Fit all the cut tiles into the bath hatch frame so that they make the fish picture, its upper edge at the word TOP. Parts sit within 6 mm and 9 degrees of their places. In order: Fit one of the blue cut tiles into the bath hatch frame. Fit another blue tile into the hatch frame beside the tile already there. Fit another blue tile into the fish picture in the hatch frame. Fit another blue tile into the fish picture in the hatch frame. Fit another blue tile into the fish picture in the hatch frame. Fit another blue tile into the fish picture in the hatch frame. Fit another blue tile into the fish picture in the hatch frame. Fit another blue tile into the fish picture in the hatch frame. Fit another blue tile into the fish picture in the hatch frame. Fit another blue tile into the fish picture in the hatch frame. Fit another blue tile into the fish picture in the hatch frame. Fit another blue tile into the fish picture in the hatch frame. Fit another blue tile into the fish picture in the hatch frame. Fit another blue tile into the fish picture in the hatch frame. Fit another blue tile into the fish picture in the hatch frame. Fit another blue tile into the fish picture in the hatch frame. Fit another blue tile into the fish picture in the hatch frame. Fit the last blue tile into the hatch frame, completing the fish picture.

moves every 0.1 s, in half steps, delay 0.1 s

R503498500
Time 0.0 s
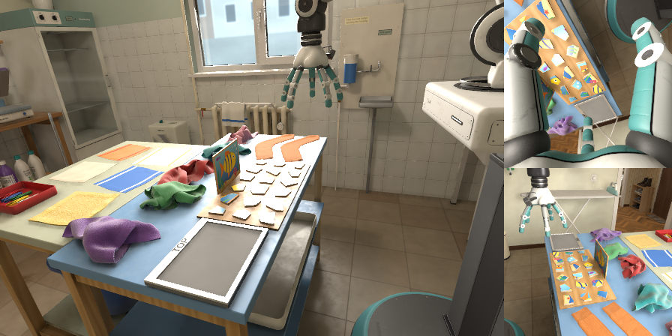C523 R540540469500600500475500403158t500410647i585472647m553573647r447573647l415472647e609417423

Ri502499499l498499499
Ri510497495l490497495
Ri519494489l481494489
Ri518494489l482494489
Ri516495489l484495489
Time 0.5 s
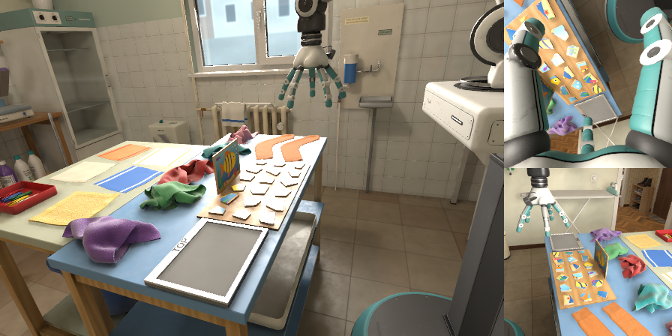C523 R540539469500600500475500403158t500410647i601467638m553573647r447573647l399467638e609417423

Ri512496491l488496491
hold
hold
hold
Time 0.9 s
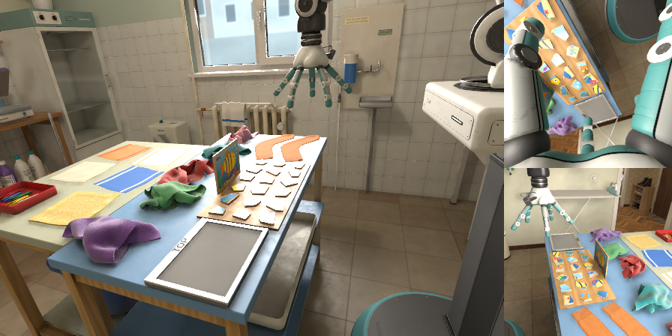C523 R540539469500600500475500403158t500410647i613463629m553573647r447573647l387463629e609417423

B504502500
B514507500
B526513500
B533516500
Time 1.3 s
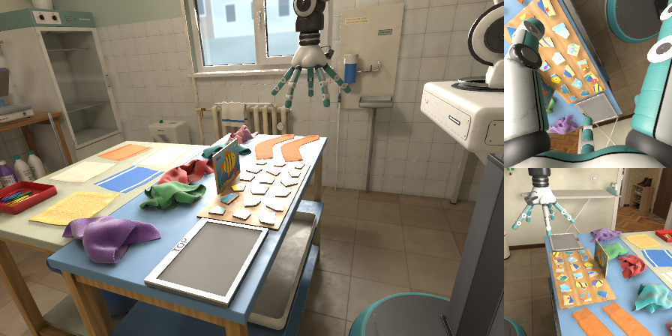C523 R536539468500600500475500403158t500410647i613463629m553573647r447573647l387463629e603417421

B532516500
B523511500
hold
hold
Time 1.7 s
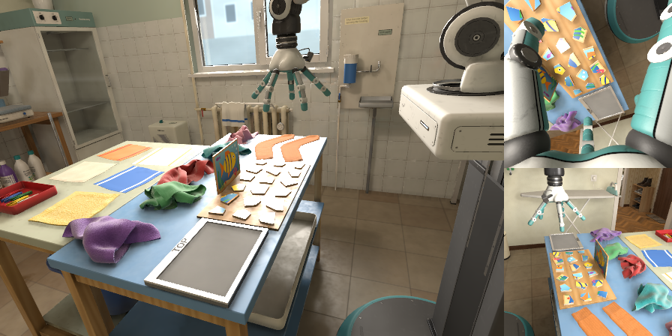C523 R523540465501600500476500403158t500410647i613463629m553573647r447573647l387463629e592417419

hold
hold
hold
hold
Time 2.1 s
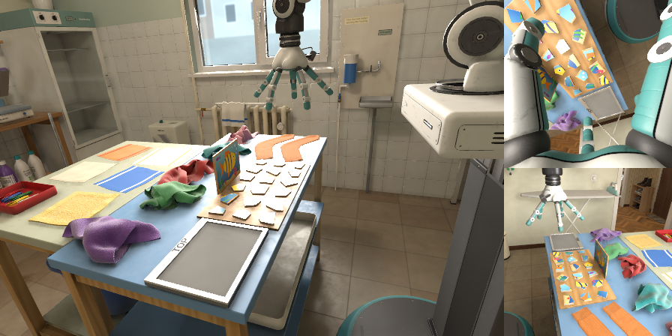C523 R524539466500600500475500403158t500410647i613463629m553573647r447573647l387463629e592417419

hold
hold
R503502498500512500500t500502500m499498500r501498500
R502508493500528500500t500506500m497496500r503496500
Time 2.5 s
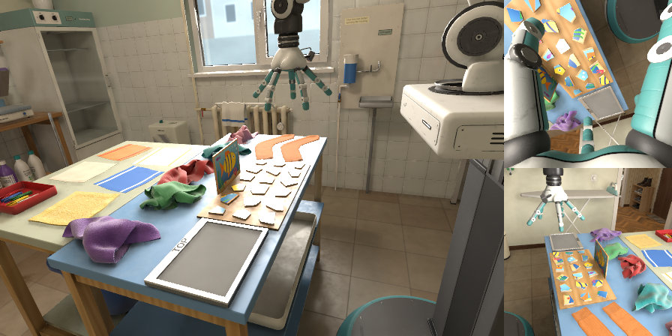C523 R524540466500600500472500404158t500411647i613463629m552572647r448572647l387463629e592417419

R501514489500546500500t500509500m495493500r505493500
R500518484500562500500t500510500m494492500r506492500
R500522484501570502500t500510500m494492500r506492500
R502522483501570502500t500507500m494492500r506492500
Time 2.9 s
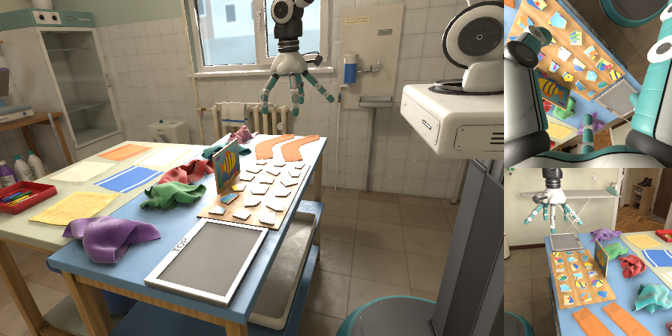C523 R524544463500600500435500424139t500423647i613463629m546563647r454563647l387463629e591418419

R502520483498570501500t500505500m494491500r506491500
R499520483498570501500t500505500m494491500r506491500
R499522483500570500500t500506500m498497500r502497500
R502522483500570500500t500507500m498497500r502497500
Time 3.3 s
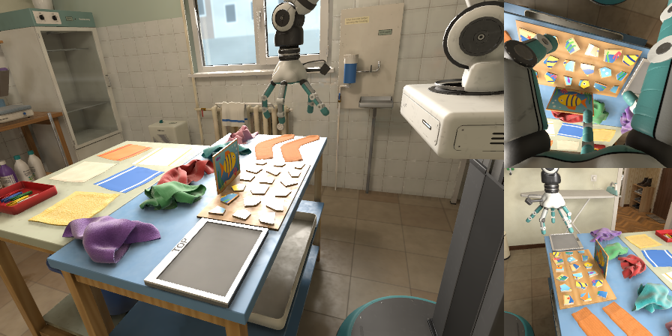C523 R523549459500600500406500466119t500430647i613463629m539553647r461553647l387463629e589418420

R502522483500570500500t500499500m498498500r502498500
R500520484498570501500t500507500i498501502m492490499r508490499l502501502
R500520484498570501500t500499500i500501500m499499500r501499500l500501500
R502520483500568500500t500503500i500500499l500500499
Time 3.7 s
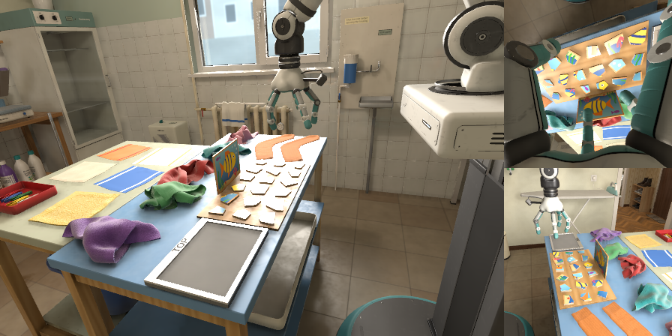C523 R523553455500600500402500518105t500435647i612464630m535548647r465548647l388464630e586419420

R502516486500552500500i501499499m503504500r497504500l499499499
R501510492500532500500i501499499l499499499
R502504499500516500500
hold
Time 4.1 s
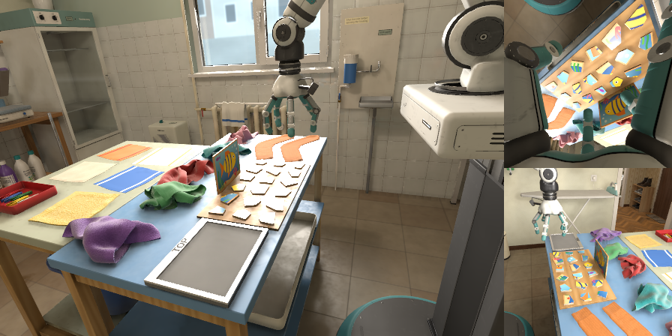C523 R523556453501600500410501544112t500436647i612463630m537552647r463552647l388463630e585420420

Ri501500499l499500499
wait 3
R503496500
hold
hold
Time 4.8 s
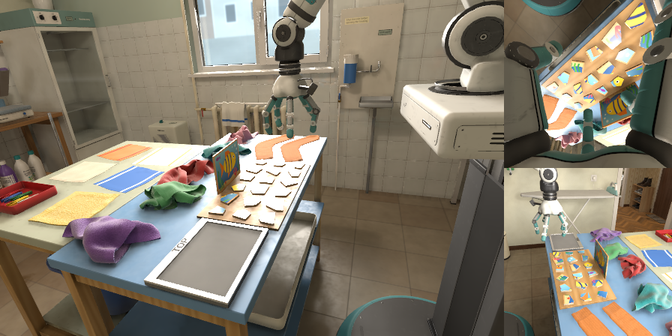C523 R523556453501600500410500544112t500436647i611464631m537552647r463552647l389464631e585420420

hold
R493506498501502502500t500503500i502499498m498497500r502497500
R478518495501504502500t500507500m496494500r504494500
R459544489500508500500t500509500m494492500r506492500
R444570488498510501500t500510500i501500499m494491500r506491500
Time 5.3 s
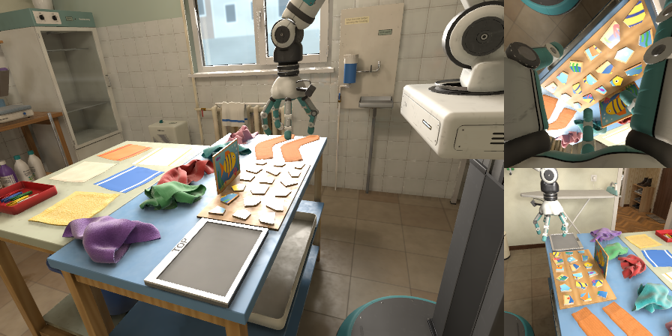C523 R520559452500600501411500546103t500440647i612463630m535548647r465548647l389464631e579422422

R436584487498510501500t500510500m493491500r507491500
R436586487500512500500t500510500m493491500r507491500
R438588485501512502500t500510500m494491500r506491500
R439590484500512503500t500506500m497496500r503496500
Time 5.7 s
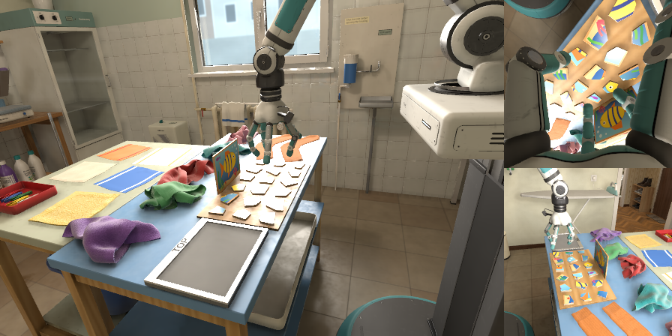C523 R506577450501600500416501554077t500453647i611464631m527537647r473537647l389464631e560434427

R438592485500512503500l498499498
R440592486500510503500t500506498i501500499m497496499r503496499l499500499
R456578489500508503500t500502500i502499498m499499500r501499500l498500498
R472558494t500504499i502499498m498498499r502498499l499500499
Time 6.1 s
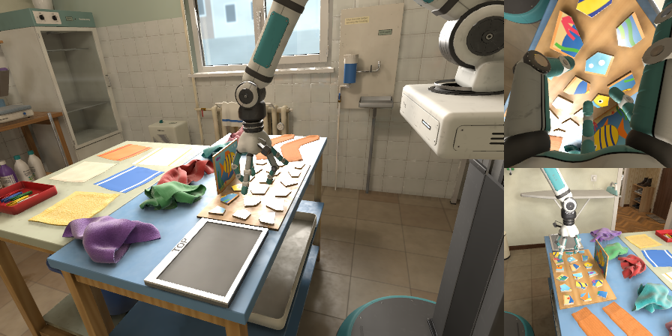C523 R493597446500600500420500560065t500460646i610464632m524533646r476533646l389464631e544450428

R488528497501502502500t500499500i503499497m500500501r500500501l497499497
Rt500499500
R503498500m501500500r499500500
Rl498499498
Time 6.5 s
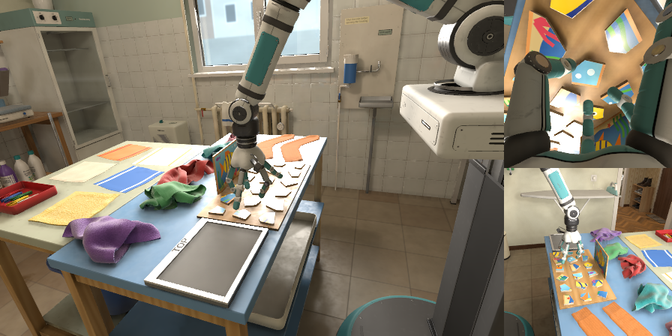C523 R490602446500600500421500562064t500460646i612464630m524533647r476533647l388464630e542454428

R501500502
R501506502
R501514502
R501518502
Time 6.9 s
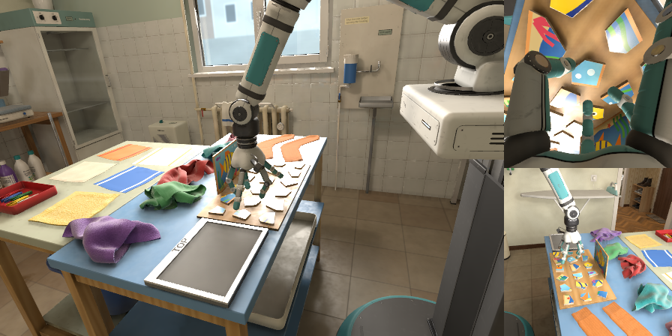C523 R490604446500600500421500562065t500460646i611464630m524532646r476532646l387463629e541455429

R503516500
R503510500
hold
hold
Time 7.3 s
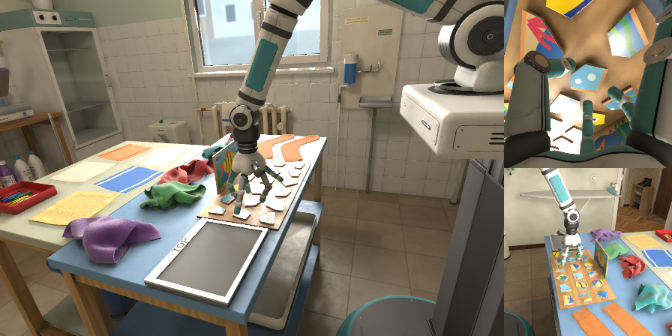C523 R490607446500600500421500562065t500460646i611464630m524532646r476532646l387463629e540457429

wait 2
R500502500
R500504500
R503506500
R503506500
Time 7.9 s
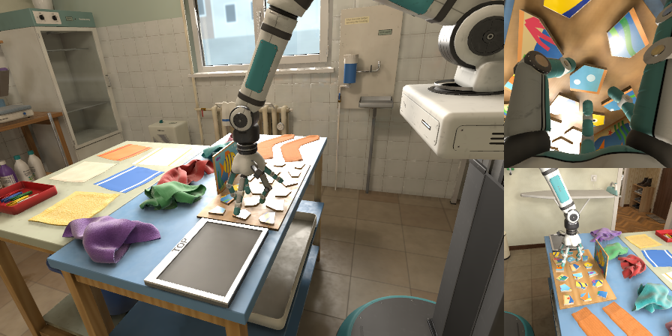C523 R490608446500600500421500562065t500460646i611464630m524532646r476532646l387463629e540458429

R503506500
R501504502
R503504500
R503506500
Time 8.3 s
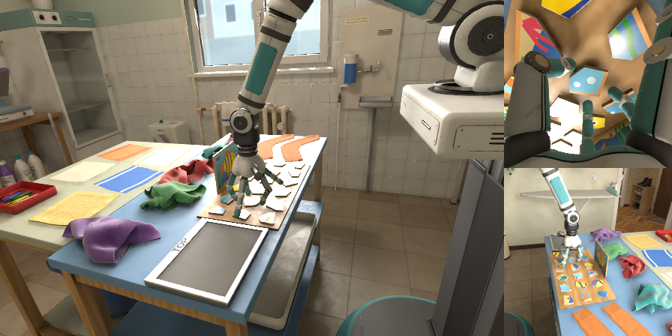C523 R490609446500600500421500562065t500460646i611464630m524532646r476532646l387463629e539459429

R503506500
R500504500
R500504500
R501508502
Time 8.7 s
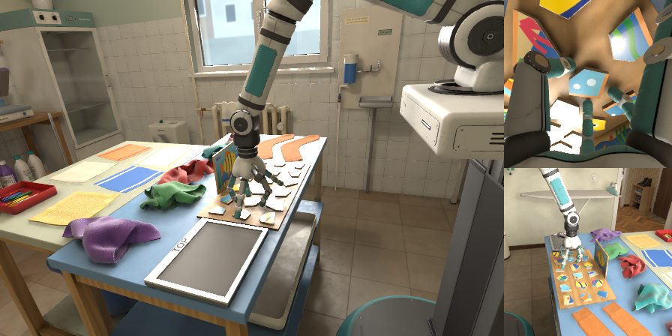C523 R490610446500600500421500561064t500460646i611464630m524532646r476532646l387463629e539459429

R501498502m500501501
R503498500r501501501
hold
hold
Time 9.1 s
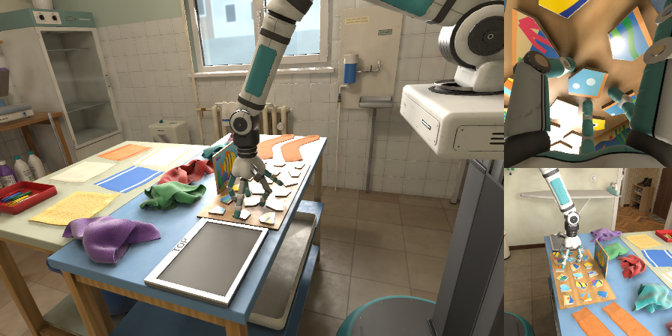C523 R490610446500600500421500561065t500460646i611464630m524533647r476533647l387463629e539459429

hold
hold
R503496500t500501500m498498500r501498500
R504494499t500504500m497496500r503495500
Rt500504500m497495500
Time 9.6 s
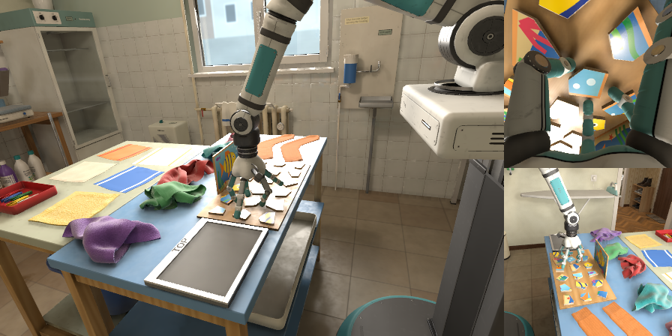C523 R490610446500600501421500562063t500460646i611464630m523532647r477532647l387463629e539459429

Rt500504500m497495500r503495500
Rt500504500m497495500r503495500
Rt500504501m496496500r504495500
Rt500504501m496496500r504495500
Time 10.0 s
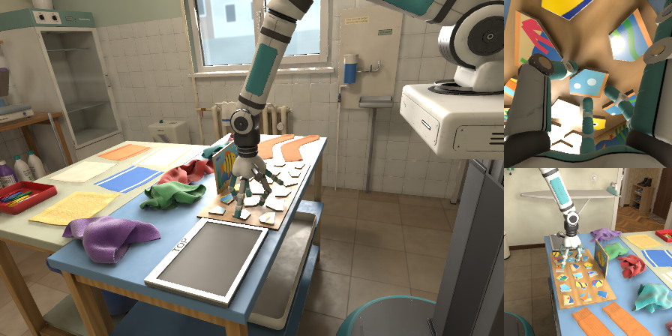C523 R490610445500600500421500562050t500466646i611464630m520526647r480526647l387463629e539459429

Rt500505500m496495500r504495500
Rm499500499r501500499
Rt500507497i500500499m496495497r504495497l501500501
Ri499500501l503501503
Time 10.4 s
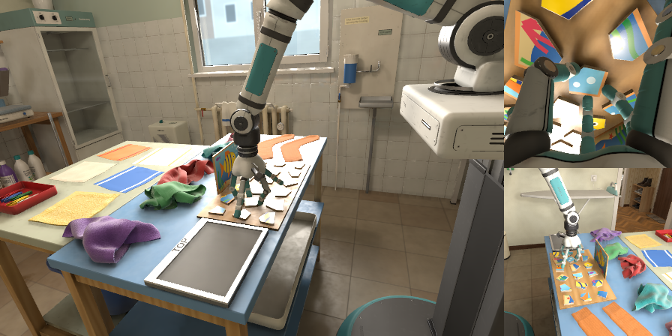C523 R490609445500600500421500562045t500469647i611464631m518525647r482524647l387463629e539459429

Ri498501502r505494497l504501504
R501498502
Ri499500501m496495498l503501502
Rr504495498
Rl502501502
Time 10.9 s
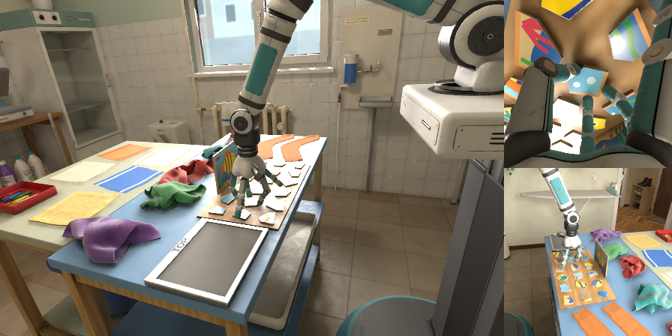C523 R490609446500600500421500562043t500469647i609465633m518524647r483523646l392465633e539459429

Rl504501503
hold
Rl501500501
Rl501500500
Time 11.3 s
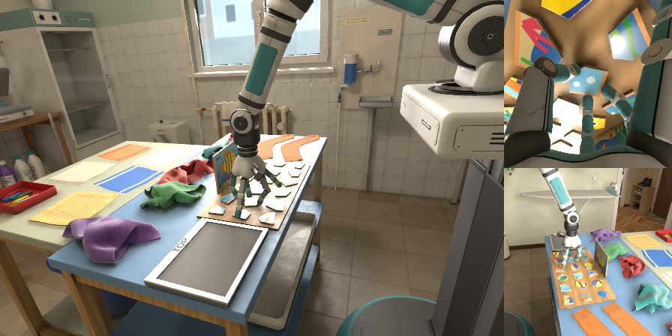C523 R490609446500600500421500562040t500471646i608465633m517523646r484522646l395466636e539459429

hold
Rt500504499l500501500
R503500500t500503499i499501501m497497499r503497499l501501501
Rt500504499i498501502m497496498r504496498l502501502
Ri498501502l504501503
Rt500505498i498501502m496495498r504495498l504501503
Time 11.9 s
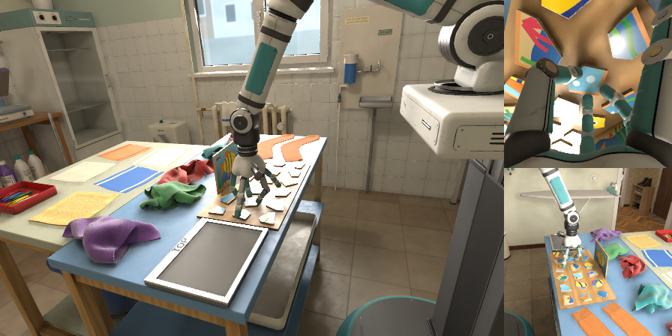C523 R490609446500600500421500562036t500474645i607465634m516521646r484521646l397467637e539458429

Rt500506497i498501502m496494497r505494497
Rt500507497i503499497m495494497l497499497
Ri503499497l497499497
Ri503499497
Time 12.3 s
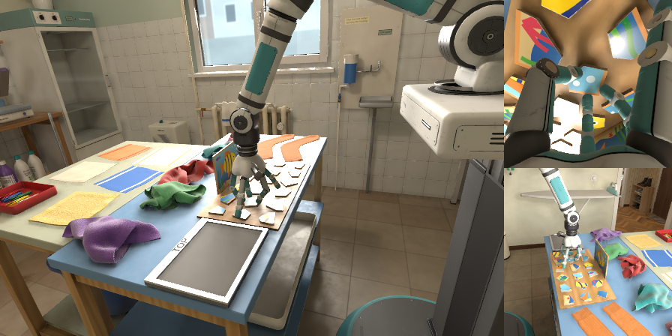C523 R490609446500600500421500562036t500474645i605466636m516521646r484520646l398467638e539458429

Rl495498496
Ri503499497l494498495
Ri503499497l494498495
Rl495498495
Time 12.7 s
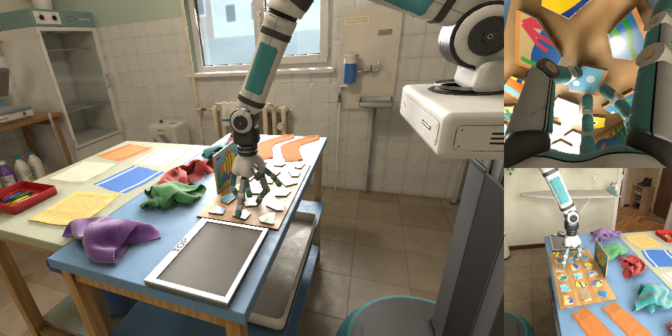C523 R490609446500600500421500561036t500474645i604467637m516521646r484520646l392465633e539458429

hold
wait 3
R503498500
R503496500
R503492500
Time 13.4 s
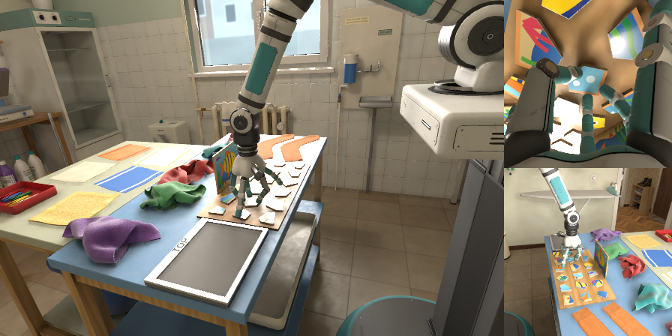C523 R490609446500600500421500561036t500474645i603467638m516521646r484520646l390464630e539458429

R503488500
R503484500
R500480500
R499480498498502501500
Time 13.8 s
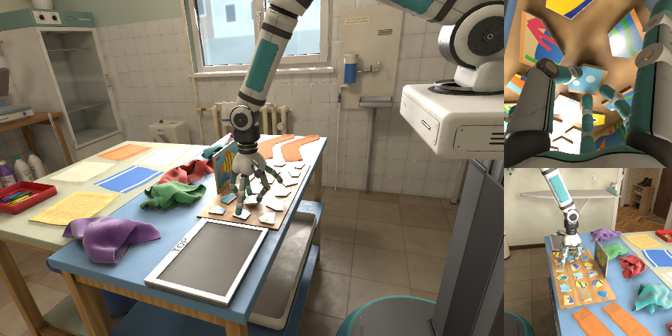C523 R490606446500600500421500562036t500474645i603467638m516521646r484520646l390464630e541456429

R489484486498506501500
R476490470500512500500
R455494446500522500500
R440496430500530500500
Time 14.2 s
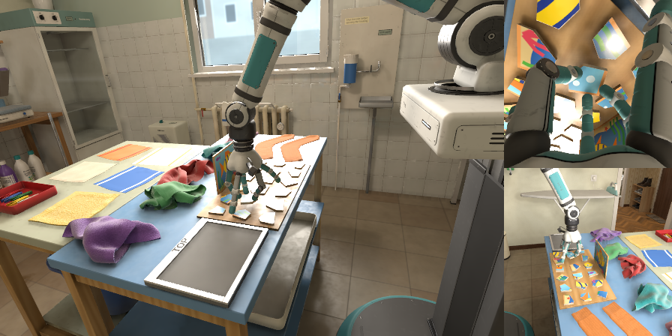C523 R484604439500600500427500569036t500474645i603467638m515521646r484520646l390464630e539456425

R432496421500532500500
R432496421500532500500
R432498421498532501500
R436498426498532501500
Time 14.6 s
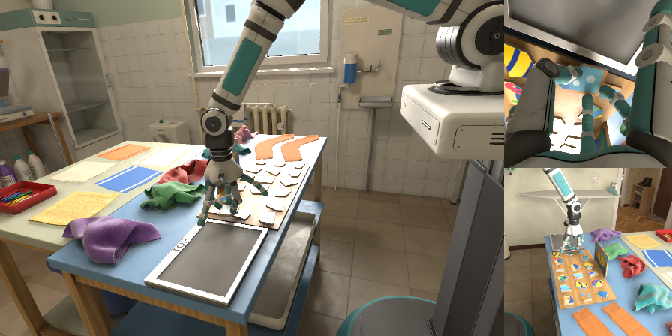C523 R469603422500600500446500584036t500474645i603467638m515521646r484520646l390464630e534462414

R454500445498524501500
R472500468498514501500
R487500487
R494498492498502501500
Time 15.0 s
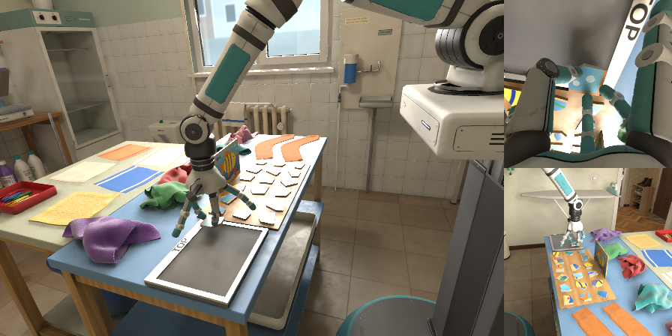C523 R462604413500600500457500590036t500474645i603467638m515521646r484520646l390464630e532466410

hold
hold
hold
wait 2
R502504503
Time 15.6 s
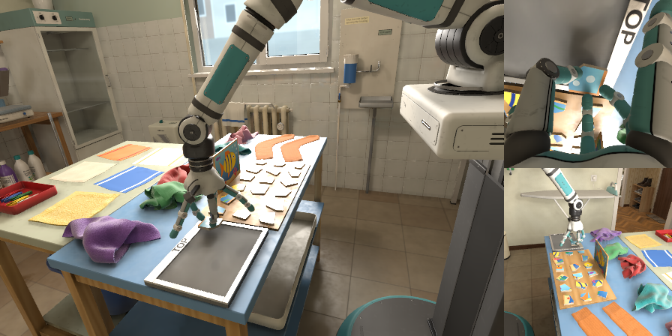C523 R462604413500600500457500590036t500474645i603467638m515521646r484520646l390464630e531467410

R501512504
R502514503
R502512503
R501510502
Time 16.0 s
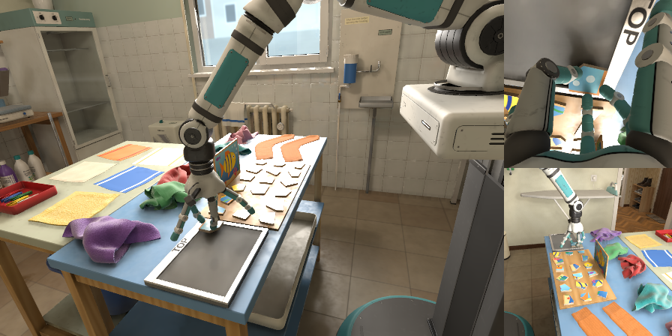C523 R462607413500600500457500590036t500474645i603467638m515521646r484520646l390464630e530469410

R501508502
R501504502
R501500504
hold
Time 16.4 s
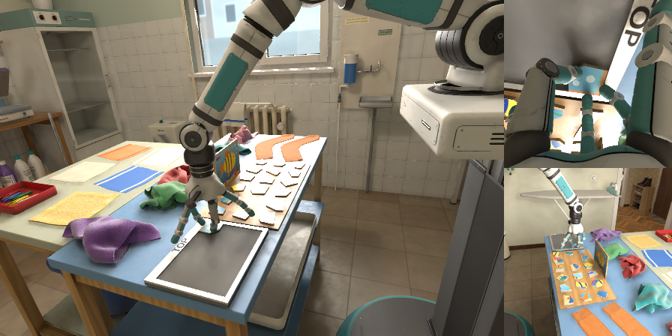C523 R461608413500600500457500590036t500474645i603467638m515521646r484520646l390464630e530470410

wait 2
Rt500504499i502499499m498497499r503497499
Rt500499500i501500500m500499500r500499500l500501500
Rm500501500r500501500l500500501
Rt500499500m501501500r499501500l500499500
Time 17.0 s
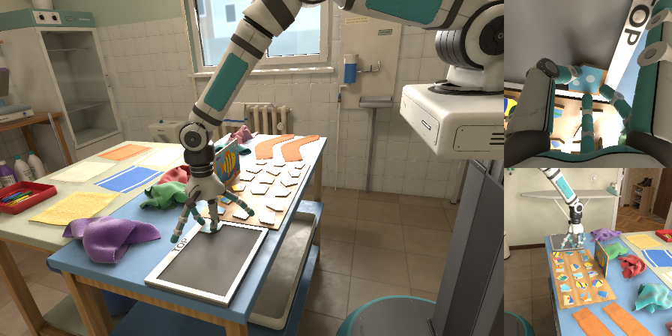C523 R461608414500600500457500590036t500473645i604467637m515520646r484520646l390464631e530470410

Rt500499500m501502500r499502500l500499500
Rt500498500
Rt500493500m503505500r497505500
Rt500487501i506498495m506508500r494509500l498500499
Rt500482502i505498496m508511501r493511501
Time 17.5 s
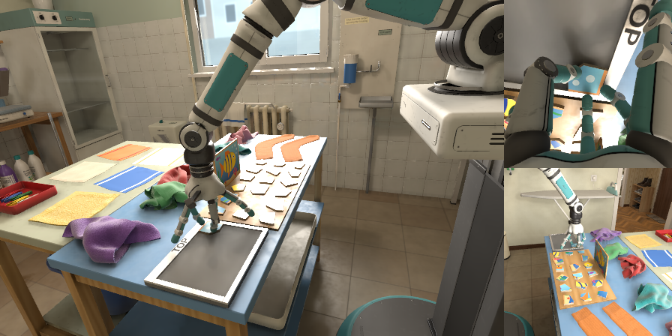C523 R461608414500600500457500590044t500469645i602467638m518524646r482523646l390463631e530470410

Rm508511501r492513501l498500499
Rt500491501i504498497m507510501r491514501
Rt500497500i504498496m505508500r493511500
Rm504506500r497504500
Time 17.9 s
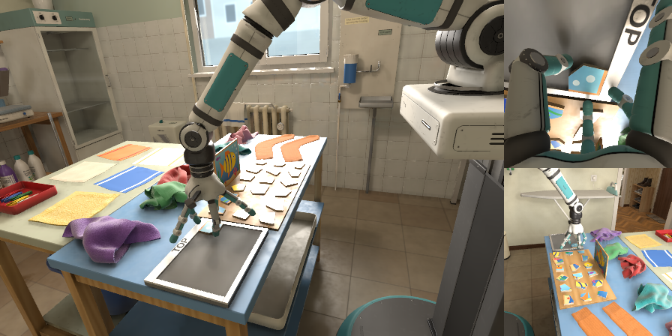C523 R461608414500600500457500590076t500453647i607465635m526535646r473538647l387463629e530470410

Ri504499497m504505500
R501496502i503499497r501498500
R501492502i504499497
R501486502i504499496m500500501r501499500
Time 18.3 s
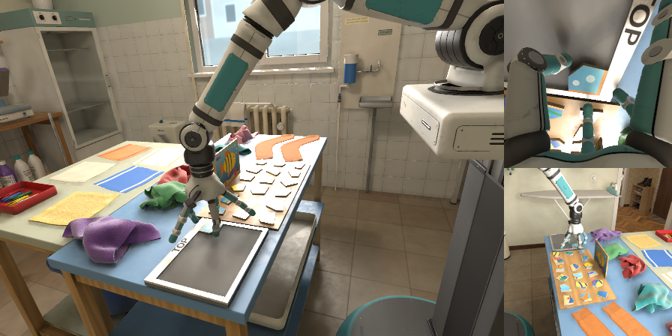C523 R461608414500600500457500590082t500452647i609465633m530541646r471539647l388463629e530470410

R504476502m499498500
R506468513500496500500m498498500
R510466535501488502500
R520472568500478500500
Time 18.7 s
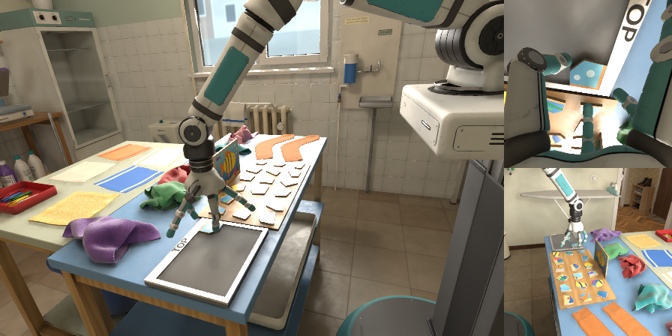C523 R462603416500600500455500589080t500452647i612464629m529540647r472539647l388463629e532465412

R532480602500468500500
R538490623500462500500
R537498628500458500500
R533510609502464499500
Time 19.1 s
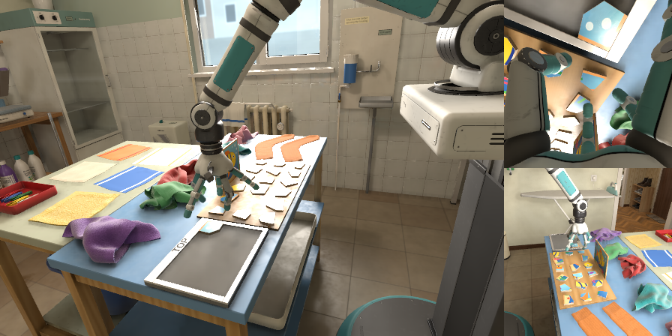C523 R468600437499600499435500576080t500452647i612464629m528539647r472539647l388463629e536462425

R525520577502476499500
R515518542502486499500
R506508518
hold
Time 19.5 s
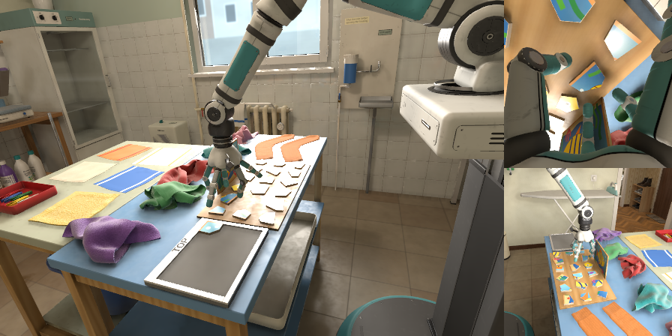C523 R472604452500600500423500564080t500452647i612464629m528539647r472539647l388463629e536464431

hold
R502498499
hold
R502500499t500502500m499498500r501498500
R502508499t500506500m497496500r503496500
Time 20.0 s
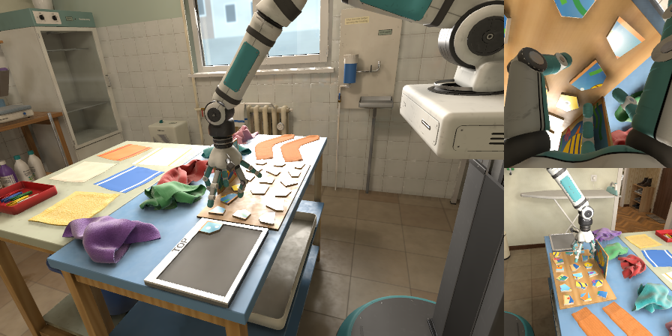C523 R472604452500600500423500564079t500453647i612464629m528539647r472539647l388463629e536465431

R503516500t500509500m495493500r505493500
R503520500t500510500m494491500r506491500
R501518502t500510500m493491500r507491500
R501514502t500511500m493491500r507491500
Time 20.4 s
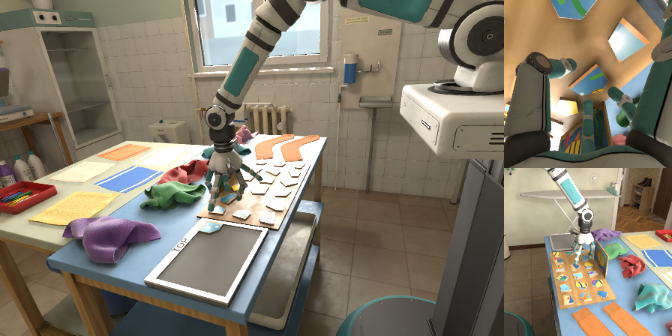C523 R472608452500600500423500564057t500464647i612464629m522530647r478530647l388463629e535467431

R503510500t500505500m496494500r503496500
R503506500t500505500m497495500r503495500
R504504499t500502499m499498499r502498499
Rt500505498i496501503m497496498r504496498l504502504
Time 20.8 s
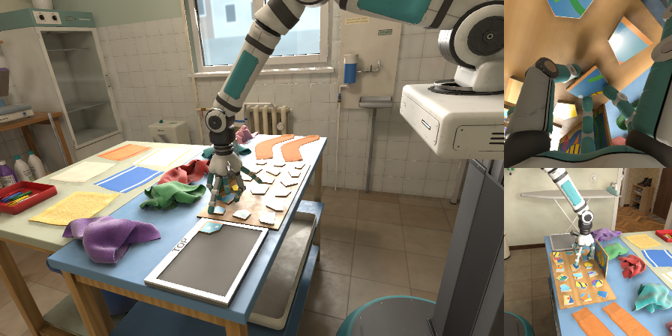C523 R472609452500600500423499564045t500472647i612464629m519525647r481525647l388463629e535468431

R506502498t500504498i494502505l506502505
R506502498i494502505l506502505
R508500497t500502499i495502504m497498499r503498499l506502505
R512500493i495502504l506502505
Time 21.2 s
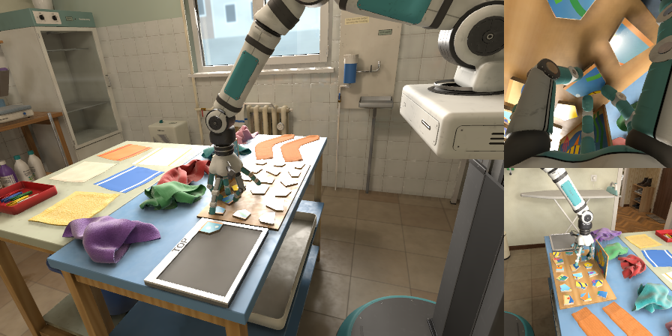C523 R472609452500600500423500564038t500475645i606466634m517523645r483522645l394466635e535468431

R520500487i495502504l506502504
R522500483i495501503l505502504
R520500484i495501503l504501503
R514500492i495501503l504501502
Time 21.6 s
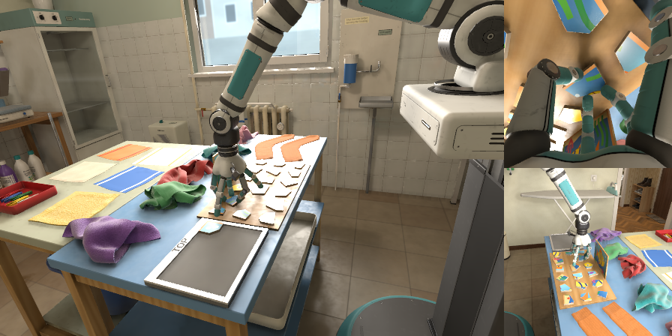C523 R476609449500600500423500564037t500476644i600467639m517523645r484522645l400468640e535466430

Rl501500500
R503500500i497501502l501500500
Rl501500501
hold
Rt500497501i504499498m500501500r500501500l497499498
Rt500491502i510497494m503505501r497505501l490497493
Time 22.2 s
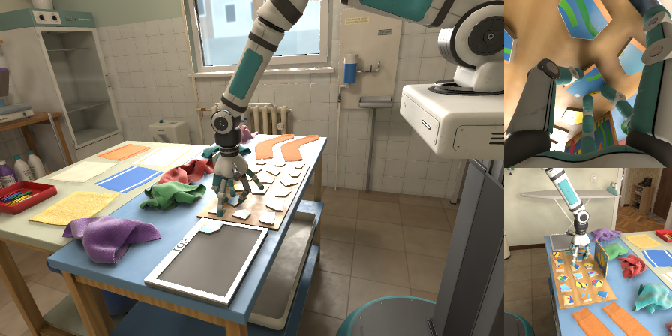C523 R476609448500600500423500564037t500475644i597468641m517523645r484522645l402468641e536465429

Rt500488502i512496491m505507501r495508501l485495489
Rt500490501i512496490m505507501r494508501
Rr496505501l493498494
hold
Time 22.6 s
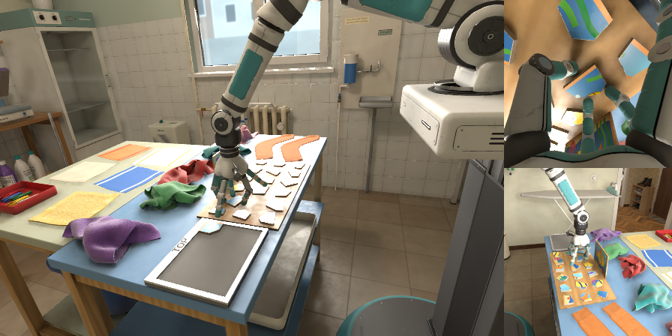C523 R477610448500600500423500564058t500463646i611464631m522530646r478530646l389464631e535466429

hold
hold
R501496502
R501492502
R503484500
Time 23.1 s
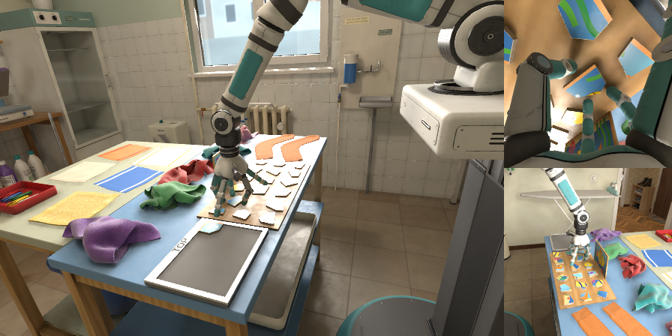C523 R476609448500600500423500564059t500463646i613463629m522530646r478531647l387463629e536465430

R503478500500498500500
R500474500500490500500
R498476501500482500500
R500484500500486500500
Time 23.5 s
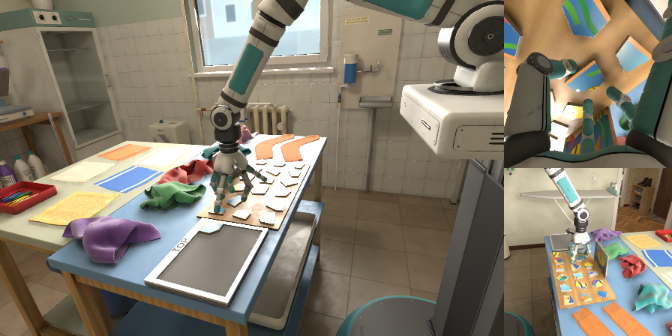C523 R476605448500600500420500560059t500463646i613463629m522530646r478531647l387463629e537462429

hold
hold
hold
R501508502t500503500m498498500r502497500
R501516502t500504500m497497500r503496500
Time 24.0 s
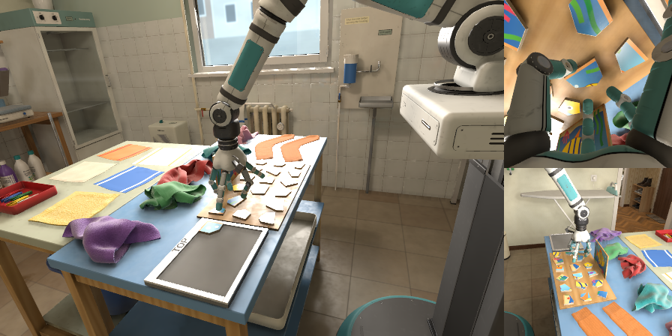C523 R476604448500600500418500557059t500463646i613463629m522530646r478531647l387463629e537462429

R501520502t500504500r503496499
R503518500t500504500m498497500r503495499
R502512499t500504500m498497500r503496500
R500508500t500504500m498497500
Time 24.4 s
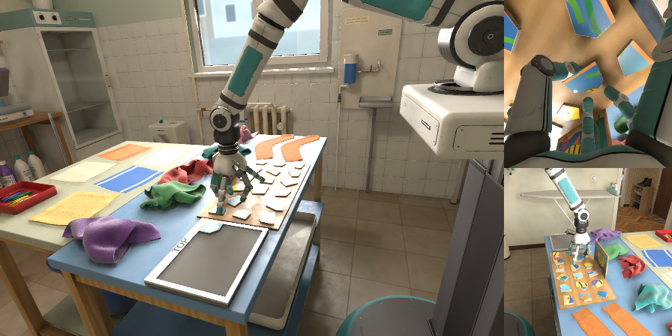C523 R476608448500600500418500557049t500468646i613463629m519527646r481526646l387463629e536465429

R501504502t500504500m498497500r503497500
Rt500504500m498497500r503496500
Rt500504500m498497500r503496500
Rt500502500m498496500r503496500
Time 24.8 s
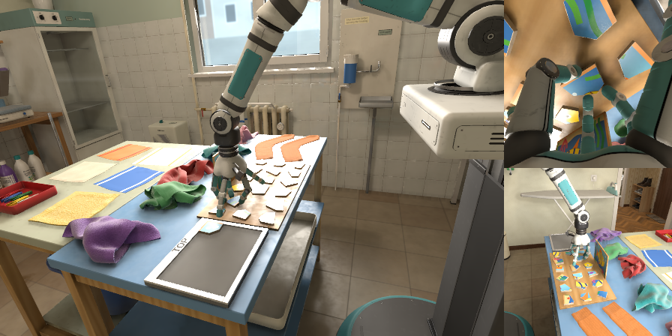C523 R476609448500600500418500557040t500473646i613463629m517524646r484522647l387463629e535466429

Rt500499500m498496500r499500500
R503500500498498501500m497496500
Rt500504498i500500501m499499499r503496498
R503498500500500500500t500508497i497501503m498498498r505494497l502501502
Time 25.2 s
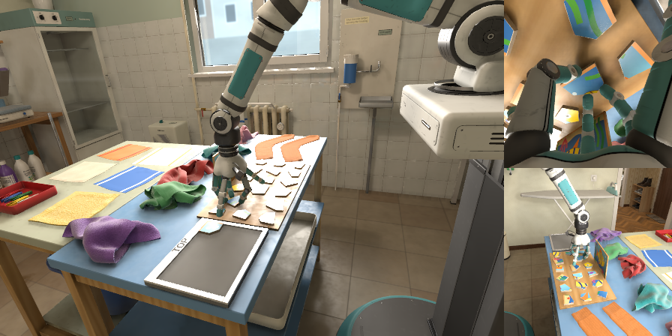C523 R476609448500600500417500556038t500472647i613463629m515521647r484522647l387463629e536465430

Ri494502505l504501503
Ri496501504m498497498l504501504
Ri499500501l504501504
Rt500503499i501500499m499498499r503496498l506502505
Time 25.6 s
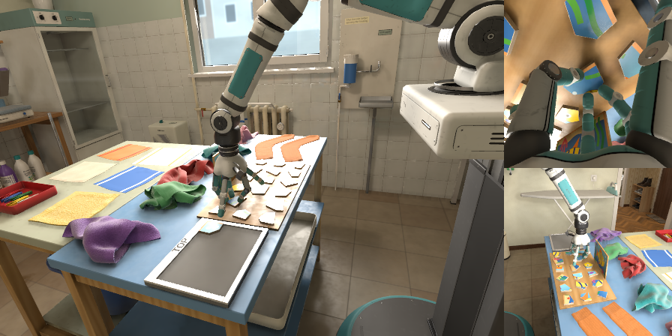C523 R476609448500600500417500556030t500477645i606465635m514520645r487519646l391464632e536465429

Rt500504499i500501500m498497499r503495498l503501503
Rt500505498i499501501
Ri503499497r504494498l497499497
Rm497496498
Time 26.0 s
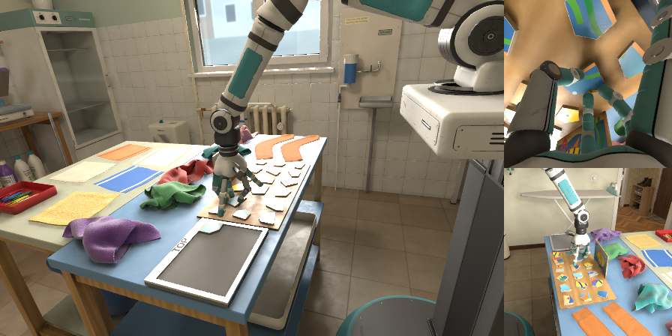C523 R476609448500600500417500556030t500478645i607466635m514519645r487519646l396466637e536465429

hold
Ri503499497
Ri503499497l497499498
hold
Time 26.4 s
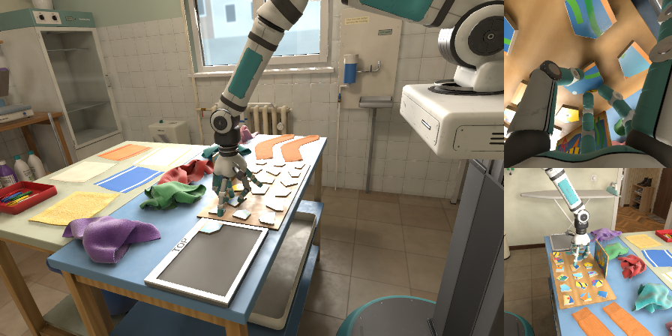C523 R476609448500600500417500556030t500477645i610464631m514519645r487518646l397467638e536465429

Rt500506497i502499498
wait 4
R503498500
R503496500
R503492500
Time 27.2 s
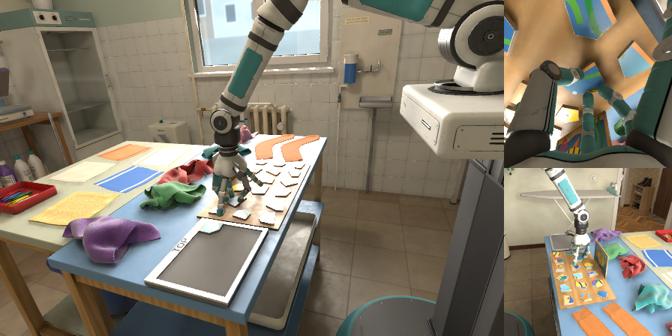C523 R476609448500600500417500556030t500477645i612464630m514519645r487518646l395466636e536465429

R501488502
R501484502l497499497
R503480500
R502480499500498500500
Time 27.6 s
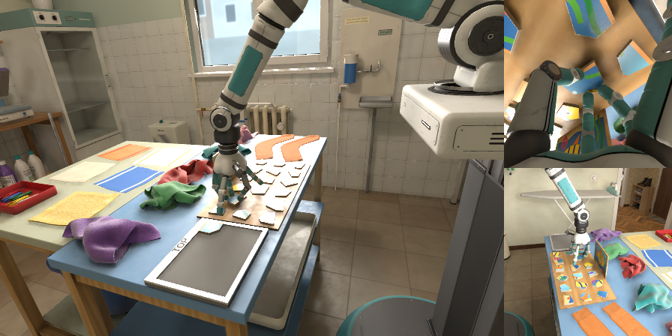C523 R476606448500600500417500556030t500477645i612464630m514519645r487518646l395466636e537463429

R503484490500488500500
R502492480500472500500l497499497
R502494463500452500500
R502496450500438500500
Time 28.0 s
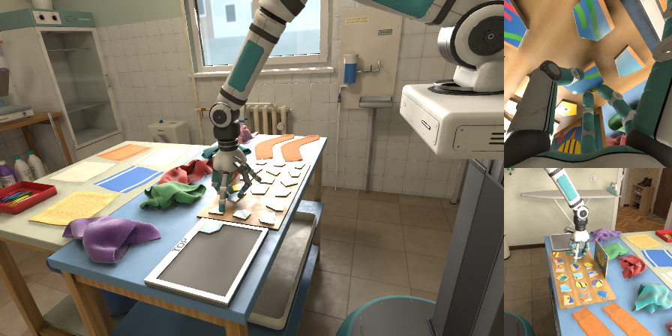C523 R476604445500600500410500544030t500477645i612464630m514519645r487518646l397466638e537461427

R502496445500430500500
R505496445500428500500
R504496446500430500500
R504498446500430500500
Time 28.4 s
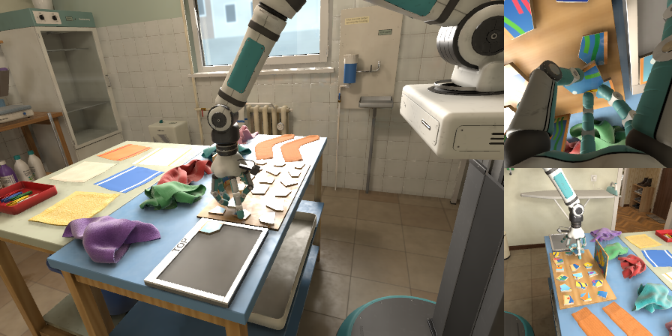C523 R476603433500600500400500493030t500477645i612464630m514519645r487518646l397467638e536459420

R504498446498428501500
R504496446498428501500
R505498445500430500500
R504498446500430500500
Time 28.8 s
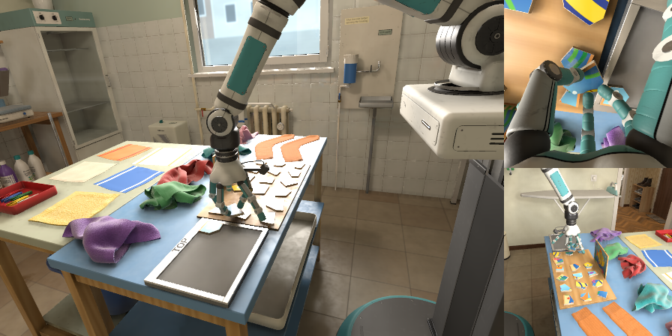C523 R477603421499600500417500444030t500477645i612464630m514519645r487518646l397467638e536458413

R502500445500428500500
R502500448500432500500
R504500463500450500500
R504500479500470500500
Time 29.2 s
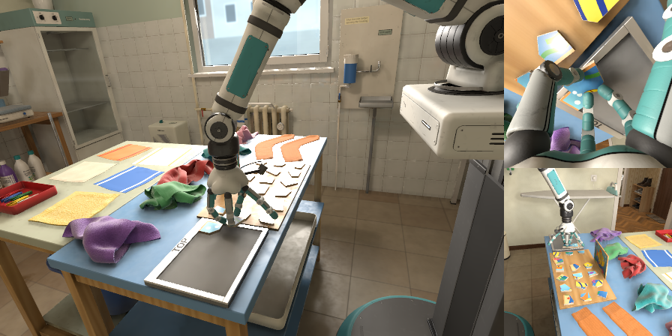C523 R477604410500600500455500411030t500477645i612464630m514519645r487518646l397467638e536458408

R503500490498486501500
R502498496498492501500
R503498500
R503498500
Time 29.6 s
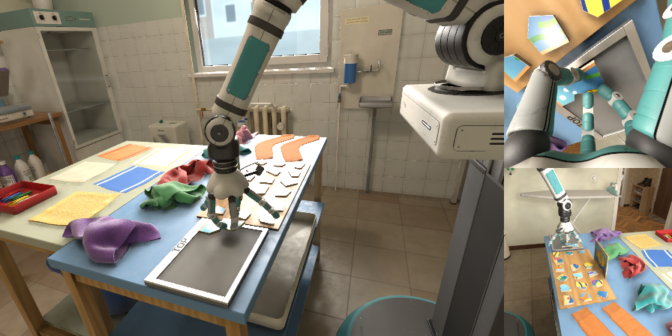C523 R477604408499600500465500406030t500477645i612464630m514519645r487518646l397467638e536458407

hold
hold
R502500499
R503502498500502500500
R503504498
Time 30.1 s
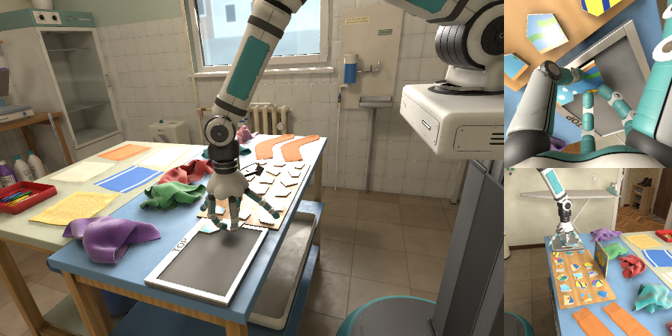C523 R477605407499600500464500407030t500477645i612464630m514519645r487518646l397467638e536458406

R503504498500502500500
R502506499
R501508502
R501508502
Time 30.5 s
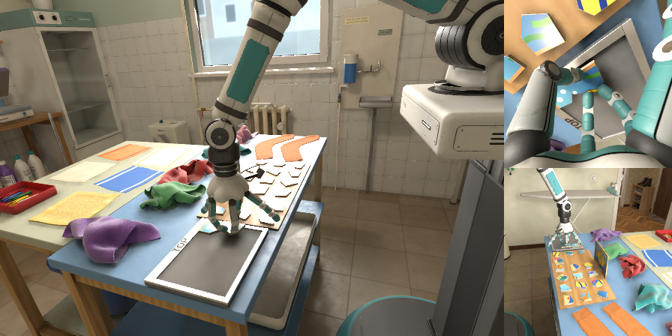C523 R477606407500600500464500407030t500477645i612464630m514519645r487518646l397467638e535459406

R501508502500500500500
R501504504
hold
R501498504
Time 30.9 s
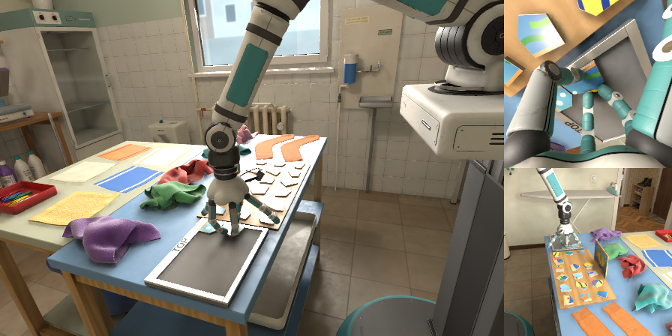C523 R477608407500600500464500407030t500477645i612464630m514519645r487518646l397467638e534460406

hold
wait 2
Rt500503499m499498499r502497499l498499499
Rt500499500m500499500r500499500l499500500
Rm500501500r500501500
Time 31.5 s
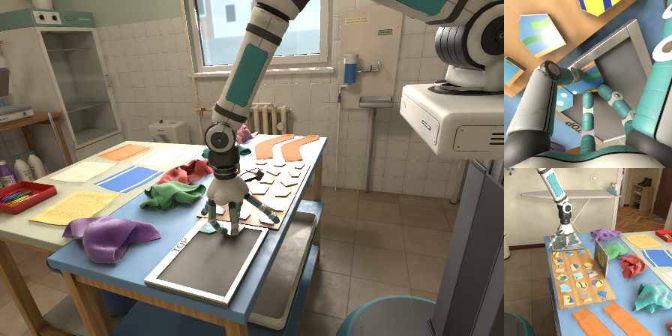C523 R477608407500600500464500407030t500477645i612464630m514519645r487518646l397466637e534461407

Rt500499500m501501500r499501500
Rt500498500m501502500r498502500
Rt500494501m504505501r495506500l494498495
Rt500490501i501500500m506508501r493509500l495498496
Rt500488501m508510501r492510500
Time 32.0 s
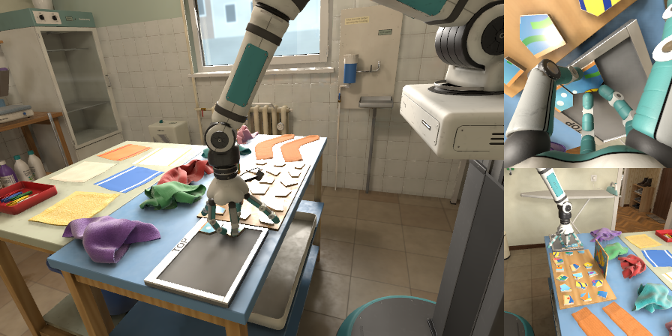C523 R477608407500600500464500407038t500473646i612464629m516522646r484522646l397467638e534461407

Rt500488500m508510500r493510500l496499497
Rt500492500m505507500r495507500l496499496
Rl496499496
hold
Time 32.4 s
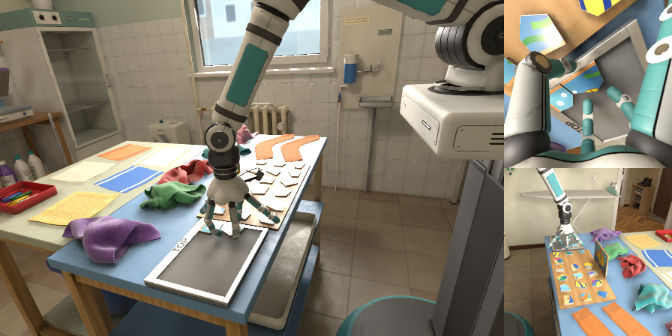C523 R477608407500600500464500407065t500459646i613464629m524533646r477532646l393465635e534461407

R501496502l497499497
R501492502
R503484500
R503476500l495498496
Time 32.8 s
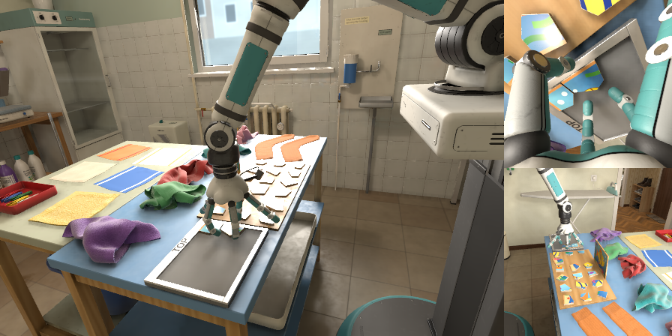C523 R477606407500600500464500407067t500459646i613464629m524534646r476533646l395466636e535459407

R505472503500508500500
R509476508500520500500
R514484514500540500500l496499497
R518488519500560500500l496499496
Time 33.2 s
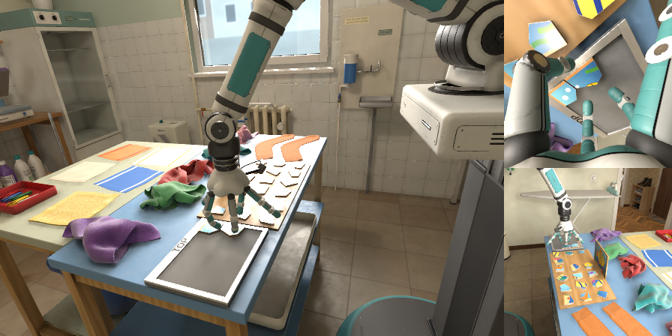C523 R478602409500600500450500414067t500459646i613464629m524534646r476533646l391464632e537456407

R523490523500572500500
R527492525500576500500
R524492524498578501500
R524492524498578501500
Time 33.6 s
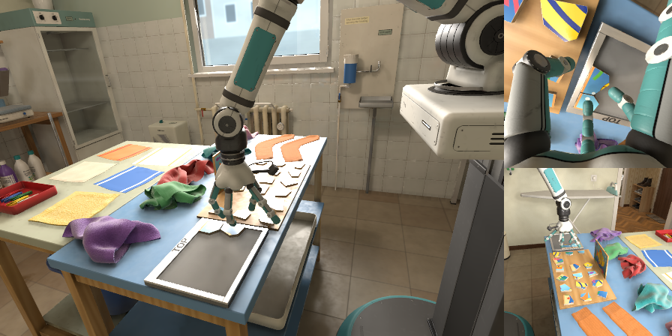C523 R483600414499600500412500453067t500459646i613464629m524534646r476533646l388464629e539452410

R526494523499576498500
R524494524499576498500
R525494526500576500500
R525494526500576500500
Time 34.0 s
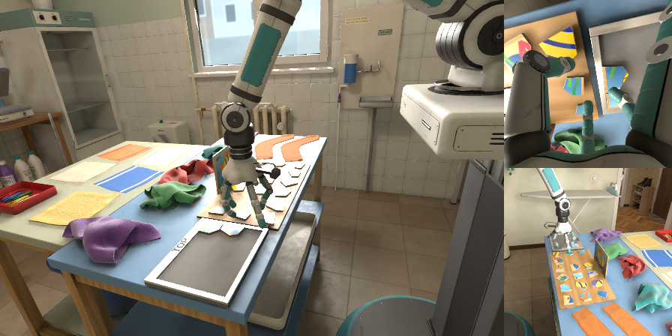C523 R488599419500600500400500509067t500459646i613464629m524534646r476533646l388464629e541450413

R526496523500578500500
R524498524500578500500
R526498523500576500500
R524498524500576500500
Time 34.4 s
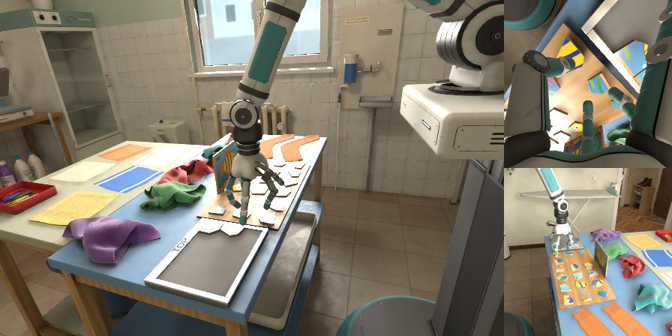C523 R493599423500600500421500561067t500459646i613464629m524534646r476533646l388464629e543448416

R524500524500576500500
R524500524500576500500
R526500523500578500500
R526502523500578500500
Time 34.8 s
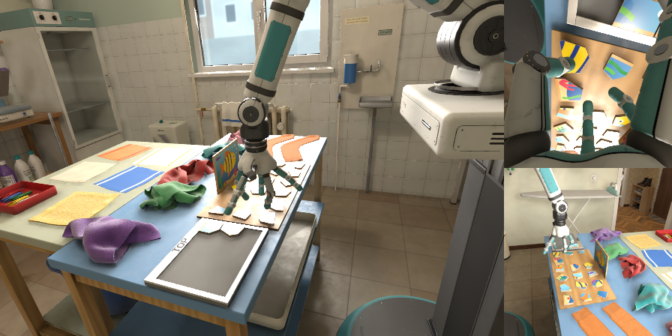C523 R498600428500600500467500594067t500459646i613464629m524534646r476533646l388464629e545447419

R524502524500576500500
R525502526500576500500
R525504526500576500500
R524506524500578500500
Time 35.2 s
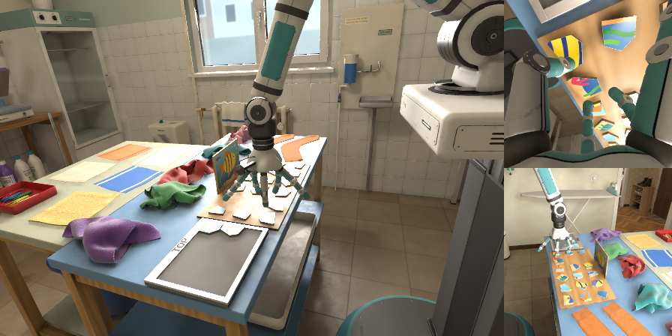C523 R503600434500600500524500597067t500459646i613464629m524534646r476533646l388464629e546446422

R526506523500578500500
R526506523500576500500
R522508521500564500500
R517512515500546500500
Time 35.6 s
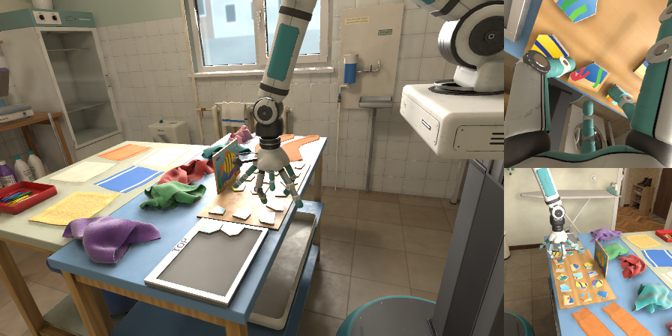C523 R507602438500600500570500571067t500459646i613464629m524534646r476533646l388464629e547446426

R509510508500526500500
R505504503500510500500
hold
hold
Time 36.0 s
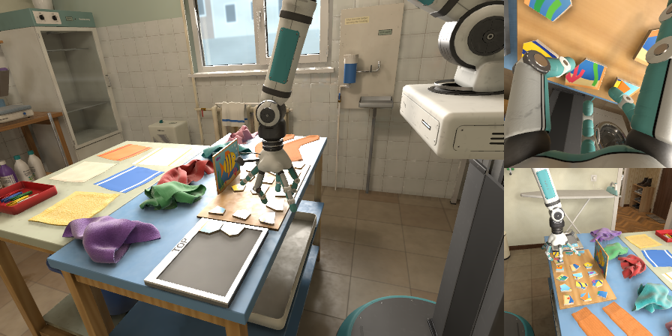C523 R508604439500600500579500562067t500459646i613464629m524534646r476533646l388464629e546447427

hold
R500506500t500503500m498498500r502498500
R500514500t500504500m498497500r503496500
R502520499t500504500m498497500
R503518500t500504500m498497500r503496500
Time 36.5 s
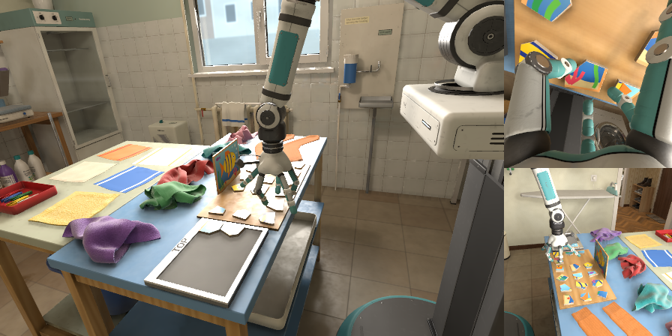C523 R508607439500600500578500562060t500462646i613464629m523531646r478530646l388464629e545450427

R501512502t500504500m498497500r503496500
R501508502t500504500m498497500
Rt500504500m498497500r503496500
Rt500504500m498497500r503496500
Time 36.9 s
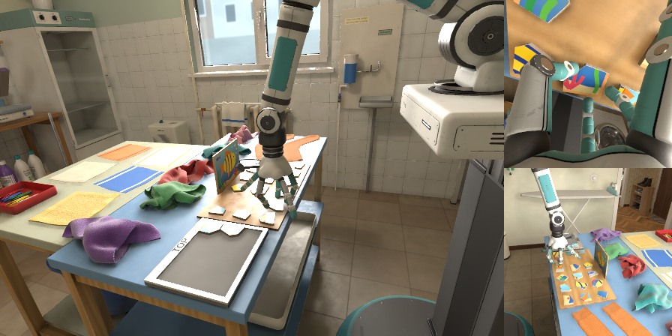C523 R508609439500600500578500562051t500467646i613464629m520528646r481526646l388464629e544451428

Rt500504500m498497500
R503500500t500504500m498497500r503496500
Rt500504500m498497500r503496500
Rt500499500m498497500r499500500
Rt500503498m499498499r502497498
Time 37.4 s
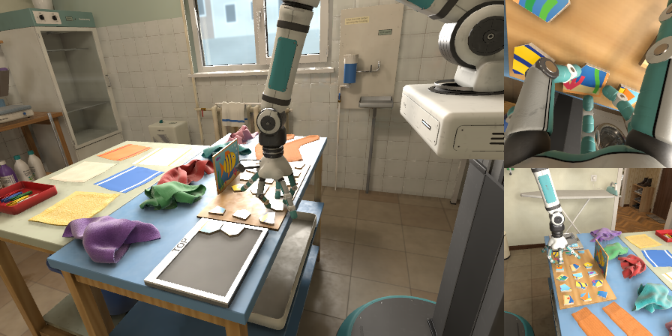C523 R508609439500600500578500562043t500470647i613464629m518525647r483523647l388464629e544451428

Rt500505498i498500502m498497499r503496498l503501503
Rt500506498i497501503m498497498l504501504
Ri496501503l505502505
Rt500503499i497501503m498497499r503496498l505501504
Rt500504499i497501502m497497499r504495498l502501502
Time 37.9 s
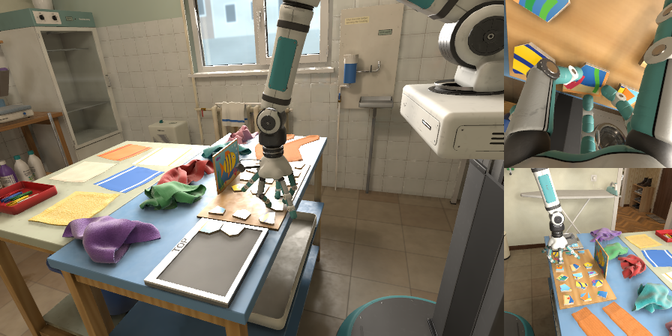C523 R508609439500600500578500562039t500474645i609465633m517523645r484522646l391465633e544451428

Rt500505498i495502504l501500501
Rt500506498m496496498r505494497l503501502
Rt500506497i503499497m496495498l497499497
Ri503499497l497499497
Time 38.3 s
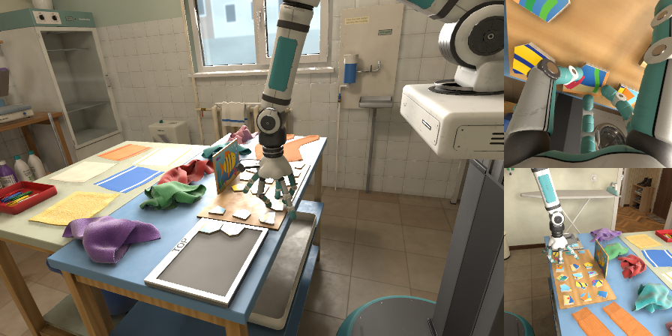C523 R508609439500600500578500562038t500475645i605466636m517523646r484522646l395466636e544451428

Rl497499497
Ri503499497l497499497
Ri504499496
Rl497499497
Ri502499498
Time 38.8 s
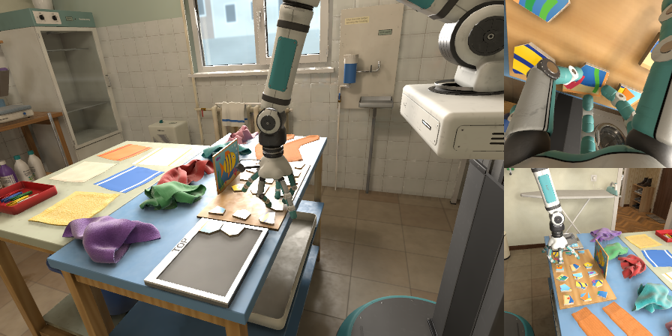C523 R508609439500600500578500562038t500474645i610464631m517523646r484522646l390464631e544451428

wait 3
R500500500
R500498500
R501494502
R503492500
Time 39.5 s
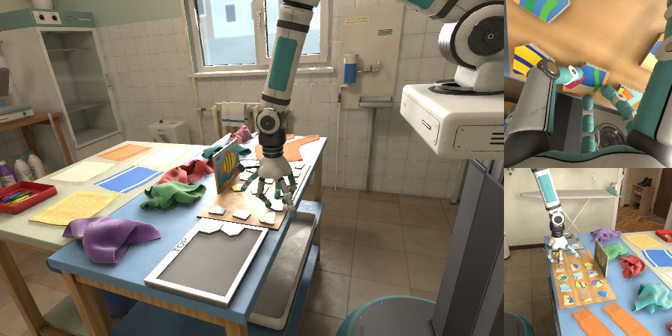C523 R508609439500600500578500562038t500474645i612464629m517523646r484522646l388464629e544451428

R503488500
R503484500
R501480502
R499480498
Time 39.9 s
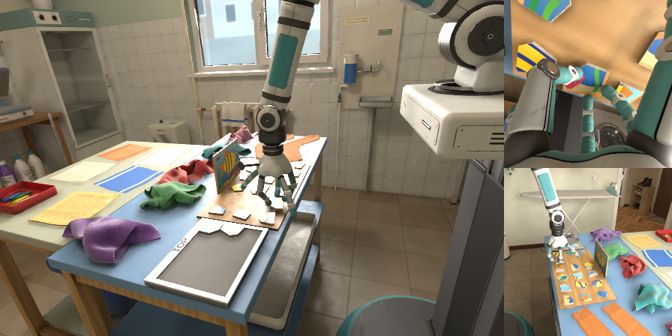C523 R508606439500600500578500562038t500474645i612464629m517523646r484522646l388464629e545449427

R493484485500502500500
R486490466500506500500
R470494439500510500500
R457496419500512500500
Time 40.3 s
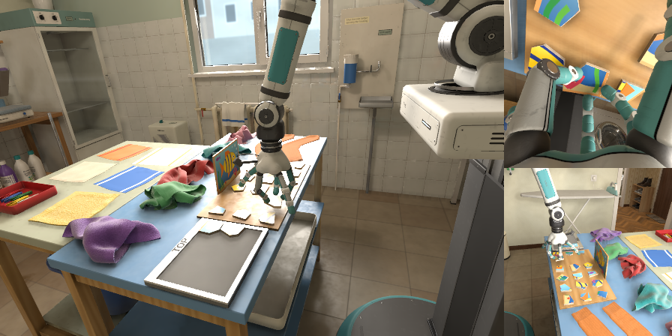C523 R506604434500600500580500560038t500474645i612464629m517523646r484522646l388464629e545448422

R452496410500514500500
R454498409498516501500
R454498409498516501500
R455498413498514501500
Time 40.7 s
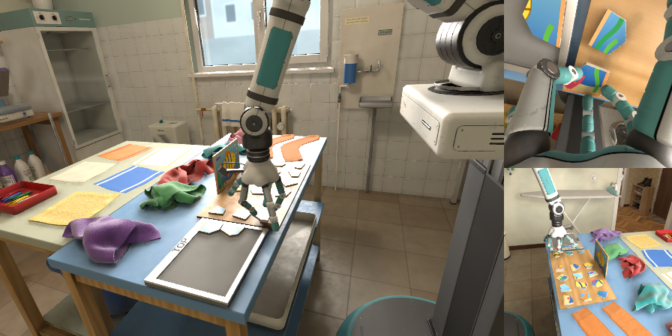C523 R495603415500600500586500551038t500474645i612464629m517523646r484522646l388464629e541450409

R468500436498510501500
R483502465
R493500485500502500500
R497498492
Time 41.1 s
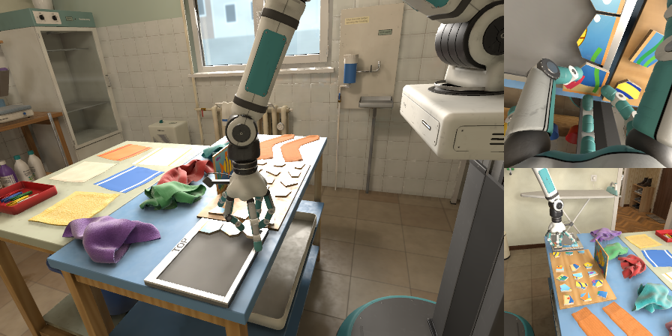C523 R489604403500600500589500545038t500474645i612464629m517523646r484522646l388464629e539453404

hold
R502498499498500501500
hold
hold
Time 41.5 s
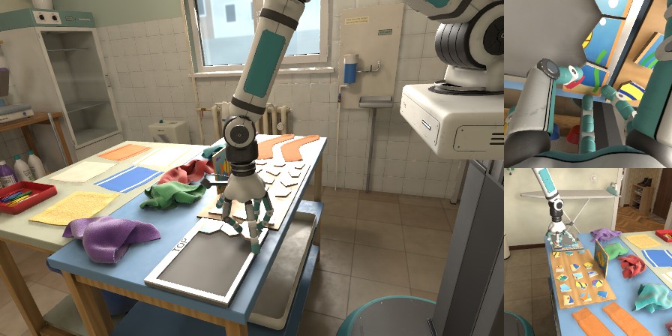C523 R488604402500600500589500545038t500474645i612464629m517523646r484522646l388464629e539453403

R504504502
R506512501
R504514502
R503512500
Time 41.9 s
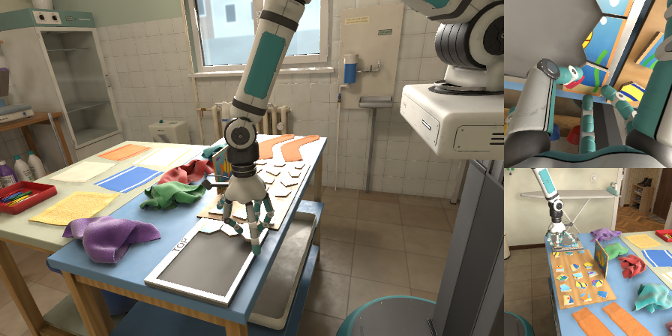C523 R489606402500600500589500545038t500474645i612464629m517523646r484522646l388464629e538454403

R501508502
R501506502
R501504502
hold
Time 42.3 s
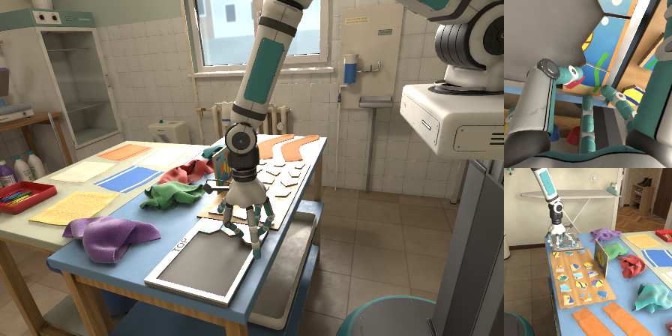C523 R489608402500600500589500545038t500474645i612464629m517523646r484522646l388464629e537456403

hold
hold
Rt500503499m498498499r503497499
Rt500501500m500499500r500499500
Rt500499500m500501500r500501500
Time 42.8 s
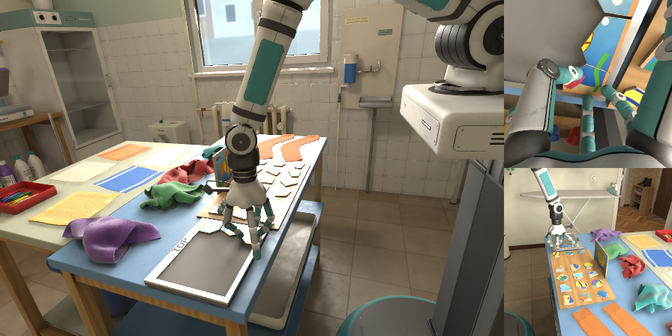C523 R489608402500600500589500545038t500474645i612464629m517523646r484522646l388464629e537456403

Rm501501500r499501500
Rt500498500m501502500r499502500
Rt500495500m502503500r497504500
Rt500491501i501500500m504506500r495507500l499500500
Rt500490501m505507501r494508500
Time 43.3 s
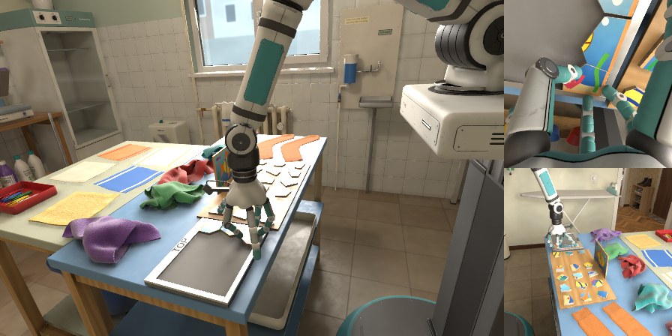C523 R489608402500600500589500545045t500470645i612464629m519525646r482524646l388464629e537456403

Rt500492501
hold
hold
hold
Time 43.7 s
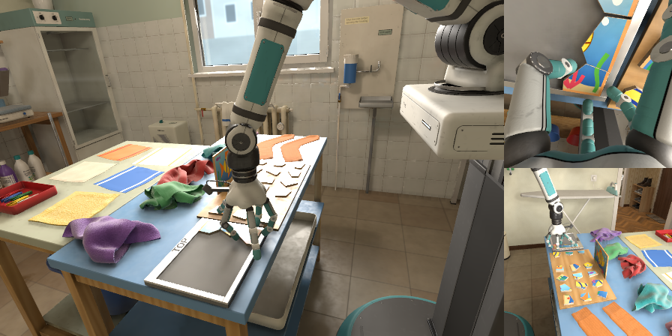C523 R489608402500600500589500545062t500461647i613464629m523531647r477531646l387464629e537456403

R504496502
R504492502
R501484502
R501476502
R503472508500492500500
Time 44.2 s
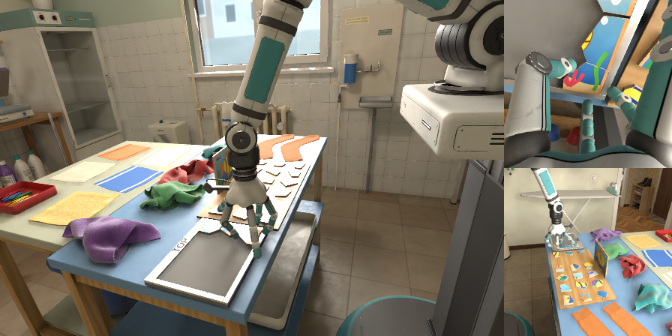C523 R489606402500600500589500545062t500461647i613464629m523531647r477531646l387464629e539454403

R505476519500480500500
R507482538500460500500
R507486558500440500500
R510488571500426500500
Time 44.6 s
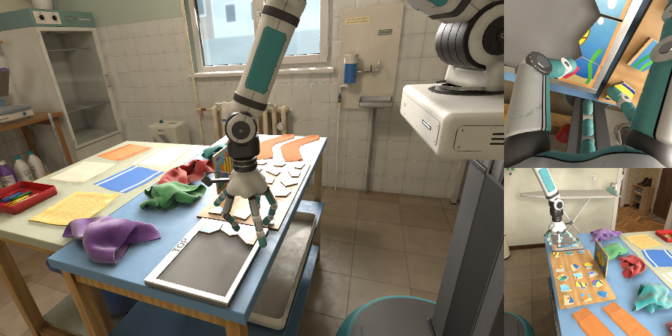C523 R489602407500600500578500563062t500461647i613464629m523531647r477531646l387464629e541450408

R512490577500424500500
R515490577500422500500
R518492580501422502500
R519492582501422502500
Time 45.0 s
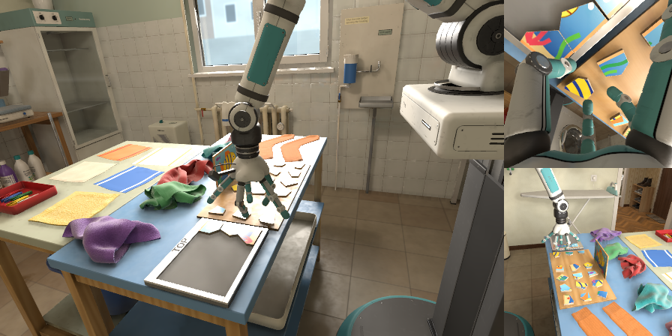C523 R492600423500600499531501595062t500461647i613464629m523531647r477531646l387464629e543449417

R519492582502422499500
R519494582502422499500
R520496584500422500500
R523496584500424500500
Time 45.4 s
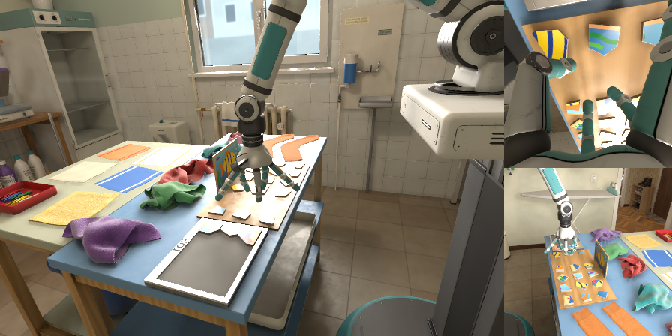C523 R495599441500600500474500597062t500461647i613464629m523531647r477531646l387464629e546448427

R522496582501424502500
R519496582503422500500
R519496582502422499500
R518498580502422499500
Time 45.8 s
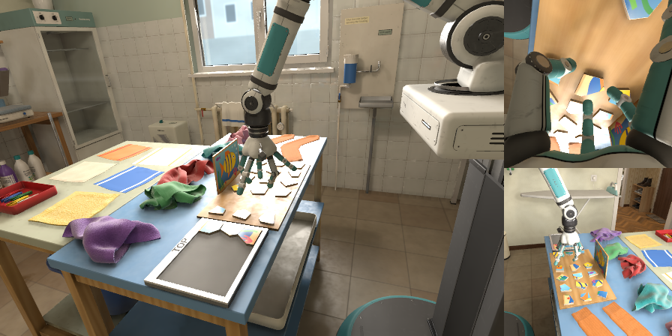C523 R499598459500600500426500567062t500461647i613464629m523531647r477531646l387464629e549449437

R515498577500422500500
R514500576500422500500
R513500574501424502500
R510500571503424500500
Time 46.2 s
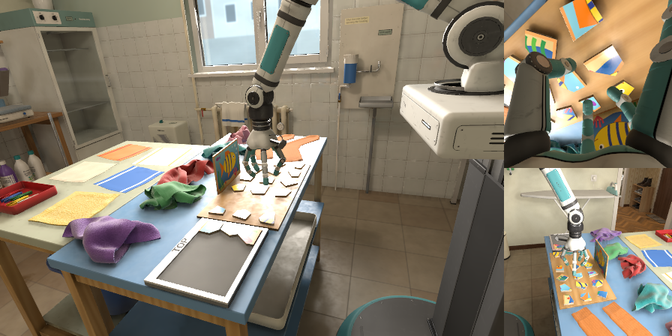C523 R502598475500600499401500516062t500461647i613464629m523531647r477531646l387464629e552452446

R505500568503422500500
R503502562502422499500
R500502561500422500500
R496504557500422500500
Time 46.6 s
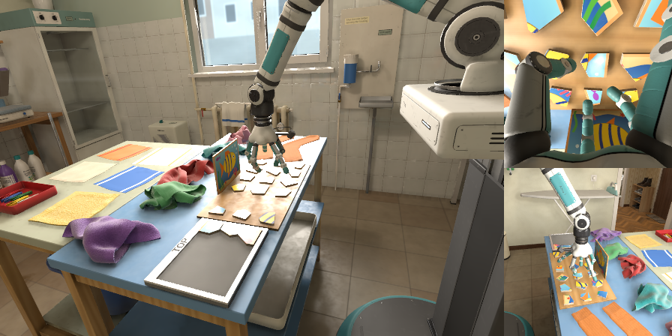C523 R503599490500600500408500460062t500461647i613464629m523531647r477531646l387464629e553457452

R492504552501422502500
R489504547503424500500
R482504542503424500500
R477506536500422500500
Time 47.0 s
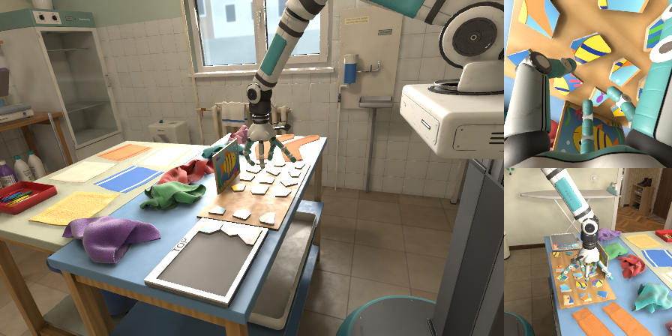C523 R501600501500600500445500416062t500461647i613464629m523531647r477531646l387464629e552462457

R472508532500422500500
R473510524500434500500
R480512513501454502500
R488510504501474502500
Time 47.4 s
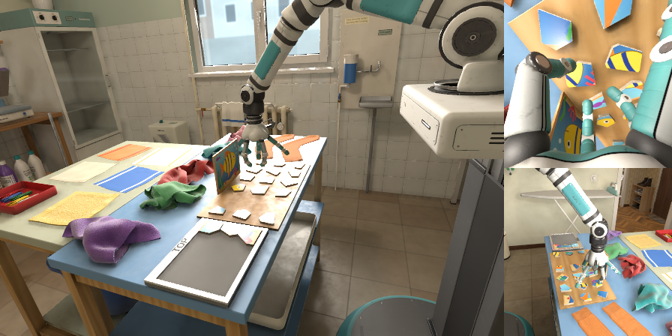C523 R495603507500600499494499400062t500461647i613464629m523531647r477531646l387464629e550470459

hold
hold
hold
hold
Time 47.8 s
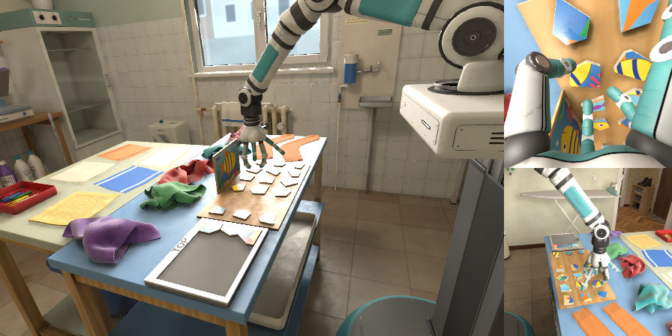C523 R494604507500600500501500400062t500461647i613464629m523531647r477531646l387464629e550470459

R500506500t500502500m499498500r501499500
R500516500t500505500m497496500r503497500
R500520500t500505500m497496500
R500516500t500505500m497496500r503497500
R502512499t500505500m497496500r503496500
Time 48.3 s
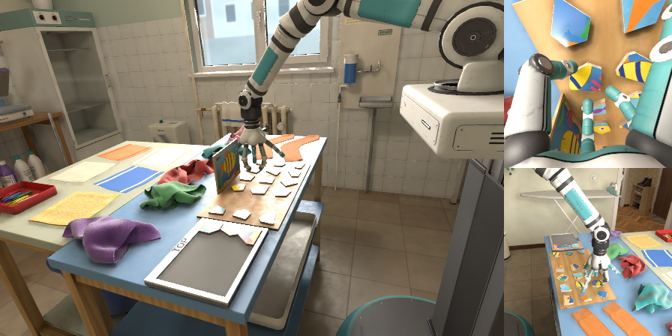C523 R493607508500600500501500400054t500466647i613464629m521528647r479529646l387464629e549473460

R503508500t500505500m497496500
R503504500t500505500m497496500r502496500
Rt500505500m497496500r502496500
Rt500505500m497496500r503496500
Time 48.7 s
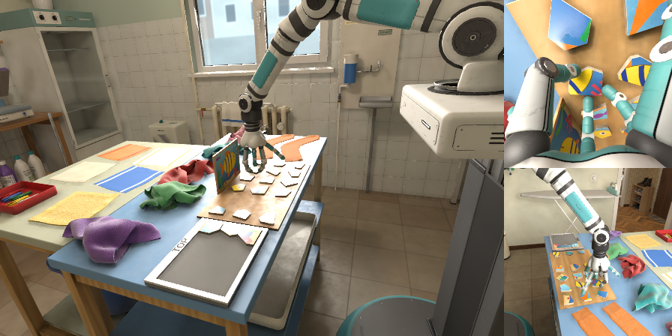C523 R494609508500600500501500400043t500472647i613464629m517524647r482525646l387464629e549475460

Rt500500499m499500500r503496500
Rt500503498m497497498r502498499
Rt500506497i497501503m496495497r503497498l502500502
Ri494502505l504501503
Ri494502505l504501504
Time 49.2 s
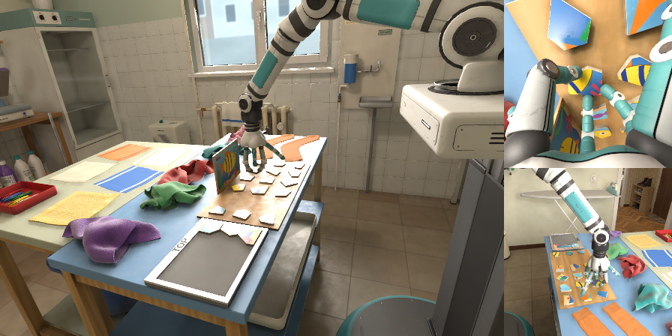C523 R494609508500600500501500400036t500476645i611464631m516521646r484522646l388464630e549474460

Rt500503499i495502504m497496498r502498499l504501503
Rt500504499i494502504r502497499l506502504
Rt500505498i494502504m496495497l505502504
Ri495501504m496494497r503496498l506502504
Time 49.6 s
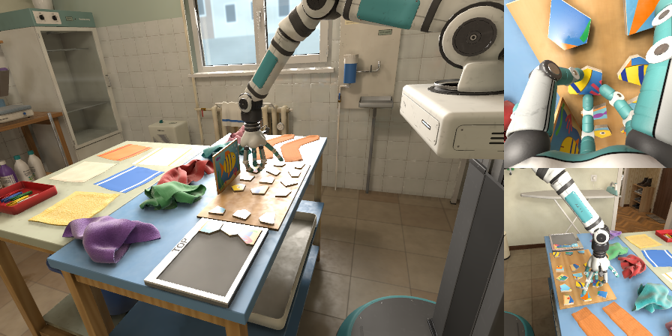C523 R494609508500600500501500400034t500477645i603467637m516521646r485521646l396466636e549474460

Rt500506497i497501503m495494497r503495498l505502504
Rt500507497i496501503m495493497l506502504
Ri503499497m494493496r504494497l497499497
Ri503499497l496499497
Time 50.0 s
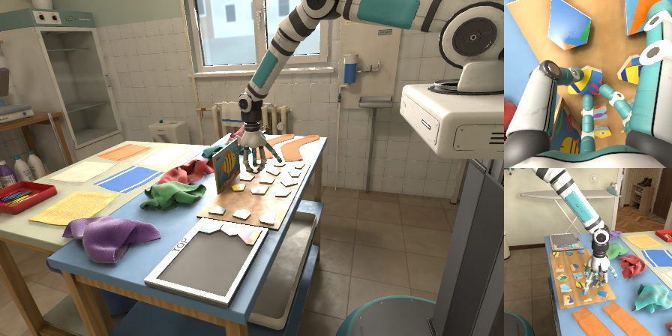C523 R494609508500600500501500400034t500477645i599468640m515521646r485521646l401468639e549474460

Rl495498496
Ri505498496l494498495
Ri506498495
Rl494498495
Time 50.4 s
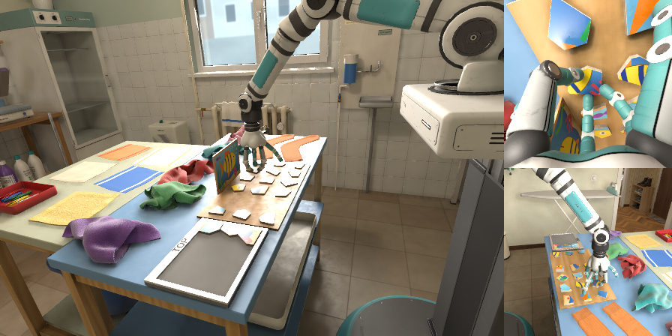C523 R494609508500600500501500400034t500477645i606466635m515521646r485521645l393465634e549474460

Ri505498495l495498495
hold
hold
hold
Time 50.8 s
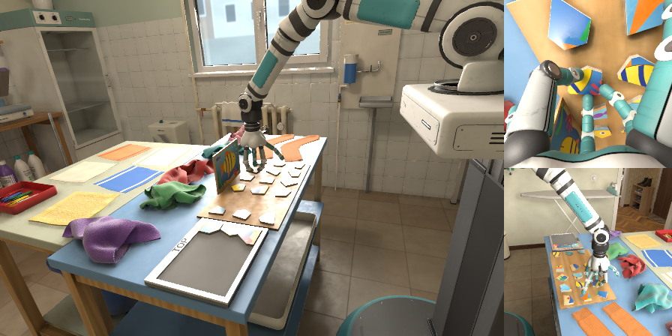C523 R494609508500600500501500400034t500477645i610464630m515521646r484521645l390464630e549474460

R502498499
hold
R502494499
R502490499
R502486499
R502484499
R502482499
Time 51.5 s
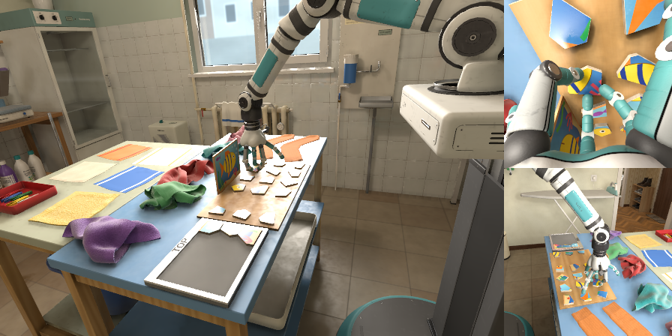C523 R494607508500600500501500400034t500477645i610464630m515520646r484521645l390464631e549473460

R504480499
R524484501
R548490503500498500500
R582496494500496500500
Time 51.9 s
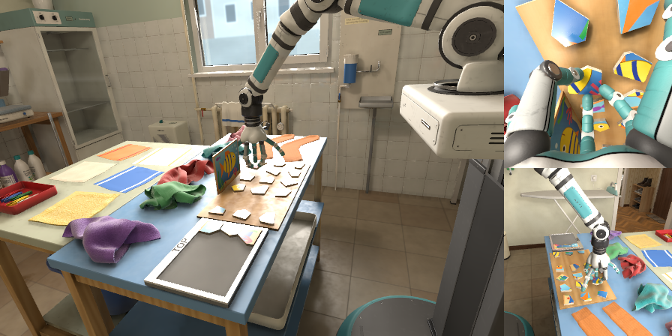C523 R497604508500600500501500400034t500477645i610464630m515520646r484521645l390464631e552468460

R603496482500492500500
R600496452500482500500
R576496419500474500500
R534498394500470500500
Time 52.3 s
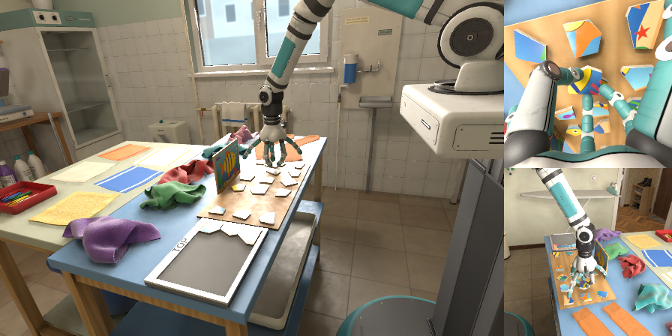C523 R516604501499600500511500401034t500477645i610464630m515520646r484521645l390464631e559456458

R498498382500468497500
R474498380500466497500
R461496383500468500500
R455496388498470501500
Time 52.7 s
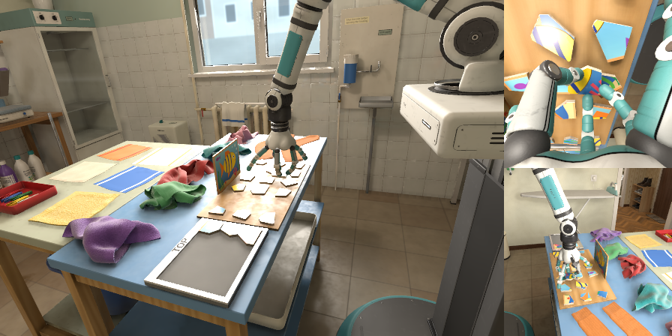C523 R515603477500600501534501406034t500477645i610464630m515520646r484521645l390464631e553450446

R451498389497470500500
R446498390497470500500
R445498391498472501500
R443498392498472501500
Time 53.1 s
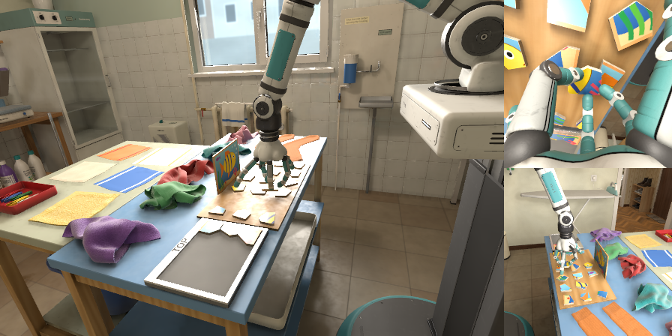C523 R504603453500600500554500416034t500477645i610464630m515520646r484521645l390464631e546450432

R444498394500472500500
R444498394500472500500
R444500394498470501500
R447500391498470501500
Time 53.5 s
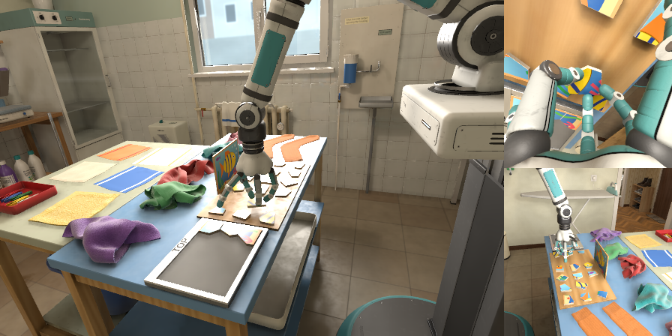C523 R492603430501600501571500429034t500477645i610464630m515520646r484521645l390464631e540452418

R449498390498470501500
R455498388498470501500
R461498393498470501500
R477500422498478501500
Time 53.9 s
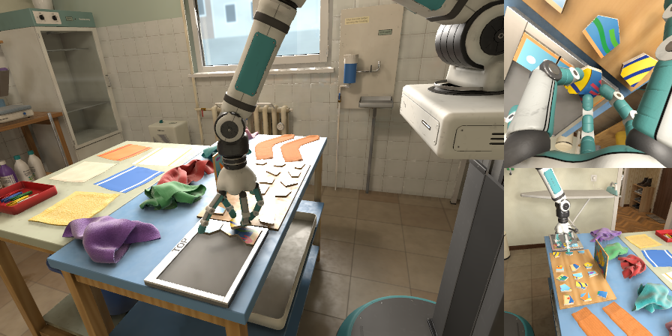C523 R481603405500600501585500447034t500477645i610464630m515520646r484521645l390464631e537456404

R488500453498486501500
R497498480
R500498490497498500500
hold
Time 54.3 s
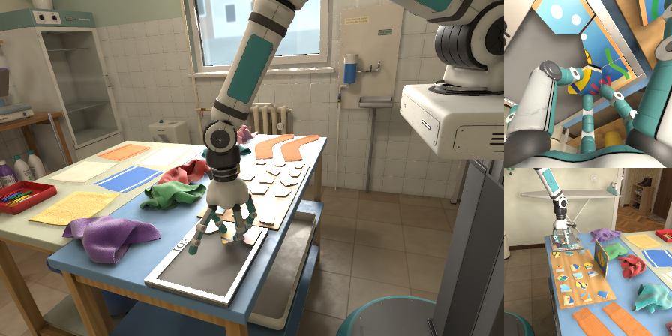C523 R478604396500600500589500455034t500477645i610464630m515520646r484521645l390464631e536457400

R502498499
hold
hold
R501504502501498502500
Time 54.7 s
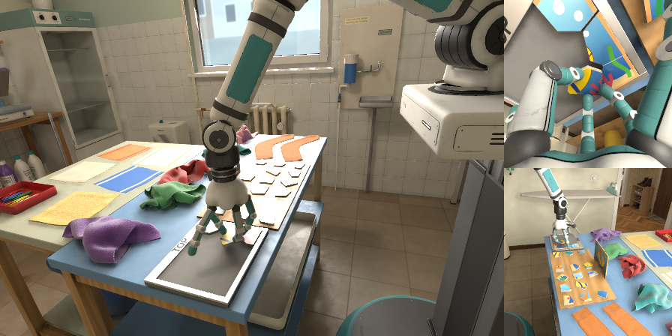C523 R478604395500600500589500455034t500477645i610464630m515520646r484521645l390464631e536457400

R501510502
R503512500
R501508502
R501506502
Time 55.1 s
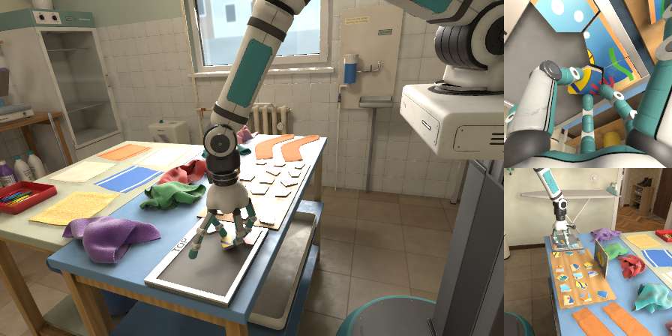C523 R478606395500600500590500456034t500477645i610464630m515520646r484521645l390464631e535459400

R502504503
R505502503
R505500503
R504498505
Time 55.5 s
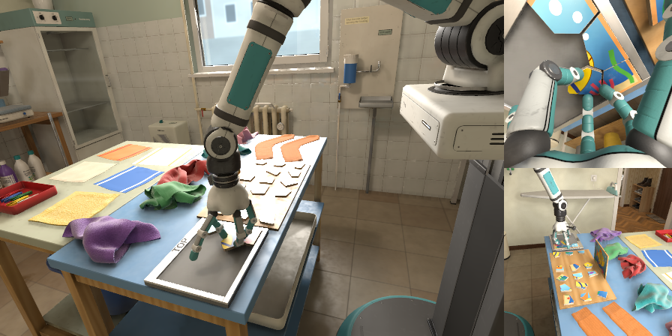C523 R478607396500600500590500456034t500477645i610464630m515520646r484521645l390464631e535460400

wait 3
Rt500504498m497497498r502497498l499500499
Rt500499500i500499500m500499500r500499500l500499500
Ri500499500m500501500r500501500l499500500
Rt500499500i500501500m501501500r499501500l499500500
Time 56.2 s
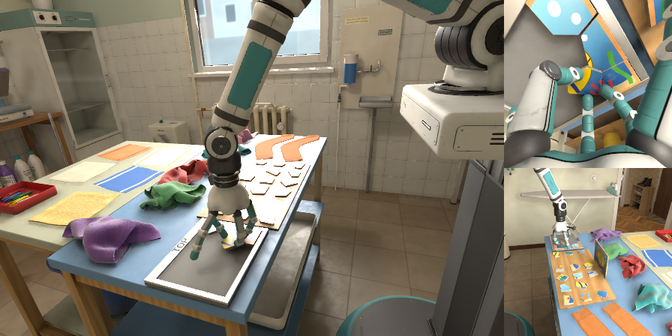C523 R478607396500600500590500456034t500476645i610463630m515520646r484521645l390464630e535460400

Rt500495500i501501500m502504500r498504500
Rt500491501m504506501r495507501l499500500
Rt500489501i502499499m506509501r494509501l498500499
Rt500490501m506508501r495508501
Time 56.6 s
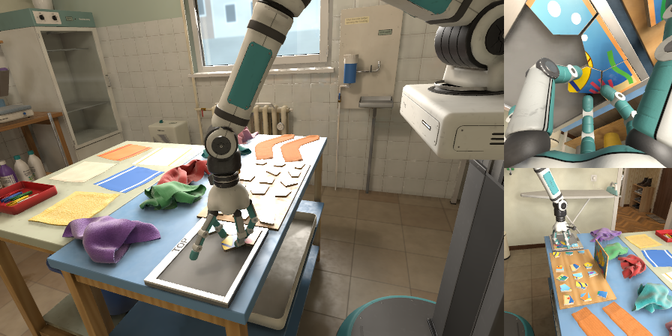C523 R478607396500600500590500456046t500469646i611464630m518524646r481526646l388464630e535460400

Rr497504500
Ri501500500
hold
hold
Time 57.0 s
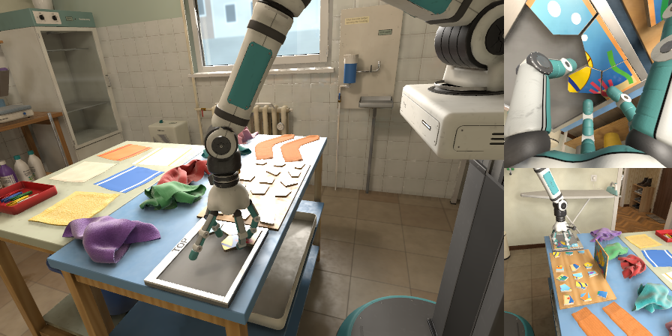C523 R478607396500600500590500456061t500461647i613463629m523531647r477531646l387464629e535460400

R503496500
R503492500
R503486500
R501476502
R504468512500504500500
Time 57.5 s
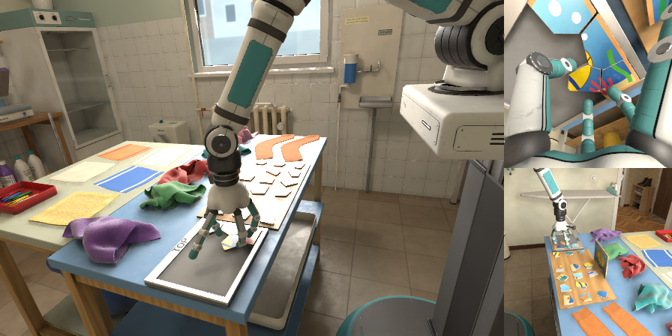C523 R478606396500600500590500456061t500461647i613463629m523531647r477531646l387464629e536458400

R511468530500508500500
R517472558500514500500
R525478587500524500500
R530484606500530500500
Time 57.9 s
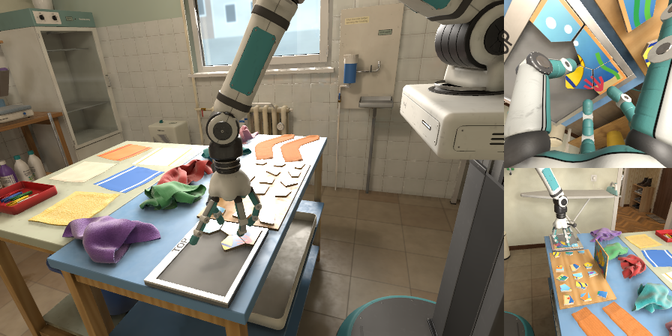C523 R480599404500600500586501449061t500461647i613463629m523531647r477531646l387464629e539452406

R533490609499530498500
R533494609500530500500
R533498609500530500500
R534500608500530500500
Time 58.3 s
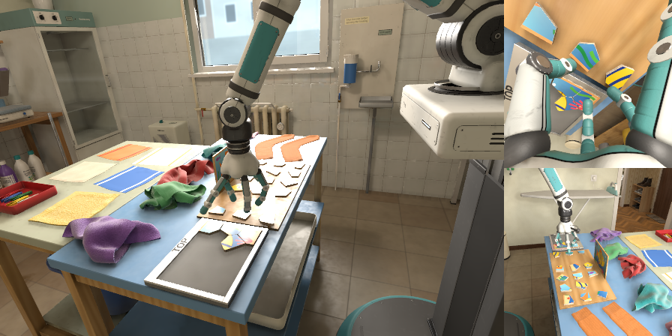C523 R487598428500600500572500431061t500461647i613463629m523531647r477531646l387464629e543450420

R531502608502530499500
R531508608502530499500
R533512609502530499500
R529516595501526502500
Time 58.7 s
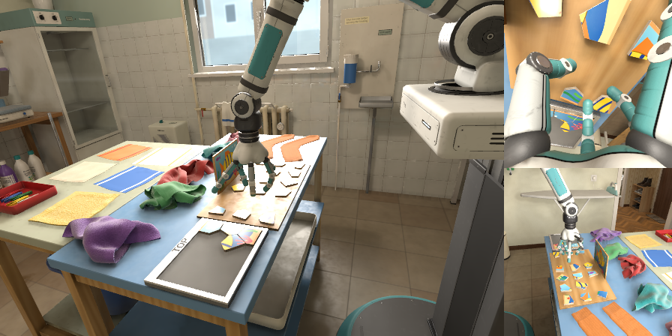C523 R493599451500600499555499416061t500461647i613463629m523531647r477531646l387464629e545451433

R521522565501518502500
R512520534502510499500
R506510513
hold
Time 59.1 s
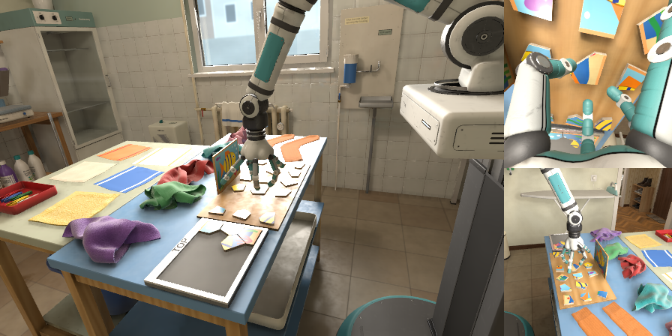C523 R497604463500600500544499410061t500461647i613463629m523531647r477531646l387464629e546455439

R502498499501500502500
hold
hold
R500506500t500504500m497497500r502498501
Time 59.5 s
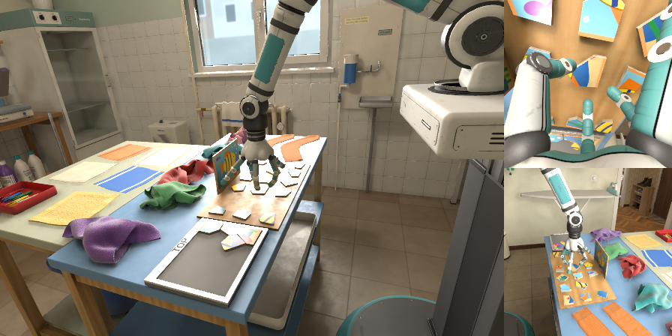C523 R497604463500600500544500410061t500461647i613463629m523531647r477531646l387464629e546455439

R500516500t500505500m496495500r503497501
R502520499t500505500r503497500
R501518502t500505500m497495500r503495500
R501514502t500505500m497495500r503495500
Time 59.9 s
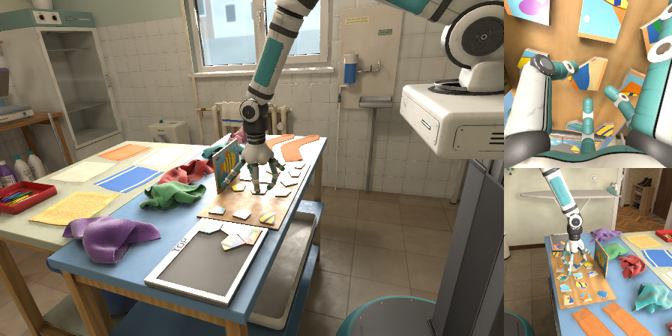C523 R497607463500600500544500410052t500467647i613463629m519527647r480528647l387464629e544458439

R503510500t500505500m497495500r503496500
Rt500505500m496495500r504495500
Rt500505500m496495500r504495500
Rt500500499m499500500
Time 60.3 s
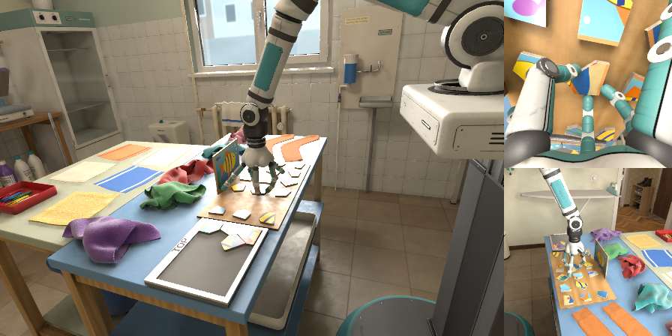C523 R497609463500600500544500410040t500472647i613463629m517522648r483523647l387464629e543459440

Rt500504498m497496498r502497498
Rt500507497i498501502m496494496r503496497l504501503
Ri496501503r503496497l505501504
Ri495501504l506502505
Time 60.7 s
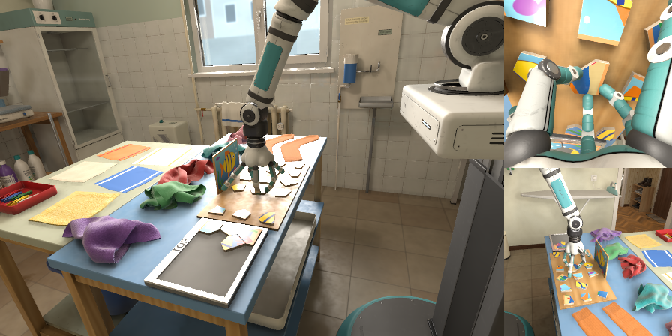C523 R497609463500600500544500410032t500476645i611464631m515519646r485520646l390465632e544458440

Ri495502505m497496499l505501504
Rt500504498i494502505m496496498r503497498l505502504
Rt500505498i494502505m496495498r503496498l506502504
Rt500506497i496501503m495495497r504496498l506502504
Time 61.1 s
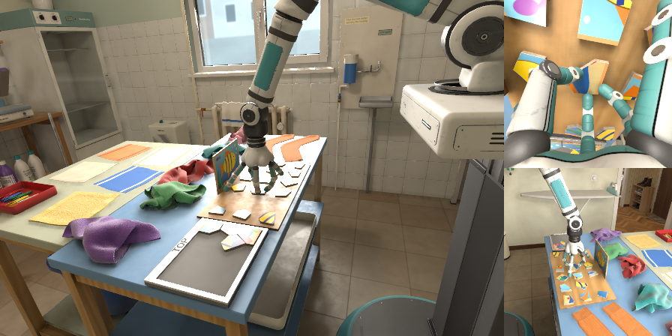C523 R497609463500600500544500410032t500476645i604466636m515519646r485520645l396466637e543458440

Rt500507497i497501502m495494497r504495498
Rt500508496i497501502m494493496r505494497l504501503
Rt500509496i497501502l504501503
Ri503499497m494492496l496499497
Ri503499497
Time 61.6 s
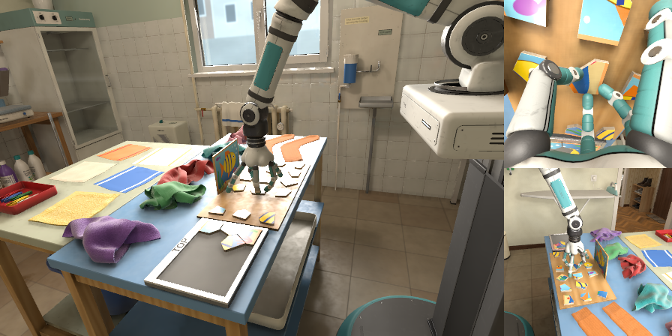C523 R497609463500600500544500410032t500476645i601467639m515519646r485520646l402468641e544458440

hold
Ri505498496l495498496
Ri506498495l494498495
hold
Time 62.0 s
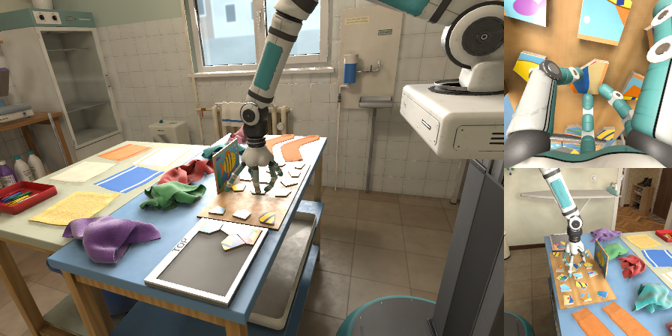C523 R497609463500600500544500410032t500476645i605466635m515519646r485520646l396466636e544458440

Ri505499496l495498495
Ri504499497l496498496
hold
hold
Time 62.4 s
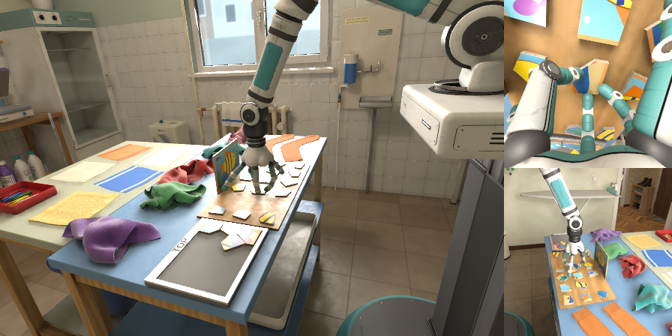C523 R497609463500600500544500410032t500476645i612464630m515519646r485520646l390464630e544458440

hold
R503498500
R503496500
R500492500
R500488500
R503484500
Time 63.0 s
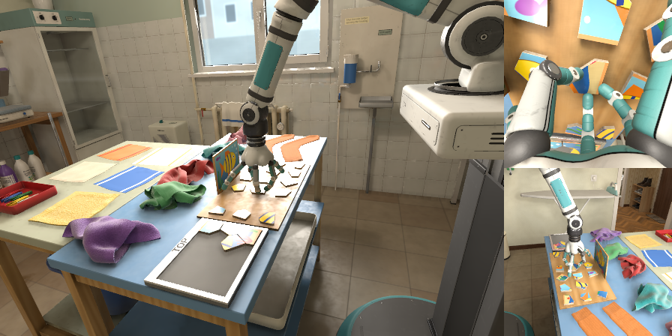C523 R497608463500600500544500410032t500476646i612464629m515519646r486520646l389464630e544458439

R503482500
R502480496
R497484477
R493490452
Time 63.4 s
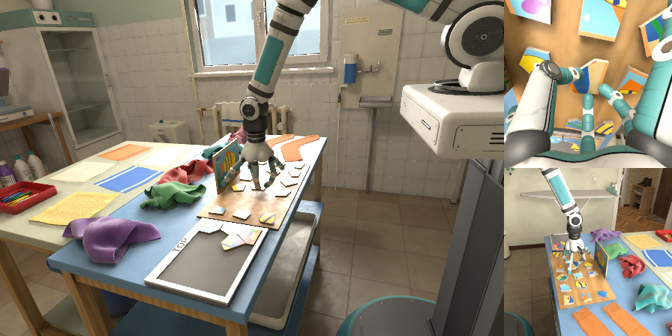C523 R496604461500600500544500410032t500476646i612464629m515519646r486519646l389464630e545455438

R486494417
R479494386
R477496373
R478498372
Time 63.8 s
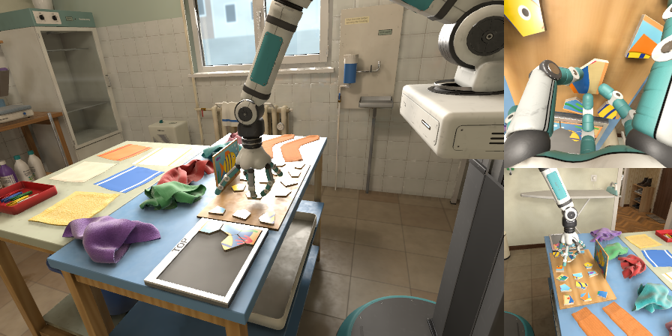C523 R492603439500600501544501410032t500476646i612464629m515519646r486519646l389464630e542453425

R479498374
R479498374497502500500
R478498375
R478498375
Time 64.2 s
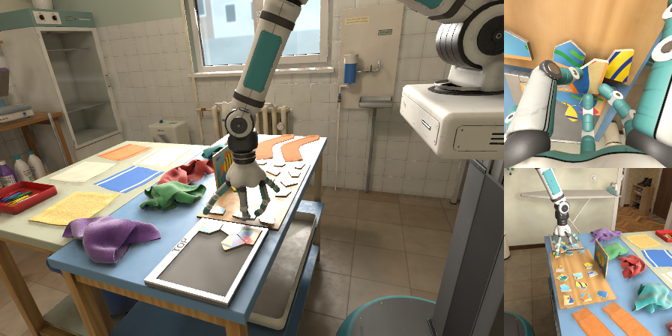C523 R487603412500600500543500410032t500476646i612464629m515519646r486519646l389464630e539453409

R479498374
R480498381
R485500413
R493500449498502501500
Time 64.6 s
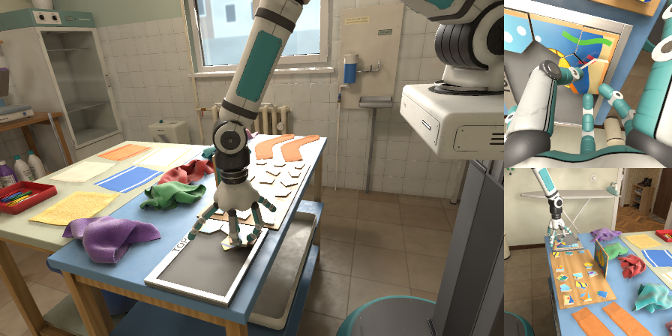C523 R483604388500600500543500410032t500476646i612464629m515519646r486519646l389464630e538455395

R497500477
R499498488
hold
hold
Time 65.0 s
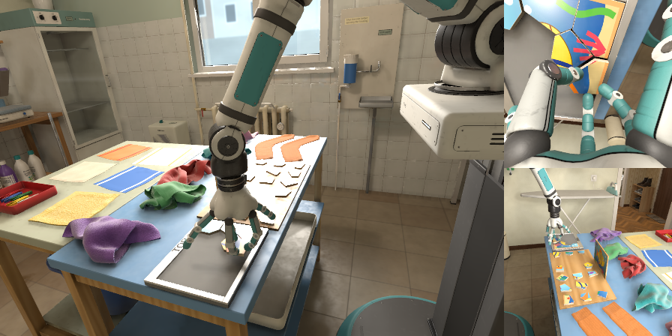C523 R482604384500600500543500409032t500476646i612464629m515519646r486519646l389464630e538456393

hold
R501498502
hold
R500500500
R499504498500502500500
R502508499
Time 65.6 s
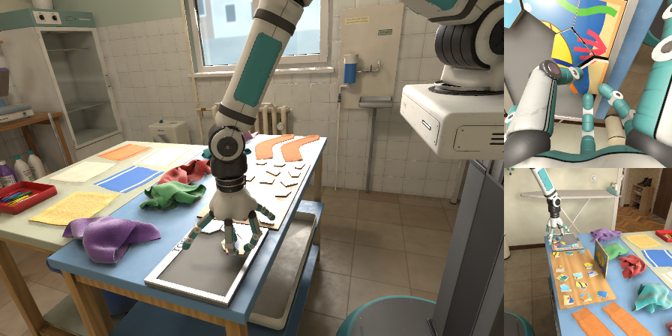C523 R482605384500600500542500409032t500476646i612464629m515519646r486519646l389464630e537457393

R503510500
R503510500
R501508502
R504504502
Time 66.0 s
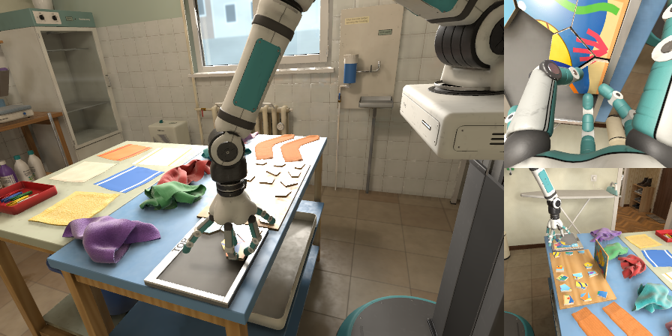C523 R482607384500600500542500409032t500476646i612464629m515519646r486519646l389464630e536459393

R505500503
R505498503
hold
hold
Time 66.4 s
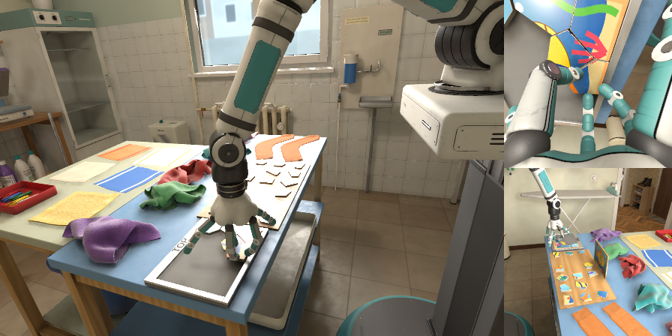C523 R482607384500600500542500409032t500476646i612464630m515519646r486519646l389464630e536459393

hold
Rt500505498i500500499m497496498r502497499
Rt500499500i501500500m500499500r500499500
Ri501500500m500501500r500501500
Rt500499500m501501500r499501500
Rt500497500i499500501m502504500r498503500
Rt500493500m504507500r496506500l499500500
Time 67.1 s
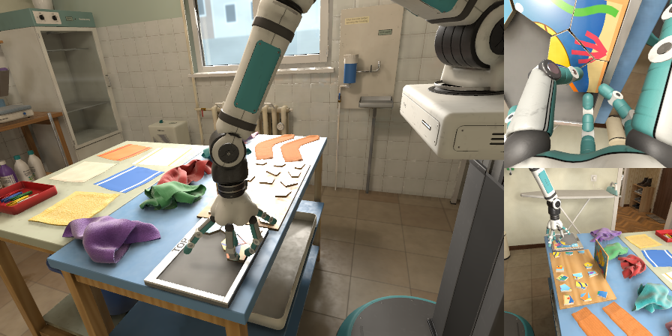C523 R482607384500600500542500409034t500475646i613464629m515519646r485520646l389464630e536459393

Rt500490501m505509500r494508501l498500499
hold
hold
hold
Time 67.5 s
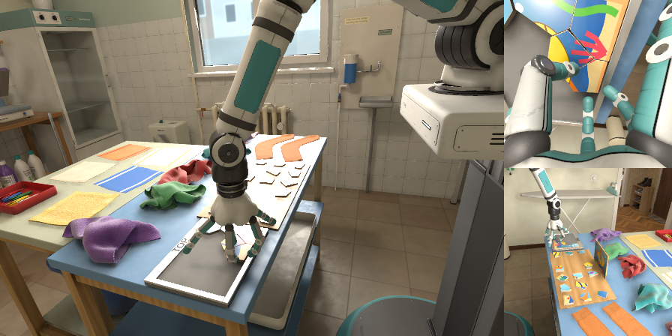C523 R482607384500600500542500409053t500465646i613463629m520528646r480527646l388463629e536459393

R501496502
R501492502
R504484502
R504476502
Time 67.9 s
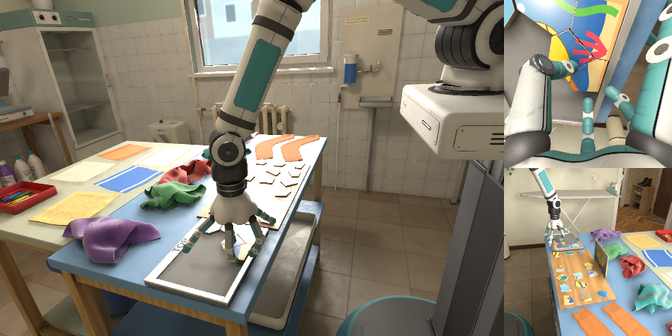C523 R482606384500600500542500409054t500465647i613463629m521529646r479528647l388464629e537457393

R507472512500506500500
R514474530500518500500
R526478559500536500500
R539484589500554500500
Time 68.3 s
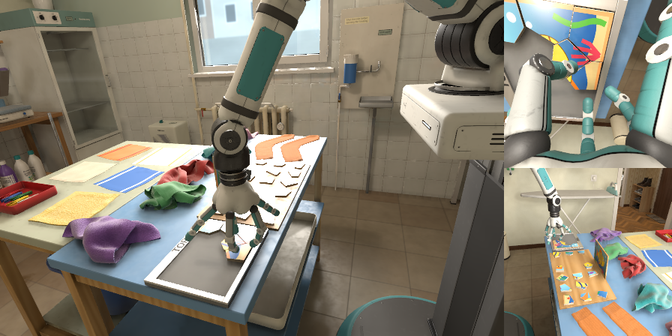C523 R485601390500600500529500404054t500465647i613463629m521529646r479528647l388464629e540452397

R549486607500564500500
R551488613500568500500
R551490613500568500500
R551494613500568500500
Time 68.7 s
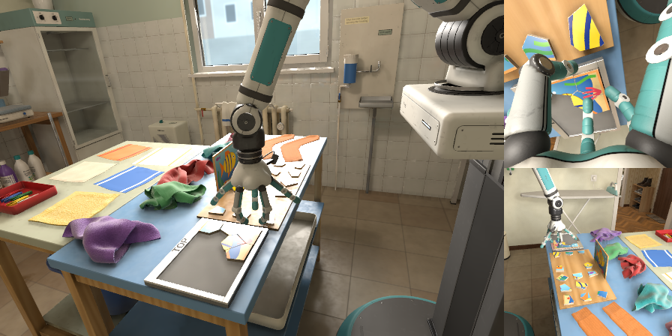C523 R495599414500600499480499402055t500465647i613463629m521529646r479528647l388464629e544446410

R549494611502568499500
R549494611502568499500
R549494611502568499500
R551496613500568500500
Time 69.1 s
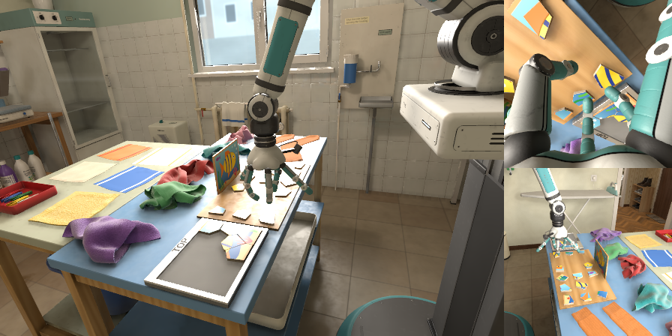C523 R505598437500600500434500425055t500465647i613463629m521529646r479528647l388464629e549444425

R551498613500566500500
R549500611502566499500
R549502611502568499500
R549502611502568499500
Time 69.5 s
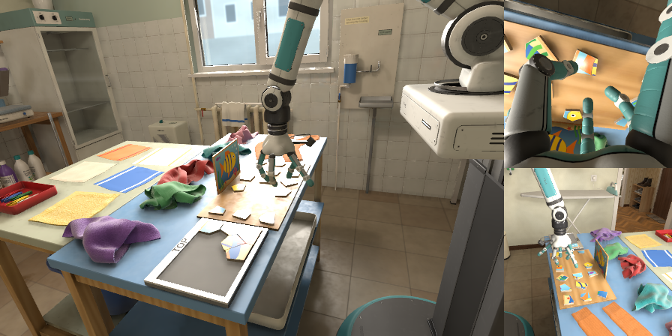C523 R516598461500600499406499466055t500465647i613463629m521529646r479528647l388464629e555444439

R551504610502568499500
R549504611502568499500
R549504611502568499500
R549506611503566500500
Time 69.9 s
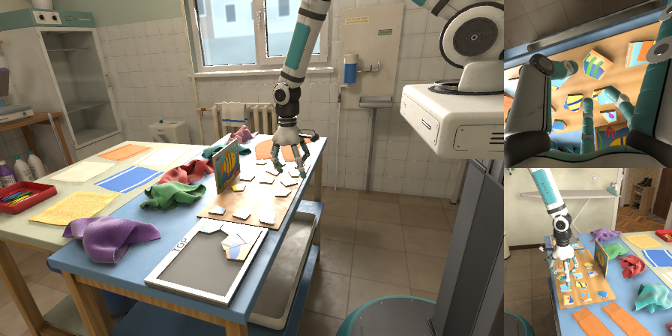C523 R526599485500600499401500516055t500465647i613463629m521529646r479528647l388464629e562447452

R550508608501566502500
R548510610500568500500
R541512595502558499500
R531516565502540499500
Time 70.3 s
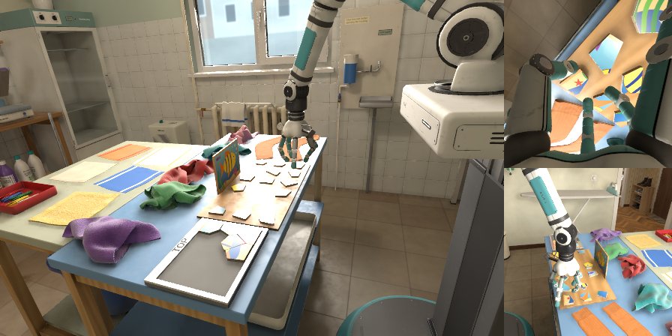C523 R536602508500600499420500560055t500465647i613463629m521529646r479528647l388464629e569453464

R517512535502522499500
R507504512
R503500500
R500498497501500502500
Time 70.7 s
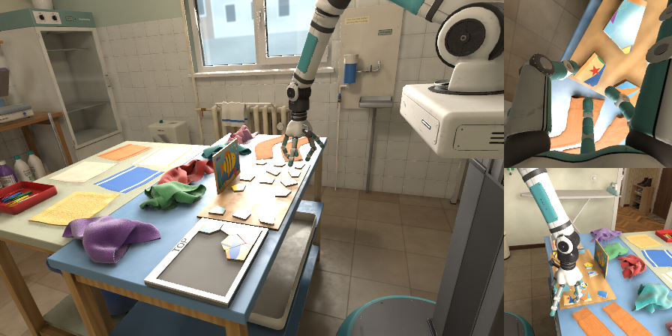C523 R538604513500600500426500568055t500465647i613463629m521529646r479528647l388464629e570456467

R500498497
hold
R502504499t500504500m499498500r502497500
R499512498t500505500m498496500r503496500
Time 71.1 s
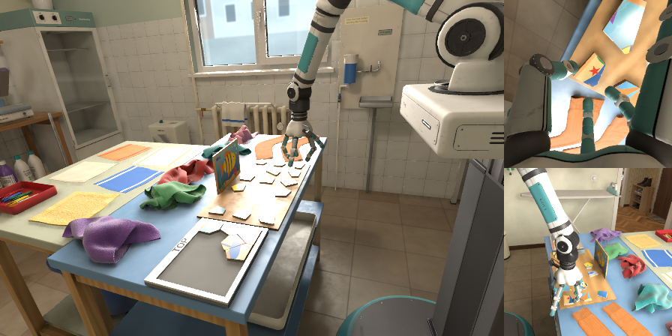C523 R538604513500600500426500568053t500465647i613463629m521529646r480528647l388464629e570456467

R499518498t500505500r503496500
R500518497t500505500m497497500r503496500
R502516499t500505500m497497500r503496500
R502512499t500505500m497497500r503496500
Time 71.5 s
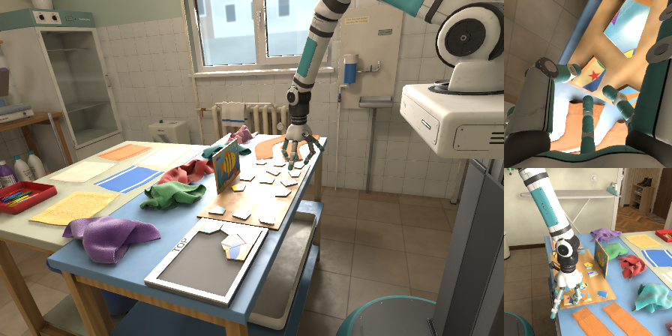C523 R538608513500600500426500568041t500472647i613463629m518524646r483523647l388464629e568459469

R502506499t500505500m498496500r503496500
Rt500505500m498496500r503496500
Rt500499500m498496500r501500500
Rm497496500r500500499
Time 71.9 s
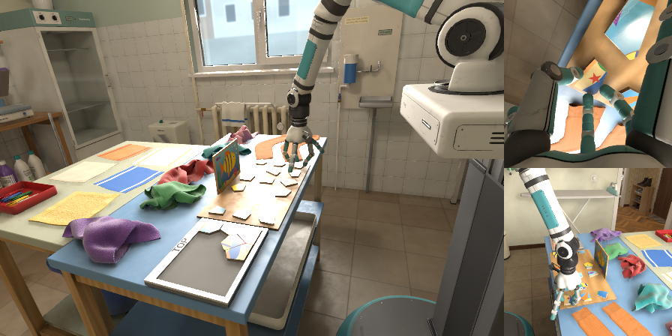C523 R538609513500600500426500568034t500475647i613463629m515520647r485521647l388464629e568459469

Rm498499500
R502500499t500508497m498497498r504494497l501500501
Rt500509497i497501502m498498498r504494498l502501502
Ri496501503l503501503
Ri496501503m498498499l503501503
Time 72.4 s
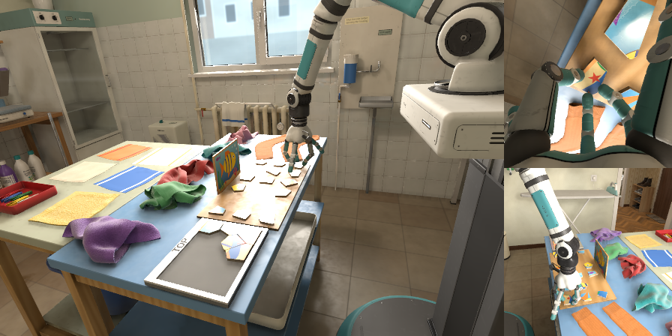C523 R538609513500600500426500568028t500480645i609465632m514519645r486518646l390464631e568459469

Ri495502504m498497499r504496498l504501503
Rt500505498m497497498r505495497l505502504
Ri495502504m497496498l505502504
Rt500507497i495501504r506494497l504501503
Ri495501504m496495497r506493496l505501503
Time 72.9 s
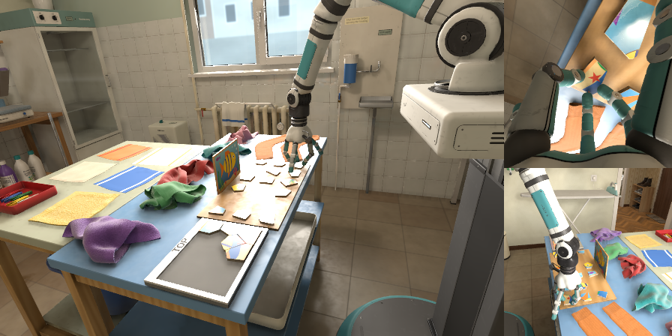C523 R538609513500600500426500568028t500480645i604466636m513518645r486518646l395466635e568459469

Rt500508496i494502504l505501504
Ri503499497l495498496
Ri503499497l494498496
Ri505499496l496499497
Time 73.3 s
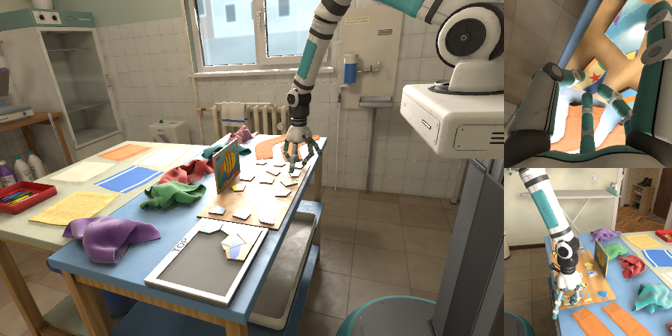C523 R538609513500600500426500568028t500480645i601467638m513518645r486518646l396466636e568459469

Ri506498495l497499497
Ri506498495m496494497r507494496l497499497
Ri506498495
Ri505498496l496499496
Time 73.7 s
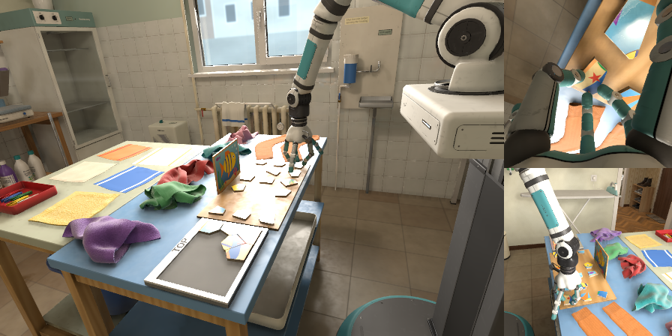C523 R538609513500600500426500568028t500480645i608465633m513518645r486518646l391465632e568459469

hold
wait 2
R502500499
R502498499
R502496499
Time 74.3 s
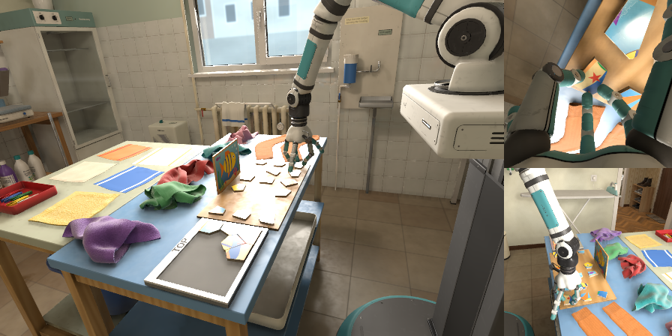C523 R538609513500600500426500568028t500480645i612463629m514518645r486518646l389464629e568459469

R502492499
R502486499
R502482499
R502480499
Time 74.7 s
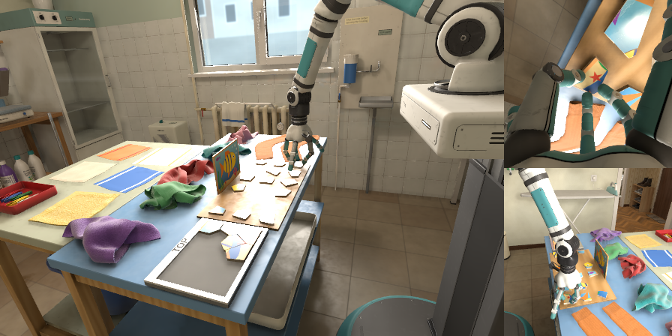C523 R538607513500600500426500568027t500480645i612463629m514518646r486517646l389464629e569458468

R499480496
R491486476
R481492454
R467496419500498500500
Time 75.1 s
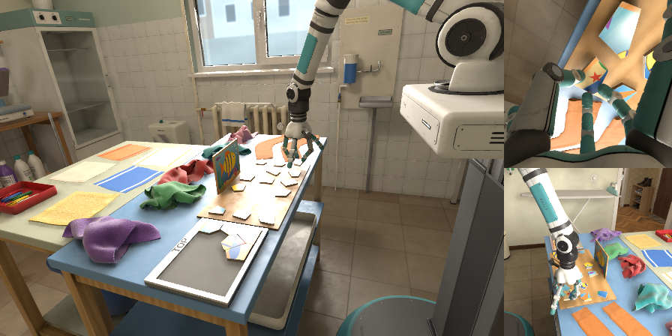C523 R536604508500600500426500568027t500480645i612463629m514518646r486517646l389464629e568455465

R456496392500496500500
R450494379500496500500
R452496378500496500500
R452496380
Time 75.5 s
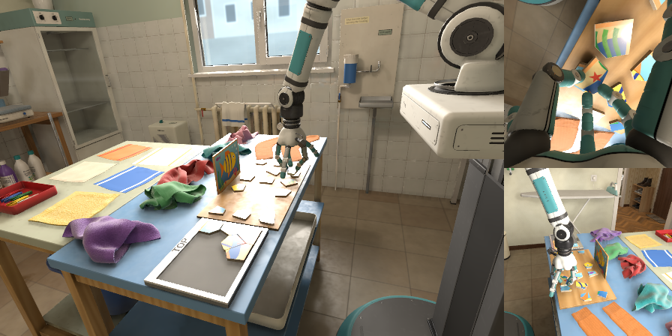C523 R525604484500600501425500566027t500480645i612463629m514518646r486517646l389464629e559450453

R452498380498496501500
R452496380
R452498380498496501500
R450498379
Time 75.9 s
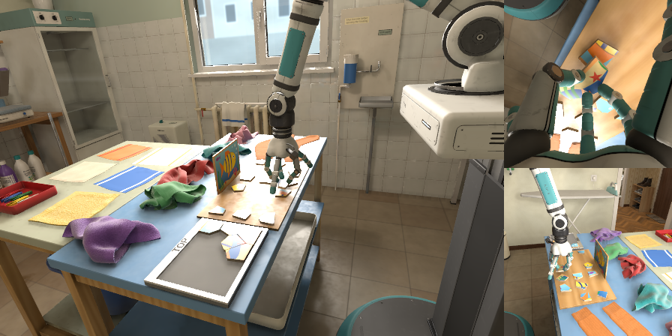C523 R515603458500600501423499564027t500480645i612463629m514518646r486517646l389464629e551447438

R449498380497496500500
R450498382
R450498382498496501500
R450498382
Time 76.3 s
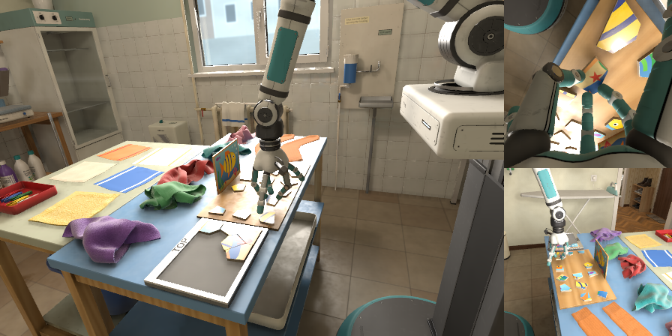C523 R504603433500600500422500562027t500480645i612463629m514518646r486517646l389464629e545448422

R450498382498496501500
R450498382
R450498382498496501500
R450498382498496501500
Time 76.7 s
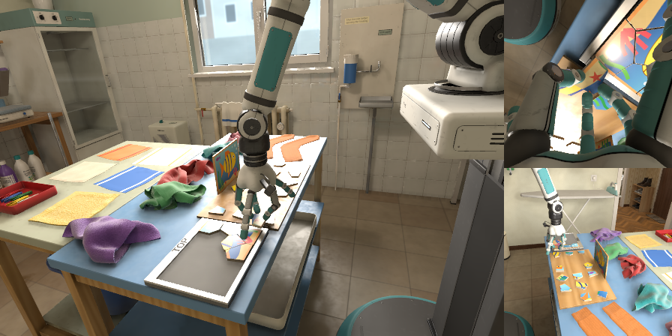C523 R493603407500600501420499560027t500480645i612463629m514518646r486517646l389464629e541450406

R453500382497496500500
R453500382497496500500
R453500389
R466498418498498501500
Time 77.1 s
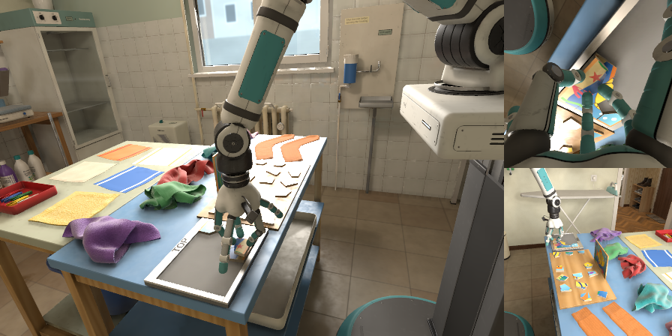C523 R482604382500600500419500558027t500480645i612463629m514518646r486517646l389464629e538456392

R481498454
R491498479
R497500490
R499498496
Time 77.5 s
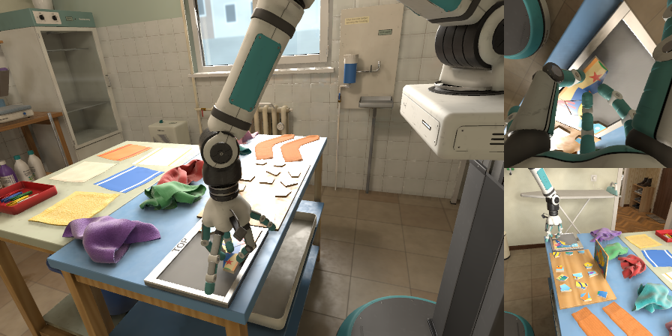C523 R479604374500600500418500558027t500480645i612463629m514518646r486517646l389464629e537459388

hold
hold
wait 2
R501504502500498500500
R501510504
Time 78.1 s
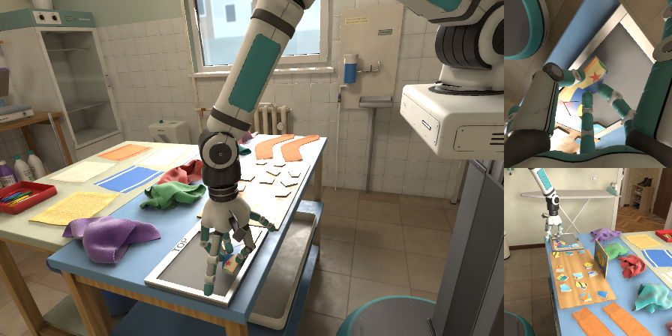C523 R479604374500600500418500558027t500480645i612463629m514518646r486517646l389464629e537459388

R501512504500498500500
R501508502
R503506500
R503504500
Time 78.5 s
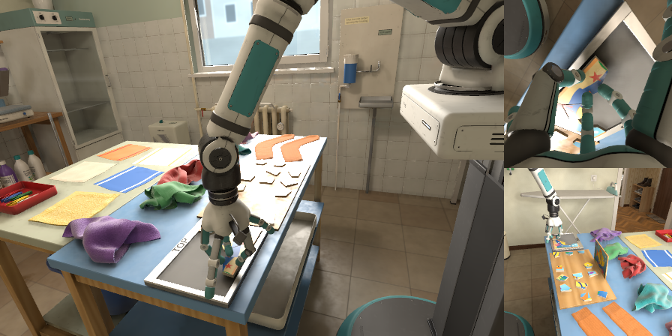C523 R479607375500600500418500557027t500480645i612463629m514518646r486517646l389464629e536461388

R504502502
R505500503
hold
hold
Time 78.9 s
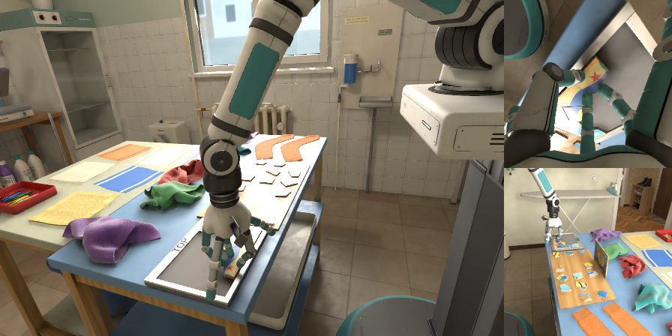C523 R479608375500600500418500557027t500480645i612463629m514518646r486517646l389464629e536461388

hold
Rt500504498m498497498r503497498
Rt500501500m500499500r500499500
Rt500499500m500501500r500501500
Rm501501500r499501500
Rt500497500m501502500r499502500
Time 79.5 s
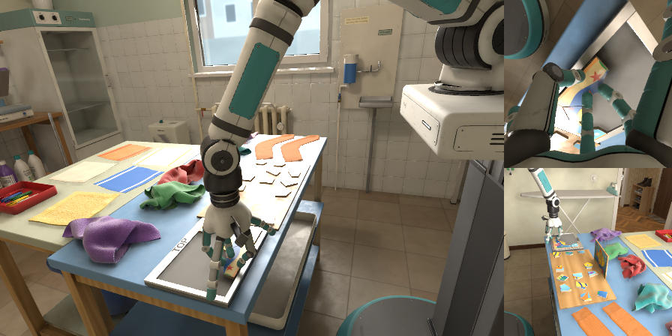C523 R479607375500600500418500557028t500480645i612463629m514518646r486517646l389464629e536461388

Rt500493501m503505501r497505501l499500500
Rt500490501i501500500m505508501r495508501
Rt500488501m506510501r494510501
Rt500489500m506509500r494510500
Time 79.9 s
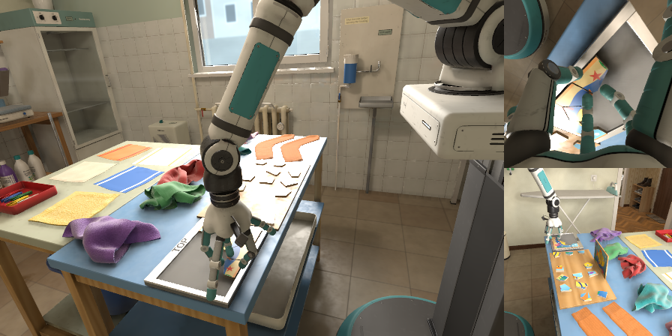C523 R479607375500600500418500557043t500471646i613463629m518524647r483523647l387464629e536461388

Rt500493500m504505500
Rm502502500
hold
R501494502
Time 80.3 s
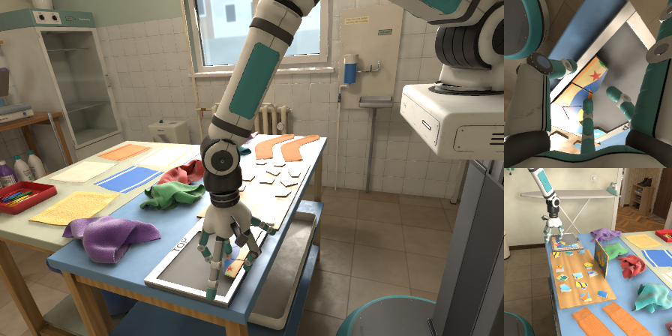C523 R479607375500600500418500557060t500462646i613463629m523531647r478531647l388464629e536461388

R501492502
R503486500
R504476502
R507470512500494500500
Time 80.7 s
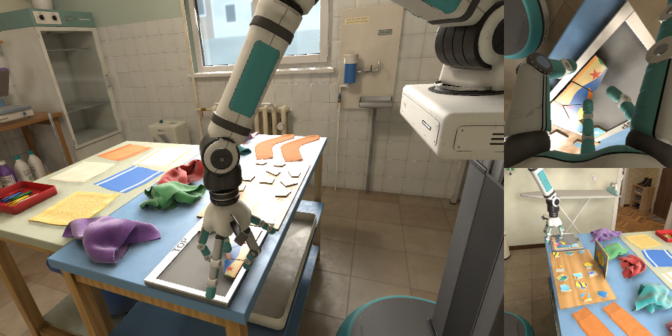C523 R479606375500600500418500557060t500462646i613463629m523531647r478531647l388464629e537459388

R516470533500484500500
R530476563500470500500
R543480596500456500500
R550486616500446500500
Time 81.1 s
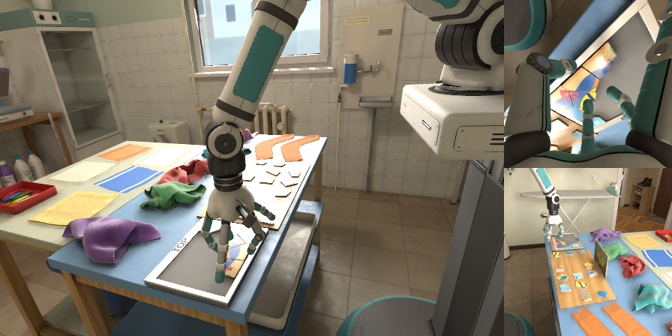C523 R483600384500600500409500542060t500462646i613463629m523531647r478531647l388464629e540452395

R554488620500442500500
R554492620500442500500
R554492620503442500500
R554494620503442500500
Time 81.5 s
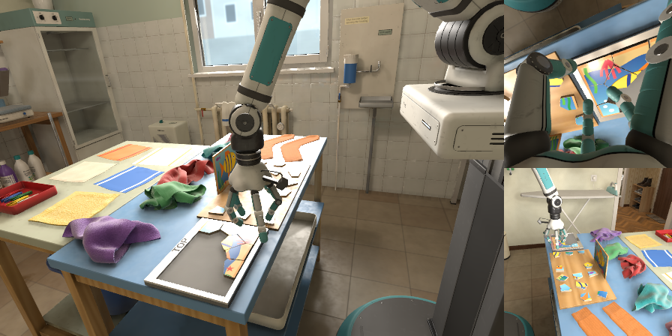C523 R494598410500600499400500501060t500462646i613463629m523531647r478531647l388464629e545446410

R554498620502440499500
R553500622502440499500
R554502620502442499500
R554504620503442500500
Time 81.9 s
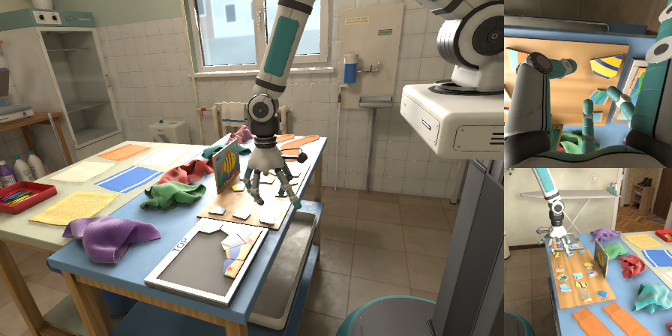C523 R506598436500600499409500459060t500462646i613463629m523531647r478531647l388464629e549444426

R554506620501442502500
R554510620502442499500
R553512622502442499500
R546516604502450499500
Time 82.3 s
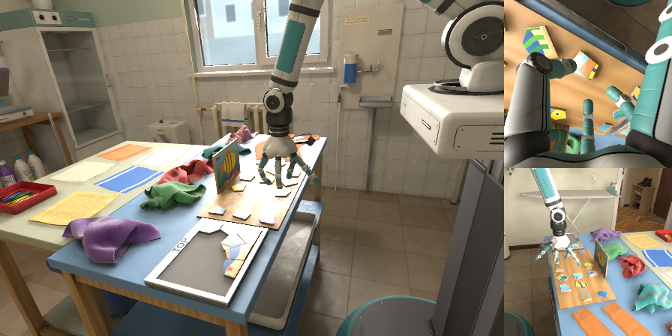C523 R517600461500600499434499425060t500462646i613463629m523531647r478531647l388464629e555445442

R534520572503464500500
R519516541503480500500
R507508515502492499500
hold
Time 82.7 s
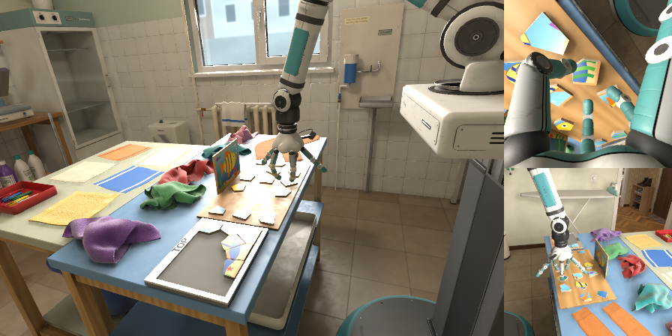C523 R523603475500600500453499412060t500462646i613463629m523531647r478531647l388464629e557449449

hold
hold
hold
hold
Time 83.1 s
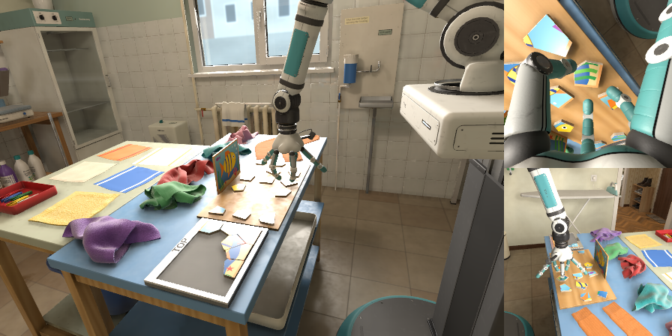C523 R523604475500600500454500411060t500462646i613463629m523531647r478531647l388464629e557449448

R500498500
hold
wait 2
R502508499t500503500m497497500r502497500
R502516499t500505500m497496500r503496500
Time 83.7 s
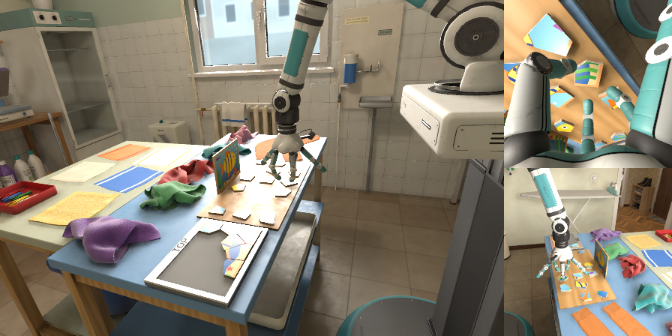C523 R523604475500600500453500411060t500462646i613463629m523531647r478531647l388464629e556449449

R502518499m497496500r503496500
R501518502t500505500m497496500r503496500
R503514500t500504500m497496500r503496500
R502510499t500504500m497496500r503496500
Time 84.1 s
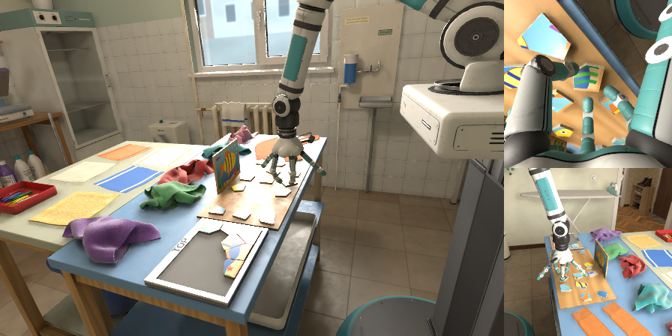C523 R523608475500600500453500411048t500468646i613463629m519526647r481526647l388464629e555452450

R502504499t500504500m497496500r503496500
Rt500504500m497496500r503496500
Rt500499500m497496500r503496500
Rt500502499m498497499r502497499
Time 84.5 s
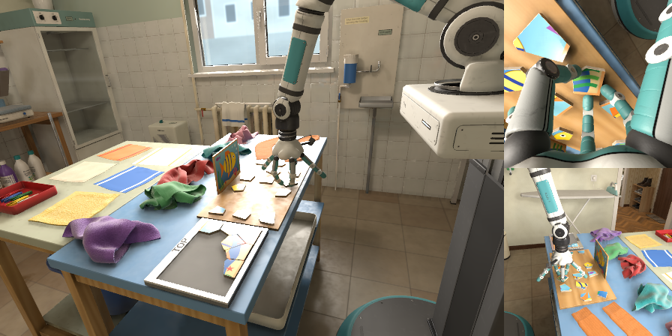C523 R523609475500600500453500411039t500472647i613463629m516522647r484522647l388464629e554453450

Rt500506497i498501502m497496497r503496497l503501503
Ri497501503l504501504
Rt500506498i496501503m497496498r503496498l505501504
Ri497501503m497497499l505501504
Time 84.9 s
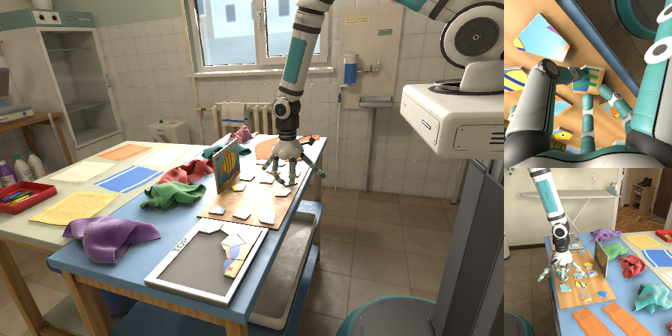C523 R523609475500600500453500411033t500476645i610464632m515519645r486520645l391465633e554453450

Rt500504499i497501502l504501503
Rt500505498i495501504m496496498r503496498l505502504
Rt500506498m496495498l505502504
Ri494502504m496495497r504495497l505502504
Rt500507497m495494497r504494497l504501503
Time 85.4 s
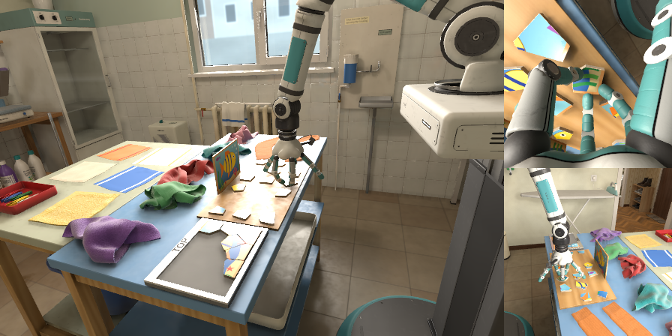C523 R523609475500600500453500411032t500476645i605466636m515519646r486520646l397467638e554453450

Rt500508496i496502503m495493496r505494497l503501502
Ri503499497r505493497l497499497
Rm494493496l497499497
hold
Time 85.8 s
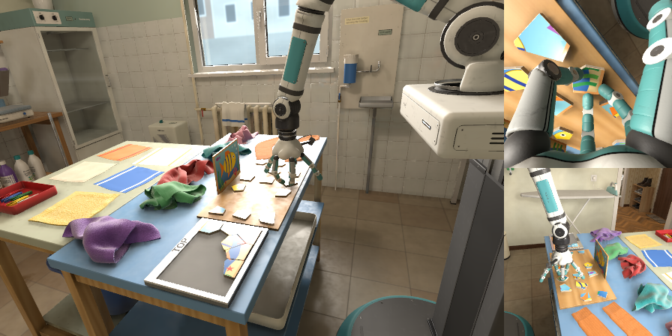C523 R523609475500600500453500412032t500476645i602467637m515519646r486519646l398467638e554453450

Ri506498495l495498496
Ri507498495l495498496
Ri507498494l495498496
Rl495499496
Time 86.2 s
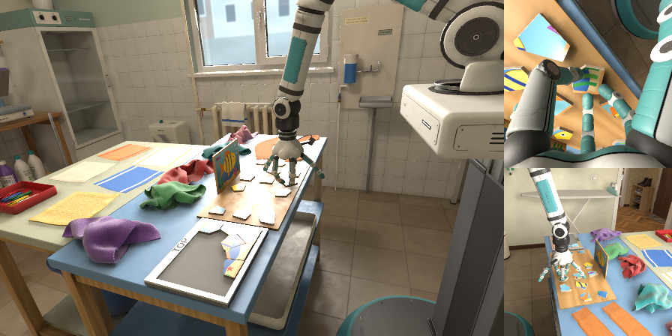C523 R523609475500600500453500412032t500476645i610464631m515519646r486519646l393465634e554453450

hold
hold
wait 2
R503498500
R503496500
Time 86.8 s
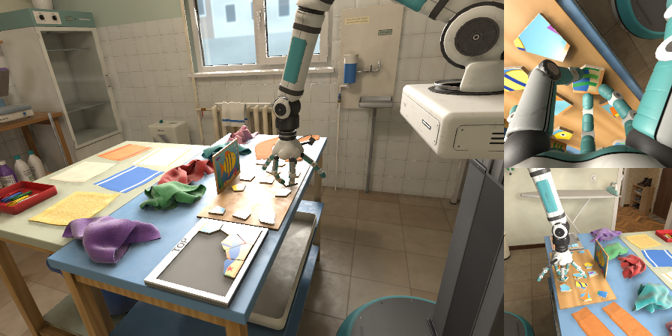C523 R523609475500600500453500412032t500476645i611464630m515519646r486519646l390465631e554452450

R502492499
R502488499
R500484500
R501480502
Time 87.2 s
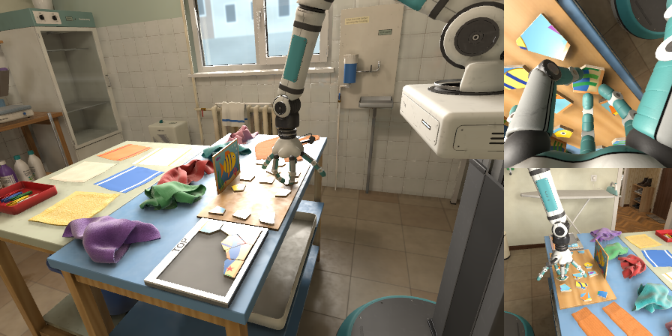C523 R523607475500600500453500411032t500476645i611464630m515519646r486519646l390465631e555451449

R500480497
R493486478500494500500
R480492452500490500500
R467494419500482500500
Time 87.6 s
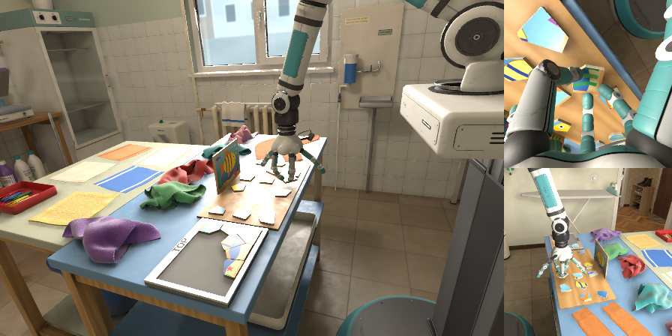C523 R521604470500600500457500410032t500476645i611464630m515519646r486519646l390465631e555449446

R456496392500476500500
R450496379498474501500
R447496378498474501500
R447496378498474501500
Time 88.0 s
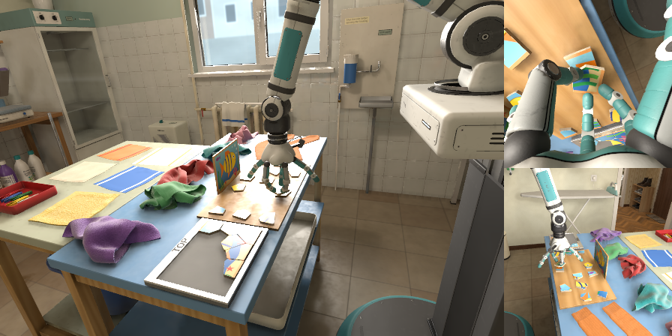C523 R510603446500600500474500403032t500476645i611464630m515519646r486519646l390465631e548447431

R447498378498474501500
R447498378498474501500
R449498380498474501500
R450498379498474501500
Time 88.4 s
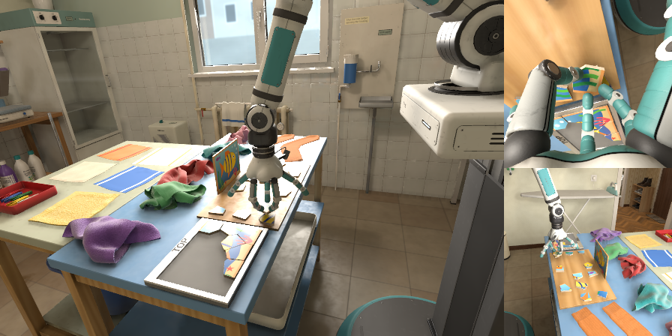C523 R498603420500600500493500400032t500476645i611464630m515519646r486519646l390465631e542449414

R450498379498474501500
R449498380498474501500
R447498381498474501500
R449498380498474501500
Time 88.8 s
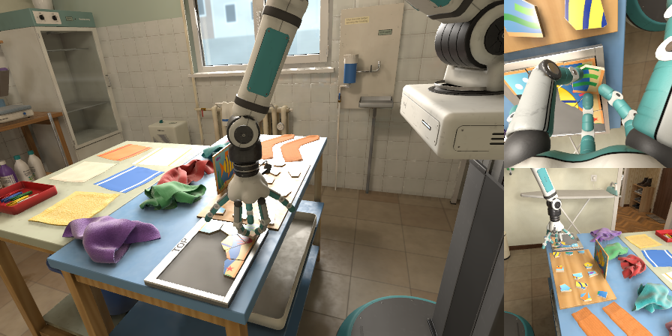C523 R487603393500600501512501401032t500476645i611464630m515519646r486519646l390465631e539453398

R449498380499474498500
R449498380499474498500
R452498388498476501500
R466500418498482501500
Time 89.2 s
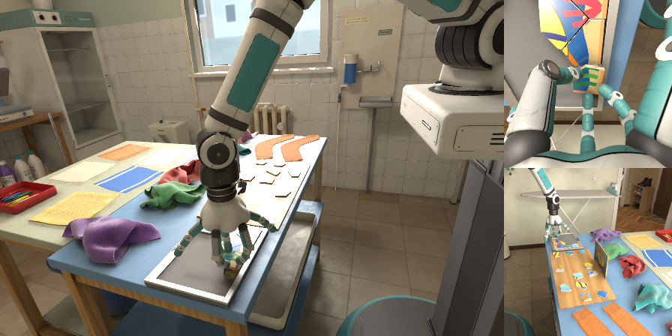C523 R476604368501600501531501405032t500476645i611464630m515519646r486519646l390465631e537461384

R480500452498490501500
R490498477498496501500
R497498490498498501500
hold
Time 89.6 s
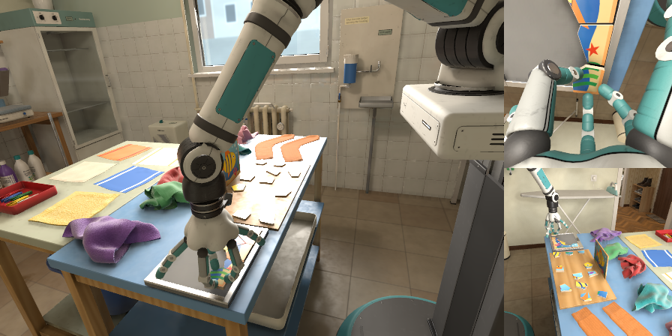C523 R473604360500600500536500407032t500476645i611464630m515519646r486519646l390465631e536464381

R502498499
R501496502498500501500
hold
hold
R503498500
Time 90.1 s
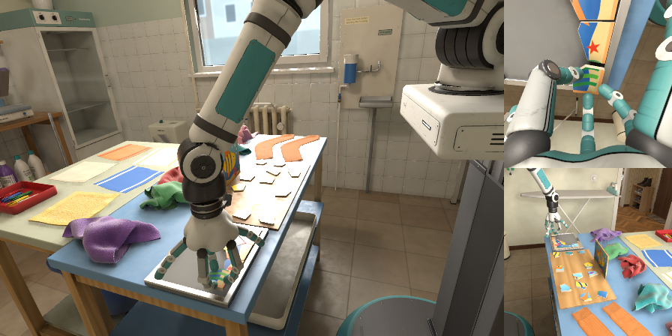C523 R473604360500600500536500407032t500476645i611464630m515519646r486519646l390465631e536464381

hold
hold
R504498502
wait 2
R501496502
hold
R501500502
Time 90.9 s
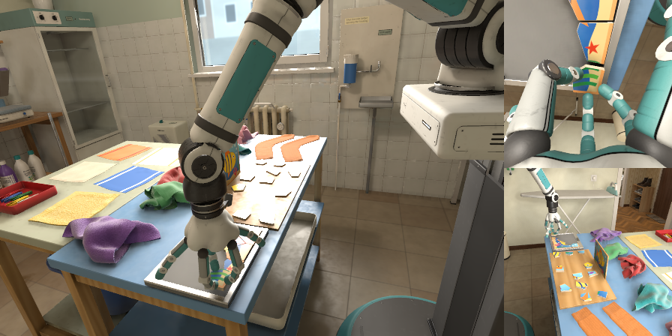C523 R473604360500600500536500407032t500476645i611464630m515519646r486519646l390465631e537464381

R503506500
R504510499
R504512499
R503512500
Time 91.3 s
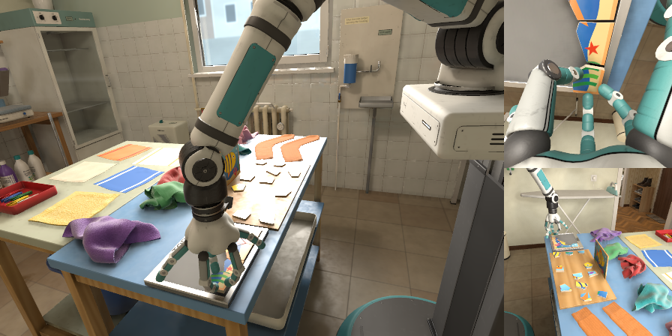C523 R473606360500600500536500407032t500476645i611464630m515519646r486519646l390465631e536465381

R501510502
R501506502
hold
R504498502
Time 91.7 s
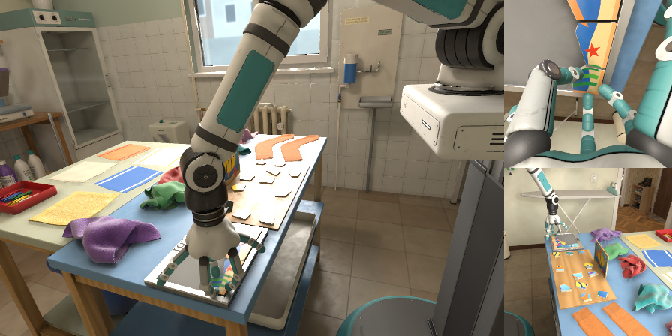C523 R473608360500600500536500407032t500476645i611464630m515519646r486519646l390465631e535467380

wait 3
Rt500504498m497497498r502497498l499500499
Rt500499500m500499500r500499500l499500500
Rm500501500r500501500l501500500
Rt500499500m501501500r499501500l501500501
Rt500499500m501502500r499502500
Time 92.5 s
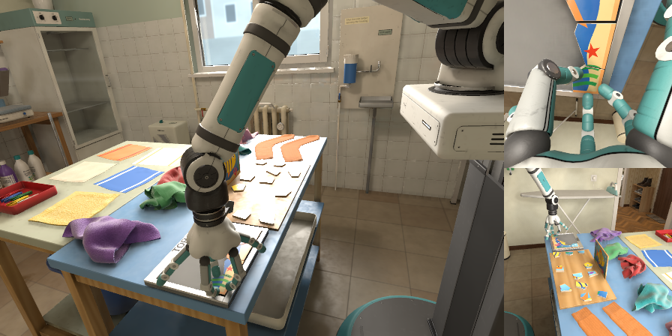C523 R473608360500600500536500407033t500475645i611464630m515519646r486520646l390465631e535467380

Rt500494500m504505500r496505500l498499499
Rt500490501i501500500m505508501r494508501l498499499
Rt500488501m507510501r493510501
Rt500488501i501500500m507510501r493510501l500500499
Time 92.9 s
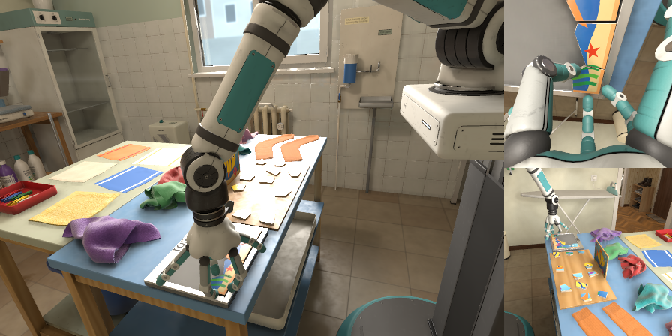C523 R473608360500600500536500407051t500465646i612464629m520527647r480527647l388464630e535467380

Rt500488500m507510500r493510500l499499499
Rt500489500m507510500r493510500l497499497
Rt500489500m507510500r493510500
Rt500489500m507510500r493510500l498500498
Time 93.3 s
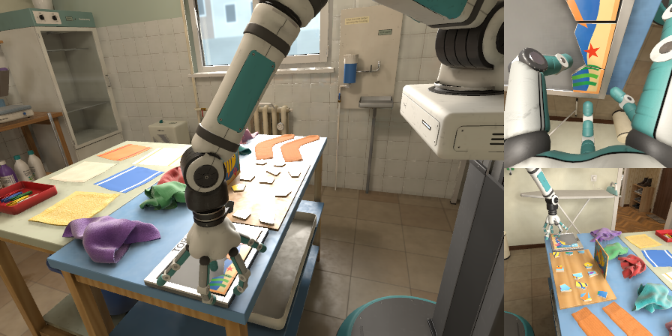C523 R473608360500600500536500407080t500451646i613464629m528538647r472539647l388464630e535467380

Rt500489500m507510500r493510500
Rt500489500m507510500r493510500l498499498
Rt500490500m506509500r494509500
Rt500494500
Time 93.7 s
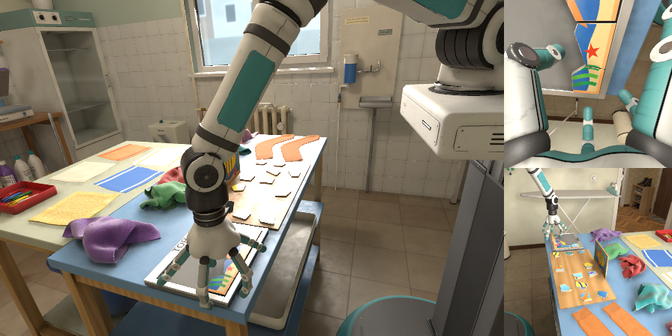C523 R473608360500600500536500407108t500437647i613464629m536550647r464550647l388464630e535467380

Rl499500499
hold
hold
R501496502
R501492502
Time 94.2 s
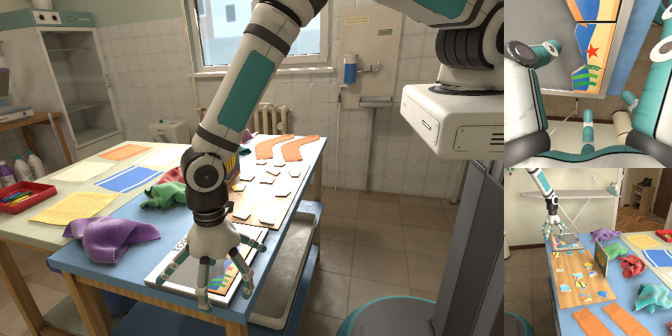C523 R473608360500600500536500407115t500434647i613464629m538553647r462553647l387463629e535467380

R501484502
R503474500
R506470513500508500500
R508472537500520500500
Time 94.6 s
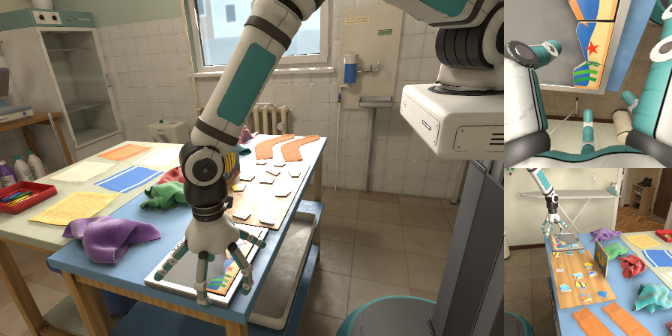C523 R473604361500600500534500406115t500434647i613464629m538553647r462553647l387463629e537463381

R510474571500538500500
R516480604500560500500
R521484626500572500500
R524488631500576500500
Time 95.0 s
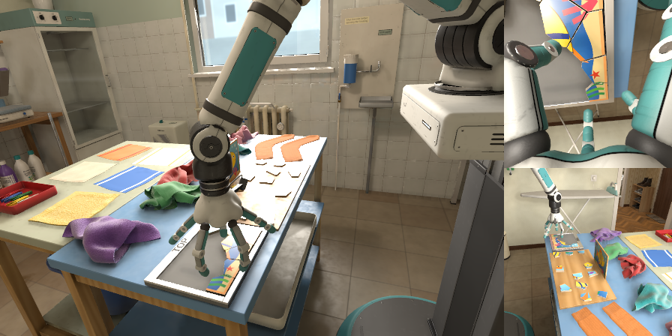C523 R476600381500600500495500400115t500434647i613464629m538553647r462553647l387464629e538456392

R526490633500576500500
R527492631502576499500
R524494631502576499500
R524496631500576500500
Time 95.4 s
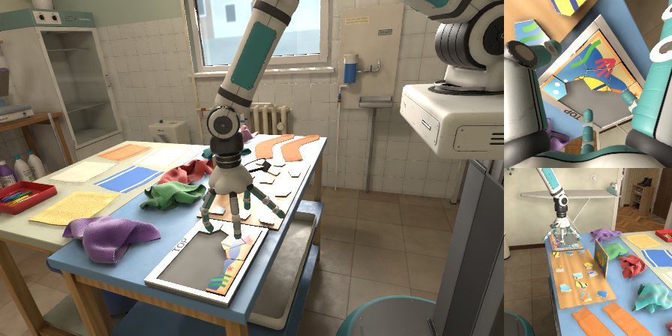C523 R481598409500600500442500419115t500434647i613464629m538553647r462553647l387464629e540452407

R524498631500574500500
R523500632502574499500
R520504632502574499500
R517506632500574500500
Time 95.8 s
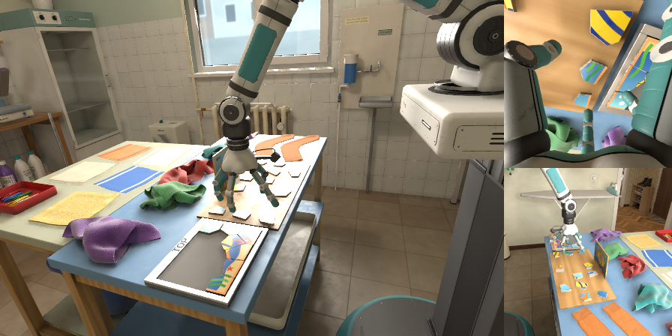C523 R485599437500600499407500462115t500434647i613464629m538553647r462553647l387464629e542452423

R513508633500572500500
R507510632503570500500
R501514614503558500500
R496518579502540499500
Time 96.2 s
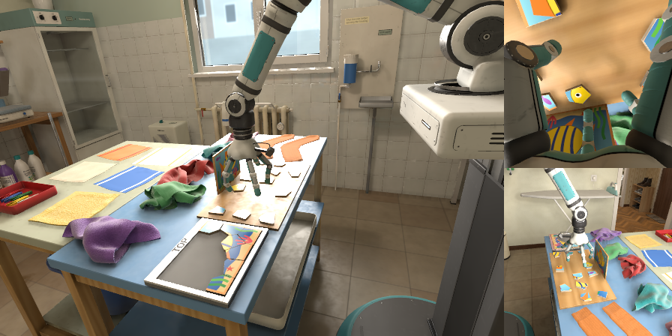C523 R487601464500600500401500512115t500434647i613464629m538553647r462553647l387464629e543458438

R496516544500522500500
hold
hold
R502496499503500500500
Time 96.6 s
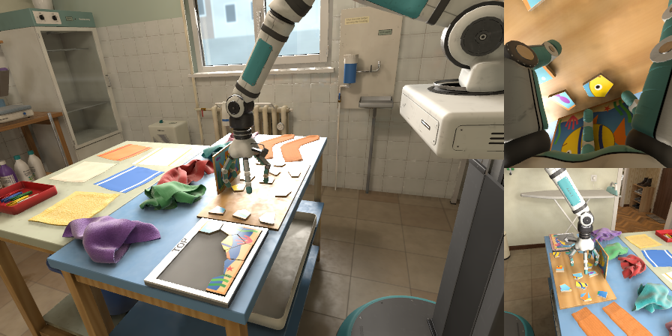C523 R486604470500600499402500522115t500434647i613464629m538553647r462553647l387464629e543461441

hold
hold
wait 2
R502508499t500503500m500499500r500499500
R500518500t500507500m498496500r502496500
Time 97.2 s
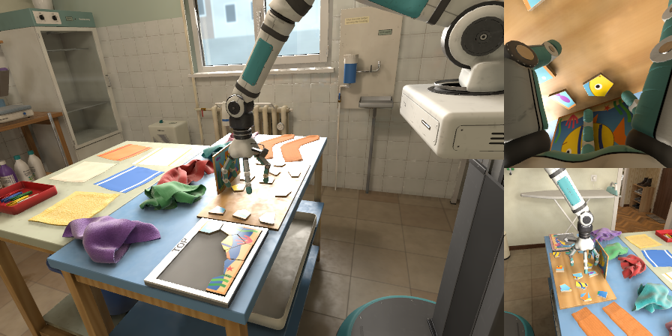C523 R486604470500600500402500522115t500435647i613464629m538553647r462553647l387464629e542461441

R500522500t500510500m496494500r504494500
R502520499t500510500m494492500r506492500
R502516499t500507500m493491500r507491500
R503510500t500507500m493491500r507491500
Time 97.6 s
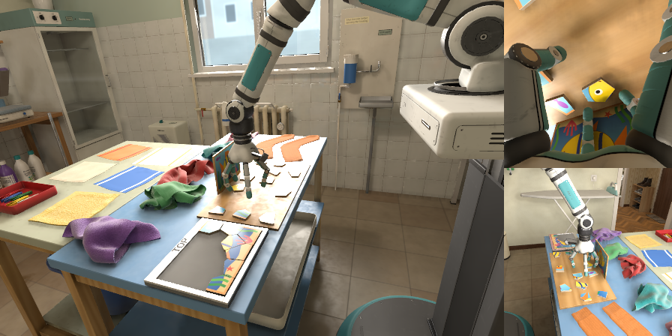C523 R486608469500600500402500522097t500446647i613464629m534546647r466546647l387464629e541465442

R503504500t500509500m493491500r507491500
Rt500510500m500501500r507490500
R504500499t500511500r499501500
Rt500511500
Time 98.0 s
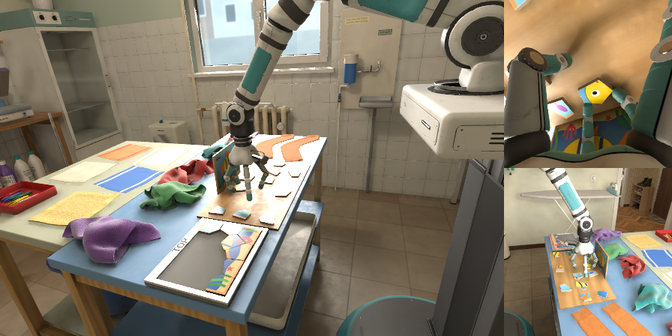C523 R486609470500600500402500522075t500456647i613464629m529540647r474536647l387464629e541465442

Rt500511500
R504498499t500511500
R518498496t500501499i499500501m498496499r503495499l501500501
R531498494t500503498i495501505m495492499r507491498l505501504
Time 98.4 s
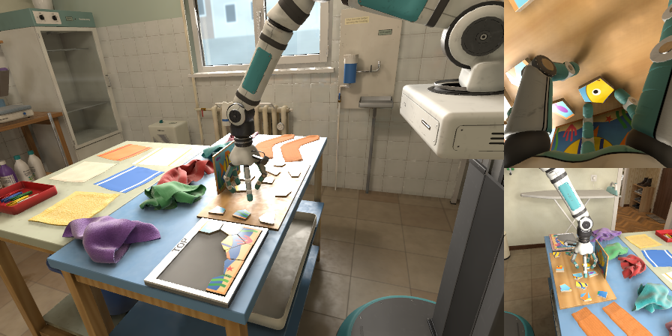C523 R487610469500600500402500522072t500470647i613464629m531543647r471540647l387464629e541464442

R538496493t500503500i500499500m499498500r502498500l501500500
R535496493t500503501m498497500r502498500l499500499
R522498495t500502501i502499498m497496500r502497500
Ri501500499m495493500r505493500
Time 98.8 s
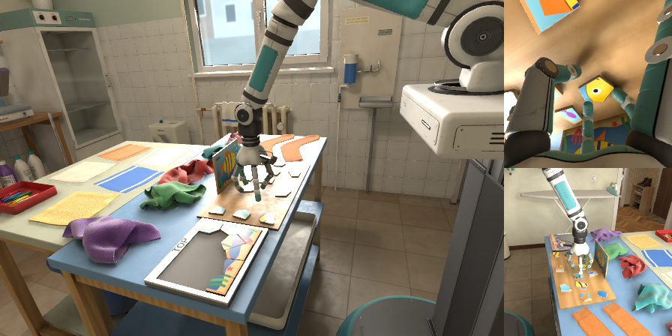C523 R494609468500600500402500522063t500472646i612463630m528538646r475535646l388464630e543461442

Rm493491500r506491500
Rm493491500r507491500
Rt500503499i500501500m500500499r500500499l501500501
Rt500506498i496501503m500501499r500501499l505501505
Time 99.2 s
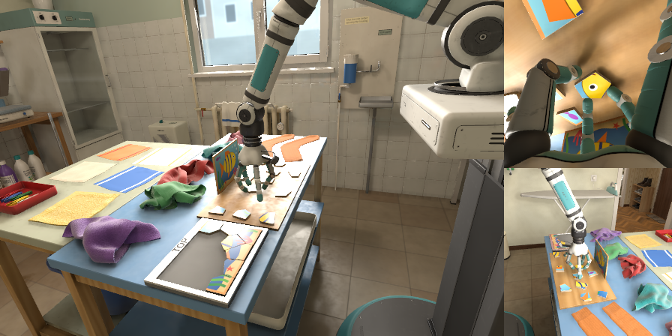C523 R494609468500600500402500522048t500473646i612463629m521529647r480526647l387464629e543461442

R503498500t500506498i494502505m499499499r501499499l506502505
Rt500504498i494502505m497496499r503497499l506502505
Rt500502499i494502505l506502505
Rt500494502i505498495m500500501r500500501l494498495
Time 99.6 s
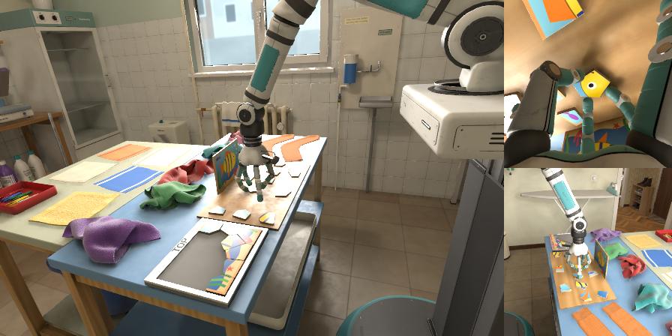C523 R494609468500600500402500522043t500479644i607465634m521528645r481526645l393465634e543461442

Rm499499501r501498501
Rt500488502i507498494m500500501r498502501
Rt500488501i503499498m501502501r497504501
Rr496505500
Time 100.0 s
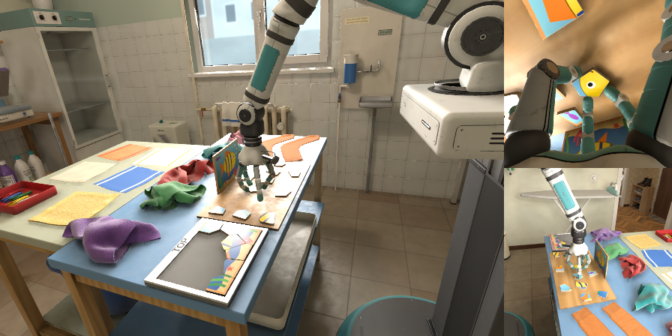C523 R494609468500600500402500522049t500469646i612463629m520528646r481526646l388464630e543461442

Rm501502500r498503500
hold
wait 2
R502496499
R502492499
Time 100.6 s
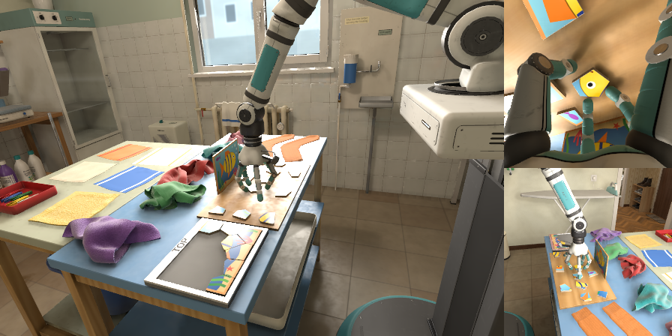C523 R494609468500600500402500522058t500463647i613463629m522530647r478530646l387463629e543461442

R503482500
R500476500
R494474499500504500500
R492476499500506500500
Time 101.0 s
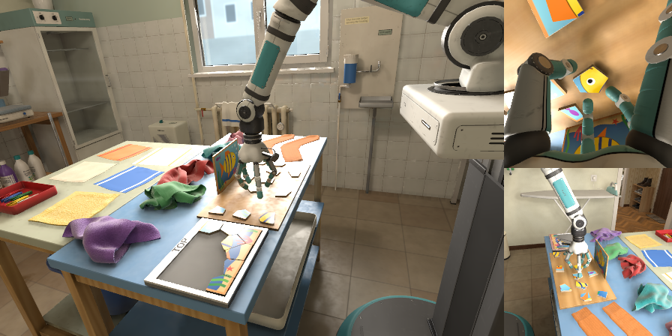C523 R494606468500600500403500522058t500463647i613463629m522530647r478530646l387463629e544458441

R494486499
hold
hold
hold
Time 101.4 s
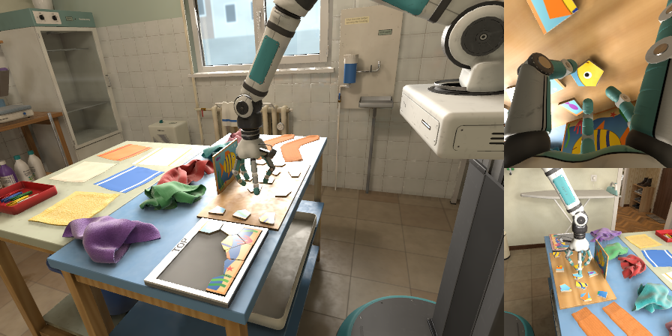C523 R492604468500600500403500525058t500463647i613463629m522530647r478530646l387463629e545457440

R503508500t500503500m498498500r502498500
R503516500t500505500m497496500r503496500
R503520500t500505500m497496500
R501516502t500505500m497496500r503496500
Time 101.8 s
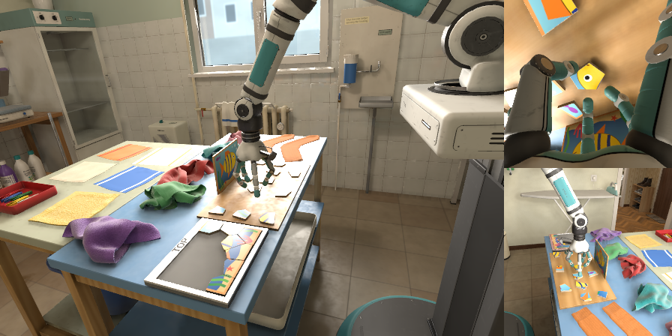C523 R493607468500600500403500525050t500467647i613463629m519527647r481527647l387463629e543460441

R503514500t500505500m497496500r503496500
R503510500t500505500m497496500r503496500
Rt500505500m497496500r503496500
R500500500t500505500m497496500r503496500
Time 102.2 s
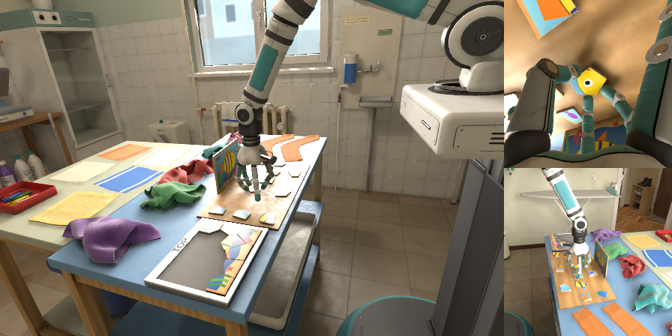C523 R493609468500600500403500525039t500473647i613463629m516523647r484523647l387463629e543461442

Rt500503500m501500500r500499500
Rt500506497m497496498r503496498l501500501
Ri498501502l502501502
Rt500507497i497501503m495494498r504495498l503501503
Ri496501503m496495498l503501503
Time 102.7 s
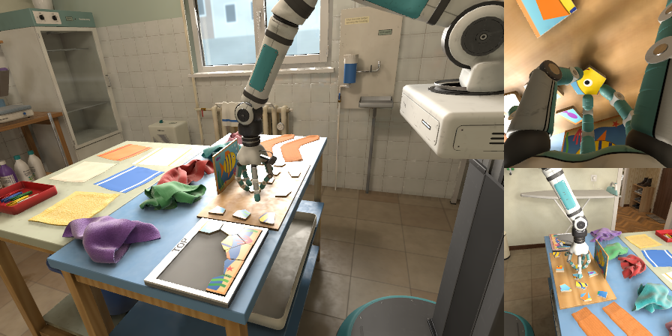C523 R493609468500600500403500525034t500477645i611464631m515521647r485521646l389464631e543461441

R503500500i497501503l503501503
Rm497496498
Rt500504498i496501503r502497498l502501502
Rt500505498i497501502m497496498r503496498l502501502
Rt500506498i497501502m497495498l503501502
Rt500507496i495502503m496495497r504495497
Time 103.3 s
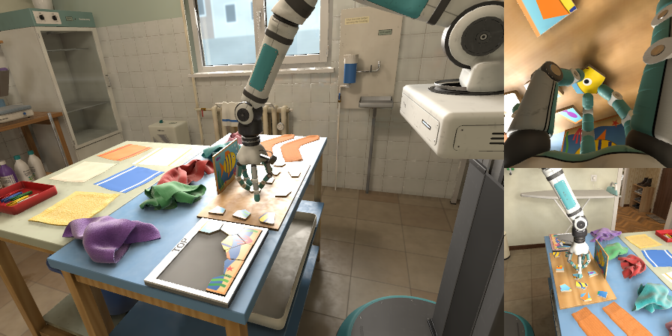C523 R493609468500600500403500525030t500478646i605466636m514519646r486519646l394466635e543461441

Rt500508496i494502504m496494497r504494497l502500502
Ri503499497l497499497
hold
hold
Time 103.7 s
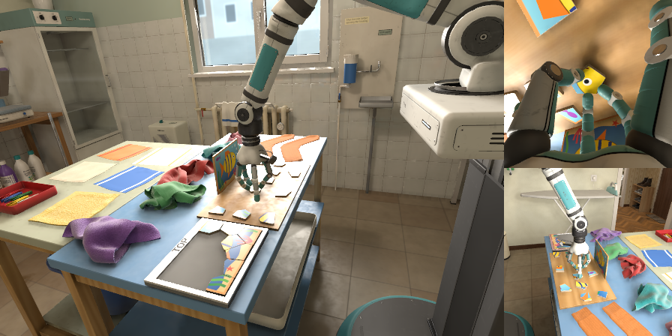C523 R492609468500600500403500525030t500478645i604466635m514519646r486519646l394465634e543461441

Ri506498495l497499497
Ri506498495l497499497
Rl497499497
Rl497499497
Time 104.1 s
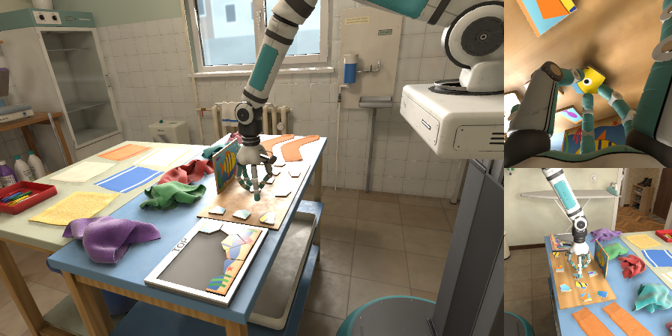C523 R492609468500600500403500525030t500478645i611464630m514519646r486519646l390464631e543461441

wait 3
R503500500
hold
R503496500
R503492500
R503488500
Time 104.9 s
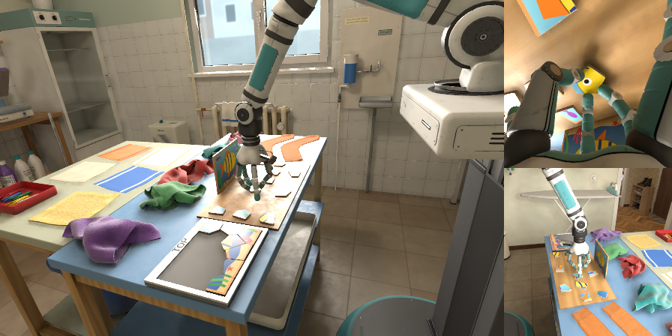C523 R493609468500600500403500525030t500478645i612464629m514519646r486519646l388464629e543461441

R503484500
R502480499
R500480497
R495484481498492501500
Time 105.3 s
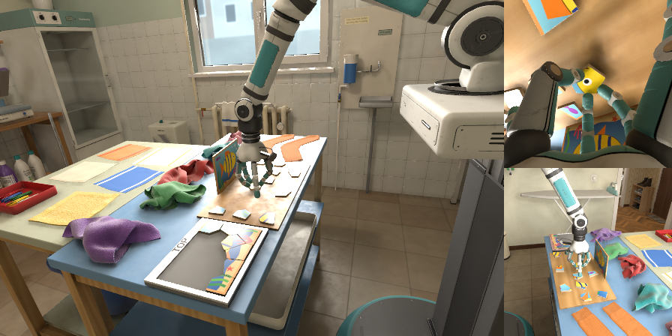C523 R493605468500600500403500525030t500478645i612464629m514519646r486519646l388464629e544458441

R486490460498482501500
R474496429500470500500
R464496406500462500500
R460496394500458500500
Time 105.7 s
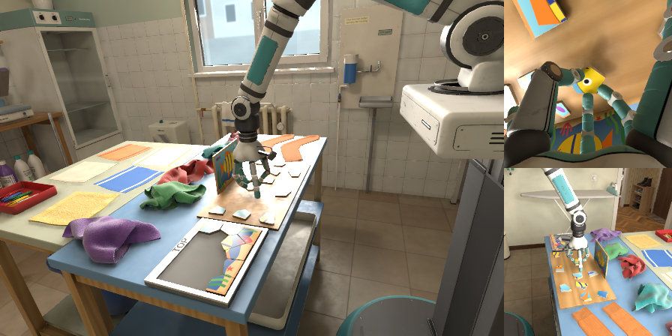C523 R488604457500600500400500508030t500478645i612464629m514519646r486519646l388464629e541457433

R461496393500456500500
R461496393500456500500
R463496394500456500500
R461498396498456501500
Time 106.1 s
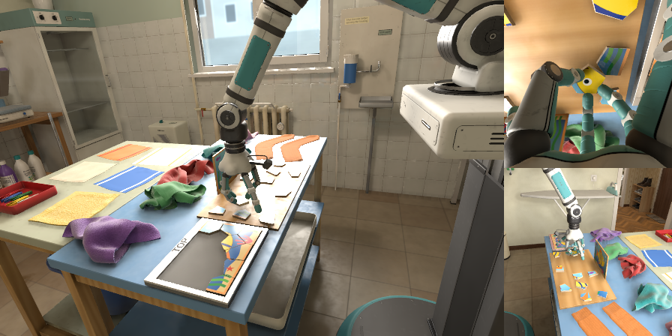C523 R479603433500600501403500476030t500478645i612464629m514519646r486519646l388464629e537458419

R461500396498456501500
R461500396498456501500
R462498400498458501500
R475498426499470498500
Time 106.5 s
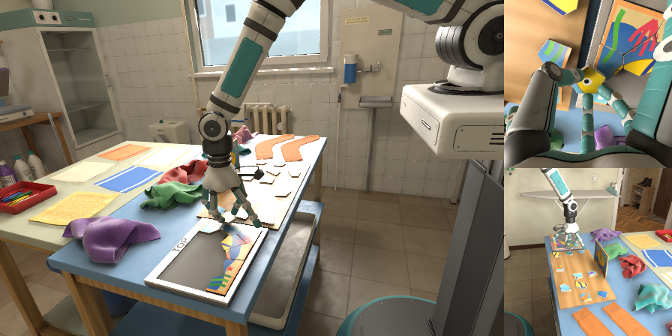C523 R471604411500600500416500446030t500478645i612464629m514519646r486519646l388464629e534461407

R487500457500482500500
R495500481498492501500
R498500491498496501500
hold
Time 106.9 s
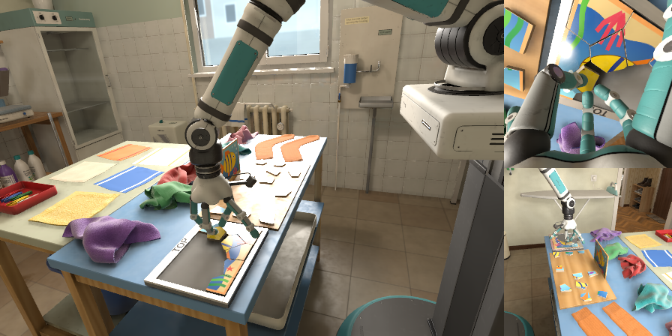C523 R467604402500600500423500436016t500486642i612464629m510514643r490514643l388464629e533463403

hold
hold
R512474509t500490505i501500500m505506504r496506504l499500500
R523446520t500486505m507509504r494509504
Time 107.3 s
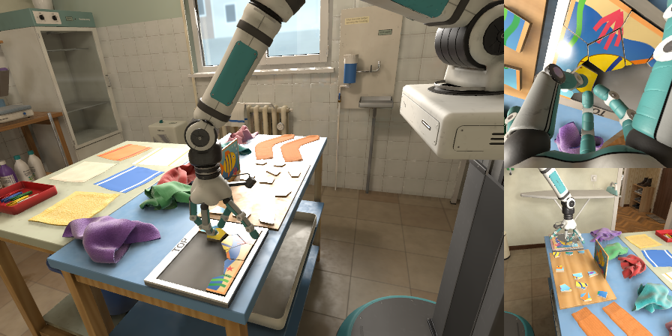C523 R468604402500600500424500436016t500486642i612464629m510514643r490513643l388464629e534461404

R537418534t500485504m508511503r492511503l500500501
R549404543t500487501m507510501r492510501
R554400546t500488500m507510500r493510500
R552408546t500489500m507510500r493510500
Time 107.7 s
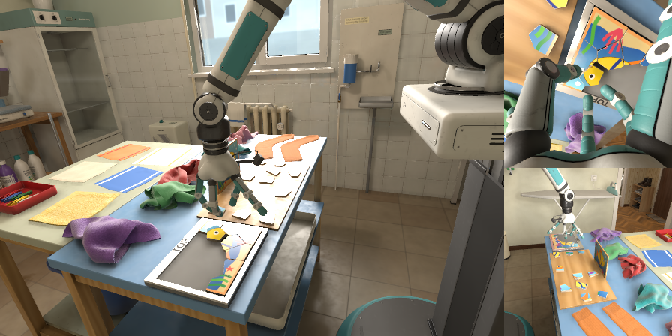C523 R476586409499600500423499436047t500468647i613464629m519525647r481525647l387464629e545444408

R541434536t500489500m507510500r493510500
R527464525t500489500m507510500r493510500
R513486510t500489500m507510500r493510500l500500499
Rt500489500m507510500r493510500
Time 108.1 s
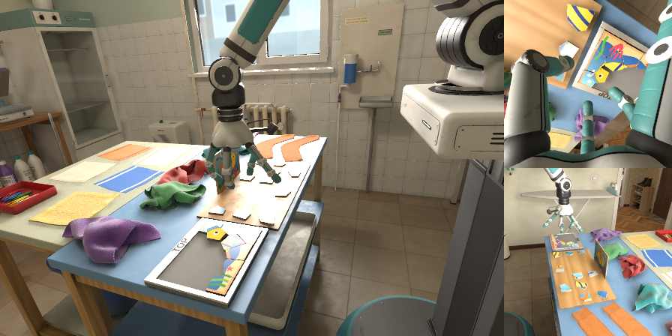C523 R483574415499600500423500436076t500453647i613464629m527537647r473537647l388464630e553437410

Rt500489500m507509500r493510500
R502498503t500492500m505507500l498499498
Rl498499498
hold
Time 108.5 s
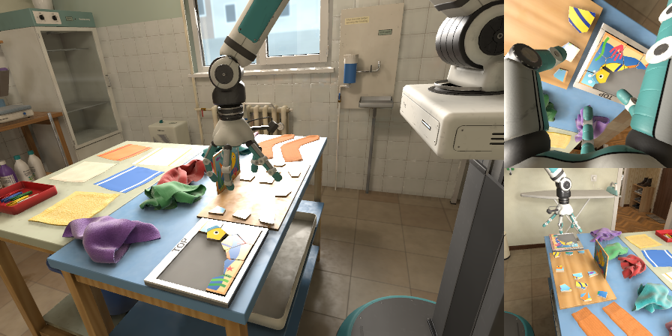C523 R483574415500600500423500436101t500441647i613464629m534547647r466547647l391465633e553437410

Rl496499496
R502498503
hold
Rl497499498
hold
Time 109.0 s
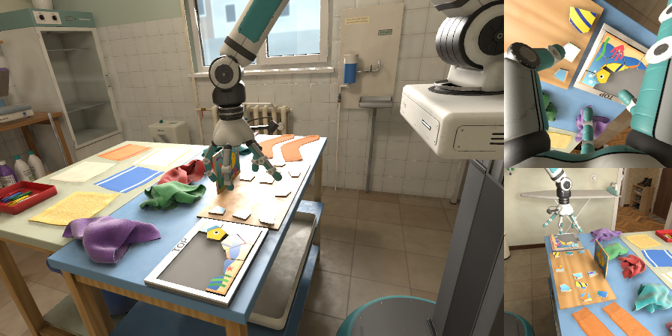C523 R483574416500600500423500436103t500440647i613464629m535548647r465548647l390464632e553437410

Rl497499497
R498504497t500504500m498497500r502497500l498499498
R487512490t500507500m496494500r504494500
R472532481t500510500m494492500r506492500
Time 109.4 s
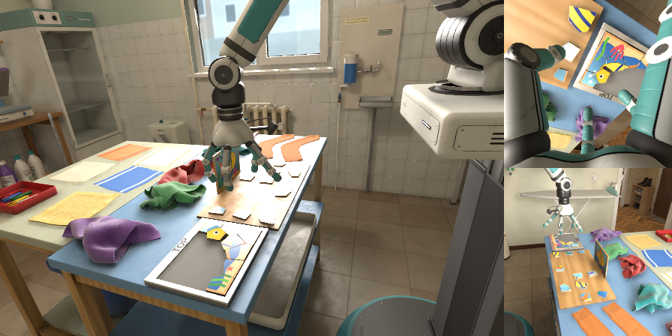C523 R482576415500600500423500436097t500444647i613464629m533546647r467546647l387463629e551438410

R456558471t500511500m493491500r507491500
R447578462t500503500m498498500r501498500
R445586462t500508499i498500502m496494499r504494499l504501503
R454578467t500502500i500500499m499498500r501498500l501500500
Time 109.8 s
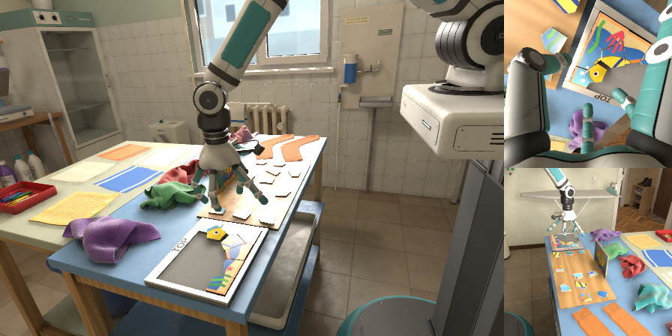C523 R471591407501600500423501436080t500453647i612464630m528539647r472539647l388463630e539453406

R470560478t500503500i500500499m498498500r502498500
R483536488t500508498i498501502m495494499r505494499l502501502
R495514497t500499500i501500499m499499500r501499500l499500500
Rt500498500
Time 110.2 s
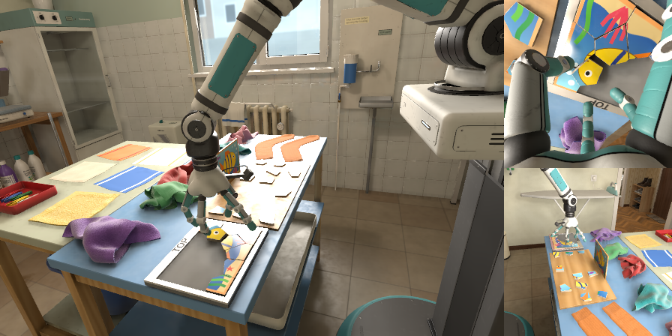C523 R466600404500600500423500436067t500459645i611464630m525534646r475534646l389464631e534461405

Rl498499498
Rl499500499
R501498502500494500500t500503500m498497500r502497500
R501498502500482500500
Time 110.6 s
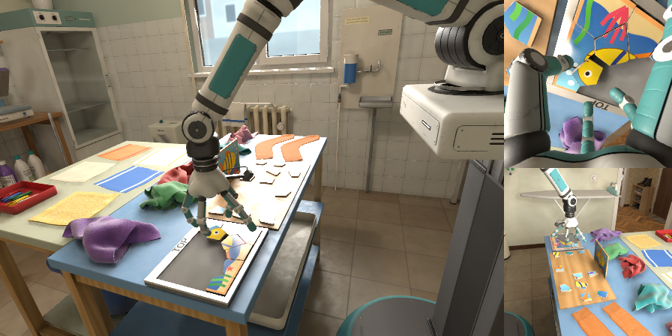C523 R466600404500600500425500434071t500456646i612464629m525535646r475535646l387463629e534461405

R503500500500466500500t500504500
R502500499500448500500i500500501m498497500r502498500l501500501
R502500499500438500500t500500501i501500500m500499500r500499500l500499500
R501500502500434500500t500501500m499498500r501498500l501500500
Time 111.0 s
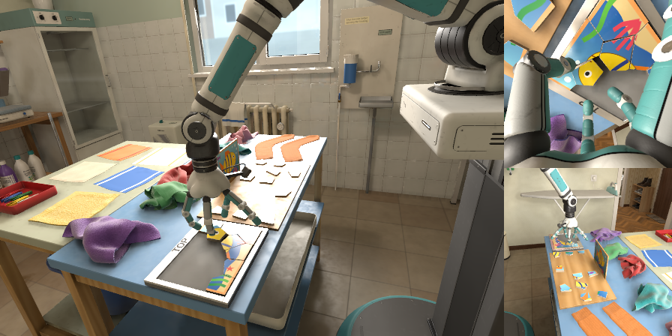C523 R466601404500600500451500413064t500460646i613464629m523532646r477532646l387463629e534462404

R501502502498434501500m501500500r500500501l500500499
R501502502498434501500t500501500m500501500l499500499
R503500500500444500500r500501500
R503500500501462502500
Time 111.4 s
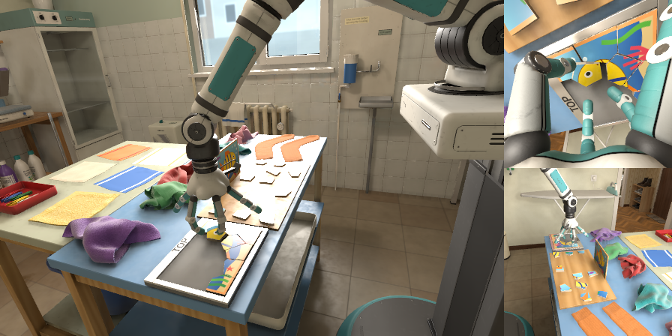C523 R466601404500600500496500400063t500460646i613464629m523532646r477532647l387463628e533462405

R503500500501478502500
hold
hold
R501506502
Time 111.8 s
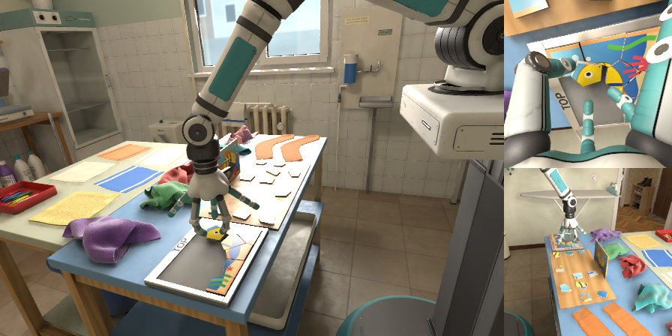C523 R466602404500600500506500400064t500460646i613464629m523533646r477533647l387463628e534462404

R501516502
R503520500
R503516500
R501512502
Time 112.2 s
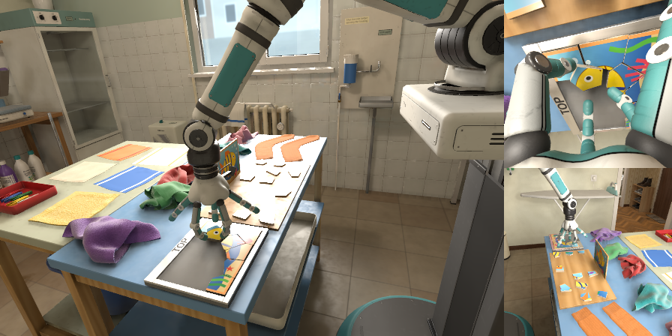C523 R466606403500600500506500400064t500460646i613464629m523533646r477533647l387463628e532465404

R503510500
R503504498
R502500493
R502498493
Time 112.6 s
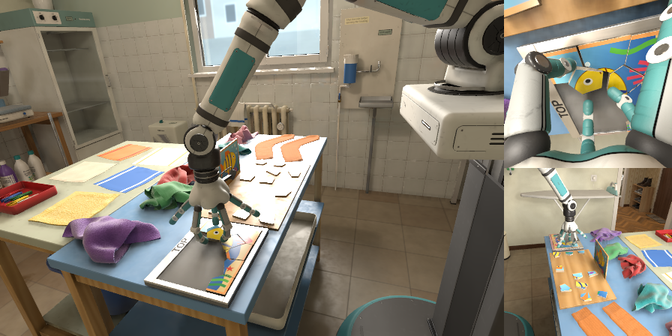C523 R466607403500600500506500400064t500460646i613464629m523533646r477533647l387463628e532466404

R504498492
R504496492
R503496490
R501498492
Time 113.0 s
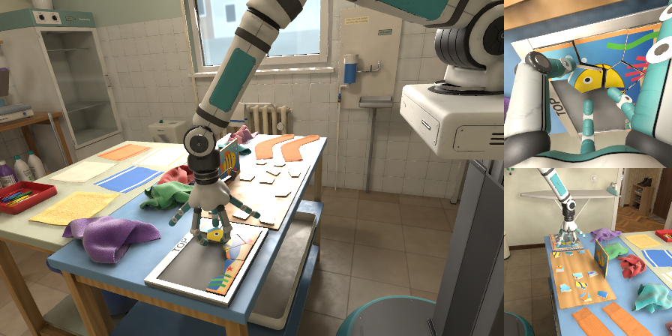C523 R466607401500600500506500400064t500460647i613464629m523533646r477533647l387463628e532466403

R501498492
R504498492
R502496493
R503492498
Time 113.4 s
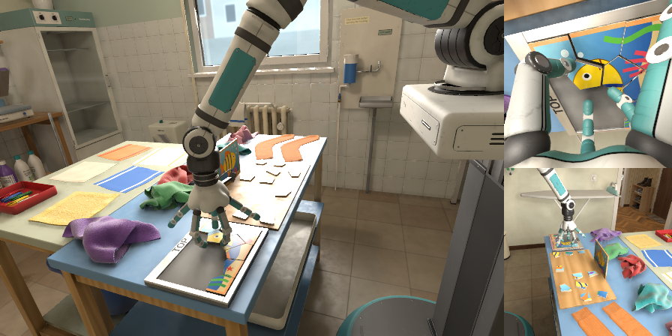C523 R466607399500600500506500400064t500460647i613464629m523533646r477533647l387463628e532466402

R501486502
R502474503
R502468503
R501476502
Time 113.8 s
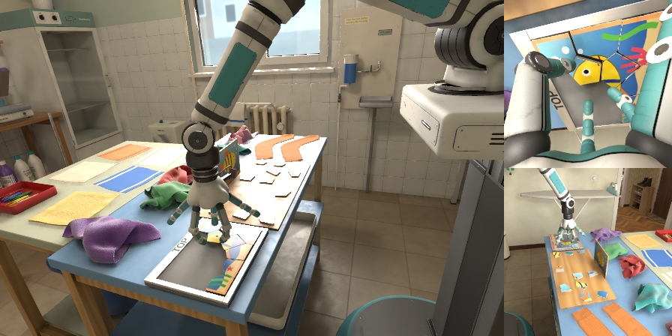C523 R466603399500600500506500400064t500460647i613464629m523533646r477533647l387463628e533463402

R501490502
hold
hold
R492498483
R481500466
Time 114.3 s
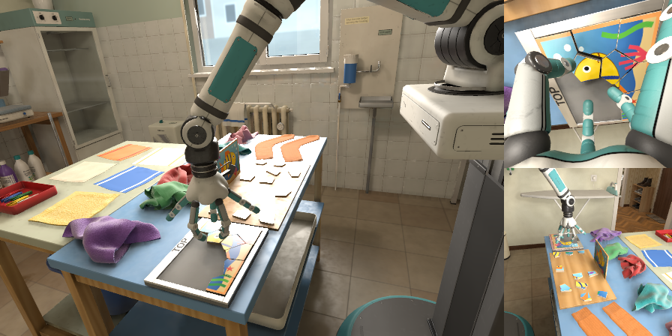C523 R466602399500600500506500400064t500460647i613464629m523533646r477533647l387463628e533463401

R473506455
R471510457
R480516468
R489520483
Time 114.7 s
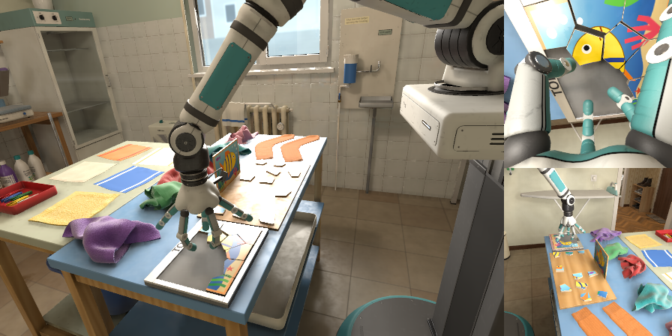C523 R460604390500600500506501400064t500460647i613464629m523533646r477533647l387463628e531469396

R496520495
R500518500
R503512500
R503506500
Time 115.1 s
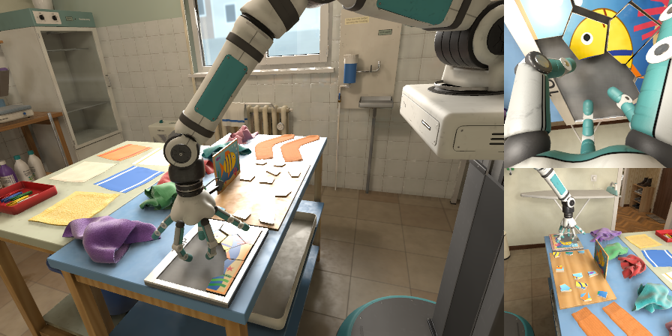C523 R459608388500600500506500400064t500460647i613464629m523533646r477533647l387463629e530472396

R507502502
R509500505
R509498505
R508496504
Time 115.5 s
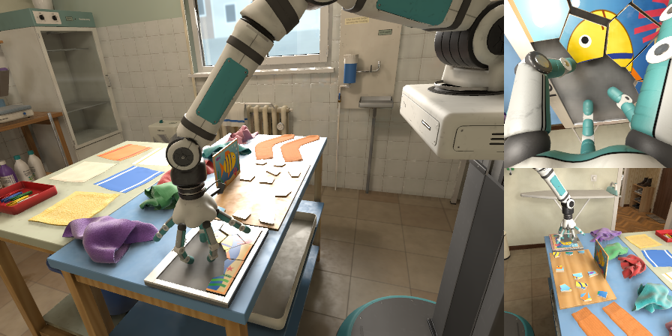C523 R460609388500600500506500400064t500460647i613464629m523533646r477533647l387463629e530472396

hold
R505498503
R504498502
hold
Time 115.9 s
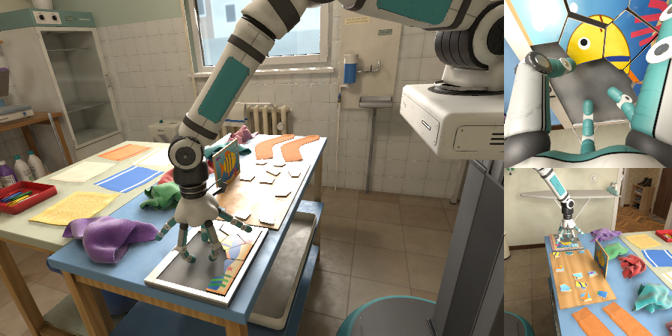C523 R461609389500600500506500400064t500461646i613464629m523533646r477533647l387463629e530471396

Rt500499500
hold
hold
R504498502
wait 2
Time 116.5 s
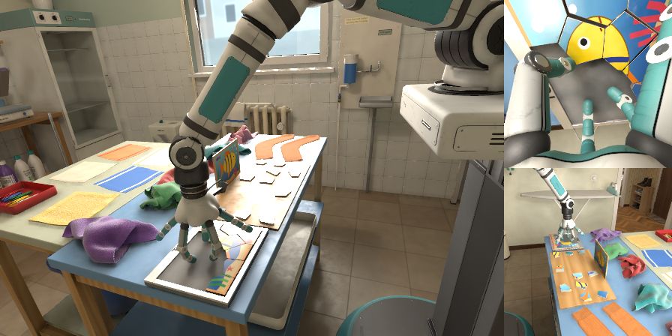C523 R461609389500600500506500400064t500460646i613464629m523533646r477533647l387463629e530471396

R502496503499500498500
R501492502
R501486502
R500476500
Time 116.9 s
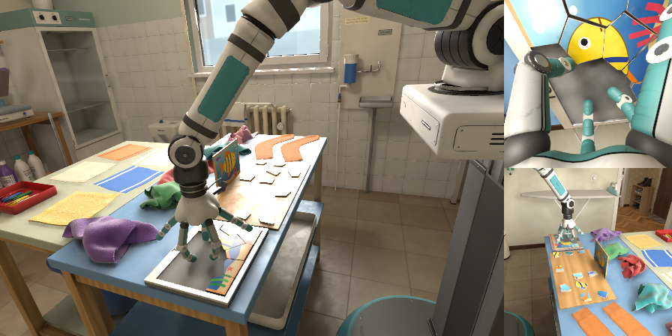C523 R461608389500600500506500400064t500460646i613464629m523533646r477533647l387463629e530470397

R500468500
R503476500
hold
hold
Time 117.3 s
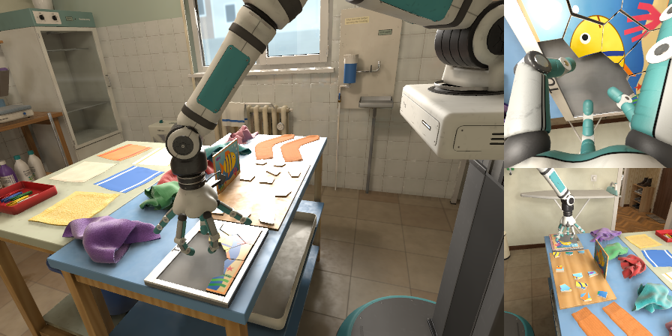C523 R461604389500600500506500400064t500460646i613464629m523533646r477533647l387463628e531468397

hold
R512488521500506500500
R523478545500514500500
R541476577498522501500
R555482599500530500500
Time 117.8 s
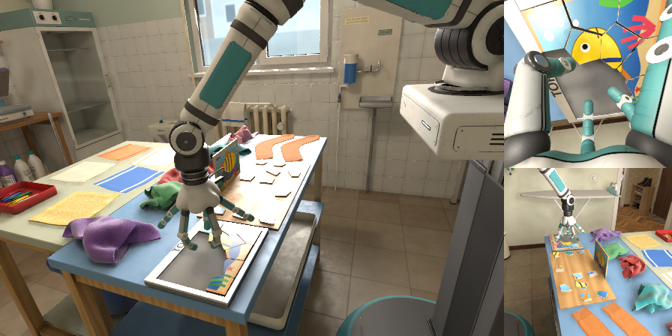C523 R464601395500600500499500400064t500460646i613464629m523533646r477533647l387463629e534462402

R564486610500532500500
R568490609500532500500
R570492608502532499500
R569494606502532499500
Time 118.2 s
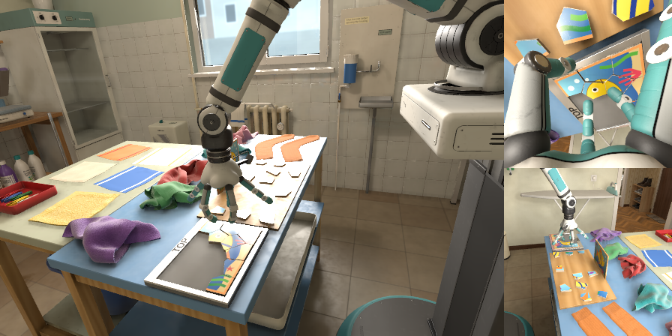C523 R477599418500600499475499403064t500460646i613464629m523533646r477533647l387463629e539454414

R567494608500532500500
R565498609500532500500
R564500610502532499500
R562504611502534499500
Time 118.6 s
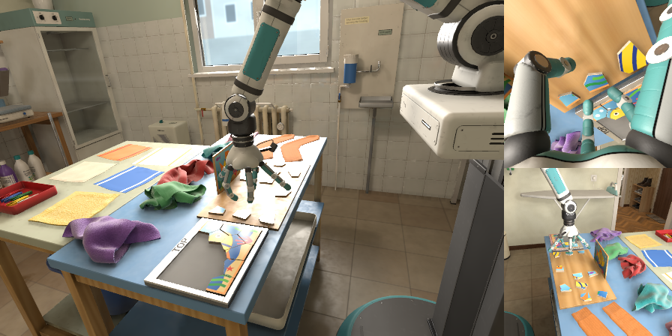C523 R491598441500600499453499412064t500460646i613464629m523533646r477533647l387463629e545450428

R556504613502536499500
R550506616502536499500
R538508620502540499500
R527512619500540500500
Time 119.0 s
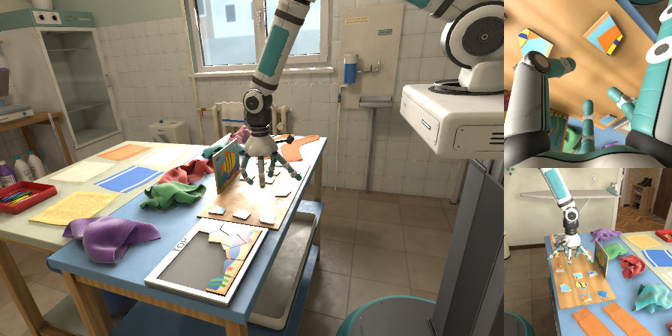C523 R502600466500600499431500427064t500460646i613464629m523533646r477533647l387463629e550451442

R513518591500532500500
R502520557503522500500
R499512524503512500500
R501502507
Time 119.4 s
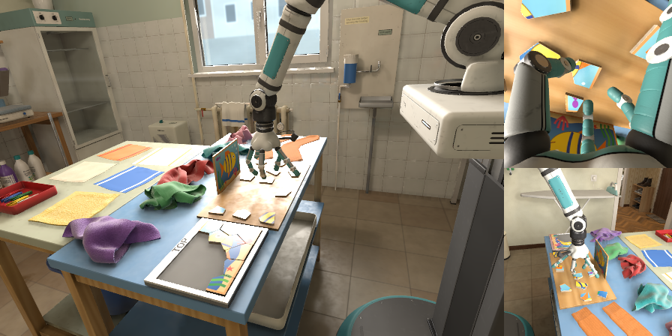C523 R504604483500600499417500444064t500460646i613464629m523533646r477533647l387463629e551457450

hold
hold
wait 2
R500498497
R499498496
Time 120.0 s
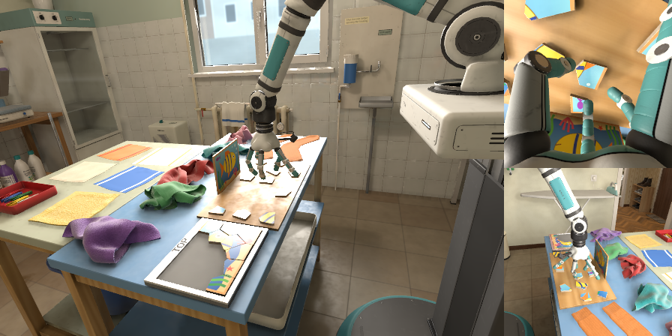C523 R504604483500600500417500444064t500460646i613464629m523533646r477533647l387463629e551457450

hold
hold
hold
R503508500t500503500m499497500r502497500
R504516499t500505500m498496500r503496500
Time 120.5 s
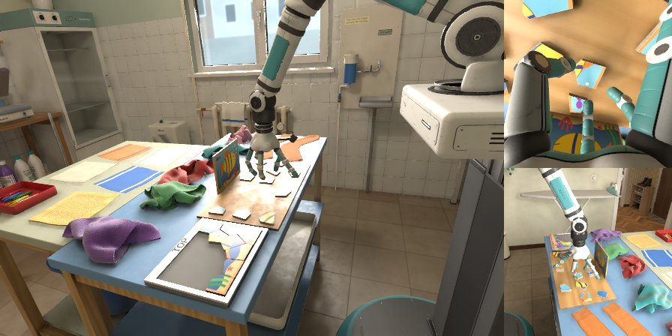C523 R504604483500600500417500444064t500460646i613464629m523533646r477533647l387463629e550457450

R504520499r503496500
R502518499t500505500m497496500r503496500
R500514500t500505500r503496500
R500508500t500505500m497496500r503496500
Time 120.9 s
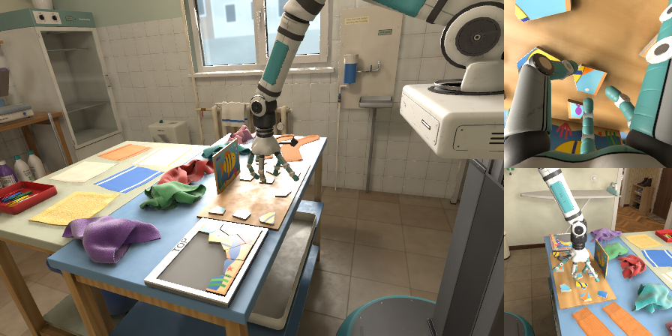C523 R504608483500600500417500444052t500466646i613464629m521528646r480528647l387463629e549460451

R503504500t500505500m497496500r503496500
Rt500499500r503496500
Rt500499500m497496500r500499500
Rm497496500
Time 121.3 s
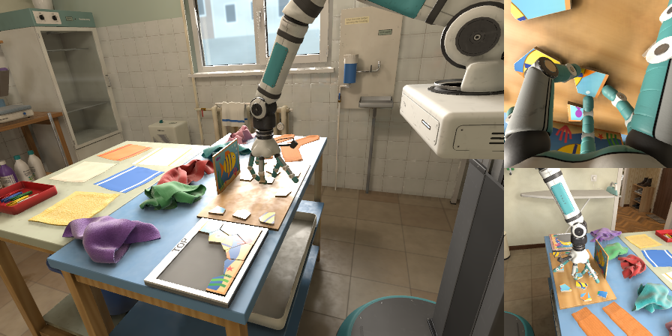C523 R504609483500600500417500444044t500469647i613464629m518524646r483525647l387463629e549460451

Rm497496500
Rt500504499i499500500m499498499r503496499l501501501
Rt500506498i497500502m498497498r504494498l504502504
Rt500506498i497501503m497497498r504494498l505502505
Ri496501504m497496498r504495498l506502505
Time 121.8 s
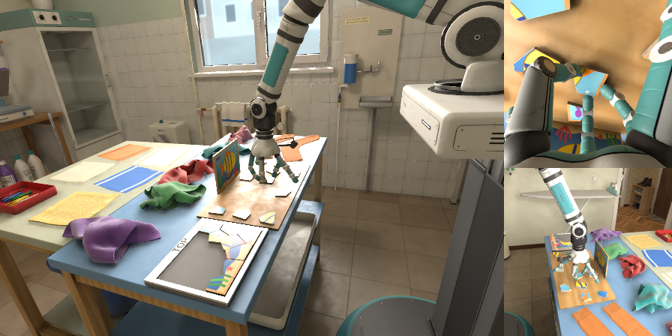C523 R504609483500600500417500444041t500471646i611464631m516522646r483523647l389464631e549460451

R502500499i494502505
Rt500503499i497501502r503496498
Ri499500501m497497499r504496498l504501503
Rt500505498i496501503m497496498r504495497l505501503
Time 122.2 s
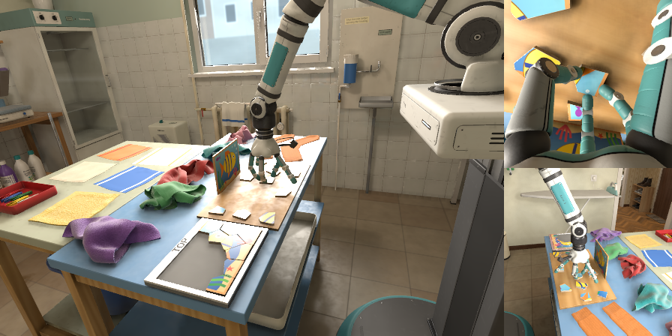C523 R504609483500600500417500444036t500473645i607465634m515520645r484521646l394466635e549460451

Rr505494497l506501504
Rt500506498i503499497m496495498l497499497
Ri503499497
hold
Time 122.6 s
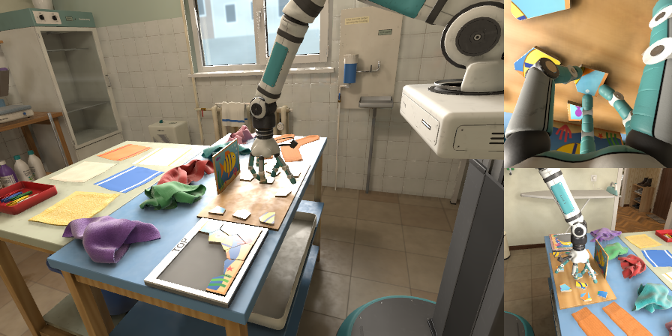C523 R504609483500600500417500444036t500473645i606465635m515520646r484521646l396466636e549460451

Ri503499497l494498495
Ri503499497l494498495
Ri504499496
Ri503499497
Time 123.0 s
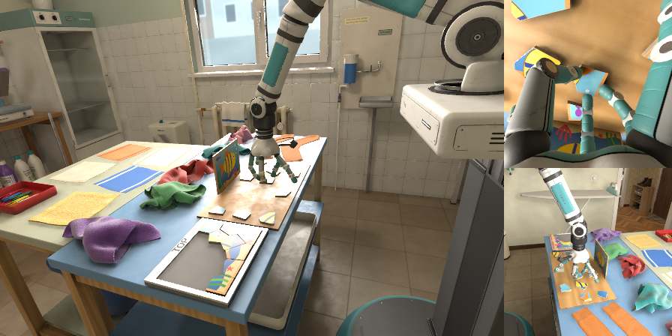C523 R504609483500600500417500444036t500473645i609465632m515520646r484521646l389464630e549460451

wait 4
R503500500
R503496500
R502492499
R502488499
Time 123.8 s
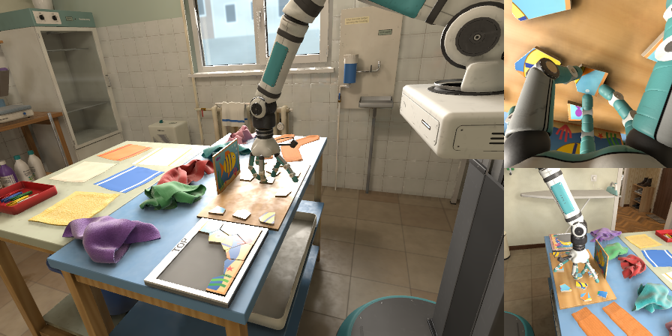C523 R504608483500600500417500444036t500473646i611464630m515520646r484521646l389464630e549460451

R502484499
R503480500
R500480497500502500500
R490484480500510500500
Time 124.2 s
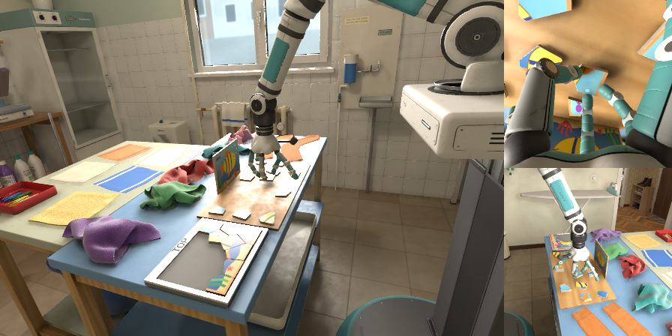C523 R504605482500600500417500445036t500473646i611464630m515520646r484521646l389464630e550457450

R475492456500524500500
R456494425500542500500
R444496399500556500500
R438496389500562500500
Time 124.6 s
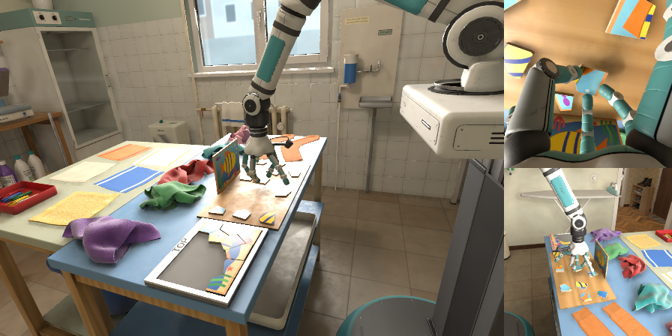C523 R495604468500600500404500470036t500473646i611464630m515520646r484521646l389464630e546456441

R436496387500562500500
R436496387498562501500
R438496389498564501500
R436498390498564501500
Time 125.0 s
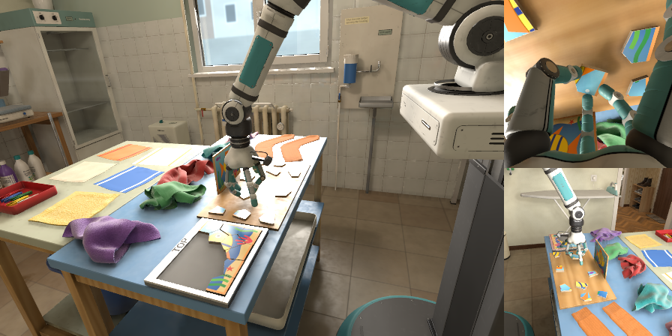C523 R482603444500600501401500517036t500473646i611464630m515520646r484521646l389464630e539458427

R436498390498564501500
R438498389498564501500
R438498389498564501500
R436498390498562501500
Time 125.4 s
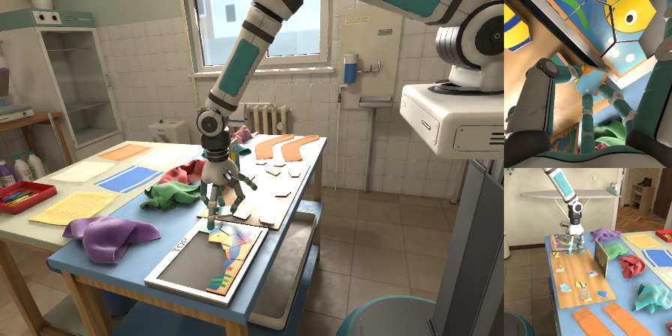C523 R467603419500600501420500560036t500473646i611464630m515520646r484521646l389464630e533463413

R440500395498560501500
R457500422498544501500
R475500456498526501500
R490498480498514501500
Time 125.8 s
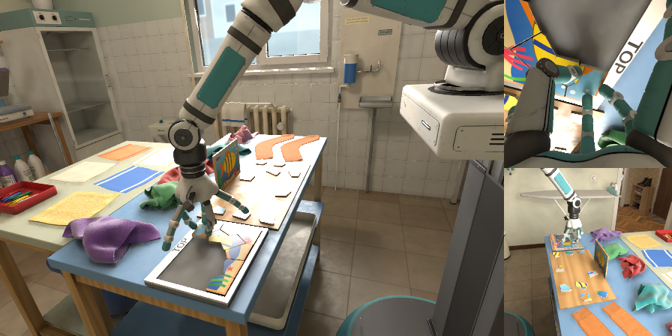C523 R458604402501600500444500583036t500473646i611464630m515520646r484521646l389464630e530469404

R495498491498508501500
hold
hold
hold
hold
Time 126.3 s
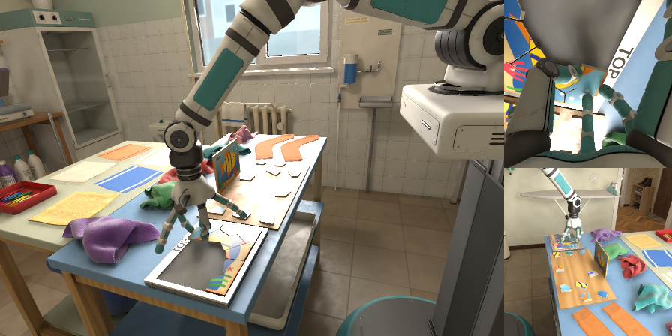C523 R457604401500600500447500585036t500473646i611464630m515520646r484521646l389464630e530470403

hold
hold
R502496503
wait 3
R502506503500502500500
R501512504500504500500
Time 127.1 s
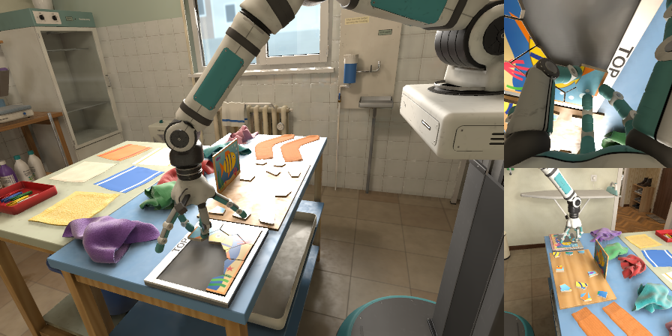C523 R457604401500600500447500585036t500473646i611464630m515520646r484521646l389464630e530470403

R501512502
R500506500
R501504502
R502504503
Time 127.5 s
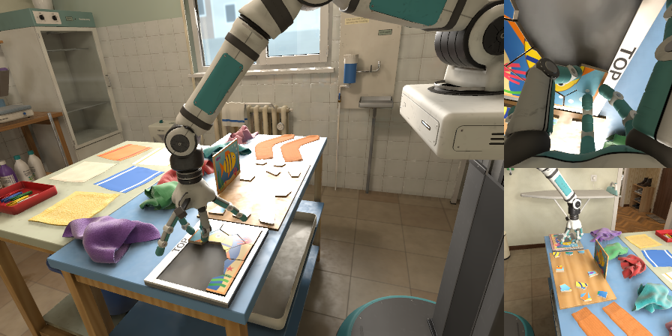C523 R456607401500600500448500585036t500473646i611464630m515520646r484521646l389464630e529472403

R502504503
R504500505
hold
R502496503
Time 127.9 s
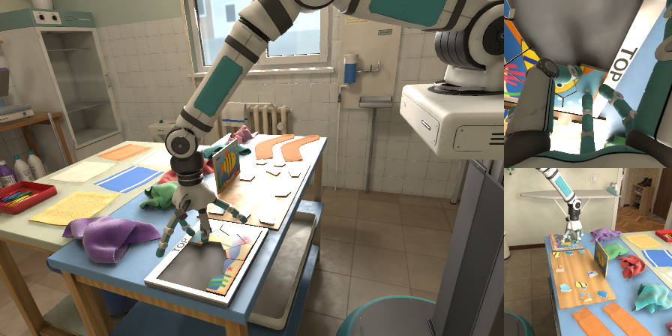C523 R457608402500600500448500585036t500473646i611464630m515520646r484521646l389464630e529473404

hold
R501498502
Rt500505498m497497498r504496498
Rt500502499m499499499r501499499
Rt500499500m500501500r500501500
Rm501501500r499501500
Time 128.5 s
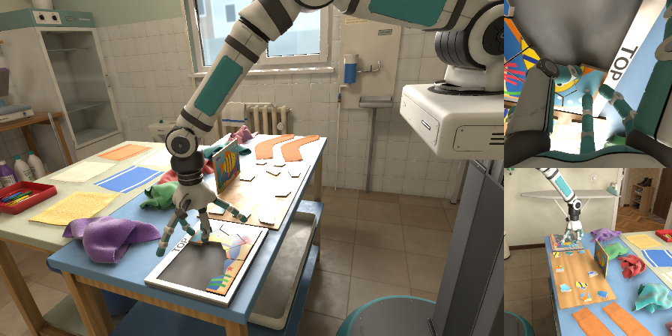C523 R457607402500600500448500585036t500473645i611464630m515520646r484521646l389464630e529473404

Rt500498500m501501500
Rt500495500i501500500m504505500r497505500
Rt500491501m506508501r495508501l499500500
Rt500490501i501500500m506509501r495509501
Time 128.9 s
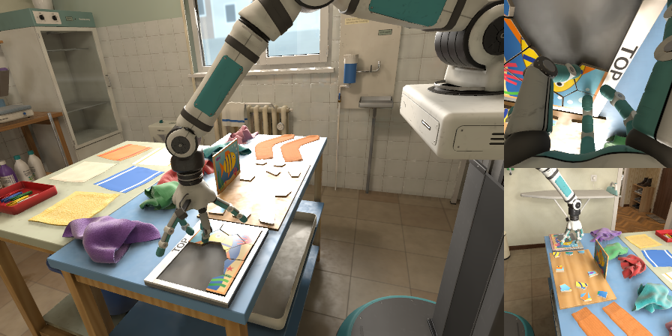C523 R457607402500600500448500585047t500467646i612464629m518524646r481525646l388464629e529473404

Rt500494501
Rm502504500r498503500
Rr498502500
R503494500
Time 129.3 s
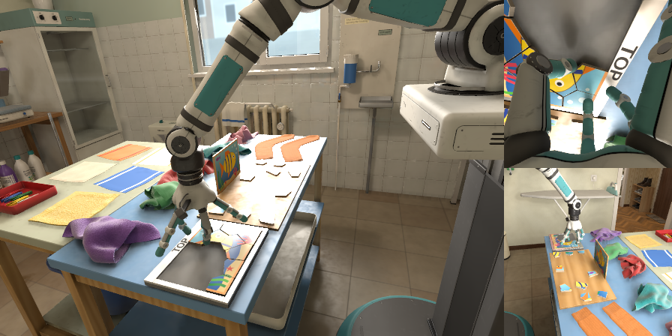C523 R457607402500600500448500585060t500461647i613464629m522531647r478531647l387464629e529473404

R503490500
R501480502
R504470505500498500500
R519466518501486502500
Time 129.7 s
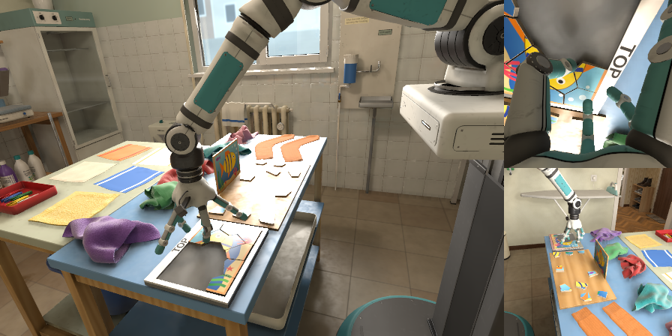C523 R457604402500600500448500585061t500461647i613464629m522531647r477531647l388464630e530470404

R540470535500470500500
R564476559500446500500
R585482578500428500500
R598486588500420500500
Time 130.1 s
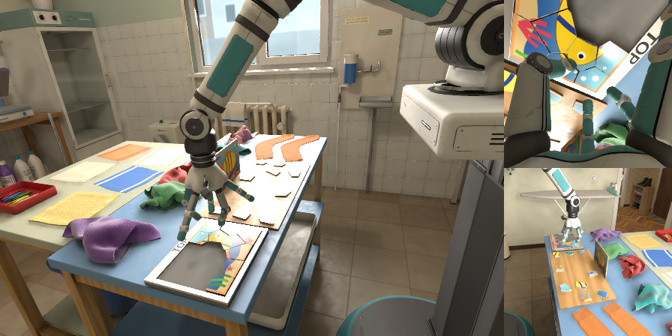C523 R469599414500600500420500561061t500461647i613464629m522531647r477531647l388464630e535459410

R598490588500418500500
R598494588502416499500
R597498587502416499500r501500500
R595502585502418499500
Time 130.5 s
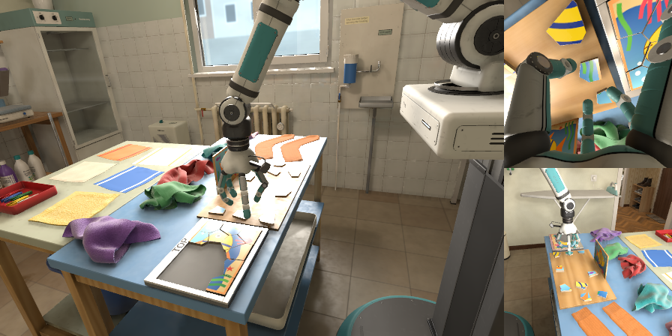C523 R490598432499600500400499504061t500461647i613464629m522531647r477531647l388464630e543449421

R594506584502420499500
R593508582502422499500
R590510582502424499500
R575518566502438499500
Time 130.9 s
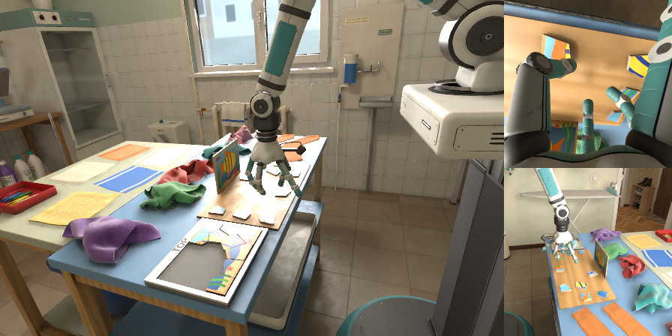C523 R509600450499600500414499448061t500461647i613464629m522531647r478531647l388464630e550445432

R552524546502458499500
R527518525502476499500
hold
R503500500
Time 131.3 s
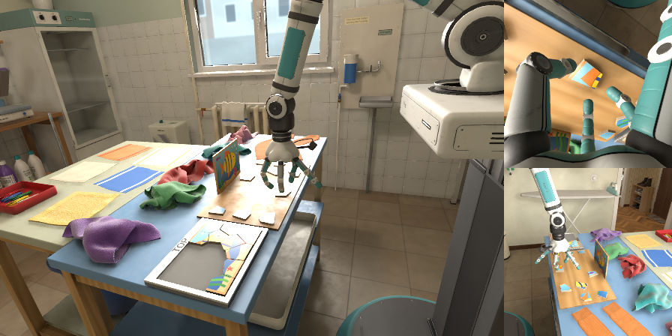C523 R516604456500600500427500431061t500461647i613464629m522531647r478531647l388464630e551447438

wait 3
R500498500
hold
R500498500
hold
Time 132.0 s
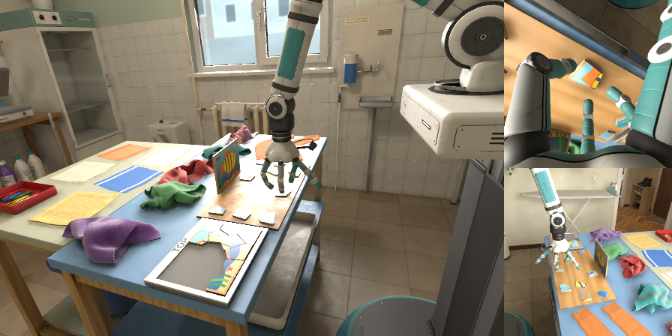C523 R516604456500600500427500432061t500461647i613464629m522531647r478531647l388464630e551447438

hold
R502508499t500501500r500499500
R503518500t500505500m498497500r503496500
R503520500t500505500m497496500r503495500
R503518500t500505500r503495500
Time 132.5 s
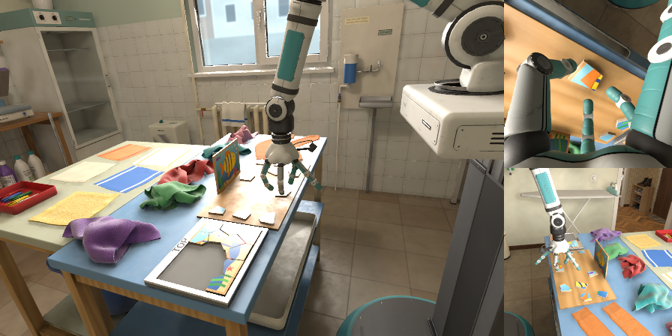C523 R516606456500600500427500432056t500464647i613464629m521530647r479529647l388464630e550449438

R502514499t500505500m497496500r503495500
R502510499t500505500m497496500r503495500
Rt500505500m497496500r503495500
R501500502t500505500m497496500r504495500
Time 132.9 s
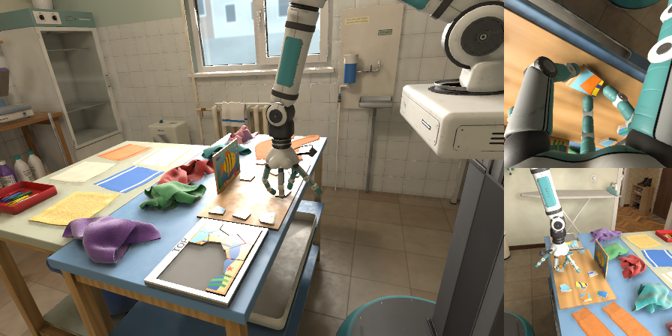C523 R516609456500600500427500432044t500470647i613464629m518525647r482524647l388464630e548451439

Rt500500499m497496500r501500500
Rt500499499m497496500r500500499
Rt500502500m500499500r502497499
Rt500508498i498500501m498497498r505493497l501500501
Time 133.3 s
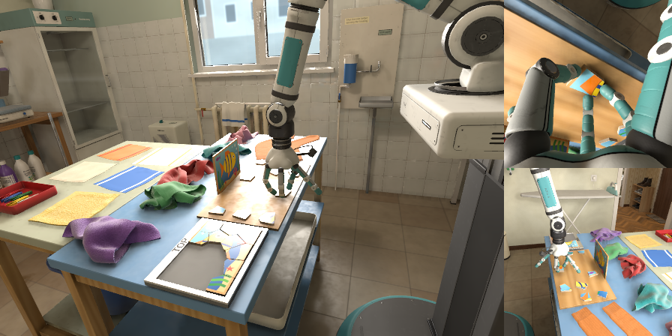C523 R516609456500600500427500432040t500471647i613464629m516522647r483523647l388464630e548451439

Ri497501503l503501503
Ri495501504m497496498
Ri494502505l503501503
Rt500504499i496501503
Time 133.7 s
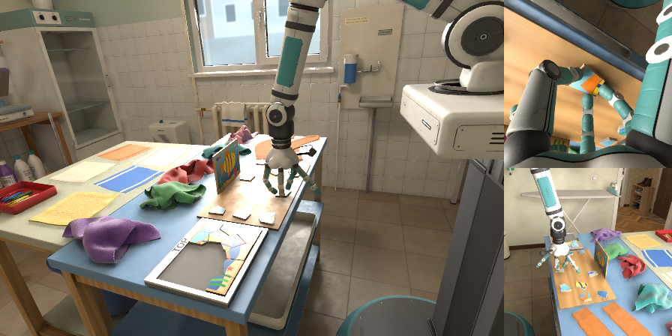C523 R516609456500600500427500432034t500476646i608465634m515520646r485520646l390465632e548451439

Rt500505498i495502504m497497499r504495498l503501502
Ri495502504m497496498r505494497l503501502
Rt500506497i494502504l503501502
Rt500507496m496495497r506493496l506502504
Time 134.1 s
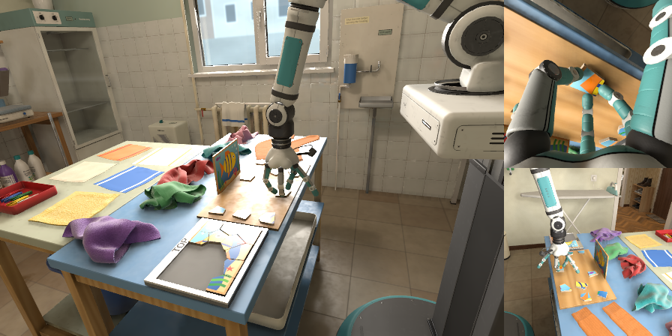C523 R516609456500600500427500432033t500476646i602467638m514520646r485520646l394466635e548451439

Rt500508496i503499497l497499497
Rl497499497
Ri505498496
Ri506498495l496498496
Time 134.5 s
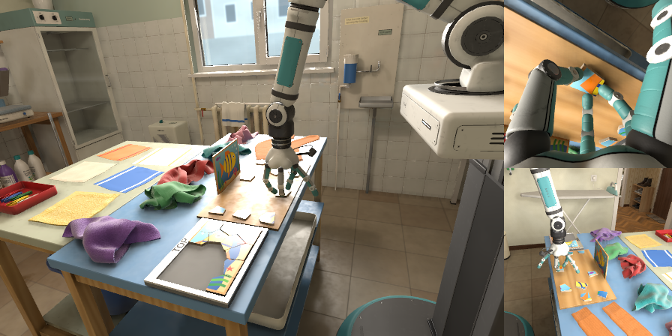C523 R516609456500600500427500432033t500476645i604466636m514520645r485520646l393465633e548451439

Ri506498495l495498496
Ri506498495
hold
hold
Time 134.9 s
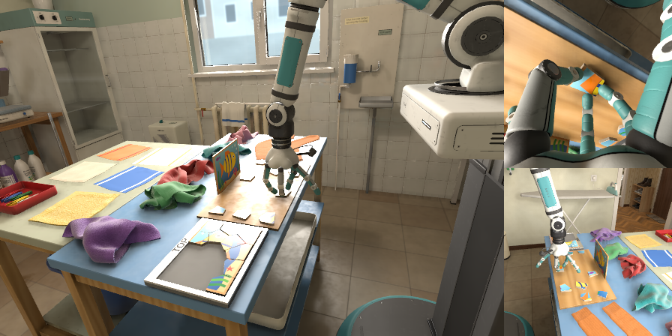C523 R516609456500600500427500432033t500476645i611464630m514520645r485520646l388463629e548451439

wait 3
R504500499
R504496499
R503492500
R501488502
R503484500
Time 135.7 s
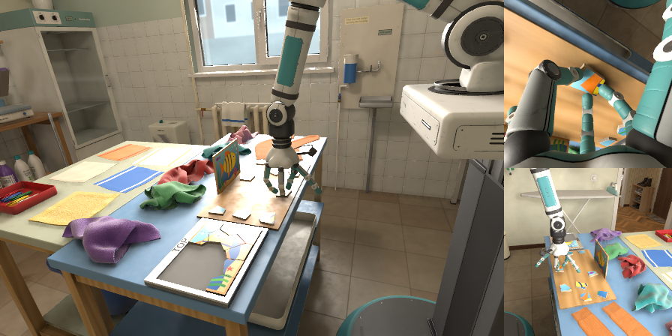C523 R516608456500600500427500432033t500476645i611464630m515520645r485519646l388463629e549450439

R502482499
R499480496500498500500
R486486483499488498500
R468492466499474498500
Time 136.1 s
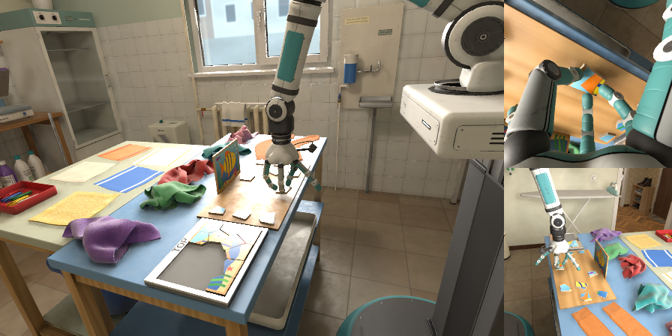C523 R515604456500600500428500431033t500476645i611464630m515520645r485519646l388463629e550448437

R443496443500454500500
R424496423498438501500
R417496410498430501500
R414496410500430500500
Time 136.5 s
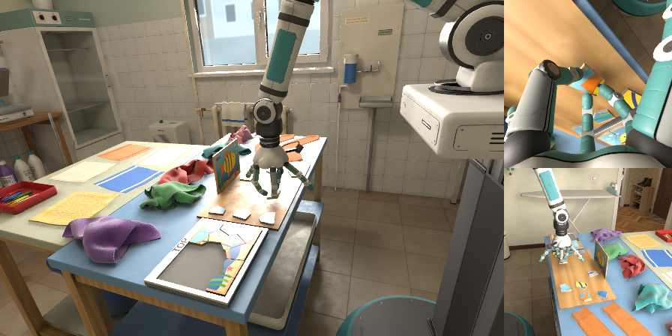C523 R502604442501600500458500409033t500476645i611464630m515520645r485519646l388463629e544450426

R414496410500430500500
R415496412498430501500
R415498412498430501500
R415498412498430501500
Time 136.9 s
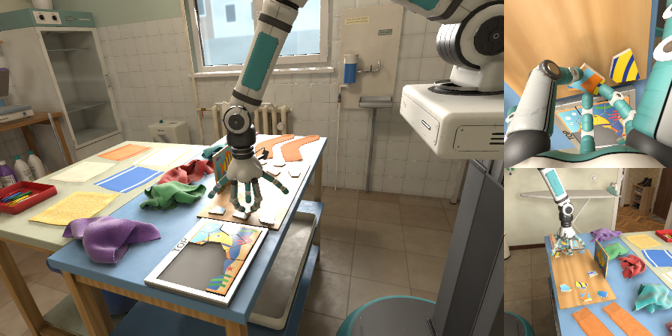C523 R483603423501600500509500400033t500476645i611464630m515520645r485519646l388463629e537456414

R415498412498430501500
R415498414498430501500
R415498414498430501500
R419498416498434501500
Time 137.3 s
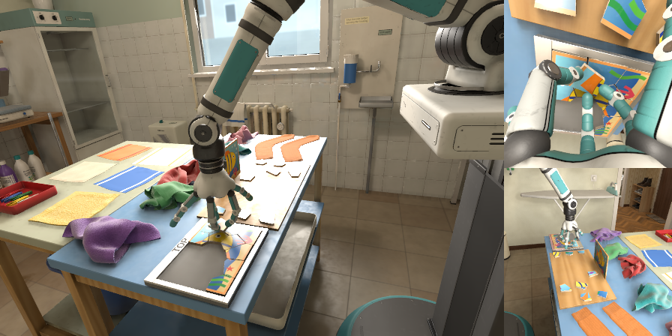C523 R464604404501600500558500419033t500476645i611464630m515520645r485519646l388463629e531466403

R442500439498452501500
R467500465500472503500
R485498484500486503500
R494498492498492501500
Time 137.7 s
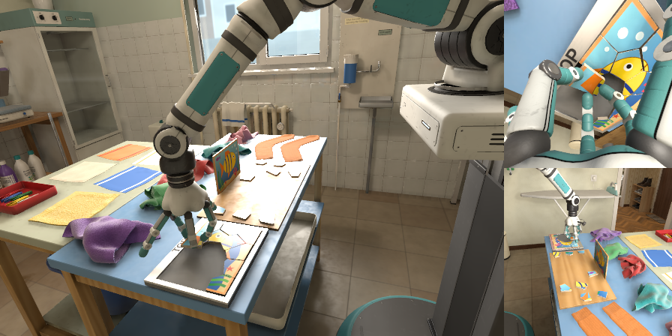C523 R453604392501600501581500441033t500476645i611464630m515520645r485519646l388463629e529474398

hold
R500498500
hold
hold
hold
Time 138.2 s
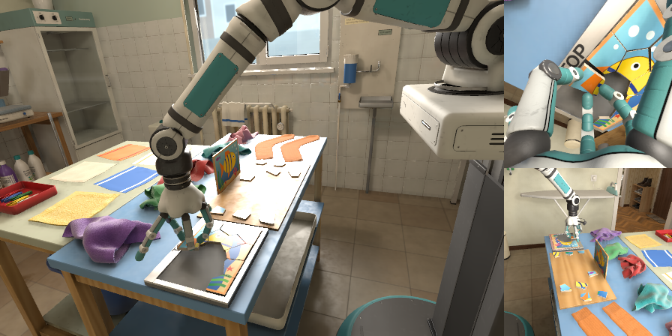C523 R452604391500600500582500443033t500476645i611464630m515520645r485519646l388463629e529474398

hold
hold
R504496502
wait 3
R503500500500502500500
R503502498500504500500
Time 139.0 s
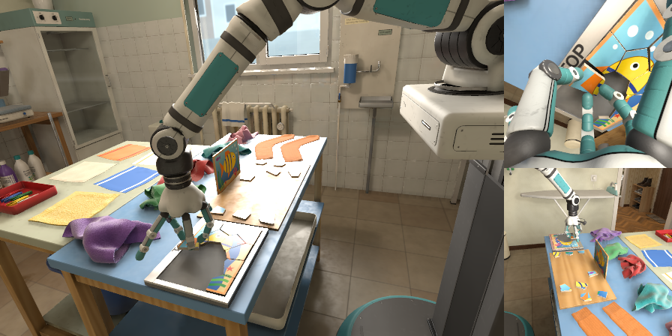C523 R452604391500600500582500442033t500476645i611464630m515520645r485519646l388463629e529474398

R503504498500504500500
R502504499
R503508500
R503510500
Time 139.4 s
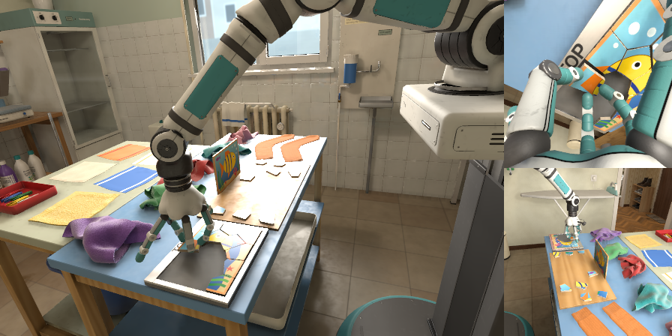C523 R452606391500600500581500441033t500476645i611464630m515520645r485519646l388463629e528475398

R503510500
R501508502
R501504504
hold
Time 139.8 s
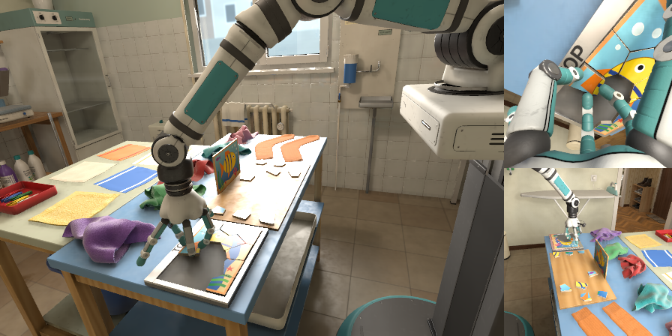C523 R452608391501600500581500441033t500476645i611464630m515520645r485519646l388463629e528477398

R501496504
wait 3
Rt500504498m498497498r503497498l499500499
Rt500499500m500499500r500499500l500499500
Rm500501500r500501500l500500501
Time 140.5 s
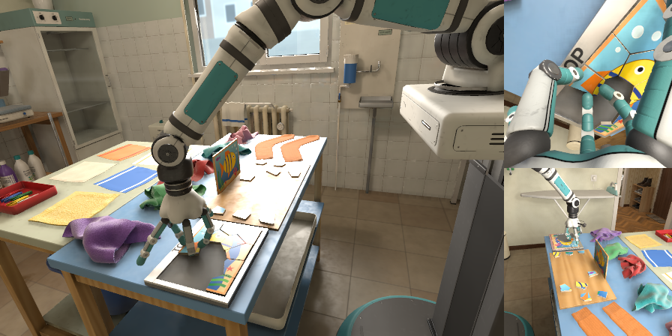C523 R452608391500600500581500441033t500476645i611464630m515520645r485519646l388463629e528477398

Rt500499500m501501500r499501500
Rt500497500m501503500r498504500l501501501
Rt500493501i501500500m504506501r496507501
Rt500490501m506509501r494509501l498500498
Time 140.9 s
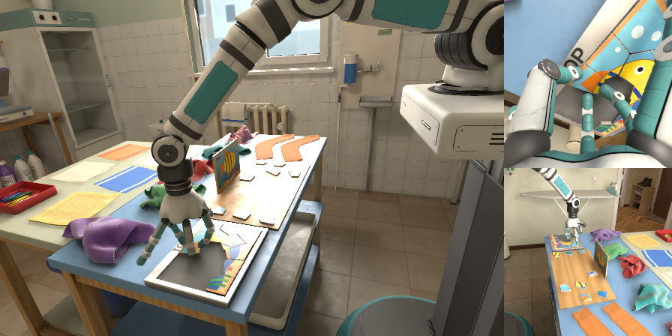C523 R452608391500600500581500441037t500474645i612464630m516522646r484521646l390464631e528477398

Rt500491501r495508501l498499498
Rr497505500
Rt500497500l496499496
hold
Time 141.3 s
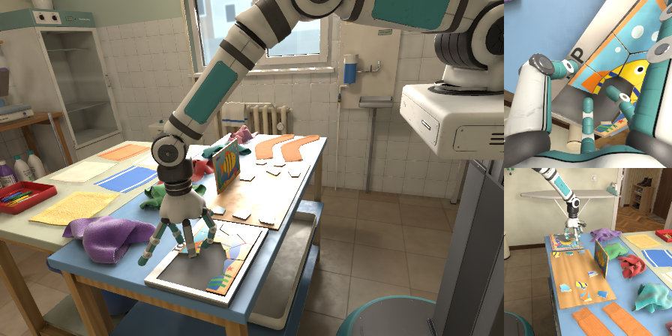C523 R452608391500600500581500441057t500463647i612464630m522530647r479530647l390464632e528477398

Ri500500499
R504496502l498499498
R504492502
R501484502l496499496
R501476502i500500501l497499497
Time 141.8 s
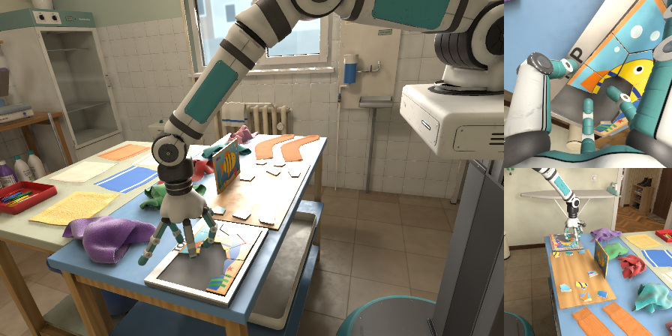C523 R452607391500600500581500441058t500463646i612464629m522530647r478530647l390464631e528476398

R511468507500502500500
R528466516500504500500i500500501
R551470529498508501500
R576476545500512500500
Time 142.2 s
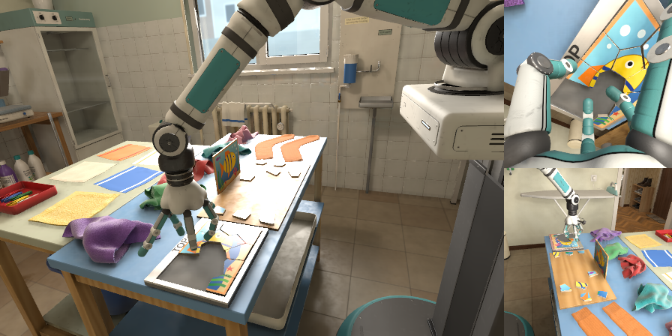C523 R456601393500600500579500439058t500463646i613464630m522530647r478530647l389464631e531467400

R592484555500512500500i501499499
R597490556500512500500
R597496556500514500500
R596500554502514499500i501500499
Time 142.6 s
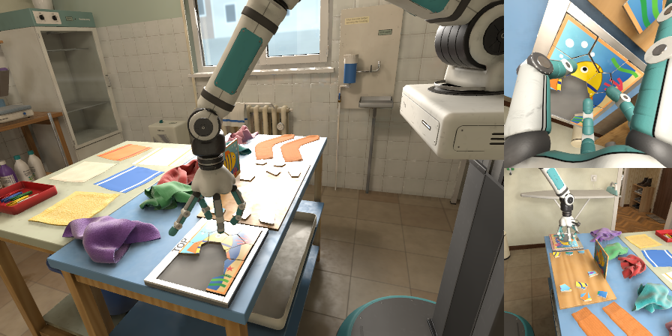C523 R475598404499600500573500432058t500463646i612463630m522530647r478530647l389464631e539453406

R595504555502512499500
R596508557499512498500
R584516548499512498500
R559524533502508499500
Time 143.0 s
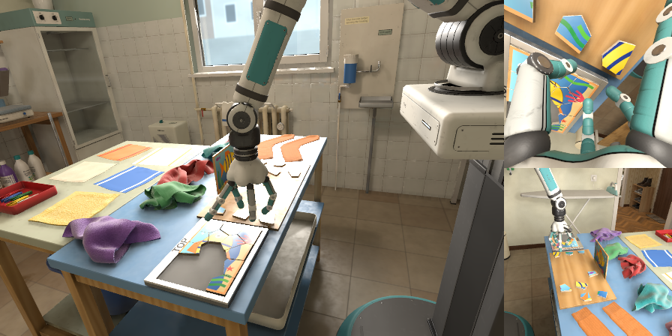C523 R495600416500600499566500425058t500463646i612464630m522530647r478530647l389464631e543447413

R532522518502504499500
hold
hold
R503498500
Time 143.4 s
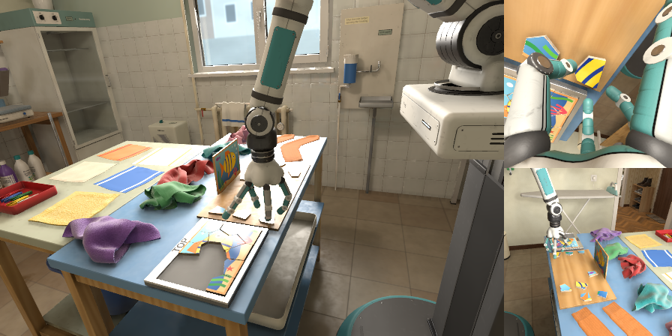C523 R500604419500600500564500423058t500463646i611464631m522530647r478530647l389464631e543448414

hold
hold
R501508502t500501500m499499500r501498500
R501516502t500505500m497496500r503496500
R503520500r503496500
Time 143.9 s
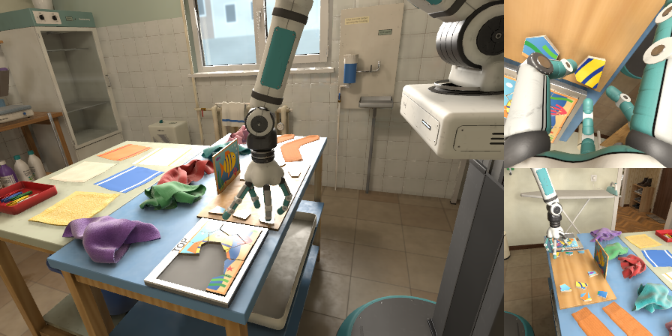C523 R501605419501600500564500423057t500463646i611464631m522529647r479529647l389464631e542450414

R501518502t500505500m497496500r503496500
R503514500t500505500m497496500r503496500
R503510500t500505500m497496500r503496500
Rt500505500m497496500r503496500
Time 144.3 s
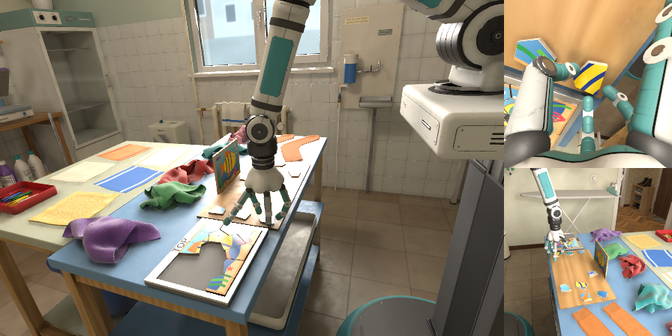C523 R501609419500600500564500423044t500470646i611464631m518524647r482524647l389464631e540452414

R502500503t500505500m497496500r503496500
Rt500499500m497496500r503495500
Rt500502499m498498499r502497499l499499499
Rt500506497i499500500m497496497r504495497l501500500
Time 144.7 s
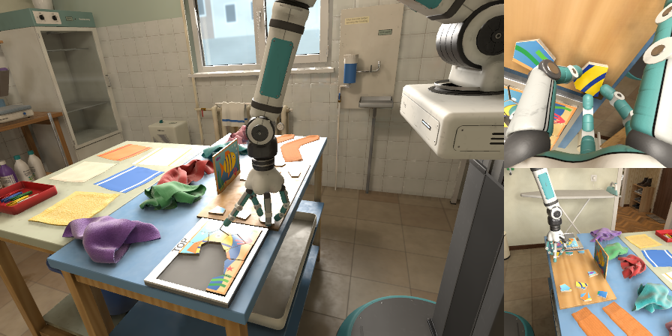C523 R501609419500600500564500423037t500472647i611464631m516521647r484521648l389464631e540452414

Ri498501501r503497497l502501501
Rt500507498i498501502r504496498l502501502
Rt500504499m498497499r503497498l504501504
Rt500504499i501500499m497497499r504496498l505502504
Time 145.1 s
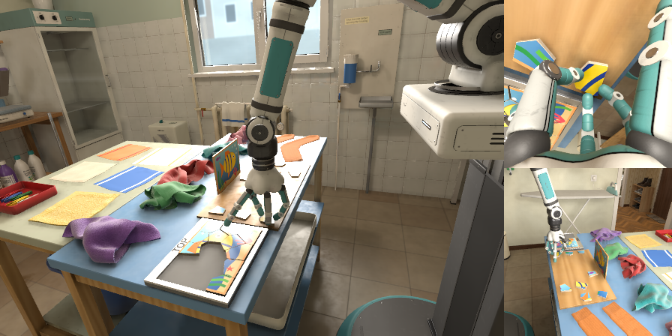C523 R501609419500600500564500423032t500477645i607465634m514520645r485519646l390464632e540452414

Rt500504498i499500500m497496498l503501503
Rt500505498i498500501m496495498r505495497l502501501
Rt500506498i495501503r505494497l504501503
Rt500507497i494502504m495494497
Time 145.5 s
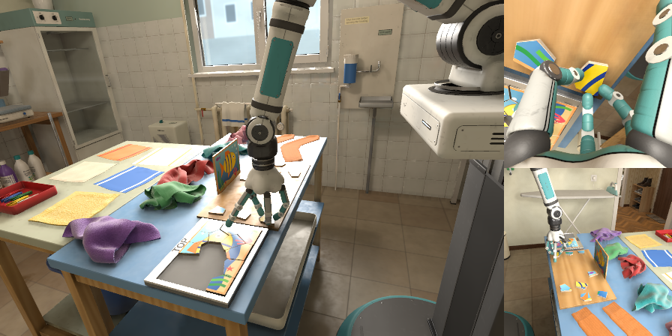C523 R501609419500600500564500423031t500477645i605466635m514519646r485519646l396466636e540452414

Rt500508496i494502504r506493496l506502504
R503502500i503499497m495493497l497499497
Rl497499497
Ri506498495
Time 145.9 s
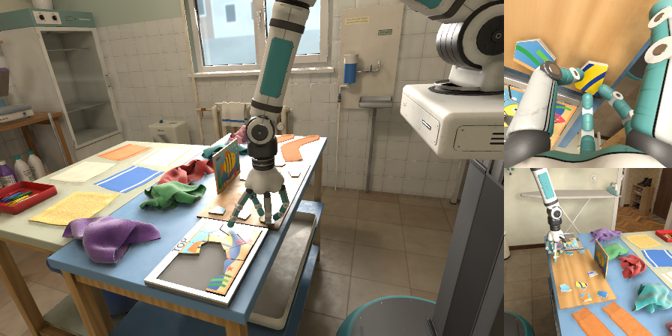C523 R501609419500600500564500423031t500477645i604466636m514519646r485519646l397466637e540452414

Ri507498495l495499496
Ri506498495l495498496
Rl495498496
Rl496498496
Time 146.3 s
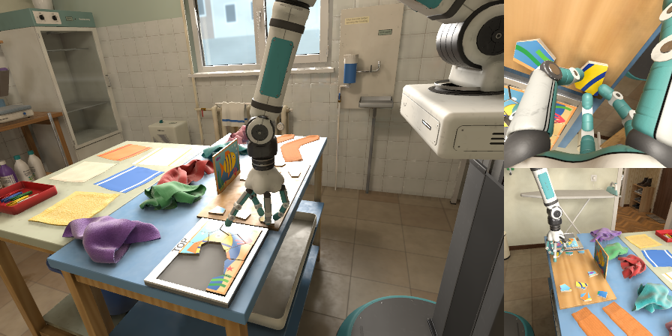C523 R501609419500600500564500423031t500477645i610464630m514519646r485519646l392465633e540452414

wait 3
R503500500
R503498500
R503496500
R503492500
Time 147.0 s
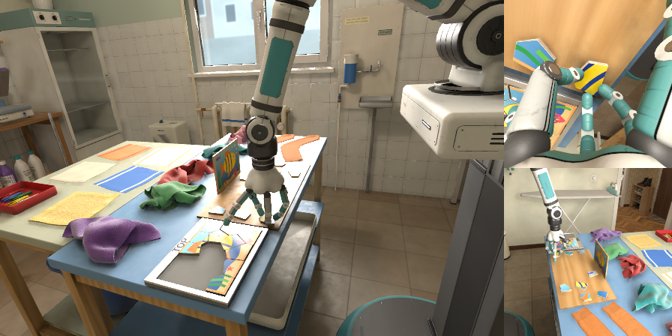C523 R501609419501600500564500423031t500477645i611464630m514519646r485518646l389464630e540452414

R501488502
R501484502
R501480502
R500480500500502500500
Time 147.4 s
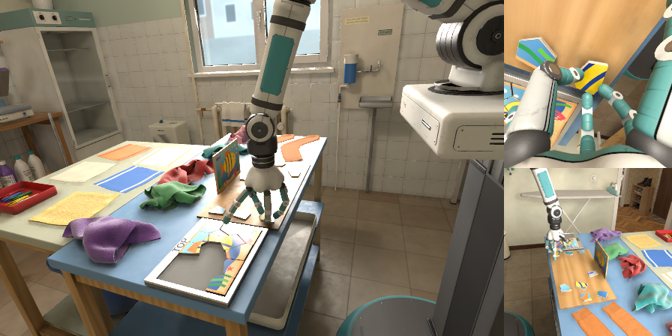C523 R501606419500600500564500423031t500477645i611464630m514519646r485518646l389464630e542450414

R486484488500514500500
R465490474498530501500
R440494456500552500500
R420496441500570500500
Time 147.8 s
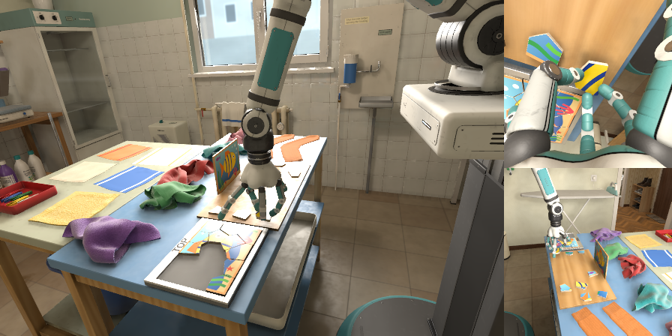C523 R495604415500600500551500414031t500477645i611464630m515519646r485518646l389463630e541451410

R411496433500580500500
R410496431498582501500
R410496431498580501500
R414498436500576500500
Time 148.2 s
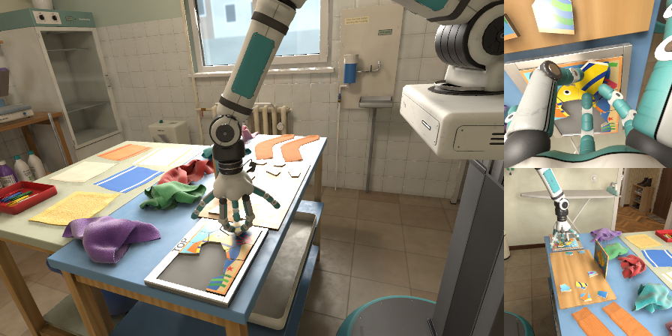C523 R476603401501600500495500400031t500477645i611464630m515519646r485518646l389463630e535459402

R437500453501558502500
R466500473500534503500
R484500490498518501500
R491500495498508501500
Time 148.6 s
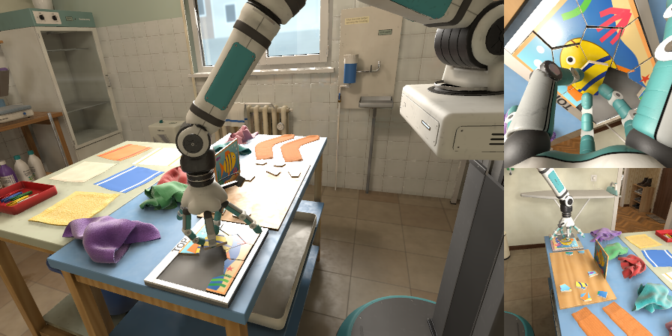C523 R464604392500600500460501408031t500477645i611464630m515519646r485518646l389463630e532466398

hold
R502496499
hold
hold
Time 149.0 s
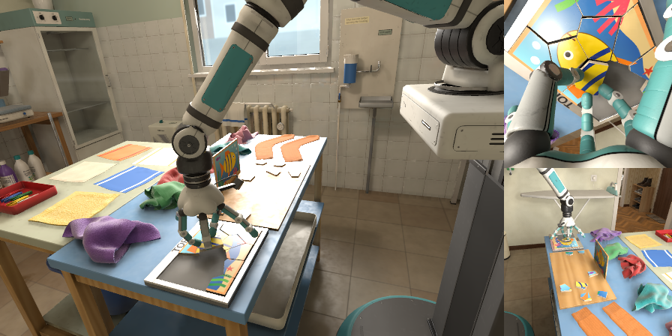C523 R463604391500600500458500409031t500477645i611464630m515519646r485518646l389463630e532466398

R500502500500502500500
R497506500
R500510500
R503510500
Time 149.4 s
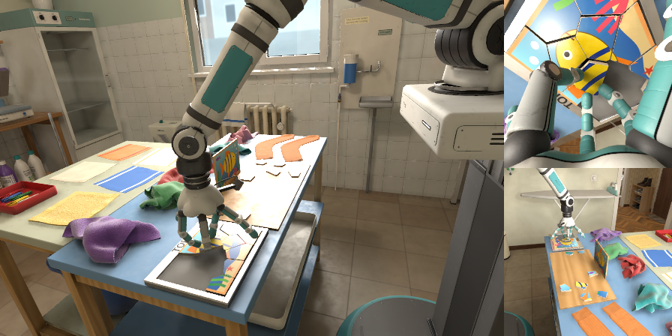C523 R462605391500600500457500410031t500477645i611464630m515519646r485518646l389463630e531467397

R504508502
R501506502
R501502504
R502500506
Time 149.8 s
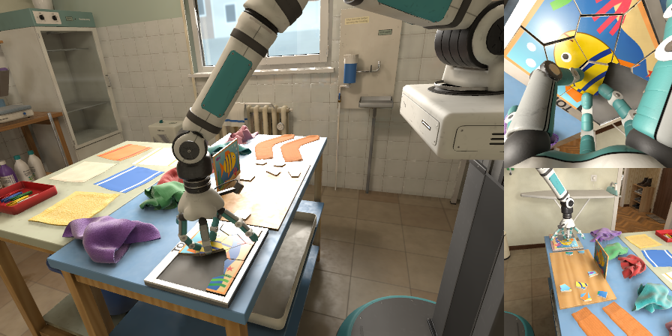C523 R463607391500600500457500410031t500477645i611464630m515519646r485518646l389463630e531469397

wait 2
R501496502
hold
Rt500506497m496495497r505496497
Rt500502499m499498499r502499499
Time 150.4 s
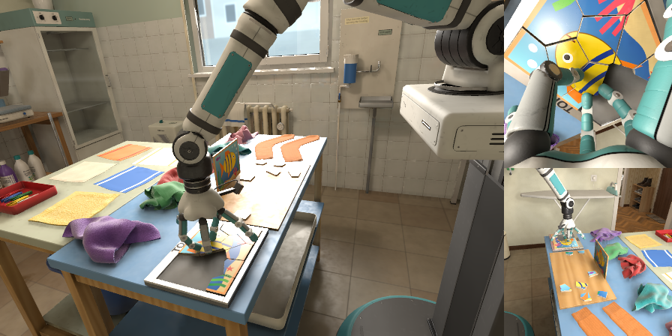C523 R463607391500600500457500410031t500477645i611464630m515519646r485518646l389463630e531469398

Rt500499500m500501500r500501500
Rr499501500
Rt500498500m501501500
Rt500495500i501500500m503504500r497504500l499500500
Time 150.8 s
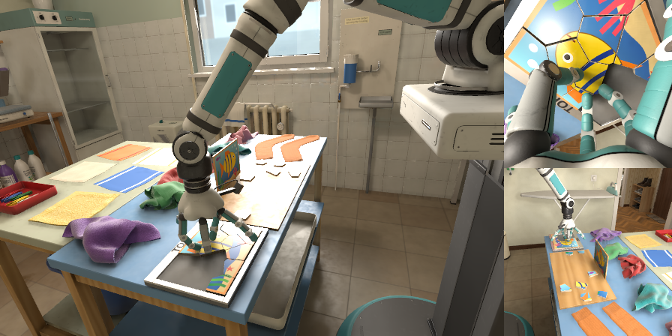C523 R463607391500600500457500410032t500476645i611464630m515520646r485518646l389463630e531469398

Rt500491501m504506500r496507500
Rt500489501i501500500m506509500r494510500l499500500
Rt500488501m506510500r494511501
Rt500490501m506508501r494509501
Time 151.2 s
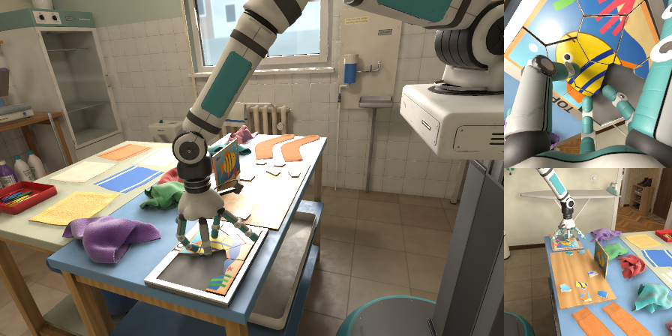C523 R463607391500600500457500410054t500464646i613463629m521528646r479528646l387463629e531469398

Rm504505500
Rm502503500
hold
R503494500
R503490500
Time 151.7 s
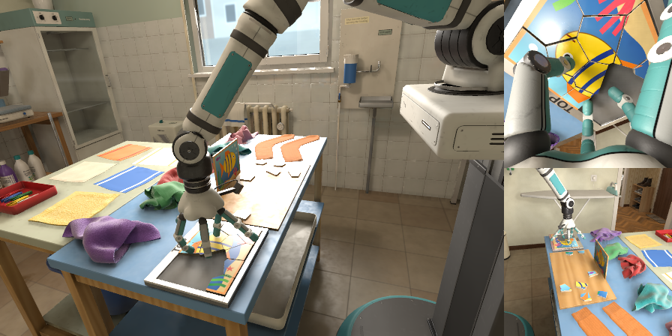C523 R463607391500600500457500410067t500458647i613463629m524534647r476533647l388463629e531468398

R501480502
R504472505
R513470523500496500500
R523474545500490500500
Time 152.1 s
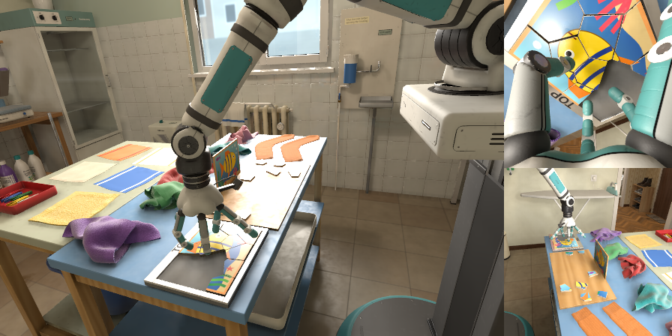C523 R463603392500600500458500409067t500458647i613463629m524534647r476533647l388463629e533464399

R541480577500484500500
R555484602500478500500
R563488616500476500500
R565490614500474500500
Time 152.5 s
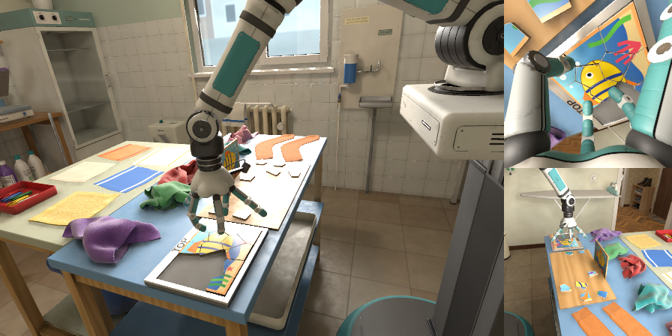C523 R472599410500600500470500405067t500458647i613463629m524534647r476533647l388463629e537456410

R566492613500474500500
R567492610502474499500
R567494610502474499500
R565496612502474499500
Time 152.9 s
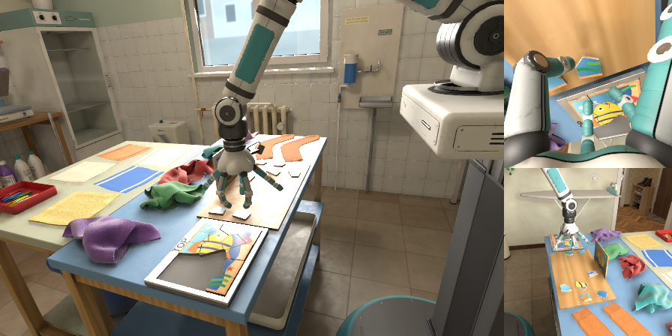C523 R486598433500600500489500401067t500458647i613463629m524534647r476533647l388463629e543450423

R566500613500476500500
R565500614500476500500
R562502614502474499500
R560504615503476500500
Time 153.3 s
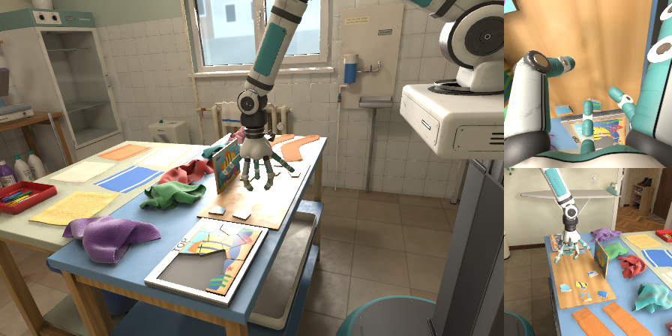C523 R499598458500600499508499400067t500458647i613463629m524534647r476533647l388463629e549449437

R554506618503478500500
R548506620502478499500
R538510623502482499500
R527512619500486500500
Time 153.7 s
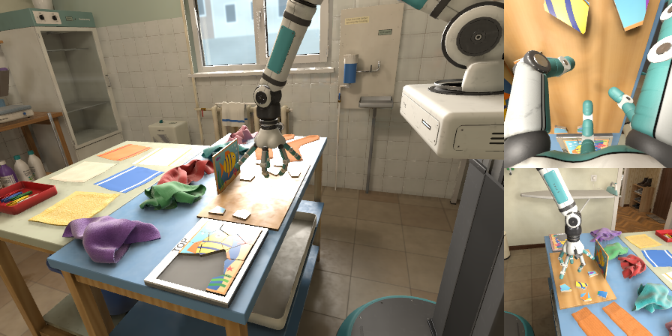C523 R510600483500600499524499403067t500458647i613463629m524534647r476533647l388463629e555453451

R513516591500490500500
R503518559
R500512526
R499502506503500500500
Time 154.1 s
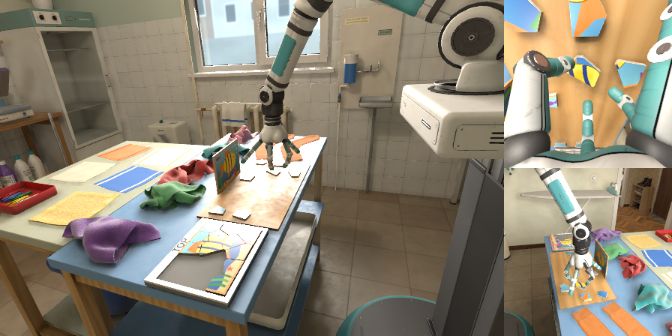C523 R512604501500600499530499405067t500458647i613463629m524534647r476533647l388463629e556459459

hold
hold
R502498499
hold
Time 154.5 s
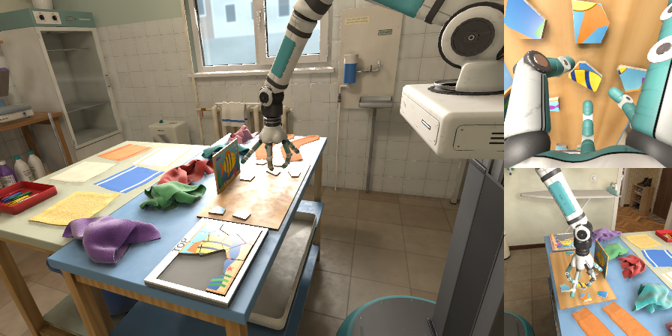C523 R512604501500600500530500405067t500458647i613463629m524534647r476533647l388463629e556459459

hold
R500498497
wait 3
R502508499t500504500m498497500r502497500
R502516499t500506500m497496500r503496500
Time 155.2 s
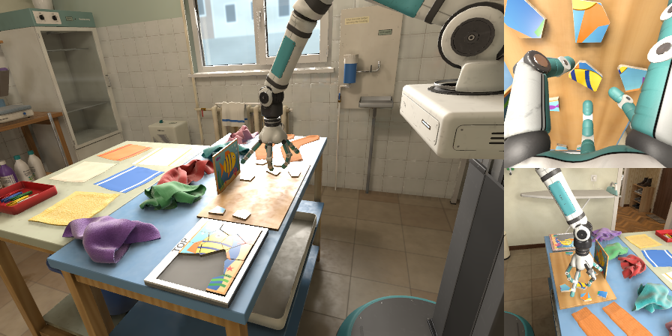C523 R512604501500600500530500405067t500458647i613463629m524534647r476533647l388463629e556460459

R502520499t500506500r503496500
R502518499t500506500m497496500r503496500
R502514499t500506500m497496500r503496500
R502510499t500506500m497496500r503496500
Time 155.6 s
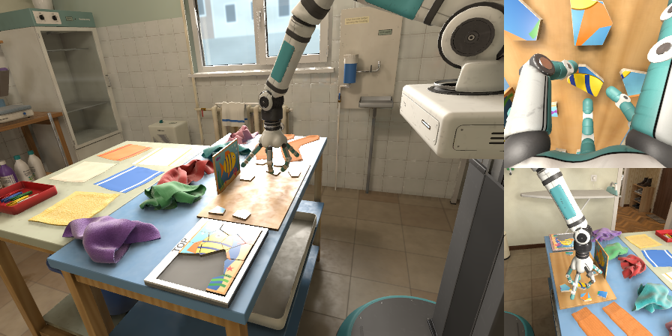C523 R512608501500600500530500405054t500466647i613463629m521529647r479528647l388463629e555463460

Rt500506500m497496500r503496500
Rt500500499m497496500r503496500
Rt500499500m497496500r503496500
R502500499t500504499m499498499r502498499
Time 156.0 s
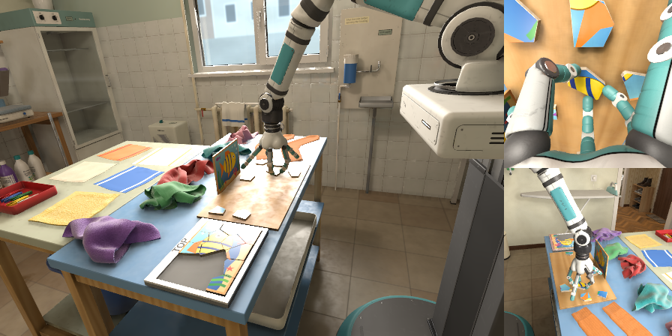C523 R512609501500600500530500405045t500469647i613463629m518525647r482524647l388463629e555463460

Rt500509498i498501502m498497498r503497498l503501502
Ri497501503l504501503
Ri496501504m497496498r503496498l505502504
Rt500504498l504501503
Rt500505498i497501502m497496499r504496498l504501503
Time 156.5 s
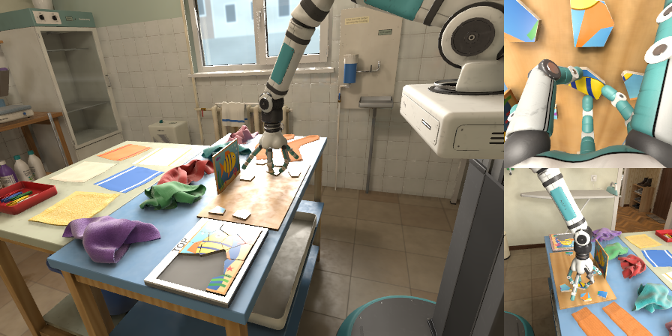C523 R512609501500600500530500405040t500475646i610464632m517523646r482523646l392465633e555463460

Rt500506497i497501502r505495497l504501503
Rt500507497i496501503m496495498l504502503
Rt500508497i494502505m496494498r505494497l504502503
Rt500509496i494502504m495494497r506493496l504502503
Ri495502504m495493497l504501503
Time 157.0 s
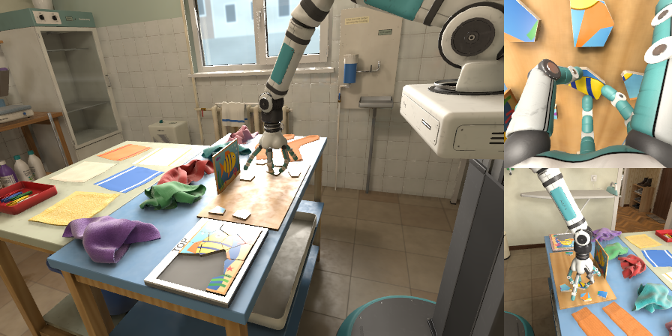C523 R512609501500600500530500405039t500475646i603466637m517523646r482523646l398467637e555463460

Rt500510495i503499497r507493496l496498496
Ri503499497
Rm495494497l494498495
Ri504499497l492498494
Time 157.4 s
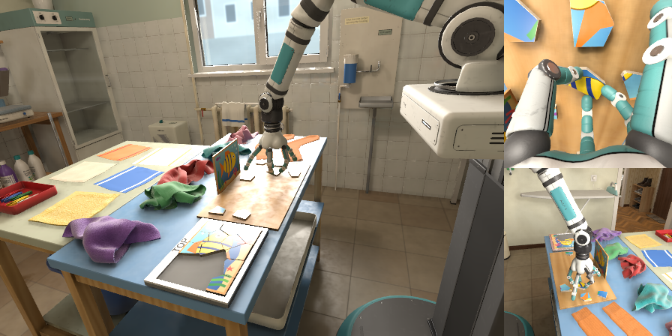C523 R512609501500600500530500405039t500475646i603467637m517523646r482522646l396466635e555463460

Ri506498495l493498495
Rr507494497
Ri504499496
hold
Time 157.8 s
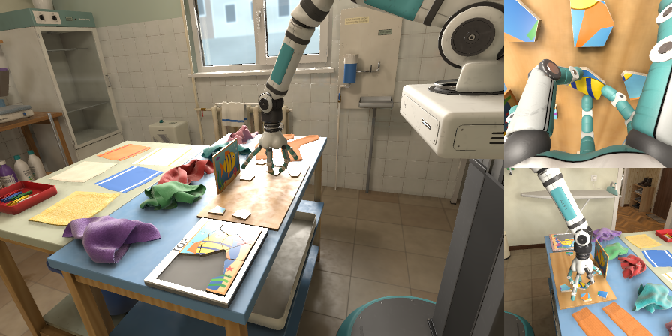C523 R512609501500600500530500405039t500475646i608465632m517524646r482522646l388464630e555463460

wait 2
R502500499
R502498499
R502496499
R502492499
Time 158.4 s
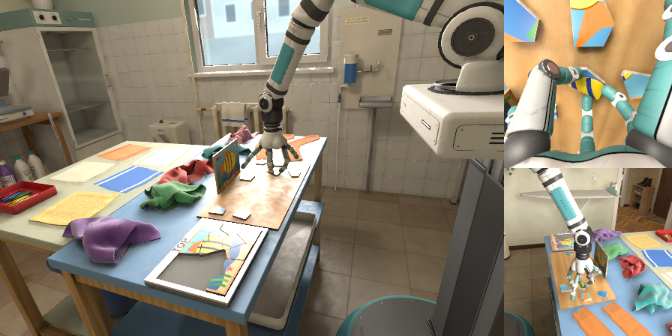C523 R512609501500600500530500405039t500475645i610465631m517524646r482522646l388464630e555463460

R502488499
R502484499
R502480499
R502480496500502500500
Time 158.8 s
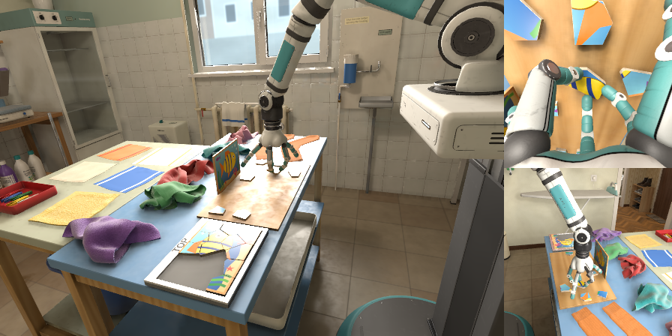C523 R512606501500600500530500405039t500475645i610465631m518524646r482522646l388464630e556461459

R504484479500510500500
R504492453500522500500
R497494418500536500500
R486496392500548500500
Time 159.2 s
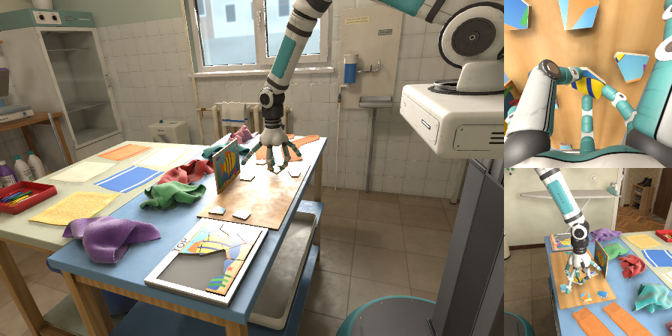C523 R512604491500600500515500401039t500475645i610465631m518524646r482522646l388464629e555456454

R476496379500554500500
R470496381500556500500
R462496384498554501500
R458498385498552501500
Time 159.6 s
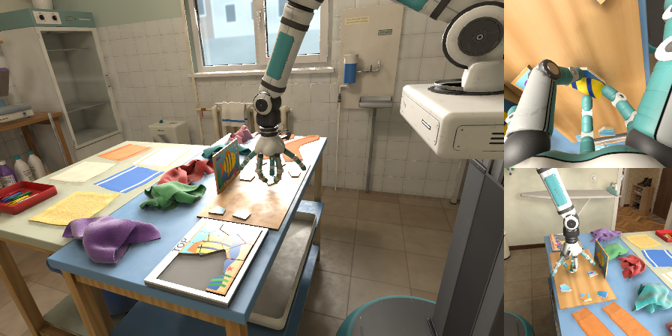C523 R505603466500600501475501403039t500476645i610465631m518524646r482522646l388464629e549452441

R456498387497552500500
R455498388497552500500
R453498389498552501500
R451498389500552500500
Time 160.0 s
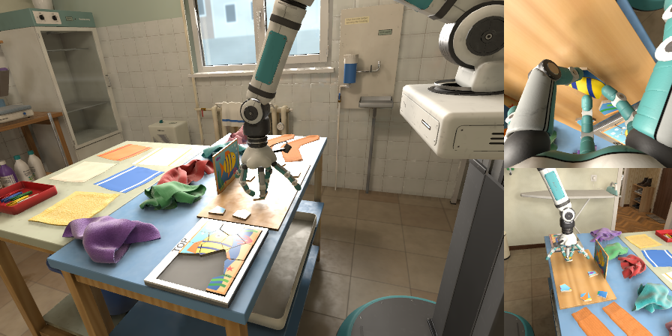C523 R495603442500600500440500420039t500476645i610465631m518524646r482522646l388464629e543452427

R451498389498550501500
R449498390498550501500
R452498390498552501500
R452498390498552501500
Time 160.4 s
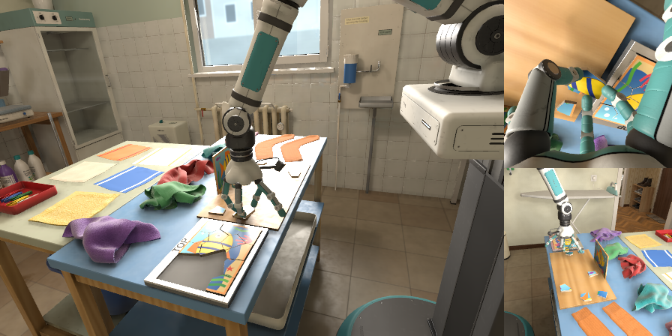C523 R484603417500600501415501448039t500476645i610465631m518524646r482522646l388464629e538454412

R452498390498550501500
R452498390497550500500
R455498391497552500500
R458500395498550501500
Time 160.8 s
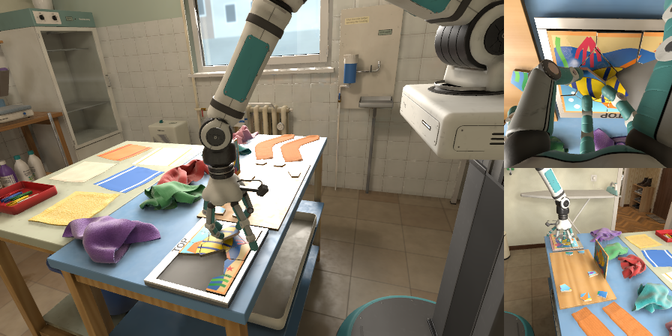C523 R473603393501600500401501483039t500476645i610465631m518524646r482522646l388464629e535460399

R469500422498536501500
R484500454498522501500
R494498479498512501500
R497498490498506501500
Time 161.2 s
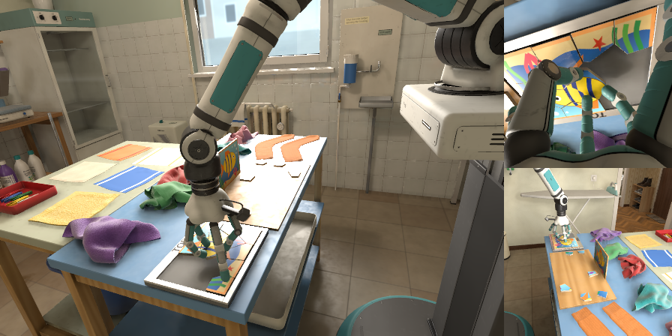C523 R469604381500600500400500503039t500476645i610465631m518524646r482522646l388464629e534463392

hold
hold
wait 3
R502496503
hold
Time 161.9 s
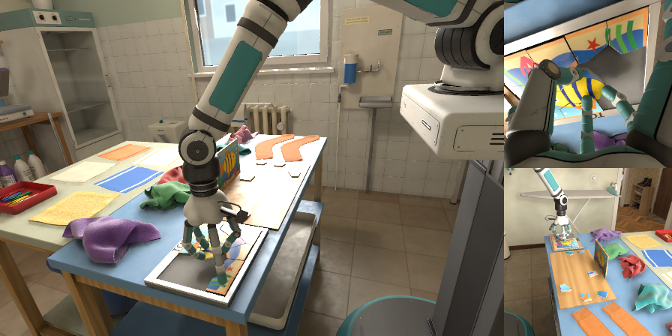C523 R468604381500600500400500504039t500476645i610465631m518524646r482522646l388464629e534464392

hold
hold
R502504503500502500500
R502508503500504500500
R502510503
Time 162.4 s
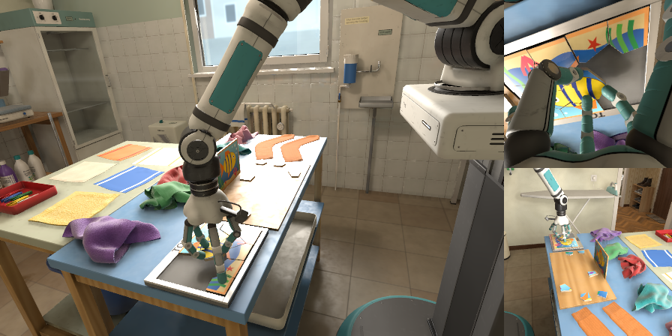C523 R468605381500600500400500505039t500476645i610465631m518524646r482522646l388464629e533464392

R501508502
R503508500
R503506500
R505504503
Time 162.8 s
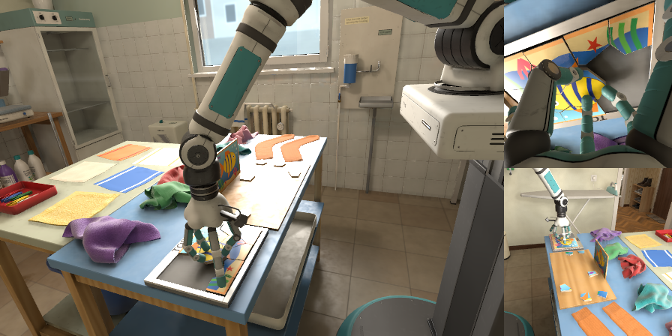C523 R468607381500600500400500506039t500476645i610465631m518524646r482522646l388464629e533466392

R507500505
hold
hold
hold
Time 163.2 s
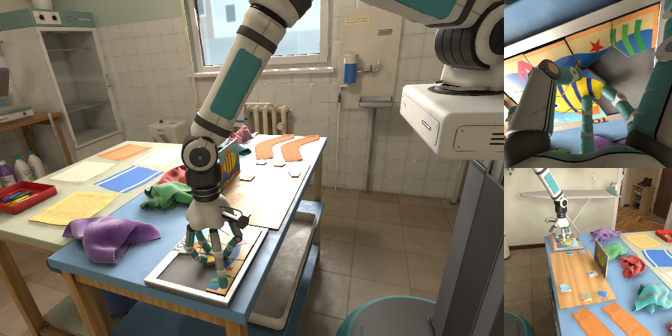C523 R469607382500600500400500506039t500476645i610465631m518524646r482522646l388464629e533466392

Rt500505498i501500499m497497498r503497498
Rt500501500i501500500m500500501r501500500
Rt500499500i500500501m500501500r500501500
Ri499500501m501501500r499501500
Rt500494500i499500500m502502499r498503500
Rt500491501i501499499m504505500r497506500
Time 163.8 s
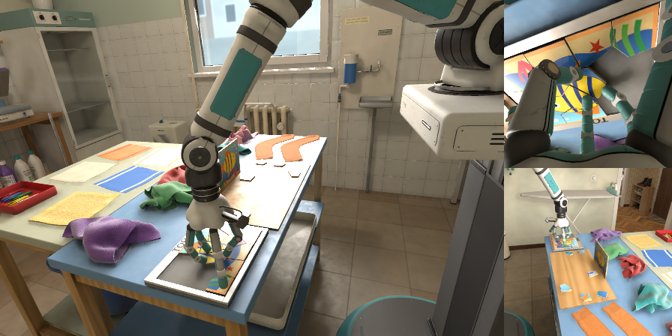C523 R469607382500600500400500506041t500475645i610465631m518525646r482523646l388464629e533466392

Rt500490501m504505500r497506500l499500500
Ri502499499m502503501
hold
Ri501500500
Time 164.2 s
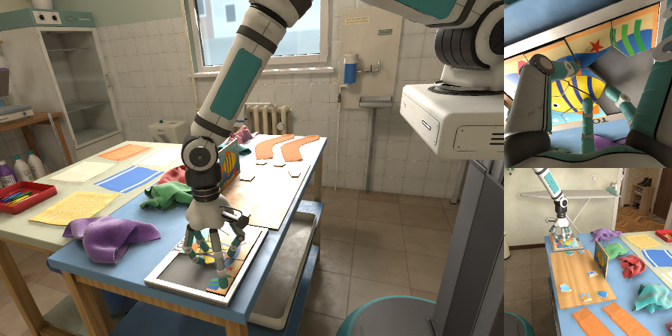C523 R469607382500600500400500506056t500464646i612463629m522530647r479529646l387463629e533466392

R501496502
R501492502
R503484500
R503474500
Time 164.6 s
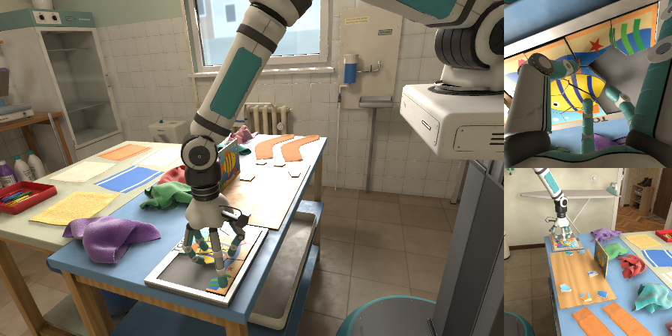C523 R469606382500600500400500506057t500464646i613463629m522530647r478529646l387464629e533465392

R506472513
R510474535500496500500
R519480566500490500500
R530482599500486500500
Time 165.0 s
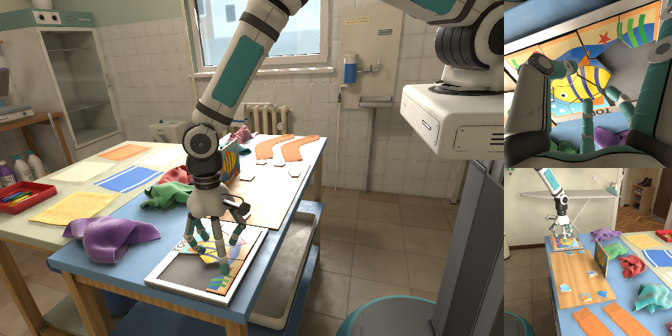C523 R471601389500600500400500502057t500464646i613464629m522530647r478529646l387464629e535460397

R538486620500486500500
R542488625500486500500
R548490622502486499500
R551492620503484500500
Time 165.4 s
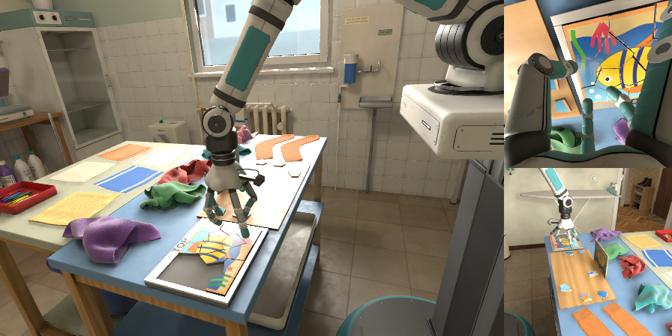C523 R479599415500600499400500491057t500464646i613464629m522530647r478529646l387464629e539453411

R551492620501484502500
R551494620500486500500
R550496621502486499500
R548498622502486499500
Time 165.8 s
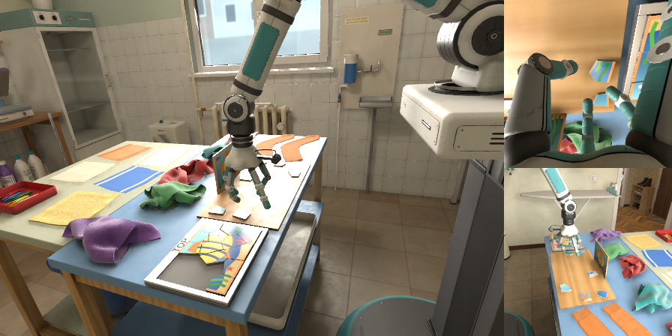C523 R490598440500600499402500480057t500464646i613464629m522530647r478529646l387464629e544450425

R545498622502486499500
R541498623502484499500
R535500625501484502500
R531502626501484502500
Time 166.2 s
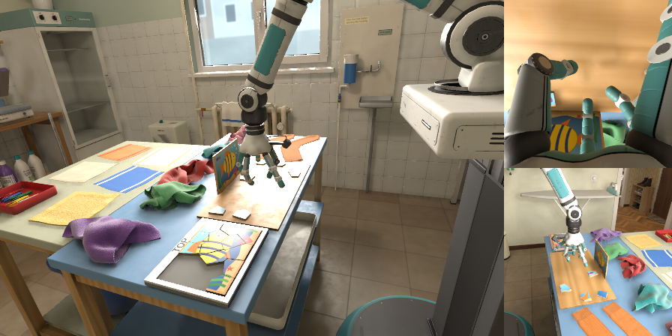C523 R498598467500600499405499469057t500464646i613464629m522530647r478529646l387464629e549451440

R526504627502482499500
R519504628502482499500
R512506628502480499500
R505506629503480500500
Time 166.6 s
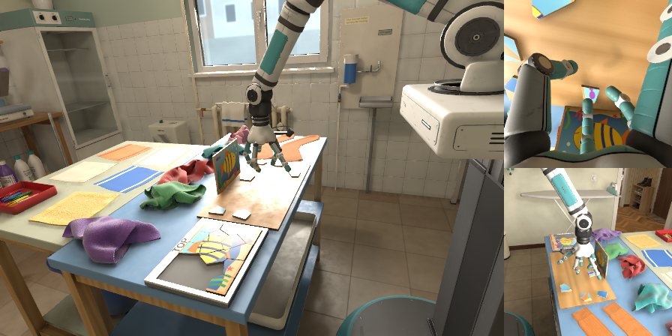C523 R502599494500600499410500456057t500464646i613464629m522530647r478529646l387464629e553458454

R499508628503480500500
R491510627501480502500
R489512608500482500500
R491514576502486499500
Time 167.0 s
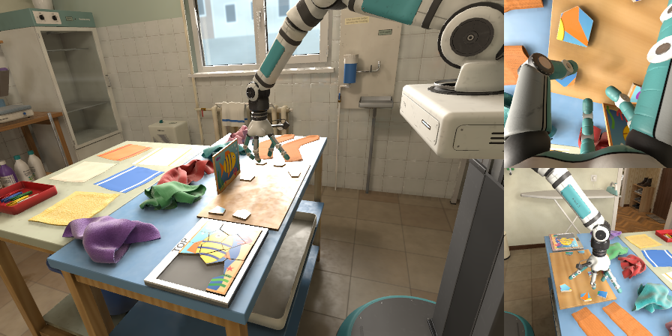C523 R501602521500600499418499443057t500464646i613464629m522530647r478529646l387464629e554473465

R495512539503492500500
R497506512
R500498500
hold
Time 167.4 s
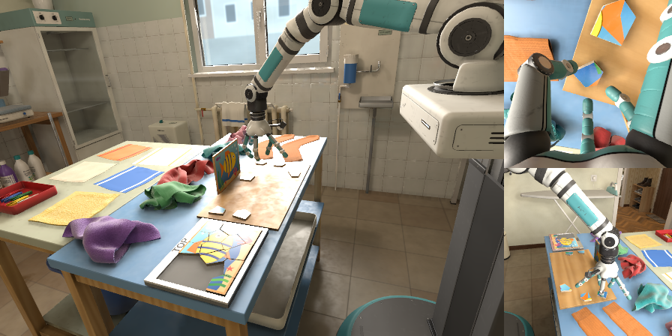C523 R500604526500600500420500440057t500464646i613464629m522530647r478529646l387464629e554478468

hold
hold
R500498497
R499498496
hold
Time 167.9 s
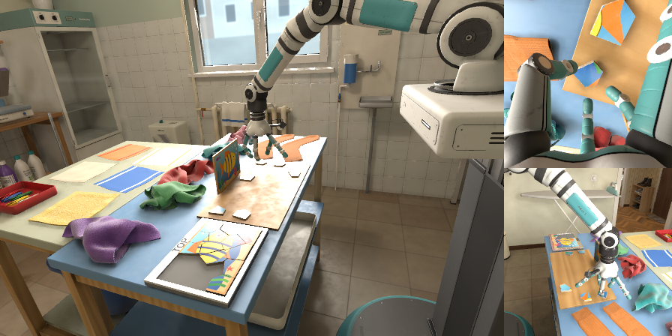C523 R500604526500600500420500440057t500464646i613464629m522530647r478529646l387464629e554477467

hold
R500498497
hold
Rt500501500m499498499r501500500
R502506499t500504500m497496499r503497500
R502514499m497496500
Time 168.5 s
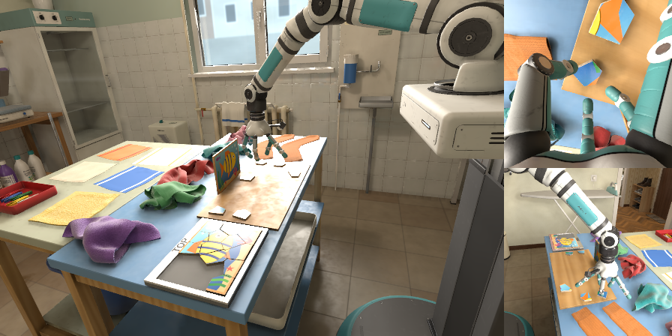C523 R499604526500600500420500440054t500465646i613464629m521528646r479529646l387464629e554478467

R502520499t500504500r502497500
R502518499t500504500m497497500r502496500
R502512499t500504500m497496500r502497500
R502508499t500504500m497496500r503497500
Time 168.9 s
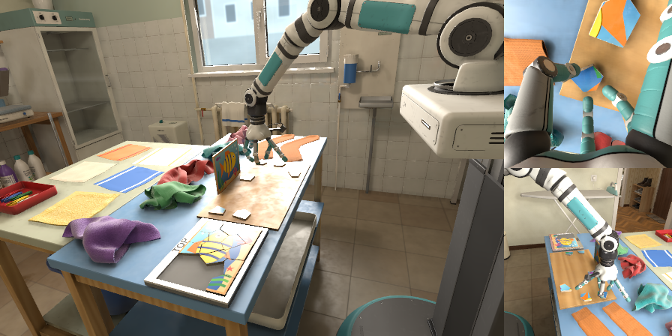C523 R499608526500600500420500440043t500471646i613464629m517524646r482524646l387464629e553481468

R502504499t500504500m497496500r503497500
Rt500504500m497496500r503497500
R502498499t500504500m497496500r502496500
Rt500499500m500499500r502496500
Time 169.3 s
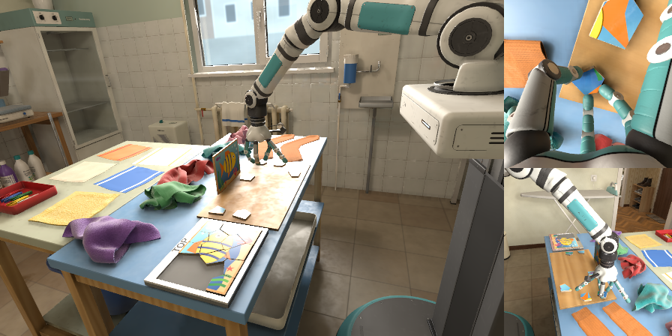C523 R499609526500600500420500440035t500474647i613464629m515520647r485521647l387464629e553482468

Rt500504498m497496498r502497498
Rt500505497i498501502m497496497l502501502
Rt500507498i496501503m497496498r502497498l504501503
Rt500505499i496501503r502497499l504501503
Ri496501504m498497499r502497499l504501503
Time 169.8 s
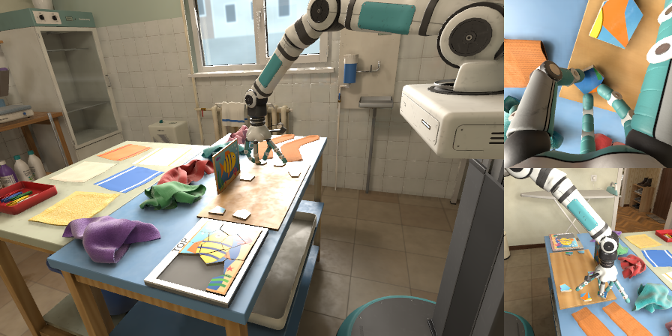C523 R499609526500600500420500440029t500479645i609465632m513518645r486519645l391465632e553481468

Rt500503499i495502504m498497499l506502504
Rt500504498i494502505m497496498r503496498
Rt500505498r503495498l505501504
Rt500506497i495501503m496495497l503501502
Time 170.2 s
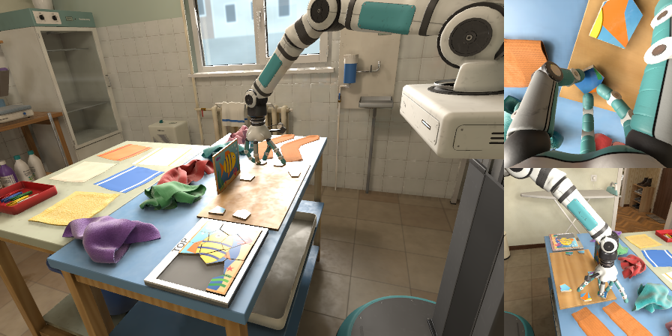C523 R499609526500600500420500440028t500479645i604467637m513517645r486519646l397466636e553481468

Rr504494497l503501503
Rt500507496i503499497m496494497l497499497
Rl495499496
Ri505498496l496499497
Ri505498496l495498495
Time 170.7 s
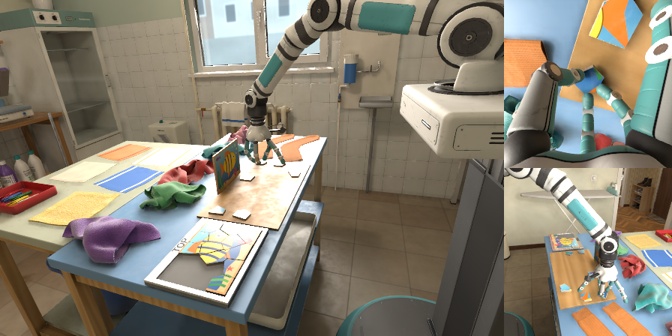C523 R499609526500600500420500440028t500478645i604466636m513517645r486519646l395466635e553481468

Ri505498495l495498496
Ri505499496l495498496
Ri504499496l496499497
hold
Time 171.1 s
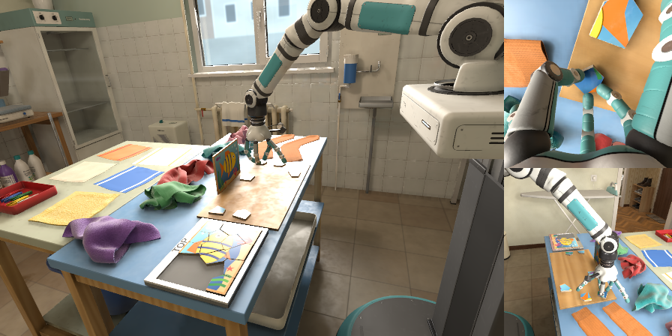C523 R499609526500600500420500440028t500478645i610464631m513517645r486519646l389464630e553481468

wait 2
R503500498
R503498498
R503496498
R502492499
R502486499
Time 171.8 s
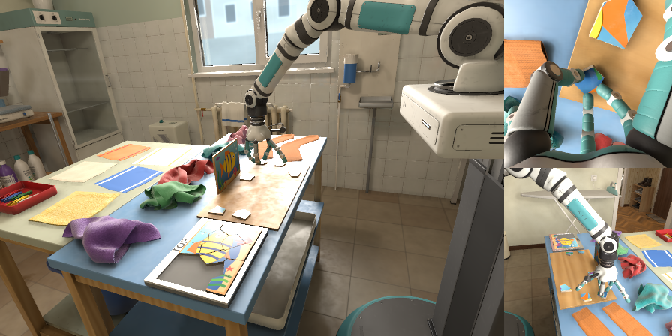C523 R499609526500600500420500440028t500478645i610464630m513517645r486519646l388464629e553481468

R502482499
R502480499
R501480494
R504484476
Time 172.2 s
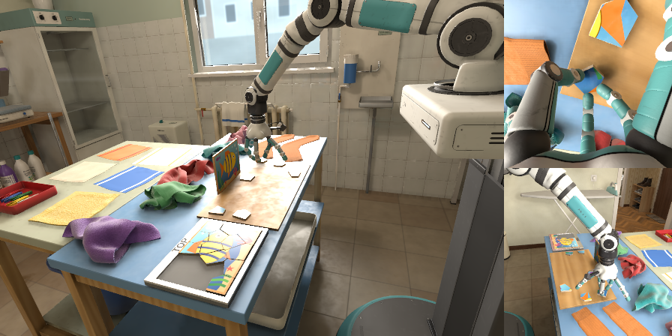C523 R500605526500600500420500440028t500478645i610464630m513517646r486519646l388464629e554478467

R508492453500502500500
R511494417500506500500
R513496388500508500500
R509496373500508500500
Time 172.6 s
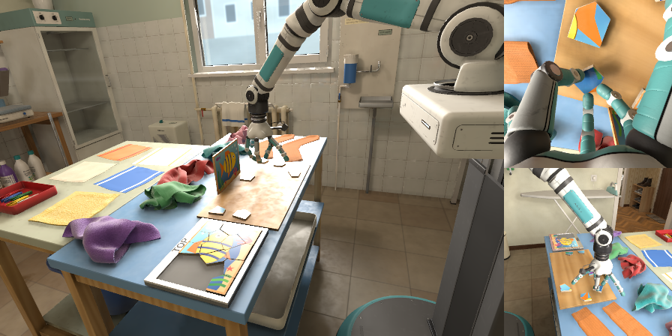C523 R501604513500600500418500443028t500478645i610464630m513517646r486519646l388464629e553467461

R505496371500508500500
R499496373499510498500
R493496375497510500500
R486498376498510501500
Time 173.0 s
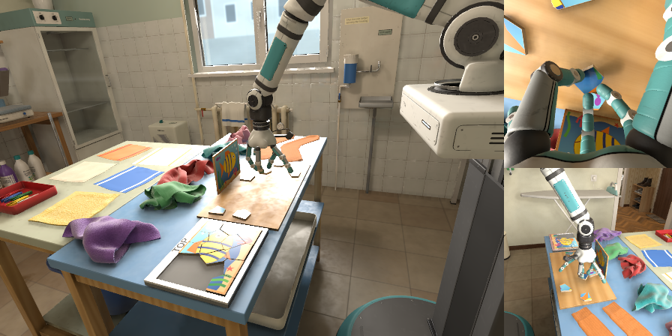C523 R501604485500600501414501448028t500478645i610464630m513517646r487519646l388464629e549457449

R482498377500510500500
R476498376499510498500
R472498377497508500500
R469496380498508501500
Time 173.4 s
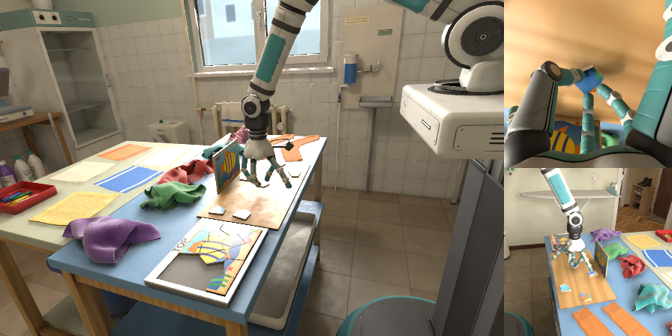C523 R497604459501600501411501455028t500478645i610464630m513517646r486519646l388464629e544454434

R464496380498510501500
R463498382498510501500
R461500383498510501500
R458498383497510500500
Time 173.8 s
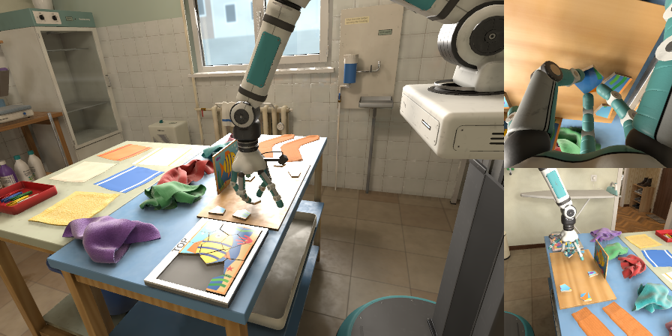C523 R489603433500600501408500461028t500478645i610464630m513517646r486519646l388464629e540454419

R457498384497510500500
R457498384498510501500
R460498384498510501500
R461498383498510501500
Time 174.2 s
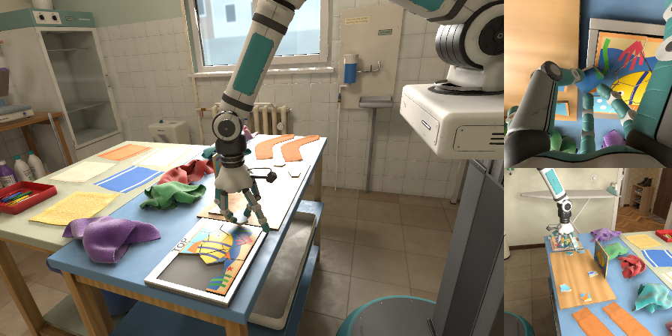C523 R479603408500600500405500469028t500478645i610464630m513517646r486519646l388464629e536457405

R461498383498510501500
R466500382500510500500
R469498387498510501500
R480500416498506501500
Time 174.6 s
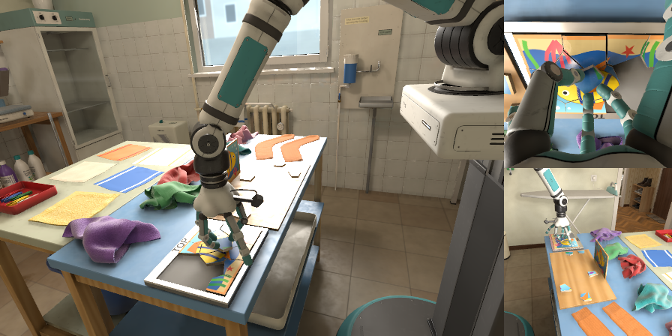C523 R471604382500600501403501476028t500478645i610464630m513517646r487519646l388464629e535462391

R490500452
R495498478498502501500
R500498490
R502498496
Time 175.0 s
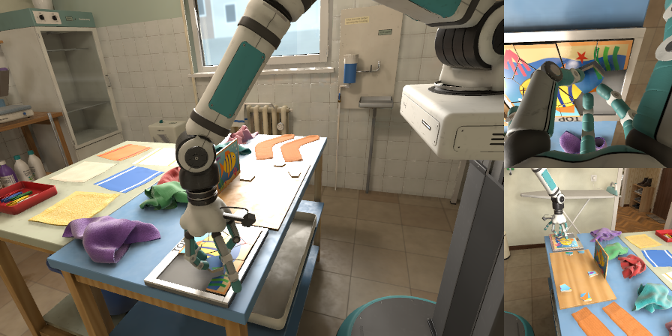C523 R468604372500600500402500479028t500478645i610464630m513517646r486519646l388464629e534465387

hold
hold
hold
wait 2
R504498505
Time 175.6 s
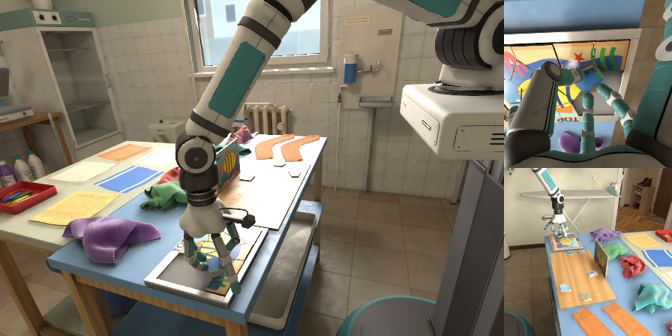C523 R468604372500600500402500479028t500478645i610464630m513517646r487519646l388464629e534465387

hold
R502496503
hold
hold
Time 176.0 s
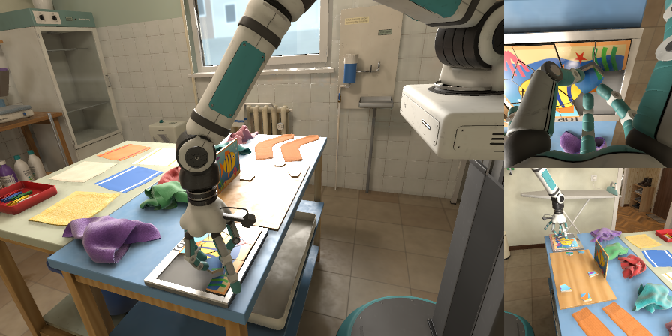C523 R469604372500600500402500479028t500478645i610464630m513517646r487519646l388464629e534464387

R503504500500504500500
R503508500500508500500
R503510500
R503508500
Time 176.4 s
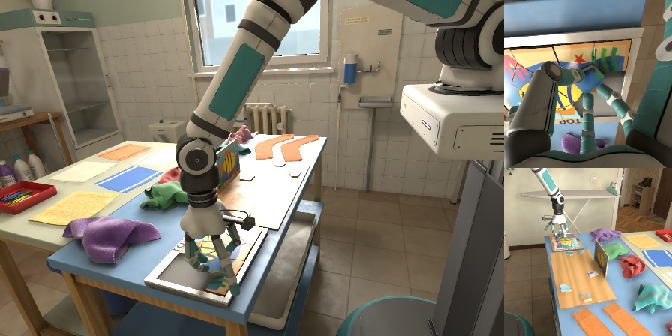C523 R469606372500600500402500482028t500478645i610464630m513517646r486519646l388464629e534466387

R503508500
R501506502
hold
hold
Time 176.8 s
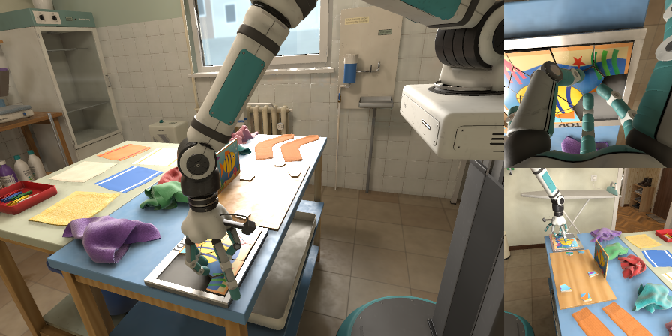C523 R469607372500600500402500482028t500478645i610464630m513517646r487519646l388464629e533467387

R503498500
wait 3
Rt500504498i501500500m498497498r502497498
Rt500501500i501500500m500499500r500499500
Rt500499500i499500500m500501500r500501500
Rm501501500r499501500
Rt500498500m501502500r499502500
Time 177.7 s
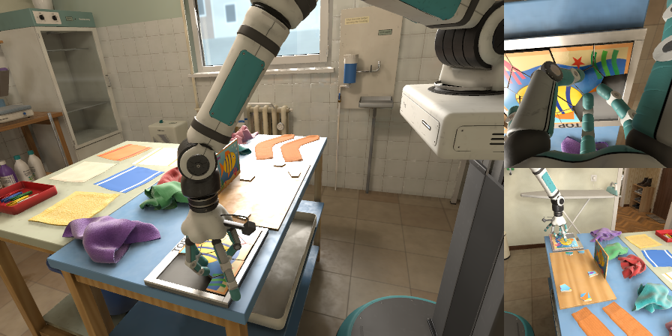C523 R469607372500600500402500482029t500478645i610464630m513517646r486520646l388464629e533467387

Rt500494501i502499499m504506501r497504501
Rt500490501m506508501r494507501
Rt500488501m507510501r493509501l499500500
hold
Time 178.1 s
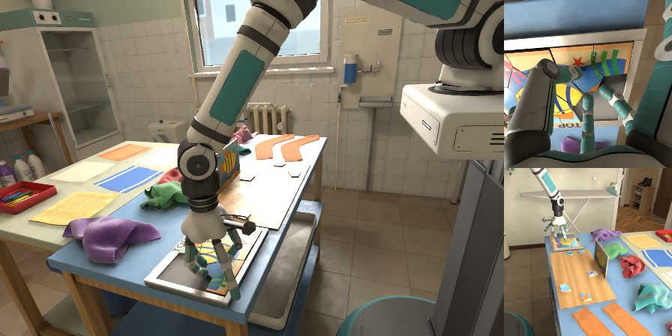C523 R469607372500600500402500482044t500470646i612463629m517523646r482525646l388464629e533467387

Ri501500500m503505500
hold
Rt500499500
R501496502
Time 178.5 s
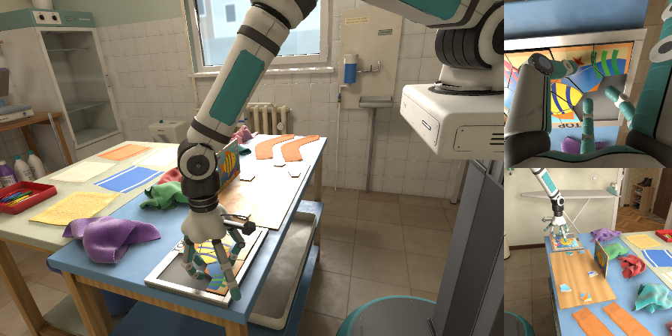C523 R469607372500600500402500482057t500464646i613463629m521530647r478530647l387464629e533467387

R501492502
R504484502
R504474502
R505468509500492500500
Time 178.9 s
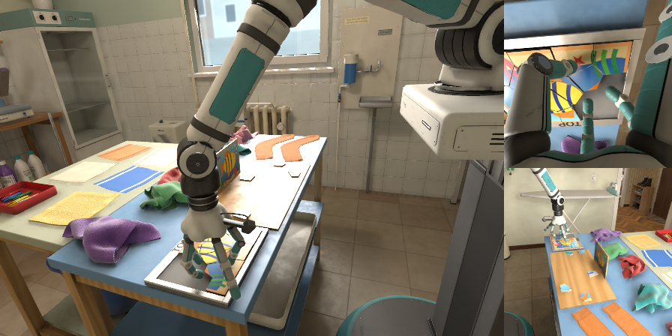C523 R469606372500600500402500482058t500463646i613463629m522530647r478530647l387464629e534465387

R507470525500480500500
R514474550500462500500
R521478572500444500500
R525484587500432500500
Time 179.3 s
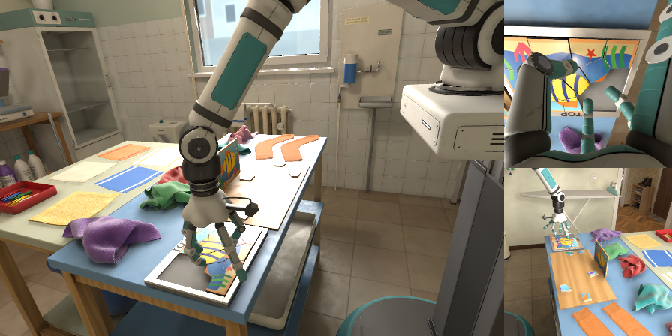C523 R471600379500600500407500462058t500463646i613463629m522530647r478530647l387464629e537458393

R526488591500426500500
R526492591502426499500
R525496590502426499500
R526500591500426500500
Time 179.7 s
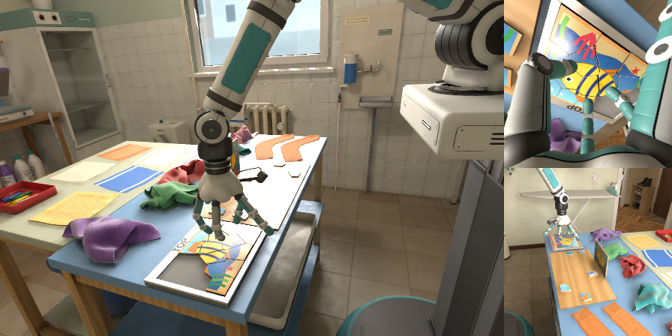C523 R476598398500600500440500420058t500463646i613463629m522530647r478530647l387464629e538454403

R526504591500426500500
R525506593501426502500
R526512591503426500500
R523516578502436499500
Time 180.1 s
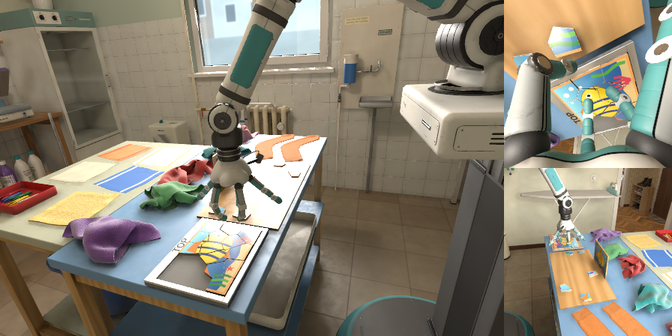C523 R481599418500600500490499400058t500463646i613463629m522530647r478530647l387464629e539453414

R518522555500454500500
R509518531501474502500
hold
hold
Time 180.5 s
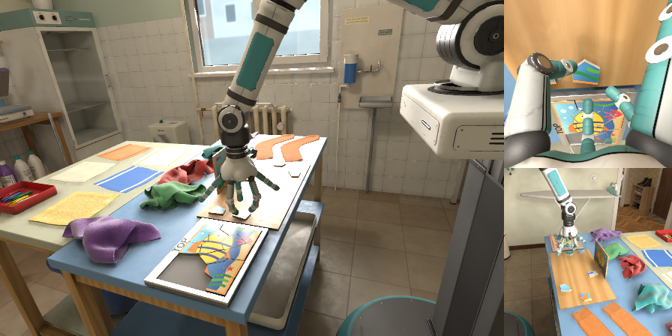C523 R483603428500600500520500402058t500463646i613463629m522530647r478530647l387464629e539455418

R503498500
hold
R501504502t500503500m498497500r502496500
R501512502t500504500m497496500r503495500
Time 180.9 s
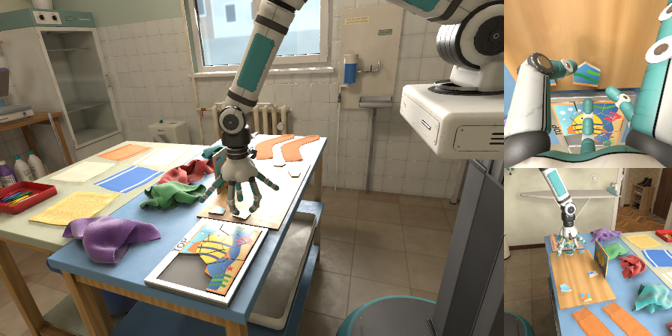C523 R484604428500600500520500402057t500464646i613463629m521529647r479529647l387464629e538455418

R503518500t500504500r503495500
R503518500t500504500m497496500r504495500
R501516502t500504500m497496500r504495500
R501512502t500504500m497496500r504495499
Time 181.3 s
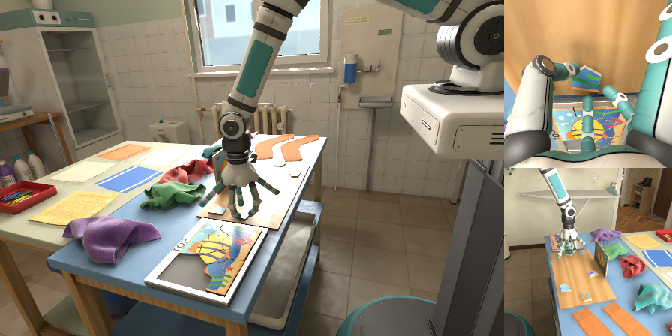C523 R484608428500600500520500402044t500469646i613463629m518525647r483523647l387464629e537459419

R501506502t500504500m497496500r504495499
Rt500504500m497496500r503496500
Rt500504500m497496500r500501500
Rt500499500m499498500r499501500
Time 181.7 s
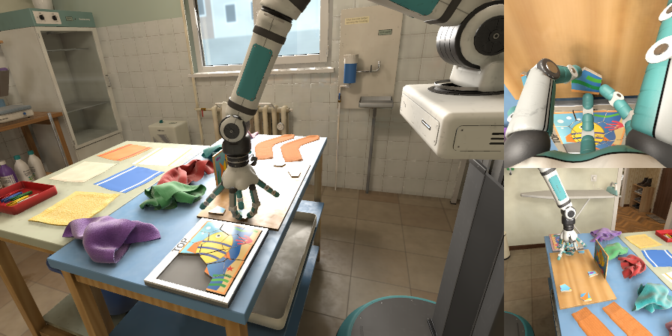C523 R484609428500600500520500402035t500473647i613463629m515521647r485520647l387464629e536459419

Rt500505498i499500501m497496498r504495498l501500501
Ri497501503r504494497l503501503
Rt500506498i496502504r504495498l505501504
Ri496502504m497496498l505501504
Ri496501503r503496498
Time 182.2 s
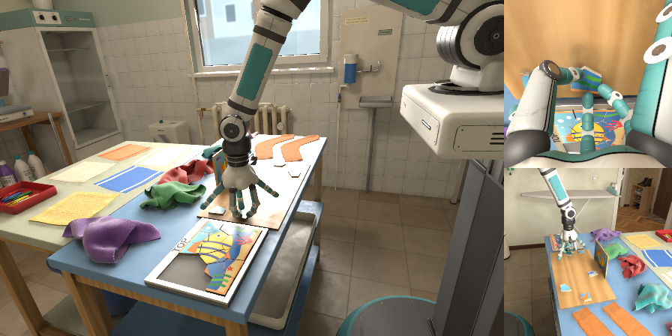C523 R483609428500600500520500402029t500477645i610465632m514519646r487518646l391465633e536459419

Rt500504498i497501502m497496498l505502504
Rt500505498i498500502r504495498l506502504
Rt500506497i495501503m496495497r504495497l506502504
Rt500507497i494502504m495494497r505494497l505502504
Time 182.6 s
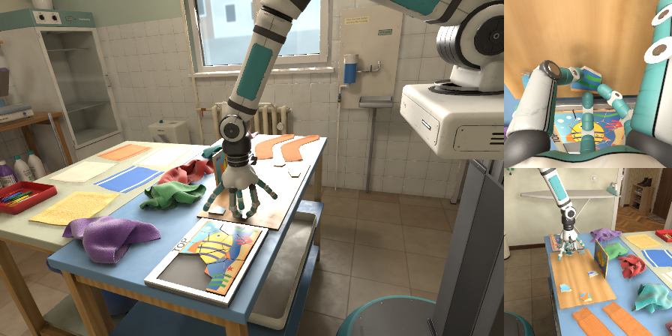C523 R483609428500600500520500402029t500477645i605466636m514518646r487517646l398467638e536459419

Rr505493496l505501503
Rt500508496i494502504m494493496l505502503
Ri504499497l497499497
Rr506493496
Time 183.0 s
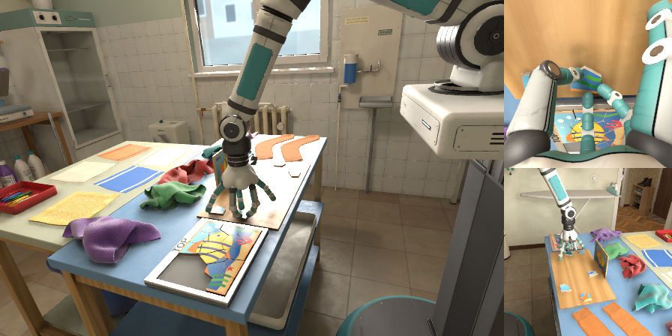C523 R483609428500600500520500402029t500477645i599468640m514518646r487517646l402468640e536459419

Ri505499496l494498495
Ri505498496l493498495
Ri505498496l493498494
Ri505498496l493498494
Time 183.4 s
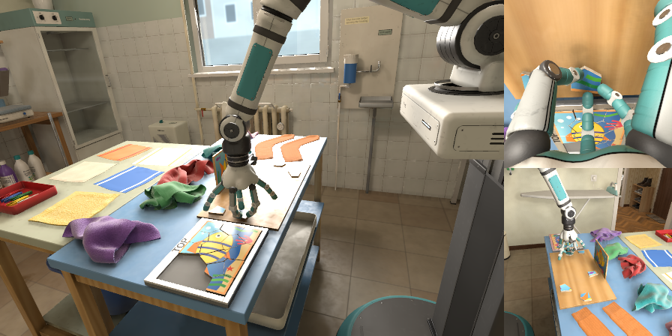C523 R483609428500600500520500402029t500477645i606465634m514518646r487517646l394466634e536459419

Ri504499496l494498495
hold
hold
hold
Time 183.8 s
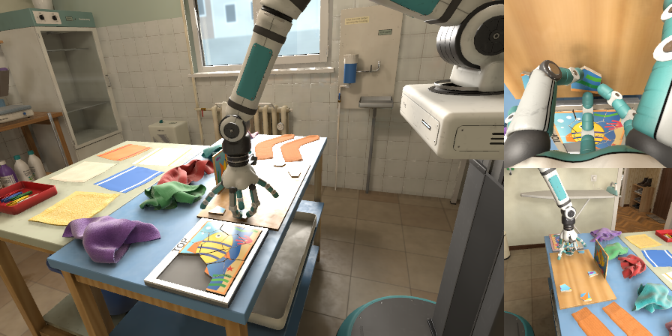C523 R483609428500600500520500402029t500477645i610464630m514518646r487517646l388464629e536459419

hold
R503498500
R503496500
R501492502
R501486502
R501482502
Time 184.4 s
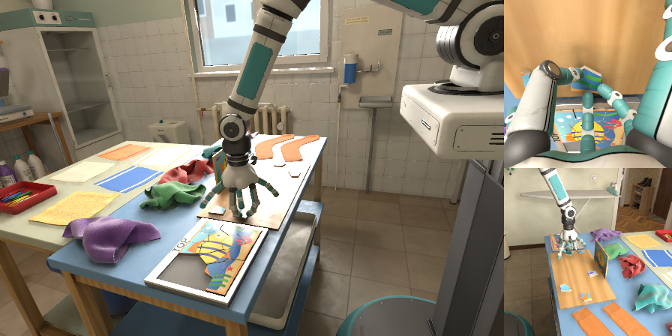C523 R484608428500600500520500402029t500477645i610464630m514518646r487517646l388464629e537458419

R501480502
R502482499
R495486478499498498500
R487490454499494498500
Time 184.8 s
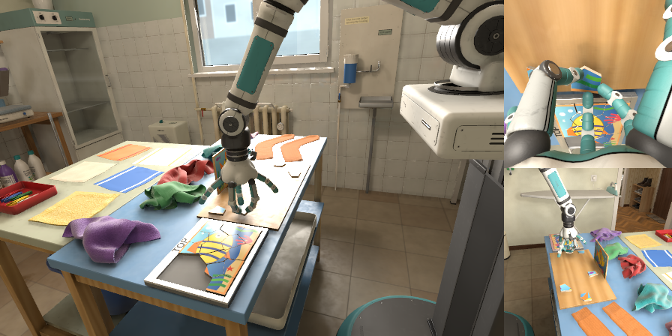C523 R483604426500600500520500402029t500477645i610464630m514518646r487517646l388464629e538456417

R474494419500492500500
R465494390500490500500
R461496376500488500500
R461496376498488501500
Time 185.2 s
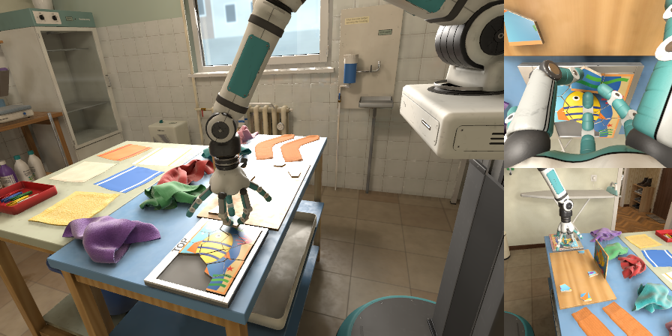C523 R476603405500600501527500404029t500477645i610464630m514518646r487517646l388464629e536458405

R462498377498488501500
R460496379498488501500
R462498377498488501500
R464498383498488501500
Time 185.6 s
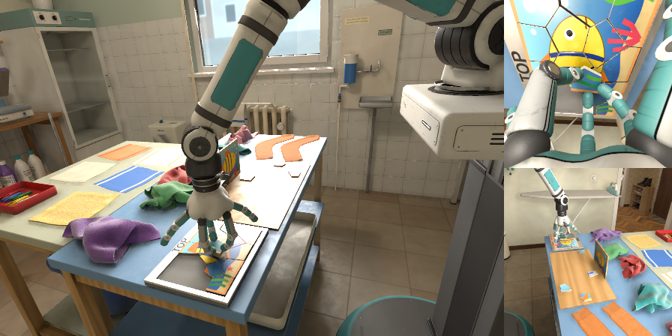C523 R467603378500600500536500407029t500477645i610464630m514518646r487517646l388464629e534464391

R474500416498490501500
R484500451
R493500478498498501500
R499498488
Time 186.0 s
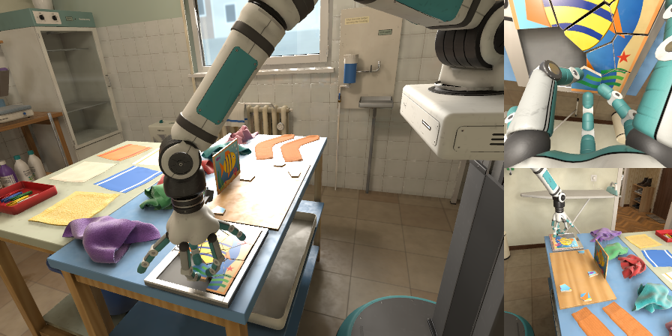C523 R462604365500600500540500408029t500477645i610464630m514518646r487517646l388464629e533469384

hold
hold
R501498502
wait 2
R501504502500502500500
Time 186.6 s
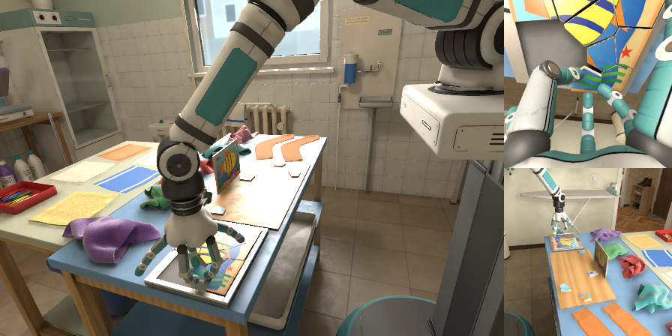C523 R462604364500600500540500408029t500477645i610464630m514518646r487517646l388464629e533470384

R501508502500506500500
R501510502
R501508502
R503506500
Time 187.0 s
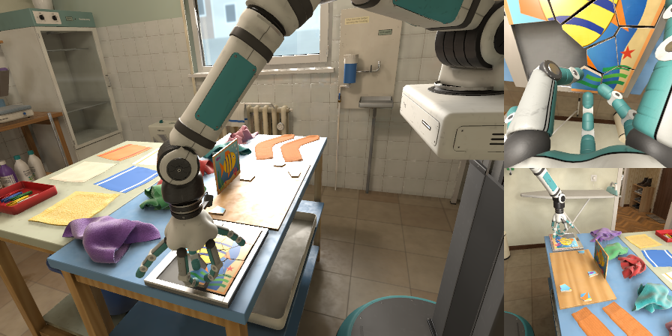C523 R462606364500600500538500407029t500477645i610464630m514518646r487517646l388464629e532472383

R503504500
R504502499
R506500498
hold
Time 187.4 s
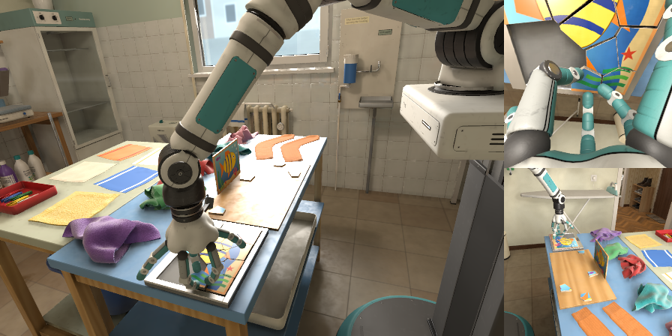C523 R462607364500600500538500407029t500477645i610464630m514518646r487517646l388464629e532472383

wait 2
Rt500504498m497497498r503497498
Rt500501500m500499500r500499500
Rt500499500m500501500r500501500
Rm501501500r499501500
Rt500498500m501502500r499502500
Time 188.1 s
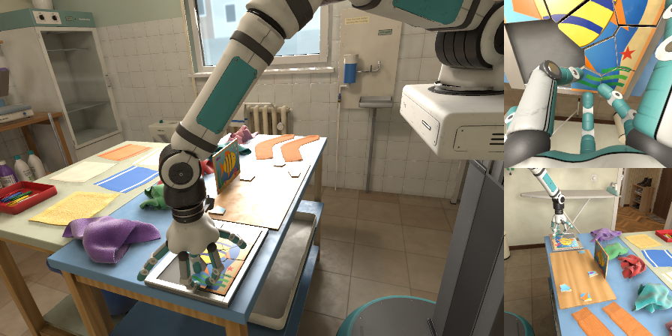C523 R463607364500600500538500407030t500476645i610464630m514518646r487518646l388464629e532472383

Rt500494500i501500500m503505500r496506500
Rt500491501m505508501r494508501
Rt500489501i502499499m506510501r493510501
Rr494507501l500500501
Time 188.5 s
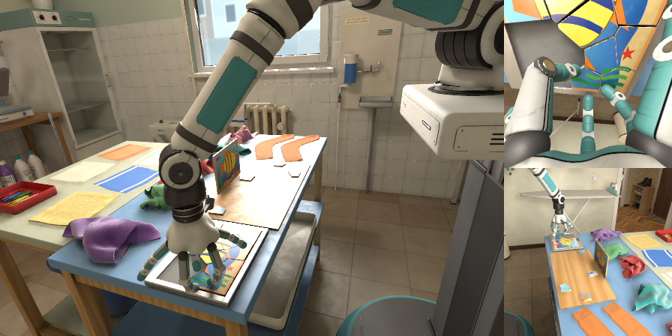C523 R463607364500600500538500407048t500467646i612464630m519526647r482525647l388464629e532472383

Rm503504500
Rt500499500l500500501
hold
R501496502r500501500
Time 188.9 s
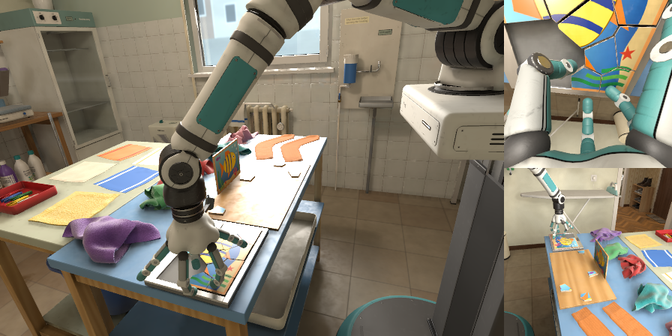C523 R463607364500600500538500407057t500463646i613463629m522529647r478529647l388464630e532472383

R501492502l499499499
R501484502l498499498
R504474502
R508470514500504500500l499500499
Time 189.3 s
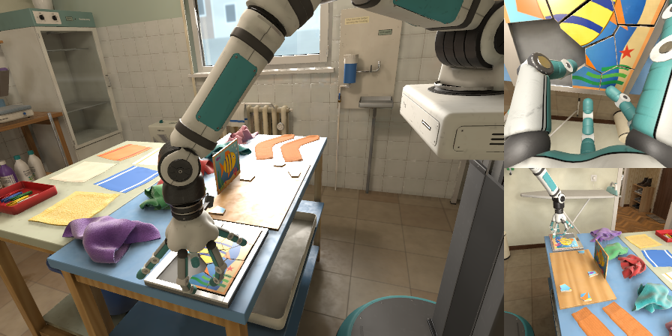C523 R462605364500600500538500407057t500463646i613463629m522530647r478530647l387463629e533470383

R514474534500510500500
R524480565500518500500
R536484597500528500500
R544486618500534500500
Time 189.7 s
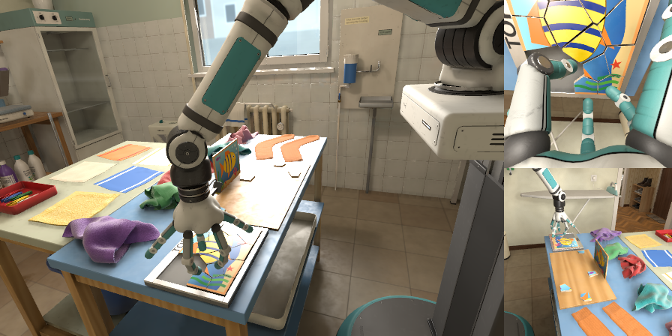C523 R467600376500600500525500403058t500463646i613463629m522530647r478530647l387463629e535462390

R548488622500536500500
R548492622500536500500
R545492622502536499500
R545492622502536499500
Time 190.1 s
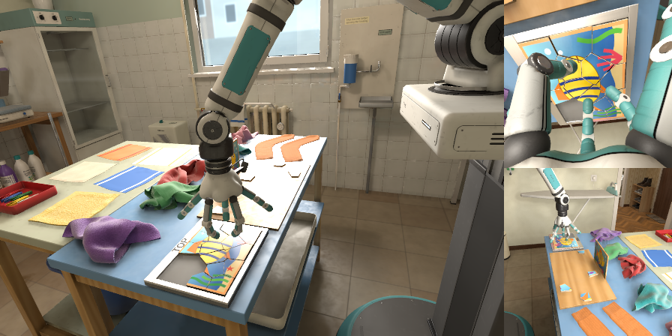C523 R477599403500600500499500400058t500463646i613463629m522530647r478530647l387463629e538454404

R545494622500538500500
R548496622500538500500
R547496624502536499500
R547496624502534499500
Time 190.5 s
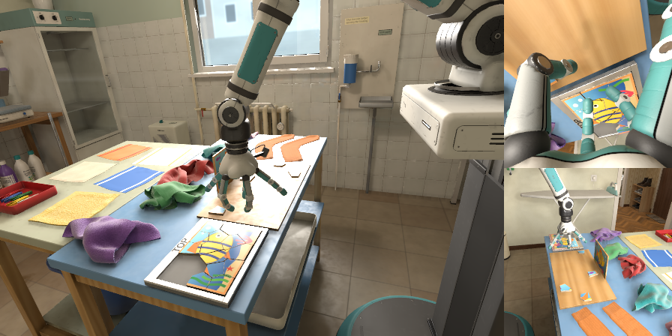C523 R486598429500600500471499404058t500463646i613463629m522530647r478530647l387463629e542450419

R547498624502536499500
R547500621500536500500
R545500622500536500500
R545500622502536499500
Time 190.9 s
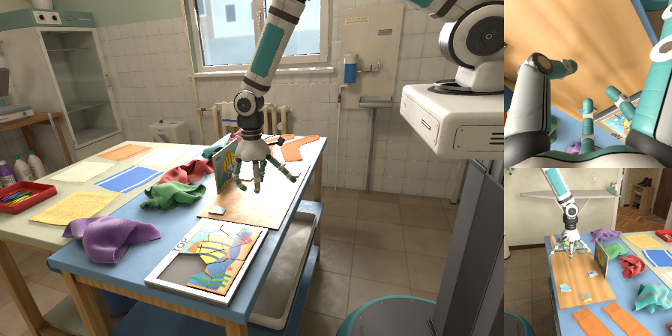C523 R496598455500600499447499415058t500463646i613463629m522530647r478530647l387463629e547450434

R545502622502536499500
R547504621502536499500
R548506622502536499500
R545504622503536500500
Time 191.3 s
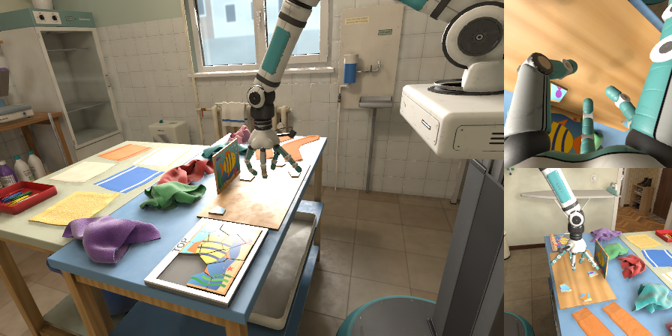C523 R506599481500600499426500433058t500463646i613463629m522530647r478530647l387463629e553453448

R545506622501536502500
R547508621500536500500
R547510621502536499500
R539510601502532499500
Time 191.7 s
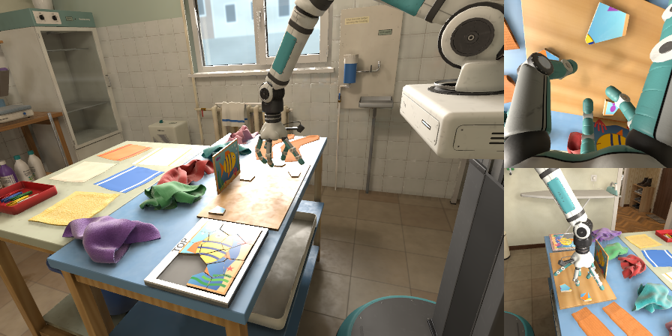C523 R515601508500600499411500455058t500463646i613463629m522530647r478530647l387463629e559459462

R529514572503522500500
R515512539503512500500
R506506513
hold
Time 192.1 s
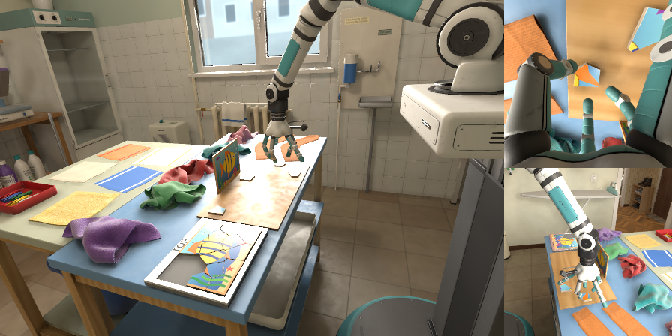C523 R519604518500600500406500465058t500463646i613463629m522530647r478530647l387463629e561464467

hold
hold
hold
hold
R501498494
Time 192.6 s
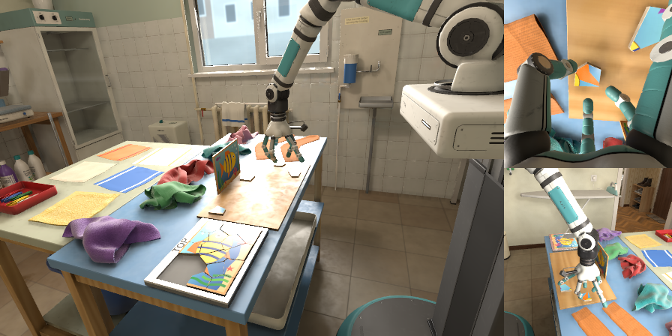C523 R519604518500600500406500465058t500463646i613463629m522530647r478530647l387463629e561464467

hold
R500496497
hold
hold
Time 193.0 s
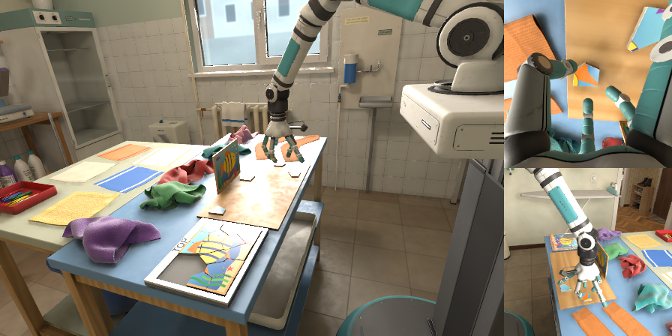C523 R519604518500600500406500465058t500463646i613463629m522530647r478530647l387463629e561463466

R502508499t500501500m499498500r502498500
R502516499t500505500m497496500r503495500
R502520499r503495500
R502518499t500505500m497496500r503495500
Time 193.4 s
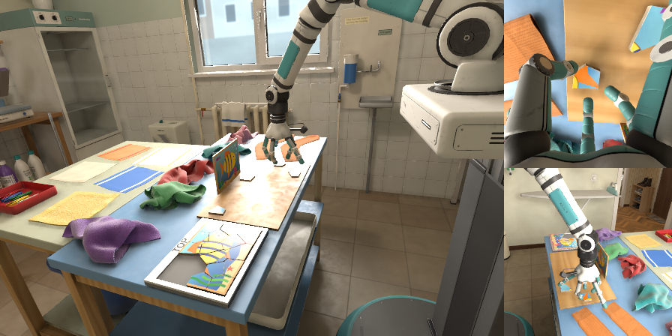C523 R519607518500600500406500465050t500467646i613463629m520527647r481526647l387463629e561466467

R502514499t500505500m497496500r504495500
R502510499t500505500m497496500r504495500
Rt500505500m497496500r504495499
Rt500505500m497496500r504495499
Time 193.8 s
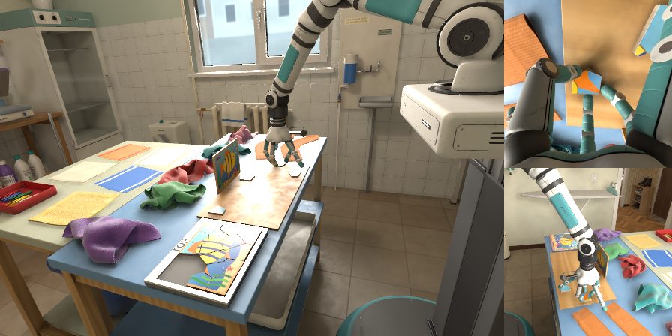C523 R519609518500600500406500465038t500472647i613463629m516522647r485521647l387463629e560468468

Rt500499500m497496500r500499500
Rt500501499m499499499r501498499
Rt500507497i498501502m497496497r504494497l502501502
Ri495502504r504495497l504501504
Ri494502505l505502505
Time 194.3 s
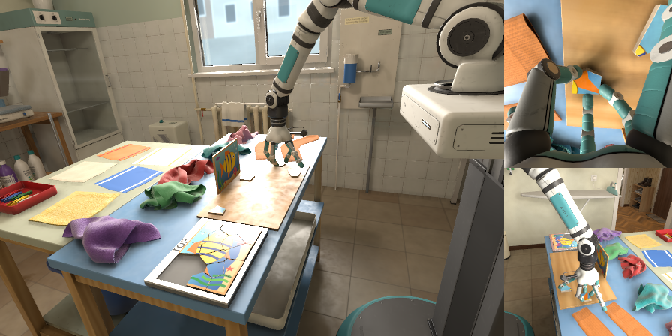C523 R519609518500600500406500465034t500474646i611464631m515519646r485520647l388464630e560468468

Ri495502505m498498499
Ri497501503m498498499
Rt500503499i496501503m497497499r503497499
Rt500504498i498500501r503496498l502500501
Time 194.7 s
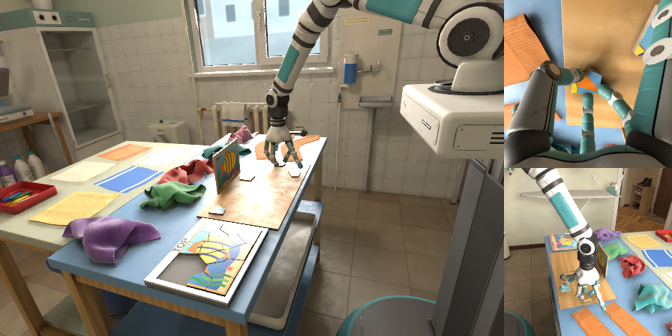C523 R519609518500600500406500465029t500478645i605466636m514518645r487518645l392465634e560467468

Rt500505498i497501502m496496498l502500501
Ri496501503m496495498r504495498l502500501
Rt500506497i495502504m496495497r504494497l505502504
Rt500507497i503499497m495494497r505494497l497499497
Ri503499497m495495497l497499497
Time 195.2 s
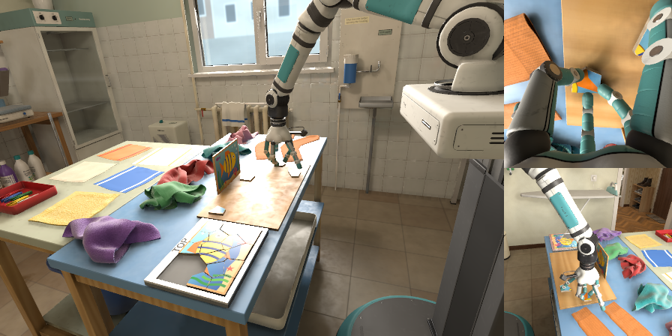C523 R519609518500600500406500465029t500478645i601467639m514518646r487518646l396466637e560467468

Rl497499497
Ri504499496l497499497
Ri505498496l496499496
Ri506498495l496499496
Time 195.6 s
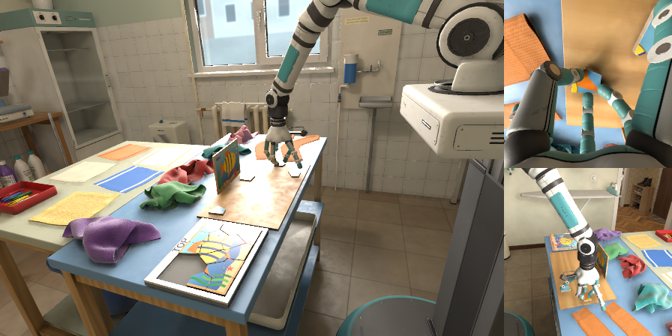C523 R519609518500600500406500465029t500478645i605466635m514518646r487518646l392465633e560467468

Ri505498495l497499497
hold
hold
hold
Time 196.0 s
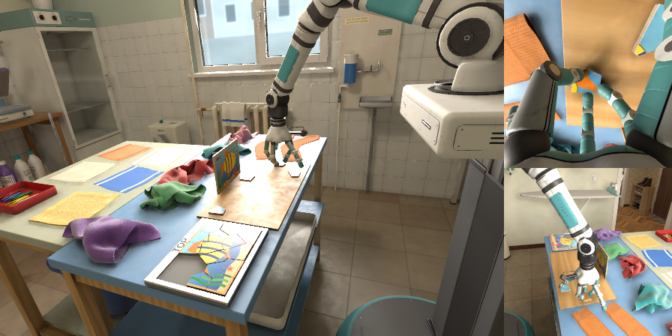C523 R519609518500600500406500465029t500478645i609464631m514518646r487518646l389464630e560467468

hold
R502498499
R502496499
R502492499
R502488499
R502484499
R502480499
R501478494500502500500
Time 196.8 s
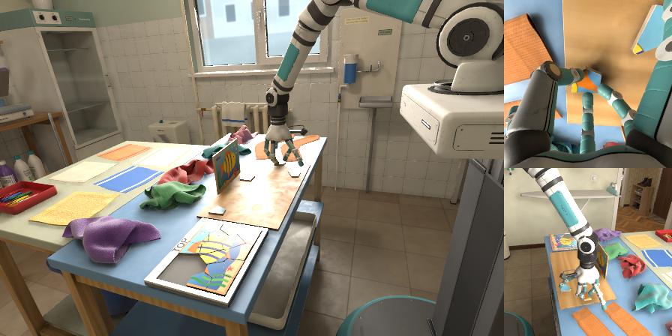C523 R519607518500600500406500465029t500478645i609464631m514518646r487518646l389464630e561465467

R493484478
R483492455500504500500
R469494425500508500500
R458496398500510500500
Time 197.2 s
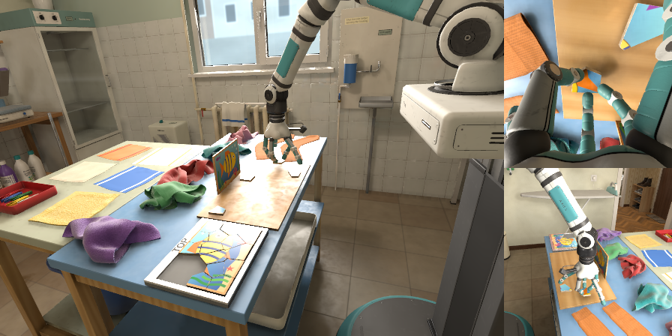C523 R516604511500600500405500467029t500478645i609464631m514518646r487518646l389464630e558461462

R454496386500510500500
R454496383500510500500
R455496385498512501500
R454496386498512501500
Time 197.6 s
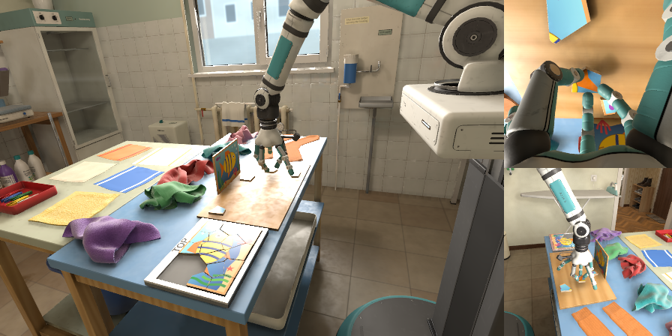C523 R506604487500600501403500475029t500478645i609464631m514518646r487518646l389464630e551457450

R454498386498512501500
R452498385498510501500
R454498386498510501500
R454498386500510500500
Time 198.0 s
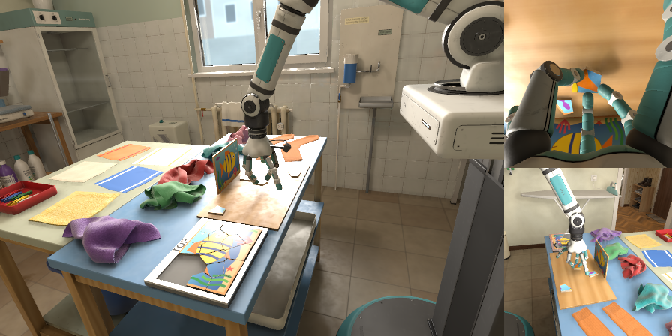C523 R495603463500600500401500483029t500478645i609464631m514518646r487518646l389464630e544455437

R454498386500512500500
R454498386497512500500
R455498388497510500500
R453498389498510501500
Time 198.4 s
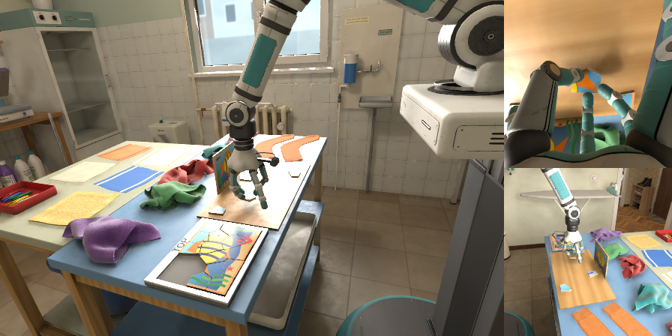C523 R485603438501600500400501492029t500478645i609464631m514518646r487518646l389464630e539456422

R453496389498510501500
R455498388498512501500
R455498388498512501500
R455498388498510501500
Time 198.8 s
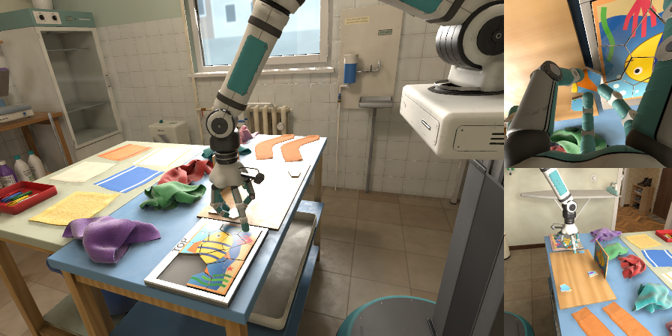C523 R475603414500600500400500501029t500478645i609464631m514518646r487518646l389464630e535459408

R452498388498510501500
R453500389498510501500
R453498389498512501500
R457498394498510501500
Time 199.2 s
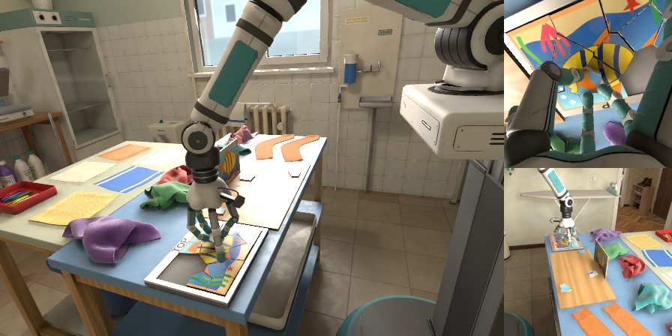C523 R464604390500600500400500508029t500478645i609464631m514518646r487518646l389464630e532466395

R469500422498508501500
R483500455
R491498479498502501500
R497498490
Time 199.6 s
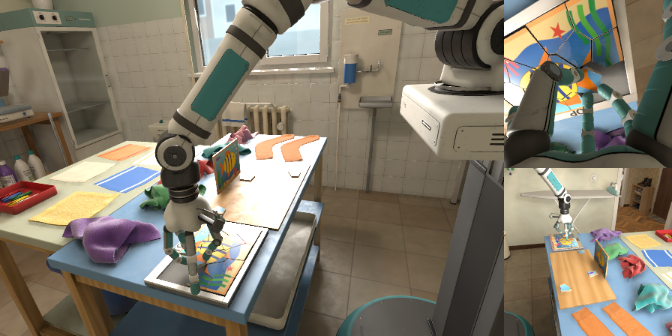C523 R458604375500600500401500514029t500478645i609464631m514518646r487518646l389464630e531471389

hold
hold
R501496502
hold
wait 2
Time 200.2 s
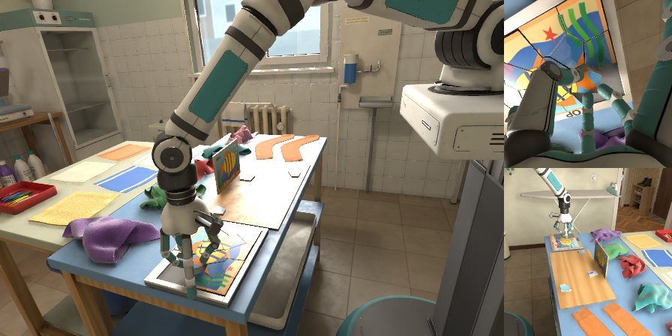C523 R458604374500600500401500514029t500478645i609464631m514518646r487518646l389464630e531471389

R505498503
hold
hold
R502496503
hold
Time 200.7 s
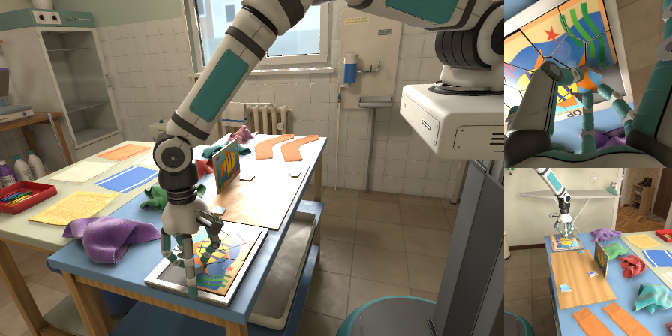C523 R458604374500600500401500514029t500478645i609464631m514518646r487518646l389464630e531471389

R501498502
hold
R498502501500502500500
R498502501
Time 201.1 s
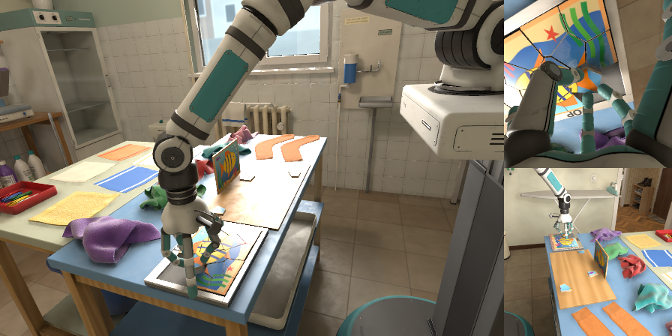C523 R458604374500600500401500514029t500478645i609464631m514518646r487518646l389464630e531472389

R498504501
R501504502
R501508502
R501508502
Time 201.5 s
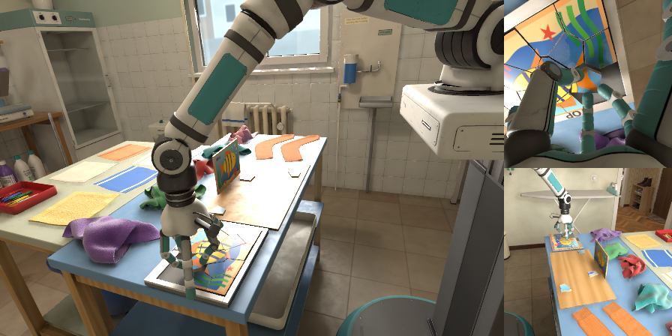C523 R457605374500600500401500515029t500478645i609464631m514518646r487518646l389464630e530473389

R501506502
R504504502
R507500499
R507498499
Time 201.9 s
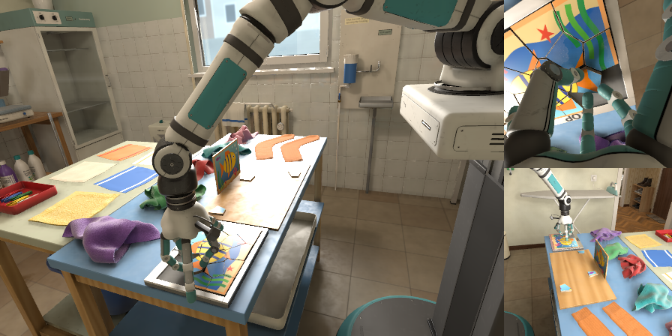C523 R457607374500600500401500515029t500478645i609464631m514518646r487518646l389464630e530474389

hold
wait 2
Rt500504499i501500499m497498499r502497499
Rt500499500i500499500m500499500r500499500
Ri501500500m500501500r500501500
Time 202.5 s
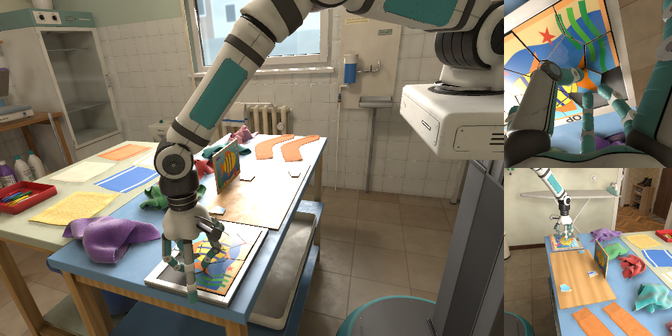C523 R458607374500600500401500515029t500478646i609464631m514518646r487518646l389464630e530474389

Ri501500500m501501500r499501500
Rt500497500m502503500r498504500
Rt500493501i501500499m504506501r495507501
Rt500491501i502500499m505508501r494508501l498499499
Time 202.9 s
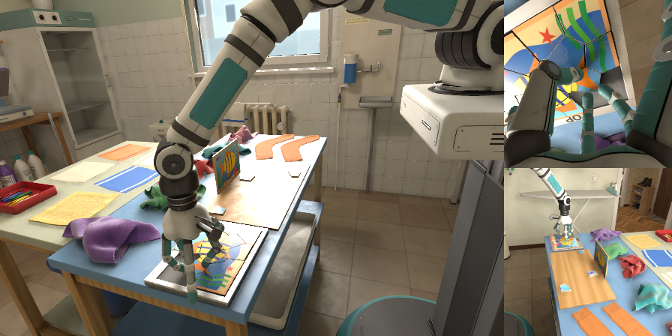C523 R458607374500600500401500515033t500475645i610464631m515520646r486520646l389464630e530474389

Rt500493501
hold
Rt500498500r499502500
R502496503
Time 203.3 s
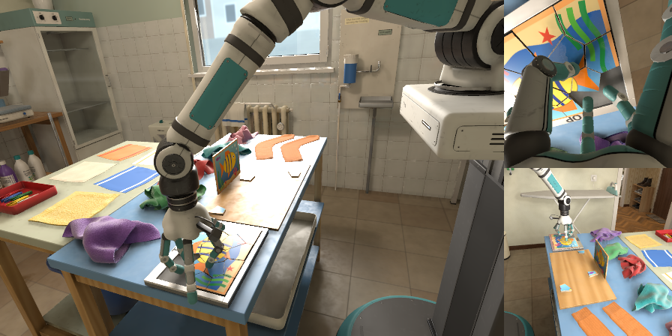C523 R458607374500600500401500515050t500467647i613464629m520527647r481527647l387463629e530474389

R502492503
R503484500
R503474500
R503470510500508500500
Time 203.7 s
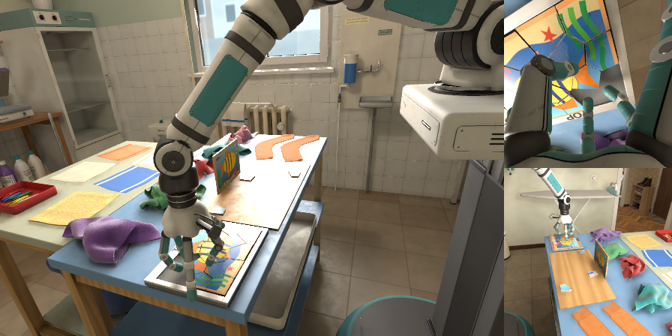C523 R458604374500600500401500515051t500466646i612464629m520527647r480527647l387463629e531472389

R505470529500520500500
R508472552500538500500
R511478578500556500500
R511484595500568500500
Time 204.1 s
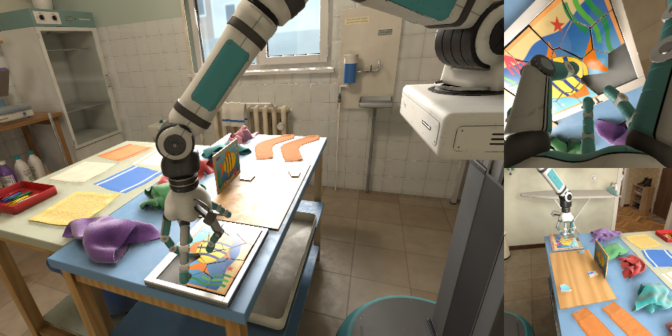C523 R459599384500600500408500540051t500466646i612464629m520527647r480527647l387463629e532466395

R511488601500572500500
R511492601500572500500
R511496601500572500500
R512500600500572500500
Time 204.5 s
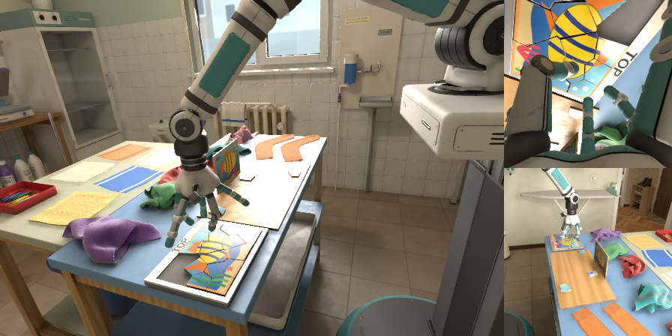C523 R461598406500600500442500582051t500466646i612464629m520527647r480527647l387463629e533463406

R512504600500572500500
R512508600502572499500
R512512600502572499500
R511516585500562500500
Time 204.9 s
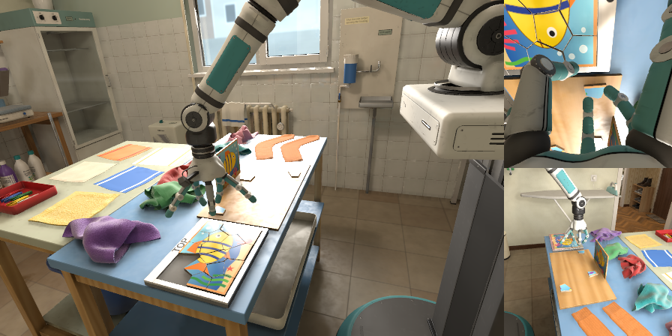C523 R463600427500600500493500600051t500466646i612464629m520527647r480527647l387463629e533464417

R509520559500544500500
R506520533500524500500
hold
hold
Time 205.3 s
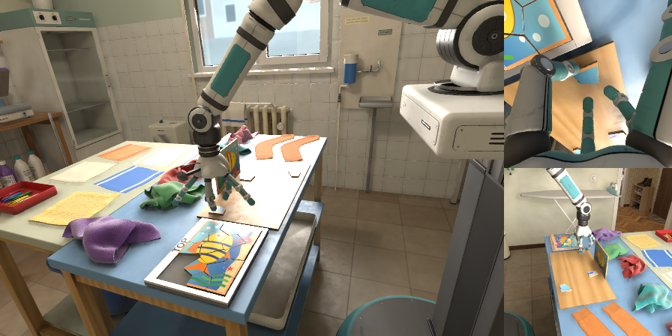C523 R464604436500600499514501599051t500466646i612464629m520527647r480527647l387463629e533467422

R503498500501500502500
hold
R501498502
R501502502t500503500m498497500r502497500
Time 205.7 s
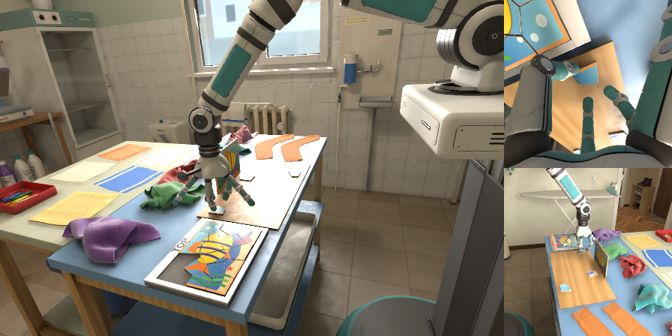C523 R464604436500600500515500599051t500466646i612464629m520527647r480527647l387463629e533467422

R503512500t500505500m497496500r503495500
R503518500m497496500
R501518502t500505500m497495500r503495500
R501514502t500505500m497495500r503495500
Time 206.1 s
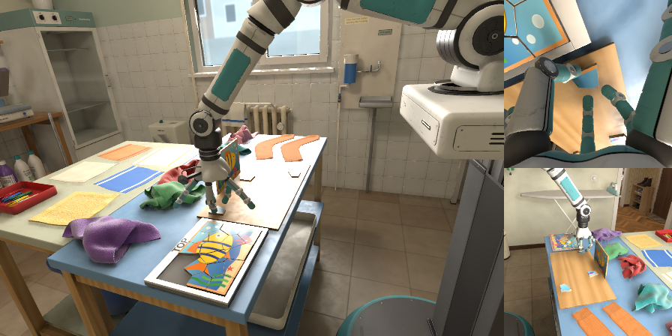C523 R464607436500600500514500599040t500472646i612464629m517523647r483523647l387463629e532469422

R503512500t500505500m496495500r503495500
R503508500t500505500m496495499r504495499
Rt500505500m496495499r504495499
Rt500501500m499499500r501499500
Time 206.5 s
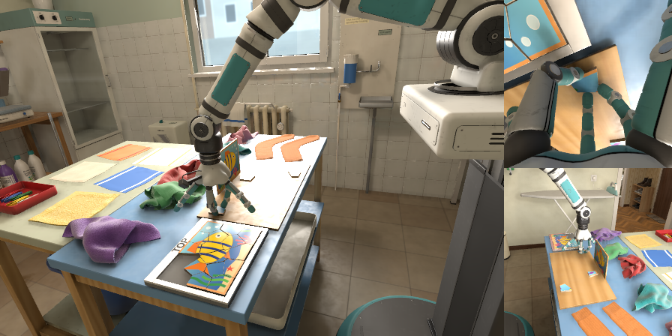C523 R464609436500600500514500599029t500477647i612464629m513518647r487518647l387463629e531471422

Rt500505497i498500501m497496497r503496497l502501502
Ri496501504l504502504
Rt500506497i495501504m496495497r504495497l505502504
Rt500504499i495502504l505502504
Rt500504499i496501503m496496498r503496499l505501504
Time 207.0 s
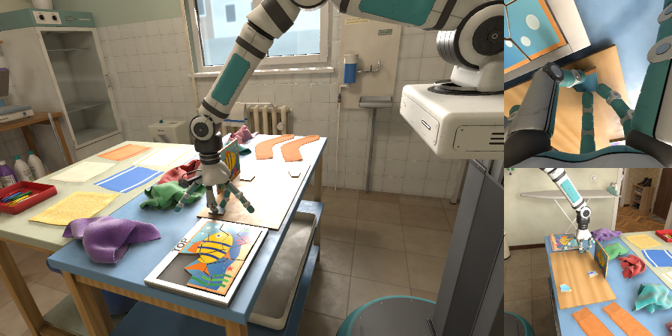C523 R464609436500600500514500599023t500481645i608465633m513516646r488515645l392465633e531471422

Rt500505498i495502504m495495497r504496498
Ri495502504m495494497r504495497l504501503
Rt500506497i494502504l506502504
Rt500507497i495501503m494493497r505494497l506502504
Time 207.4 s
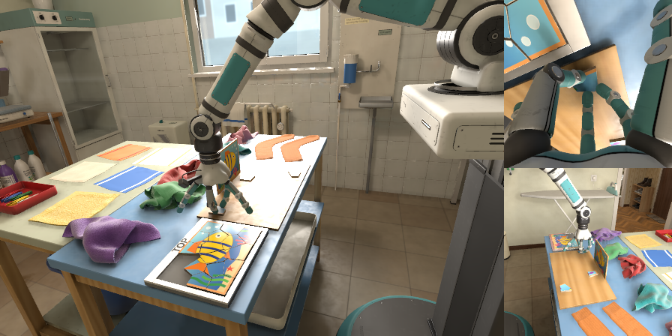C523 R464609436500600500514500599023t500481645i603467638m512516646r488515645l396466636e531471422

Rt500508496i495501503m494493496r506493496l505502504
Rt500509495i496501503m493492495l504502503
Rt500510495i496502503r506492496l505502503
Ri504499497l497499497
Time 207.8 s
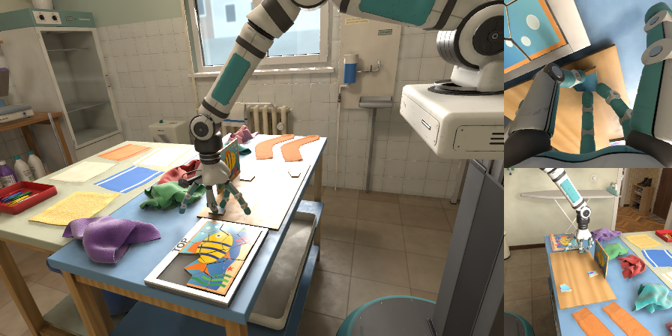C523 R464609436500600500514500599023t500481645i597468641m512515646r488515646l402468641e531471422

Ri504499497r506492495l495498496
Rr505494497l493498495
Ri505498496l493498495
Ri505498496l493498495
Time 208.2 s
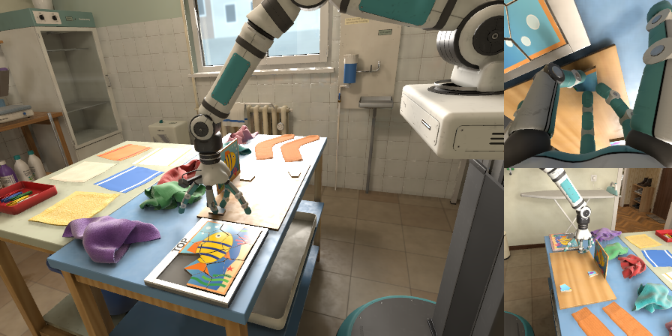C523 R464609436500600500514500599023t500481645i600468639m512515646r488515646l398467637e531471422

Ri506498496l494498495
Ri506498495r505494496l495498495
hold
hold
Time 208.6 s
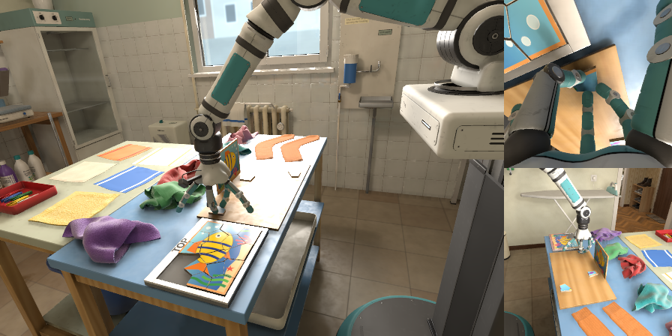C523 R464609436500600500514500599023t500481645i607465633m512515646r488515646l391465631e531471422

hold
R503500500
hold
R503496500
R503492500
R503488500
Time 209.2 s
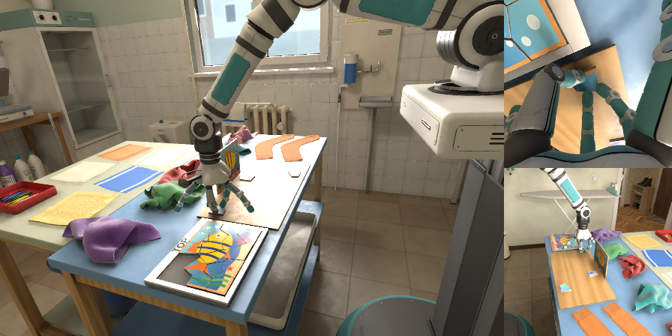C523 R464608436500600500514500599022t500481645i609465632m512515646r488515646l390464631e531470422

R503484500
R501480502
R500478497
R498484478
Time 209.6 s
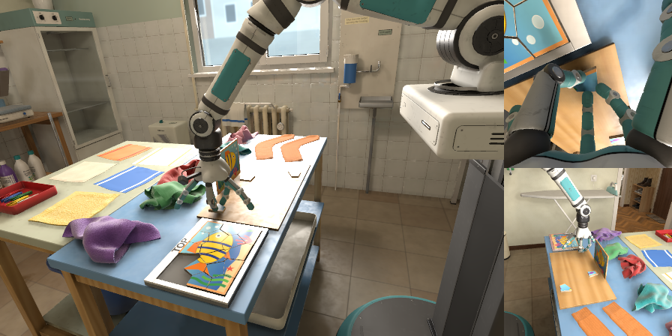C523 R464605436500600500514500599022t500481645i609465632m512515646r488515646l390464631e532468422

R493490452
R485494413500502500500
R477494383500504500500
R476496369
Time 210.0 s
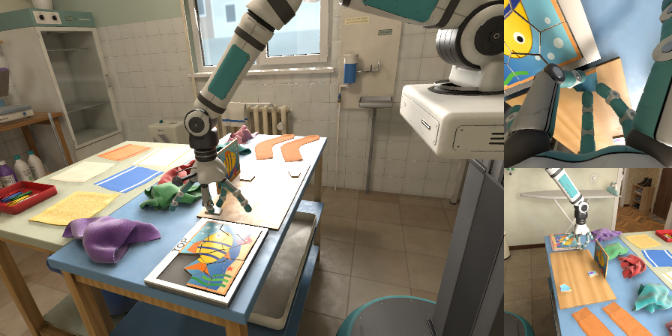C523 R461604422500600500515500599022t500481645i609465632m512515646r488515646l390464631e531467412

R476498369500502500500
R476498369500504500500
R477496371
R477498371498502501500
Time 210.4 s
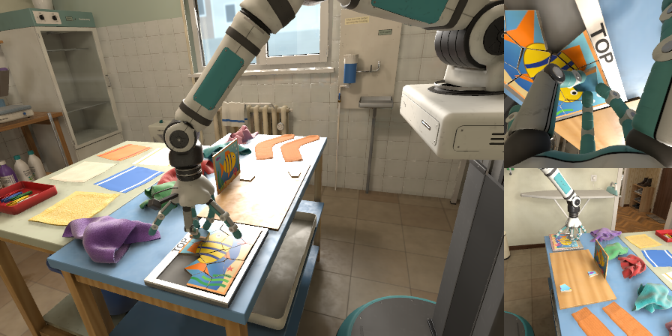C523 R455603393500600501518499598022t500481645i609465632m512515646r488515646l391464631e530472397

R476498376498504501500
R484500408
R492500448
R497498477
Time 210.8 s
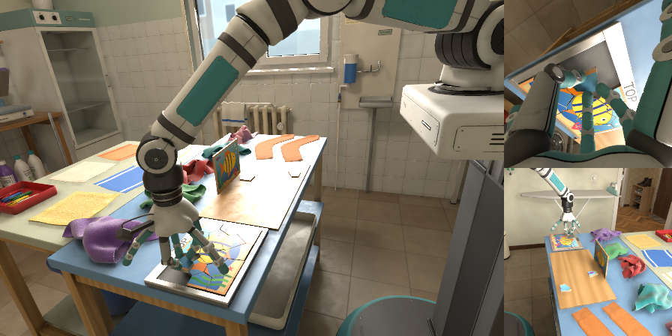C523 R451604370500600501520499598022t500481645i609465632m512515646r488515646l391464631e529478387

R499498488
R501498494
hold
hold
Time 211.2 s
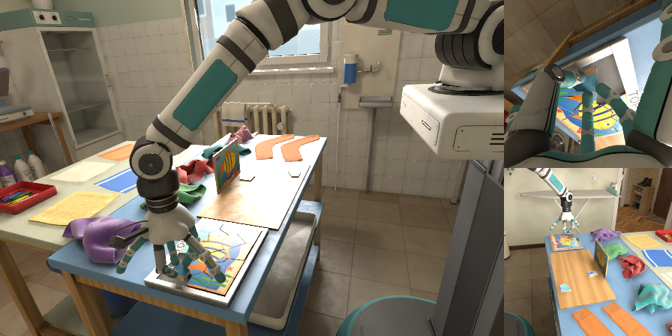C523 R450604368500600500520500598022t500481645i609465632m512515646r488515646l391464631e529479386

hold
R501502504498498501500
R502508506498496501500
R504510505500496500500
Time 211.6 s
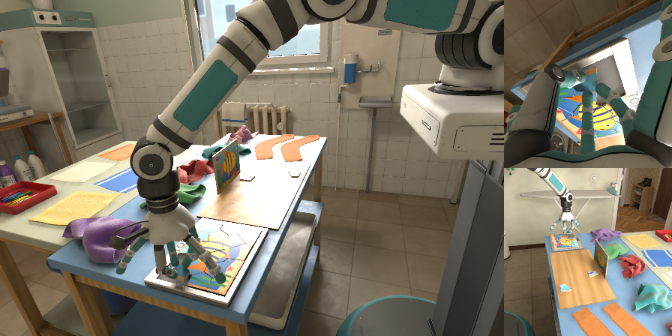C523 R450605368500600500518500598022t500481645i609465632m512515646r488515646l391464631e529479386

R501508502
R501506502
R503506500
hold
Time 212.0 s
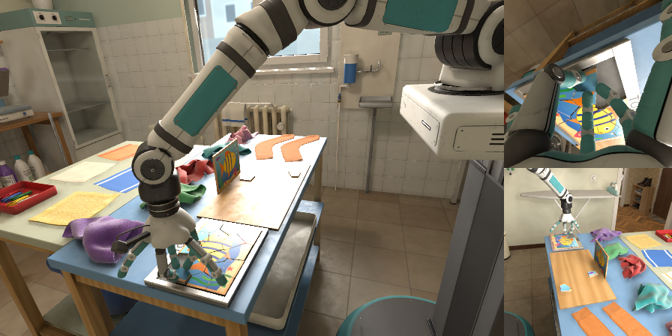C523 R450607368500600500517500598022t500481645i609465632m512515646r488515646l391464631e529481386

R503500500
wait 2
Rt500505498i501500499m496496498r503497498
Rt500499500i501500500m500499500r500499500l500499500
Ri500500501m500501500r500501500l500499500
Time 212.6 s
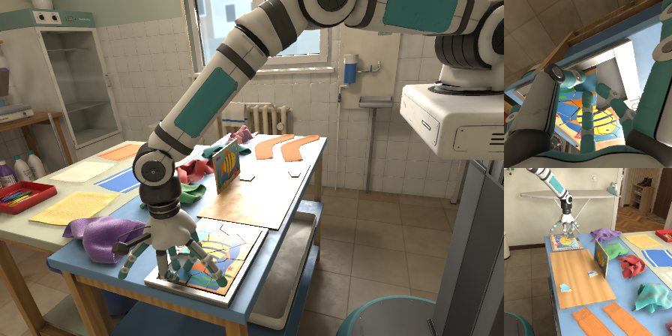C523 R450607368500600500518500598022t500481645i609465631m512515646r488515646l391464631e528481386

Rt500499500i499500501m501501500r499501500l500501500
Rt500497500i499500500m502503500r498503500l500501500
Rt500493500i502499498m504506500r496506500l498500499
Rt500490501m505508500r495508501l500500501
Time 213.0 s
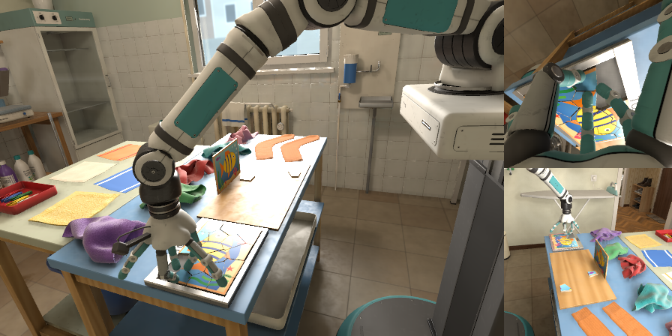C523 R450607368500600500518500598027t500479645i609465632m513517646r487517646l391465631e528481386

Rt500488501i503499498m506510500r494510501l500500501
Rt500488501m507510501r493510501l499500500
Rt500488500m507510500r493510500l498499498
Rt500489500m507510500r493510500
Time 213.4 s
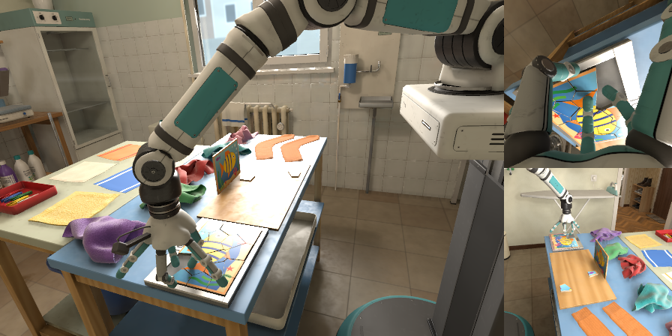C523 R450607368500600500518500598054t500464647i613463629m520528647r480528647l389464630e528481386

Rt500489500m507510500r493510500
Rt500489500m507510500r493510500
hold
hold
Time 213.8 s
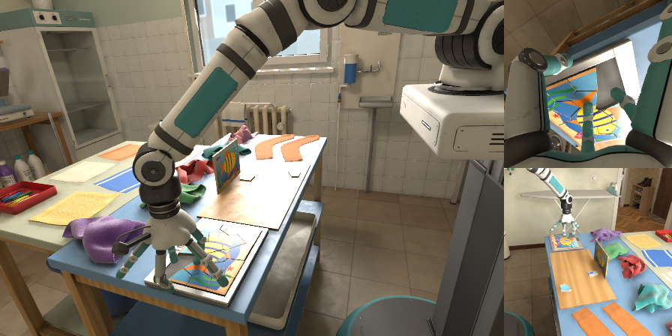C523 R450607368500600500518500598082t500450646i612463629m529539647r471539647l388463629e528481386

hold
R503494500
R503492500
R504484502
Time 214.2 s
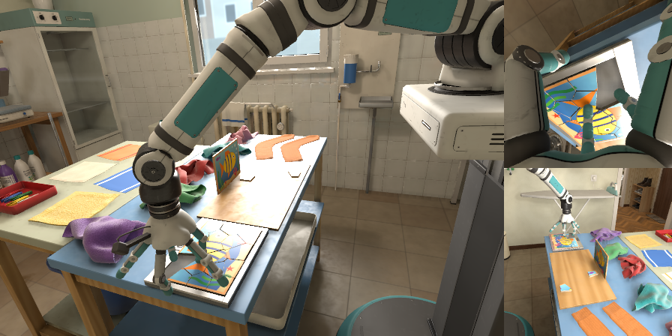C523 R450607368500600500518500598087t500448646i612463629m530542646r470542647l388463629e529481386

R502476503
R506470513500496500500
R514472530500490500500
R524478560500480500500
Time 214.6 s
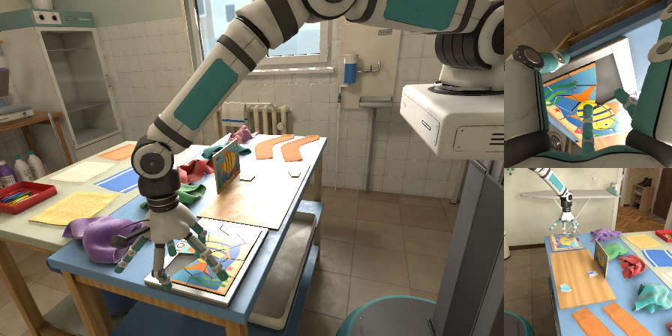C523 R451602370500600500515500599087t500448646i612463630m530542646r470542647l388463629e530475388

R536482591500468500500
R547486611500462500500
R551488613500460500500
R552490612502460499500
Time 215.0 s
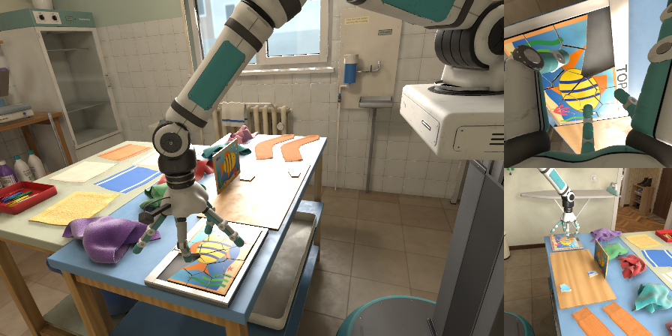C523 R459599389499600500492500600088t500448646i612463630m530542646r470542647l388463629e533464399

R552490612502460499500
R551492613500462500500
R551494613500462500500
R552496612502462499500
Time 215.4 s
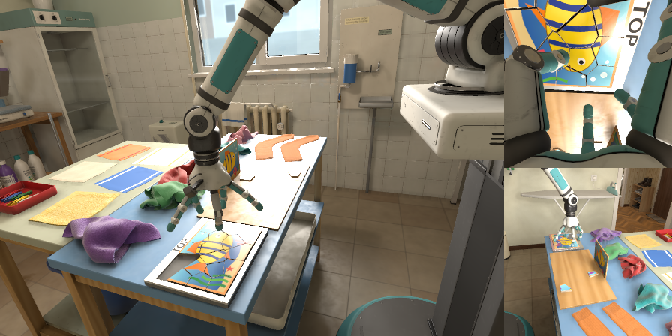C523 R469598413499600499463500593088t500448646i612463630m530542646r470542647l388463629e537457411

R552498612502462499500
R551500613502460499500
R551502613502460499500
R548502612500460500500
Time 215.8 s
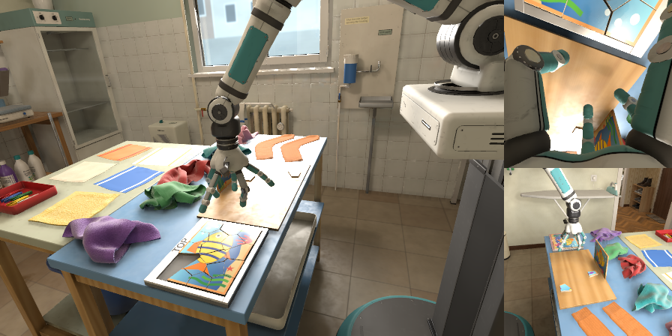C523 R480598437500600500438500578088t500448646i612463630m530542646r470542647l388463629e541454424

R546502614500460500500
R542504615502458499500
R538508616502456499500
R530510619501454502500
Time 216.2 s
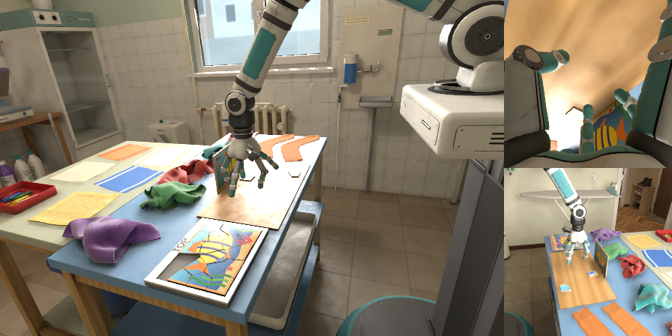C523 R489599461500600499417501556088t500448646i612463630m530542646r470542647l388463629e545455438

R524510621501452502500
R515512603502458499500
R504516570502470499500
R500514538503482500500
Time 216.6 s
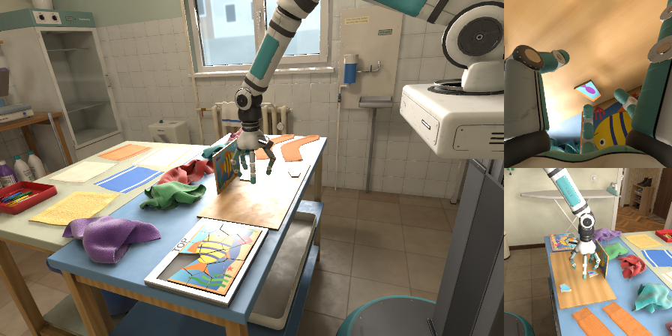C523 R493602485500600499404500527088t500448646i612463630m530542646r470542647l388463629e547462450

R500506516
hold
R500498497500500500500
hold
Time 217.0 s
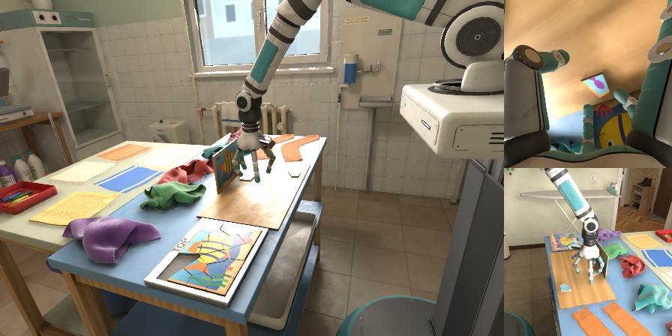C523 R493604488500600500402500522088t500448646i612463630m530542646r470542647l388463629e547463451

R502498499
R502502499t500503500m498497500r502497500
R502512499t500507500m496494500r504494500
R502520499t500510500m494492500r506492500
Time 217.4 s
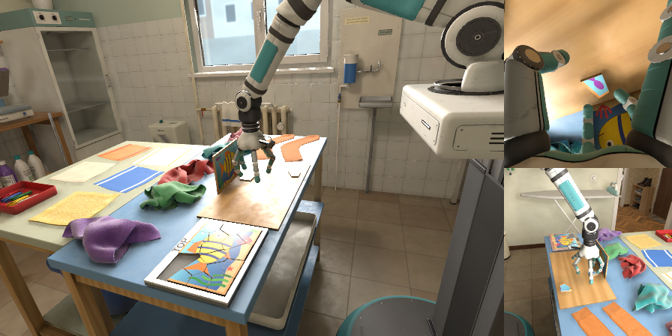C523 R493604488500600500402500522085t500449646i612463630m530541647r471541647l388463629e547464451

R500520500t500511500m493491500r507491500
R502518499t500511500m493491500r507490500
R502514499t500511500m493491500r507490500
R503508500t500511500m493490500r507490500
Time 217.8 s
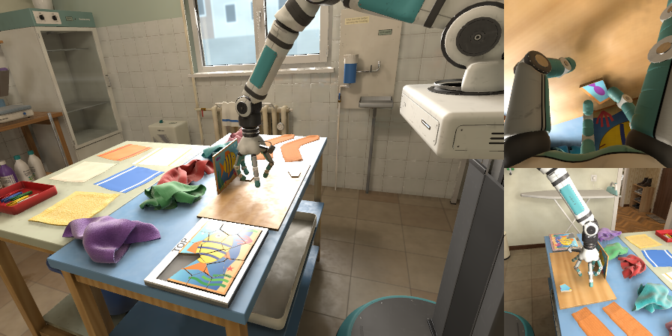C523 R493609488500600500402500522058t500463646i612463630m522530647r478530647l388463629e545467451

R504502499t500502499m498498499r502498499
Rt500505498i497501503m495495498r505495498l501501502
R508504497t500506498i494502505m493494497r507494497l504502504
Ri494502505l506502505
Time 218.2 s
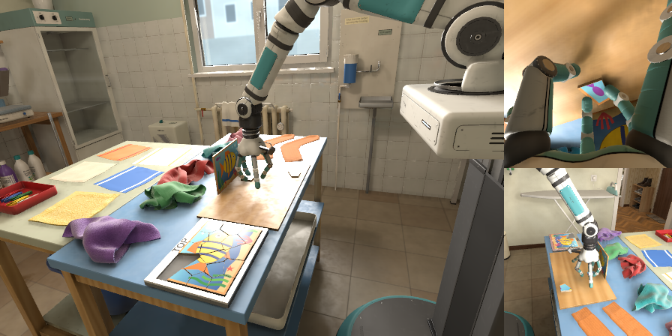C523 R492609488500600500402500522047t500471645i611464631m521525646r479525647l387464629e545467452

R509502498i494502505l506502505
Ri494502505l506502505
Ri494502505l506502505
R512500496i494502504l506502504
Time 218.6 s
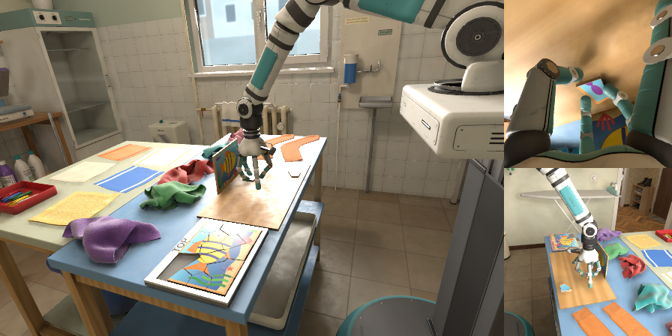C523 R493609488500600500402500522040t500476644i604466637m521522646r480521646l395466636e546467452

R523500494i497501502l506502504
R532500492i498501501l507502504
R539500492i497501502l507502504
R544500491i496501502l507502504
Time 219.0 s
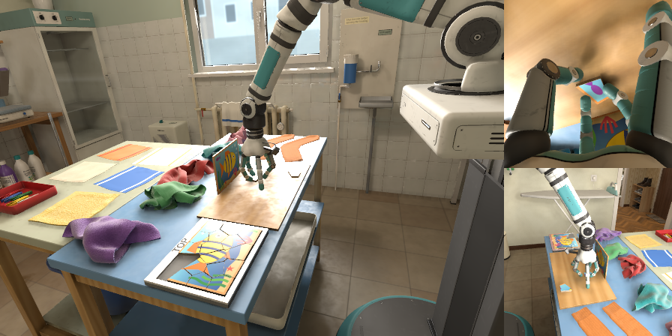C523 R498609487500600500402500522040t500476644i599468640m521522646r480521646l403469641e547464452

R548500490i496501502l507502504
R547500488
R545500490i496501502
R541500491i496501502
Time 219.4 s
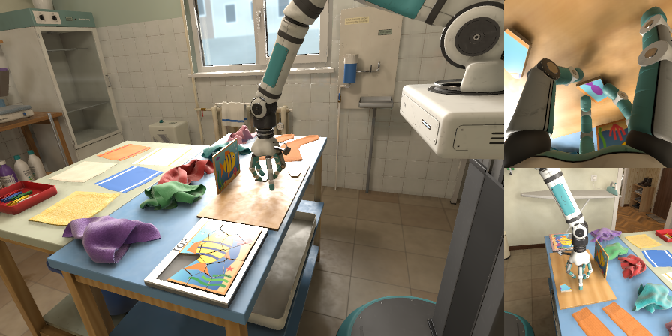C523 R507609485500600500402500522040t500476644i594469643m521522646r480521646l410471645e551460452

R535500493i496501502
R523500494i497501501
Ri498501501
hold
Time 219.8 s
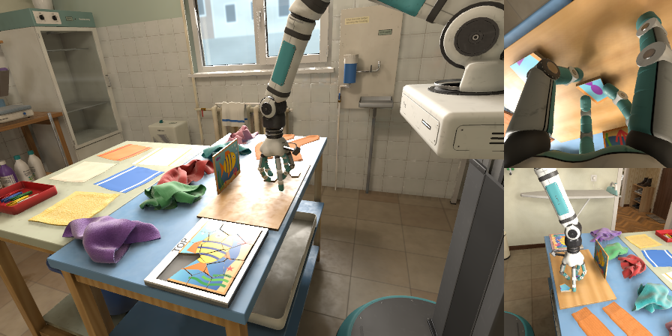C523 R513609483500600500402500522040t500476644i590470645m521522646r480521646l411471645e552458453

hold
Rt500499500i502500499m495498499r505498499l498499499
Rt500495501i511497494m497502499r503502499l489496494
Rt500490502i517495489m500505500r500506500l485495491
Rt500490502i517494488m501506501r499507501l481494486
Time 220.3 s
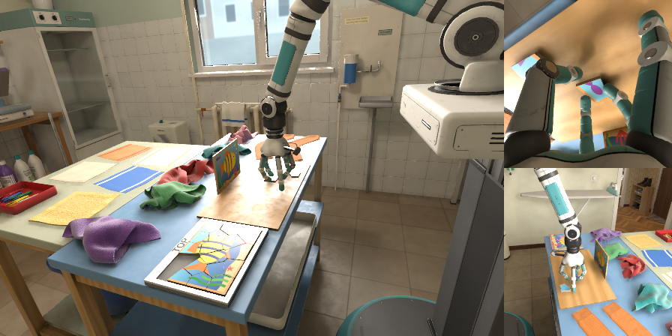C523 R513609483500600500402500522045t500471645i599468640m521523646r479522646l402468641e552458453

Ri512496491m500507501r499507501l486496489
Ri508497493m500506501r500507501l491497492
Ri505498496m499505501
R502498499m499504501r501504500
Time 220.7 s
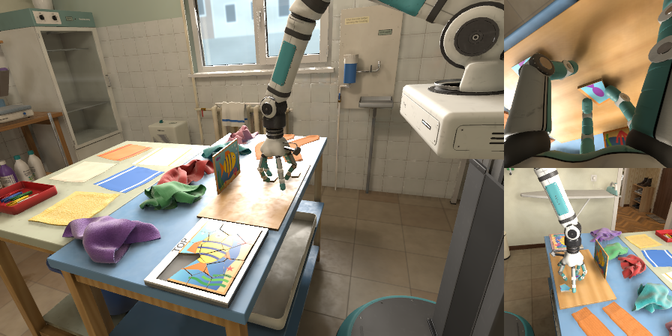C523 R513609483500600500402500522056t500464647i612464630m522529646r478529647l388464630e552458453

R502490499r501503500
R503482500
R501480502500494500500m499500500r501499500
R500486500500480500500m500498500r500497500
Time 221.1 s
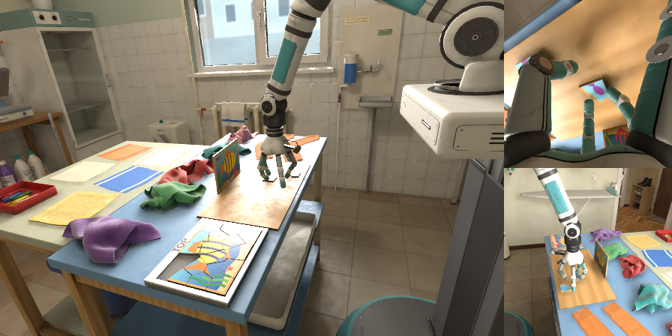C523 R513607483500600500402500520058t500464647i613463629m520532647r479532647l388463629e553456452

R497494500500462500500
R497496500500442500500
R497494500500430500500m500499500
R498494501500426500500
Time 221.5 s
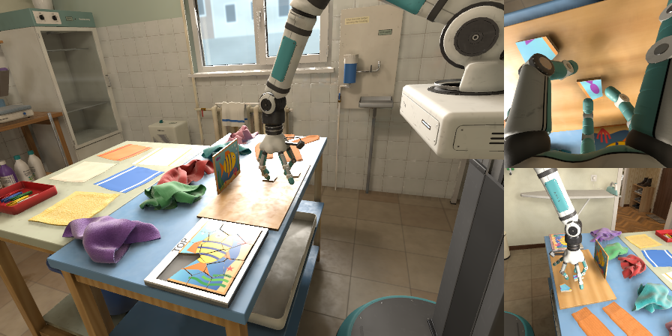C523 R512606483500600500402500481056t500464647i613463629m521530647r479529647l388463629e553455452

R498496501500426500500
R497496500500426500500
R496494501500426500500
R496494501501426502500
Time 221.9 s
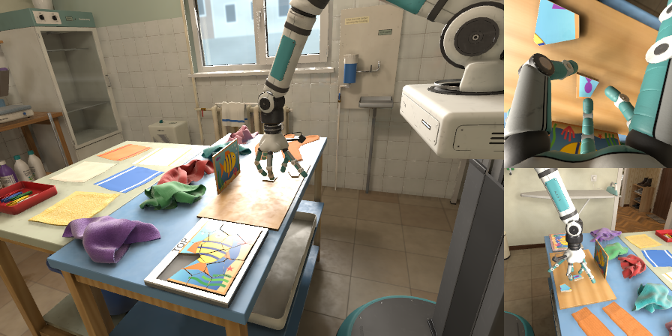C523 R511605484500600500426500432056t500464647i613463629m521530647r479529647l388463629e553455451

R497494500501426502500
R497494500500426500500
R497494500500426500500
R497496500500426500500
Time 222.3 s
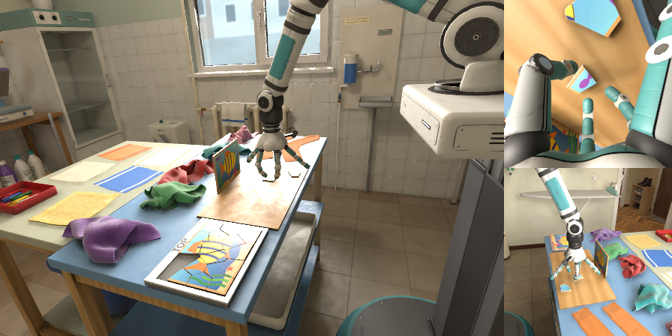C523 R510604484500600500473500404056t500464647i613463629m521529647r479529647l388463629e553455451

R498496501500438500500
R498496501500456500500
R500496500500474500500
hold
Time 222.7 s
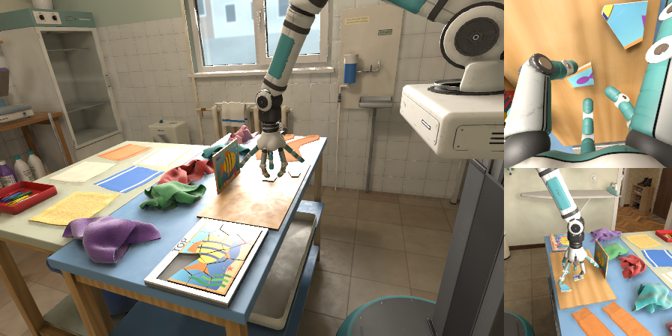C523 R509604484500600500508500400056t500464647i613463629m521529647r479529647l388463629e553455451

hold
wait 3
R502500499
hold
hold
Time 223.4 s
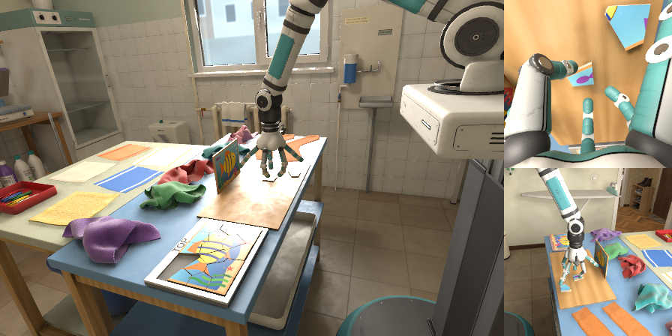C523 R509604484500600500508500400056t500464647i613463629m521529647r479529647l388463629e553455451

hold
R497502500t500503500m498496500r502497500
R493504501500498500500t500505500m497495500r503496500
R493508501500496500500t500505500m497495500r503496500
R496512501t500505500m496495499r503496500
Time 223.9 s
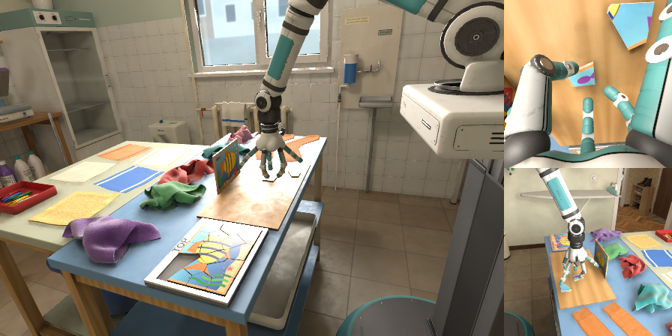C523 R508605484500600500509500400048t500468647i613463629m519526647r481526647l388463629e552457451

R498514501t500505500m496495499r503496500
R500516500t500505500m497495500r503496500
R502514499t500505500m497496500r503495500
R502510499t500505500m497496500r503495500
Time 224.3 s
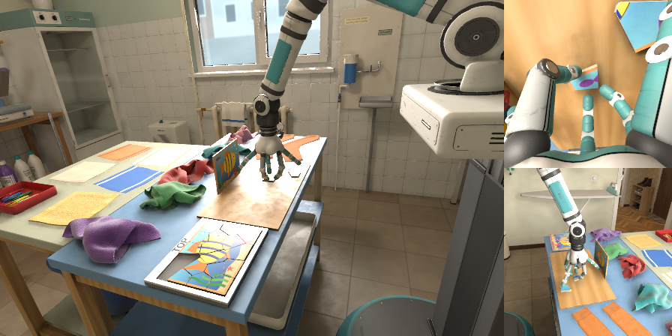C523 R508608484500600500510500401036t500474647i613463629m515521647r484522647l388463629e550459452

Rt500505500m497495500r503495500
Rt500501500m499498500r504495500
Rt500499500m500500499r504495500
Rt500504498m498497498r502498498
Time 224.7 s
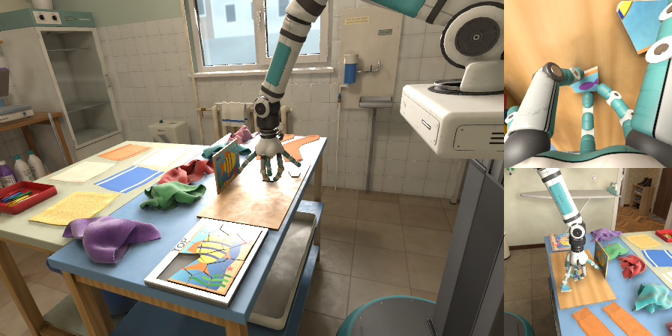C523 R507609484500600500510500401029t500477647i613463629m513518647r487517648l388463629e550460452

Rt500508497i498501502m496494497r503496497l502501502
Ri497501503l503501503
Ri496502503l504501504
Ri497501503l504502504
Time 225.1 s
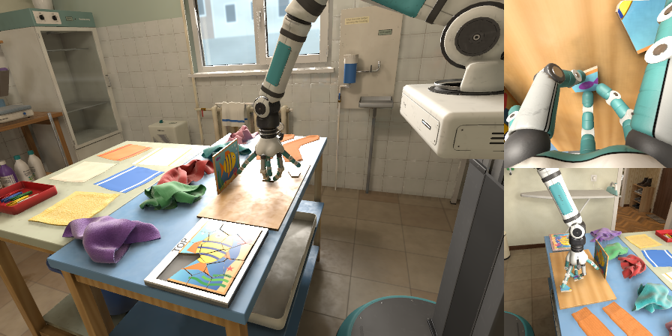C523 R507609484500600500510500401023t500481646i610464632m513516646r489515646l390464631e550460452

Rt500504498i497501503m496495498r503496498l506502505
Rt500505497i495502504m495494497
Rt500506497i497501502l505501504
Rt500507496i497501502m494493496r504495497l505501503
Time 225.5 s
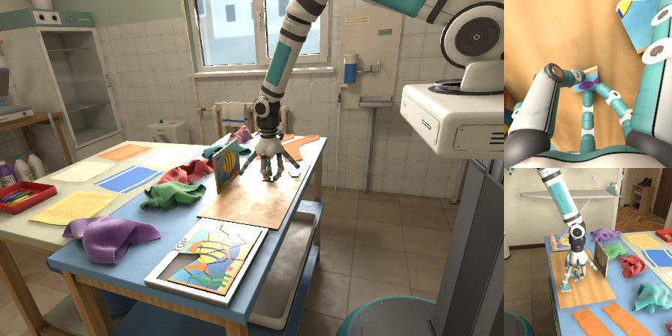C523 R507609484500600500510500401023t500481646i605466636m512516646r489515646l396466636e550460452

Rt500508496i496501503l504501503
Rt500509495i494502504m494492495r505494496l503501502
Ri503499497m493492495l497499497
Ri503499497l497499497
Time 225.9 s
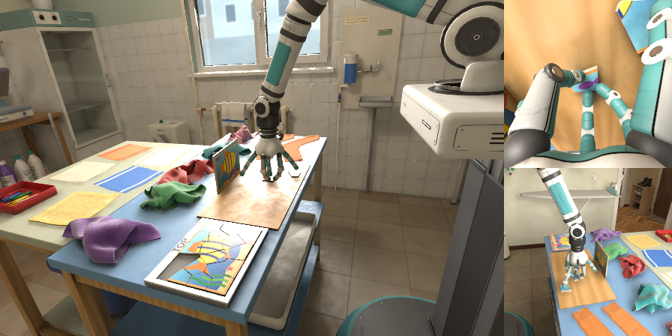C523 R507609484500600500510500401023t500481645i601467638m512516646r489515646l399467639e550460452

hold
Ri505498496l495499496
Ri505498495l494498495
Ri505498496l494498495
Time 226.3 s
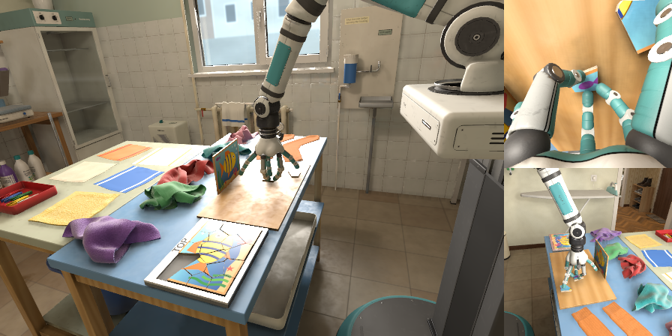C523 R507609484500600500510500401023t500481645i607465633m512516646r489515646l394465634e550460452

Ri504499496l495498495
hold
hold
hold
hold
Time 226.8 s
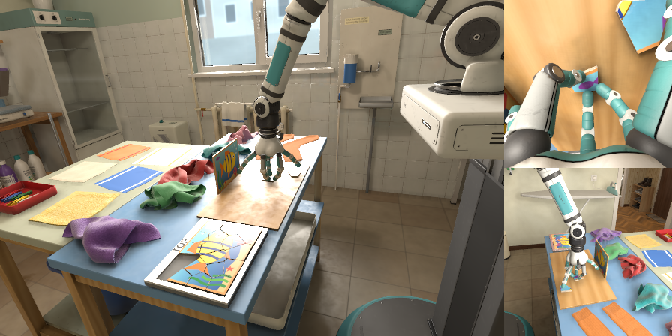C523 R507609484500600500510500401023t500481645i611464630m512516646r489515646l390464630e550460452

R503500500
R503496500
R502492499
R502488499
R502484499
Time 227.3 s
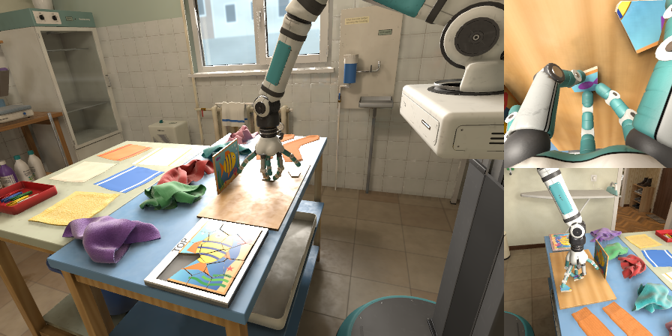C523 R508608484500600500510500401022t500481645i611464630m512516646r489515646l390464630e551459452

R503480500
R500480497
R498484478500496500500
R493490455500492500500
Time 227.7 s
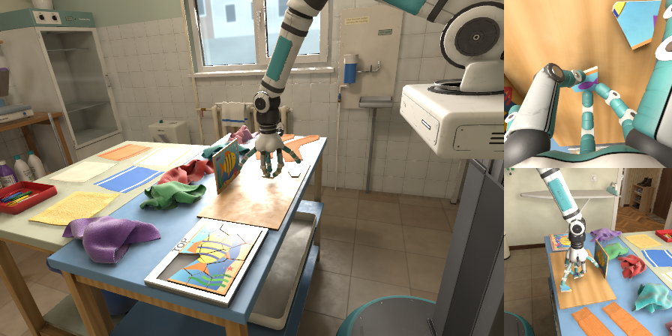C523 R507604482500600500511500401022t500481645i611464630m512516646r488515646l390464630e552456450

R476494425500482500500
R459496400500474500500
R449498390500468500500
R443496392498466501500
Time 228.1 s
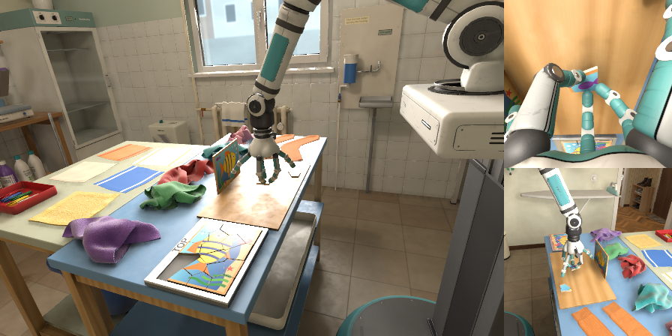C523 R499604463501600500528500404022t500481645i611464630m512516646r488515646l390464630e546454439

R441496396498464501500
R440496397498464501500
R438498396498464501500
R438498396500462500500
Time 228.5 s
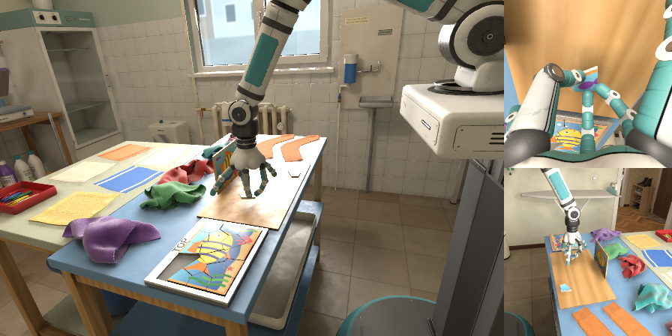C523 R486603441500600500553500415022t500481645i611464630m512516646r488515646l390464630e540455426

R437498397500462500500
R436498400498462501500
R436498400498464501500
R436498400498464501500
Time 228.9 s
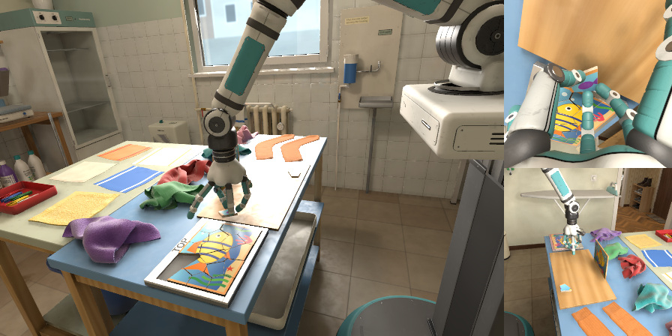C523 R472603419500600501574500433022t500481645i611464630m512516646r488515646l390464630e535460413

R436498400498462501500
R436498400498462501500
R438498399498464501500
R438498399498464501500
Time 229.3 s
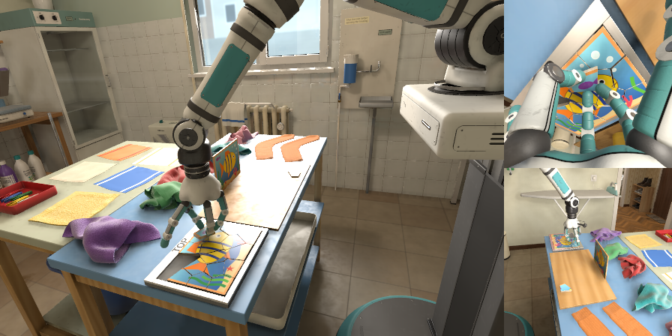C523 R458603397500600500590500456022t500481645i611464630m512516646r488515646l390464630e530469401

R438498399498464501500
R442500403498464501500
R460500430498474501500
R478500459498486501500
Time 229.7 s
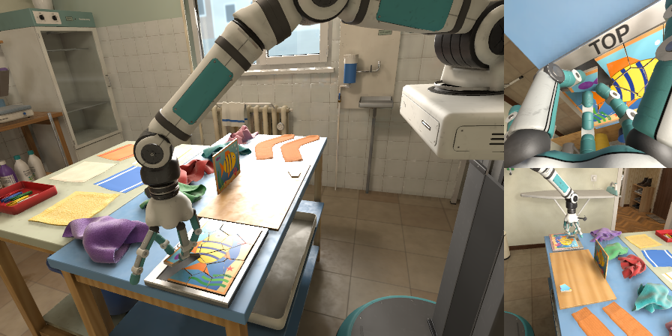C523 R446604377501600500598499479022t500481645i611464630m512516646r488515646l390464630e527481391

R491498482498494501500
R495496491498496501500
hold
R500498500
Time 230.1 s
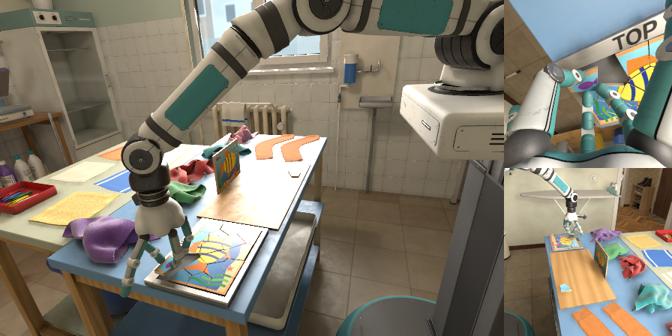C523 R444604374500600500599500483022t500481645i611464630m512516646r488515646l390464630e527484390

hold
hold
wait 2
R504496502
hold
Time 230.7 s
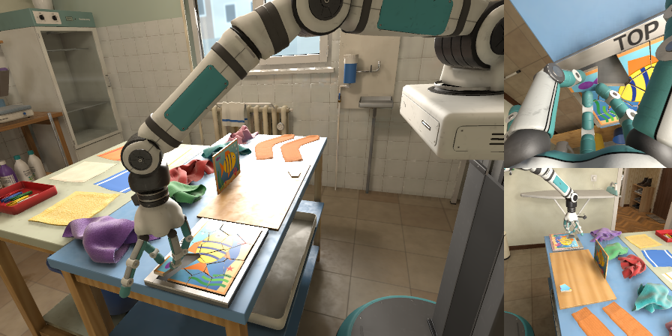C523 R444604374500600500599500483022t500481645i611464630m512516646r488515646l390464630e527484390

R502496503
hold
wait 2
R504504502500496500500
R506510501500494500500
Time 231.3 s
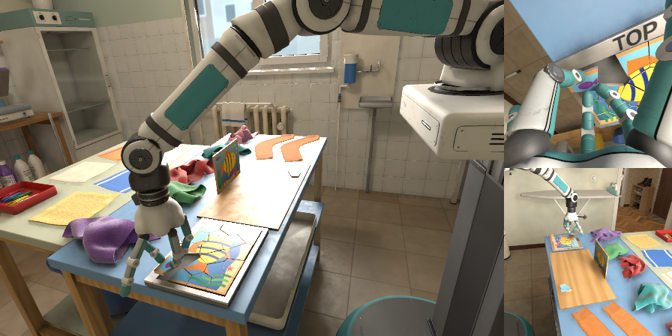C523 R444604374500600500599500483022t500481645i611464630m512516646r488515646l390464630e527484390

R506510501
R503506500501498502500
R501506502
R501504502
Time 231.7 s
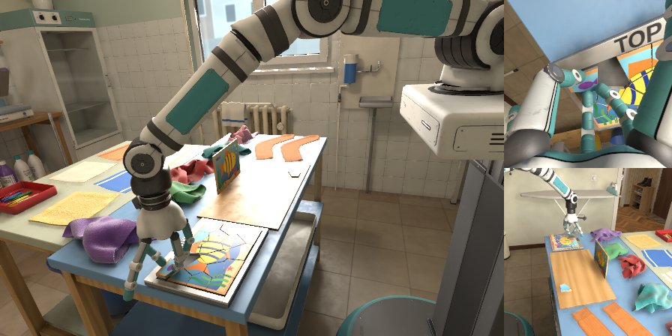C523 R444606374500600500599500486022t500481645i611464630m512516646r488515646l390464630e527485389

R501502502
hold
hold
hold
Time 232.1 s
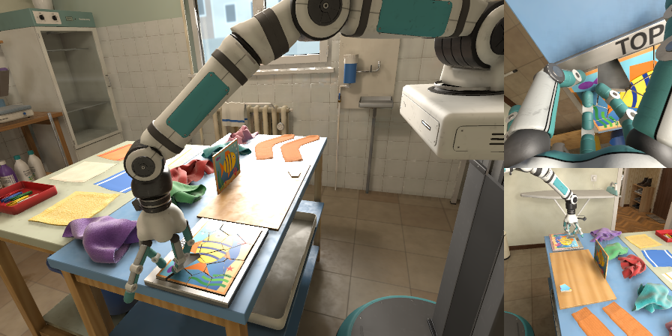C523 R444607374500600500599500486022t500481645i611464630m512516646r488515646l390464630e527486389

R506496498
R508496497
hold
hold
hold
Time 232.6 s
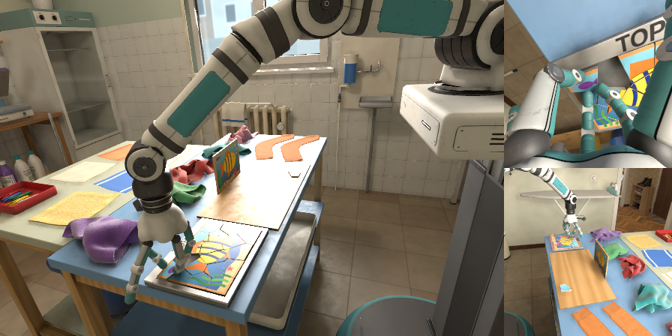C523 R445607374500600500599500486022t500481645i611464630m512516646r488515646l390464630e527485389

Rt500505498m497496498r503497498l499500499
Rt500499500i500501500m500499500r500499500l500501500
Ri500501500m500501500r500501500l499500500
Rt500499500i500499500m501501500r499501500l500499500
Rt500498500i501499499m502503500r498503500l500499500
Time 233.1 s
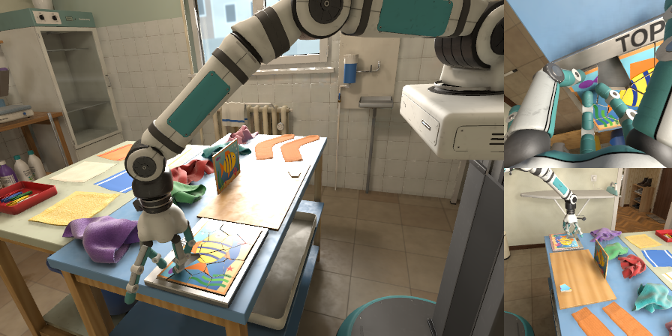C523 R445607374500600500599500486023t500480645i610465630m512516646r488515646l390464630e527485389

Rt500494500m504506500r496506500l499500500
Rt500490501i501500500m505508500r494508501
Rt500488501i500500501m506510500r493510501l498500499
Rt500491501m505508501r495508501
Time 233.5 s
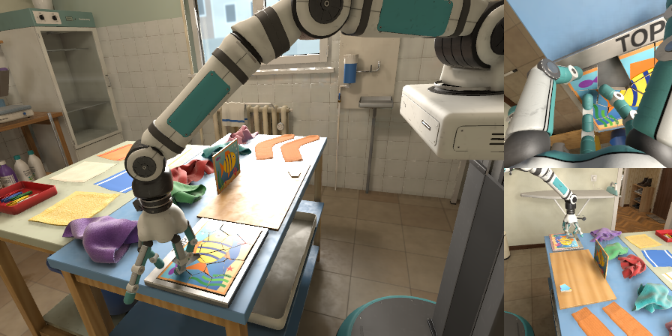C523 R445607374500600500599500486042t500470646i612464630m517523646r483523646l388464630e527485389

Ri501500499
Rm502502500
Rm501501500r499501500
R504496502
R504492502
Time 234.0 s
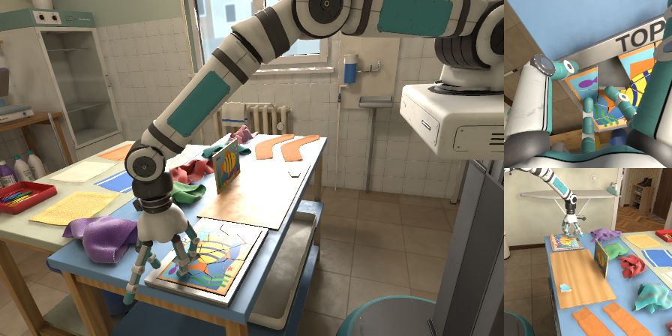C523 R445607374500600500599500486053t500465647i612464629m520528647r480528647l387463629e527485389

R501484502i500500501
R501474502
R508472507500508500500i500500501
R515478516500522500500
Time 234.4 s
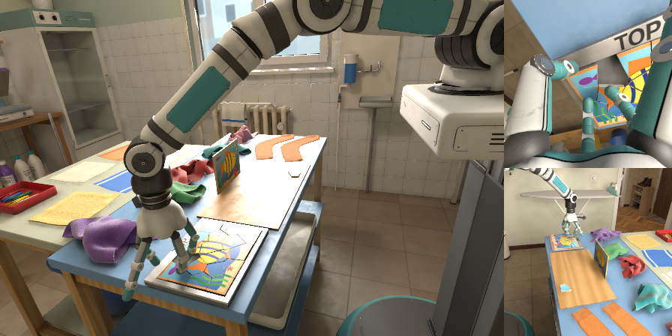C523 R445604374500600500599500486053t500465647i613463629m520528647r479528647l387463629e528481389

R522484531500542500500
R533488545499562498500i501499499
R541490555500576500500
R543490558500580500500
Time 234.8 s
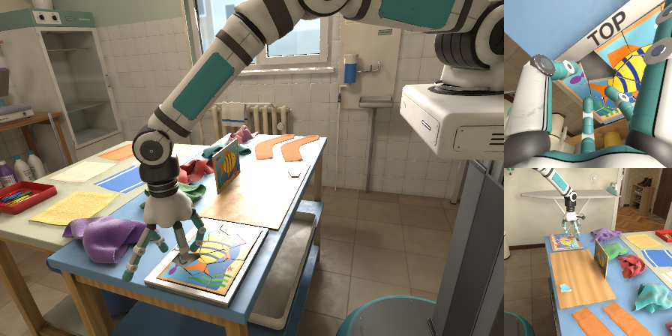C523 R450601381500600500587500451053t500465647i612464630m520528647r479528647l387463629e530473394

R543490558500580500500i501500499
R542492556500580500500
R542494556500580500500
R543494558500580500500
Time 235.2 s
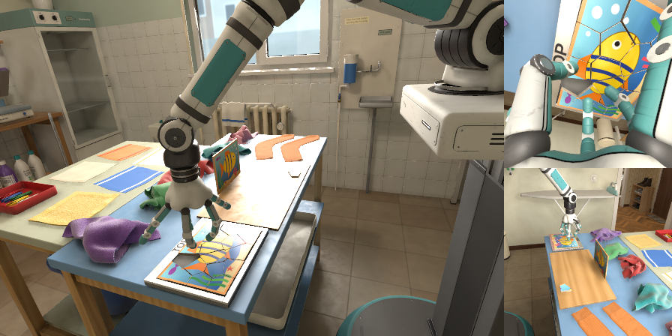C523 R459600393500600500545500411053t500465647i613463629m520528647r479528647l387463629e533464400

R543492558499580498500
R542492556499580498500
R542494556502580499500
R543496558502578499500
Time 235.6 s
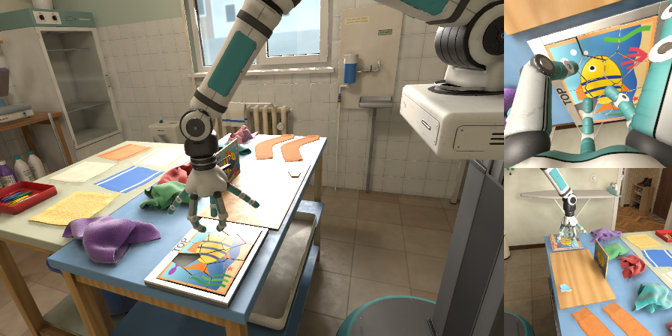C523 R468598405500600499486499401053t500465647i613463629m520528647r479528647l387463629e536458406

R543496558500578500500
R543496558500580500500
R540494557500580500500
R542496556500580500500
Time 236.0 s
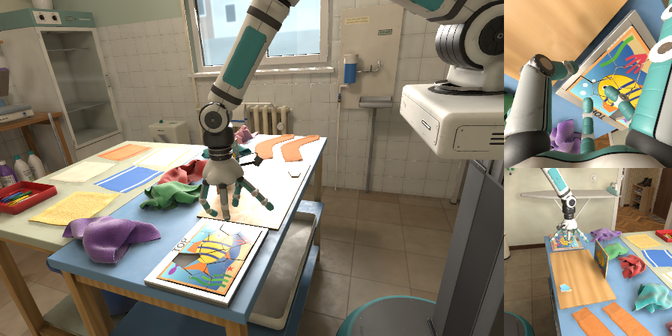C523 R476598417500600500433500425053t500465647i613463629m520528647r479528647l387463629e539454413

R542498556500580500500
R543498558499580498500
R543498558500580500500
R543498558502580499500
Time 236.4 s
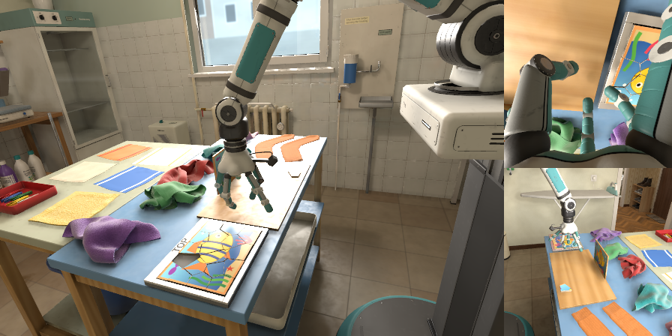C523 R485598429500600499403499476053t500465647i613463629m520528647r479528647l387463629e542450420

R542498556502580499500
R542498556500580500500
R543500558500580500500
R543500558500580500500
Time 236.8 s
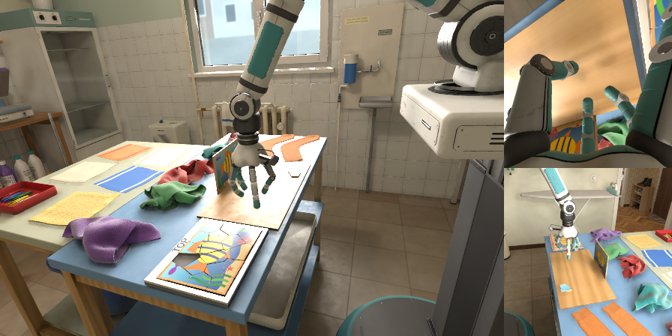C523 R494598441500600500406500535053t500465647i613463629m520528647r479528647l387463629e546448427

R542500556500580500500
R542500556500580500500
R542502556500580500500
R542502556500580500500
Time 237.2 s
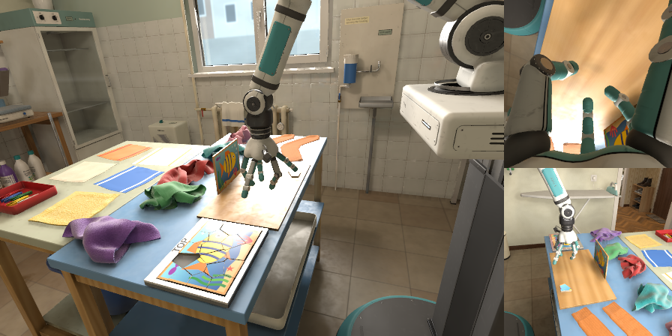C523 R502598453500600500442500582053t500465647i613463629m520528647r479528647l387463629e549447434

R542502556500580500500
R543502558502580499500
R543502558502580499500
R542504556500580500500
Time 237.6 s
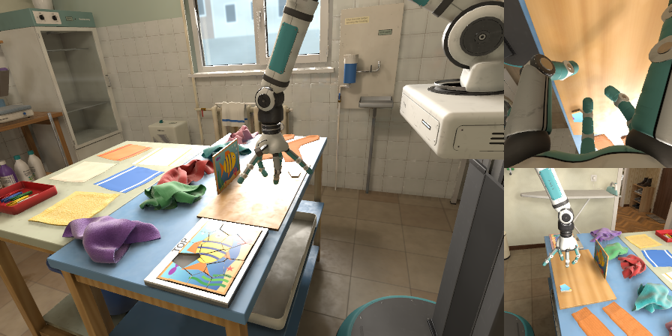C523 R511599466500600500499500600053t500465647i613463629m520528647r479528647l387463629e554447442

R543504555500580500500
R543504555500578500500
R542504556500578500500
R542506556502580499500
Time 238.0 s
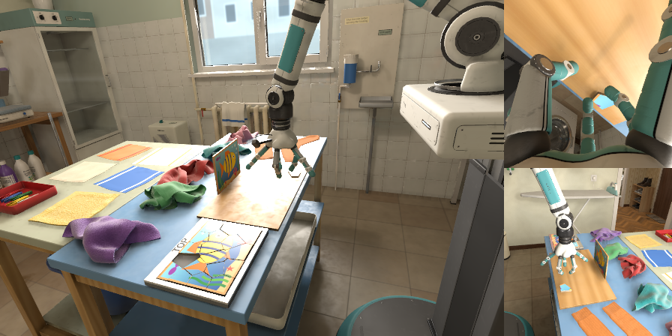C523 R520600478500600499555501584053t500465647i613463629m520528647r479528647l387463629e558448449

R541506555502580499500
R542506553500580500500
R537508547500568500500
R526510533502548499500
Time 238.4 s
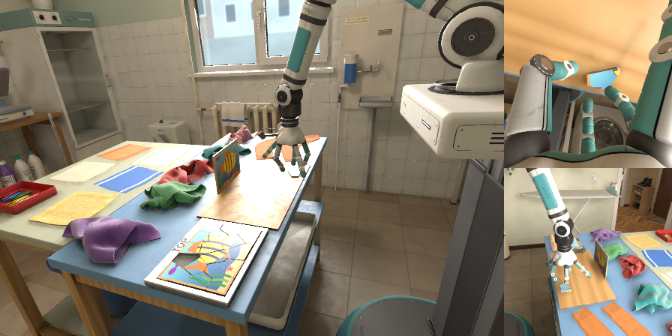C523 R528602489500600499592501539053t500465647i613463629m520528647r479528647l387463629e563450457

R514508517502526499500
R507504505502510499500
hold
R502498499501500502500
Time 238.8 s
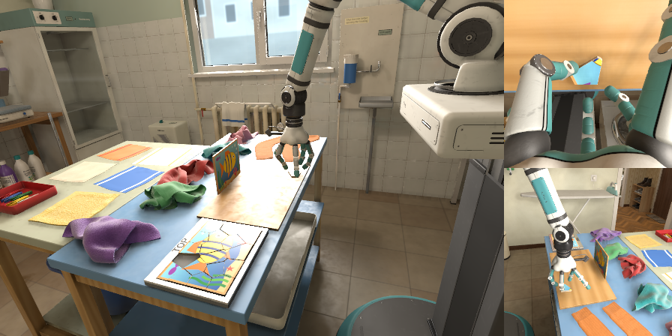C523 R531604493501600500598499522053t500465647i613463629m520528647r479528647l387463629e563451458

hold
hold
R500508500t500504500m498497500r503497500
R500516500t500505500m497496500r504496500
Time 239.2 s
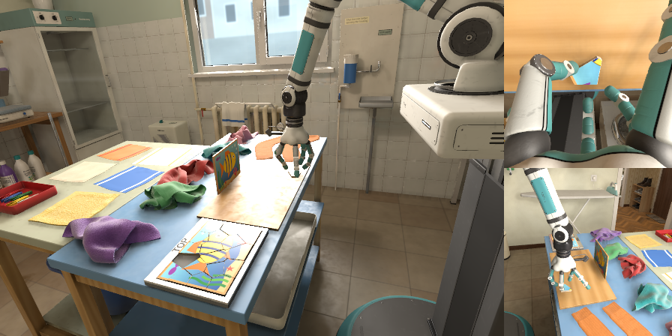C523 R531604493500600500598500522053t500465647i613463629m520528647r479528647l387463629e563451458

R502520499t500505500m497496500r503495500
R502516499t500505500m497496500r503495500
R502514499t500505500m497496500r503495500
R502510499t500505500m497496500r504495500
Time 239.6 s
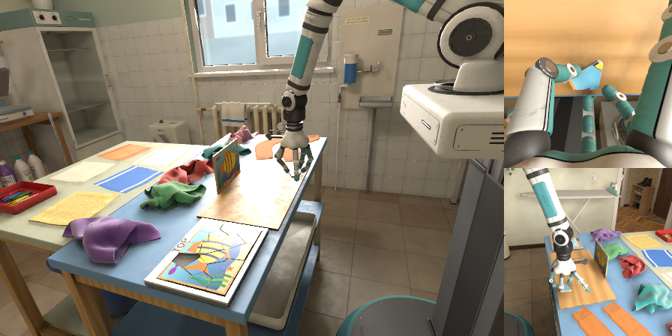C523 R531608493500600500597500522040t500472647i613463629m517523647r483523647l387463629e562454460

R502504499t500505500m497495500r504495500
Rt500505500m497495500r504495500
Rt500500499m497495500r501499500
Rt500504498i499500501m498497498r503496497
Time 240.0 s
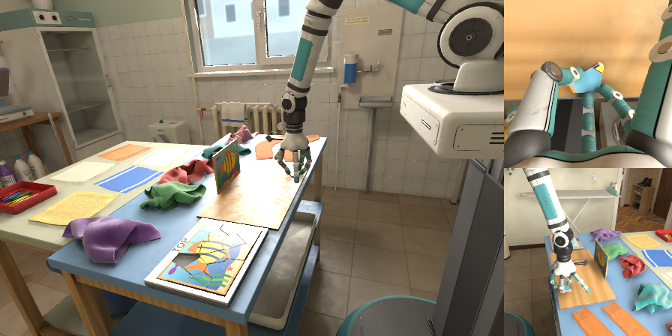C523 R531609493500600500597500522031t500476647i613463629m514519648r486519648l387463629e561455460

Rt500507497i497501503m497496497r504494496l503501503
Ri496501504m497496497l505502505
Rl506502505
Rt500504498i497501503m497497498r503496498l504501503
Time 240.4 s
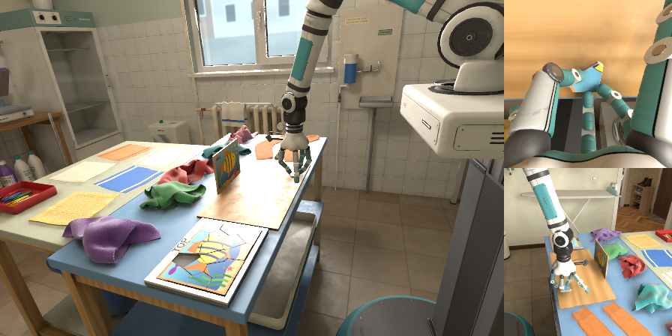C523 R531609493500600500597500522025t500480646i610464632m513517646r488516646l391465633e561455460

Rt500505498i497501502m497496498r504495498l503501502
Rt500506497i497501503m496496497l505501503
Rt500507497i498501502m496495497r505494497l506502504
Rt500508496i499500500m495494497r505493496l506502504
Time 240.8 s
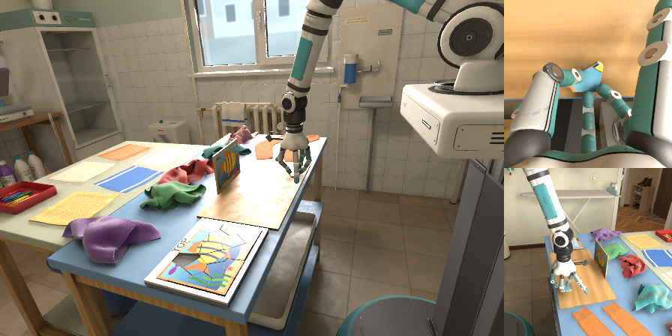C523 R531609493500600500597500522025t500479646i605466636m513517646r488516646l397466637e561455460

hold
Rt500510495i498501501m494493496r506492496l504502503
Ri503499498r506492495l496499497
Ri503499498l494498496
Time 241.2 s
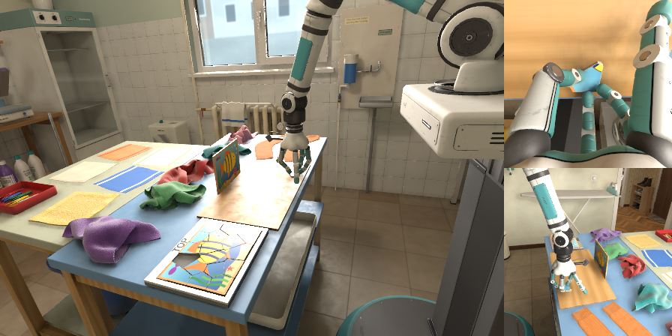C523 R531609493500600500597500522025t500479646i600467640m513517646r488516646l401468640e561455460

hold
Ri503499498l495498496
Ri503499498
Rl497499497
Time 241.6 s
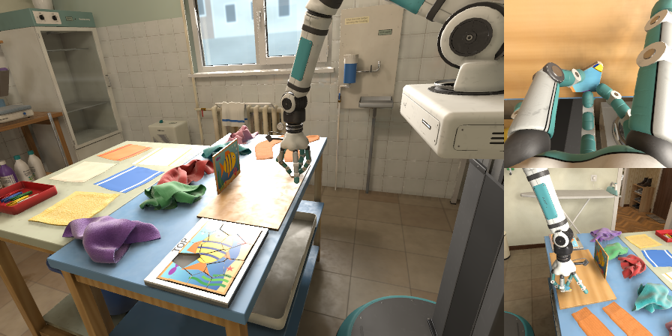C523 R531609493500600500597500522025t500479646i604466637m513517646r488516646l394466635e561455460

Ri503499498l496499496
Ri503499497l496499496
hold
hold
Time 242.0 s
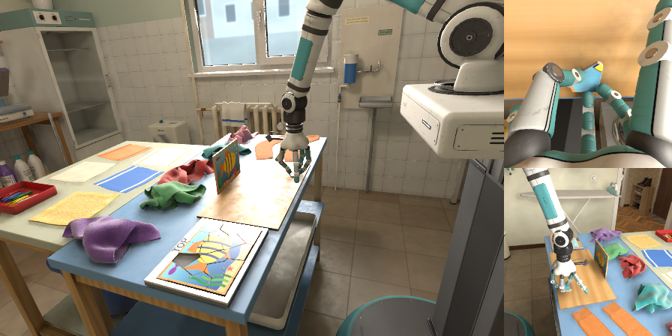C523 R531609493500600500597500522025t500479646i605466636m513517646r488516646l390464631e561455460

R502500499
R502498499
R502496499
R502492499
R502488499
R502484499
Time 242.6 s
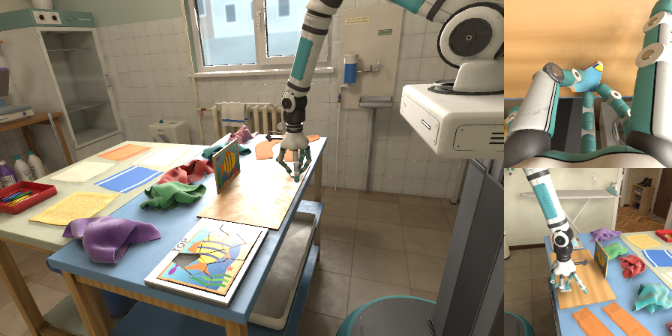C523 R531608493500600500597500522025t500479646i603466637m513517646r488516646l390464630e562454460

R500480500
R499480498500498500500
R493486488500486500500
R483492472500470500500
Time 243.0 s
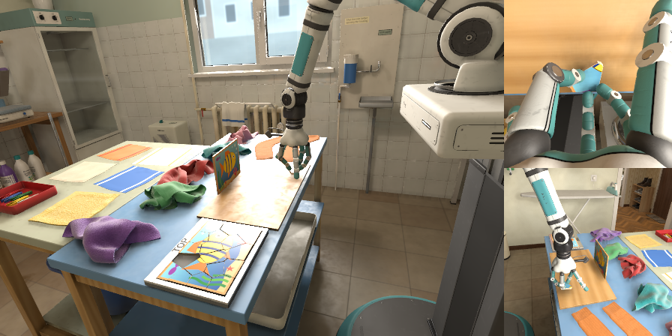C523 R530604493500600500597500524025t500479646i603466637m513517646r488516646l390464630e563451458

R467496452500448500500
R456496435500430500500
R451496429500420500500
R451496429500420500500
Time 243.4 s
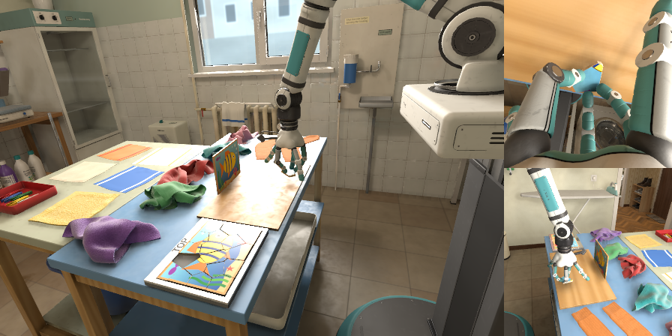C523 R523604482500600500579500562025t500479646i603466637m513517646r488516646l390464630e557450451

R451498429500420500500
R451498429498420501500
R450498430498420501500
R451496432500420500500
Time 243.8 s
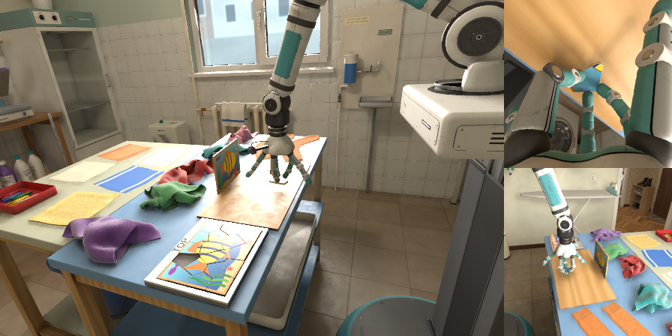C523 R512604467500600500530500595025t500479646i603466637m513517646r488516646l390464630e551450441

R453498430500422500500
R451498429498422501500
R451498429497420500500
R451498432500420500500
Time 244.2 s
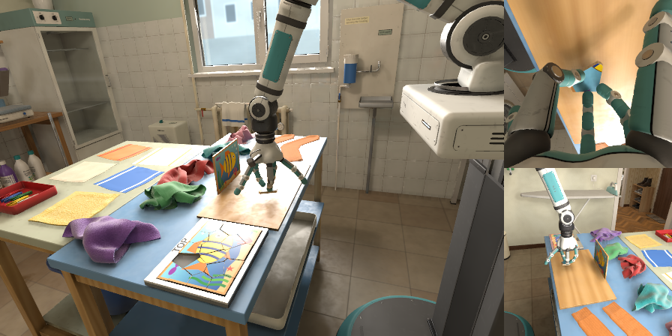C523 R501603451500600500472500596025t500479646i603466637m513517646r488516646l390464630e545451432

R451498432498420501500
R450496430498420501500
R450496430498420501500
R453498430500420500500
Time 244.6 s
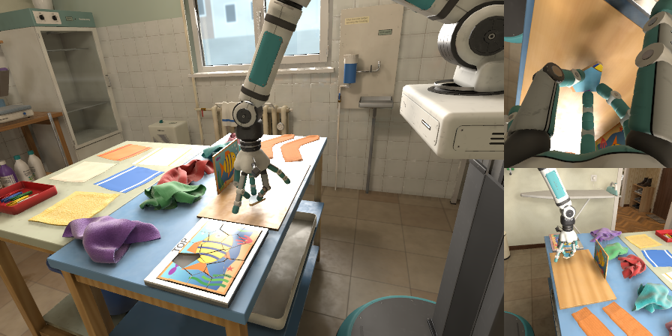C523 R490603436500600500422500563025t500479646i603466637m513517646r488516646l390464630e540454422

R453498430500422500500
R451498432498422501500
R451498432498420501500
R451498432498420501500
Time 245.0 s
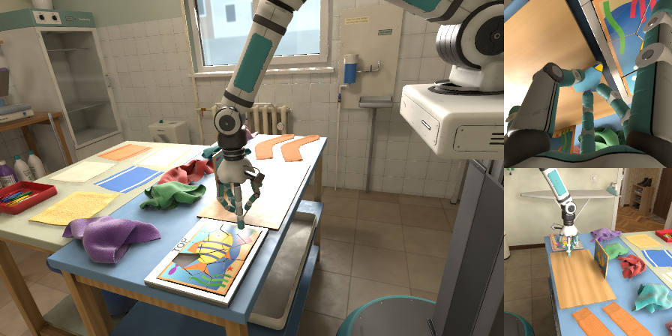C523 R479603421500600500400500509025t500479646i603466637m513517646r488516646l390464630e537457413

R451498432498420501500
R454500432500420500500
R453498430500420500500
R451498432498420501500
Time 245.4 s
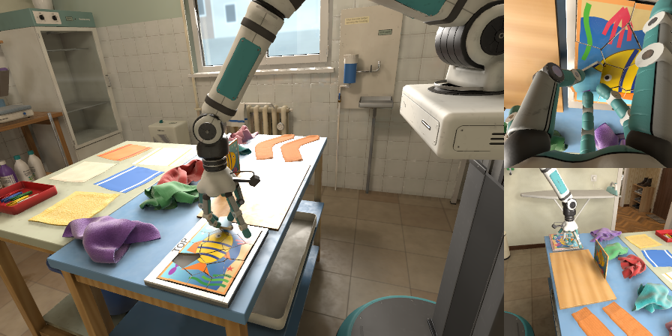C523 R468603406501600500413501451025t500479646i603466637m513517646r488516646l390464630e533463405

R451498432498422501500
R451498432498422501500
R451498432500420503500
R455500433500424503500
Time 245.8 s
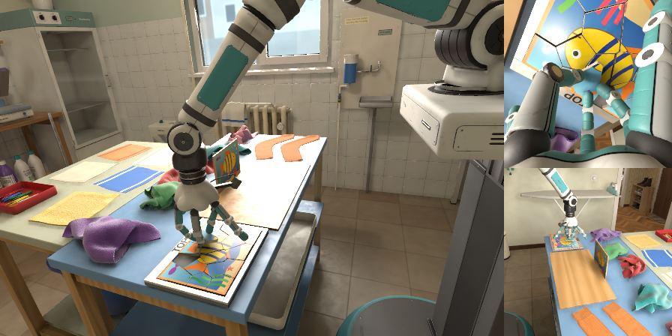C523 R457603391501600500455500411025t500479646i603466637m513517646r488516646l390464630e530471397

R467500452500444500500
R482498474500466500500
R491498489498482501500
R498498494498492501500
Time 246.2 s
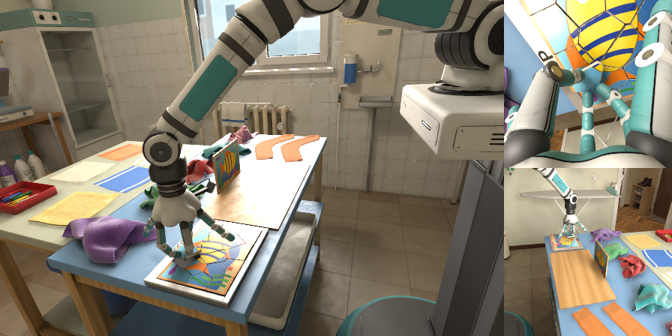C523 R451604382500600500490500400025t500479646i603466637m513517646r488516646l390464630e529476393

R500498497
hold
hold
hold
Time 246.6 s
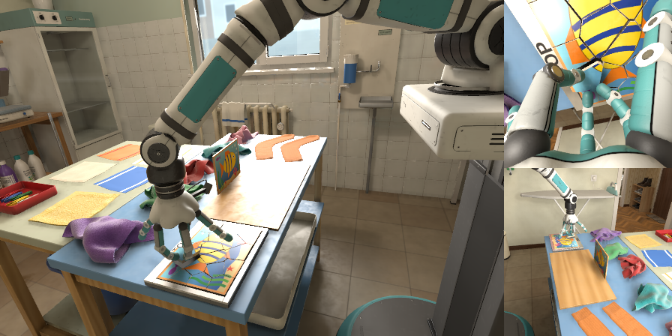C523 R450604381500600500492500400025t500479646i603466637m513517646r488516646l390464630e529476393

R501502502
R503506500500498500500
R503508500
R500508500
R501508502
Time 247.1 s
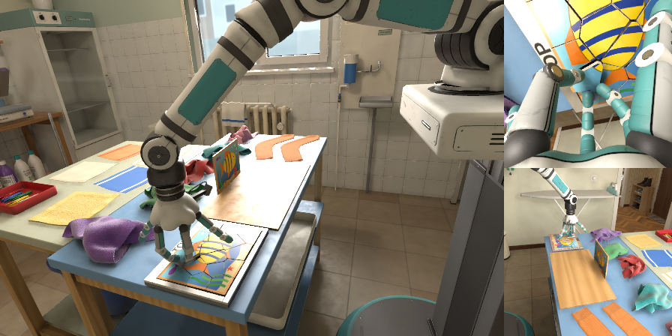C523 R450606381500600500493500400025t500479646i603466637m513517646r488516646l390464630e528478393

R504508502
hold
hold
hold
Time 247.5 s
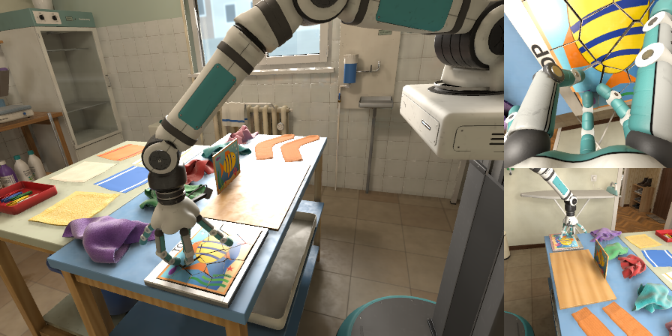C523 R450607381500600500493500400025t500479646i603466637m513517646r488516646l390464630e528479393

Rt500505498i502499499m497497498r503496498
Rt500499500i501500500m500499500r500499500
Rm500501500r500501500
Rt500499500m501501500r499501500
Rt500498500i501499499m502503500r498503500
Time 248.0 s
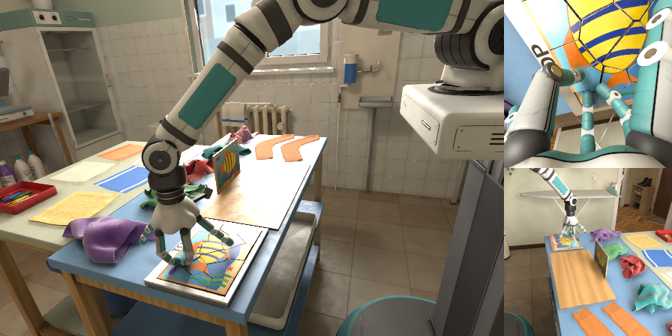C523 R450607381500600500493500400025t500479646i603467637m513517646r488516646l390464630e528479393

Rt500494500i506498495m504505500r496506500l499499500
Rt500490501i508497493m505508501r494508501l500500501
Rt500488501m506509501r493510501l500500501
Rt500488500i506498494m507510500r493510500l499500499
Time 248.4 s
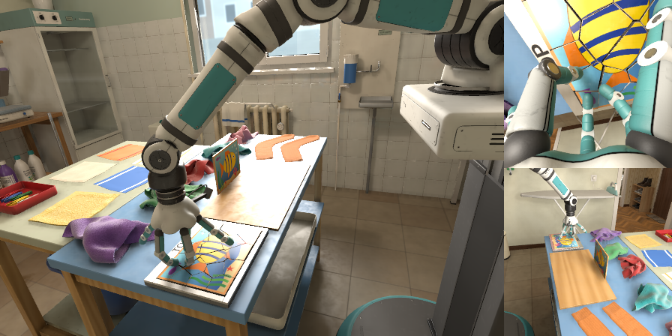C523 R450607381500600500493500400041t500471646i607465634m517523646r484522646l389464630e528479393

Rt500489500i504499497m507510500r493510500
Rt500489500i504499496m507510500r493510500
Rt500489500m507510500r493510500
Rt500489500i503499497m507510500r493510500
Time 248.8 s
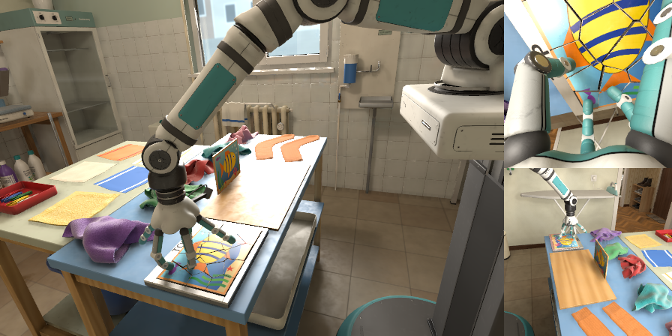C523 R450607381500600500493500400070t500456647i610464631m525534647r475534647l388464629e528479393

Rt500489500m507510500r493510500
Rt500489500m507510500r493510500
Rt500489500m507510500r493510500
Rt500490500m506509500r493509500
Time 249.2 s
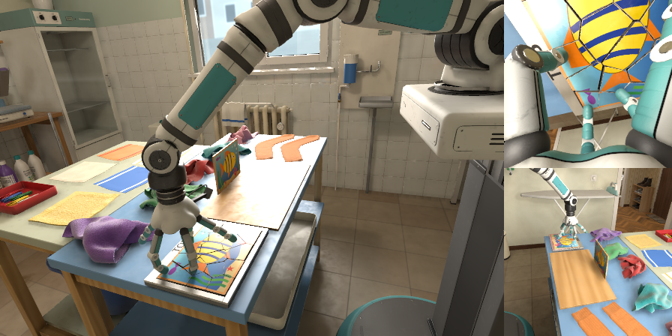C523 R450607381500600500493500400098t500442647i613463629m534546647r467546647l388464629e528479393

hold
hold
Rr499501500
R503496500
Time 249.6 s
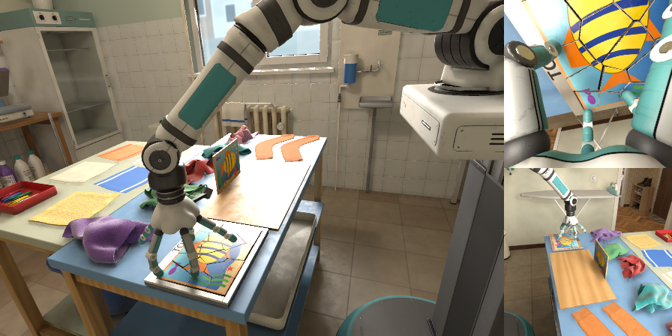C523 R450607381500600500493500400115t500434647i613463629m539553647r461553647l388464629e528479393

R503492500
R503484500
R502476503
R506466508
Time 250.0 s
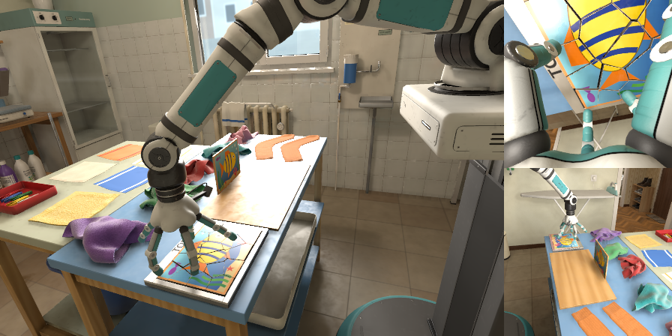C523 R450605381500600500493500400116t500434647i613463629m539553647r461553647l388464629e528477393

R516456518
R529438533
R542412551
R550392560
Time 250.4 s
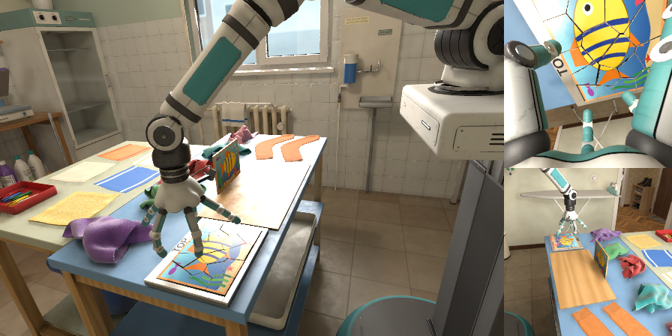C523 R456592388500600500493500400116t500434647i613463629m539553647r461553647l388464629e534463397

R554388562
R546404553
R533432538
R519462521
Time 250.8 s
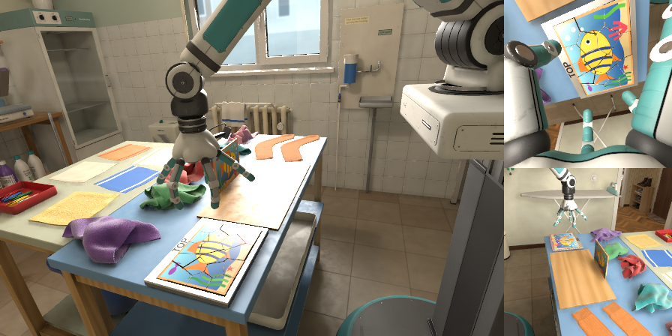C523 R465572398499600499493499400116t500434647i613463629m539553647r461553647l388464629e545446402

R509486511502500499500
hold
hold
hold
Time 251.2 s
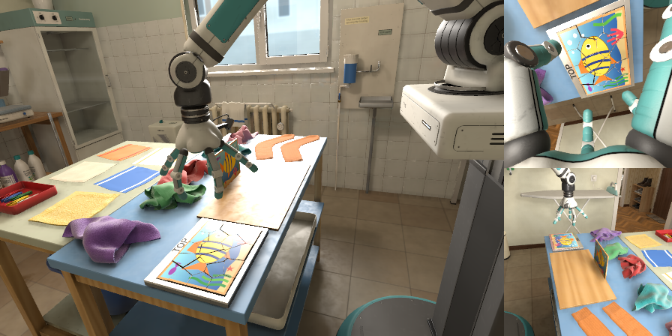C523 R466571399500600500493500400116t500434647i613463629m539553647r461553647l388464629e546444403

hold
hold
hold
hold
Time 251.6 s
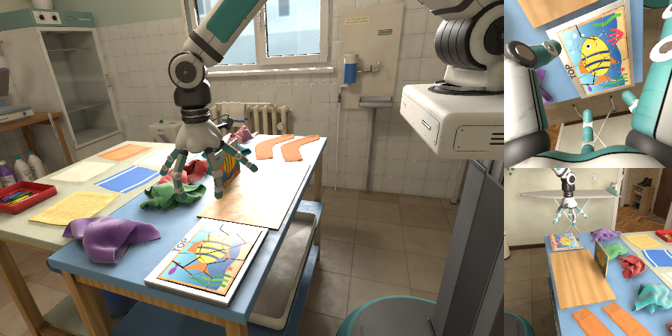C523 R466571399500600500493500400116t500434647i613463629m539553647r461553647l388464629e546444403

hold
hold
hold
hold
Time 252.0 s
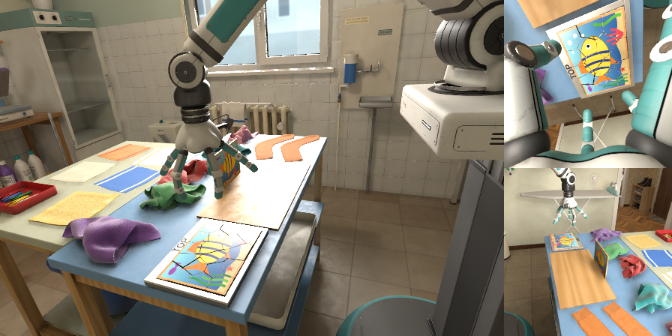C523 R466571399500600500493500400116t500434647i613463629m539553647r461553647l388464629e546444403

done
